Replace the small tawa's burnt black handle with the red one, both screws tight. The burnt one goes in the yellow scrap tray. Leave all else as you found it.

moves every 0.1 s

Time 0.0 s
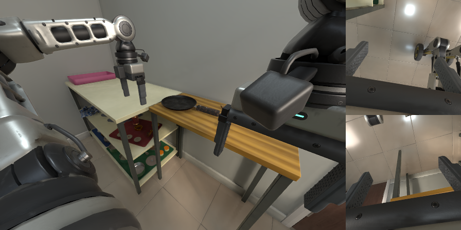C531 R533542276500600500428500569110e590499234 L464543353500600500572500431110e410500306 E544530

hold
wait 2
L499500499500499499500
L498501499499499498500
L498501498499498497500
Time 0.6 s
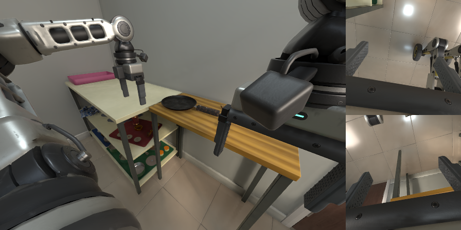C531 R533542276500600500428500569110e590499234 L463543353502600499573498432110e410501306 E544530

L498502498499498496500e493511500
L498502497498498495500
L498502498498498494500e492515500
L499502497498498494500e492516500
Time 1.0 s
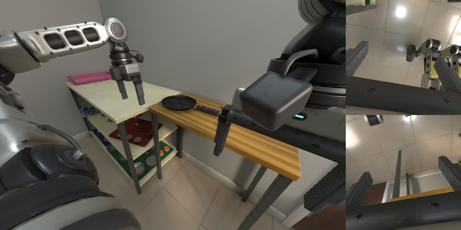C531 R533542276500600500428500569110e590499234 L463544351510599497575490434110e406506306 E544530

L501503496498498494500e493518502
L502504496497498493500e493519502
L504504496497499493500e494520503
L506503495497500492500e496522505
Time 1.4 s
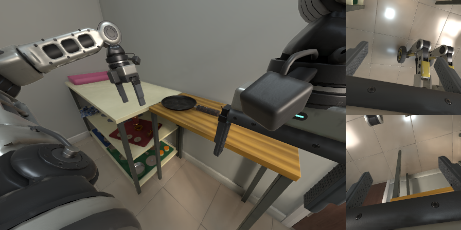C531 R533542276500600500428500569110e590499234 L464545350520598493575480436110e403514306 E544530

L509502495497501492500e498523507
L512501495497501492500e501521509
L514501494497502493500e503522511
L516499494497503493500e505520512
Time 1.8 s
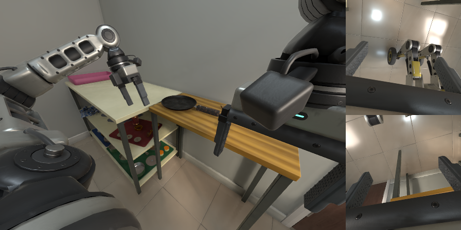C531 R533542276500600500428500569110e590499234 L469546347531594488570469436110e403524310 E544530

L518497494498505493500e507518513
L520495493498505494500e509517515
L521492492499506495500e511514516
L522490491500507496500e514509516
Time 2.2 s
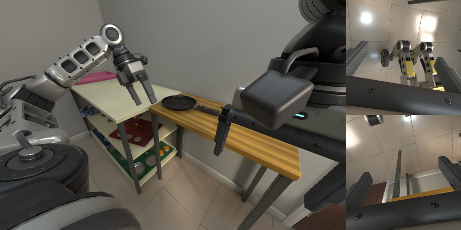C531 R533542276500600500428500569110e590499234 L478543344538591484562462431110e407531316 E544530

L522489490501507497500
L522487490502507498500
L520484490503507498500e519501516
Re501498499 L519483490504507499500e516493513
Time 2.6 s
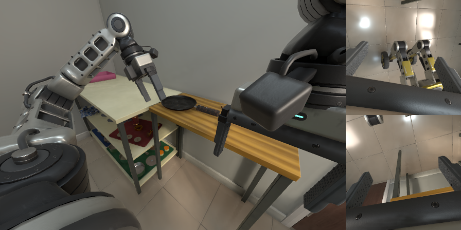C531 R533542276500600500428500569110e590499234 L487537340539590483553463424110e415533323 E544530

L518482489505506500500e516488510
L518479487506506501500e519485512
L516477487507506502500e518484511
L512480488507505503500e515483508
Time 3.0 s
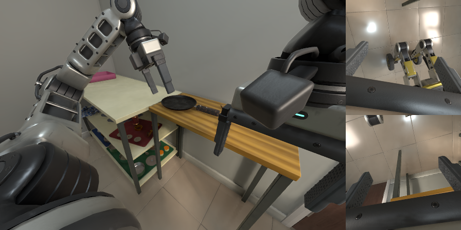C531 R533542276500600500428500569110e590499234 L493529335535593487547471417110e422527328 E544530

L510482489507504503500e512482505
L509482489508503503500e511480503
L506483490508502503500e509481501
L504484490508501503500e508482500
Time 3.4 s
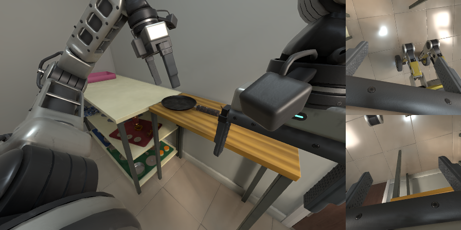C531 R533542276500600500428500569110e590499234 L497521330530595497545483412110e427519330 E544530

L503485491507501502500e507482498
L503486492506501502500e505483497
L502488493506500502500e504485497
L501489494506499502500e504486497
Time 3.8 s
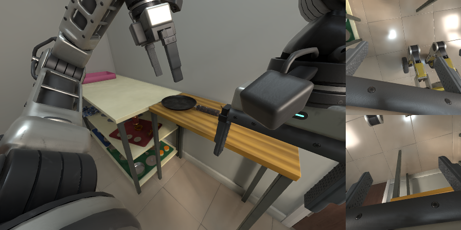C531 R533542276500600500428500569110e590499234 L498516327527596506545493411110e429512329 E544530

L500491495505499502500e503488497
L499493496504499502500e502490497
L500495497503500501500e501492497
L500496498502500501500e502494498
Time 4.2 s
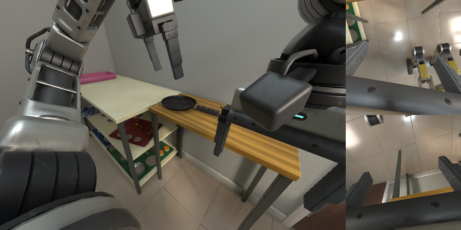C531 R533542276500600500428500569110e590499234 L498513325525596512546499411110e430507327 E544530

Le501497499
L500499499
hold
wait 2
R500498500 L500498500
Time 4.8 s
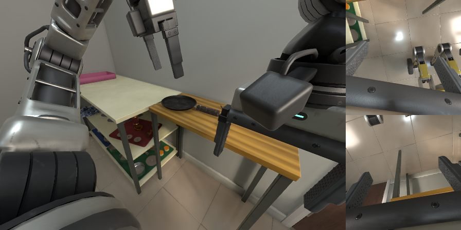C531 R533542276500600500428500569110e590499234 L498512325524596512546500411110e430507327 E544530

R500493500e500494501 L500493500e500493500
R500485500e500486501 L500485500e499484500
R500478500e500479500 L500478500e500478500
R500474500e499476499 L500474500e502476500
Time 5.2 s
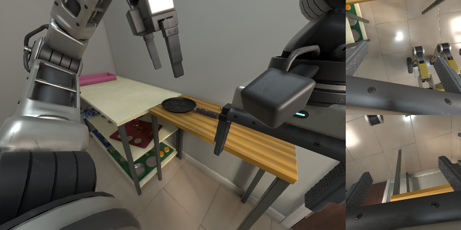C531 R533541276500600500428500569110e590499234 L498512325525596512546500411110e430506327 E544530

R500474500e499477499 L500474500e502476500
R500478500e500479500 L500478500e500478500
R500480500e500479500 L500480500e499479500
R500480500e500479500 L500480501e499480500
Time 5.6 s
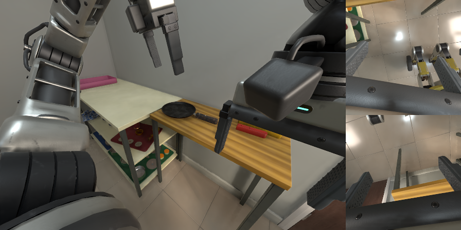C531 R533540276500600500428500569110e590498234 L498511325524596512546500411110e431506327 E544530

R500480500e500479500 L500479500e500480500
R500480500e500480500 L500480500e500480500
R500482500e501481500 L500483500e499482500
R500489500e502485501 L500489500e497486500
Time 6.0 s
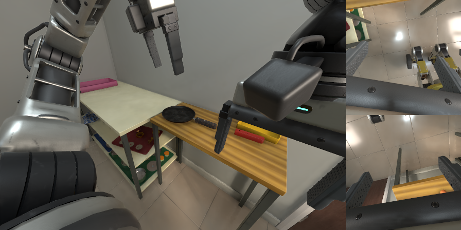C531 R533540276500600500428500569110e590498234 L498511325524596512546500411110e431506327 E544530

hold
hold
hold
hold
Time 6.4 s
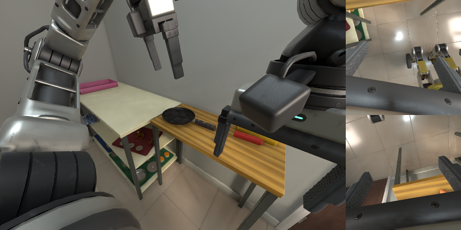C531 R533542276500600500428500569110e590499234 L498513325524596512546500411110e430507327 E544530

hold
B500500502
B500500511
B500500524
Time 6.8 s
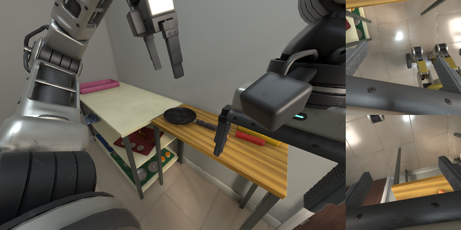C531 R533542276500600500428500569110e590499233 L498512325524596512546500411110e431506328 E544530

L499500500 B500500537
B500500549
R499500500 L499500500 B500500559
B500500567
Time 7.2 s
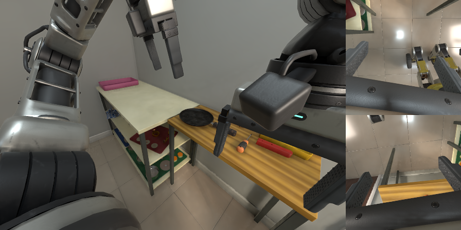C531 R533542276500600500428500569110e591499231 L497512325524596512546500411110e433507328 E544530

L499500500 B500500573
L499500500 B500500576
B500500577
B500500575
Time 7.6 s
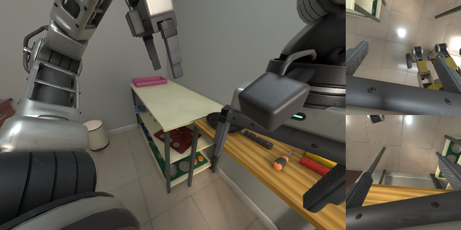C531 R533542276500600500428500569110e591499231 L497512325525596512546500411110e433507329 E544530

B500500571
B500500564
B500500555
B500500545
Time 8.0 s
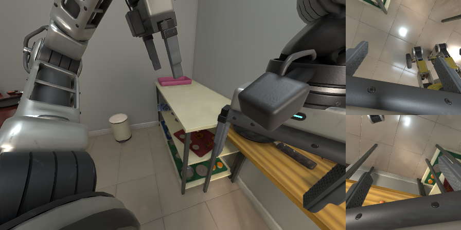C531 R533542276500600500428500569110e591499232 L497512325525596512546500411110e432507328 E544530

L501500500 B500500533
B500500519
B501500507
R501500500 L502500500 B507500501
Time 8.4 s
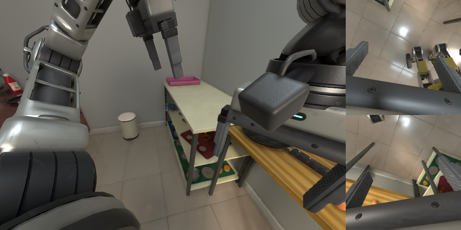C531 R533542276500600500428500569110e590499234 L497512325525596512546500411110e430507327 E544530

B516500499
B527500499
B538500500
B547500500
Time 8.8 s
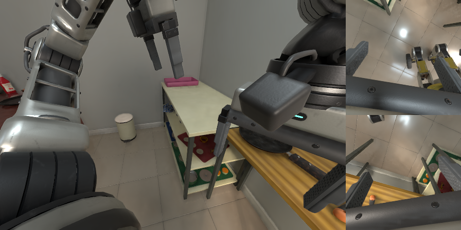C530 R533542276500600500428500569110e589499232 L498512325525596513546500411110e429507325 E544530

R501500501 B554500500
B560500500
L500500500 B564500500
B567500499
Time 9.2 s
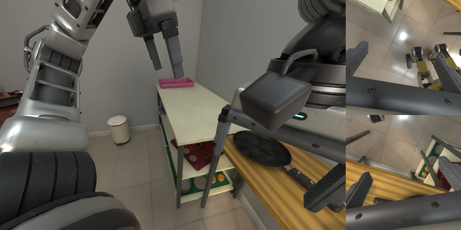C531 R533542276500600500428500569110e588499231 L498513325524596512546500411110e428507324 E544530

B569500499
B569500500
B566500500
B563500500
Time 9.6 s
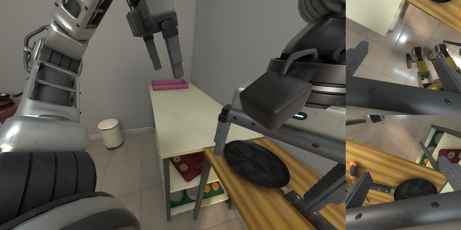C531 R533542276500600500428500569110e588499231 L498513325524596512546500411110e428506324 E544530

B558500500
B551500500
B543500499
B534500499
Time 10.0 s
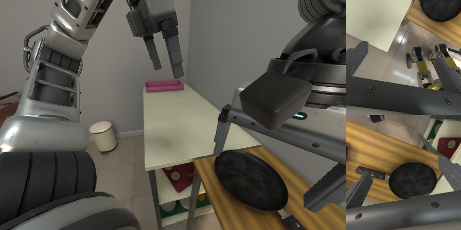C531 R533542276500600500428500569110e589499232 L498513325524596512546500411110e428506325 E544530

B524500500
B514500500
B505500498
B500500489
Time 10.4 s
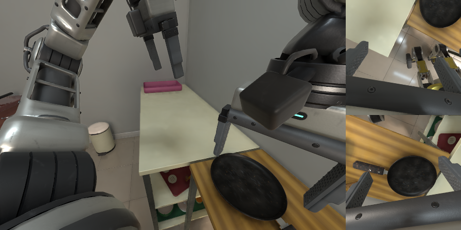C531 R533542276500600500428500569110e590499234 L498513325524596512546500411110e430507327 E544530

B499500474
L501500500 B500500459
B500500446
R501500499 L501500500 B500500437
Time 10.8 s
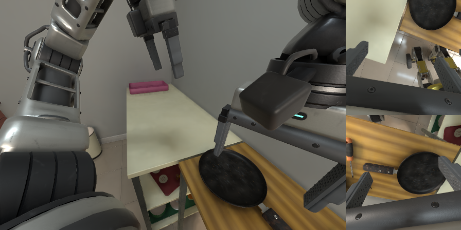C531 R533542276500600500428500569110e590499236 L498513325525596512546500411110e427506325 E544530

B500500430
L501500500 B501500427
L501500500 B501500427
B500500432
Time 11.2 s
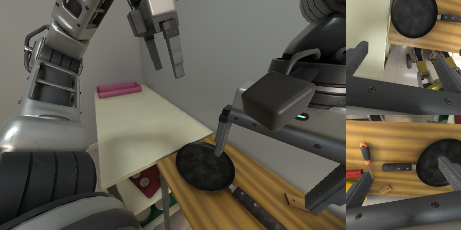C531 R533542276500600500428500569110e590499236 L498513325524596512546500411110e427506325 E544530

R500500500 B500500439
B500500450
B500500463
L499500500 B500500477
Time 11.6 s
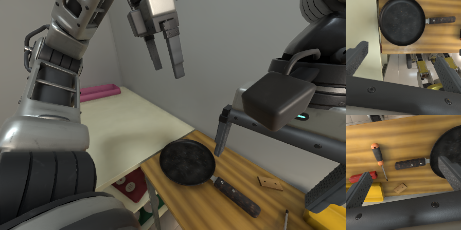C531 R533542276500600500428500569110e590499235 L498512325524596512546500411110e429506326 E544530

R499500500 L498500500
R499500501
hold
hold
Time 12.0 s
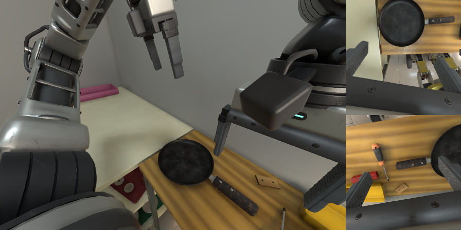C531 R533542276500600500428500569110e590499234 L498512325524596512546500411110e430507327 E544530

hold
E496502
E477513
E446530
E412548
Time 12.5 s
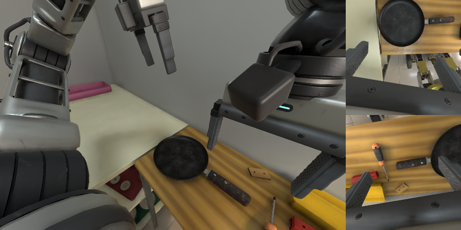C533 R529541279500600500422500563110e589498241 L490511325523596514553500415110e422505321 E539533

E388562
E378567
E387562
E413548
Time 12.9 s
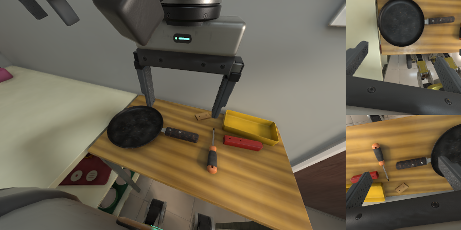C548 R501535289500600500402500520110e572492284 L445505311514596524586500450110e387499277 E511548

E448528
hold
hold
hold
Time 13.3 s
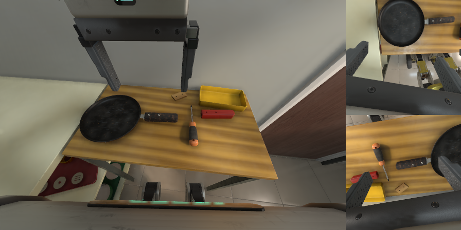C554 R490533290500600500400500502110e561490297 L431504301510596526594500466110e380498257 E501553

hold
hold
hold
R504508503
R510517506
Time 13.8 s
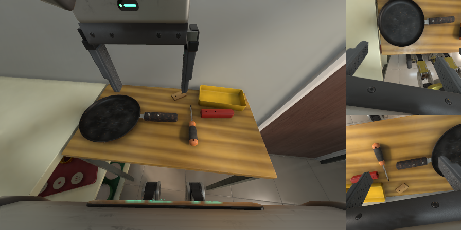C554 R492535291500600500400500502110e562491298 L431504301510596526594500466110e380498257 E501554

R516527510500501500500
R520534514500501500460
R523540516500501500460
R526542517500501500460
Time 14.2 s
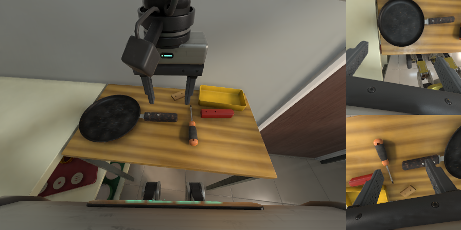C554 R500550296500600500400500503070e571499300 L431504301510596526594500466110e380498257 E501554

R526543517500500500467
R526543517500500500500e526523499
R526544516500501500500e525522497
R525543516
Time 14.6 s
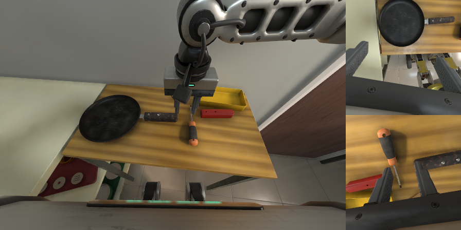C554 R511569304500600500400500504037e582510300 L431503301510596526594500466110e380498257 E501554

R523539515
R521534514501501499500
R516526511
R510518507
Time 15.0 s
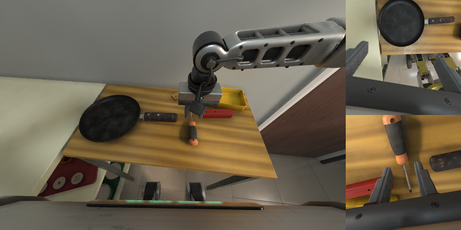C554 R519582309500600500400500505037e590518299 L431504301510596526594500466110e380498257 E501554

R505509503
hold
hold
hold
R499509500
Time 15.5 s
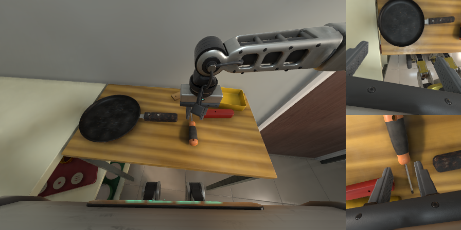C554 R520584309500600500400500505037e591520298 L431504301510596526594500466110e380498257 E501554

R499518500
R500525500
R500525500
R500524500
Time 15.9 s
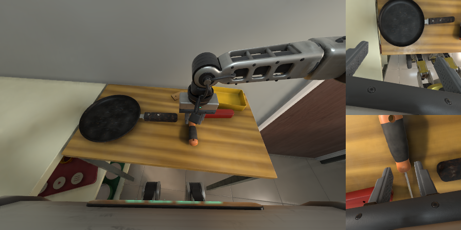C554 R520593309501600500400501505037e590525299 L431504301510596526594500466110e380498257 E501554

R500519500500500501500
R500511500
hold
hold
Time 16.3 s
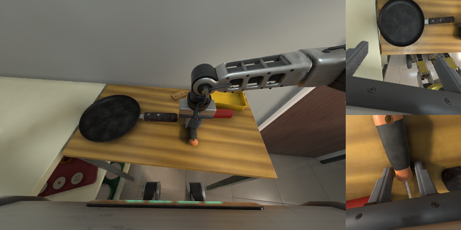C554 R520598309500600500400500505037e590528299 L431504301510596526594500466110e380498257 E501554

R500499500500500500463
hold
R500500500
hold
hold
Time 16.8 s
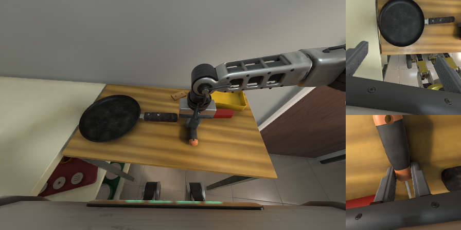C554 R520598309500600500400500505025e590528299 L431504301510596526594500466110e380498257 E501554

hold
R500490500 L508505503498498497500
R499480500499501500500 L518512506495496493500
R498472501498504502500e503484498 L528519510493494490500
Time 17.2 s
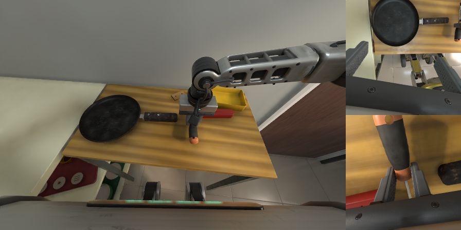C554 R520593309499600499400499506025e590526299 L436507303515596522595492470110e381498258 E501554

R496469502496509504500 L536523513491492487460
R493470503493517507500 L542526514490491485460
R489473505490524510500 L545528516489491483460
R487477506489528513500 L546529517489490482470e506505517
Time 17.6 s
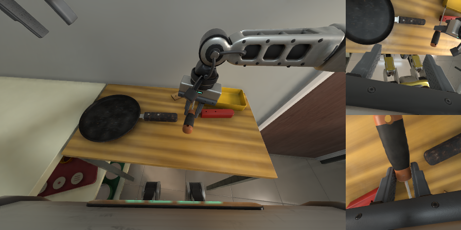C554 R516580311486599490406490534025e593521297 L454518309534593510593467486070e383499265 E501554

R486479506488530514500 L546528517488490482500e507505517
R486480507487531513500 L546528516489490483500e508507519
R485480508487531513500 L545527517489490483500e508510520
R485480508488530514500 L542525516490491484500e508510519
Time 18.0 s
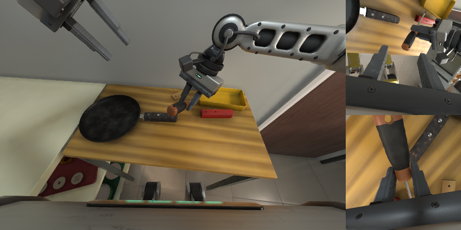C554 R510572314461591485434484574025e597523295 L473530316555583501583445507050e387502273 E501554

R486479508488530514500 L537522515491492485500
R486479509487531513500 L528516511493494489500
R486480510487530513500 L519511508496496493500
R488481509489528512500 L510505504498498496500
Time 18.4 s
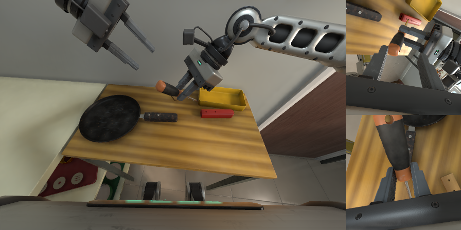C554 R504563318439578491476491597025e602525291 L484537321566575499574435518050e390506279 E501554

R490483508490525511500
R492486506493519509500
R495491505495513506500
R497495502e502494498
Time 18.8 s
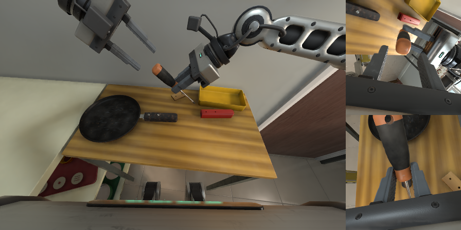C554 R501558320429571501501500600025e605525289 L484537321567575499573435519050e390506280 E501554

R499499501499502501500e501496499
R500500500500500500500
hold
L501502500
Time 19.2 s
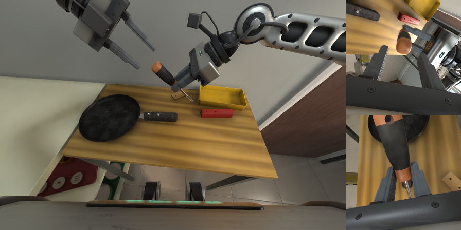C554 R501557320429570501502500600025e605523289 L484536321567575499573435519050e390506280 E501554

L506507500
L513513500500500501500e507495507
L519519500e511495511
L522522500500500501500e512501514
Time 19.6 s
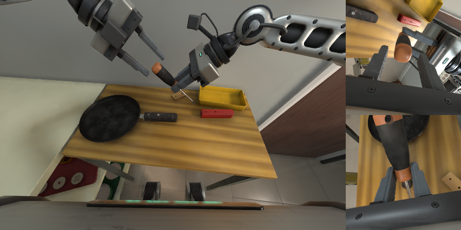C554 R501558320429571501501500600025e605523289 L491543321566575499574436519050e393506283 E501554

L521525500e513505515
L520524500
L517520499
L513514499
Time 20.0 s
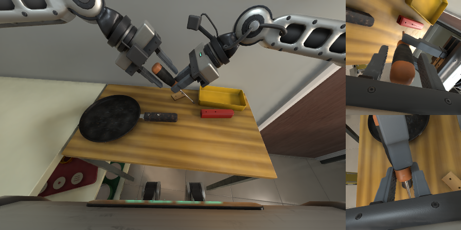C554 R501558320429571501501500600025e605523289 L499552321565576499574436519050e398508288 E501554

L506508500
L502502500
hold
L500499500500500501460
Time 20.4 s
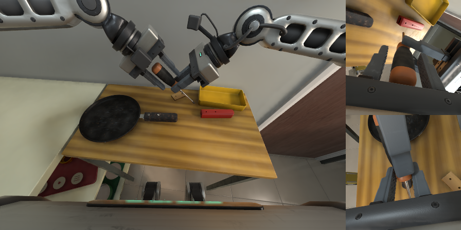C554 R501558320429571501501500600025e605523289 L500553321565576499574436519050e399508290 E501554

L500500500500500501460
L500500500500500500462
hold
hold
hold
R500500500500500500520
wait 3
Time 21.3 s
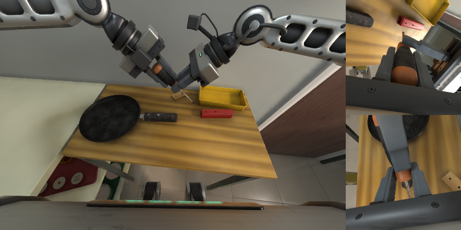C554 R501558320429571501501500600025e605523289 L500553321565576499575436519028e399508290 E501554

hold
hold
hold
hold
R502498500 L497498499505507502500
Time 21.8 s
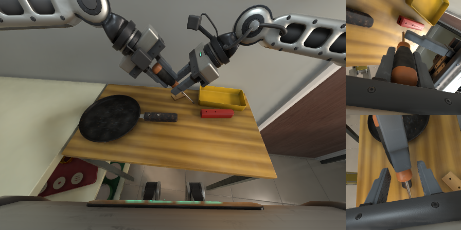C554 R501558320429571501501500600045e605523289 L500553321565576498575436518027e399508290 E501554

R505495500 L494497498511515504500
R508492500 L492495498517523506500
R510491500 L490494497521530508500e503496501
R512492499 L488494496523535509500e504494501
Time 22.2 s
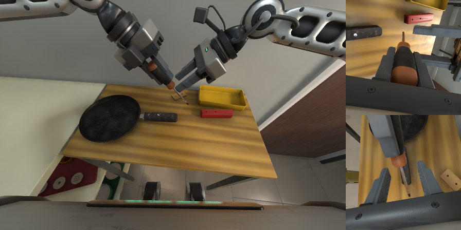C554 R505555320429571501502500600045e607522287 L496551319556583497579445472028e400507290 E501554

R514496498 L487493497524538510500e504494501
R512506498500501499500 L487494497524541510500e503495501
R508517497500501498500 L488494496523542510500e504496502
R502523497499500498500 L489495497521543509500e505497503
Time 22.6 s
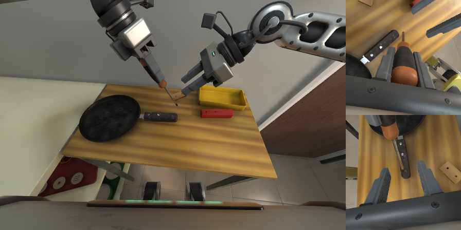C554 R509559319431572502502500600045e610523284 L490548318542591497550475417028e401505290 E501554

R499525497500500498500 L490496497519544509500e505497503
R498526498500501498500 L490497497517544509500e506498504
R498526497500501498500 L490497497515545509500e506499504
R498525498500501498500 L491498497514546508500e506499504
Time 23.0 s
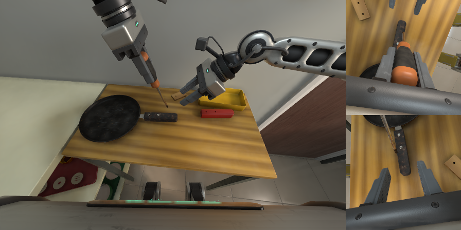C554 R508570318433574502503500600045e610526284 L486547317528596497489500401028e404504292 E501554

R498526498 L491498498513546508500e506500504
R498524498500500498500 L492499497511547508500e506499504
R499523498 L493500498510547507500
R499519498500501499500 L493500498508547507500
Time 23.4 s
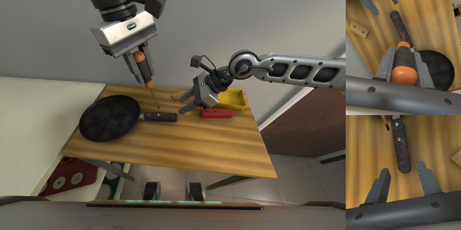C554 R507580317434575502504500600045e609530286 L483547316516599498428510431028e406504294 E501554

R499517498500501499500 L494500497507548507500
R499514499 L494500498506548506500e505502504
R499512499500500499500 L495501498505548505500e504502503
R499509499 L495502498504548505500e505504504
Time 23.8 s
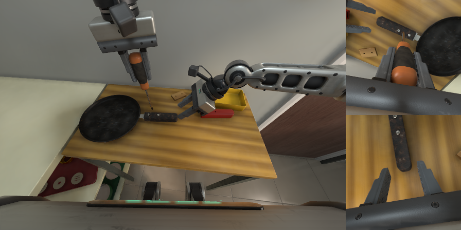C554 R507585317435576503504500600045e608532286 L480547315506600499400506496028e409506296 E501554

R499506499 L496502498503547505500e504505504
R500503500 L497501499502544503500e503504503
L498501499501539503500
L498501499500530502500
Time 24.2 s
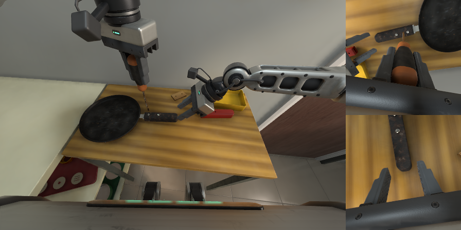C554 R507587317435576503504500600045e607533286 L479548314500600500416500554028e410508297 E501554

L499500499500520501500
L499500500500510501500
hold
hold
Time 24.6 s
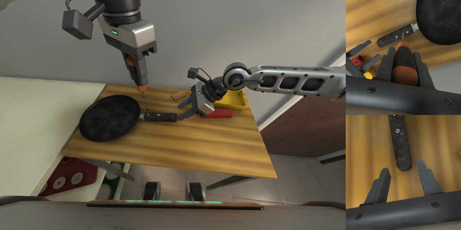C554 R507587317435576503504500600045e607533286 L479548314499600500424499565028e411509298 E501554

R495506500 L499507503500503499500
R490512500 L497513507501506499500
R486517500500501499500 L496515508500507499500
R486517501 L496512506500506499500
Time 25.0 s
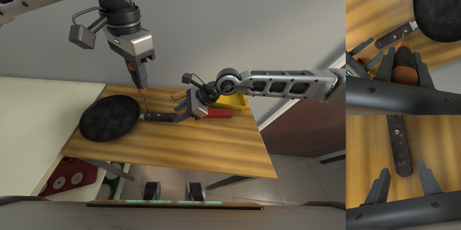C554 R502592317436577503505500600045e604535289 L478553317500600500429500571027e409512298 E501554

R488515501 L498507504
R490513500
R494507500 L500500500
R498502500
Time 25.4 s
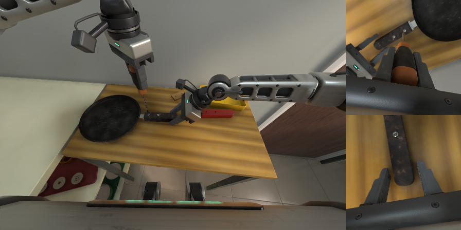C554 R499596317436577503505500600045e600538291 L477554317501600500430500572027e409513298 E501554

hold
R500500500500500500460
R500500500500500500460
R500500500500500500460
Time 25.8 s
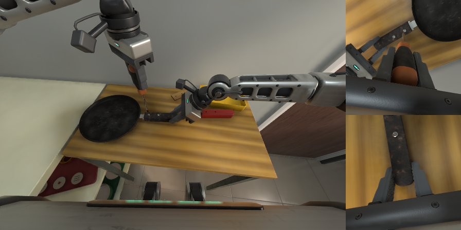C554 R499596317436577503505500600028e600538291 L477554317501600500430500572027e409513298 E501554

hold
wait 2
R500500496500502500500
R500500493500504500500 L500500500500501500500
R500500494
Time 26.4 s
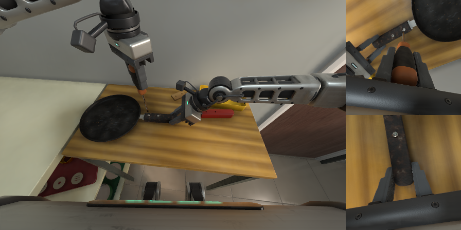C554 R499596315436577506509500600028e601538291 L477554317501600500431500572027e409513298 E501554

hold
hold
L500505500
L500509500
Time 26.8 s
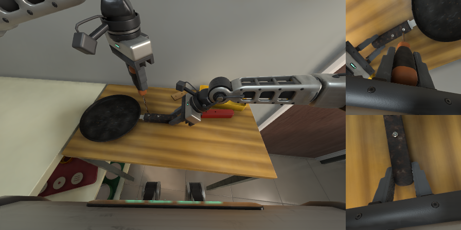C554 R499596315436577506509500600028e601538291 L477555317501600500431500572027e409514298 E501554

L500511500e500502500
L500510499
L499509499
L499509499500498500500
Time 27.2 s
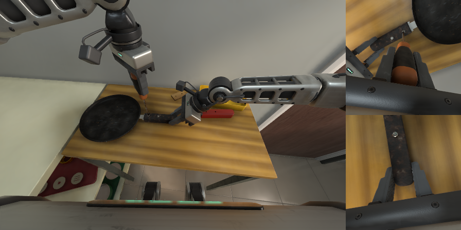C554 R499596315436577506509500600028e601537291 L477559317501600500431500572028e408515298 E501554

L500506500500488500500
L500505500500476500500
L500505501500460500500
L500505500500447500500e500495499
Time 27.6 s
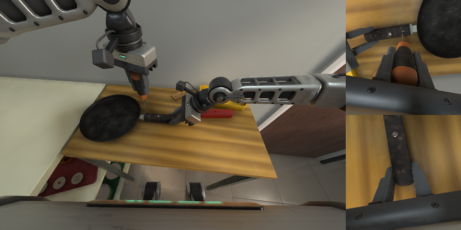C554 R499596315436577506509500600028e601538291 L477559317500600501407500536027e408515298 E501554

L500505500500441500500e499492498
L499505500500439499500e499494498
L499504500500439499500e498496498
L499504500500439500500e500496499
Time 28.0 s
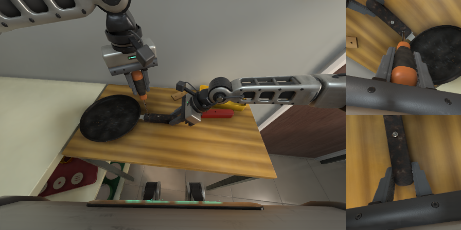C554 R499596315436577506509500600028e601538291 L477560317500600501413500451027e408512297 E501554

L500504500500439500500e500495499
L499504500500439500500e499494498
L499504500500439500500e500493498
L500504500499439500500e499494498
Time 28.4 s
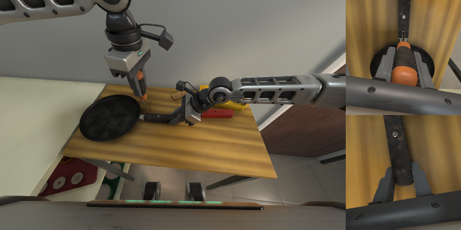C554 R499596315436577506509500600028e601538291 L476559317500600500483500402027e408509296 E501554

L500504500499439500500e501494499
L500504499500439500500e500493498
L500504499500439500500e500494498
L500504499500439500500e500494498
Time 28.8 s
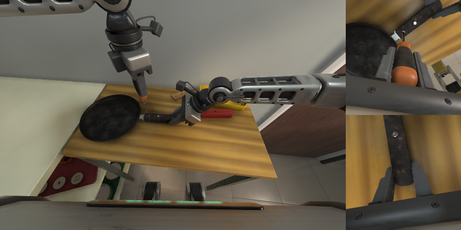C554 R499596315436577506509500600028e601538291 L477559317500600500565500424027e408505295 E501554

L500504500499438499500e501493498
L500504500499438499500e501493498
L501504500500439500500e501493498
L501504499500439500500e502492498
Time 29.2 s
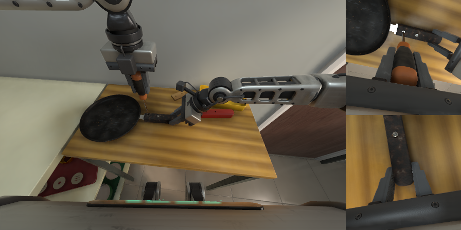C554 R499596315436577506509500600028e601538291 L477559317500600500600500503027e408502294 E501554

L500504500500439499500e501492497
L500504500500441499500e501492497
L501504500499453500500e502494498
L501504500499467500500e502496499
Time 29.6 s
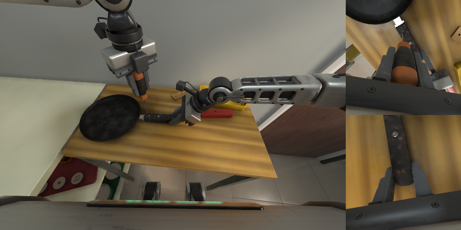C554 R499596315436577506509500600028e601537291 L477559317500600500571500571027e409498293 E501554

L500504500500482499500
L500504500500493499500
L500504500
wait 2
L500500500
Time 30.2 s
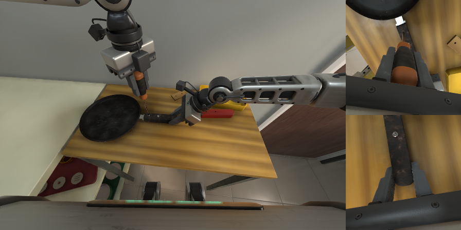C554 R499596315436577506509500600028e601537291 L477559317500600500563500578027e409497293 E501554

L500497500500502500500
L500496500500511500500
L500496500500523500500
L500498500500540500500
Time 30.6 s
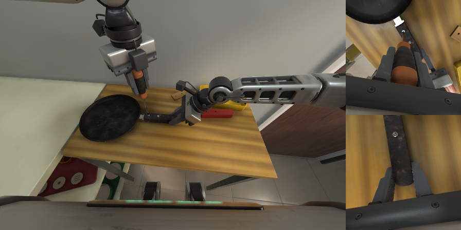C554 R499596315436577506509500600028e601537291 L477558317500600500579500561027e409498293 E501554

L500499500500553500500e499507503
L500500500500559500500
L499500500500560501500
L499500500500560501500e499509503
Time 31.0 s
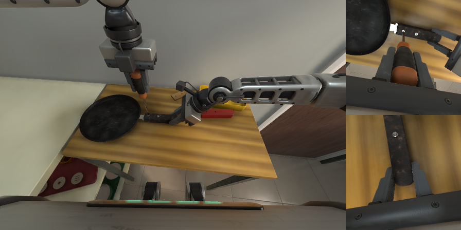C554 R499596315436577506509500600028e601538291 L477558317500600500598500479027e408502294 E501554

L500500500500560500500
L500500500500560500500
L500500500500560501500e500507503
L500500500500561501500
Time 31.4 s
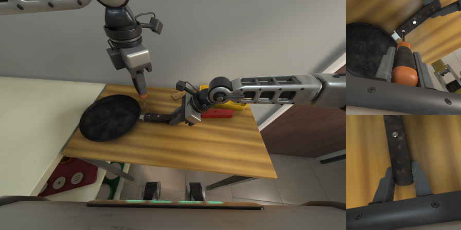C554 R499596315436577506509500600028e601538291 L477558317499600500546500411027e408506295 E501554

L500500501500561500500
L500500501500560500500e498507501
L499500500500560500500
L500499500500561500500
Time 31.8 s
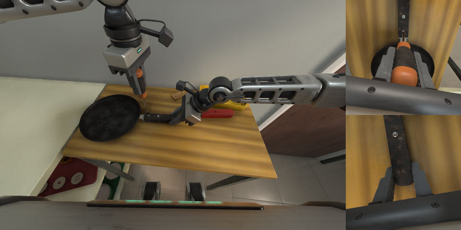C554 R499596315436577506509500600028e601537291 L476558317500600500460500408027e408509296 E501554

L500500501500561500500e500507502
L501500500501560500500
L501500500501560500500
L500500500500561501500e501506502
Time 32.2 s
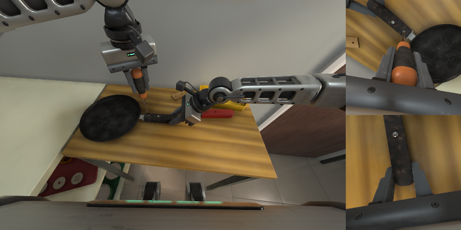C554 R499596315436577506509500600028e601538291 L477558317500600501404500473027e408513297 E501554

L500500500500561501500
L501500500500560500500
L500500500500558500500e500506501
L500501500500547500500
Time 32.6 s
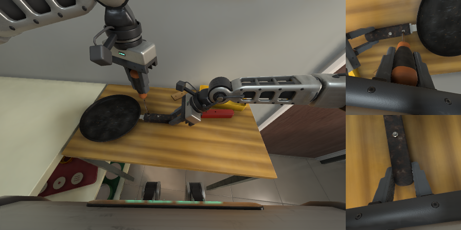C554 R499596315436577506509500600028e601538291 L477558317500600501416500555027e408515298 E501554

L500502500500533500500
L500504500500518500500
L500505500500504500500
L500504500500489500500
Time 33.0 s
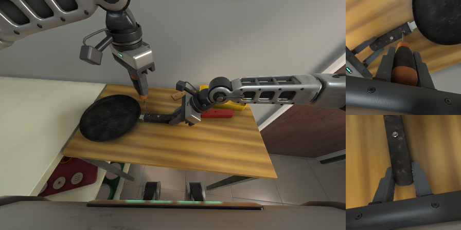C554 R499596315436577506509500600028e601538291 L477559317500600500429500570027e408517298 E501554

L500503500500476500500e499497499
L500502500500460500500
L500502500500447500500
L500502500500440500500e498493498
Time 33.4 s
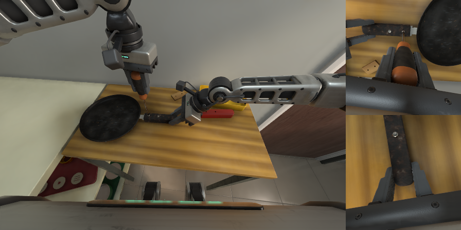C554 R499596315436577506509500600028e601538291 L477559317500600500401500515027e408515298 E501554

L500502500500439499500
L499502500500439499500
L500502500500439500500e498494498
L500502500500438500500
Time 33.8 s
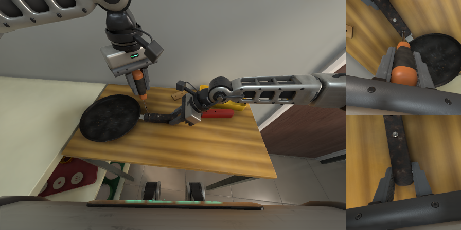C554 R499596315436577506509500600028e601537291 L477559317499600500425500433027e408512297 E501554

L500502500500438500500
L500502500500439499500e499494498
L500502499500439499500
L500502499500438500500e500492498
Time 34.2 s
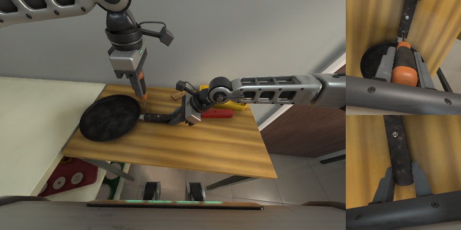C554 R499596315436577506509500600028e601538291 L477559317499600500505500400027e408510296 E501554

L500502500500438500500
L500502500500439499500e499492497
L500502500500439499500
L500502500500438500500
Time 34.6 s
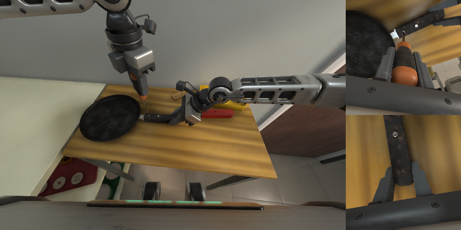C554 R499596315436577506509500600028e601538291 L477559317500600500581500441027e408506295 E501554

L501502500500438500500e502491498
L501502500500439499500
L500502500500439499500
L500502500500438499500e500490496
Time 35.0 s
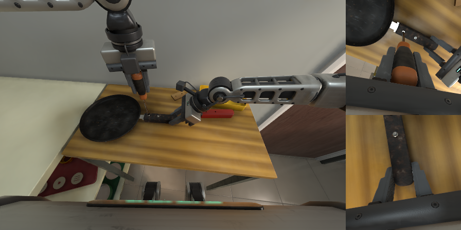C554 R499596315436577506509500600028e601538291 L477559317500600500597500525027e408503294 E501554

L501502500500440500500
L501502500500452500500
L500502500500467500500
L500502500500482499500
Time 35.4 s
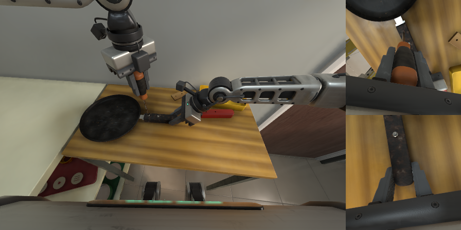C554 R499596315436577506509500600028e601538291 L477559317500600500565500576027e409500294 E501554

hold
hold
L500500500
L500497500500501500500
L500496500500510500500
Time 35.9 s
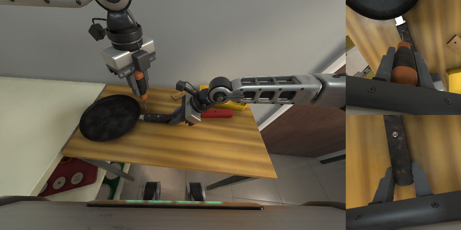C554 R499596315436577506509500600028e601537291 L477559317500600500563500577027e409499293 E501554

L500496500500523500500e500500500
L500498500500540500500e499504501
L500499500500553500500
L499500500500559500500
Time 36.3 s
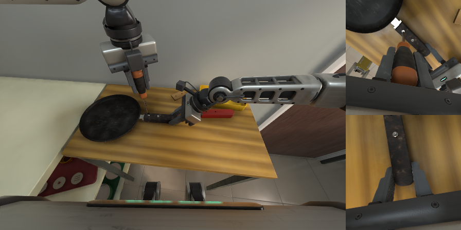C554 R499596315436577506509500600028e601537291 L477558317500600500594500534027e408501294 E501554

L499500500500560500500e499508503
L500500500500560500500
L500500500500560501500
L499500500500560501500e501508503
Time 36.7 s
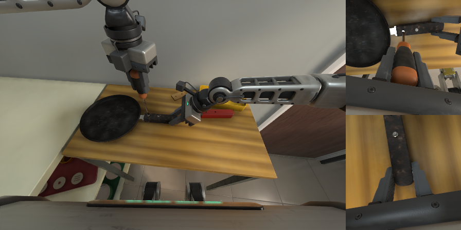C554 R499597315436577506509500600028e601538291 L477558317500600499586500449027e408506295 E501554

L500500500500561500500
L500500500500561500500e500507502
L500500500500560500500
L500500500500560500500
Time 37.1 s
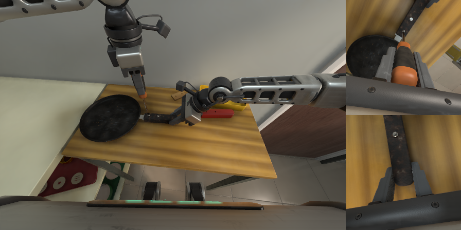C554 R499596315436577506509500600028e601538291 L477558317500600500515500401027e408509296 E501554

L500500500500561500500e501506502
L500500500500561500500
L500500500501560500500
L500500501501560500500e500506501
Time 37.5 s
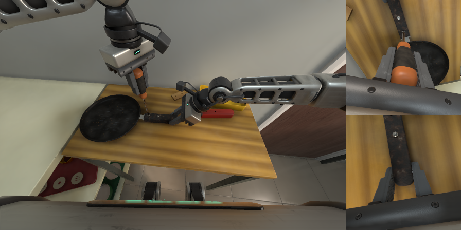C554 R499596315436577506509500600028e601538291 L477558317500600500432500426027e408512297 E501554

L500500501500561500500
L500499500500561500500
L500500500500560500500e500505501
L500500500500560501500
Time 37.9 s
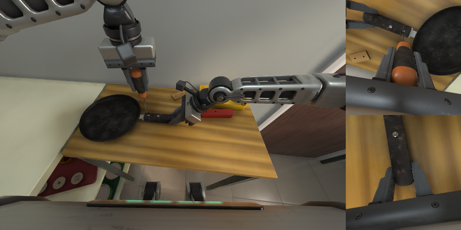C554 R499596315436577506509500600028e601537291 L477558317500600500400500506027e408514297 E501554

L501500500500558500500
L501501500500547500500
L500502500500533500500
L500504500500518500500e500500500
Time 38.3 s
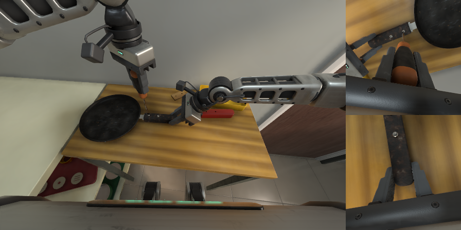C554 R499596315436577506509500600028e601537291 L477558317500600500427500568027e409517298 E501554

L500505500500505500500
L500504500501490500500
L500503500500476500500
L500502500500459499500
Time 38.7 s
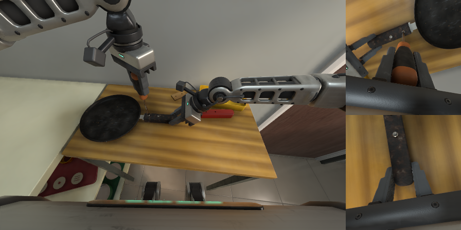C554 R499596315436577506509500600028e601538291 L477559317500600500420500560027e408517298 E501554

L500502500500446499500
L500502500500440500500e498493498
L500502500500439500500
L500502500500439500500
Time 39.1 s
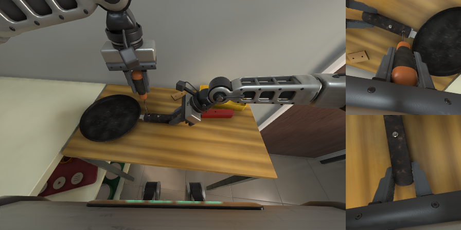C554 R499596315436577506509500600028e601538291 L477559317500600501402500483027e408514298 E501554

L500502500500438499500
L500502500500438499500e499493498
L500502500500438499500
L500502500500438499500
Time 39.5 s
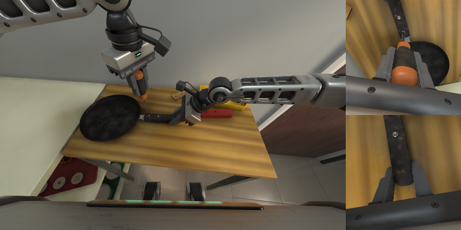C554 R499596315436577506509500600028e601538291 L477559317499600500452500413027e408512297 E501554

L500502500500438499500e499494498
L500502500500439499500
L500502500500439500500
L500502500500438500500e500493498
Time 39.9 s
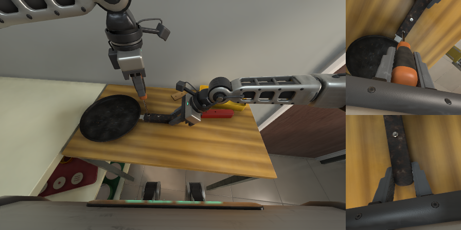C554 R499596315436577506509500600028e601538291 L477559317499600500537500407027e408510296 E501554

L500502500500438499500
L500502500500438499500e500491497
L501502500500438500500
L501502500500438500500
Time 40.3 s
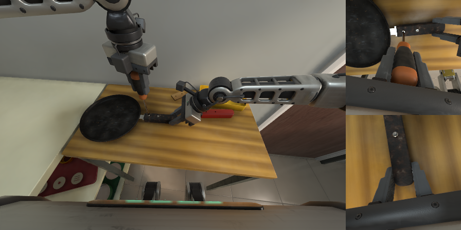C554 R499596315436577506509500600028e601538291 L477559317500600500596500471027e408506295 E501554

L501502500500439499500e500492497
L500502500500439499500
L500502500500441499500
L500502500500452500500
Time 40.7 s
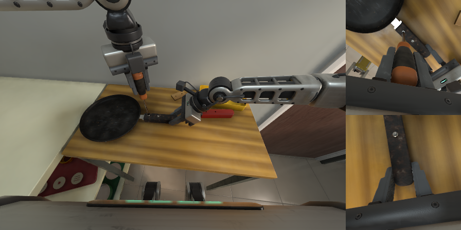C554 R499596315436577506509500600028e601538291 L477559317500600500584500554027e408503294 E501554

L500503500500466500500e501493498
L500503500500481500500
hold
hold
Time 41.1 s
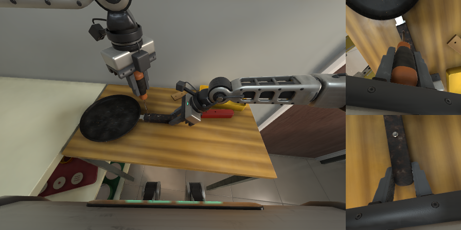C554 R499596315436577506509500600028e601538291 L477559317500600500563500578027e409501294 E501554

hold
L500500500
L500497500500501500500
L500496500500510500500
L500496500500523500500
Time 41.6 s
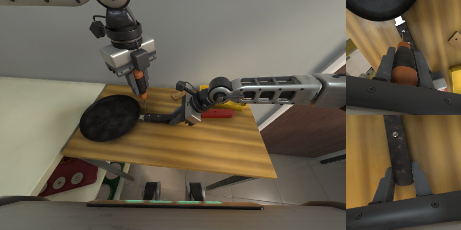C554 R499596315436577506509500600028e601538291 L477558317500600500571500570027e409500294 E501554

L500498500500540500500
L500499500500553500500
L500500500500558500500e499507502
L500500500500560500500
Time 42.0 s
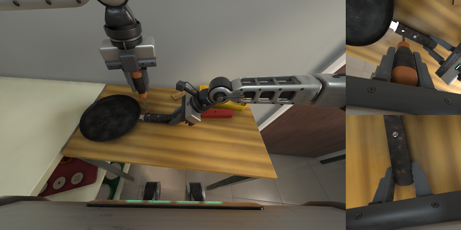C554 R499596315436577506509500600028e601537291 L477558317500600500600500502027e408504295 E501554

L499500500500560501500
L499500500500560501500
L500500500500561500500e500506502
L500500500500561500500
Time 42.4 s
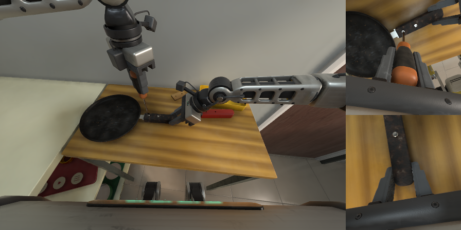C554 R499596315436577506509500600028e601538291 L477558317500600500564500423027e408507296 E501554

L500500500500560501500
L500500500500560501500
L500500501500561500500e499506501
L500500501500561500500
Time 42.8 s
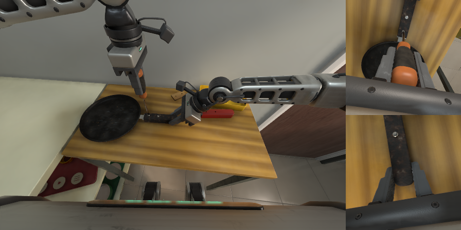C554 R499596315436577506509500600028e601537291 L477558317500600500481500402027e408511297 E501554

L500499500500560500500
L500500500500560500500e499506501
L500500500500561500500
L500500500500561500500
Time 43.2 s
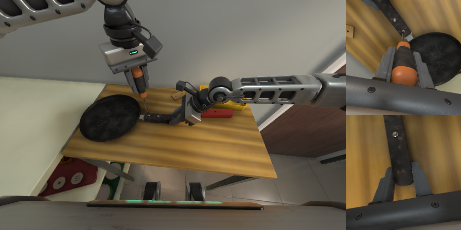C554 R499596315436577506509500600028e601537291 L477558317500600500412500453027e408513297 E501554

L500500500500560500500e500506501
L500500500501560500500
L501500500501561500500
L501500500500558500500e500505501
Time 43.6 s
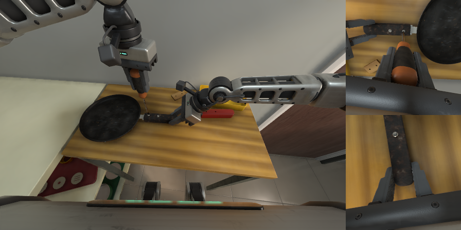C554 R499596315436577506509500600028e601537291 L477558317500600501408500538027e408516298 E501554

L500501500500547501500
L500502500500533500500
L500504500500518500500
L500505500500504500500
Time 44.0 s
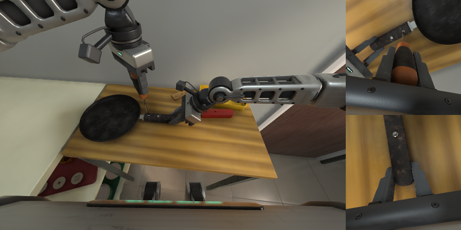C554 R499596315436577506509500600028e601537291 L477559317500600500431500572027e408518298 E501554

L500504500500489500500
L500503500500476500500
L500502500500460500500
L500502500500447500500e499495499
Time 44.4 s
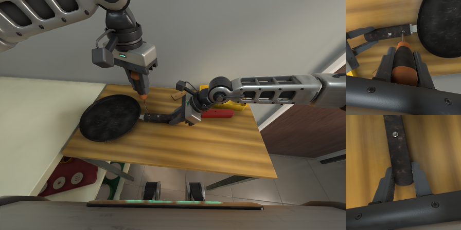C554 R499596315436577506509500600028e601537291 L477559317500600501407500536027e408518298 E501554

L500502500500440500500
L500502500500439499500e498494498
L499502500500438499500
L500502500500438499500
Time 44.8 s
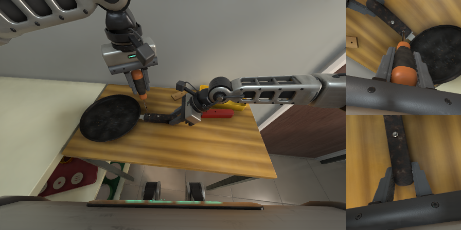C554 R499596315436577506509500600028e601538291 L477559317500600501413500451027e408515298 E501554

L500502500500438500500e500494499
L500502500500439500500
L500502500500439499500e500492498
L500502500500438499500
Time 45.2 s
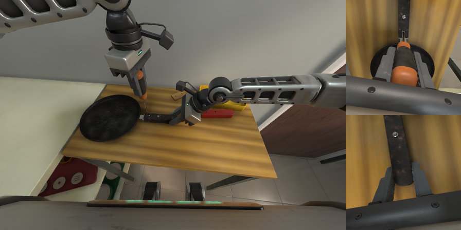C554 R499596315436577506509500600028e601538291 L477559317499600500483500402027e408513297 E501554

L500502500500438499500
L500502500500438499500e500493498
L501502500500438500500
L501502500500439500500
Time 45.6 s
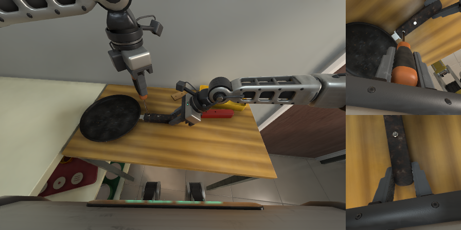C554 R499596315436577506509500600028e601538291 L477559317499600500566500425027e408510297 E501554

L501502500500439499500e499492497
L500502500500438499500
L500502500500438499500
L501502500500438499500
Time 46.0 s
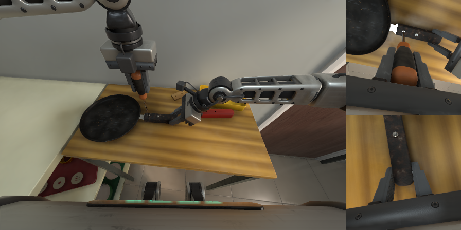C554 R499596315436577506509500600028e601538291 L477559317500600499600500503027e408506296 E501554

L501502500500439500500e500491497
L501502500500441500500
L500502500500452499500
L500502500500466499500
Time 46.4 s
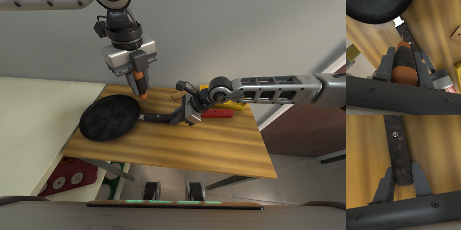C554 R499596315436577506509500600028e601537291 L477559317500600499571500571027e408503295 E501554

L500503500500482500500
L501503500500493500500
hold
hold
L500500500
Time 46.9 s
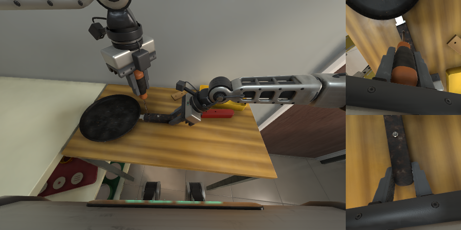C554 R499596315436577506509500600028e601537291 L477559317500600500563500578027e408503295 E501554

L500497500500501499500
L500496500500511500500
L500496500500523500500
L500498500500539500500e500502501
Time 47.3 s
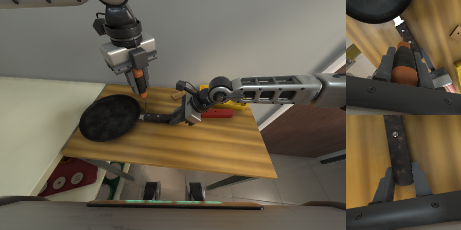C554 R499596315436577506509500600028e601537291 L477558317500600499579500561027e408503295 E501554

L499499500500552500500
L500500500500559500500
L500500500500561500500
L500500500500561500500e500506502
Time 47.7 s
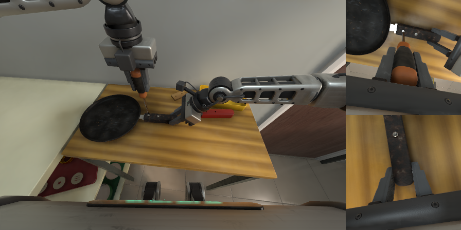C554 R499596315436577506509500600028e601537291 L477557317500600499598500479027e408507296 E501554

L499500500500560500500
L499500500500560501500
L500500500501560500500
L500500500500560500500e500507502
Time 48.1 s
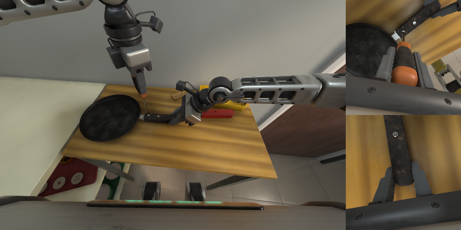C554 R499596315436577506509500600028e601537291 L477558317500600500546500411027e408510297 E501554

L500500500500561500500
L500500500500561500500e500504501
L500500500501560501500
L500500500501560501500
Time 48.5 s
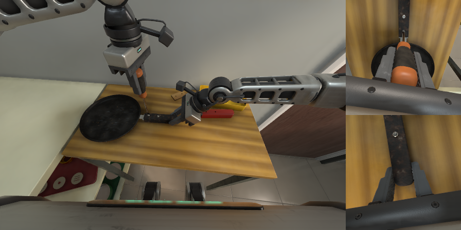C554 R499596315436577506509500600028e601538291 L477558317499600501461500408027e408512297 E501554

L500500500500561500500
L500500500499561500500e500506501
L500499501500560500500
L501500501500560500500
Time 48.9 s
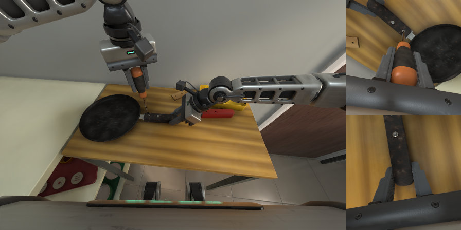C554 R499596315436577506509500600028e601537291 L477557317500600500404500473027e408515298 E501554

L500500500500561500500e500505501
L500500500500561500500
L500500500501558500500
L501501500500547500500
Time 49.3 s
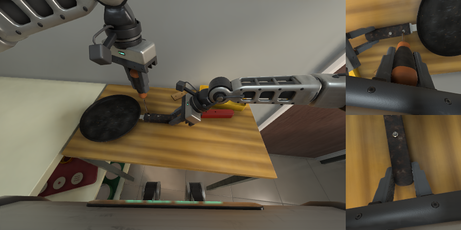C554 R499596315436577506509500600028e601538291 L477558317500600501416500555027e409518298 E501554

L500501500500533500500
L500504500500517500500
L500506499500504500500
L500504500500490500500e499497499
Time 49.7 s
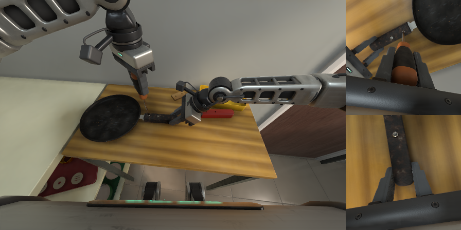C554 R499596315436577506509500600028e601538291 L477559317500600500429500570027e409520299 E501554

L500502500500477500500
L500502500500460500500
L500502500500446500500
L500502500500440499500e498494498
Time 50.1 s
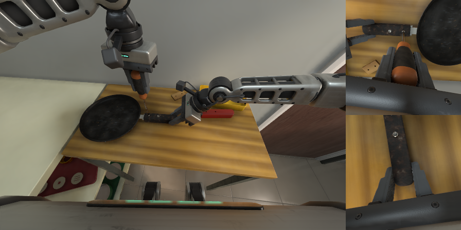C554 R499596315436577506509500600028e601537291 L477559317500600501401500516027e409518299 E501554

L500502500500439499500
L500502500500438499500
L500502500500438500500
L500502500500438500500e500494499
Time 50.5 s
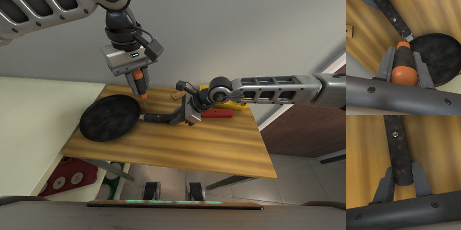C554 R499596315436577506509500600028e601537291 L477559317499600500426500433027e408516298 E501554

L500502500500438499500
L500502500500439499500
L500502500500439499500e499493498
L501502500500438499500
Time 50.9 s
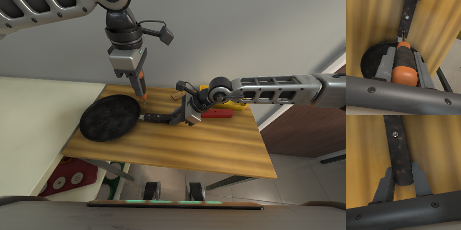C554 R499596315436577506509500600028e601538291 L477559317499600500505500400027e408513297 E501554

L501502500500438499500
L501502500500438499500
L501502500500438499500e500493498
L501502500500439499500
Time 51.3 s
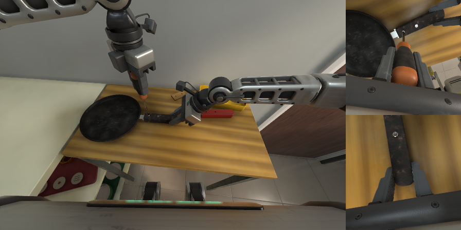C554 R499596315436577506509500600028e601538291 L477559317499600500581500441027e408510297 E501554

L501502500500439499500
L500502500500438499500e499492497
L500502501500438499500
L500502500500438499500
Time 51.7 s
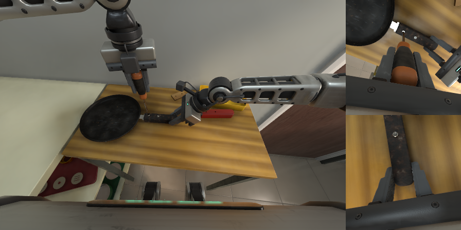C554 R499596315436577506509500600028e601538291 L477559317500600499597500525027e408507296 E501554

L501502500500441500500e499492497
L501502500500452500500
L500502500500466500500
L500502500500482499500
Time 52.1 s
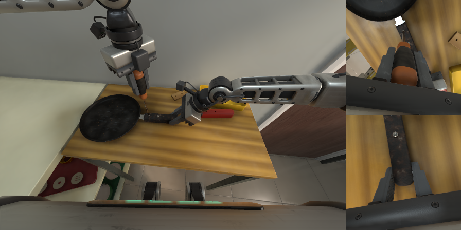C554 R499596315436577506509500600028e601537291 L477559317500600500565500576027e408504295 E501554

L500502500500493500500
L500502500500498500500
hold
hold
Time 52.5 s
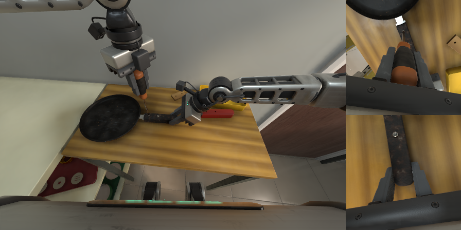C554 R499596315436577506509500600028e601537291 L477559317500600500563500578027e408504295 E501554

L500500500
L500497500500501500500
L500496500500511500500
L500496500500523500500
L500498500500539500500e500503501
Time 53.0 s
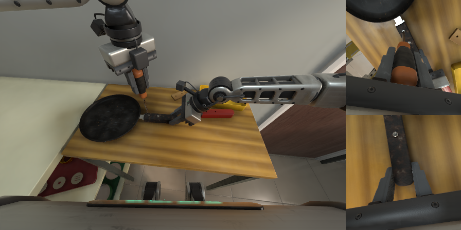C554 R499596315436577506509500600028e601537291 L477557317500600500575500566027e408505295 E501554

L500499500500553500500
L500500500500559500500
L499500500500560500500e500506502
L499500500500560500500
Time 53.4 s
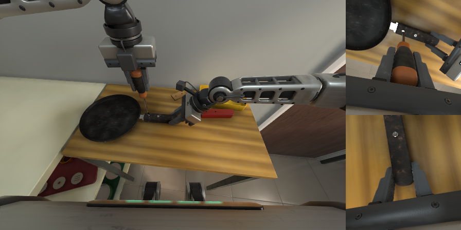C554 R499596315436577506509500600028e601537291 L477557317500600499600500491027e408507296 E501554

L500500500500560501500
L500500500500561501500
L500500501500561500500e501506502
L500500500500560500500
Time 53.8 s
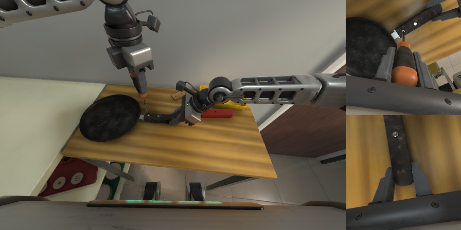C554 R499596315436577506509500600028e601538291 L477558317499600499555500417027e408511297 E501554

L500500500500560500500
L500500500500561500500
L500500501500561500500e500505501
L500500500500560500500
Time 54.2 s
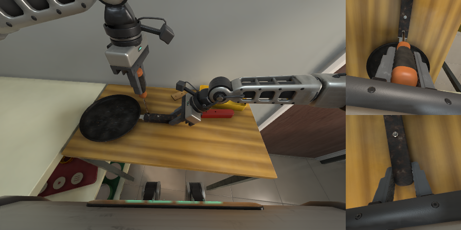C554 R499596315436577506509500600028e601537291 L477557317500600500470500404027e408514298 E501554

L500499500501560500500
L500500500501561500500
L500500500500561500500e501503501
L500500500500560501500
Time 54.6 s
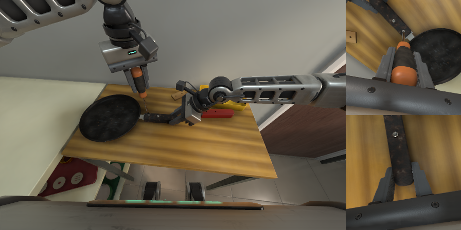C554 R499596315436577506509500600028e601537291 L477557317500600500407500463027e409516298 E501554

L501500500500560500500
L501500500500561500500
L500500500500558500500
L500501500500547500500e500501500
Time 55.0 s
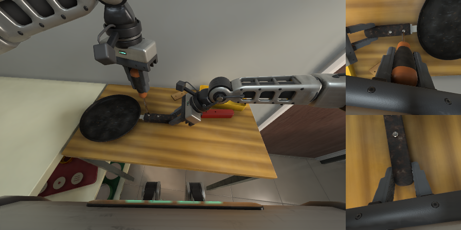C554 R499596315436577506509500600028e601538291 L477557317500600500412500547027e409519299 E501554

L500502500500533500500
L500503500500517500500
L500506500500504500500
L500504500500490500500
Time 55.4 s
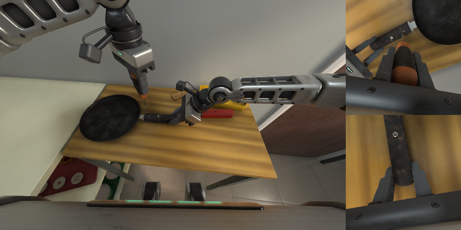C554 R499596315436577506509500600028e601537291 L477559317500600500430500571027e409520299 E501554

L500502500500477500500
L500502500500460500500
L500502500500446499500
L500502500500440499500
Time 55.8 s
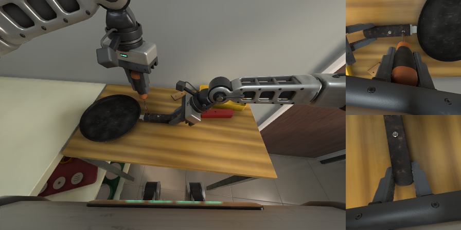C554 R499596315436577506509500600028e601538291 L477559317500600500403500526027e409519299 E501554

L500502500500439500500e497493498
L500502500500438500500
L500502500500438499500
L500502500500439499500
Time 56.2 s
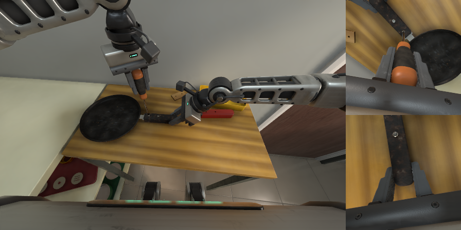C554 R499596315436577506509500600028e601538291 L477559317499600500419500442027e408517298 E501554

L500502500500439499500e499493498
L500502500500438500500
L501502500500438499500
L501502500500438499500
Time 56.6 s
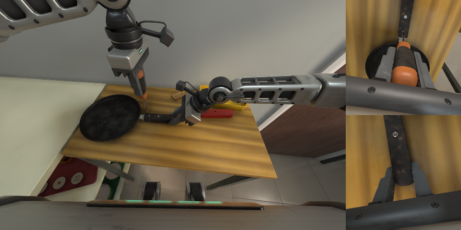C554 R499596315436577506509500600028e601538291 L477559317499600500494500400027e408514298 E501554

L500502500500438499500
L501502500500438499500e499493498
L501502500500439499500
L501502500500439500500
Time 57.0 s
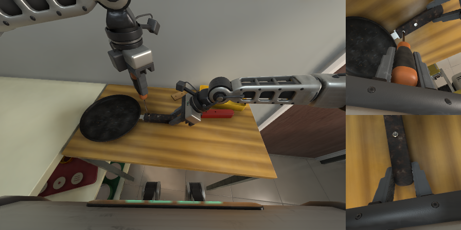C554 R499596315436577506509500600028e601538291 L477559317499600500574500432027e408512297 E501554

L500502500500438500500e499494498
L500502500500438499500
L500502500500439499500e499492497
L501502500500439500500
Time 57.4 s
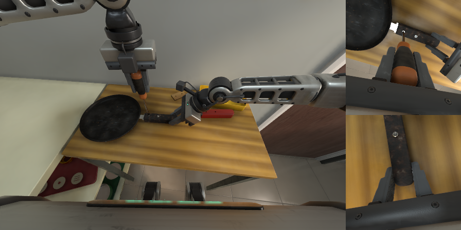C554 R499596315436577506509500600028e601538291 L477559317500600499599500514027e408509296 E501554

L501502500500440500500
L500502500500451500500
L500502500500466499500
L500502500500482500500
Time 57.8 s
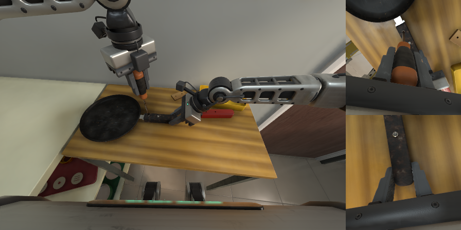C554 R499596315436577506509500600028e601538291 L477559317500600500567500574027e408507296 E501554

L500502500500493500500e500497499
hold
hold
L500499500
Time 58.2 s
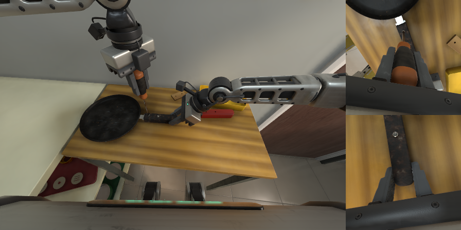C554 R499596315436577506509500600028e601538291 L477559317500600500563500578027e408506295 E501554

L500497500500501500500
L500496500500511500500
L500496500500523500500
L500498500500540500500
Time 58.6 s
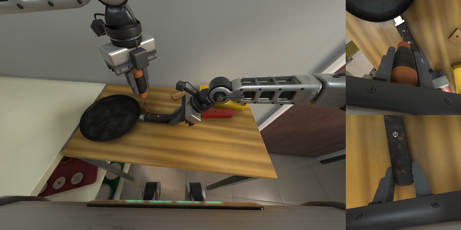C554 R499596315436577506509500600028e601538291 L477557317500600499575500566027e408506295 E501554

L500500500500553500500e501505502
L499500500500559500500
L499500500500560500500
L500500500500560500500
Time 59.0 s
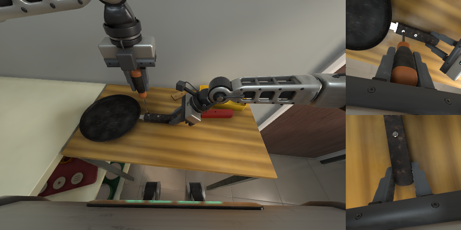C554 R499596315436577506509500600028e601538291 L477557317500600499600500490027e408509296 E501554

L500500500500560501500e500506502
L500500500500560501500
L500500500500561500500
L500500500500561500500e499506501
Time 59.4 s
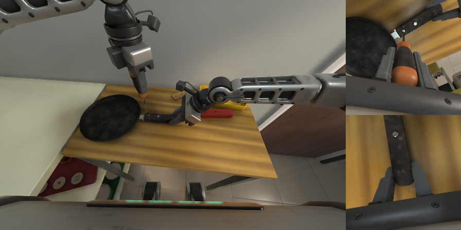C554 R499596315436577506509500600028e601537291 L477557317499600499556500417027e408513297 E501554

L500500501500560500500
L500500500500560500500
L500500500500561500500e500505501
L500499500501561500500
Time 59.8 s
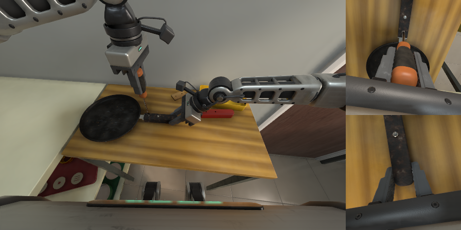C554 R499596315436577506509500600028e601537291 L477557317500600500470500404027e409515298 E501554

L500500501501560500500
L500500500500560500500
L500500500500561501500e500505501
L500500500500561501500
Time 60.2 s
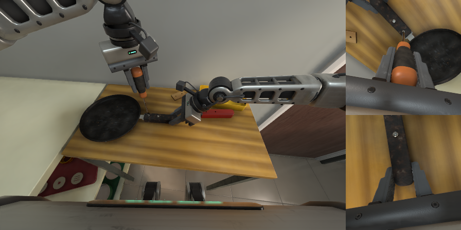C554 R499596315436577506509500600028e601537291 L477557317500600500407500463027e409518298 E501554

L500500500500560500500e499503500
L501500500500560500500e498493498
L501500500500558500500
L500500500500547500500
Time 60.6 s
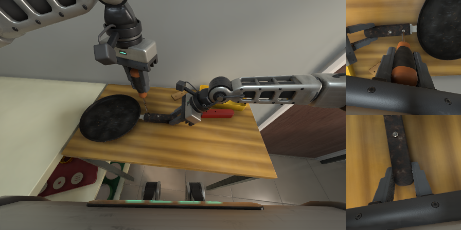C554 R499596315436577506509500600028e601537291 L477557317500600501412500547027e409517298 E501554

L500502500500533500500
L500504500500518500500
L500505500500505500500
L500504500500490500500e499497499
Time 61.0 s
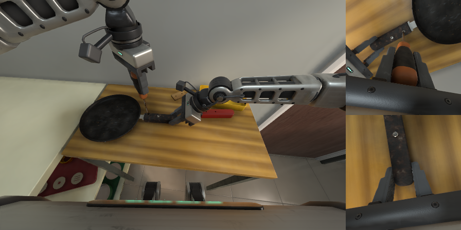C554 R499596315436577506509500600028e601537291 L477559317500600500430500572027e409519299 E501554

L500502500500478500500
L500502500500463500500
L499502500500450500500
L499502500500444499500
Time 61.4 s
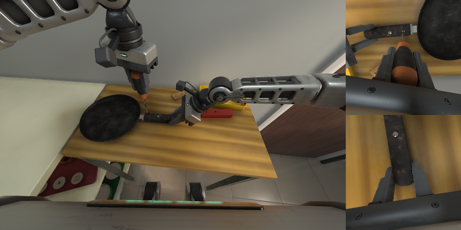C554 R499596315436577506509500600028e601538291 L477559317500600500405500530027e409517298 E501554

L499502500500443500500e498493498
L500502500500442500500
L500502500500442500500
L500502500500442499500
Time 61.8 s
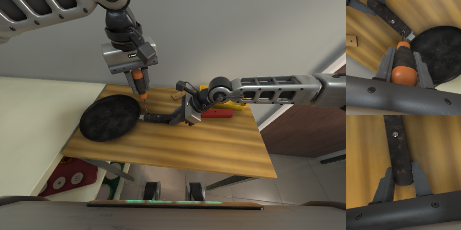C554 R499596315436577506509500600028e601538291 L477559317499600501413500450027e408515298 E501554

L500502500500443499500e499493498
L500502500500443499500
L500502500500442499500
L500502500500442499500
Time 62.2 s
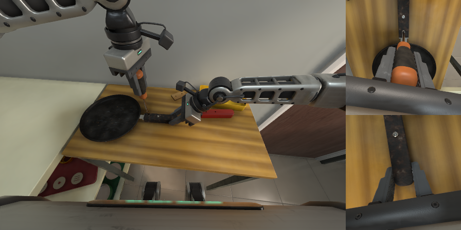C554 R499596315436577506509500600028e601538291 L477559317499600500478500402027e408512297 E501554

L501502500500443499500e500493498
L501502500500443499500
L501502500500444499500
L500502500500455499500
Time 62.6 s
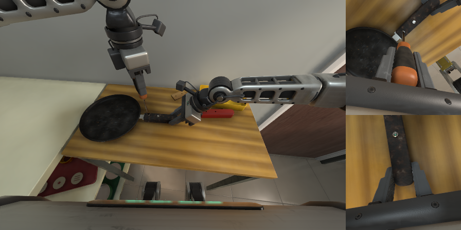C554 R499596315436577506509500600028e601537291 L477559317499600500556500417027e408509297 E501554

L500502500500468499500
L500502500500483500500
L500502500500493500500
hold
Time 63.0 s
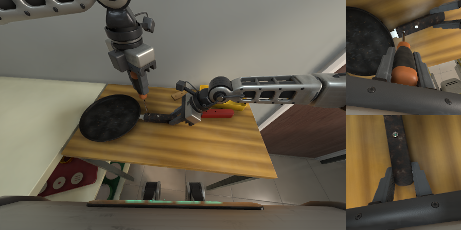C554 R499596315436577506509500600028e601537291 L477559317499600500578500437027e408509296 E501554

hold
L501495500500502500500e501494499
L501489500500507500500
L503490500500521500500
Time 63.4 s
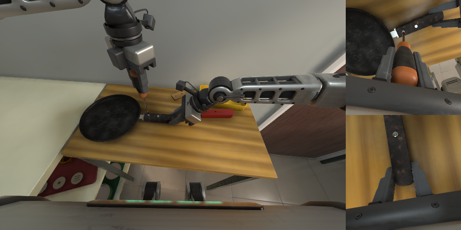C554 R499596315436577506509500600028e601537291 L477556317499600500575500434027e408507296 E501554

L505495500500535500500
L506498500500546500500
L507499500500553500500e507504505
L507499500500556500500e507504505
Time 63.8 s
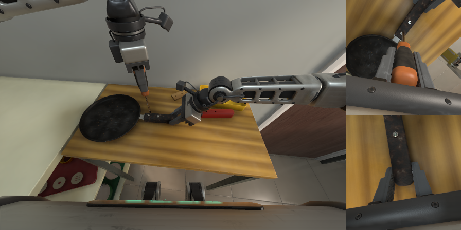C554 R499596315436577506509500600028e601537291 L479555317500600500521500402027e411509298 E501554

L507499500500556500500e507505505
L507499500500556500500e507506505
L507498499500557500500e506504504
L506498499500557500500
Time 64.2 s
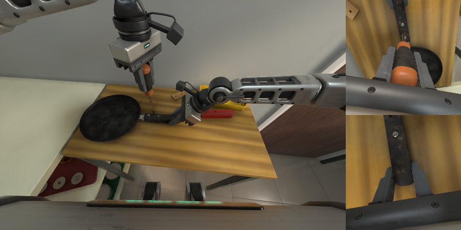C554 R499596315436577506509500600028e601538291 L482555316500600500442500418027e413512300 E501554

L506499500500556500500
L506500500500556500500
L505499500500557500500
L504499499500557500500e504502502
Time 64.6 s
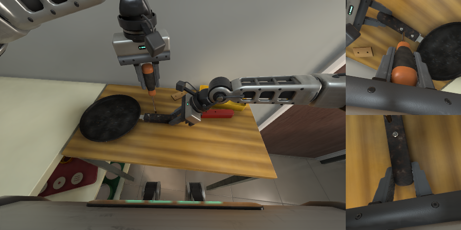C554 R499596315436577506509500600028e601538291 L485554316500600500401500488027e416515302 E501554

L504499499500556500500e503493500
L504499499501552500500e501492499
L503499500500546500500e503499501
L502500500500536500500
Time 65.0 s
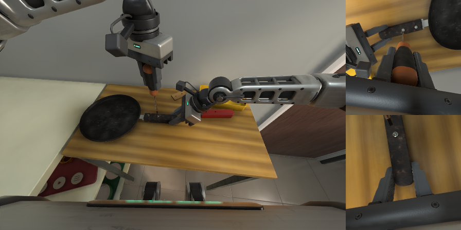C554 R499596315436577506509500600028e601538291 L486554316500600500419500559027e417513302 E501554

L501500500500524500500
L500500499500512500500
L500500500500504500500
L500500500500501500500
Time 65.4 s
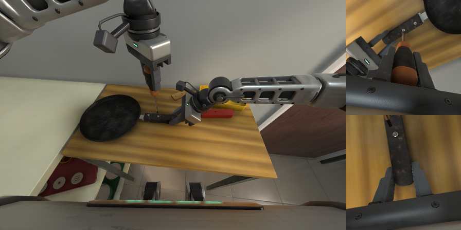C554 R499596315436577506509500600028e601538291 L487554316500600500435500576027e418514302 E501554

hold
hold
L500504500
L500509500
L500510500
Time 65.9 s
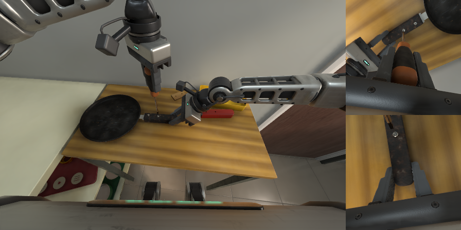C554 R499596315436577506509500600028e601538291 L487556316500600500435500576027e417515302 E501554

L500509500
L500509500
L499508499500498500500
L499505500500489500500
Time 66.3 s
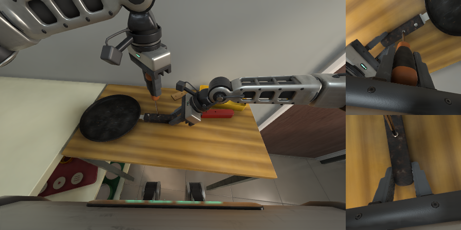C554 R499596315436577506509500600028e601538291 L487559316500600500435500576027e417517302 E501554

L500503500500477500500e499496499
L500503500499460500500
L500503500499447500500
L499503500499440500500e499496499
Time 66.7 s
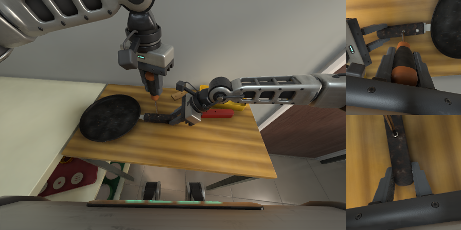C554 R499596315436577506509500600028e601538291 L486559316500600500405500532027e417516302 E501554

L499503500500439500500
L499502500500439500500e498493498
L500502499500439499500
L500502499500439499500
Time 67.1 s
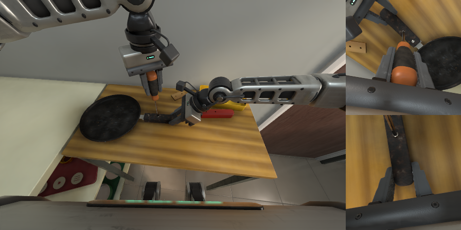C554 R499596315436577506509500600028e601538291 L486560316500600500415500447027e416513301 E501554

L500502500499439499500e499493498
L500502500499439499500
L500502499500439499500
L500502499500439500500e500492498
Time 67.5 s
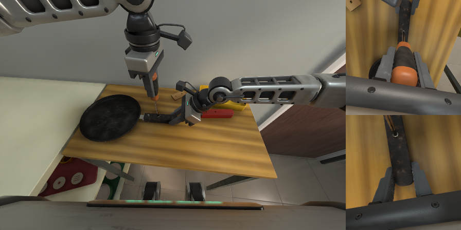C554 R499596315436577506509500600028e601538291 L486560316500600500488500401027e416510301 E501554

L500502499499439499500
L500502499500439499500
L501502499500439500500e499490497
L501502500499439500500
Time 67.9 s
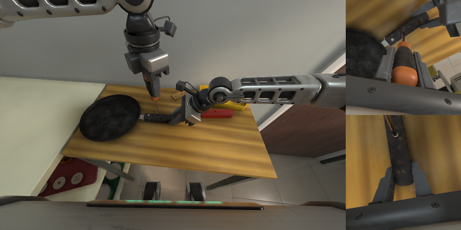C554 R499596315436577506509500600028e601538291 L486560316500600500569500428027e416506300 E501554

L501502500499439500500
L501502500500439499500e501490497
L501502499500439499500
L501502500500439500500
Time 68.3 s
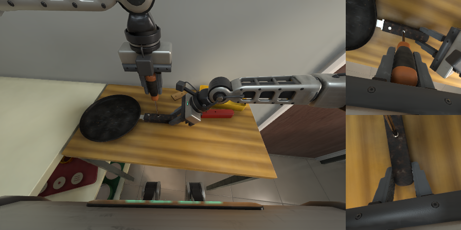C554 R499596315436577506509500600028e601538291 L486560316500600500600500508027e416502298 E501554

L501502500500441500500e502490497
L500502500500452500500
L500502499500467500500
L500502499500482500500
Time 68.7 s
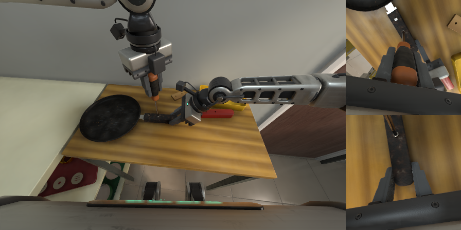C554 R499596315436577506509500600028e601538291 L487560316500600501572500570027e417499297 E501554

hold
L500502500
hold
hold
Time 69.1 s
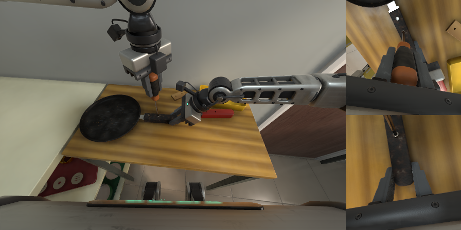C554 R499596315436577506509500600028e601538291 L487560316500600501567500574027e417498297 E501554

L500499500
L500497500500502500500
L500496499500511500500
L500496499500523500500
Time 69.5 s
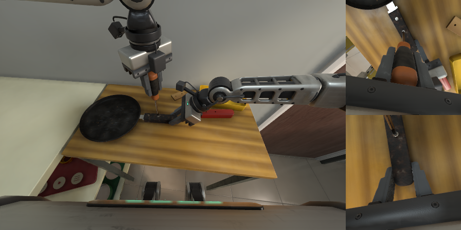C554 R499596315436577506509500600028e601538291 L486558316500600500575500566027e417498297 E501554

L500498500500540500500e499504501
L499499500500553500500
L499500500500559501500
L499500500500560501500
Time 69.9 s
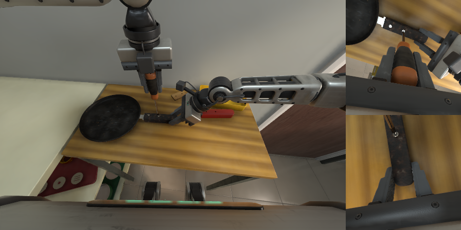C554 R499596315436577506509500600028e601537291 L486558316500600500600500495027e416502298 E501554

L500500501500560500500e499509503
L500500500500560500500
L499500500500560501500
L499500501500560501500e501509503
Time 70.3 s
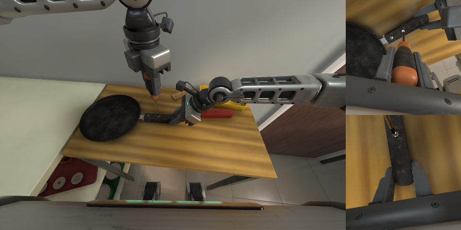C554 R499596315436577506509500600028e601537291 L486558316500600500560500420027e416506300 E501554

L500500501500561500500
L500500501500561500500e500507502
L500500501500560500500
L500500501500560500500
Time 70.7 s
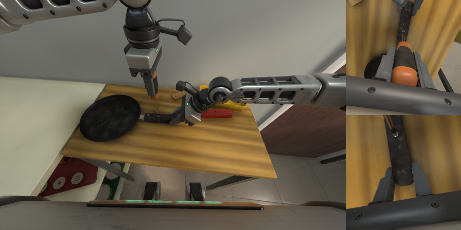C554 R499596315436577506509500600028e601538291 L486558316500600500476500403027e416510301 E501554

L500500500500561500500e501507502
L500500500500561500500
L501499500501560500500
L501500501501560500500e502506502
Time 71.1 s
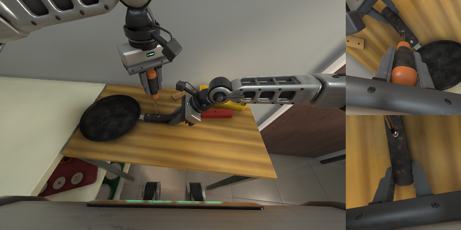C554 R499596315436577506509500600028e601538291 L486558316500600500409500458027e416513301 E501554

L501500500500561500500
L501500500500561501500
L501500500500560501500e503505502
L501500500500558500500
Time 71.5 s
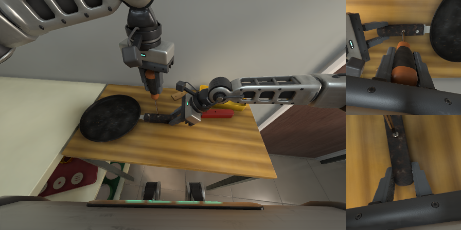C554 R499596315436577506509500600028e601538291 L487558316499600500410500543027e417516302 E501554

L500501499500547500500
L500502499500533500500
L500503500500518500500
L500505500500504500500
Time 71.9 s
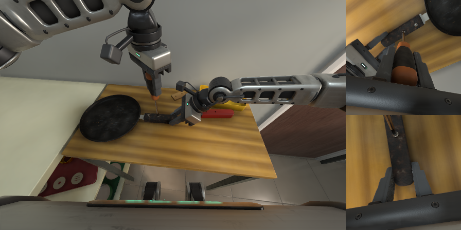C554 R499596315436577506509500600028e601538291 L487559316500600500435500576027e417518303 E501554

L500505500500489500500
L500503500500476500500e498497499
L500502500499460500500
L499502500499447499500
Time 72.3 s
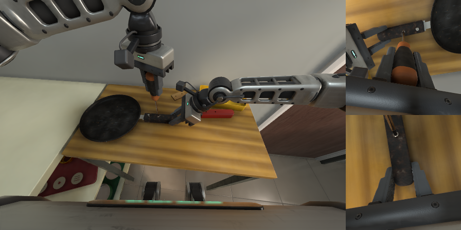C554 R499596315436577506509500600028e601538291 L487560316500600500409500542027e417517303 E501554

L499502500500440499500e498494498
L499502500500439500500
L500502500499439500500
L499502500499439500500e500494499
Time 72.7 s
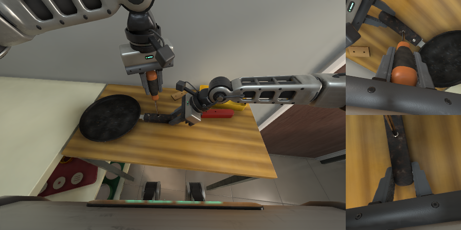C554 R499596315436577506509500600028e601537291 L486559316500600500410500457027e417515302 E501554

L499502499500438500500
L499502499500438500500
L500502499499438500500e498493498
L500502499499438499500
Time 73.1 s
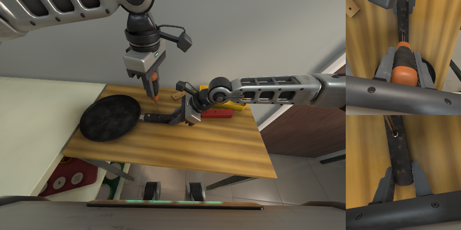C554 R499597315436577506509500600028e601538291 L486560316500600500477500403027e416512301 E501554

L500502499500439500500
L500502499500439500500e498491497
L500502499500439499500
L500502499500438499500
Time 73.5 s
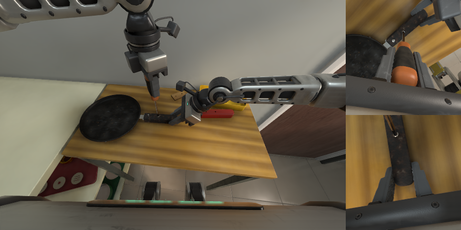C554 R499596315436577506509500600028e601538291 L486559316500600501561500420027e416508300 E501554

L501502500499438499500e500492498
L501502500499439500500
L501502500500439500500
L501502499500438500500e501491497
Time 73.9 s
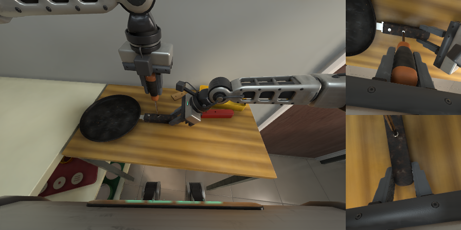C554 R499597315436577506509500600028e601538291 L486560316500600500600500497027e416505299 E501554

L500502500500438499500
L500502500500441499500
L500502500500452500500e501490497
L501502500500466500500
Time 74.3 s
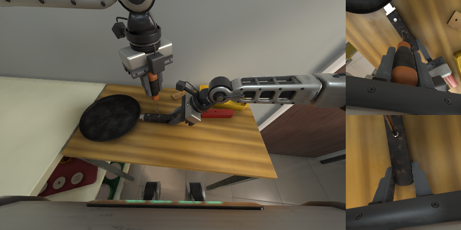C554 R499596315436577506509500600028e601537291 L487559316500600500575500567027e417501298 E501554

L500502500500482500500
hold
hold
hold
L500499500
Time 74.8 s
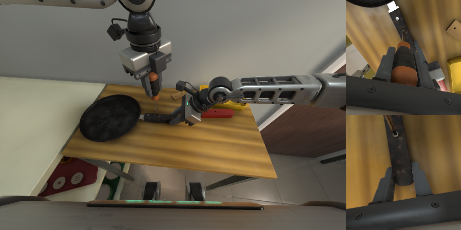C554 R499596315436577506509500600028e601538291 L487559316500600501568500574027e417500298 E501554

L500497500499501500500
L500496500500510500500
L500497499500523500500
L500498499500540500500
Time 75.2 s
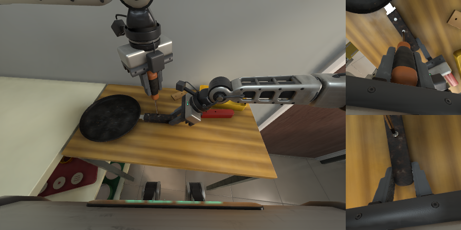C554 R499596315436577506509500600028e601537291 L487558316500600500583500556027e417500298 E501554

L500499500500553500500e499508503
L499500501500559501500
L499500500500560500500
L499500500500560500500e499509502
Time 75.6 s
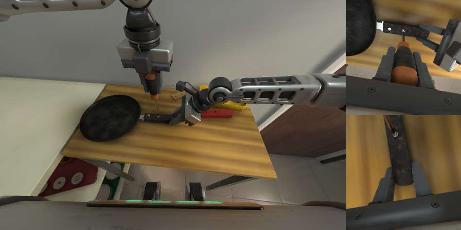C554 R499596315436577506509500600028e601538291 L486558316500600500596499474027e416505299 E501554

L499500501500560500500
L500499501500560501500
L500500500500560500500e500507502
L499500500500561500500
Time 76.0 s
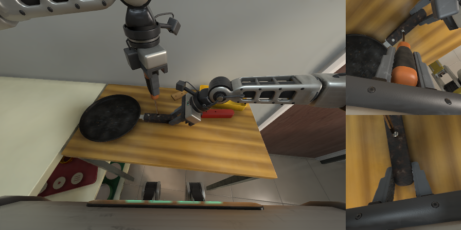C554 R499596315436577506509500600028e601537291 L486558316500600499541499409027e416508300 E501554

L499500501501561500500
L500500501500560500500
L501500501500560500500e501506502
L501500501500561500500
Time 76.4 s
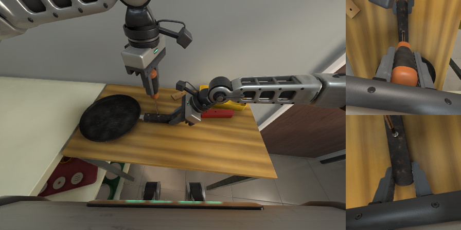C554 R499596315436577506509500600028e601538291 L486558316500600500455500411027e416512301 E501554

L500500500501561500500
L500500500500560500500
L501500501500560500500e501503501
L501500500500561501500
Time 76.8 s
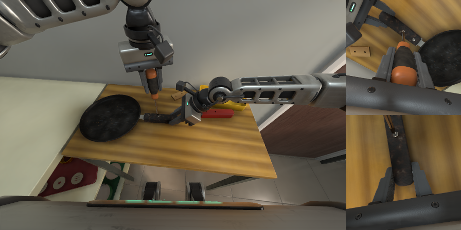C554 R499596315436577506509500600028e601537291 L486558316500600499402500479027e417515302 E501554

L501499500501561500500
L501500500500560500500
L500500500500558500500
L501501500500547500500e502503501
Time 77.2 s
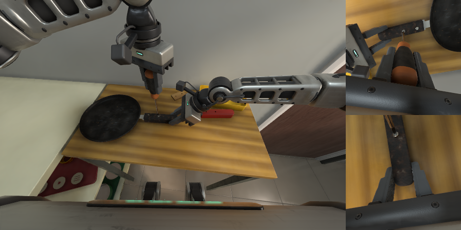C554 R499596315436577506509500600028e601537291 L487558316500600500420500560027e417518303 E501554

L500502499500533500500
L500504499500517500500
L500506500500504500500
L500504500500490500500
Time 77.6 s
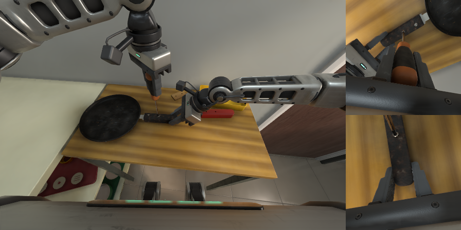C554 R499596315436577506509500600028e601537291 L487559316500600500433500574027e417519303 E501554

L500502500500477500500
L500502500500460500500
L499502501499446500500e499495499
L499502501499440499500
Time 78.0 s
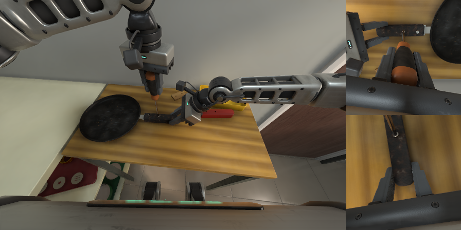C554 R499596315436577506509500600028e601538291 L486559317500600500402500521027e417518303 E501554

L499502500500439500500
L500502499500439500500e500494499
L500502499500438500500
L499502499500438500500
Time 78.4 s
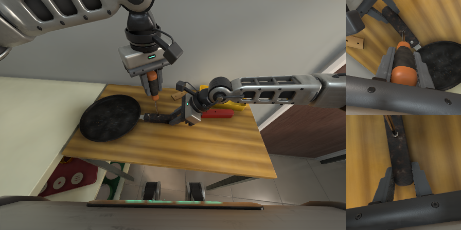C554 R499596315436577506509500600028e601538291 L486559316500600500422500438027e417515302 E501554

L499502500500438499500e499493498
L499502500499439499500
L500502499499439500500
L500502499500438500500e499493498
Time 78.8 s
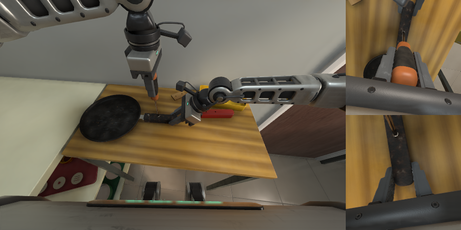C554 R499596315436577506509500600028e601538291 L486559316500600500499500400027e416513301 E501554

L500502499500438500500
L500502499500438499500
L500502499499439499500e501491498
L501502499499439499500
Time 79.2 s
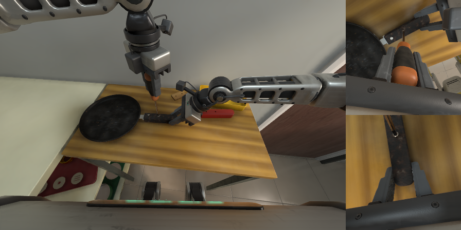C554 R499596315436577506509500600028e601538291 L486559316500600500577500436027e416509300 E501554

L501502499500438500500
L501502499500438500500
L501502500499439499500e501490497
L500502500499439499500
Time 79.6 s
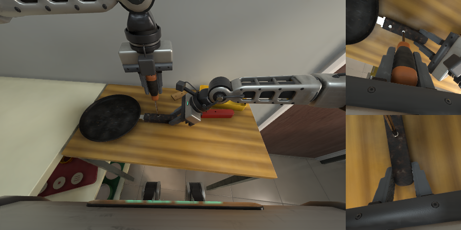C554 R499596315436577506509500600028e601537291 L486559316500600500598500519027e416505299 E501554

L501502500500441500500
L501502500500452500500
L500502500500466500500
L500502500500482500500
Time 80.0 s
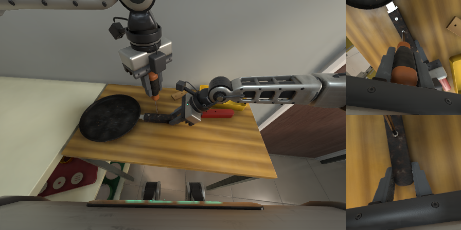C554 R499596315436577506509500600028e601537291 L487559316500600501569500572027e417502299 E501554

L500502500500493500500
hold
hold
L500499500
L500497500500502500500
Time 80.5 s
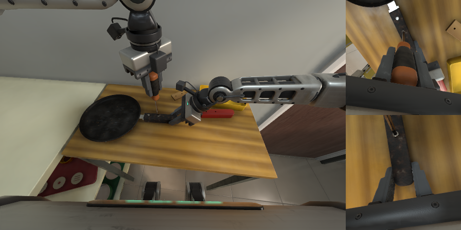C554 R499596315436577506509500600028e601537291 L487559316500600500567500574027e417502299 E501554

L500496500500511500500
L500496500500523500500e499500500
L500498500500539500500e499503501
L499499500500552500500
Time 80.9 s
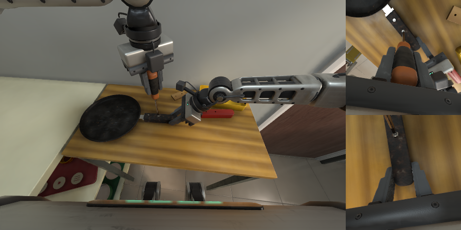C554 R499596315436577506509500600028e601537291 L487558316500600501588500548027e416503299 E501554

L499500500500559500500
L499500500500560501500e498508502
L499500500500560501500
L499500500500561500500
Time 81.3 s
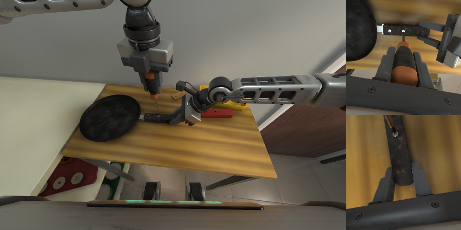C554 R499596315436577506509500600028e601537291 L486558316500600500593500463027e416507300 E501554

L499500501500561500500
L499500501500560501500e501506502
L500500500500560501500
L500500500500561500500
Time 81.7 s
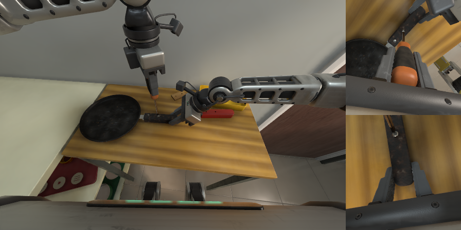C554 R499596315436577506509500600028e601537291 L486558316500600500530500405027e416511301 E501554

L500500501500561500500e501507502
L500500501500560500500
L501500501500560500500
L501500501500561500500e502507502
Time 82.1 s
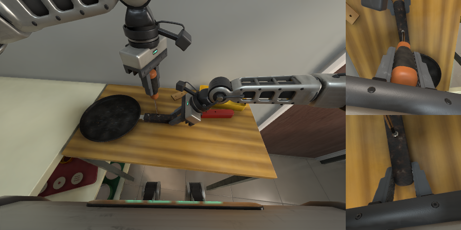C554 R499596315436577506509500600028e601538291 L486558316500600500445500416027e416514302 E501554

L501500501501561500500
L501500500501560500500
L501500500500560500500e501504501
L501500500500561501500
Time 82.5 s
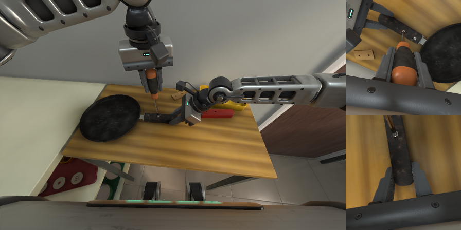C554 R499596315436577506509500600028e601537291 L486558316500600500401500490027e417517302 E501554

L501499500500561500500
L501500499500558500500
L500501499500547500500e499502500
L500502500500533500500
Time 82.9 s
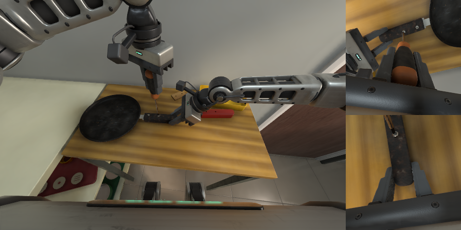C554 R499596315436577506509500600028e601537291 L487558316500600500424500565027e418519303 E501554

L500504500500517500500
L500506500500504500500
L500504500500490500500
L500502500500476500500
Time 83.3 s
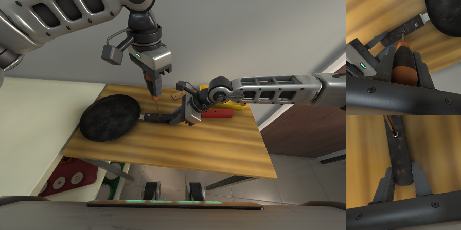C554 R499596315436577506509500600028e601537291 L487559316500600500431500572027e418519303 E501554

L499502501500460500500
L499502501500447500500
L499502500500440499500e497494498
L499502500500438500500
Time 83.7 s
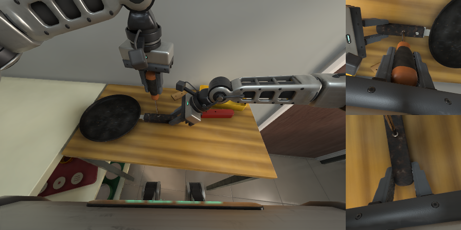C554 R499596315436577506509500600028e601537291 L486559316500600500401500511027e417518303 E501554

L499502500500438500500
L499502500500438500500
L499502500500438500500e497494498
L500502500500438500500
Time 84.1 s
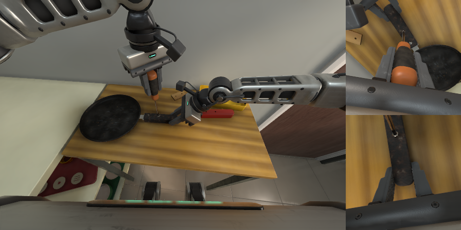C554 R499596315436577506509500600028e601537291 L486559316500600500429500430027e416516302 E501554

L500502499500438500500
L500502499500439499500e498494498
L500502499500439499500
L500502499500438499500
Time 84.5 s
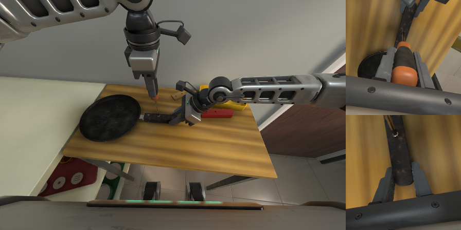C554 R499596315436577506509500600028e601537291 L486559316500600500510500400027e416513301 E501554

L500502499500438500500e498493498
L500502500499438499500
L501502500499438499500
L501502500500439500500e500491498
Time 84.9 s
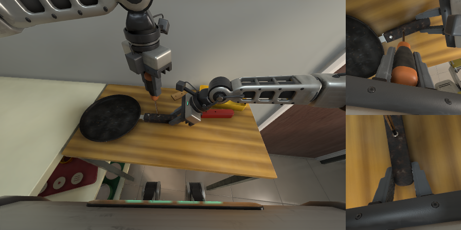C554 R499596315436577506509500600028e601537291 L486559316500600500584500445027e416510301 E501554

L501502499500439500500
L501502500500438499500
L501502500500438499500e500490497
L501502500500441500500
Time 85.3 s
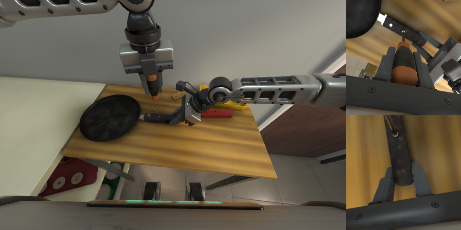C554 R499596315436577506509500600028e601538291 L487559316500600500595500530027e416506300 E501554

L501502500500452500500
L500502500500466499500
L500502500500482499500
hold
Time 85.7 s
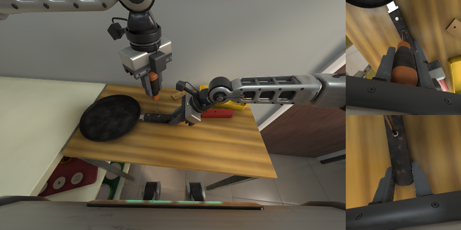C554 R499596315436577506509500600028e601537291 L487559316500600501568499573027e416504299 E501554

hold
L500499500499499500500
L500497500499501500500
L500496500500511500500
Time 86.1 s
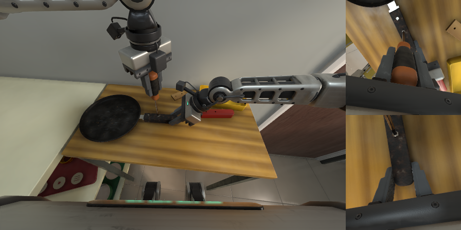C554 R499596315436577505508500600028e601537291 L487559316500600500568500573027e416504299 E501554

L500496500500523500500
L500498500500539500500e499503501
L499499500500553500500
L499500500500559500500
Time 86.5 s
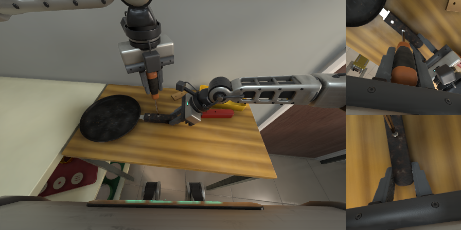C554 R499596315436577506509500600028e601538291 L487558316500600500596500528027e416506300 E501554

L499501500500560500500
L499500500500560500500e501507502
L499500500500560501500
L500500500500560500500
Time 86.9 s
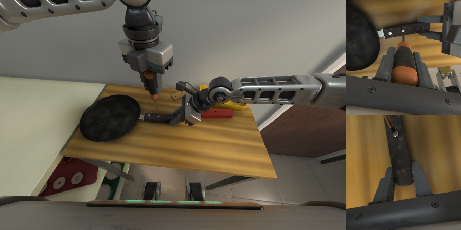C554 R499596315436577506509500600028e601538291 L486558316500600500583500444027e416510301 E501554

L500500501500561500500
L499500501501561500500e500506501
L500500501501561500500
L500500501500560500500
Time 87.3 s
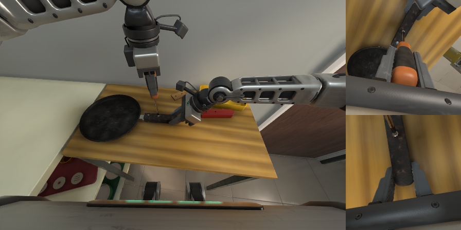C554 R499596315436577506509500600028e601537291 L486558316500600500508500400027e416513301 E501554

L500500501500560501500e502505502
L500500500500560501500
L501500500500561500500
L501500501500561500500
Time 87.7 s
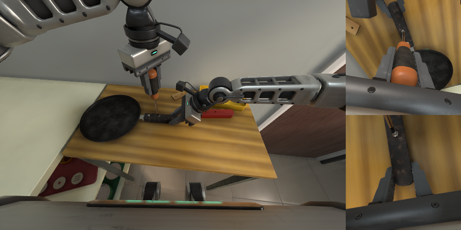C554 R499596315436577506509500600028e601538291 L486558316500600500428500431027e417516302 E501554

L501500501500560500500e501504501
L501499500500560500500
L501499499500561500500e501497500
L501500499500561500500e500493499
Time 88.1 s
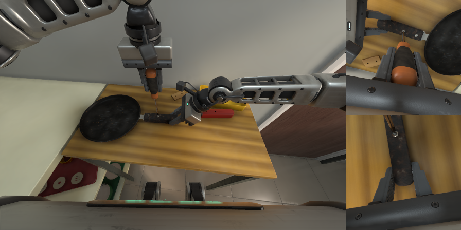C554 R499596315436577506509500600028e601538291 L487558316500600500401500512027e418517303 E501554

L500500500501558500500
L500501500500547500500
L500502500500533500500
L501504500500517500500
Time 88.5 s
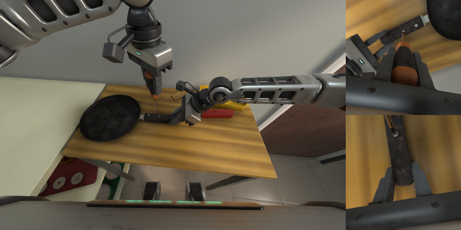C554 R499596315436577506509500600028e601538291 L487558316500600500431500573027e418518303 E501554

L500505500500504500500
L500504500500490500500
L500502500500477500500e498497499
L499502500500460500500
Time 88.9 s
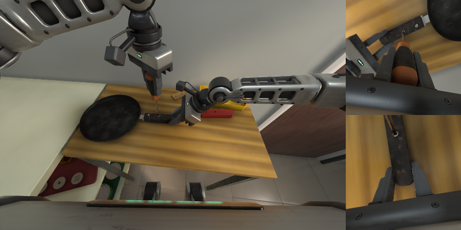C554 R499596315436577506509500600028e601538291 L487559316499600500424499565027e418518303 E501554

L499502500500446499500
L499502500500440499500e498494498
L499502500499439500500
L500502500499438500500
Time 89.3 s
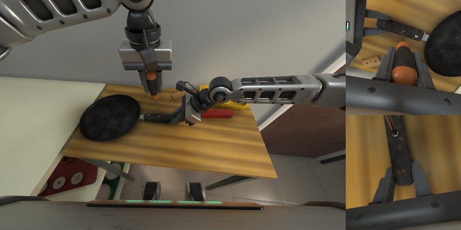C554 R499596315436577506509500600028e601537291 L486559316500600500401500489027e417515302 E501554

L499502500500438500500e498493498
L499502499500439500500
L499502499500439499500
L500502500500438500500e498492498
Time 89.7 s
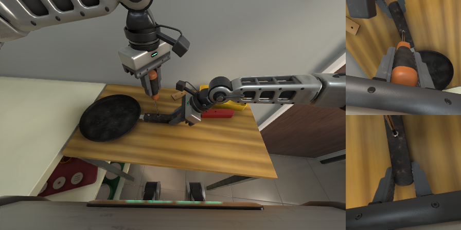C554 R499596315436577506509500600028e601537291 L486559316500600500446500416027e416513301 E501554

L500502500499438500500
L500502499500438500500
L500502499500438499500e498492497
L500502499500439499500
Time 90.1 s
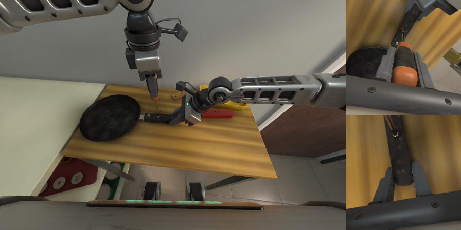C554 R499596315436577506509500600028e601538291 L486559316500600500532500405027e416509300 E501554

L500502499500439499500
L501502499500439500500
L501502500499438500500
L501502500499438499500
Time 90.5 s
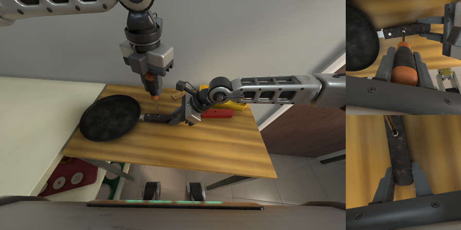C554 R499596315436577506509500600028e601538291 L486559316500600500594500465027e416506300 E501554

L501502500500439499500
L501502500500439499500
L501502500500441500500e501490497
L501502500500452500500
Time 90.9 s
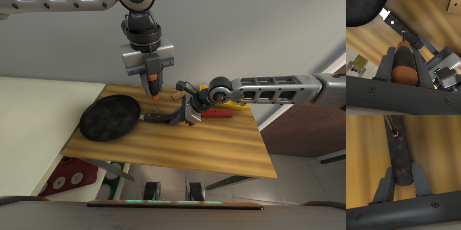C554 R499596315436577506509500600028e601537291 L487559316500600500587500549027e417503299 E501554

L500502500500466500500
L500502500500481499500
hold
hold
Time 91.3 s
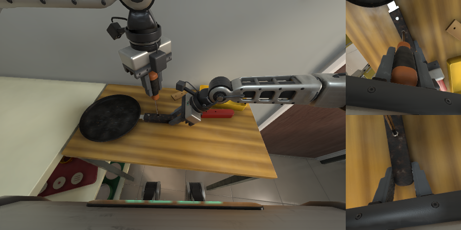C554 R499596315436577506509500600028e601537291 L487559316500600500567500574027e417502298 E501554

hold
L500499500
L500497500500502500500
L500496500500511500500
L500496500500523500500
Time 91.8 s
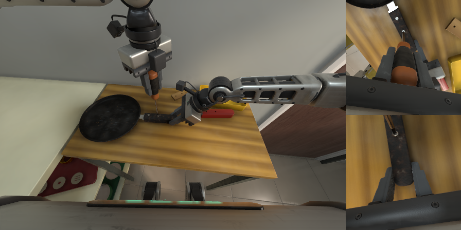C554 R499596315436577506509500600028e601537291 L487558316500600500572500569027e417502298 E501554

L500498500500539500500
L499499500500552500500e499506502
L499500500500559501500
L499500500500560501500
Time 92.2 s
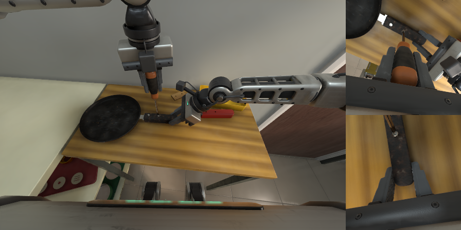C554 R499596315436577506509500600028e601538291 L486557316500600500600500507027e416505299 E501554

L500500500500560500500
L499500500500560500500e500508502
L499500500500561500500
L500500501500561500500
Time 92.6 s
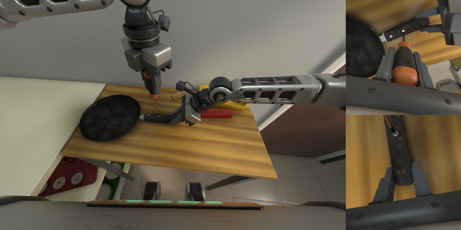C554 R499596315436577506509500600028e601538291 L486557316500600500568500427027e416509300 E501554

L500500501500560500500e501507502
L500500501500560501500
L500500501501561501500
L500500501500561500500e499505501
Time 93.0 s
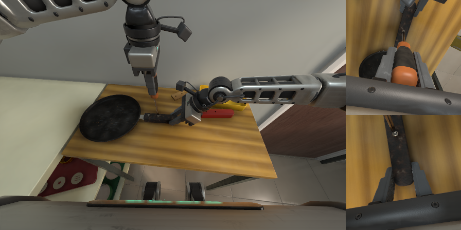C554 R499596315436577506509500600028e601537291 L486557316500600500486500401027e416512301 E501554

L500500500500560500500
L500500500500560500500
L501500500500561500500
L501500501500561500500
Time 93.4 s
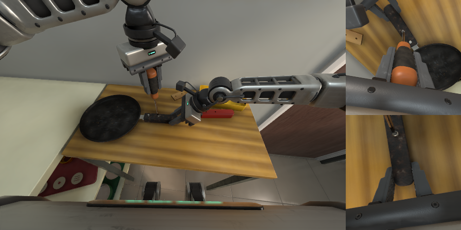C554 R499596315436577506509500600028e601538291 L486558316500600500414500448027e417516302 E501554

L501500500500560500500e501504501
L501500500500560500500
L501499500501561500500
L501500500501559500500e499495499
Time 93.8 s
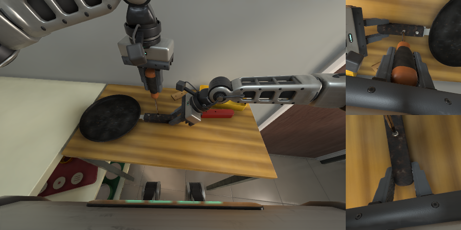C554 R499596315436577506509500600028e601537291 L487557316500600500406500534027e418518303 E501554

L500501499500547500500
L500501500500532500500e499496499
L500504500500517500500
L500506500500504500500
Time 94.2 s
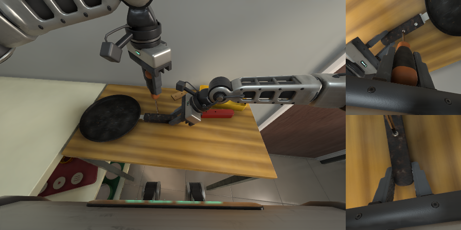C554 R499596315436577506509500600028e601537291 L487558316500600500434500576027e417516302 E501554

L500505500500490500500
L500503500500477500500
L500502500500460500500
L500502501500446500500e500494499
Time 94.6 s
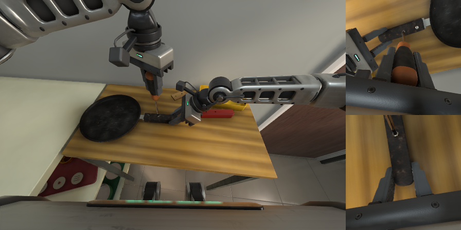C554 R499596315436577506509500600028e601537291 L487559316500600500414500551027e417516302 E501554

L499502501500440499500
L499502500500439499500
L499502500500438500500e498493498
L499502500499438500500
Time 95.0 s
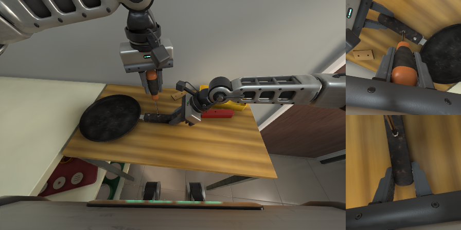C554 R499596315436577506509500600028e601537291 L486559316500600500406500467027e416513302 E501554

L499502500500438500500
L499502499500439500500e499493498
L500502499500439500500
L500502499500438499500
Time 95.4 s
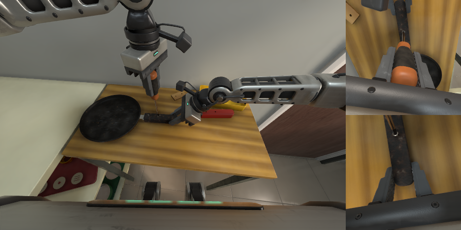C554 R499596315436577506509500600028e601538291 L486559316500600500466500406027e416510301 E501554

L500502499500438499500e498492497
L500502499499438499500
L500502499499438500500
L501502499500439500500
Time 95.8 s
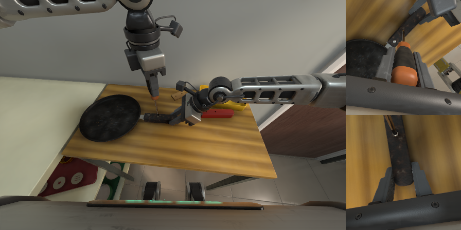C554 R499596315436577506509500600028e601538291 L486559316500600500552500415027e416507300 E501554

L501502499500439500500
L500502499500438499500
L500502500500438499500
L501502500499438499500e501490497
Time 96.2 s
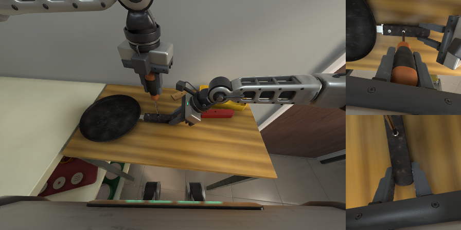C554 R499596315436577506509500600028e601537291 L486559316500600501599500486027e416504299 E501554

L501502500499439500500
L501502500500441500500
L501502500500452500500
L500502500500466499500
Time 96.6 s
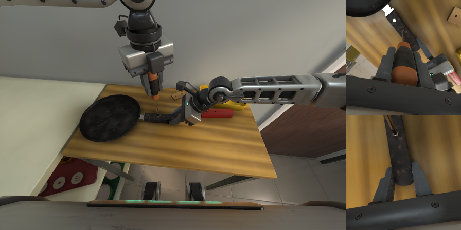C554 R499596315436577506509500600028e601537291 L487559316500600500578500562027e417500298 E501554

L500502500500481499500
hold
hold
hold
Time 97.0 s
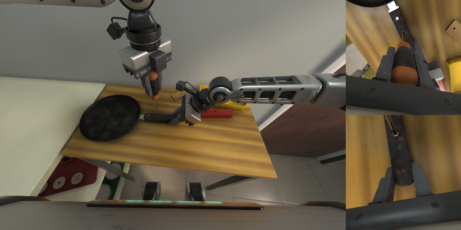C554 R499596315436577506509500600028e601537291 L487559316500600500567500574027e417500298 E501554

R500500500500500500517
hold
hold
hold
R501497500 L500498500
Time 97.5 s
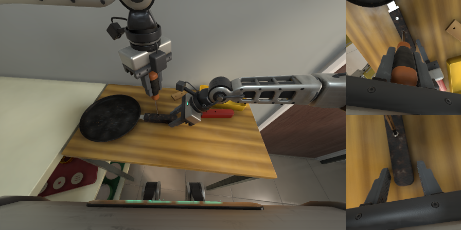C554 R499596315436577506509500600045e601537291 L487559316500600500567500574027e417500298 E501554

R502492500 L498491499500501500500e499494497
R504485500 L491486498500504498500e488494492
R505479499 L479487497500509495500e473501486
R502477500499502497500 L466489496500514493500
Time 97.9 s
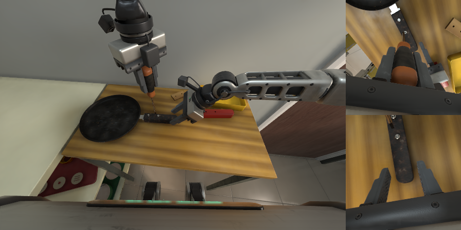C554 R500590315436577506509500600045e603535290 L482554315504600500572497569027e411499294 E501554

R497478501497505491500 L458489494501518491500
R491483501495508485500 L454488493501520491500
R486491502495511481500e459471526 L452488493502521491500
R483497502494512479473 L452488493502521490500
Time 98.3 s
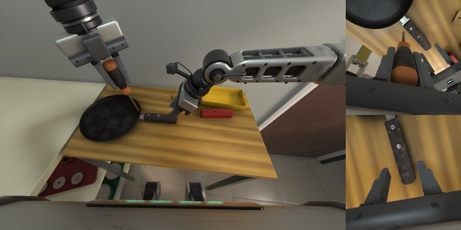C554 R497584315453588507520503598045e593525297 L464550312517598499587485546027e390506280 E501554

R483499502494512478500 L452489493503521490500
R484499501494512479500 L452490493504521490500
R484498501494512480500 L452489493506521490500
R486498500495511482500 L455490493506520490500
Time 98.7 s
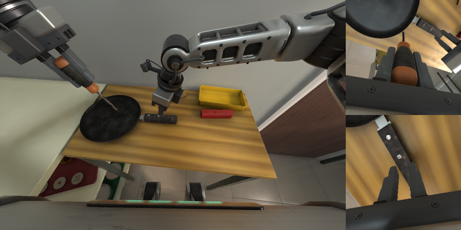C554 R490583316483598504538503592018e570517305 L443545309532595498593468517027e377516262 E501554

R488500499496508485500 L459491494505518491500
R492503500497506490500 L468493495504514493500
R496507500498503495500 L477495497504510495500
R499508500499501498500 L486497498503506497500
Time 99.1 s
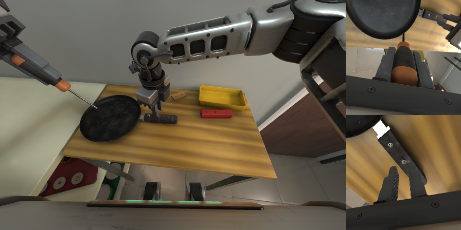C554 R487584316500600500547500588018e557516306 L429542307543590497590457495027e373520251 E501554

L494499499501503499500
hold
hold
R500506501
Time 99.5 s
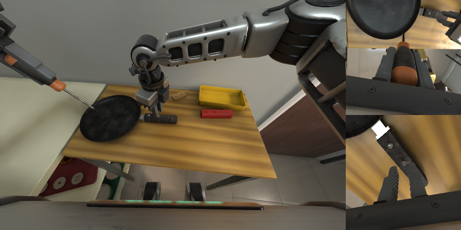C554 R486586316500600500547500588018e557516306 L427542307543590496590456492027e373521250 E501554

R500513502
R501515502
R501513500
R500507500
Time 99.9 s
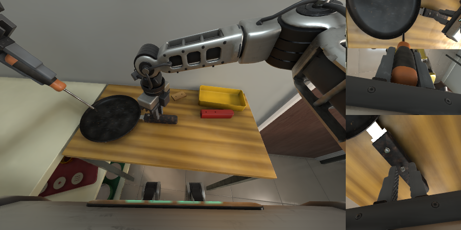C554 R487591316500600500547500588018e556519307 L427542307543590496590457492027e373521250 E501554

hold
R500500500
R500500500500500500489
R500500500
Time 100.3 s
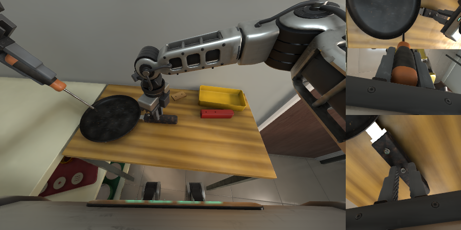C554 R487592316500600500547500588008e556520307 L427542307543590496590457492027e373521250 E501554

hold
hold
R500500500500500500497
R500500500500500500505
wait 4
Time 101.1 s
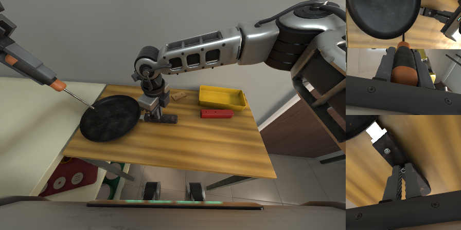C554 R487592316500600500547500588008e556520307 L427542307543590496590457492027e373521250 E501554

R500500500500494500500
R500500500500487500500
R500500500500479500500
R500500500500473500500
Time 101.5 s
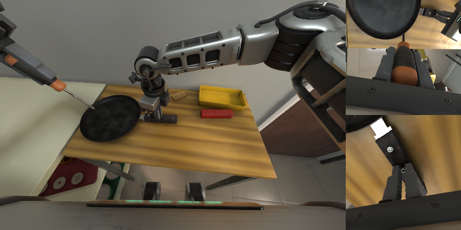C554 R487592316500600500531500595008e556520307 L427542307543590496590457492027e373521250 E501554

R500499500500470500500
R500499500500469500500
R500498500500473500500
R500496500500478500500
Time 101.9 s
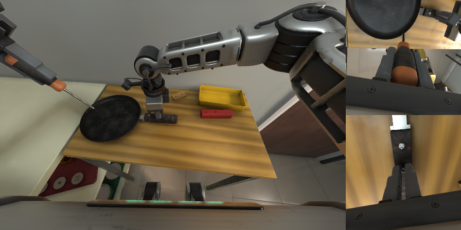C554 R487591316500600500488500599008e556521307 L427542307543590496590457492027e373521250 E501554

R500492500500483500500
R500489500500488500500
R500492500500494500500
R500497500500498500500
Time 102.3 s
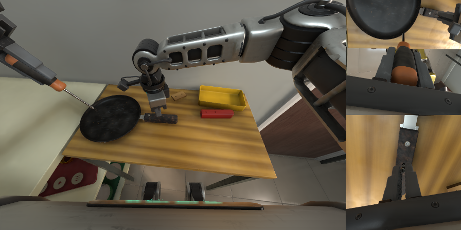C554 R487588316500600500470500595008e557519307 L427542307543590496590457492027e373521250 E501554

hold
hold
R503493504500497500500
R507487510500493500500
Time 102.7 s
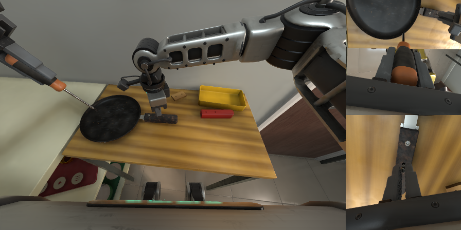C554 R487587317500600500468500595008e557519306 L427542307543590496590456492027e373521250 E501554

R515489523500483500500
R523496534500474500500
R529500542500468500500
R531500545500465500500
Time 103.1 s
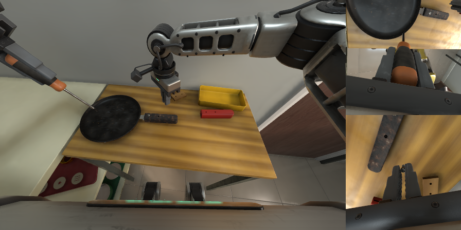C554 R496584330500600500438500578008e563519306 L427542307543590496590457492027e373521250 E501554

R531500546500464500500
R530501545500465500500
R527505541501468500500
R522509533501474500500
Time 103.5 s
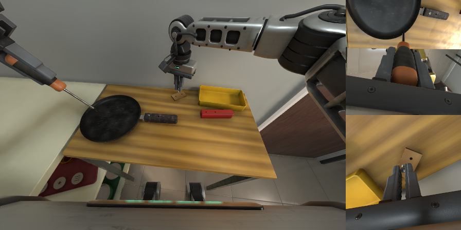C554 R508584349499600499408500539008e566522306 L427542307543590496590457492027e373521250 E501554

R512514519501484500500
R504516507
R500511501
R500504500
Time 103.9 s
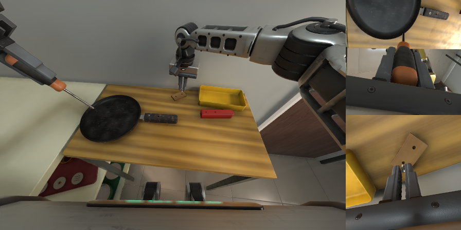C554 R512590354499600500403499526008e566526306 L427542307543590496590457492027e373521250 E501554

hold
hold
R500501500
R500504500
R500506501
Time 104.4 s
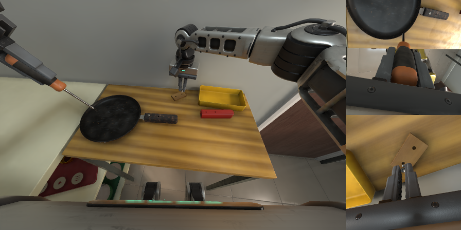C554 R512591354499600500404499526008e566526306 L427542307543590496590457492027e373521250 E501554

R500506501
R500506501
R500506500
R500506500
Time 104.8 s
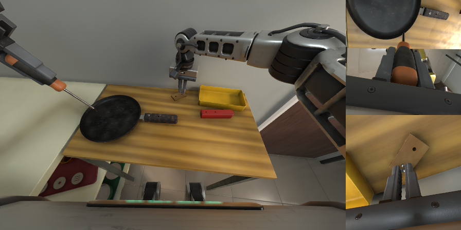C554 R512594354499600500404499526008e565528306 L427542307543590496590457492027e373521250 E501554

R500505500
R500505500
R500505500
R500504500
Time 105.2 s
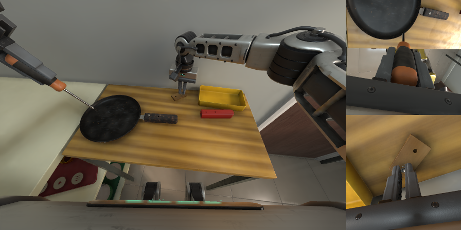C554 R512596354500600500404499526008e565529306 L427542307543590496590457492027e373521250 E501554

hold
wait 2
R500500500500500500510
hold
hold
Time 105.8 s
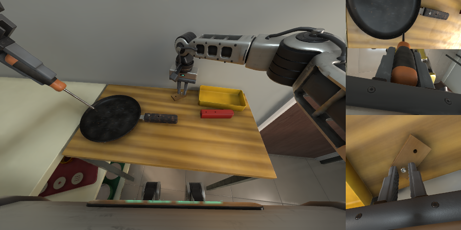C554 R512596354500600500404499526018e565529306 L427542307543590496590457492027e373521250 E501554

hold
R500495500
R500486500
R499478499500501500500
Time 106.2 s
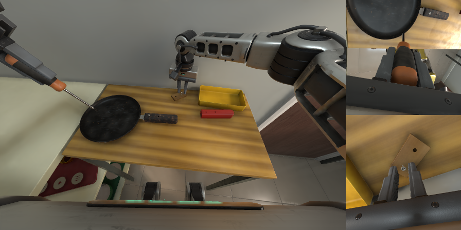C554 R512594354499600500403499526018e565528306 L427542307543590496590457492027e373521250 E501554

R497475496500504500500
R492480491500512500500
R485488484500523500500
R479496478499530500500e496491499
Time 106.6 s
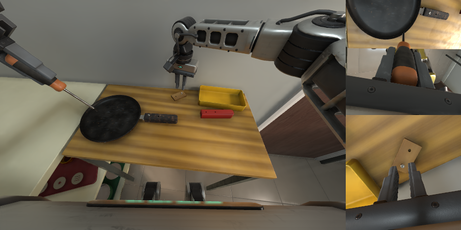C554 R508585350499600501410499543018e565523306 L427542307543590496590457492027e373521250 E501554

R477498476500533500500
R477498476500534500500
R477497475500535500500
R477498475499535500500
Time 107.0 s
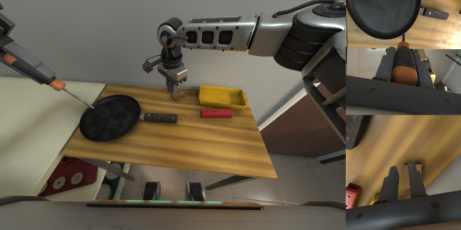C554 R499584340500600501441499581018e562519306 L427541307543590496590456492027e373520250 E501554

R477498475500535500500
R477498476500535500500
R477498476500534501500
R477498476500534501500
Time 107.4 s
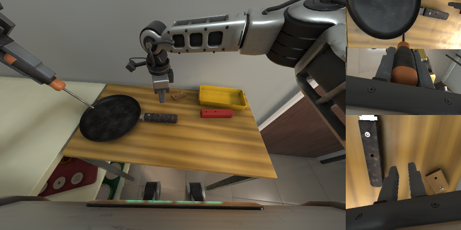C554 R489583330500600501488499599018e556517306 L427541307543590496590457492027e373520250 E501554

R477498475499535500500
R479498476499533500500
R481498479500529500500
R486502485500522500500
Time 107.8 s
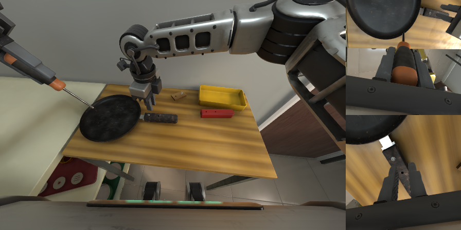C554 R480582320500600500534500594018e550515306 L427541307543590496590457492027e373520250 E501554

R491508491500514500500
R496509496500507500500
R498505498
hold
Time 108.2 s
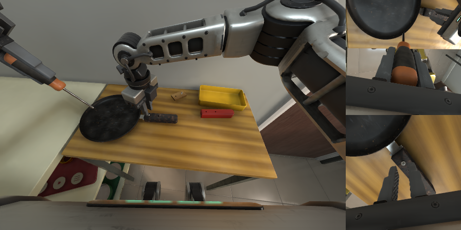C554 R477585317500600500547500588018e547516306 L427541307543590496590457492027e373520250 E501554

hold
hold
R501506501
R501513501
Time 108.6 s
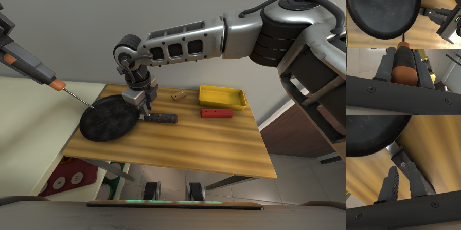C554 R477587317500600500546500589018e547517306 L427541307543590496590457492027e373520250 E501554

R500515501
R499513500
R500508500
hold
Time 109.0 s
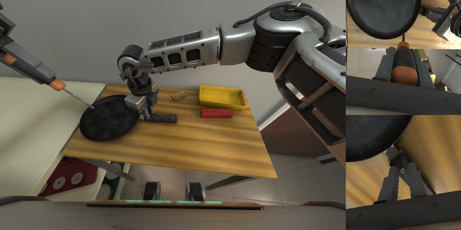C554 R477591317500600500546500589018e546520306 L427541307543590496590457492027e373520250 E501554

hold
R500499500500500500489
hold
hold
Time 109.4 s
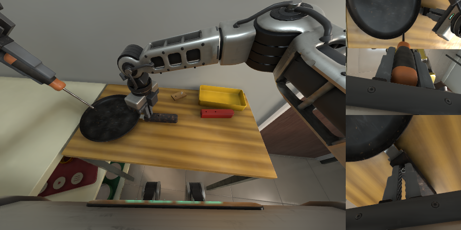C554 R477591317500600500546500589008e546520306 L427541307543590496590457492027e373520250 E501554

R500500500
hold
R500500500500500500497
R500500500500500500505
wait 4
R500500500500494500500
R500500500500487500500
R500500500500479500500
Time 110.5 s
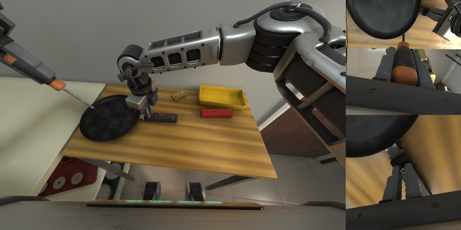C554 R477591317500600500535500594008e546520306 L427541307543590496590457492027e373520250 E501554

R500500500500474500500
R500500500500470500500
R500499500499469500500
R500498500499473500500
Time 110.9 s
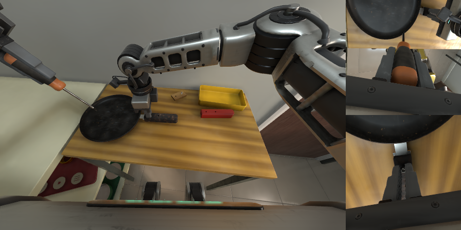C554 R477591317500600500492500600008e547521306 L427541307543590496590457492027e373520250 E501554

R500496500500478500500
R500492500500483500500
R500489500500488500500
R500492500500494500500
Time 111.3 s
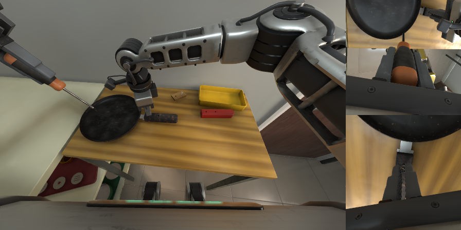C554 R477587317500600500470500595008e547520306 L427541307543590496590457492027e373520250 E501554

R500497500500498500500
hold
R500500500
R501499500
R503493503
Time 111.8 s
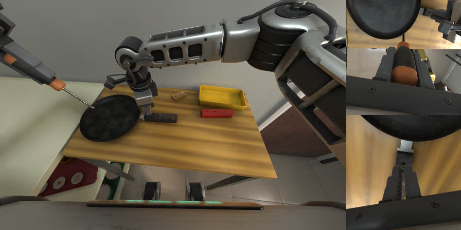C554 R477587317500600500469500595008e547519306 L427541307543590496590457492027e373520250 E501554

R507487508
R516489519
R525496530
R532500537
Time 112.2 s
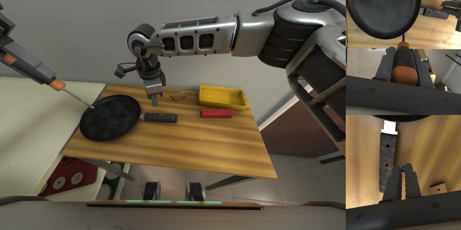C554 R485583327500600500469500595008e553518306 L427541307543590496590456492027e373520250 E501554

R534500540
R535500541
R534501540
R530505535
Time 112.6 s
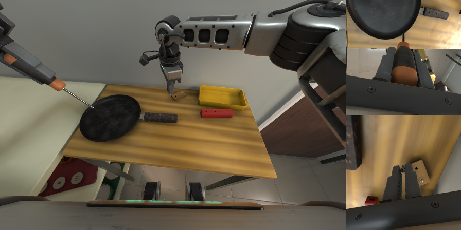C554 R500583344500600499469500595008e560520306 L427541307543590496590457492027e373520250 E501554

R523510528
R514514516
R505516506
R500511500
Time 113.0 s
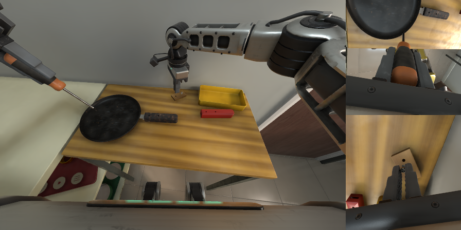C554 R505589350500600500469500595008e562523307 L427541307543590496590457492027e373520250 E501554

hold
hold
R500500500
hold
R500502501
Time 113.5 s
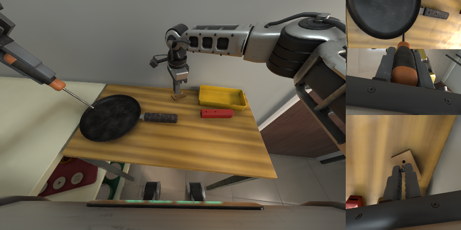C554 R505590350500600500469500595008e562524307 L427541307543590496590457492027e373520250 E501554

R500505501
R499506500
R499506500
R500506500
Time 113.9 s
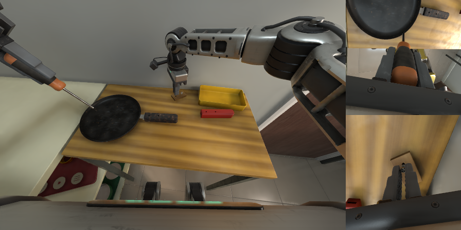C554 R504592350500600500469500595008e561525307 L427541307543590496590457492027e373520250 E501554

R500506501
R500505501
R500505500
R500506500
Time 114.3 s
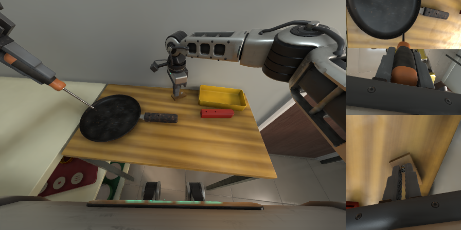C554 R504595350500600500469500595008e561526307 L427541307543590496590457492027e373520250 E501554

R500505500
hold
hold
hold
R500500500500500500510
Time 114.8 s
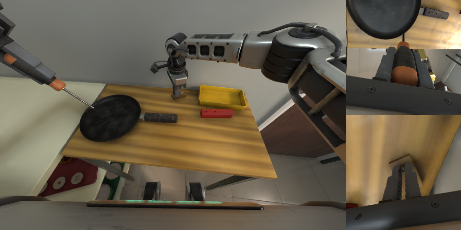C554 R504596350500600500469500595008e560527307 L427541307543590496590457492027e373520250 E501554

hold
hold
hold
R500495500
R500485500e502489499
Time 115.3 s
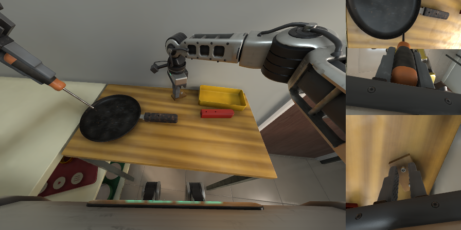C554 R504595350500600500469500595018e561527307 L427541307543590496590457492027e373520250 E501554

R498477497500501500500e501485500
R494475491500503500500e502483499
R486481480500507500500
R477490468500511500500
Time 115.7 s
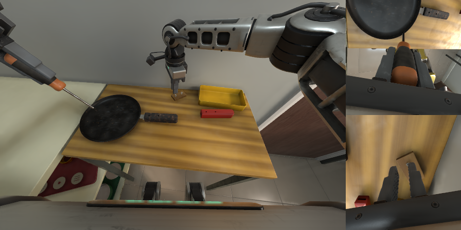C554 R501586346500600500474500597018e561520306 L427541307543590496590457492027e373520250 E501554

R470497459500514500527
R468499455500515500500
R469498456500515500500
R471498460500514500500
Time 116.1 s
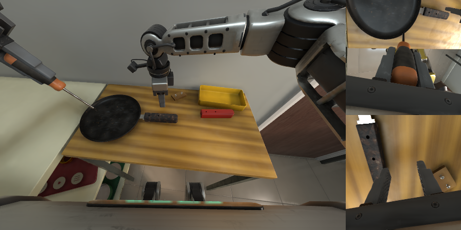C554 R489585328500600501495499600045e556517306 L427541307543590496590457492027e373520250 E501554

R476499467499512500500
R483500476499509501500
R490500486500505501500
R496500495500502500500
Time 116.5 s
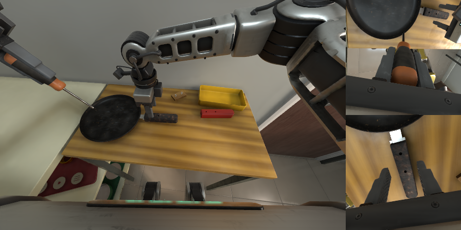C554 R481584317500600500508500600045e551516306 L427541307543590496590457492027e373520250 E501554

hold
R500500500
hold
R500504500
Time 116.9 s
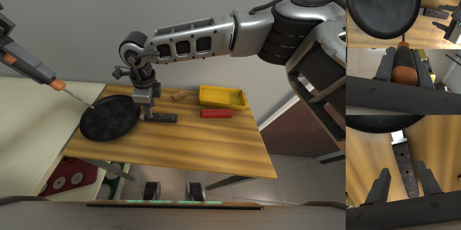C554 R480584317500600500509500600045e551516306 L427541307543590496590457492027e373520250 E501554

R500511501500499500500
R500518501
R500522501500499500500
R500522501500499500500
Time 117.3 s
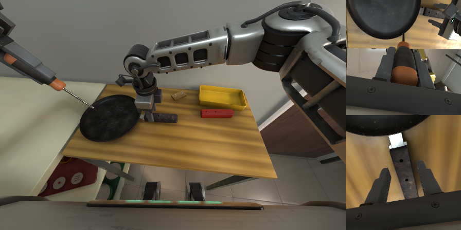C554 R481592317500600500507500600045e550520306 L427541307543590496590457492027e373520250 E501554

R500519500500499500500
R500513500
hold
hold
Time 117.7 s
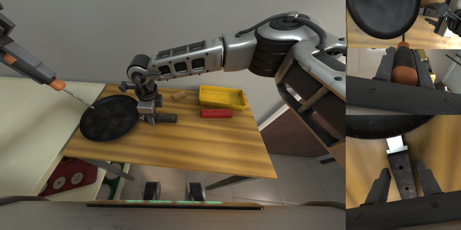C554 R481597317500600500507500600045e549523306 L427541307543590496590457492027e373520250 E501554

R500499500500499500460
R500500500500499500460
R500500500500500500467
hold
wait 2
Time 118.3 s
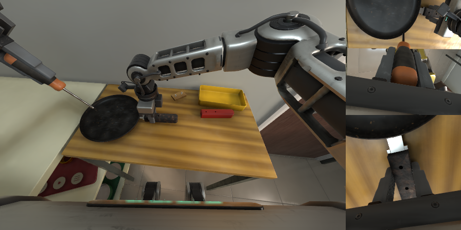C554 R481597317500600500506500600028e549523306 L427541307543590496590457492027e373520250 E501554

hold
hold
R507500500
R515500499
R519500499
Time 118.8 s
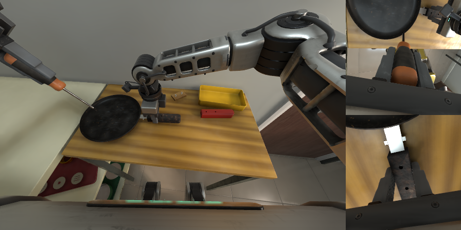C554 R485597317500600500506500600028e552523307 L427541307543590496590456492027e373520250 E501554

R520500499
R520500499
R520500499
R520500499500500500500
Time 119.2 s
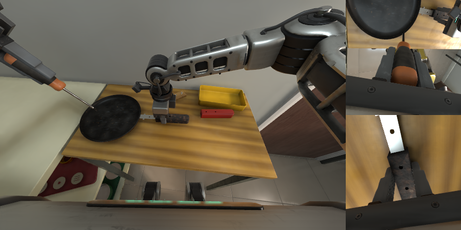C554 R493597316500600500506500600028e561522307 L427541307543590496590456492027e373520250 E501554

R520500499
R520500498
R519500498
R517499499
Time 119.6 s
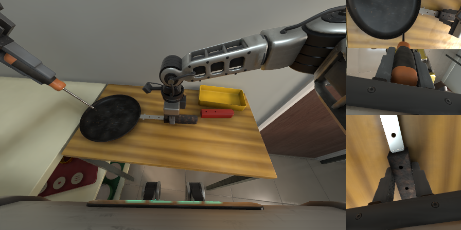C554 R501597316500600500506500600028e569521306 L427541307543590496590456492027e373520250 E501554

R515500500
R509500499
hold
hold
hold
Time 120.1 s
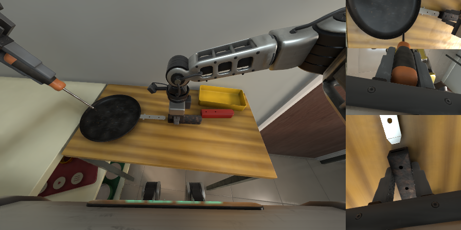C554 R504596316500600500506500600028e573520305 L427541307543590496590457492027e373520250 E501554

R500490500e500491499
R501479501
R507472506500501500500
R516473511
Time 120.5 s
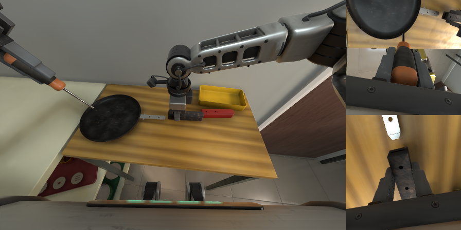C554 R506589317500600500507500600028e574516304 L427541307543590496590456492027e373520250 E501554

R529483520500503500500
R539494528500504500500
R545500532500504500500
R546501533500504499500
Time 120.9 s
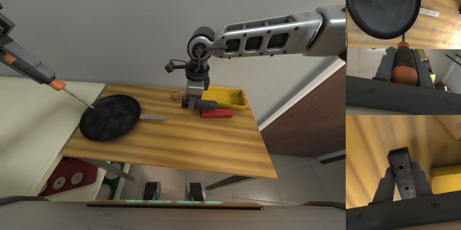C554 R521585327499600500511500599028e586515300 L427541307543590496590456492027e373520250 E501554

R546501532500504499500
R545501532500504500500
R542501530500504500500
R537500527500504499500e510501494
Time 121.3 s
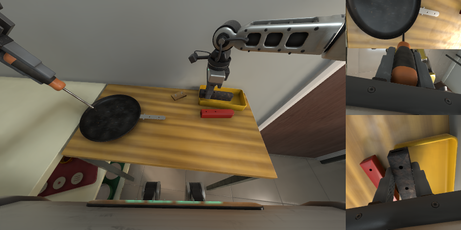C554 R540585341499600499517501599028e595517296 L427541307543590496590457492027e373520250 E501554

R528500520e506499496
R519500513501501500500e504500498
R510500507501501500500
hold
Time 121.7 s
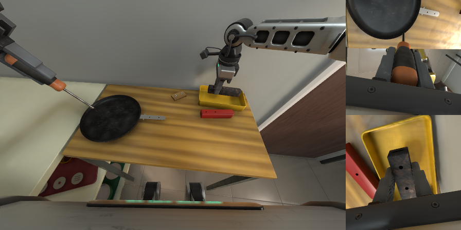C554 R549586347500600500520500598028e597517295 L427542307543590496590457492027e373521250 E501554

hold
hold
hold
R500508500
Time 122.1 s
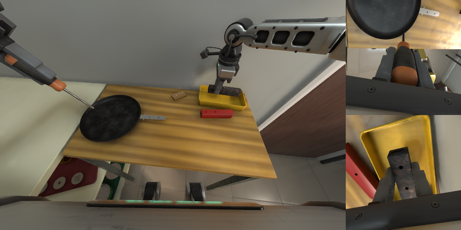C554 R549586347500600500520500598028e597517295 L427542307543590496590457492027e373521250 E501554

R499517500499499500500
R500522500499498500500
R500520501
R500516500
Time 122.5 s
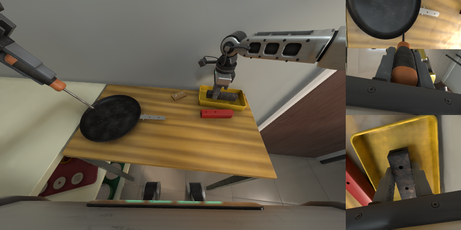C554 R549594347500600499518501598028e596521296 L427542307543590496590457492027e373521250 E501554

R499512500
R500506500
hold
hold
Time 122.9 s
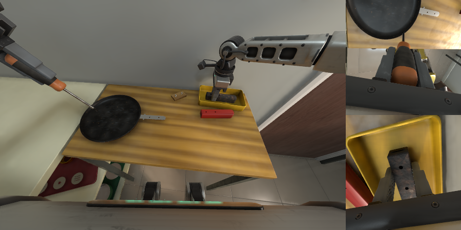C554 R549597347500600499518501598028e595523296 L427542307543590496590457492027e373521250 E501554

R500500500500499500515
hold
hold
hold
R500495500
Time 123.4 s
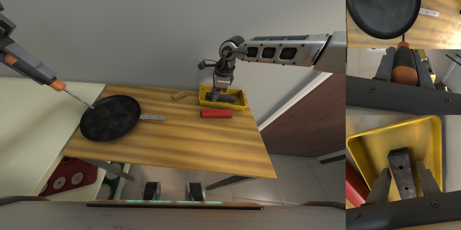C554 R549597347500600499518501598043e595523296 L427542307543590496590457492027e373521250 E501554

R500487500
R499477497
R497471491500499500500
R492475479500496500500
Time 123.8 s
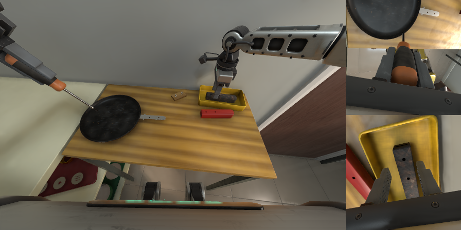C554 R548588346500600500517500599043e597519295 L427542307543590496590456492027e373521250 E501554

R486488465500493500500
R484498458500491500500e509492492
R485501459500491500500
R488500466500493500500
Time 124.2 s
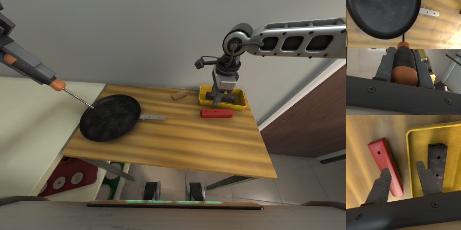C554 R542585330500600500505500600043e601515291 L427541307543590496590456492027e373520250 E501554

R491500476500495500500
R494500486
R497501494499499500500
hold
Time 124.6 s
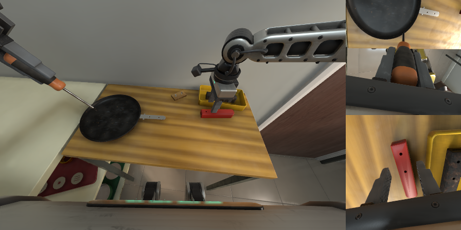C554 R539585323500600500500500600043e602514290 L427541307543590496590456492027e373520250 E501554

hold
hold
R500508500
R500516500
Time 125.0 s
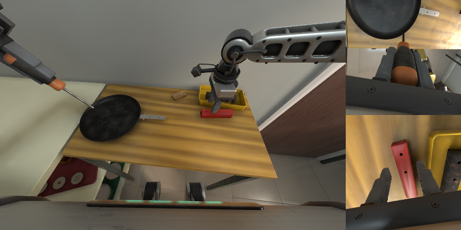C554 R539586323500600500500500600043e602515291 L427541307543590496590457492027e373520250 E501554

R500521500
R500522500
R499520500
R500516500
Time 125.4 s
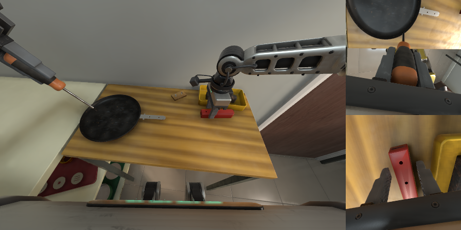C554 R539595323500600500500500600043e601520292 L427541307543590496590457492027e373520250 E501554

R500509500
hold
hold
R500500500500500501460
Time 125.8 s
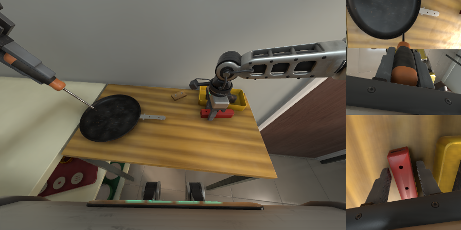C554 R539597323500600500500500600043e601521292 L427541307543590496590457492027e373520250 E501554

R500500500500500501460
R500500500500500500472
hold
hold
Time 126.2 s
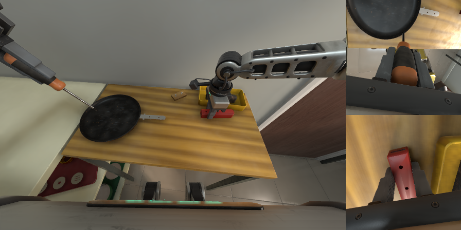C554 R539597323500600500500500600028e601521292 L427541307543590496590457492027e373520250 E501554

hold
R500490500
R499479500
R493471499
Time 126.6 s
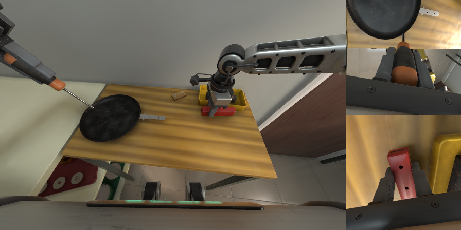C554 R539591323500600500500500600028e601519291 L427541307543590496590457492027e373520250 E501554

R485470497500501500500e490481504
R469480493500502500500e477486513
R454493490500502500500e466494520
R446500489500503500500
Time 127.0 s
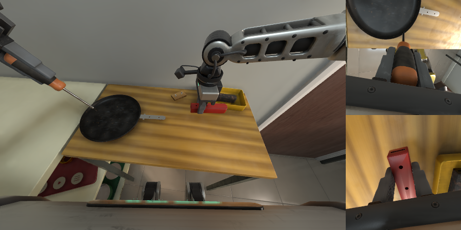C554 R524585319500600500503500600028e593514296 L427541307543590496590457492027e373520250 E501554

R446501490500503500500
R454506490500502500500
R465513492500502501500
R480521496
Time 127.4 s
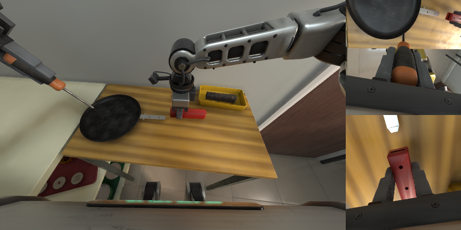C554 R506588316500600500506500600028e576515303 L427541307543590496590457492027e373520250 E501554

R492526499
R496522500
R495513500
R496505501
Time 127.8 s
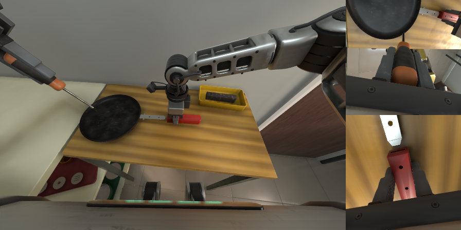C554 R503596316500600500507500600028e572520305 L427541307543590496590457492027e373520250 E501554

hold
R500500500
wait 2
R497500500
R494500500
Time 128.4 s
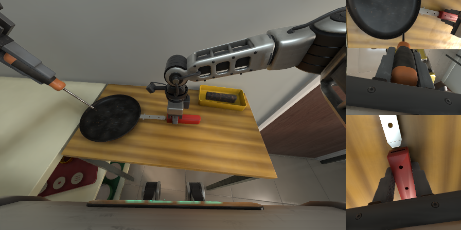C554 R503596316500600500507500600028e571521305 L427541307543590496590457492027e373520250 E501554

R492500499
R493499500
R493499500
R493500501
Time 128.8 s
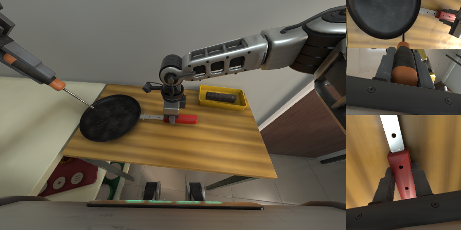C554 R500596316500600500507500600028e569521306 L427541307543590496590457492027e373520250 E501554

hold
R498500500
hold
hold
R493500501500501499500
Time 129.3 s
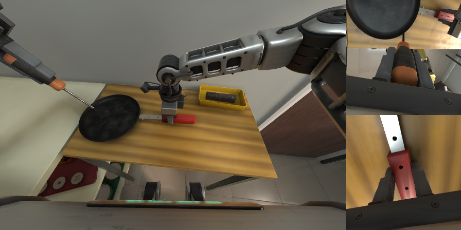C554 R499596316500600500507500600028e567521306 L427541307543590496590457492027e373520250 E501554

R486500501
R482500501
R482500501
R482500502
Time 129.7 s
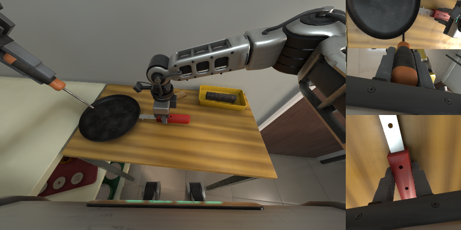C554 R492596316501600500508500600028e560522307 L427541307543590496590457492027e373520250 E501554

R481500502
R481500501
R482500501e482498499
R483500501 Le500497498
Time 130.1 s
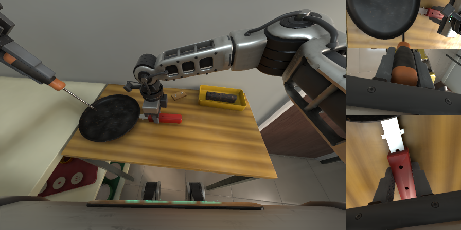C554 R484596317500600500507500600028e553522307 L427541307543590496590457492027e373520250 E501554

R485500501
R491500501
R497500500
hold
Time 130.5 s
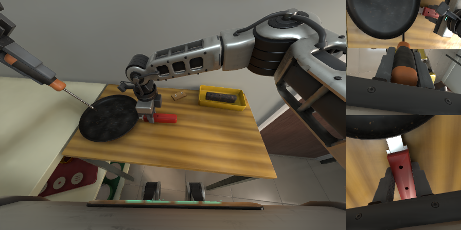C554 R480597317500600500507500600028e548522306 L427542307543590496590457492027e373520250 E501554

hold
R500500500500500500515
hold
hold
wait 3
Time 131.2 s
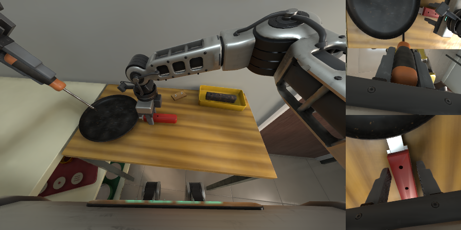C554 R480597317500600500507500600043e548522306 L427541307543590496590457492027e373520250 E501554

R500496500
R500488500
R501479502
R503472505
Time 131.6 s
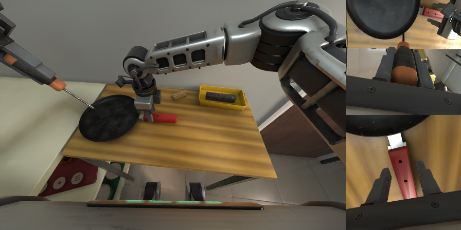C554 R480590318500600500507500600043e549520306 L427541307543590496590456492027e373520250 E501554

R510476513
R520488526
R527498535500500500475
R530502539
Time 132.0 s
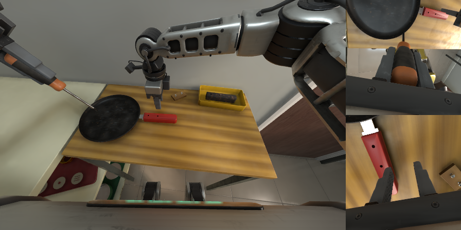C554 R489586329500600500507500600020e555517306 L427541307543590496590457492027e373520250 E501554

R530502538
R530502538
R527501535
R523502531
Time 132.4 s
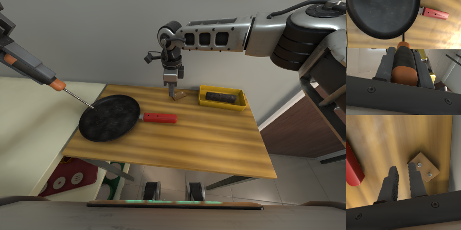C554 R501586345500600500507500600018e561520306 L427541307543590496590457492027e373520250 E501554

R517505522
R510509513
R504509506
hold
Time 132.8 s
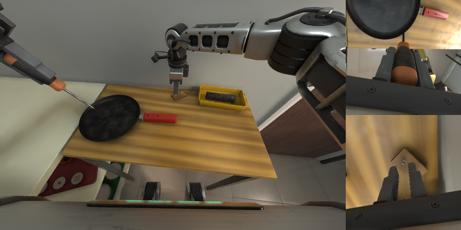C554 R505590350500600500507500600018e561522307 L427541307543590496590457492027e373520250 E501554

hold
hold
hold
R499507500
R499513500
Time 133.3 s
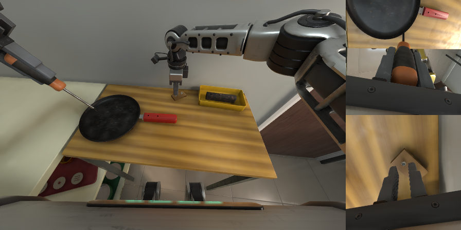C554 R504591350500600500507500600018e561523307 L427541307543590496590457492027e373520250 E501554

R499515500
R500512501
R500508500
hold
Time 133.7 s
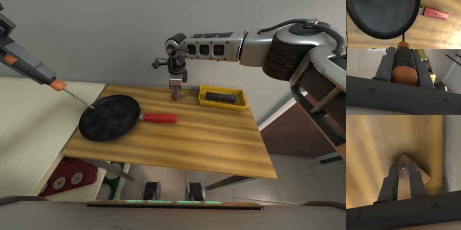C554 R504596350500600500507500600018e560526307 L427541307543590496590457492027e373520250 E501554

hold
hold
R500500500500500500489
hold
hold
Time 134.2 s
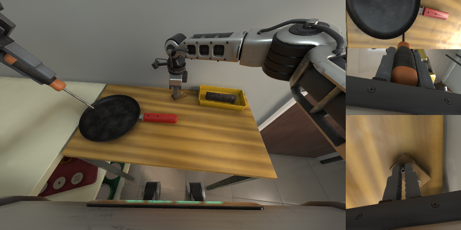C554 R504596350500600500507500600008e560526307 L427541307543590496590457492027e373520250 E501554

hold
R500500500500500500497
R500500500500500500505
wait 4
R500491500
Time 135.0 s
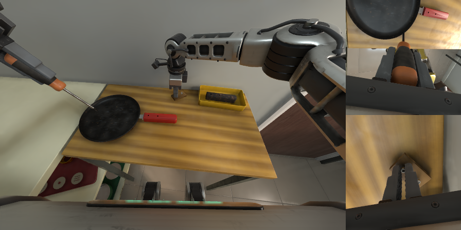C554 R504596350500600500507500600008e560526307 L427541307543590496590457492027e373520250 E501554

R500482500
R497473497
R492469491
R482475479
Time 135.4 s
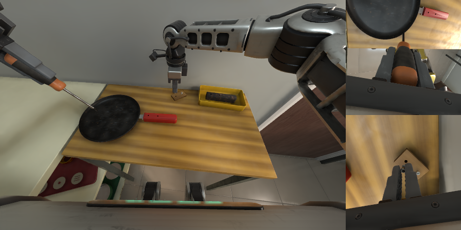C554 R503586348500600500507500600008e561520306 L427541307543590496590457492027e373520250 E501554

R474487469
R469496464
R467498463
R468500463
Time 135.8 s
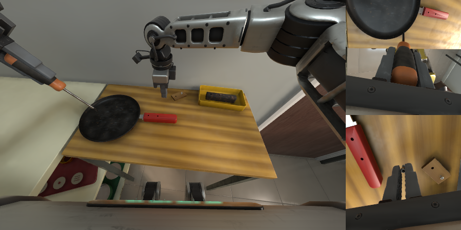C554 R490582334501600500507500600008e556517306 L427541307543590496590457492027e373520250 E501554

R469500464
R472500468
R476501473
R484506482
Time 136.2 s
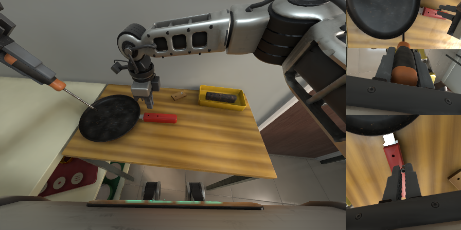C554 R478582320501600500507500600008e548516306 L427541307543590496590457492027e373520250 E501554

R492509490
R497507496500500501500
R499503499
hold
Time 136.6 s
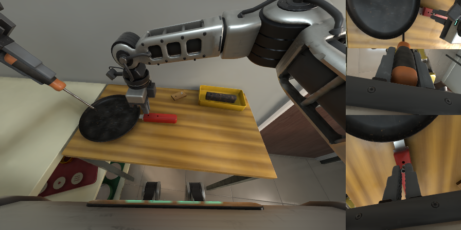C554 R476585317500600500507500600008e546517306 L427541307543590496590457492027e373520250 E501554

hold
hold
R501502500
R501505500
R500506500
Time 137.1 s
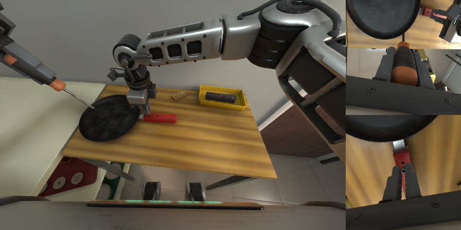C554 R476586317500600500507500600008e547518306 L427541307543590496590457492027e373520250 E501554

R500506500
R500506500
R500506500
R500505501
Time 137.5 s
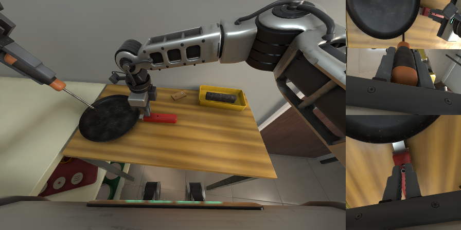C554 R476589317500600500507500600008e546519306 L427541307543590496590457492027e373520250 E501554

R500505501
R500506500
R500506499
hold
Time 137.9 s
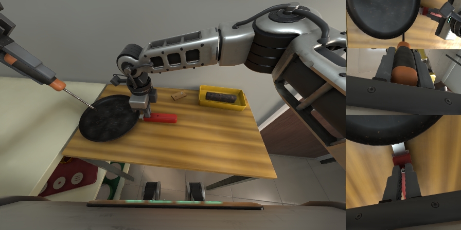C554 R476591317500600500507500600008e546521306 L427541307543590496590457492027e373520250 E501554

R500501500
hold
hold
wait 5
R500499500500500500510
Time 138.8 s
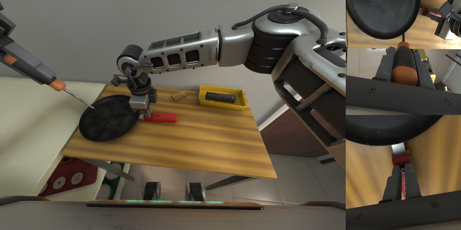C554 R476591317500600500507500600008e546521306 L427541307543590496590457492027e373520250 E501554

hold
R500499500
hold
R500495500
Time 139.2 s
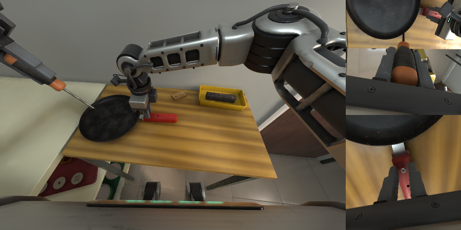C554 R476591318500600500507500600018e546521306 L427541307543590496590457492027e373520250 E501554

R500487500
R505485506500494500500
R514489515500484500500
R523495523500475500500
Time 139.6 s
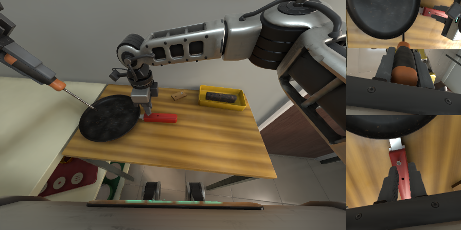C554 R479586320500600500497500600018e549518306 L427542307543590496590456492027e373520250 E501554

R527499527500469500500
R529501529500467500500
R529501530500467500500
R529501530500466499500
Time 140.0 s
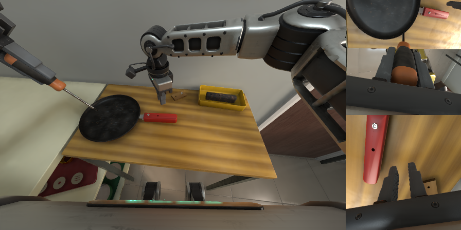C554 R491586333499600500452500588018e558520307 L427541307543590496590456492027e373520250 E501554

R529501530500466499500
R529501530500466500500
R529501530500466500500
R528501528500468500500
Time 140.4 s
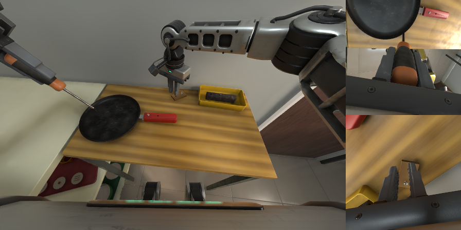C554 R503586345500600500416500554018e563522306 L427541307543590496590457492027e373520250 E501554

R525501525500472500500
R518504518500479500500
R510509511501487500500
R505510505501494500500
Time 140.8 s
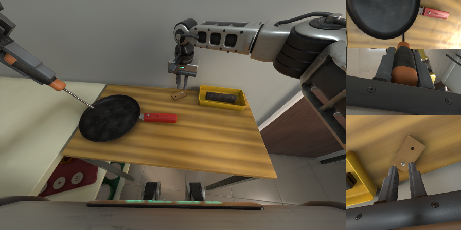C554 R511588353500600500403500526018e565524306 L427541307543590496590457492027e373520250 E501554

hold
R500501500
hold
hold
R500507501
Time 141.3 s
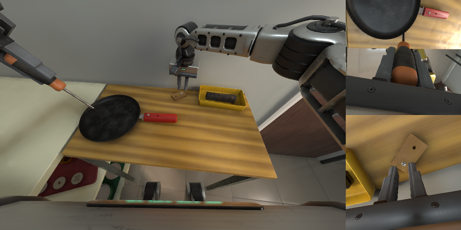C554 R512589354500600500403500524018e566525306 L427541307543590496590457492027e373520250 E501554

R500513501
R500515500
R499512500
R500508500
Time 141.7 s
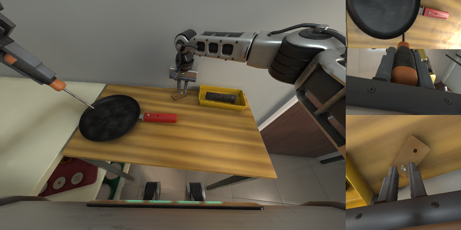C554 R512595354500600500403500524018e565528306 L427541307543590496590457492027e373520250 E501554

R500503500
hold
hold
R500500500500500500489
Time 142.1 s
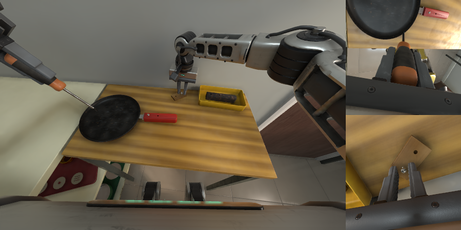C554 R512596354500600500403500524018e565528306 L427541307543590496590457492027e373520250 E501554

hold
hold
hold
hold
R500500500500500500497
R500500500500500500505
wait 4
R500491500
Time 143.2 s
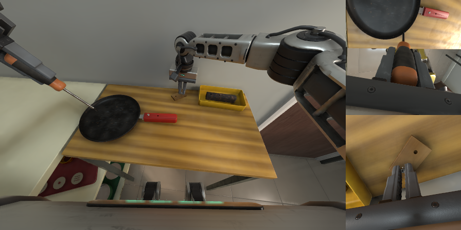C554 R512595354500600500403500524008e565528306 L427541307543590496590457492027e373520250 E501554

R499481499
R496471495
R492469488
R484476476
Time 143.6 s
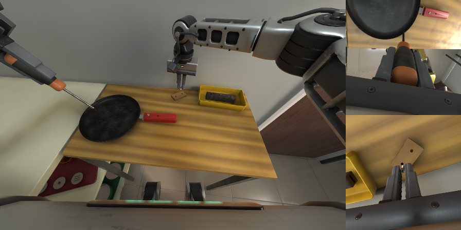C554 R509584351500600501403500524008e566523306 L427541307543590496590456492027e373520250 E501554

R476488465e499486499
R471496459
R470499459
R471500459
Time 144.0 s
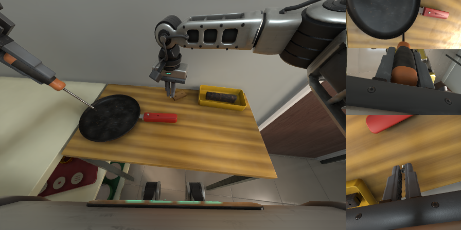C554 R497582333500600501403500524008e564518306 L427541307543590496590456492027e373520250 E501554

R472500459
R474500463
R478501468
R485506479
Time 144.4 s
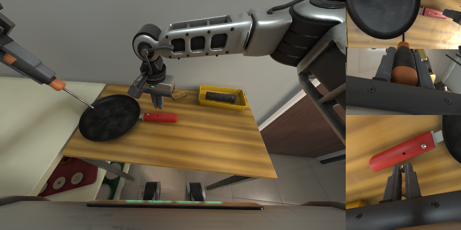C554 R487582319500600500403500524008e558517306 L427541307543590496590457492027e373520250 E501554

R492509489
R497508496
hold
R500500500
hold
R500500500
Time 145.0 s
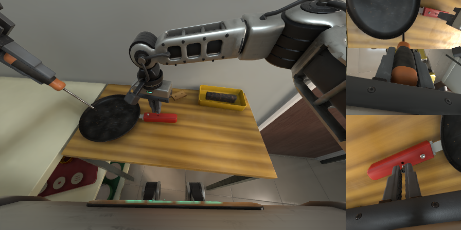C554 R486584317500600500403500524008e556519306 L427541307543590496590457492027e373520250 E501554

R501502501497500501500
R501505501494500502500
R501506502493500503500
R501505501494500503500
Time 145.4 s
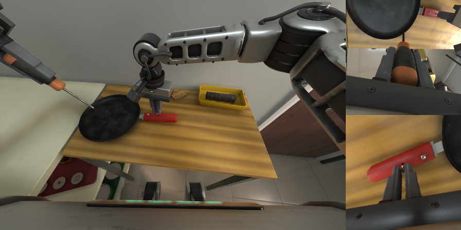C554 R486586317497600493403499524008e557521307 L427541307543590496590457492027e373520250 E501554

R500502501496500502500
R500501500
hold
hold
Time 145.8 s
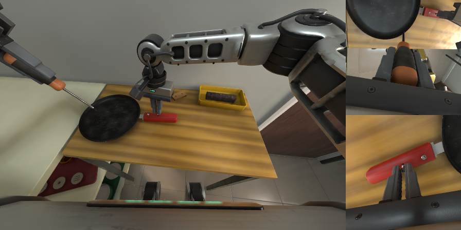C554 R486587317495599490403498524008e558523307 L427541307543590496590457492027e373520250 E501554

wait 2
R500501500
R500503500
R500506500
R500506500
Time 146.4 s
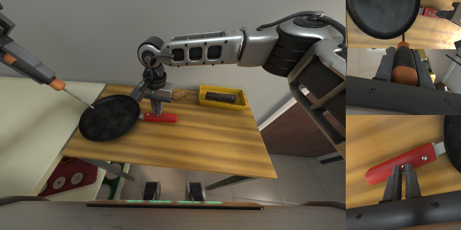C554 R486588317496599490403498524008e558523307 L427541307543590496590457492027e373520250 E501554

R500506500
R500506500
R500505500
R500503500
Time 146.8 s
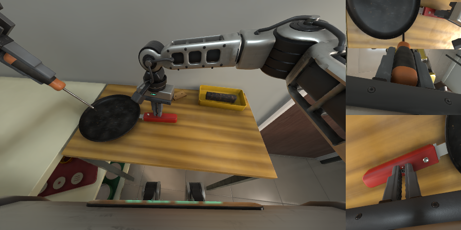C554 R486591317495599490403498524008e558525307 L427541307543590496590457492027e373520250 E501554

hold
hold
R500500500500500500510 L508500503498494502500
R500499500 L517500506495487504500
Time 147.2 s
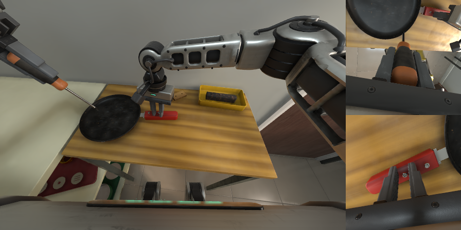C554 R486591317496599490403498524018e558525307 L429541308542591497591458498027e373519251 E501554

R500491500 L528500509492480507500
R501484500499502501500 L535500511491474509500
R506486499497511504500 L541501514490469511500
R511493498494520508500 L545502515490465511500
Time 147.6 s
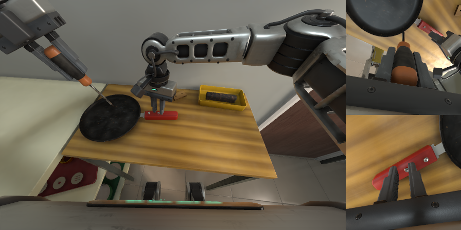C554 R488586317490599488406495535018e561523307 L445542313529596498588474539027e378513264 E501554

R514499497492527510500 L547503515492463511500e530474542
R515501496491530511527 L546504515493463511500e535472540
R515501496491531512500 L545505515495463511500e540473538
R516501498491531512500 L544507514496464510500e544476535
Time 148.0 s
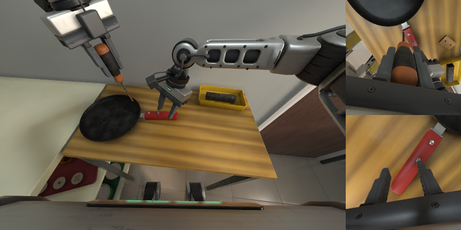C554 R494586316468593485432488572045e578527304 L464544319512599500558493581027e393502282 E501554

R516501498491530511500 L541507513497467509500
R516501499491530511500 L535507511498471508500
R516501499491531512500 L526506508499478506500
R516501499491530511500 L517503505500485504500
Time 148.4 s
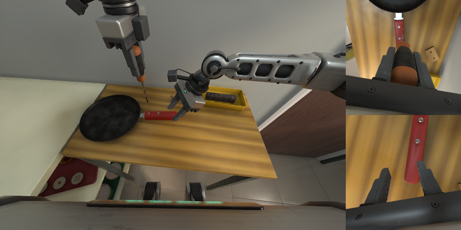C554 R501587315447584492473491596045e595532296 L478547324501600500524500597027e411496293 E501554

R514500500492527510500e531504478 L508501503500492502500
R512500500493524509500e526501480
R510500500495518507500 L500500500
R507501500496512504500
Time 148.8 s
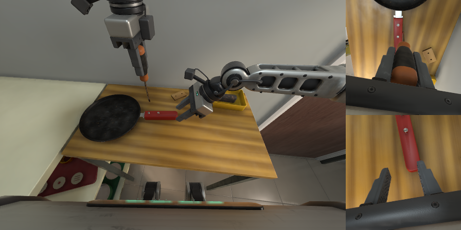C554 R506586315436577504504499600045e606533287 L479547324500600500519500598027e414495294 E501554

R504501501498506502500
R501501500
R500500500
hold
R499501501 L500501499
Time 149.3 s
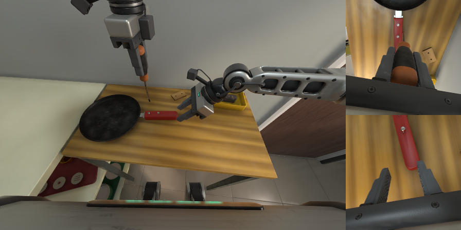C554 R506586315436577505508500600045e608534286 L479547324500600500519500598027e414495294 E501554

R495506503500499500500 L498506495500501500500
R491512505500497500500 L496512491500502500500
R488516507500496500500 L495515490500502500500
R487517508500496500500 L496513491
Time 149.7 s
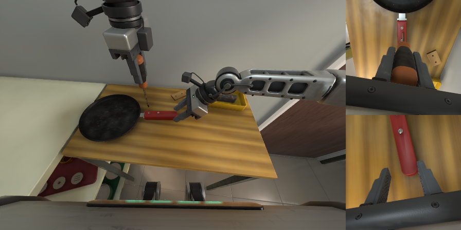C554 R502591318435576503503500600045e604536289 L478552320500600500522500598027e411497293 E501554

R488516507500497500500 L498507495500501500500
R490519504499497499500 L499503499
R495520501
hold
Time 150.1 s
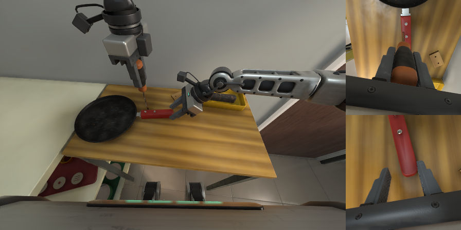C554 R499591321434575503500496600044e601538292 L477553320500600500523500597027e410498294 E501554

R500519497496500497460
R500519497496500497460
R500519497495500497460
R500520493494499497475
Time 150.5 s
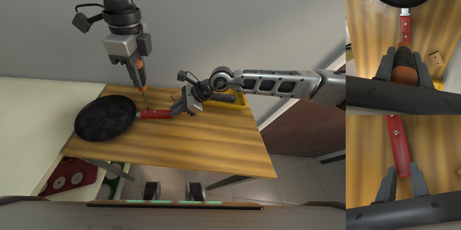C554 R499591322434575504501496600022e601538292 L477553320500600500522500597027e410498294 E501554

hold
hold
hold
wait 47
L499502503
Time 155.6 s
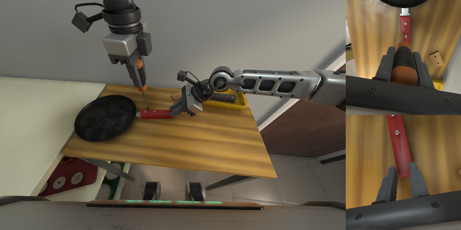C554 R499591321433575503500496600021e601538292 L477553320500600500522500597027e410497294 E501554

hold
hold
hold
L500501502
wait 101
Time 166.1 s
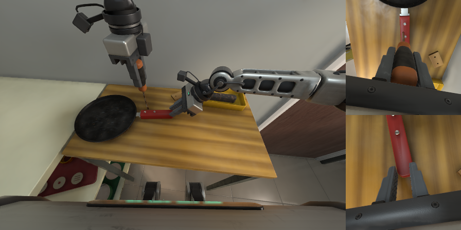C554 R499591321433575503500496600021e601538292 L477553320500600500522500597027e410498294 E501554

R500514495
R501508496
R504501497496499497500
R507495501497498498500
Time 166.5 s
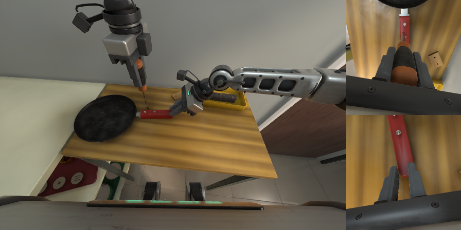C554 R499590320435576501499498600001e601537291 L477553320500600500522500597027e410498293 E501554

R509491505498498499500
R507491504498498499540
R504494502499499500540
R502498501500500500540
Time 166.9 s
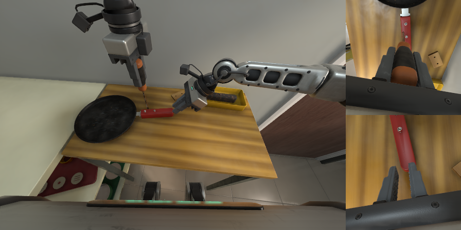C554 R502587322435576498497500600034e602536291 L477553320500600500522500597027e410497293 E501554

R501500500500500500511
hold
R500501500
hold
L500500500
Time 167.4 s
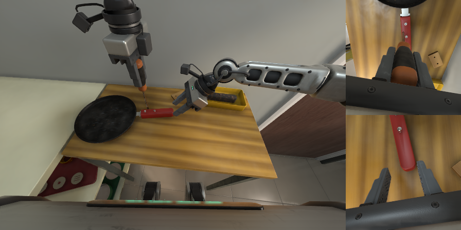C554 R502587322435576498497500600045e602536291 L477553320500600500522500597027e410498293 E501554

hold
hold
hold
R500501500
R500502500
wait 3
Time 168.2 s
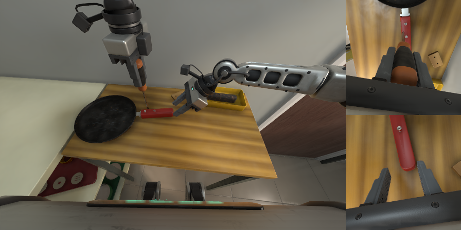C554 R502588322435576498497500600045e602536291 L477553320500600500522500597027e410498293 E501554

R496503504500498500500 L495500503500498500500
R492507507500496500500 L491500505500497500500
R488513505 L489500506500497500500
R486517501 L491500505500497500500e495498496
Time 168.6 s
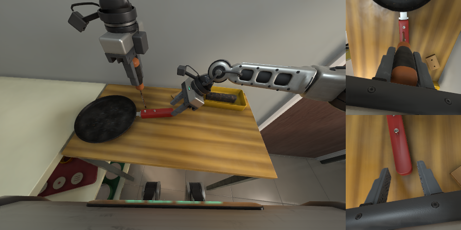C554 R499590324436576496493500600045e598538293 L474553322500600500519500598027e408498292 E501554

R487517499 L495500503
R489513499 L498500501
R494508499
hold
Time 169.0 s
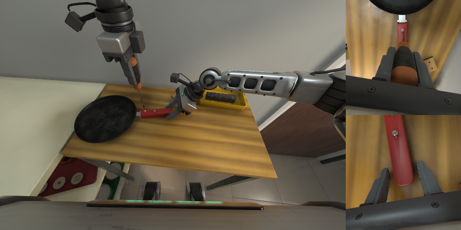C554 R495596323436576496493500600045e594541295 L473553322500600500518500598027e407498291 E501554

hold
R500500500500500500460
R500500501500500500460
R500500500500500500467
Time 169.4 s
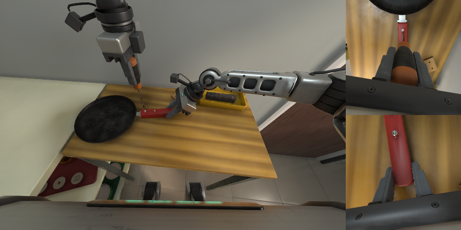C554 R495596323436576496493500600028e594541295 L473553322500600500518500598027e407498292 E501554

R500500500
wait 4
L501499498
hold
hold
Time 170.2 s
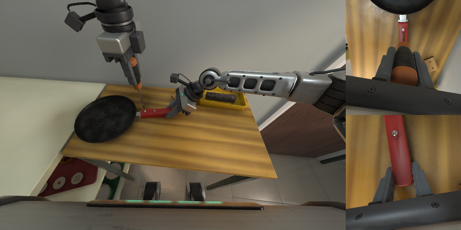C554 R495596323436576496493500600028e594541295 L473553322500600500518500598027e407497291 E501554

hold
L500504500
L500509500
L500511499
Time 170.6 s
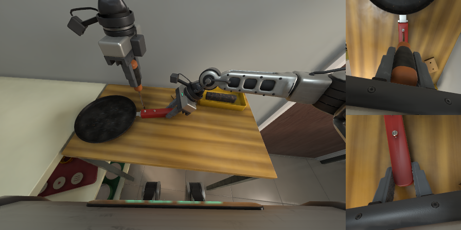C554 R495596323436576496493500600028e594541295 L473556322500600500518500598027e407498292 E501554

L500510499
L499509500
L498508500500501500500
L499505500500511500500
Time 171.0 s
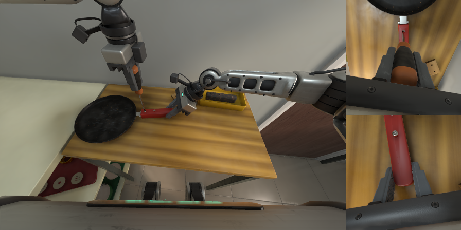C554 R495596323436576496493500600028e594541295 L473559322500600500520500598027e407500292 E501554

L500503500500524500500
L500503500500540500500
L500503500500553500500e499507502
L500503500500559500500
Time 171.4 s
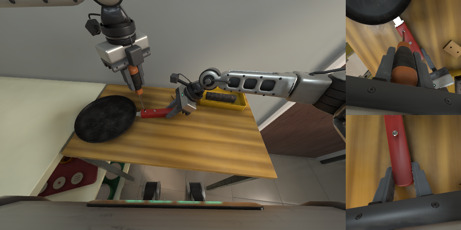C554 R495596323436576496493500600028e594541295 L473558322500600500574500568027e406502293 E501554

L500503500500561500500
L499504500500561500500e500509503
L499503500500561500500e499507502
L499503500500561500500
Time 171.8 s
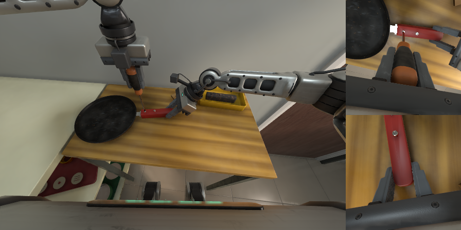C554 R495596323436576496493500600028e594541295 L472559322500600500599500486027e406506294 E501554

L500503500500561500500
L500503500500561500500e500508502
L500503500500562500500
L500502501500562500500
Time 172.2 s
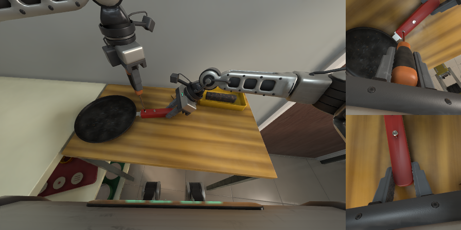C554 R495596323436576496493500600028e594541295 L472559322500600500551500414027e406509295 E501554

L500503501500561500500e500507502
L500503501500561500500
L500503501500561500500
L500503501500561500500e501507502
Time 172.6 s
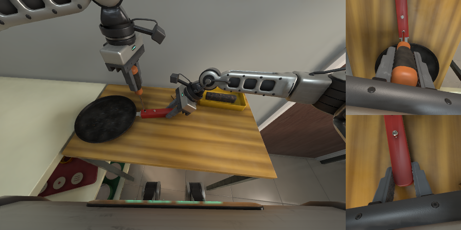C554 R495596323436576496493500600028e594541295 L472559322500600500466500406027e406512296 E501554

L500502501500561500500
L500502500500561500500
L501503500500561500500e500505501
L501503500500561500500
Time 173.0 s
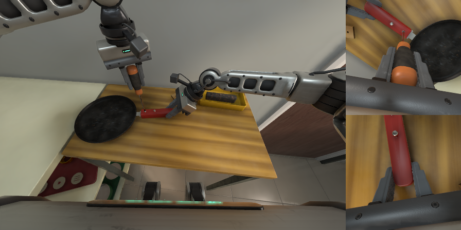C554 R495596323436576496493500600028e594541295 L472559322500600500406500467027e406514296 E501554

L501502500500559500500
L500502500500548500500
L500503500500534500500
L500503500500518500500
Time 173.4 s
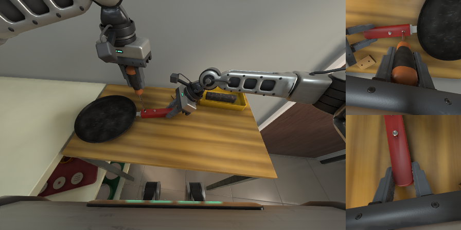C554 R495596323436576496493500600028e594541295 L472559322500600500404500528027e406516297 E501554

hold
hold
L500500500
L500497500500498500500
L500496500500489500500e500493499
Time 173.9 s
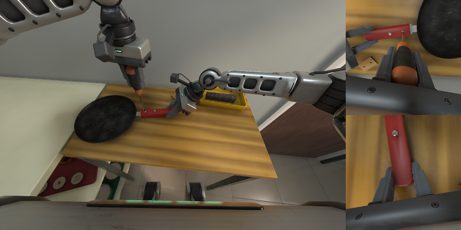C554 R495596323436576496493500600028e594541295 L472558322500600500404500529027e406516297 E501554

L500496500500477500500
L500498500500461500500
L500499500500447500500
L499499500500441500500e499493498
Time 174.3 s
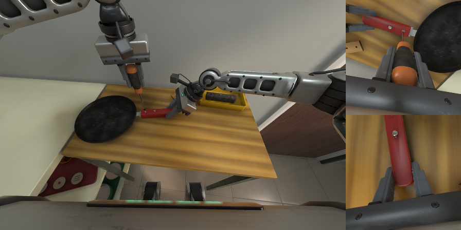C554 R495596323436576496493500600028e594541295 L472558322500600500403500476027e406514296 E501554

L499499500500440500500
L499500500500440500500
L500500500500439499500e500493498
L500500499500439499500
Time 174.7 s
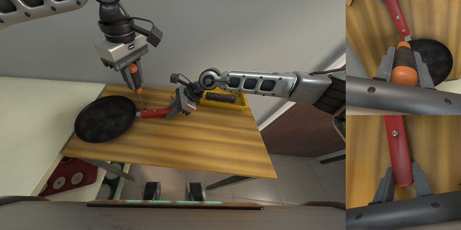C554 R495596323436576496493500600028e594541295 L472558322500600500457500410027e406511295 E501554

L500500499500440500500
L500500499500440500500e500492498
L501500499500440500500
L500499499500439499500
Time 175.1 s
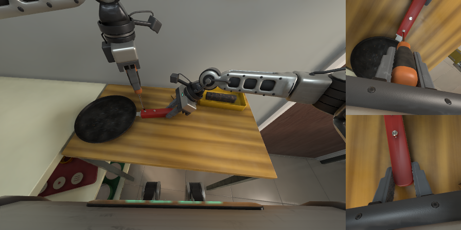C554 R495596323436576496493500600028e594541295 L472558322499600500543501410027e406508295 E501554

L500500500499439499500e500494498
L500500500499440500500
L501500500500440500500e501489497
L501500500500439500500
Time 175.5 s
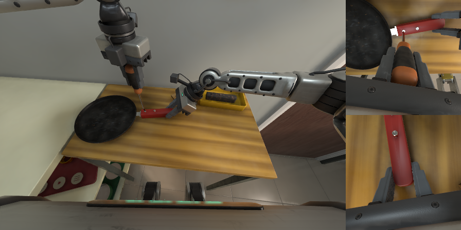C554 R495596323436576496493500600028e594541295 L472558322500600499597500476027e406505294 E501554

L501499500500439500500
L501500500500440500500
L501500500500440500500e501491497
L500500500500440500500
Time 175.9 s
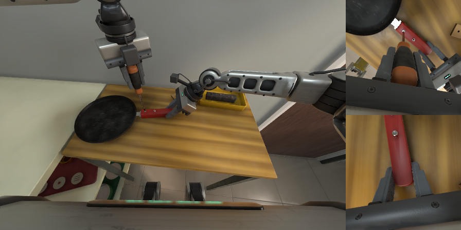C554 R495596323436576496493500600028e594541295 L473558322500600499580500560027e407502293 E501554

L500499501501442500500
L500501500500453500500e501492497
L500502500500467499500
L500504500500482500500
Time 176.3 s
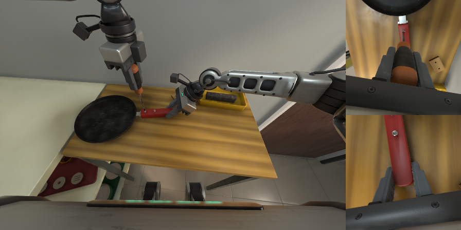C554 R495596323436576496493500600028e594541295 L473558322500600500523500597027e407498292 E501554

L500505500500495500500
L500504500500510500500
L500503500500524500500
L500503500500541500500
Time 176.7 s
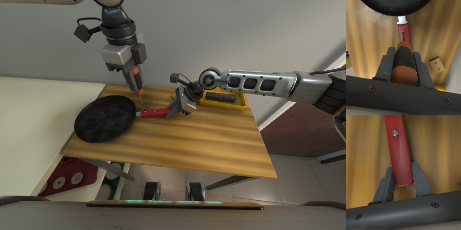C554 R495596323436576496493500600028e594541295 L473559322500600500533500594027e407500292 E501554

L500503500500554500500e498508502
L499503500500560500500
L499503500500561500500
L499503500500561500500e499509503
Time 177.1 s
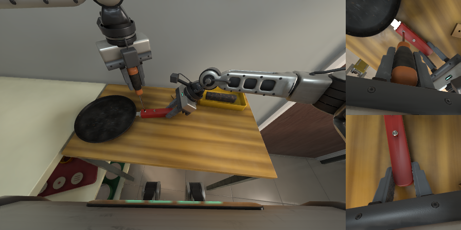C554 R495596323436576496493500600028e594541295 L473559322500600500592500540027e406503293 E501554

L499503500500561500500
L499503500500562500500
L499503500500562500500e499509502
L499503501500562500500
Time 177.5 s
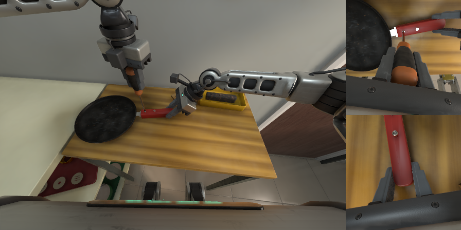C554 R495596323436576496493500600028e594541295 L472559322500600500589500454027e406507294 E501554

L500503501500562501500
L500503501500561501500e500506502
L499503501500561500500
L499503501500562500500
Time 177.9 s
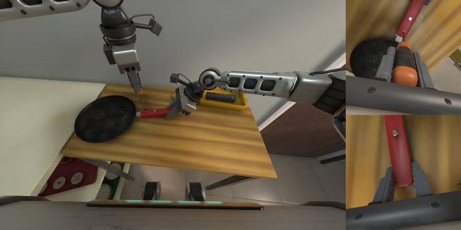C554 R495596323436576496493500600028e594541295 L472559322500600500521500402027e406509295 E501554

L500503501500562500500
L500503501500561500500e499506501
L500503501500561500500
L500503500500562500500
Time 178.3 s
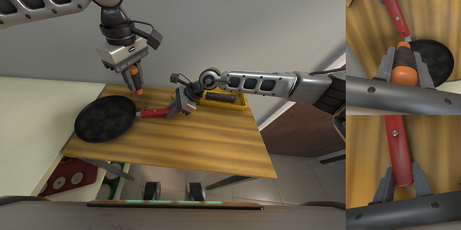C554 R495596323436576496493500600028e594541295 L472559322500600500437500422027e406512296 E501554

L500503500500562500500
L500503500500562500500e500505501
L500503500500559500500
L500503500500548500500
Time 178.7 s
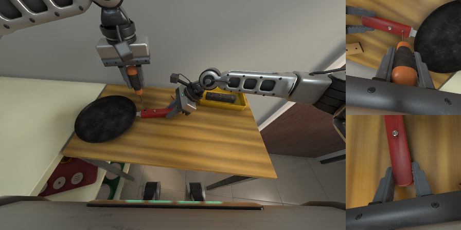C554 R495596323436576496493500600028e594541295 L472559322500600500400500499027e406515296 E501554

L500503500500534500500
L500503500500518500500
L500503500500507500500
hold
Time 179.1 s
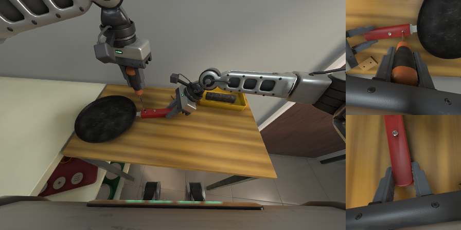C554 R495596323436576496493500600028e594541295 L472559322500600500404500530027e406516296 E501554

hold
L500500500
L500497500500499500500
L500496500500489500500
L500496500500477500500e501493499
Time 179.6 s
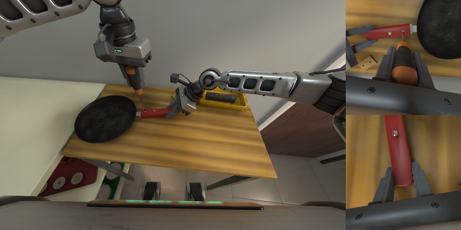C554 R495596323436576496493500600028e594541295 L472558322500600501403500524027e406515296 E501554

L500498500500461500500e499492498
L499499500500447500500
L499500500500441500500
L499500500500440500500e501494499
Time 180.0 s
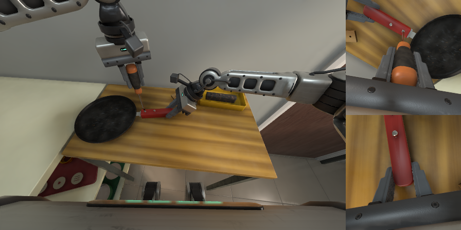C554 R495596323436576496493500600028e594541295 L472558322500600500410500456027e406513296 E501554

L500499500500440500500
L500499500500439499500e500492498
L500500499500439499500
L500500499500440500500
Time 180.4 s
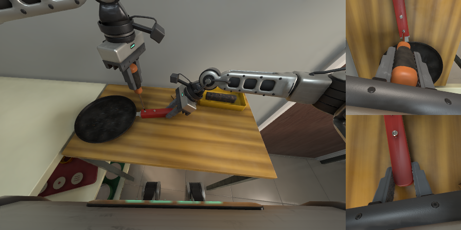C554 R495596323436576496493500600028e594541295 L472558322500600500478500402027e406510295 E501554

L500500499499440500500e500493498
L500500500500439500500
L500500500500439500500
L500500499500440499500e500492497
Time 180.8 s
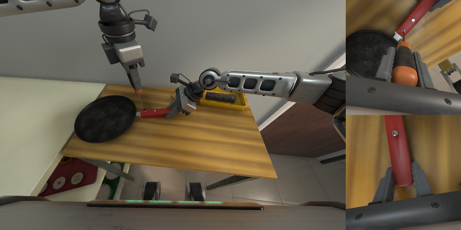C554 R495596323436576496493500600028e594541295 L472558322499600500562500421027e406507294 E501554

L500500500500440499500
L501500500500439500500
L501500500500439500500e502491498
L501499500500440500500
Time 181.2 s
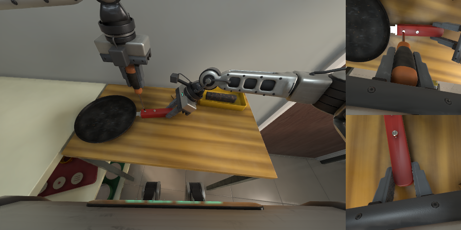C554 R495596323436576496493500600028e594541295 L472558322500600500600500499027e406504293 E501554

L501499500500440499500
L500500500500439500500e501490497
L500500500500439500500
L501500500500442500500
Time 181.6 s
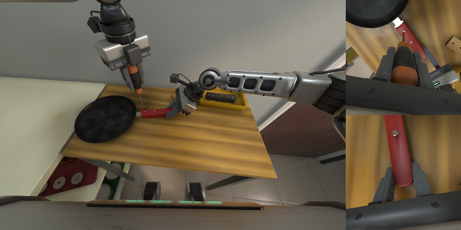C554 R495596323436576496493500600028e594541295 L473558322500600500564500577027e407500292 E501554

L501501500500454499500e502492497
L500502501500467500500
L499504500500482500500
L500505500500496500500
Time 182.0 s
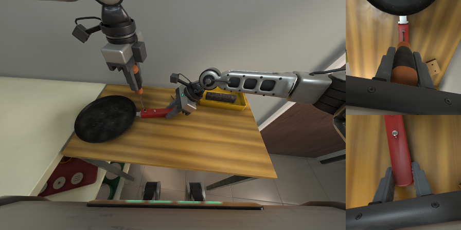C554 R495596323436576496493500600028e594541295 L473559322500600500518500598027e407497291 E501554

L500504500500511500500
L500503500500524500500
L499503500500540500500
L499503499500553500500e498508502
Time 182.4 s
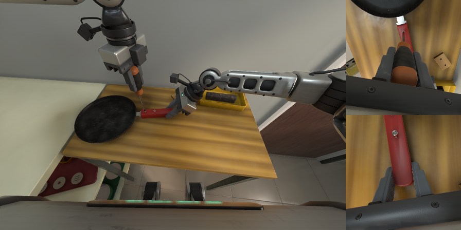C554 R495596323436576496493500600028e594541295 L473559322500600500549500587027e407500292 E501554

L499503500500560500500
L499503500500562500500
L499503500500562500500e499510503
L499503500500561501500
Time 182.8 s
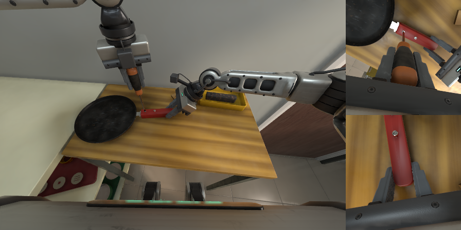C554 R495596323436576496493500600028e594541295 L472559322500600500598500519027e406503293 E501554

L500503500500561501500
L499503500500562500500e500509503
L499503500500562500500
L499503500500562500500
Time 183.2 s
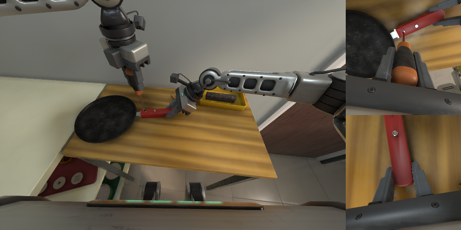C554 R495596323436576496493500600028e594541295 L472559322500600500577500436027e406507294 E501554

L500503501500561501500e500507502
L500503501500561501500
L500503501500562500500
L499503501500562500500e498507501
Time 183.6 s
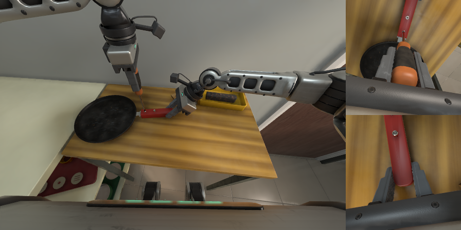C554 R495596323436576496493500600028e594541295 L472559322500600500498500400027e406510295 E501554

L500503501500562500500
L500503501500562500500
L500503501500561500500
L500503500500561500500e500505501
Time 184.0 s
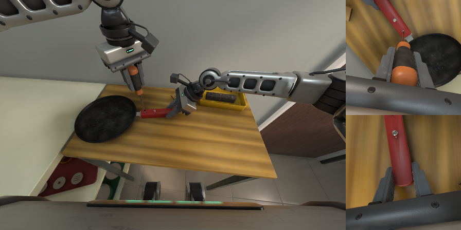C554 R495596323436576496493500600028e594541295 L472559322500600500421500438027e406513296 E501554

L500503500500562500500
L500503500500560500500
L500503500500548500500
L500503500500534500500
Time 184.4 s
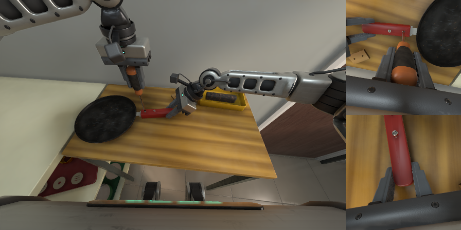C554 R495596323436576496493500600028e594541295 L472559322500600500401500514027e406515296 E501554

L500503500500518500500
L500503500500507500500
hold
hold
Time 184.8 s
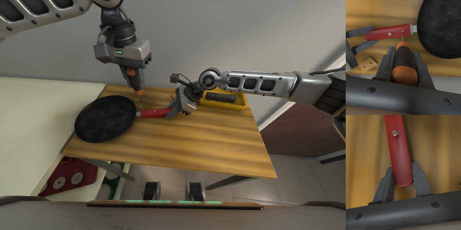C554 R495596323436576496493500600028e594541295 L472559322500600500405500530027e406515296 E501554

L500500500
L500497500500499500500e500495499
L500495500500489500500
L500496500500477500500
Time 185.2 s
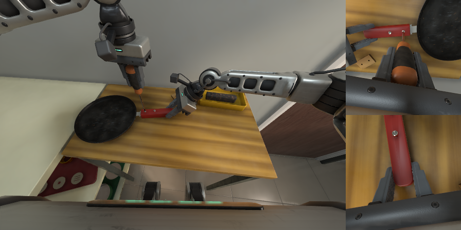C554 R495596323436576496493500600028e594541295 L472558322500600500402500519027e406514296 E501554

L499498500500461500500
L499500500500447500500e499493498
L499500500500441500500
L500499500500440500500
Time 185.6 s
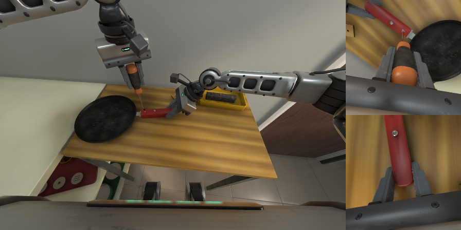C554 R495596323436576496493500600028e594541295 L472558322500600501416500446027e406512296 E501554

L500500500500439500500e499493498
L500500500500439500500
L500500499500440499500
L500500499500440499500e500494498
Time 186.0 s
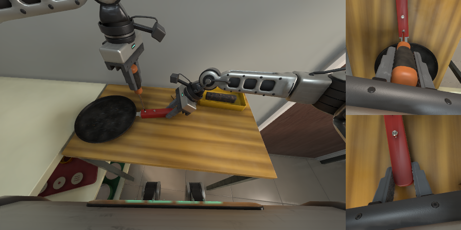C554 R495596323436576496493500600028e594541295 L472558322500600500489500401027e406510295 E501554

L500500500500440500500
L500499500500439500500e501491498
L500500499500439499500
L500500499500440499500e500491497
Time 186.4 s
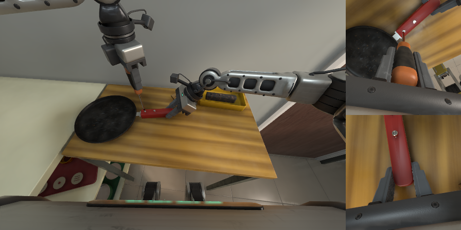C554 R495596323436576496493500600028e594541295 L472558322500600500570500429027e406506294 E501554

L501500500499440500500
L501499500499439500500
L501500500500439500500e501491497
L500500500501440500500
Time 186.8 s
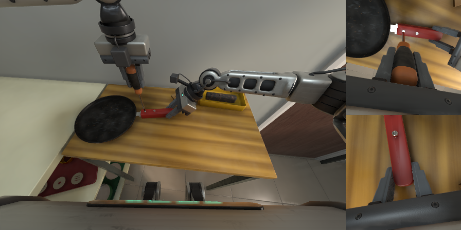C554 R495596323436576496493500600028e594541295 L472558322500600499600500510027e406503293 E501554

L500500500500440500500
L501500500500440499500e501489496
L501500500500439500500
L501499500500442500500
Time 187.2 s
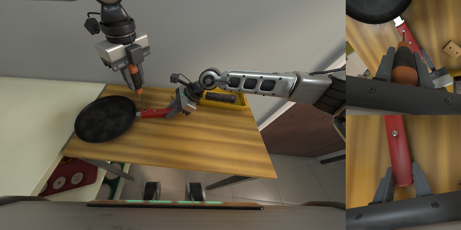C554 R495596323436576496493500600028e594541295 L473558322500600500556500583027e407498292 E501554

L500500501500453500500
L500502500500467500500
L500504500500482500500
L500506500500496500500
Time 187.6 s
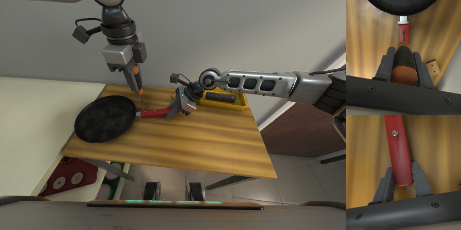C554 R495596323436576496493500600028e594541295 L473559322500600500518500598027e408497291 E501554

L499504500500511500500
L499503500500524500500e498503500
L499503500500540500500
L500503500500553500500
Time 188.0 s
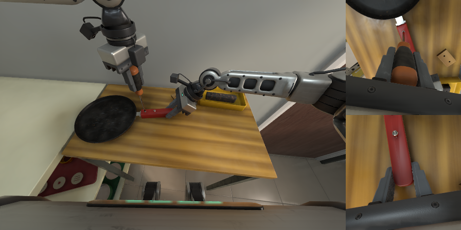C554 R495596323436576496493500600028e594541295 L473559322500600500557500582027e407498292 E501554

L499503500500560500500e498509503
L499503500500561500500
L499503500500561500500
L499503500500562500500
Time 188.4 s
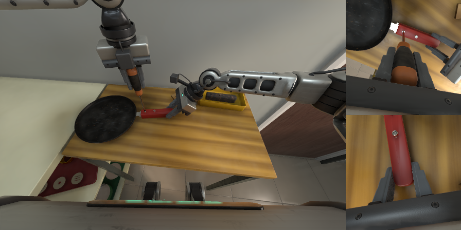C554 R495596323436576496493500600028e594541295 L472559322500600500600500508027e406503293 E501554

L499503500500562500500e499508502
L499503500500562501500
L500503500500562501500
L499503500500561500500
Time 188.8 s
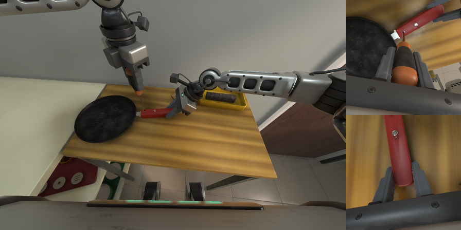C554 R495596323436576496493500600028e594541295 L472559322500600500569500427027e406506294 E501554

L499503501500561500500e500507502
L499503501500562500500
L500503501500562501500
L500503501500561500500e500507502
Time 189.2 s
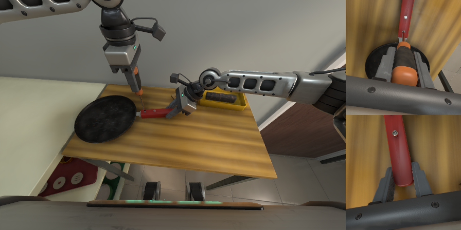C554 R495596323436576496493500600028e594541295 L472559322500600500487500401027e406509295 E501554

L500503500500561500500
L500502500500562500500
L500502500500562500500e501507502
L500503501500561500500
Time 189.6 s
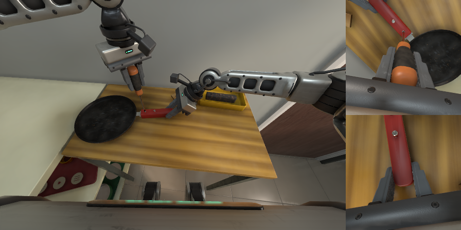C554 R495596323436576496493500600028e594541295 L472559322500600500415500447027e406511295 E501554

L500503500500561500500
L500503500500560500500e500505501
L500503500500548500500
L500503500500534500500
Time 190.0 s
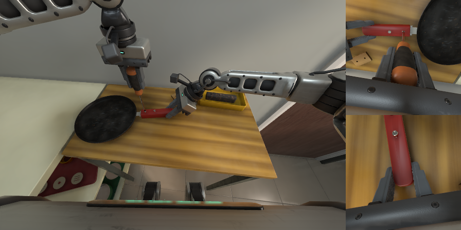C554 R495596323436576496493500600028e594541295 L472559322500600500402500519027e406513296 E501554

L500502500500519500500
hold
hold
L500500500
L500497500500498500500
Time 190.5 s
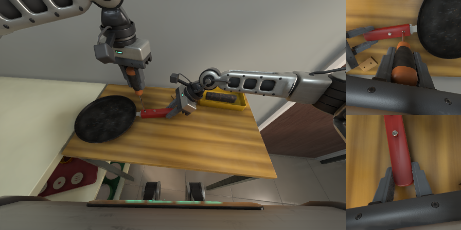C554 R495596323436576496493500600028e594541295 L472559322500600500405500530027e406514296 E501554

L500496500500489500500
L499496500500477500500
L499498500500461500500
L499499500500447500500e500492498
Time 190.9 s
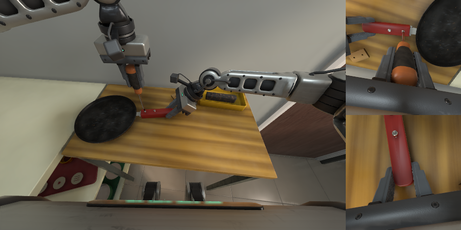C554 R495596323436576496493500600028e594541295 L472558322500600500400500497027e406513296 E501554

L500500500500441500500
L500499500500440500500
L500500500500440500500e499493498
L500500500500440499500
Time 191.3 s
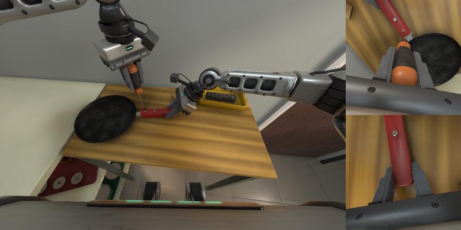C554 R495596323436576496493500600028e594541295 L472558322499600500438500421027e406510295 E501554

L500500499500440499500
L499500499500439500500e500493498
L500500500499439500500
L501500500499440500500e501491498
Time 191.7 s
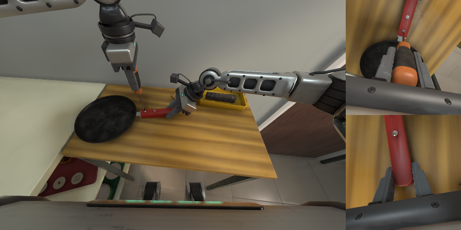C554 R495596323436576496493500600028e594541295 L472558322500600500522500402027e406507294 E501554

L500500500500440500500
L500499499500439500500
L500500499500439500500e500491497
L501500500500440500500
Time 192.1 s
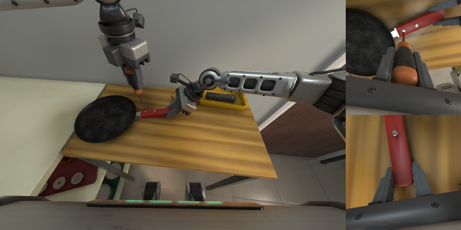C554 R495596323436576496493500600028e594541295 L472558322500600499590500456027e406504293 E501554

L501500500500440500500
L501500500500439499500e501490496
L500499500501439499500
L500499500500440500500
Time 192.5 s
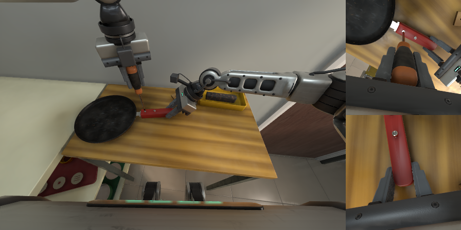C554 R495596323436576496493500600028e594541295 L472558322500600500591500542027e407500292 E501554

L500500500500440500500e503490497
L501500501500442500500
L501500500500453500500
L500502500500467500500
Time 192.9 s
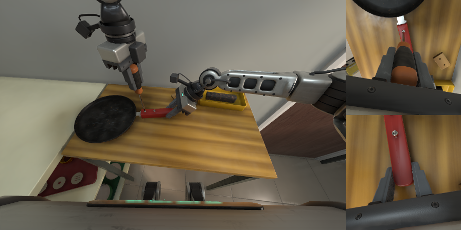C554 R495596323436576496493500600028e594541295 L473558322500600500533500594027e408496291 E501554

L500504500500482500500
L500506500500496500500
L500505500500511500500e500501501
L499503500500524500500e499502501
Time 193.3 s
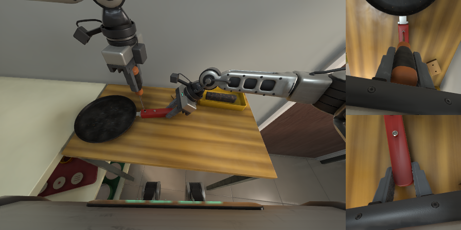C554 R495596323436576496493500600028e594541295 L473559322500600500524500597027e408496291 E501554

L499503500500540500500
L499503500500553500500
L499503500500560500500e498510503
L499503500500561500500
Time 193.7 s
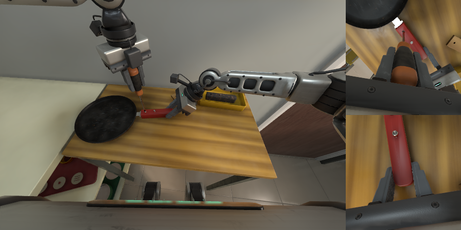C554 R495596323436576496493500600028e594542295 L473559322500600500581500559027e407499292 E501554

L499503500500561500500
L499503500500562501500
L499503500500562501500e498508502
L499503500500562500500
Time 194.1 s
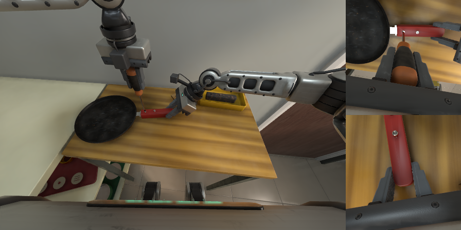C554 R495596323436576496493500600028e594541295 L472559322500600500597500475027e406503293 E501554

L499503500500561500500
L499503500500561501500e499508502
L499503501500562501500
L499503501500562500500
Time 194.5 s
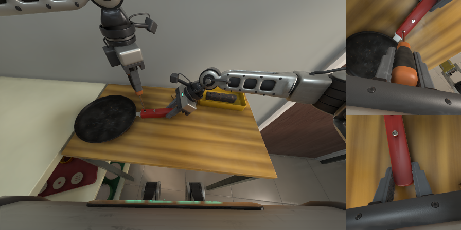C554 R495596323436576496493500600028e594541295 L472559322500600500542500409027e406506294 E501554

L499503501500561500500e499508502
L500503501500561500500
L500503500500562501500
L500503500500562501500e500507502
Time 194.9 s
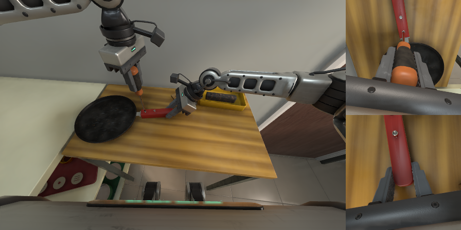C554 R495596323436576496493500600028e594541295 L472559322500600500456500410027e406510295 E501554

L500503500500562500500
L500503501500561500500e500505501
L500503501500561500500
L500503500500559500500
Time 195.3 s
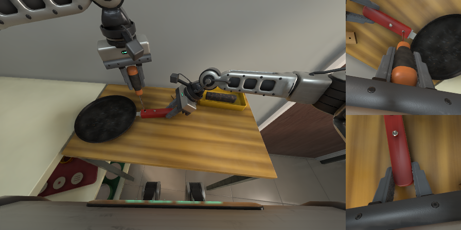C554 R495596323436576496493500600028e594541295 L472559322500600500403500478027e406512296 E501554

L500503500500548500500
L500503500500534500500
L500503500500519500500
hold
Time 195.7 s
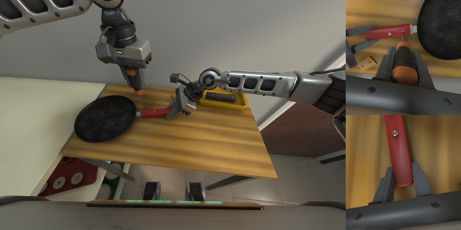C554 R495596323436576496493500600028e594541295 L473559322500600500404500529027e406514296 E501554

hold
hold
L499500500
L499497500500499500500e500495499
L499496500500489500500e501493499
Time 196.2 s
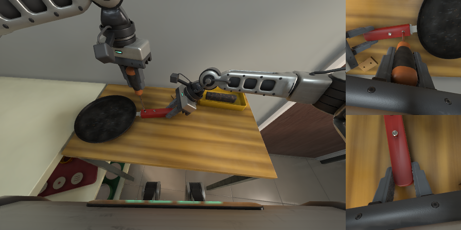C554 R495596323436576496493500600028e594541295 L472559322500600500404500529027e406514296 E501554

L500496500500477500500e501493499
L500498500500461500500
L500499500500447500500
L499500500500441500500
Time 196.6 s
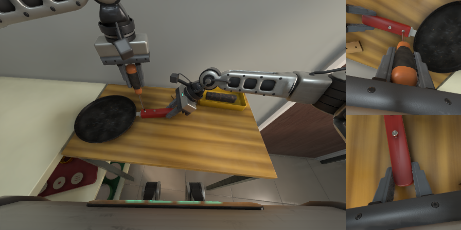C554 R495596323436576496493500600028e594541295 L472558322500600500403500476027e406511295 E501554

L499500500500440500500e500492498
L500500500500440500500
L500499500500439500500
L500499499500439499500e499492497
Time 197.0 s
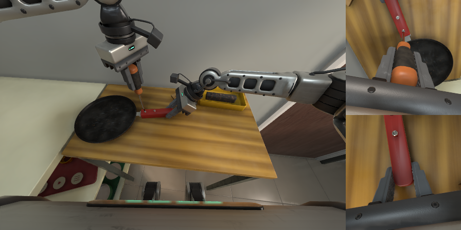C554 R495596323436576496493500600028e594541295 L472558322499600500457500410027e406509295 E501554

L500500499500440499500
L500500499500440500500
L500500500500440500500e501492498
L500500500500439500500
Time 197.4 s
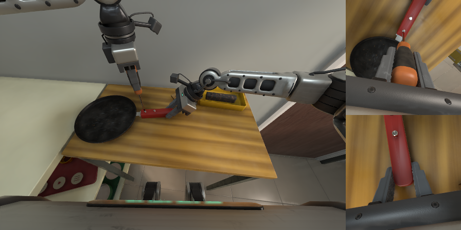C554 R495596323436576496493500600028e594541295 L472558322500600500543500410027e406506294 E501554

L500500499500439499500e501491497
L501500499500440499500
L501499500500440500500
L501500500499439500500e502490497
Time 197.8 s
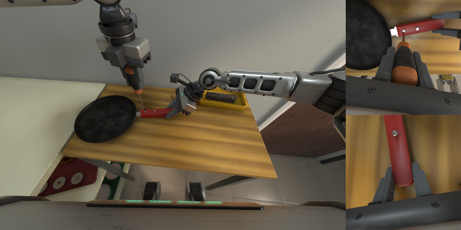C554 R495596323436576496493500600028e594541295 L472558321500600500597500476027e406502293 E501554

L501500500500439499500
L500500500500440500500
L500500500500440500500e502490497
L500499501500440500500
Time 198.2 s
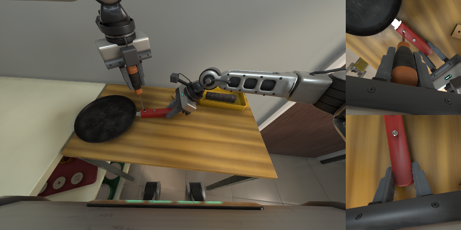C554 R495596323436576496493500600028e594541295 L472558322500600500580500560027e407498291 E501554

L501500500500442500500
L500501500500453500500e503491497
L500502500500467500500
L500503500500482500500
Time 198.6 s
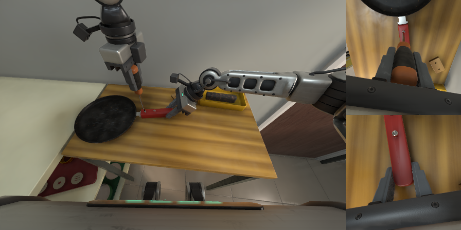C554 R495596323436576496493500600028e594541295 L472558322500600500523500597027e408494290 E501554

L500506500500496500500
L500505500500510500500
L500503500500523500500
L499503500500540500500
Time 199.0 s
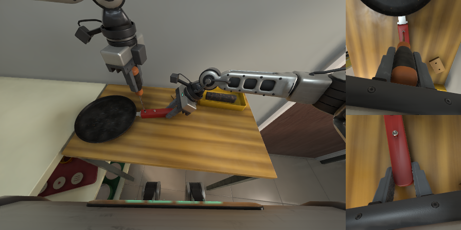C554 R495596323436576496493500600028e594541295 L473559322500600500533500594027e408496291 E501554

L499503500500554500500e497509503
L499503500500560500500
L499503500500562501500
L499503500500562501500e498510503
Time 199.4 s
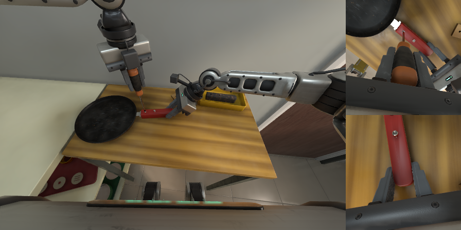C554 R495597323436576496493500600028e594542295 L473560322500600500592500540027e407500292 E501554

L499503500500561500500
L499503500500561500500
L499503500500562500500e498509502
L499503500500562500500
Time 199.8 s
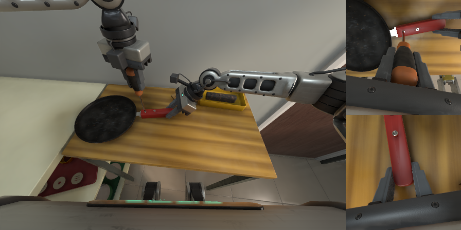C554 R495596323436576496493500600028e594541295 L472560322500600500589500454027e406503293 E501554

L499503500500562501500
L499503501500562501500e500508503
L499503501500561500500
L499503501500561500500
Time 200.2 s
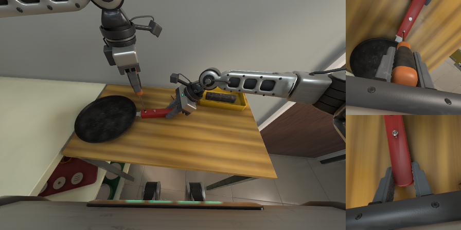C554 R495596323436576496493500600028e594541295 L472560322500600500521500402027e405507294 E501554

L500503501500562501500e500507502
L500503501500562501500
L500503501500561500500
L499503500500562500500e499506501
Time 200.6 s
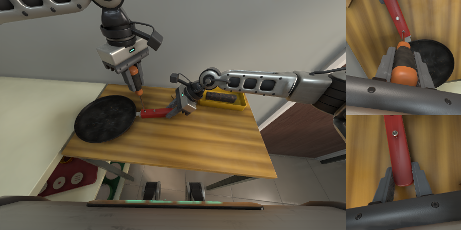C554 R495596323436576496493500600028e594541295 L472559322500600500438500422027e406510295 E501554

L500503500500562500500
L500503500500562501500
L500503500500561501500
L500503500500550500500e500505501
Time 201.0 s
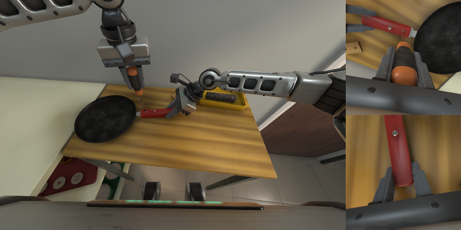C554 R495596323436576496493500600028e594541295 L472560322500600500400500497027e406512296 E501554

L499503500500536500500
L500503500500521500500
hold
hold
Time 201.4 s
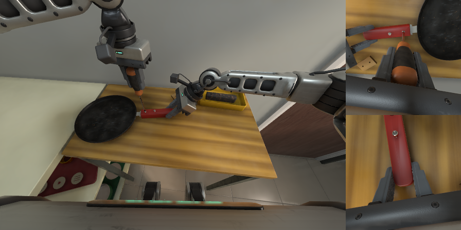C554 R495596323436576496494500600028e594541295 L472560322500600500404500527027e406513296 E501554

L499501500500499500500
L499500500500495500500
L499498500500495500500
L500497500500496501500
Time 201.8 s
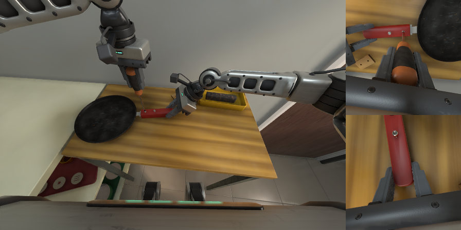C554 R495596323436576496493500600028e594541295 L472559322501600501403501522027e405513295 E501554

L500496500499489501500
L500497500499478500500
L500498500500463500500e499493498
L499499500500450500500
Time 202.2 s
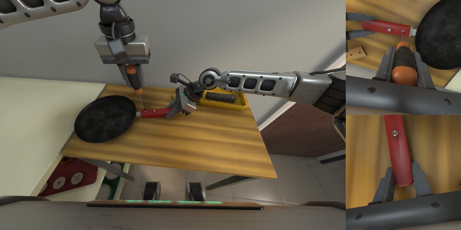C554 R495596323436576496493500600028e594541295 L472558322500600500400500490027e406511295 E501554

L500500500500444500500
L499500500500443500500e500493498
L500500500500444500500
L500500500500444500500
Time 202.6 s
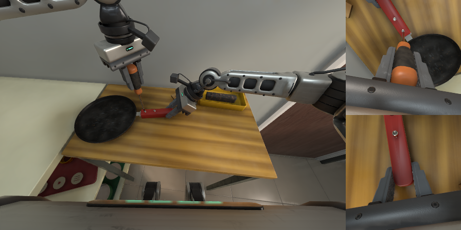C554 R495596323436576496493500600028e594541295 L472558322500600500439500420027e406508295 E501554

L500500499500443500500e500493498
L500500499500443500500
L500500499500443500500
L500500500500443500500e500492497
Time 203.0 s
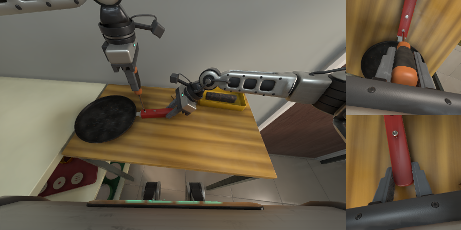C554 R495596323436576496493500600028e594541295 L472558322500600500518500402027e406506294 E501554

L500499500500443500500
L500499500500443500500
L501500500500443499500e500491497
L501500499500443499500
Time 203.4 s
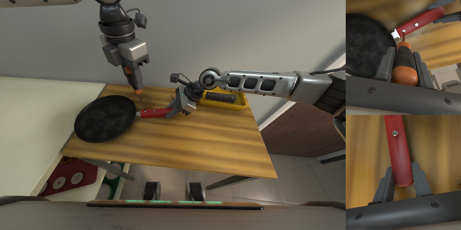C554 R495596323436576496493500600028e594541295 L472558322500600500585500448027e406502293 E501554

L501500499500443500500
L500500500500443500500e502491497
L500500500500443500500
L500500500500444500500
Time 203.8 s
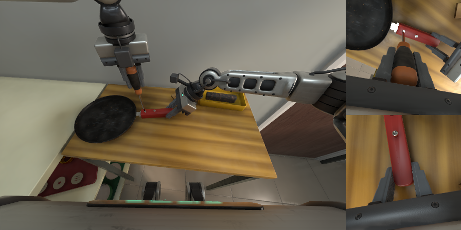C554 R495596323436576496493500600028e594541295 L472558322500600500596500529027e407499292 E501554

L501500500500444500500e503490497
L501499501500443500500
L500499501500443500500
L500500501500445499500e503489496
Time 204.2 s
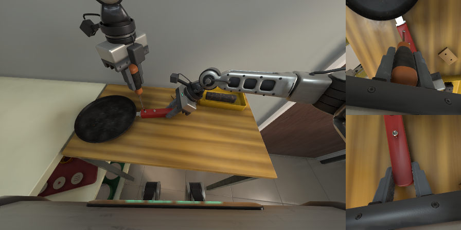C554 R495596323436576496493500600028e594541295 L472558322500600500543500590027e408495291 E501554

L500501500500456500500
L500502500500469500500
L500504500500484500500
L500506500500496500500
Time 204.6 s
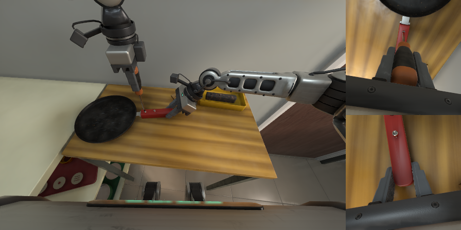C554 R495596323436576496493500600028e594541295 L473559322500600500497500600027e409492290 E501554

L500505500500510500500
L499504500500523500500
L499504500500539500500
L499503500500552501500e498509503
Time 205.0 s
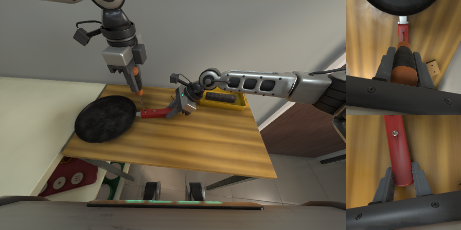C554 R495596323436576496493500600028e594541295 L473560322501600500527500596027e408495291 E501554

L499503500500559501500
L499503501500561501500
L499503501500550500500e498508503
L499503500500537500500
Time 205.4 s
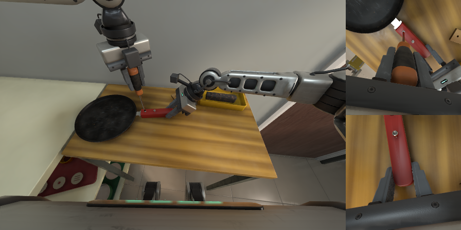C554 R495596323436576497495500600028e594541295 L472559322501600500585500552027e407498292 E501554

L500503500500522501500
L500503500500511501500
hold
hold
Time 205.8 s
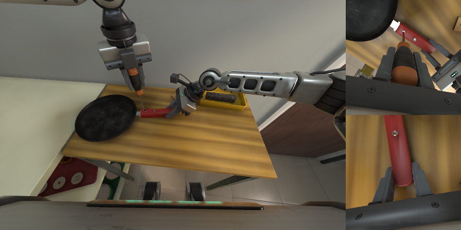C554 R495596323436576497495500600028e594541295 L472560322500600500592500539027e407499292 E501554

L499503500500515500500
L499504500500525500500
L499504500500529500500
L500504500500530501500
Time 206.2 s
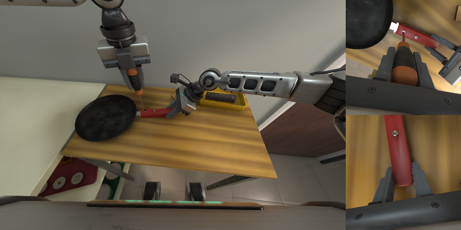C554 R495596323436576497495500600028e594541295 L472560322501600500598499517027e406500292 E501554

L500504500500530501500
L500504500500530501500e499503501
L499504500500526500500e500502501
L499504500500522500500
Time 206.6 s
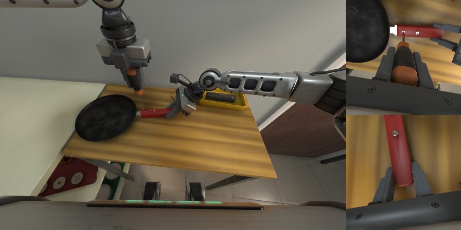C554 R495596323436576497495500600028e594541295 L472560322501600500599499484027e406501293 E501554

L500504500500520501500
L500504500500520501500
L500504500500520501500
L499504500500520500500
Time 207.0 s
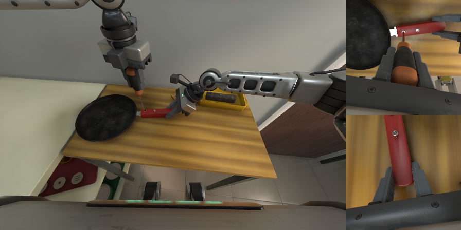C554 R495597324435576497496500600028e594541295 L472560322500600500594500465027e406502293 E501554

L499504500500520500500
L500504500500521501500
L500504500500521501500
L500504500500520501500
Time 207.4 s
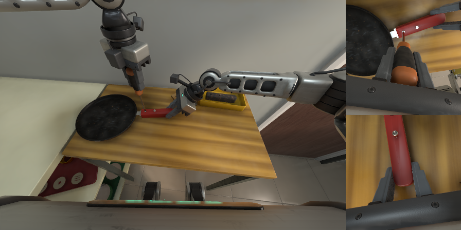C554 R495597324435576497496500600028e594541295 L472560323500600500585500447027e406504293 E501554

L499504500500517501500
L500504500500513501500
L500504500500512501500
L500504500500512501500
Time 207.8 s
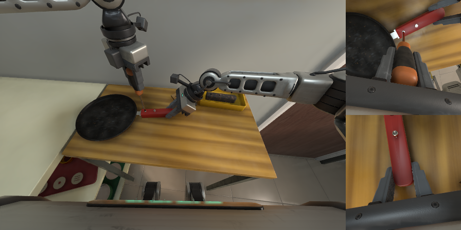C554 R495597324436576498496500600028e594541295 L472560323500600500579500438027e406504294 E501554

L499504500500512500500
L499504500500511500500
L500504499500511501500
L500504499500512501500
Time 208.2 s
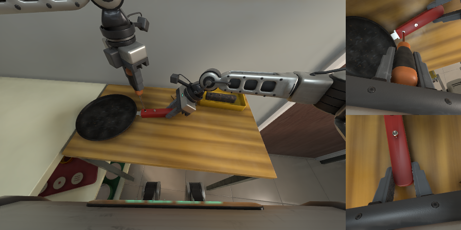C554 R495597324436576498496500600028e595541295 L472560323501600500575499433028e406505294 E501554

L500504499500512501500e501499500
L499504500500512501500
L500504500500511501500
L499504500500512501500
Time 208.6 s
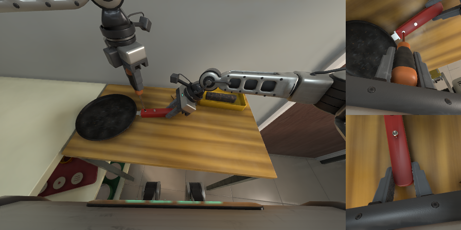C554 R495596324436576498496500600028e594541295 L472560323501600500570500428028e406504293 E501554

L499504499500515501500
L499504499500518501500
L500504500499519501500
L500503500499520501500
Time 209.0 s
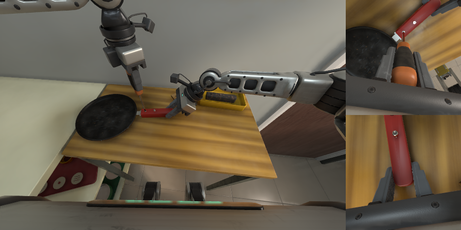C554 R495596324436576498496500600028e594541295 L472560323500600500558500419027e406505294 E501554

L500503500500521501500
L499503499500520501500
L499504499500517501500
L499503499500514501500
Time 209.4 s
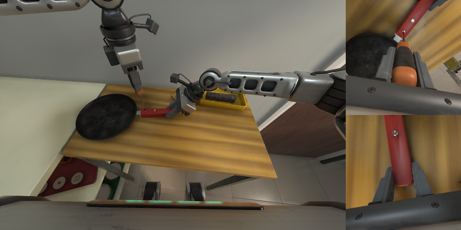C554 R495596324436576498497500600028e595541295 L472560323500600500543500410027e406506294 E501554

L500503499499513501500
L500503499499512501500
L500503499500512501500
L500503499500513501500
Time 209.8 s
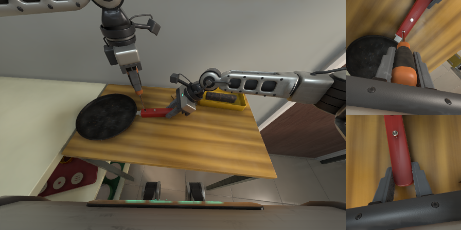C554 R495596324436576498497500600028e595541295 L472560323500600500537500407027e406506294 E501554

L500503499499513501500
L500503499499512501500
L500503499500512501500
L499503499500513500500
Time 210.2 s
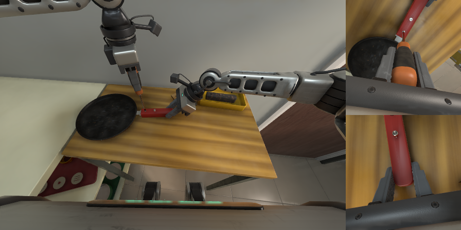C554 R495596324436576498497500600028e595541295 L472560323500600500531500405027e406506294 E501554

L499503499499513500500e501499500
L500503500499513501500
L500503499500516501500
L500503499500519501500
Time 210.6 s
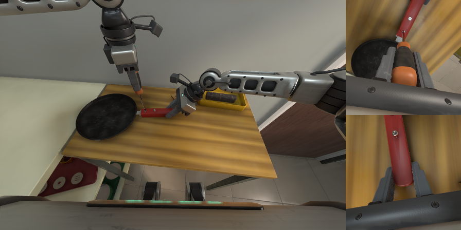C554 R495596324436576498497500600028e594541295 L472560323500600500522500402027e406506294 E501554

L500503499500521501500
L500503499499521501500
L500503499499518501500
L500503499499514501500
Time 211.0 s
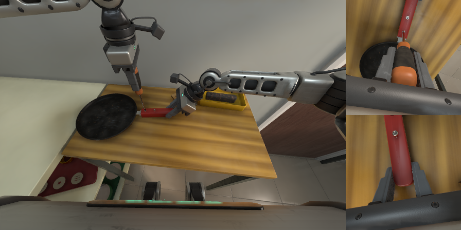C554 R495596324435576498497500600028e595541295 L472560323500600500505500400027e406507294 E501554

R500500500500500500500 L500500500500497500500
hold
hold
hold
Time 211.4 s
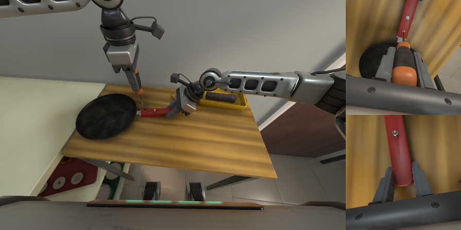C554 R495596324435576498497500600028e595541295 L472560323500600500507500400027e406507294 E501554

hold
L500500500500498500500
L500500500500497500500
L500499500
L500497500500499500500
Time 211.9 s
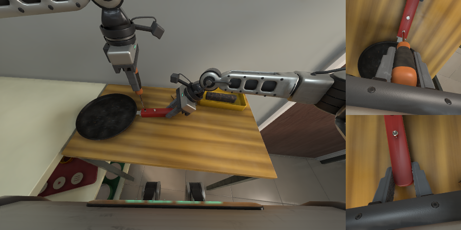C554 R495596324435576498497500600028e595541295 L472559323500600500510500400027e406507294 E501554

L500493500
L500492500
L500494500
L500498500
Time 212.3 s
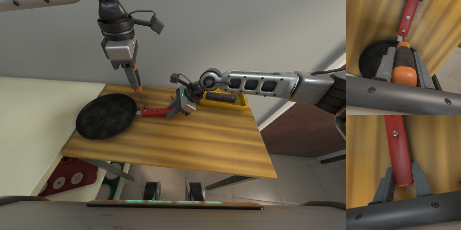C554 R495596324435576498497500600028e595541295 L472557323500600500510500401027e406506294 E501554

hold
hold
hold
L501499500500491500500
L503498500500481500500
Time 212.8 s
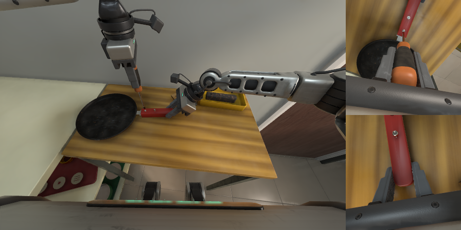C554 R495596324435576498497500600028e595541295 L472557323500600500519500402027e406506294 E501554

L506498499500470500500e505491500
L507498499500462500500
L508497499500455500500
L508497499500450499500
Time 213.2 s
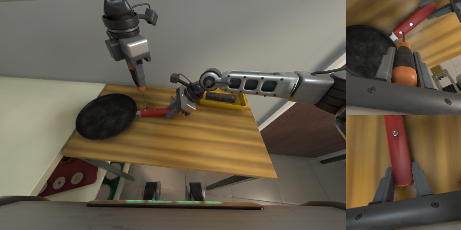C554 R495596324435576498497500600028e595541295 L475556322500600500570500429027e409502294 E501554

L508497499500449499500e507490500
L508497500499449499500e508487499
L508497500499448499500e508487499
L507497499500448500500e508489499
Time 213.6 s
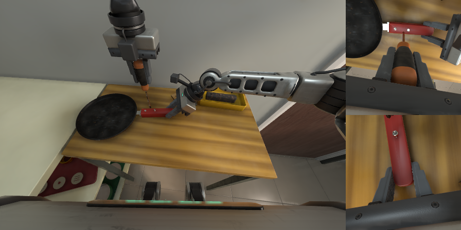C554 R495596324435576498497500600028e595541295 L479555322500600500600500497027e412498294 E501554

L506497499500448500500e508488498
L506498500500449500500
L505498501500449500500
L505499500500449500500
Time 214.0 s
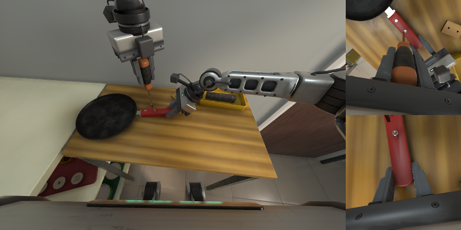C554 R495596324435576498497500600028e595541295 L481554322500600500575500566027e415493294 E501554

L504499500500454499500e506488496
L503499500500460499500
L502498500500469500500
L501499500500479500500
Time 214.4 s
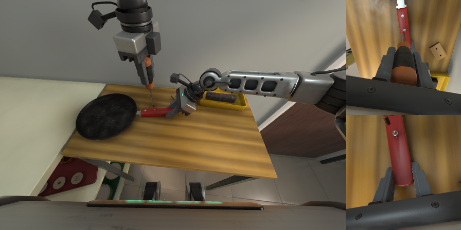C554 R495596324435576498497500600028e595541295 L482553322500600500531500595027e417489292 E501554

L500500500500489500500
L500500500
hold
hold
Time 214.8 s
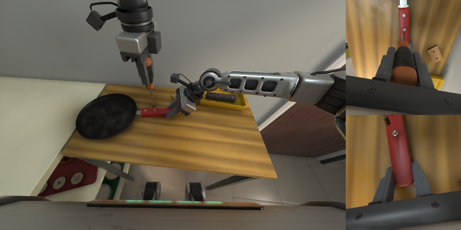C554 R495596324435576498497500600028e595541295 L482553322500600500525500597027e418488292 E501554

L500504501
L500509502
L500511502
L500509501
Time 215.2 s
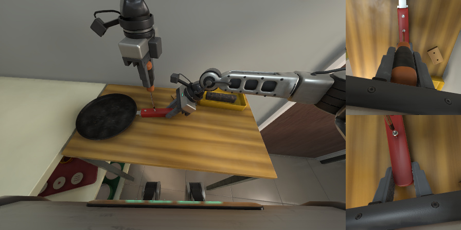C554 R495596324435576498497500600028e595541295 L483557323500600500525500597027e418490293 E501554

L499508501
L499508501500502500500
L499506500500511500500
L500504500500523500500
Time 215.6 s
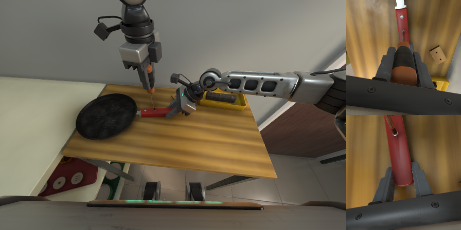C554 R495596324435576498497500600028e595541295 L482559323500600500536500593027e417491294 E501554

L500503500500540500500e498507503
L500503500500553500500
L500502500500559500500
L499503500500561500500e496512504
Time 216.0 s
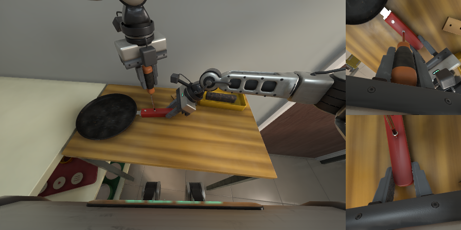C554 R495596324435576498497500600028e595541295 L482559323500600500590500543027e416495296 E501554

L499503500500561500500
L499502500500561500500
L499502500500561500500e497511503
L499502500500561500500
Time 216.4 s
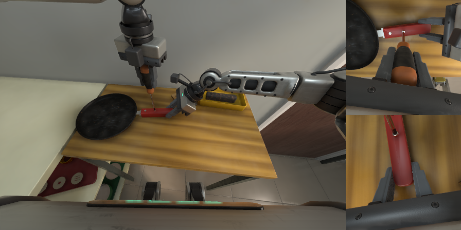C554 R495596324435576498497500600028e595541295 L482559323500600500590500457027e415500297 E501554

L500502500500561500500
L500503501500561500500e498509503
L500503501500561500500
L500502501500562500500
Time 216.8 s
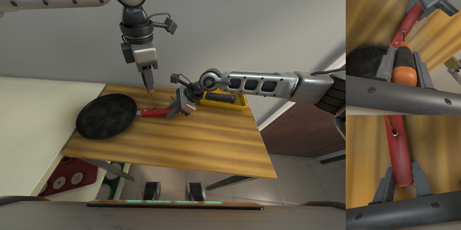C554 R495596324435576498497500600028e595541295 L482559323500600500524500403027e414504298 E501554

L500502501500562500500e498509502
L500502500500561500500
L500502500500561500500
L500502500500561500500e500508502
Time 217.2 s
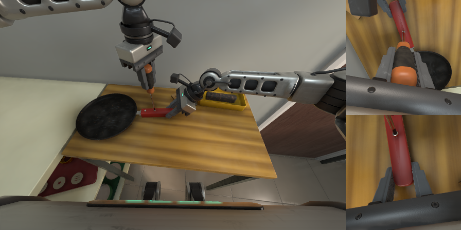C554 R495596324435576498497500600028e595541295 L482559324500600500439500421027e414508299 E501554

L500502500500561500500
L501502500500561500500
L501502500500561500500e500507502
L501502500500559500500
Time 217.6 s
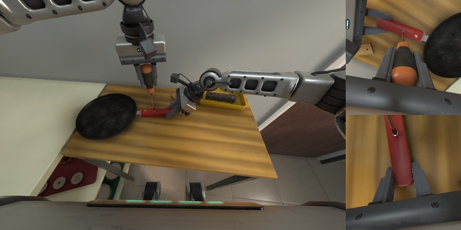C554 R495596324435576498497500600028e595541295 L482559324500600500400500496027e414510300 E501554

L500502500500548500500
L500502500500533500500
L500502500500518500500
hold
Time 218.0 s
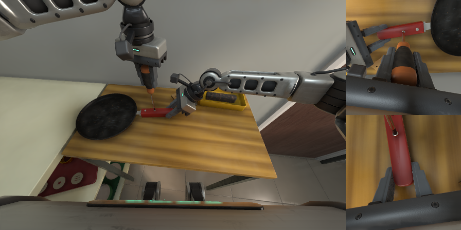C554 R495596324435576498497500600028e595541295 L482559324500600500407500537027e414513301 E501554

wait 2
L500500500
L500497500500498500500
L500496500500489500500e501493499
L500496500500477500500
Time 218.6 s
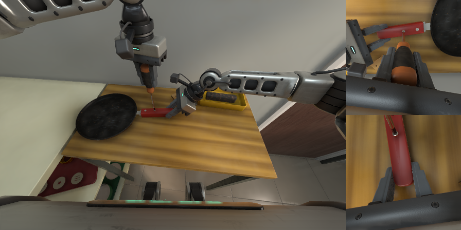C554 R495596324435576498497500600028e595541295 L482558324500600500405500531027e414512300 E501554

L500498500500461500500
L499499500500447500500
L499500500500441500500e501491498
L499500500500440500500
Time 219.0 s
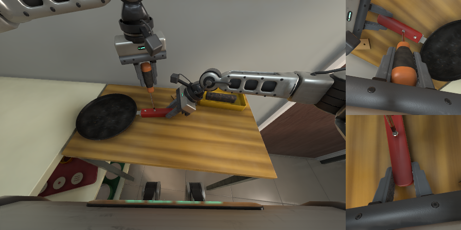C554 R495596324435576498497500600028e595541295 L482558324500600500407500463027e414509300 E501554

L500499500500440500500
L500499500500439499500e499492497
L500500499500439500500
L499500499500440500500e500490497
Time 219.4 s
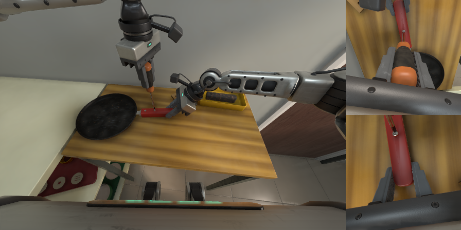C554 R495596324435576498497500600028e595541295 L482557324500600500471500404027e414505299 E501554

L500500499500440500500
L500500499500439499500
L500500500500440499500e501489496
L500500500499440500500
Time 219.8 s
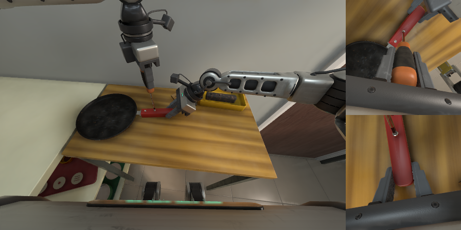C554 R495596324435576498497500600028e595541295 L482558323500600500555500417027e414502297 E501554

L501499499500439500500
L501500499500439500500e502490497
L500500500500440499500
L500499500500440499500e502488495
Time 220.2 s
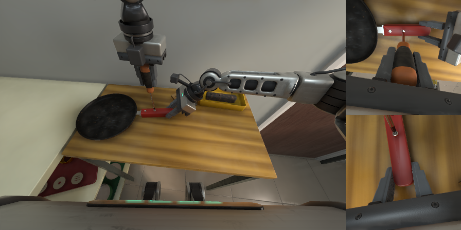C554 R495596324435576498497500600028e595541295 L482558323500600500600500491027e415498296 E501554

L501500500500440500500
L501500500500439500500
L500500500500439500500e504487495
L500500500500442500500
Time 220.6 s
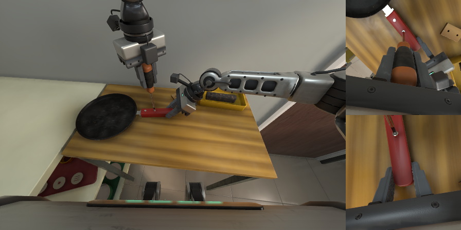C554 R495596324435576498497500600028e595541295 L482558323500600500570500572027e417492294 E501554

L501500500500453500500
L500501501500467500500
L500504500500483500500
L500506500500496500500
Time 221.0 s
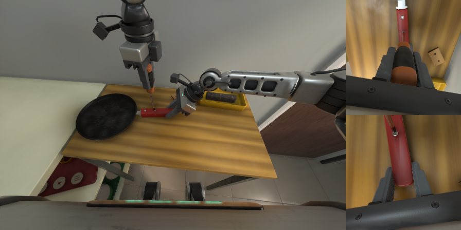C554 R495596324435576498497500600028e595541295 L482558323500600500526500597027e418490293 E501554

L500505500500510500500
L499503500500523500500e498504501
L499503500500540500500
L499503500500554500500
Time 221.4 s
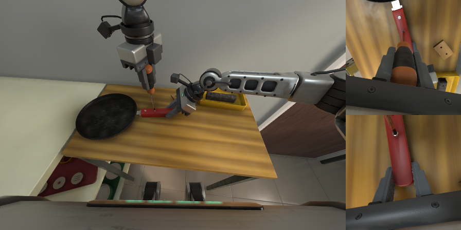C554 R495596324435576498497500600028e595541295 L482559323500600500555500584027e417492294 E501554

L499503500500560500500e496512505
L499503500500562500500
L499503500500562500500
L499503500500562500500e497512504
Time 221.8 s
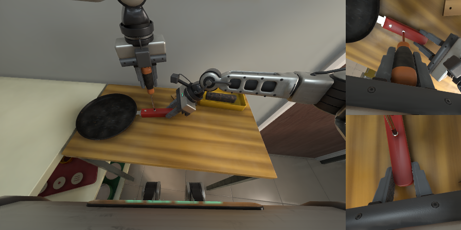C554 R495596324435576498497500600028e595541295 L482559323500600500599500511027e415497296 E501554

L499503500500561500500
L499503500500561500500
L499503501500562500500e499511504
L500503501500562500500
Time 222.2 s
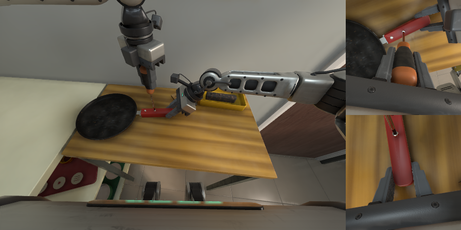C554 R495596324435576498497500600028e595541295 L482559323500600500572500430027e414501297 E501554

L500503501500562500500
L500503501500562500500e499510503
L500503501500562500500
L500503500500561500500
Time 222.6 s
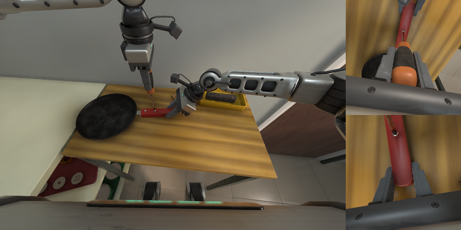C554 R495596324435576498497500600028e595541295 L482559324500600500490500400027e414505299 E501554

L500503501500561500500e499508502
L500503501500562500500
L500503500500562500500
L500503500500562500500e500508502
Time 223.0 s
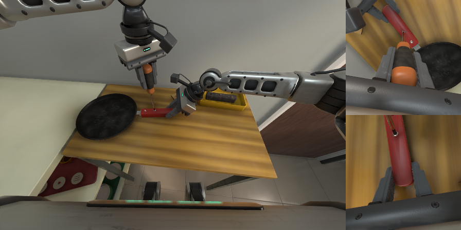C554 R495596324435576498497500600028e595541295 L482559324500600500417500444027e414509300 E501554

L500503500500562500500
L500503500500559500500
L500503500500548500500
L500503500500534500500e500504501
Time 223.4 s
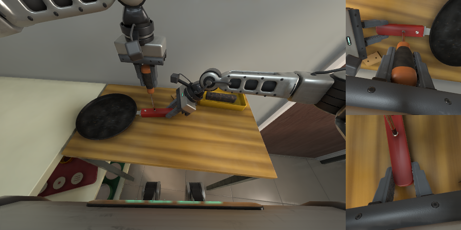C554 R495596324435576498497500600028e595541295 L482559324500600500402500522027e414512300 E501554

L500503500500518500500
L500503500500507500500
hold
hold
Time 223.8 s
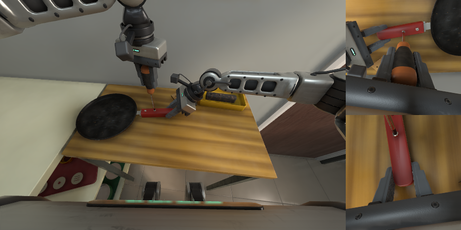C554 R495596324435576498497500600028e595541295 L482559324500600500407500537027e414512300 E501554

L500500500
L500497500500499500500
L500496500500490500500
L500496500500477500500
L499498500500460500500e500492498
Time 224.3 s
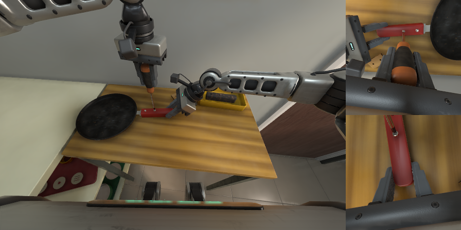C554 R495596324435576498497500600028e595541295 L482558324500600500402500521027e414511300 E501554

L499499500500447500500
L499500500500441500500
L499500500500440500500e500492498
L499500500500440500500
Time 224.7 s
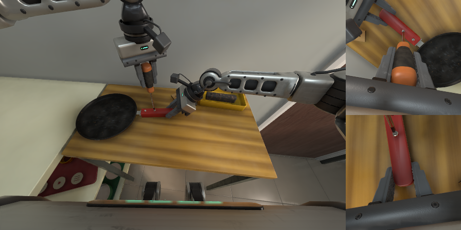C554 R495596324435576498497500600028e595541295 L482558324500600500418500443027e414508299 E501554

L500499500500440500500e500491497
L500500500500439499500
L500500500500439499500e500491497
L500500499499440500500
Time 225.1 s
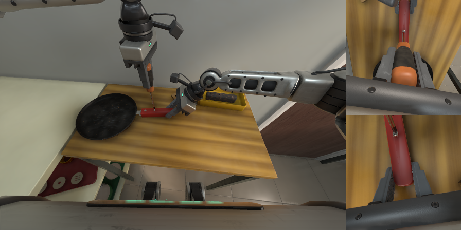C554 R495596324435576498497500600028e595541295 L482558324500600500492500400027e414504298 E501554

L500500499500440500500
L500500499500439500500e501489496
L500500499500439500500
L501499499500440500500
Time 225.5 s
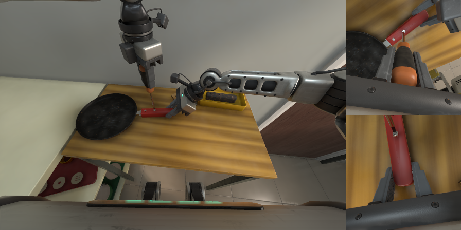C554 R495596324435576498497500600028e595541295 L482558323500600500573500431027e415500297 E501554

L501500500500440499500e502489496
L500500500500440499500
L500500500500439500500
L500500500500439500500e504488496
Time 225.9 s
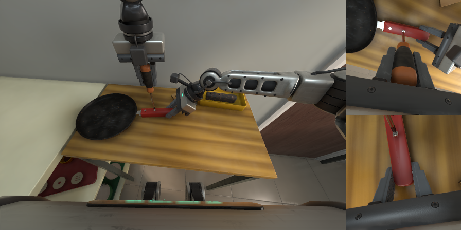C554 R495596324435576498497500600028e595541295 L482558323500600500599500513027e416496295 E501554

L501499500500440500500
L501499500500440500500e505486495
L501500500500442500500
L500501500500453500500
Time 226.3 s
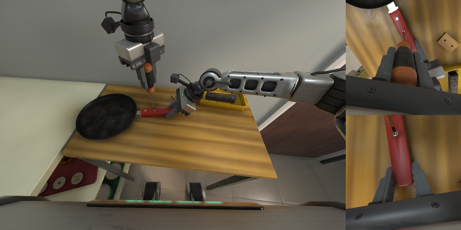C554 R495596324435576498497500600028e595541295 L482558323500600500554500584027e418490293 E501554

L500502500500467499500
L500504500500482500500
L500505500500496500500e502498499
L500504500500511500500
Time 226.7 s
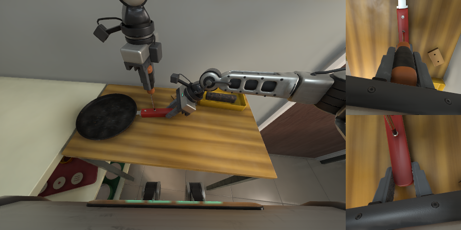C554 R495596324435576498497500600028e595541295 L482559323500600500526500597027e419489293 E501554

L500503500500524500500
L499503500500540500500
L499503500500553500500e495512505
L499503500500560500500
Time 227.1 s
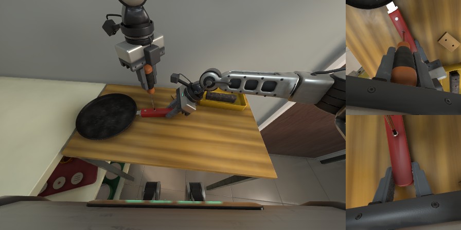C554 R495596324435576498497500600028e595541295 L482559323500600500571500570027e417492294 E501554

L499503500500562500500
L499503500500562500500e496512504
L499503500500561500500
L499503500500561500500
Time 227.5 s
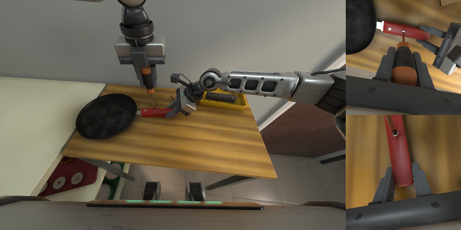C554 R495596324435576498497500600028e595541295 L482559323500600500599500489027e416497296 E501554

L499503501500562500500e497512504
L499503501500562500500
L500503501500562500500
L500503501500561500500e499510503
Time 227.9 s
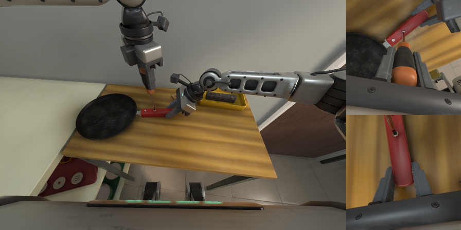C554 R495596324435576498497500600028e595541295 L482559323500600500554500416027e414502298 E501554

L500503501500561500500
L500503500500562500500
L500503501500562500500e499509503
L500503501500562500500
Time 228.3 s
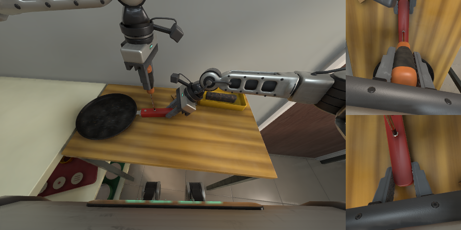C554 R495596324436576498497500600028e595541295 L482559324500600500469500405027e414505299 E501554

L500503500500562500500
L500503500500561500500e499509502
L500503500500561500500
L500503500500562500500
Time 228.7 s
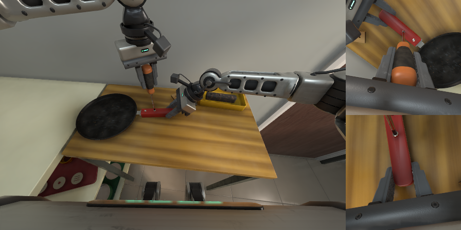C554 R495596324435576498497500600028e595541295 L482559324500600500407500464027e414509300 E501554

L500503500500560500500e501507502
L500503500500548500500
L500503500500534500500
L500503500500518500500
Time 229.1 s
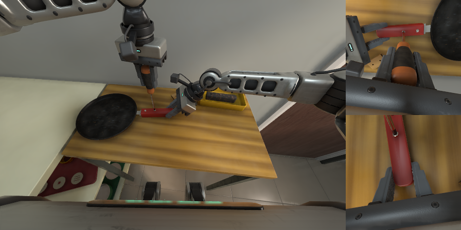C554 R495596324435576498497500600028e595541295 L482559324500600500405500532027e414511300 E501554

L500503500500507500500
hold
hold
L500500500
L499497500500499500500
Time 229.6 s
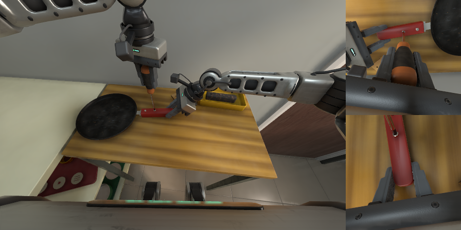C554 R495596324436576498497500600028e595541295 L482559324500600500407500537027e414511300 E501554

L499496500500489500500
L500496500500477500500
L500498501500461500500e502492499
L499499501500447500500
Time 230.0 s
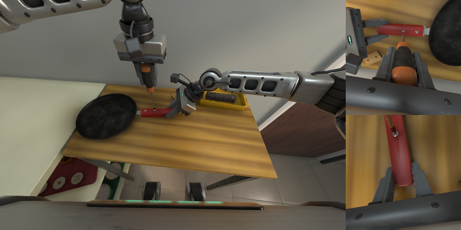C554 R495596324436576498497500600028e595541295 L482558324500600500400500505027e414509300 E501554

L499499500500441500500e501491498
L499500499500440499500
L500500500500440499500e499492497
L499500500499439500500
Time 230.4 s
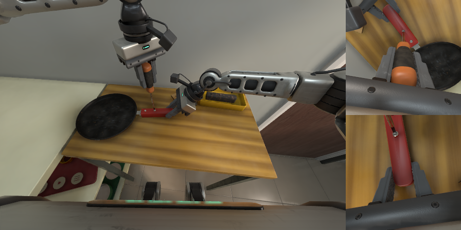C554 R495596324436576498497500600028e595541295 L482558324500600500432500427027e414506299 E501554

L500500500499439500500e501490497
L500500499500440500500
L500500499500440500500
L500500499500440500500e501491497
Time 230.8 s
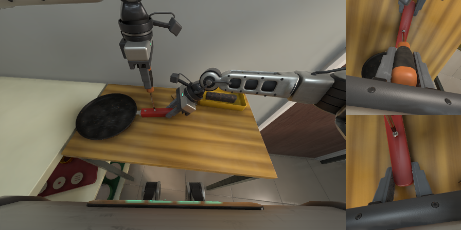C554 R495596324436576498497500600028e595541295 L482558323500600500514500401027e414503298 E501554

L500500499500439500500
L501499499500439500500e501488496
L501499499500440500500
L500500500500440500500
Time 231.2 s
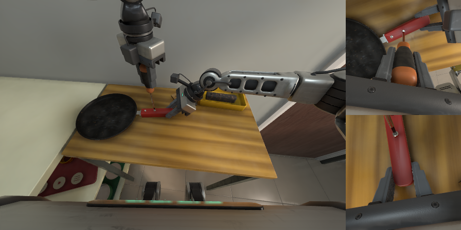C554 R495596324436576498497500600028e595541295 L482558323500600500586500449027e415498296 E501554

L500500500500439499500e502490496
L501500500500439499500
L501500500500440500500e504486495
L500500500500440500500
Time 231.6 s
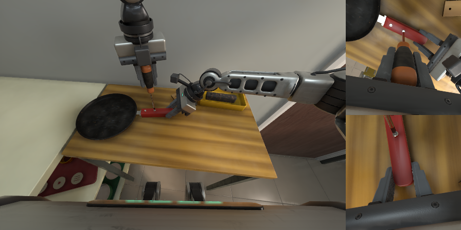C554 R495596324436576498497500600028e595541295 L482558323500600500594500534027e416493295 E501554

L500499500500440500500
L500500500500442500500e506487494
L501501501500453500500
L501501500500467500500
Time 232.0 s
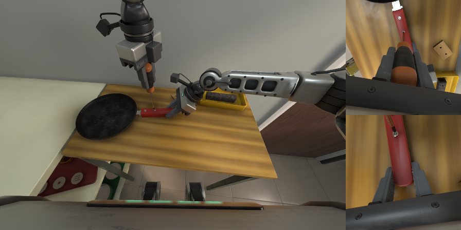C554 R495596324436576498497500600028e595541295 L482558323500600500540500592027e419488292 E501554

L500504500500482500500
L499506500500496500500
L500505500500511500500
L499503500500524500500
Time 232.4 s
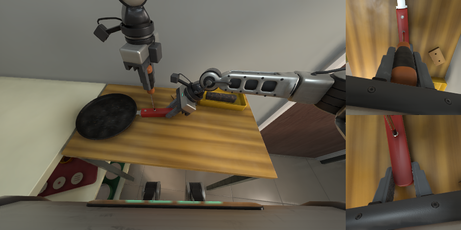C554 R495596324435576498497500600028e595541295 L482559323500600500531500595027e419488293 E501554

L499503500500540500500e496508504
L499503500500553500500
L499503500500560500500
L499503500500562500500e495513504
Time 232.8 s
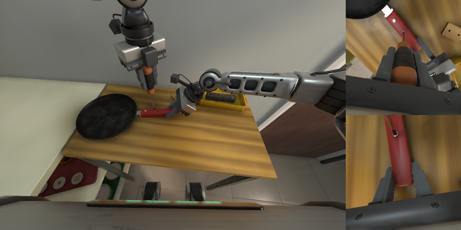C554 R495597324435576498497500600028e595541295 L482559323500600500585500553027e417493295 E501554

L499503500500562500500
L499502500501561501500
L499503500500561500500e497511504
L499503501500562500500
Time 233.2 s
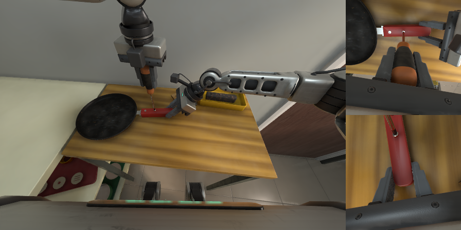C554 R495596324436576498497500600028e595541295 L482559323500600500595500468027e415497296 E501554

L499503501500562500500
L499503501500562500500e498512504
L500503501500562500500
L500503501500561500500
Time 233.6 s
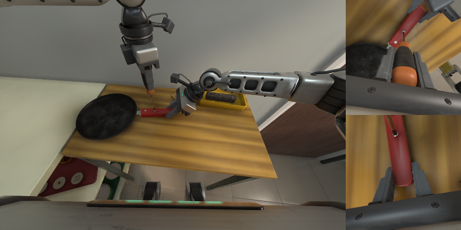C554 R495596324436576498497500600028e595541295 L482559323500600500534500406027e414502298 E501554

L500503501500561500500e499509503
L500503500500562500500
L500503500501562500500
L500503500500562500500e499509502
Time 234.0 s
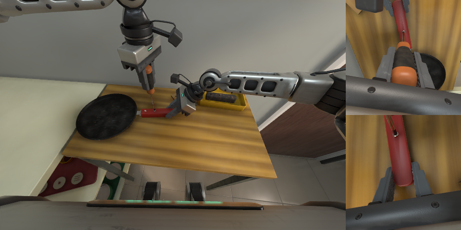C554 R495597324435576498497500600028e595541295 L482560324500600500449500414027e414506299 E501554

L500503501500562500500
L500503500500561501500
L500503500500561500500e500508502
L500503500500560500500
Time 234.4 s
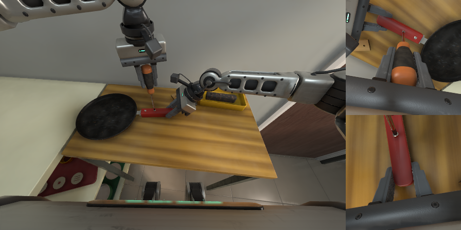C554 R495596324435576498497500600028e595541295 L482559324500600500401500485027e414509300 E501554

L500503500500548500500
L500503500500534500500
L500503500500519500500
hold
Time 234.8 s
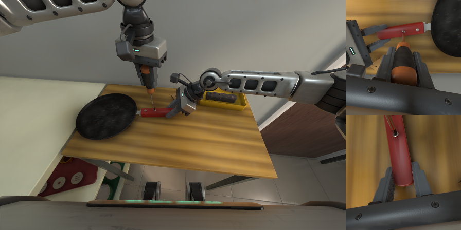C554 R495596324435576498497500600028e595541295 L482559324500600500407500536027e414511300 E501554

hold
L500500500
L500497500500499500500
L499496500500490500500e500495499
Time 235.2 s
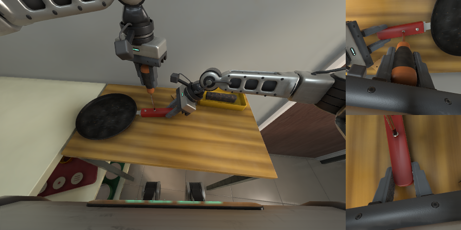C554 R495596324436576498497500600028e595541295 L482558324500600500406500535027e414511300 E501554

L499496500500477500500e500491498
L499498500500460500500
L500499500500447500500
L500500500500441500500e500493498
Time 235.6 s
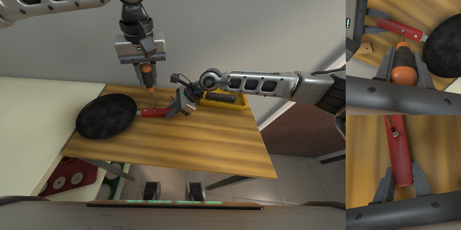C554 R495596324436576498497500600028e595541295 L482558324500600500404500473027e414508299 E501554

L500500500500440500500
L499500500500440500500
L499500500500440500500e500491497
L499499500500439500500
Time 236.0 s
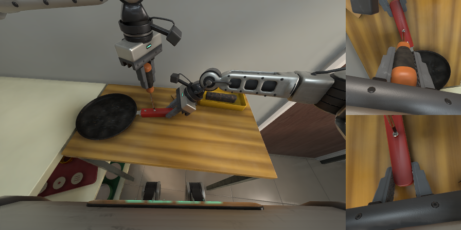C554 R495596324436576498497500600028e595541295 L482558324500600500460500408027e414505298 E501554

L500499499500439499500e501490497
L500500499500440499500
L500500499499440500500e501490497
L500500499499439500500
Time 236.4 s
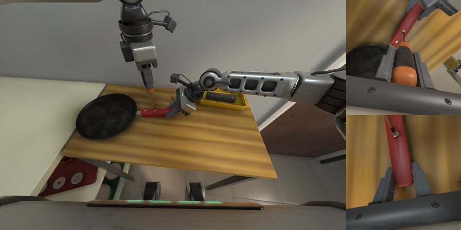C554 R495596324436576498497500600028e595541295 L482558323500600499546500411027e414501297 E501554

L500500500500439500500e502489496
L501500500500440500500
L501500500500440500500e503488496
L501500499500440500500
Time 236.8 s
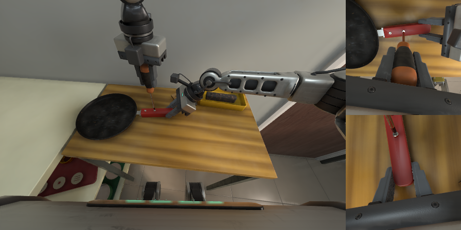C554 R495596324436576498497500600028e595541295 L482558323500600500598500480027e416496296 E501554

L500499499500440500500
L500500500500439500500e504487495
L500500500500439500500
L501499500500440500500
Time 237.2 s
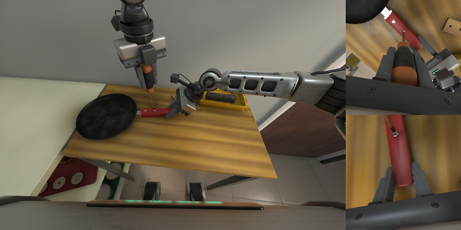C554 R495596324436576498497500600028e595541295 L482558323500600500578500563027e417491294 E501554

L501500500501442500500e506487494
L500501501501453500500
L500501500500467500500
L500504500500483499500
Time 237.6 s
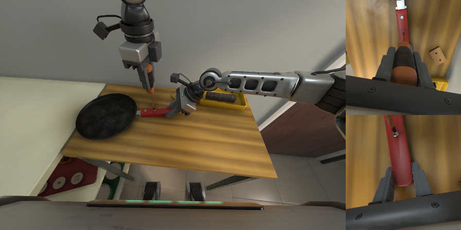C554 R495596324436576498497500600028e595541295 L482558323500600500527500596027e419487292 E501554

L500506500500496500500
L500505500500510500500
L499503500500523500500e499504502
L499503500500540500500
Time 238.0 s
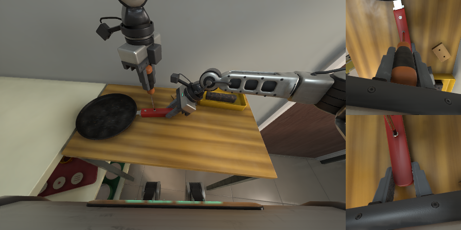C554 R495596324435576498497500600028e595541295 L482559323501600500547500588027e419488292 E501554

L499503500500554500500
L499503500500560501500e495513506
L499503500500561500500
L499503500500562500500
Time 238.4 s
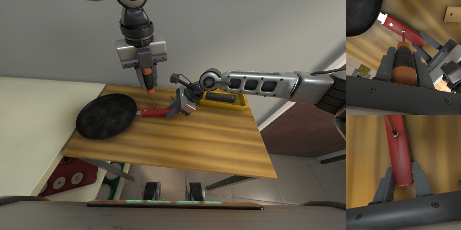C554 R495596324435576498497500600028e595541295 L482559323500600500597500523027e417493295 E501554

L499503500500562500500e496512504
L499503500500562500500
L499503500500562500500
L499503501500562500500e498512504
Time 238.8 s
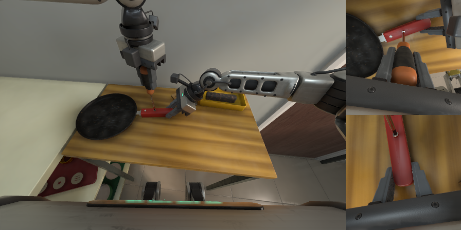C554 R495596324435576498497500600028e595541295 L482559323500600500579500438027e415498296 E501554

L499503501500561501500
L500503501500561501500
L500503501500562500500e499510504
L499503501500562500500
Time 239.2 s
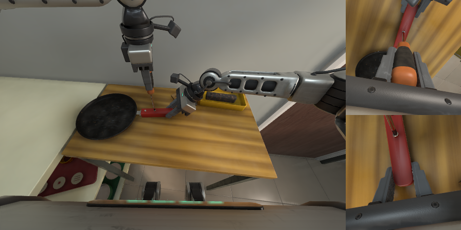C554 R495596324436576498497500600028e595541295 L482560324500600500502500400027e415503298 E501554

L500503500500562500500
L500503500500562500500e499509502
L500503500500562500500
L500503500500561500500
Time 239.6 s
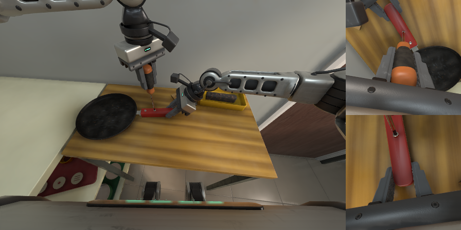C554 R495596324435576498497500600028e595541295 L482559324500600500424500436027e414506299 E501554

L500503500500561500500e500509503
L500503500500562500500
L500503500500560500500
L500503500500548500500e499506501
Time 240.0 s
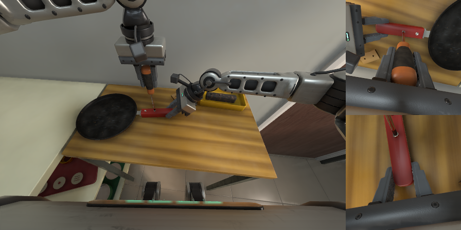C554 R495596324435576498497500600028e595541295 L482560324500600500401500515027e414510300 E501554

L500503500500534501500
L500503500500519501500
hold
hold
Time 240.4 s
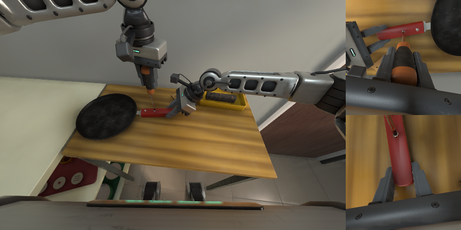C554 R495596324435576498497500600028e595541295 L482560324500600500407500537027e414510300 E501554

L499500500
L499497500500499500500
L499496500500489500500
L499496500500477500500
L500498500500461500500e500493498
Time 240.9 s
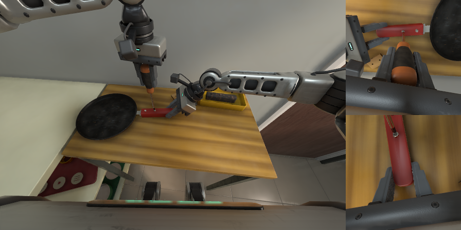C554 R495596324436576498497500600028e595541295 L482558323500600500402500521027e414510300 E501554

L500499501500447500500
L500500500500441500500e501491498
L499500500500440500500
L499500500500440500500
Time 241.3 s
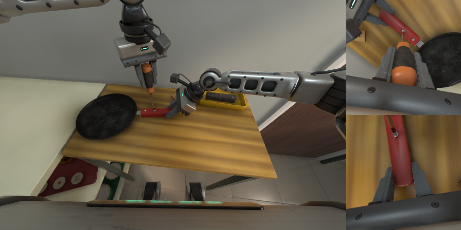C554 R495596324436576498497500600028e595541295 L482558324500600500418500443027e414506299 E501554

L499500500500439500500e500491497
L500500499500439500500
L500499499500440499500e500490496
L500500499500440499500
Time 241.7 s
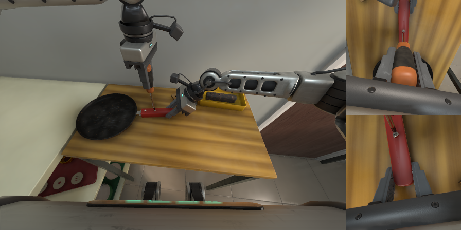C554 R495596324436576498497500600028e595541295 L482558323500600500492500400027e414502298 E501554

L500500499500440500500e501489496
L500500499499440500500
L501499500500439500500
L500500500500439500500e502488496
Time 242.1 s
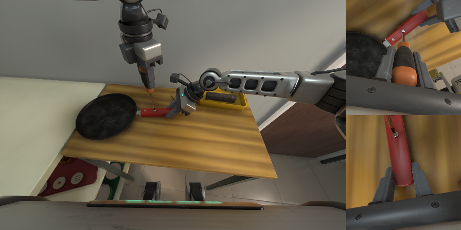C554 R495596324436576498497500600028e595541295 L482558323500600500572500431027e415498296 E501554

L500500499500440500500
L501500499500440499500
L501500500500439499500e504488495
L500499500500439500500
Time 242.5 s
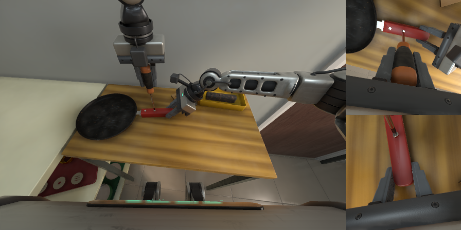C554 R495596324436576498497500600028e595541295 L482558323501600500599499513027e416493294 E501554

L500499500500440500500
L501500500500440500500e506486495
L501500500500442500500
L501500501500453500500
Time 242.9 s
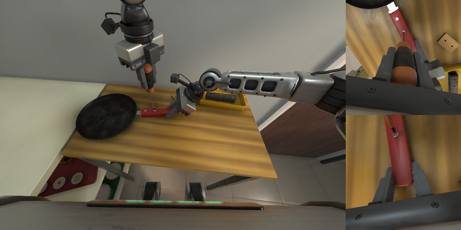C554 R495596324436576498497500600028e595541295 L482558323500600500554500584027e419488292 E501554

L500502500500467500500e504492496
L500504500500482500500
L500506500500496500500
L499505500500511500500
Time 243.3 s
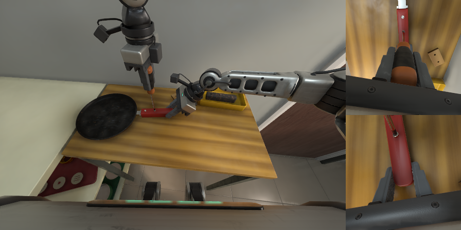C554 R495596324436576498497500600028e595541295 L482559323500600500526500597027e420486292 E501554

L499503500500524500500
L499503500500540500500
L499503500500553500500e495512505
L499503500500560500500
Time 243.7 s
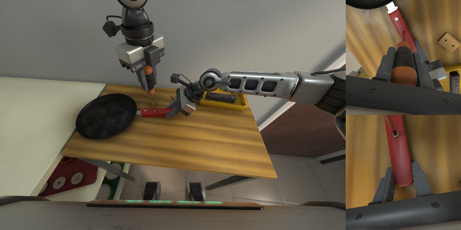C554 R495596324435576498497500600028e595541295 L482560323501600500571500570027e418490293 E501554

L499503500500562501500
L499503500500562500500e495513505
L499503500500561500500
L499503500500561500500
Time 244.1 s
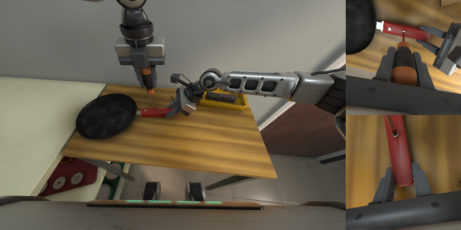C554 R495596324435576498497500600028e595541295 L482560323500600500599500489027e416495295 E501554

L499503501500562500500e498513505
L499503501500562500500
L499503501500561500500
L499503501500561500500e498512504
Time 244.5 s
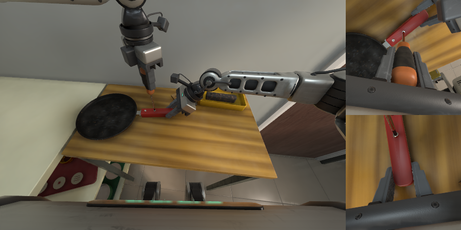C554 R495596324435576498497500600028e595541295 L482560323500600500554500416027e415500297 E501554

L499503501500562500500
L500503501501562500500e499509503
L500503501501562501500
L500503501500562501500
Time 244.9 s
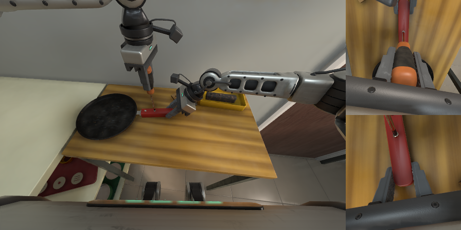C554 R495596324436576498497500600028e595541295 L482560324500600500470500405027e414504298 E501554

L500503501500563500500e498509502
L500503500500563500500
L500503500501563500500
L500503500501564500500e500508502
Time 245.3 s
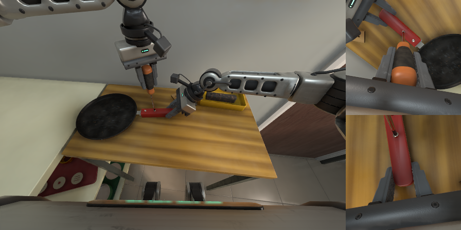C554 R495596324435576499498500600028e595541295 L482560324500600500408500462027e414508299 E501554

R500500501 L500503500500562500500
L500503500500551501500
L500503500500538501500
L500503500500522500500
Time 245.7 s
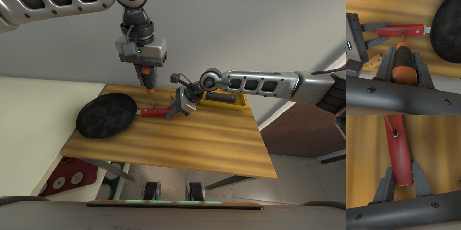C554 R495596324435576499499500600028e595541295 L482559324500600500404500528027e414510300 E501554

L499503500500511500500
hold
L500503500
L500503500500503501500
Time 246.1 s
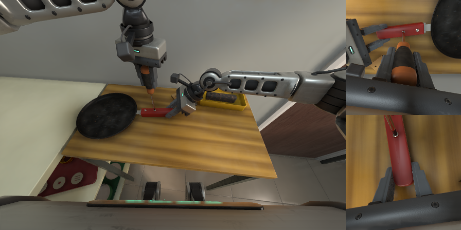C554 R495596324435576499499500600028e595541295 L482559324500600500406500534027e414510300 E501554

L500500500500497501500
L500498500500490500500e501494499
L499493499499484500500
L499489499499480500500
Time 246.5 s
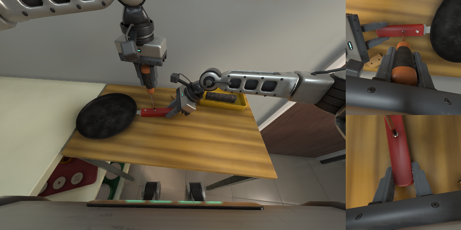C554 R495596324436576499498500600028e595541295 L482558324500600500402500521027e414508299 E501554

L500492500500469500500
L500496500500457500500
L500498500500449500500e500491497
L500498500500446500500
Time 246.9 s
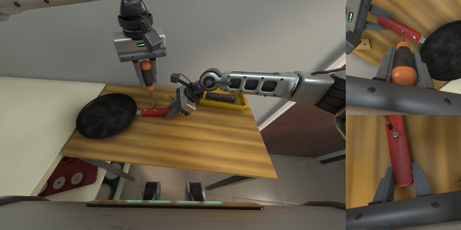C554 R495596324436576499498500600028e595541295 L482556323500600500407500464027e414505299 E501554

L500498500500444500500
L499499500500444500500e500490497
L499499500500444500500
L500498499500444500500
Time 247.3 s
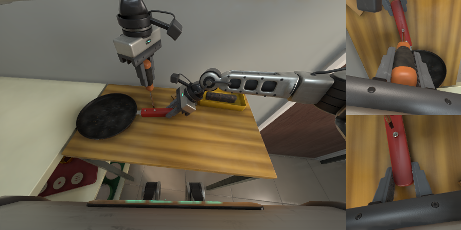C554 R495597324435576499498500600028e595541295 L482556324500600500463500407027e414502297 E501554

L501498499500444500500e501489496
L500499499500444500500
L500499499500444500500
L500499500500444500500e502488495
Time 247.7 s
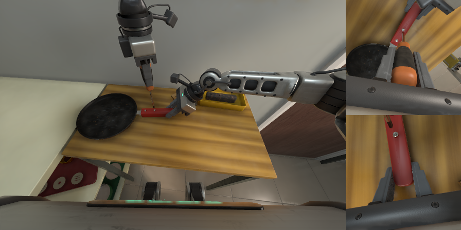C554 R495596324435576499498500600028e595541295 L482555323500600500543500410027e415498296 E501554

L501498500500443500500
L501498500500443500500
L500499499500444499500e502489495
L500499500500444499500
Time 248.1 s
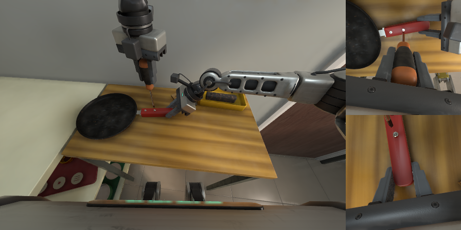C554 R495596324435576499498500600028e595541295 L482555323500600500596500471027e416493294 E501554

L501499500500444500500e505486494
L501499500500444500500
L501499500500444500500
L500499500500444500500e506486494
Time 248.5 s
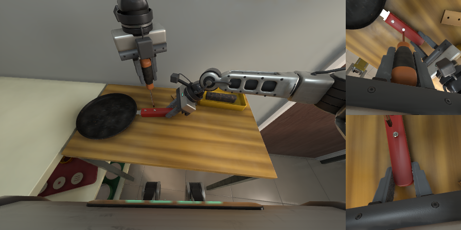C554 R495596324436576499498500600028e595541295 L482554323500600500586500551027e418488292 E501554

L500499500500448500500
L501499500500454500500
L500500500500465500500
L500500501500476500500e505492495
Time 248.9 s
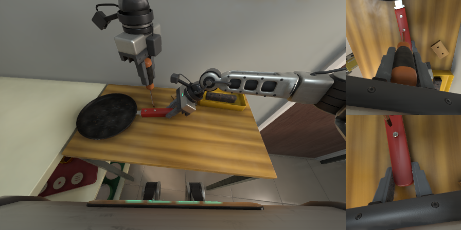C554 R495596324436576499498500600028e595541295 L482554323500600500536500593027e421483290 E501554

L500500500500487500500
hold
hold
hold
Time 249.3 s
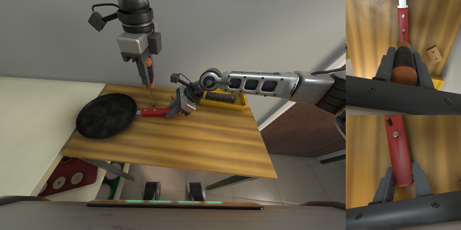C554 R495596324436576499498500600028e595541295 L482554323500600500525500597027e422481289 E501554

L500503500500496500500
L500505500500492500500
L500507500500490500500
L501508500500489500500
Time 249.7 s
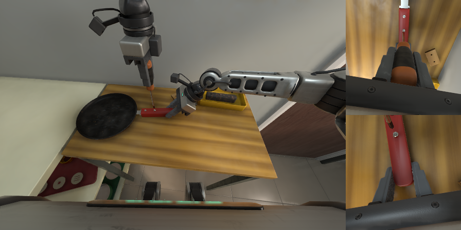C554 R495596324436576499498500600028e595541295 L482556323500600500516500599027e422481289 E501554

L501507500500489500500
L500506500500492500500
L499506500500496500500
L499508501500500500500
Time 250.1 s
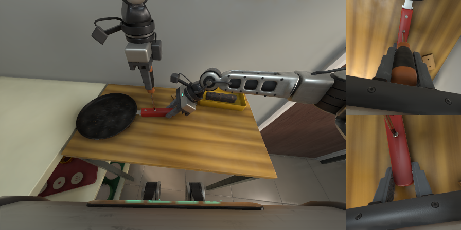C554 R495596324436576499498500600028e595541295 L482559323500600500504500600027e423482290 E501554

L499506501500509500500
L500504500500520500500
L500504500500534500500
L500503500500545500500e495511506
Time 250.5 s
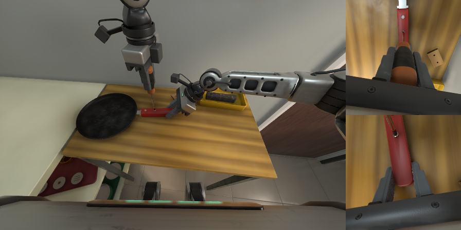C554 R495596324435576499498500600028e595541295 L483560324500600500531500595027e422484291 E501554

L499503501500551500500
L499503501500553500500
L499503501500545500500e495510504
L499503500500533500500
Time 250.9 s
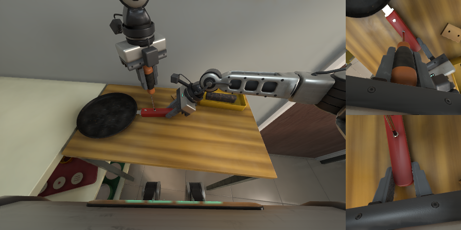C554 R495596324435576500499500600028e595541295 L482560324500600500581500558027e419489293 E501554

L500503500501520500500
hold
hold
L500504500500516500500
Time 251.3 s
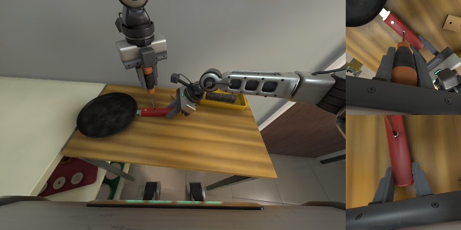C554 R495596324435576500500500600028e595541295 L482559324500600500588500547027e419489293 E501554

L500504500500526500500
L500504500500530500500
L500504500500530500500
L500504501500527500500
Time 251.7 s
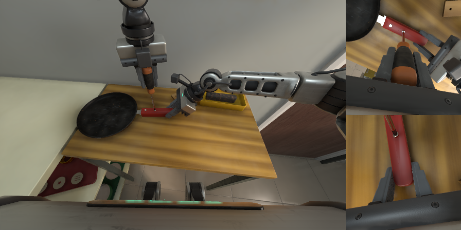C554 R495596324435576500500500600028e595541295 L482560324500600500598500518027e418492294 E501554

L500504501500523500500
L499504500501521500500e497502500
L499504500501520500500
L500504500500516500500
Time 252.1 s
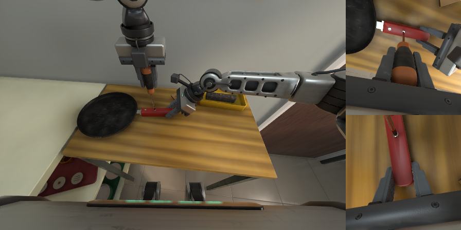C554 R495596324435576500500500600028e595541295 L482560324500600500600500496027e417493295 E501554

L500504500500513500500
L500504500500512500500
L500504500500512500500
L500504500500512500500
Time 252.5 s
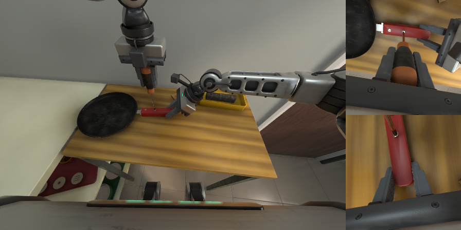C554 R495596324435576500500500600028e595541295 L482560324500600500599500488027e417493295 E501554

L500504500500511500500
L500504500500511500500
L500504500501512500500
L500504500501512500500
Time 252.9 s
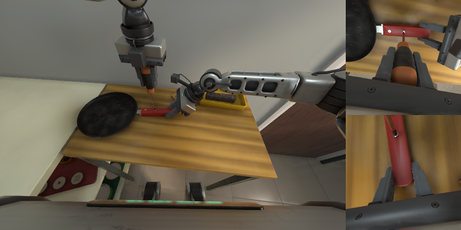C554 R495596324435576500500500600028e595541295 L482560324500600500598500482027e417494295 E501554

L500504500500511500500
L500504500500512500500
L500504500500512500500
L500504500500512500500
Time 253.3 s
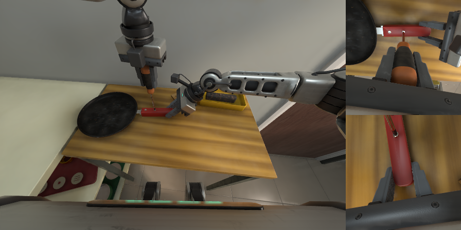C554 R495596324435576500501500600028e595541295 L482560324500600500597500475027e416494295 E501554

L500504500500512501500
L500504500501512501500
L500504500501512500500
R500500500500500500500 L500500501500499500500
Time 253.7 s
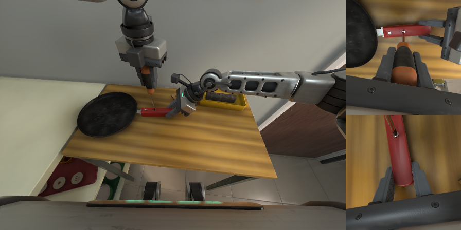C554 R495596324435576500501500600028e595541295 L482560324500600500595500469027e416495295 E501554

hold
hold
hold
hold
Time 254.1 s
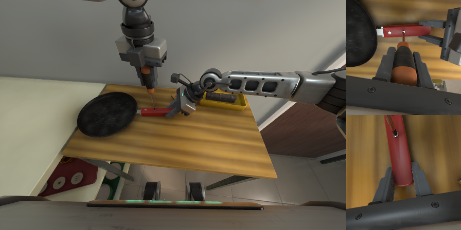C554 R495596324436576500501500600028e595541295 L482560324500600500596500471027e417495295 E501554

L500500500500498500500
L500500500500497500500
L500499500
L500497500500499500500
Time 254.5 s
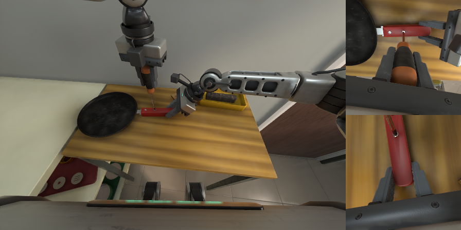C554 R495596324436576500501500600028e595541294 L482559324500600500597500474027e417495295 E501554

L500494500
L500492500
L500494500
hold
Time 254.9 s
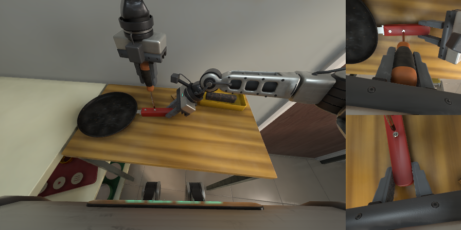C554 R495596324436576500501500600028e595541294 L482557324500600500597500474027e417494295 E501554

hold
hold
R504500493500501500500
R509501486500502500500
R511501483500502500500
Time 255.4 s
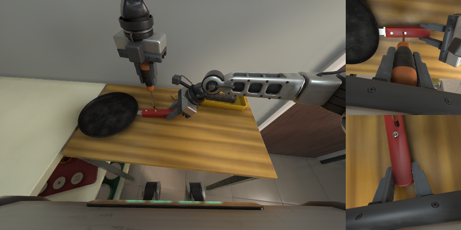C554 R497596321436576502504500600028e598540293 L482557324500600500597500474027e417494295 E501554

R509500485500501500500
R505500490
hold
hold
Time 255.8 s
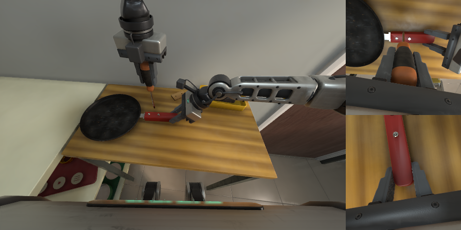C554 R499596317436576504506500600028e601540291 L482557324500600500597500474027e417494295 E501554

hold
hold
R500501499500499500517 L505493499499495493500
R500499499 L511486497499490484500
R502492500 L518483495497485475500e473508489
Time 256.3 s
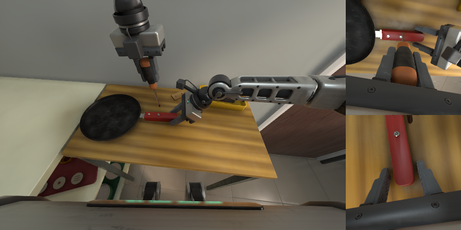C554 R499596317436576503505500600045e601540291 L485553323515599499597485484027e413495293 E501554

R504483501 L524485494495482469500e469515488
R508473501 L528494494492481467500e470523491
R510464501 L527503494491483468500
R514459502500501501500 L521507496492487475500
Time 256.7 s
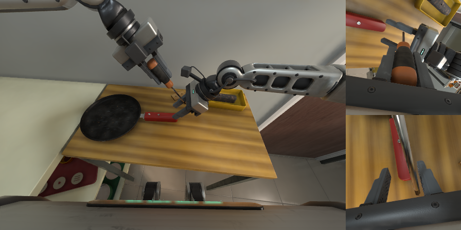C554 R503584317436576503505500600045e604535289 L496552321558581499581443512027e401504290 E501554

R518457503500501502500 L515507497494491483500
R520455503500501503500 L509504499497495491500
R520455503 L503502499
R519455503500501502500
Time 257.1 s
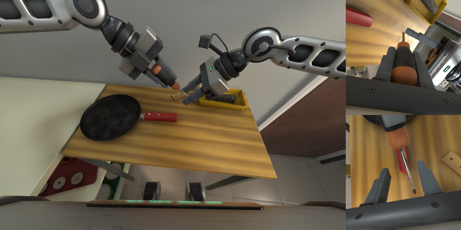C554 R511564319433574505507500600045e611528283 L499553320567574500573434519027e398509289 E501554

R520455503500501502500e512484486
R520455503499501503500e510485487
R519456504500501503500e510486487
R517461503500501502500
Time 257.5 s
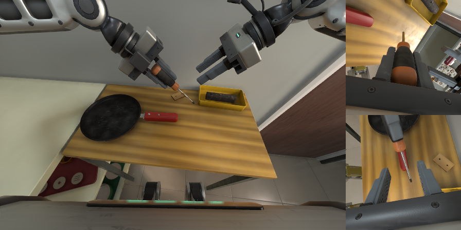C554 R520546320430571506508500600045e616522277 L499554320567574499573434519027e398509289 E501554

R515466503
R511475502500500501500
R508483502500501501500
R504492501
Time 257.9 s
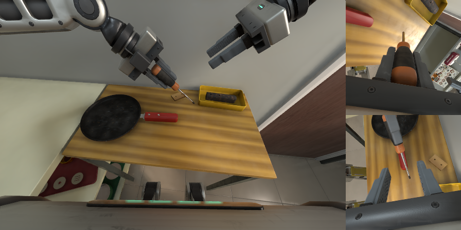C554 R524536321430571506509500600045e617519275 L499554320567574500573434519027e398509289 E501554

hold
hold
hold
R493507499500499501500
R485514499
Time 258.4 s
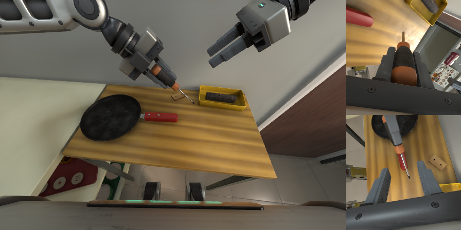C554 R523537321429570506509500600045e617519275 L499554320567574500573435519027e398509289 E501554

R478522500500498500500
R474525500
R472528500501498500500
R472527500
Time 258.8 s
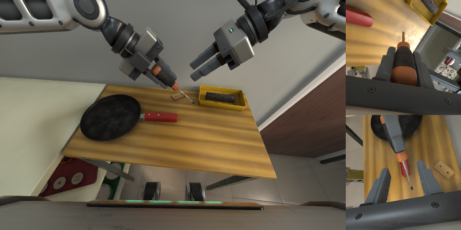C554 R513547321429570505506500600045e612522281 L499554320567574500573435519027e398509289 E501554

R475525500500499501500
R478521500e488504512
R483517500
R487512500
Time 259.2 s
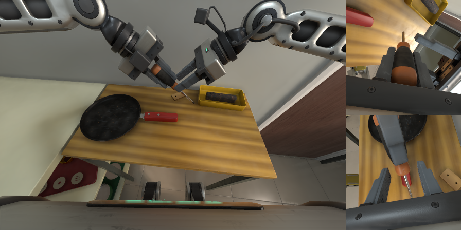C554 R503556321428570504505500600045e607524287 L499553320567574499573435519027e398509289 E501554

R493508500
hold
hold
R500499500500500500460
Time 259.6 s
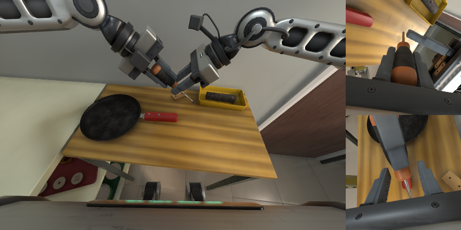C554 R501558321428570504505500600045e606525288 L499553320567574500573434519027e398509289 E501554

R500499500500500500460
R500499501501500500472
hold
hold
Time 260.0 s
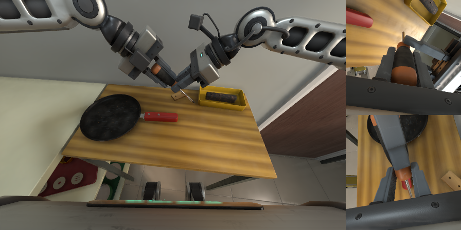C554 R501558320428570504505500600026e606525288 L499553320567574500573434519027e398509289 E501554

R500500501500500500500
hold
hold
L500501499499501500528
hold
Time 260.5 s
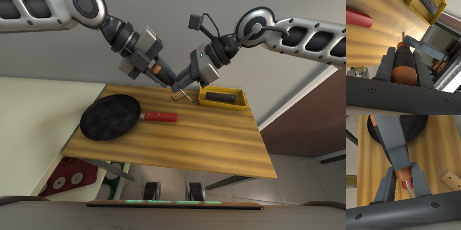C554 R501558321429570504505500600026e606525288 L499553320567574500573434519029e398509289 E501554

hold
hold
R500500499 L497496500
L491489500
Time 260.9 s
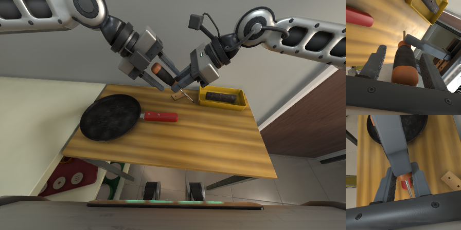C554 R501558321428570504505500600026e606525288 L499553320567574499573434519055e397509289 E501554

L481479501
L473471501
L465468500e482494478
L458471500
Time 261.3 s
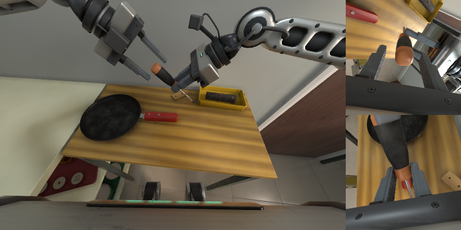C554 R501558321428570504505500600026e606525288 L488542320567574499573434519055e391508282 E501554

R501501499501497499500 L455478500
R503504498503492497500 L455487501
R506509495506487494500 L461494501
R508513493508481491500 L471497501
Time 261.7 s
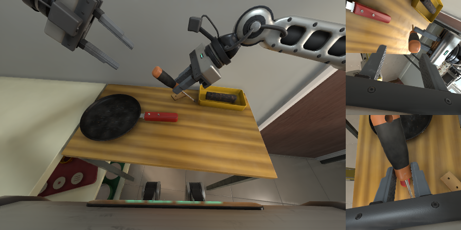C554 R503559320431573500494495600026e605525289 L470535321567574499573434519055e383511271 E501554

R510517492510477489500 L483499500
R511519491511473488500
R513520490511472487500 L499500500
R513519491511471487500
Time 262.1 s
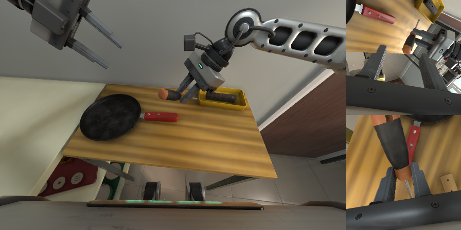C554 R507567316447584489456484589026e602526292 L465535321567574499573434519055e381512269 E501554

R513518492512471487500e491495507
R513519492512471487500e490493507
R514519493512472487500e489495507
R514518493512472487500e490495506
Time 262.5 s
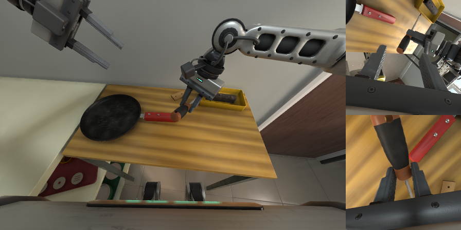C554 R513576312470595487421483559026e597524295 L465535321567574499573434519055e381512269 E501554

R513517494512472487500
R513517494511472487500
R511519495510475489500
R509524496508480491500
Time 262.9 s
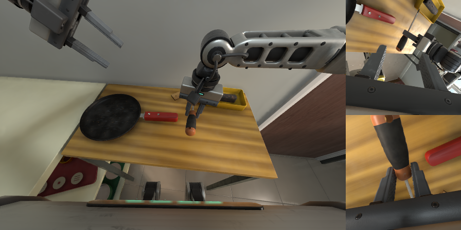C554 R518583310492600496402493520026e593522297 L465534321567574499573434519055e381511269 E501554

R506525498505487494500
R502521499502494497500
R501513500
R500506500
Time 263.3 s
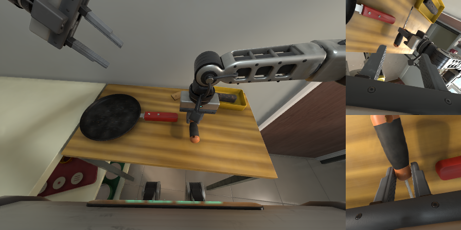C554 R520592309498600499400498508026e591525298 L465534321567574499573434519055e381511269 E501554

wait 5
R500499500
hold
hold
hold
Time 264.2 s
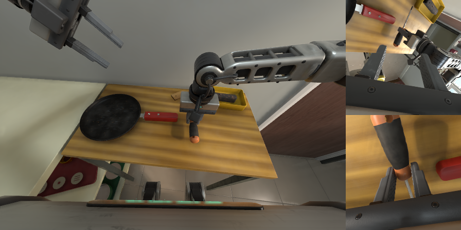C554 R520592309498600500400498508026e591526298 L465534321567574499573434519055e381511269 E501554

R500503500
R500507500500499500500
R500510499
R500510499
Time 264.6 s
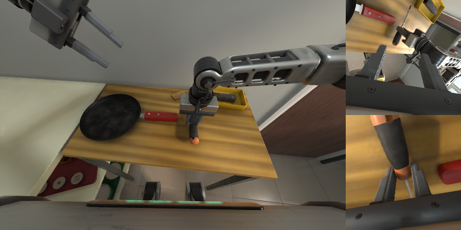C554 R520595309498600499400498507026e591527298 L465534321567574499573434519055e381511269 E501554

R501510500
R501509500501499499500
hold
hold
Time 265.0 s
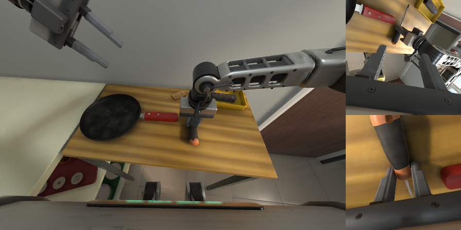C554 R520597310498600500400498507026e591528298 L465534321567574499573434519055e381511269 E501554

R500502499500500500500
hold
R500500500
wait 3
R500500500500500500512
hold
hold
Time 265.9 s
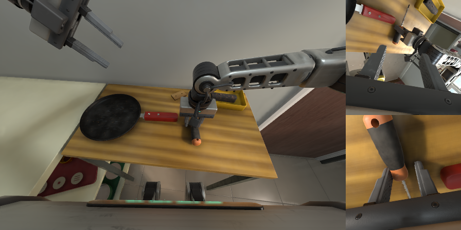C554 R520597309498600500400498507038e591528298 L465534321567574499573434519055e381511269 E501554

hold
R500499500
R500493500
R500483500
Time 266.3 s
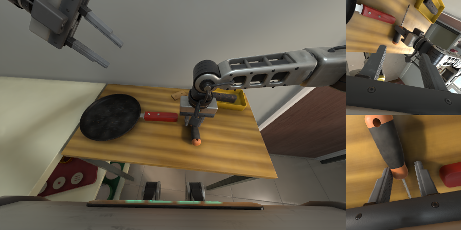C554 R520595309498600500400498507038e591528298 L465534321567574499573434519055e381511269 E501554

R500472501
R500464502
R501457507
R501453512
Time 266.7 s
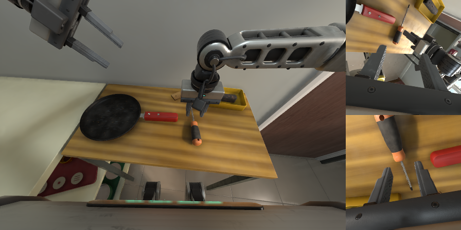C554 R520579312498600500400498507038e592521298 L465534321567574499573434519055e381511269 E501554

R501454515
R501457516500500500540
R502466514500500500540
R501476510500500500528
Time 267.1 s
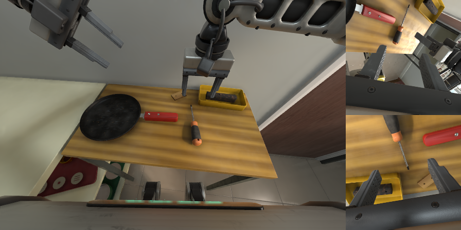C554 R521562318498600500400498507078e591513297 L465534321567574499573434519055e381511269 E501554

R501488505
R500496502
hold
hold
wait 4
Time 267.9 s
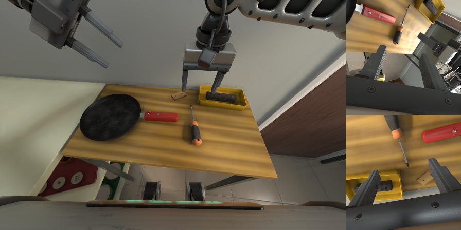C554 R521561318498600500400498507080e591512297 L465534321567574499573434519055e381511269 E501554

hold
R500501500
hold
hold
hold
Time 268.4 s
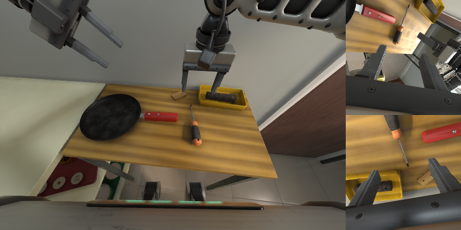C554 R521561318498600500400498507080e591512297 L465534321567574499573434519055e381511269 E501554

hold
hold
hold
hold
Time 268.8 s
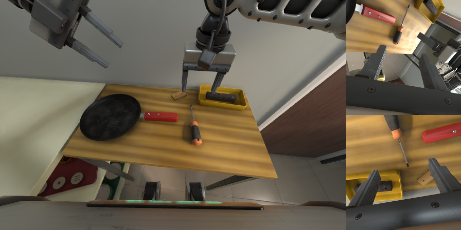C554 R521561318498600500400498507080e591512297 L465534321567574499573434519055e381511269 E501554

hold
hold
hold
hold
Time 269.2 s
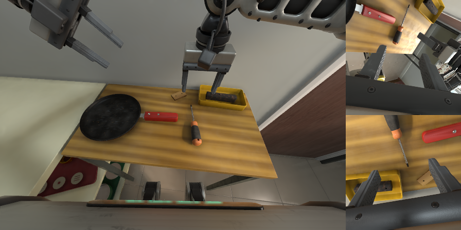C554 R521561318498600500400498507080e591512297 L465534321567574499573434519055e381511269 E501554

done
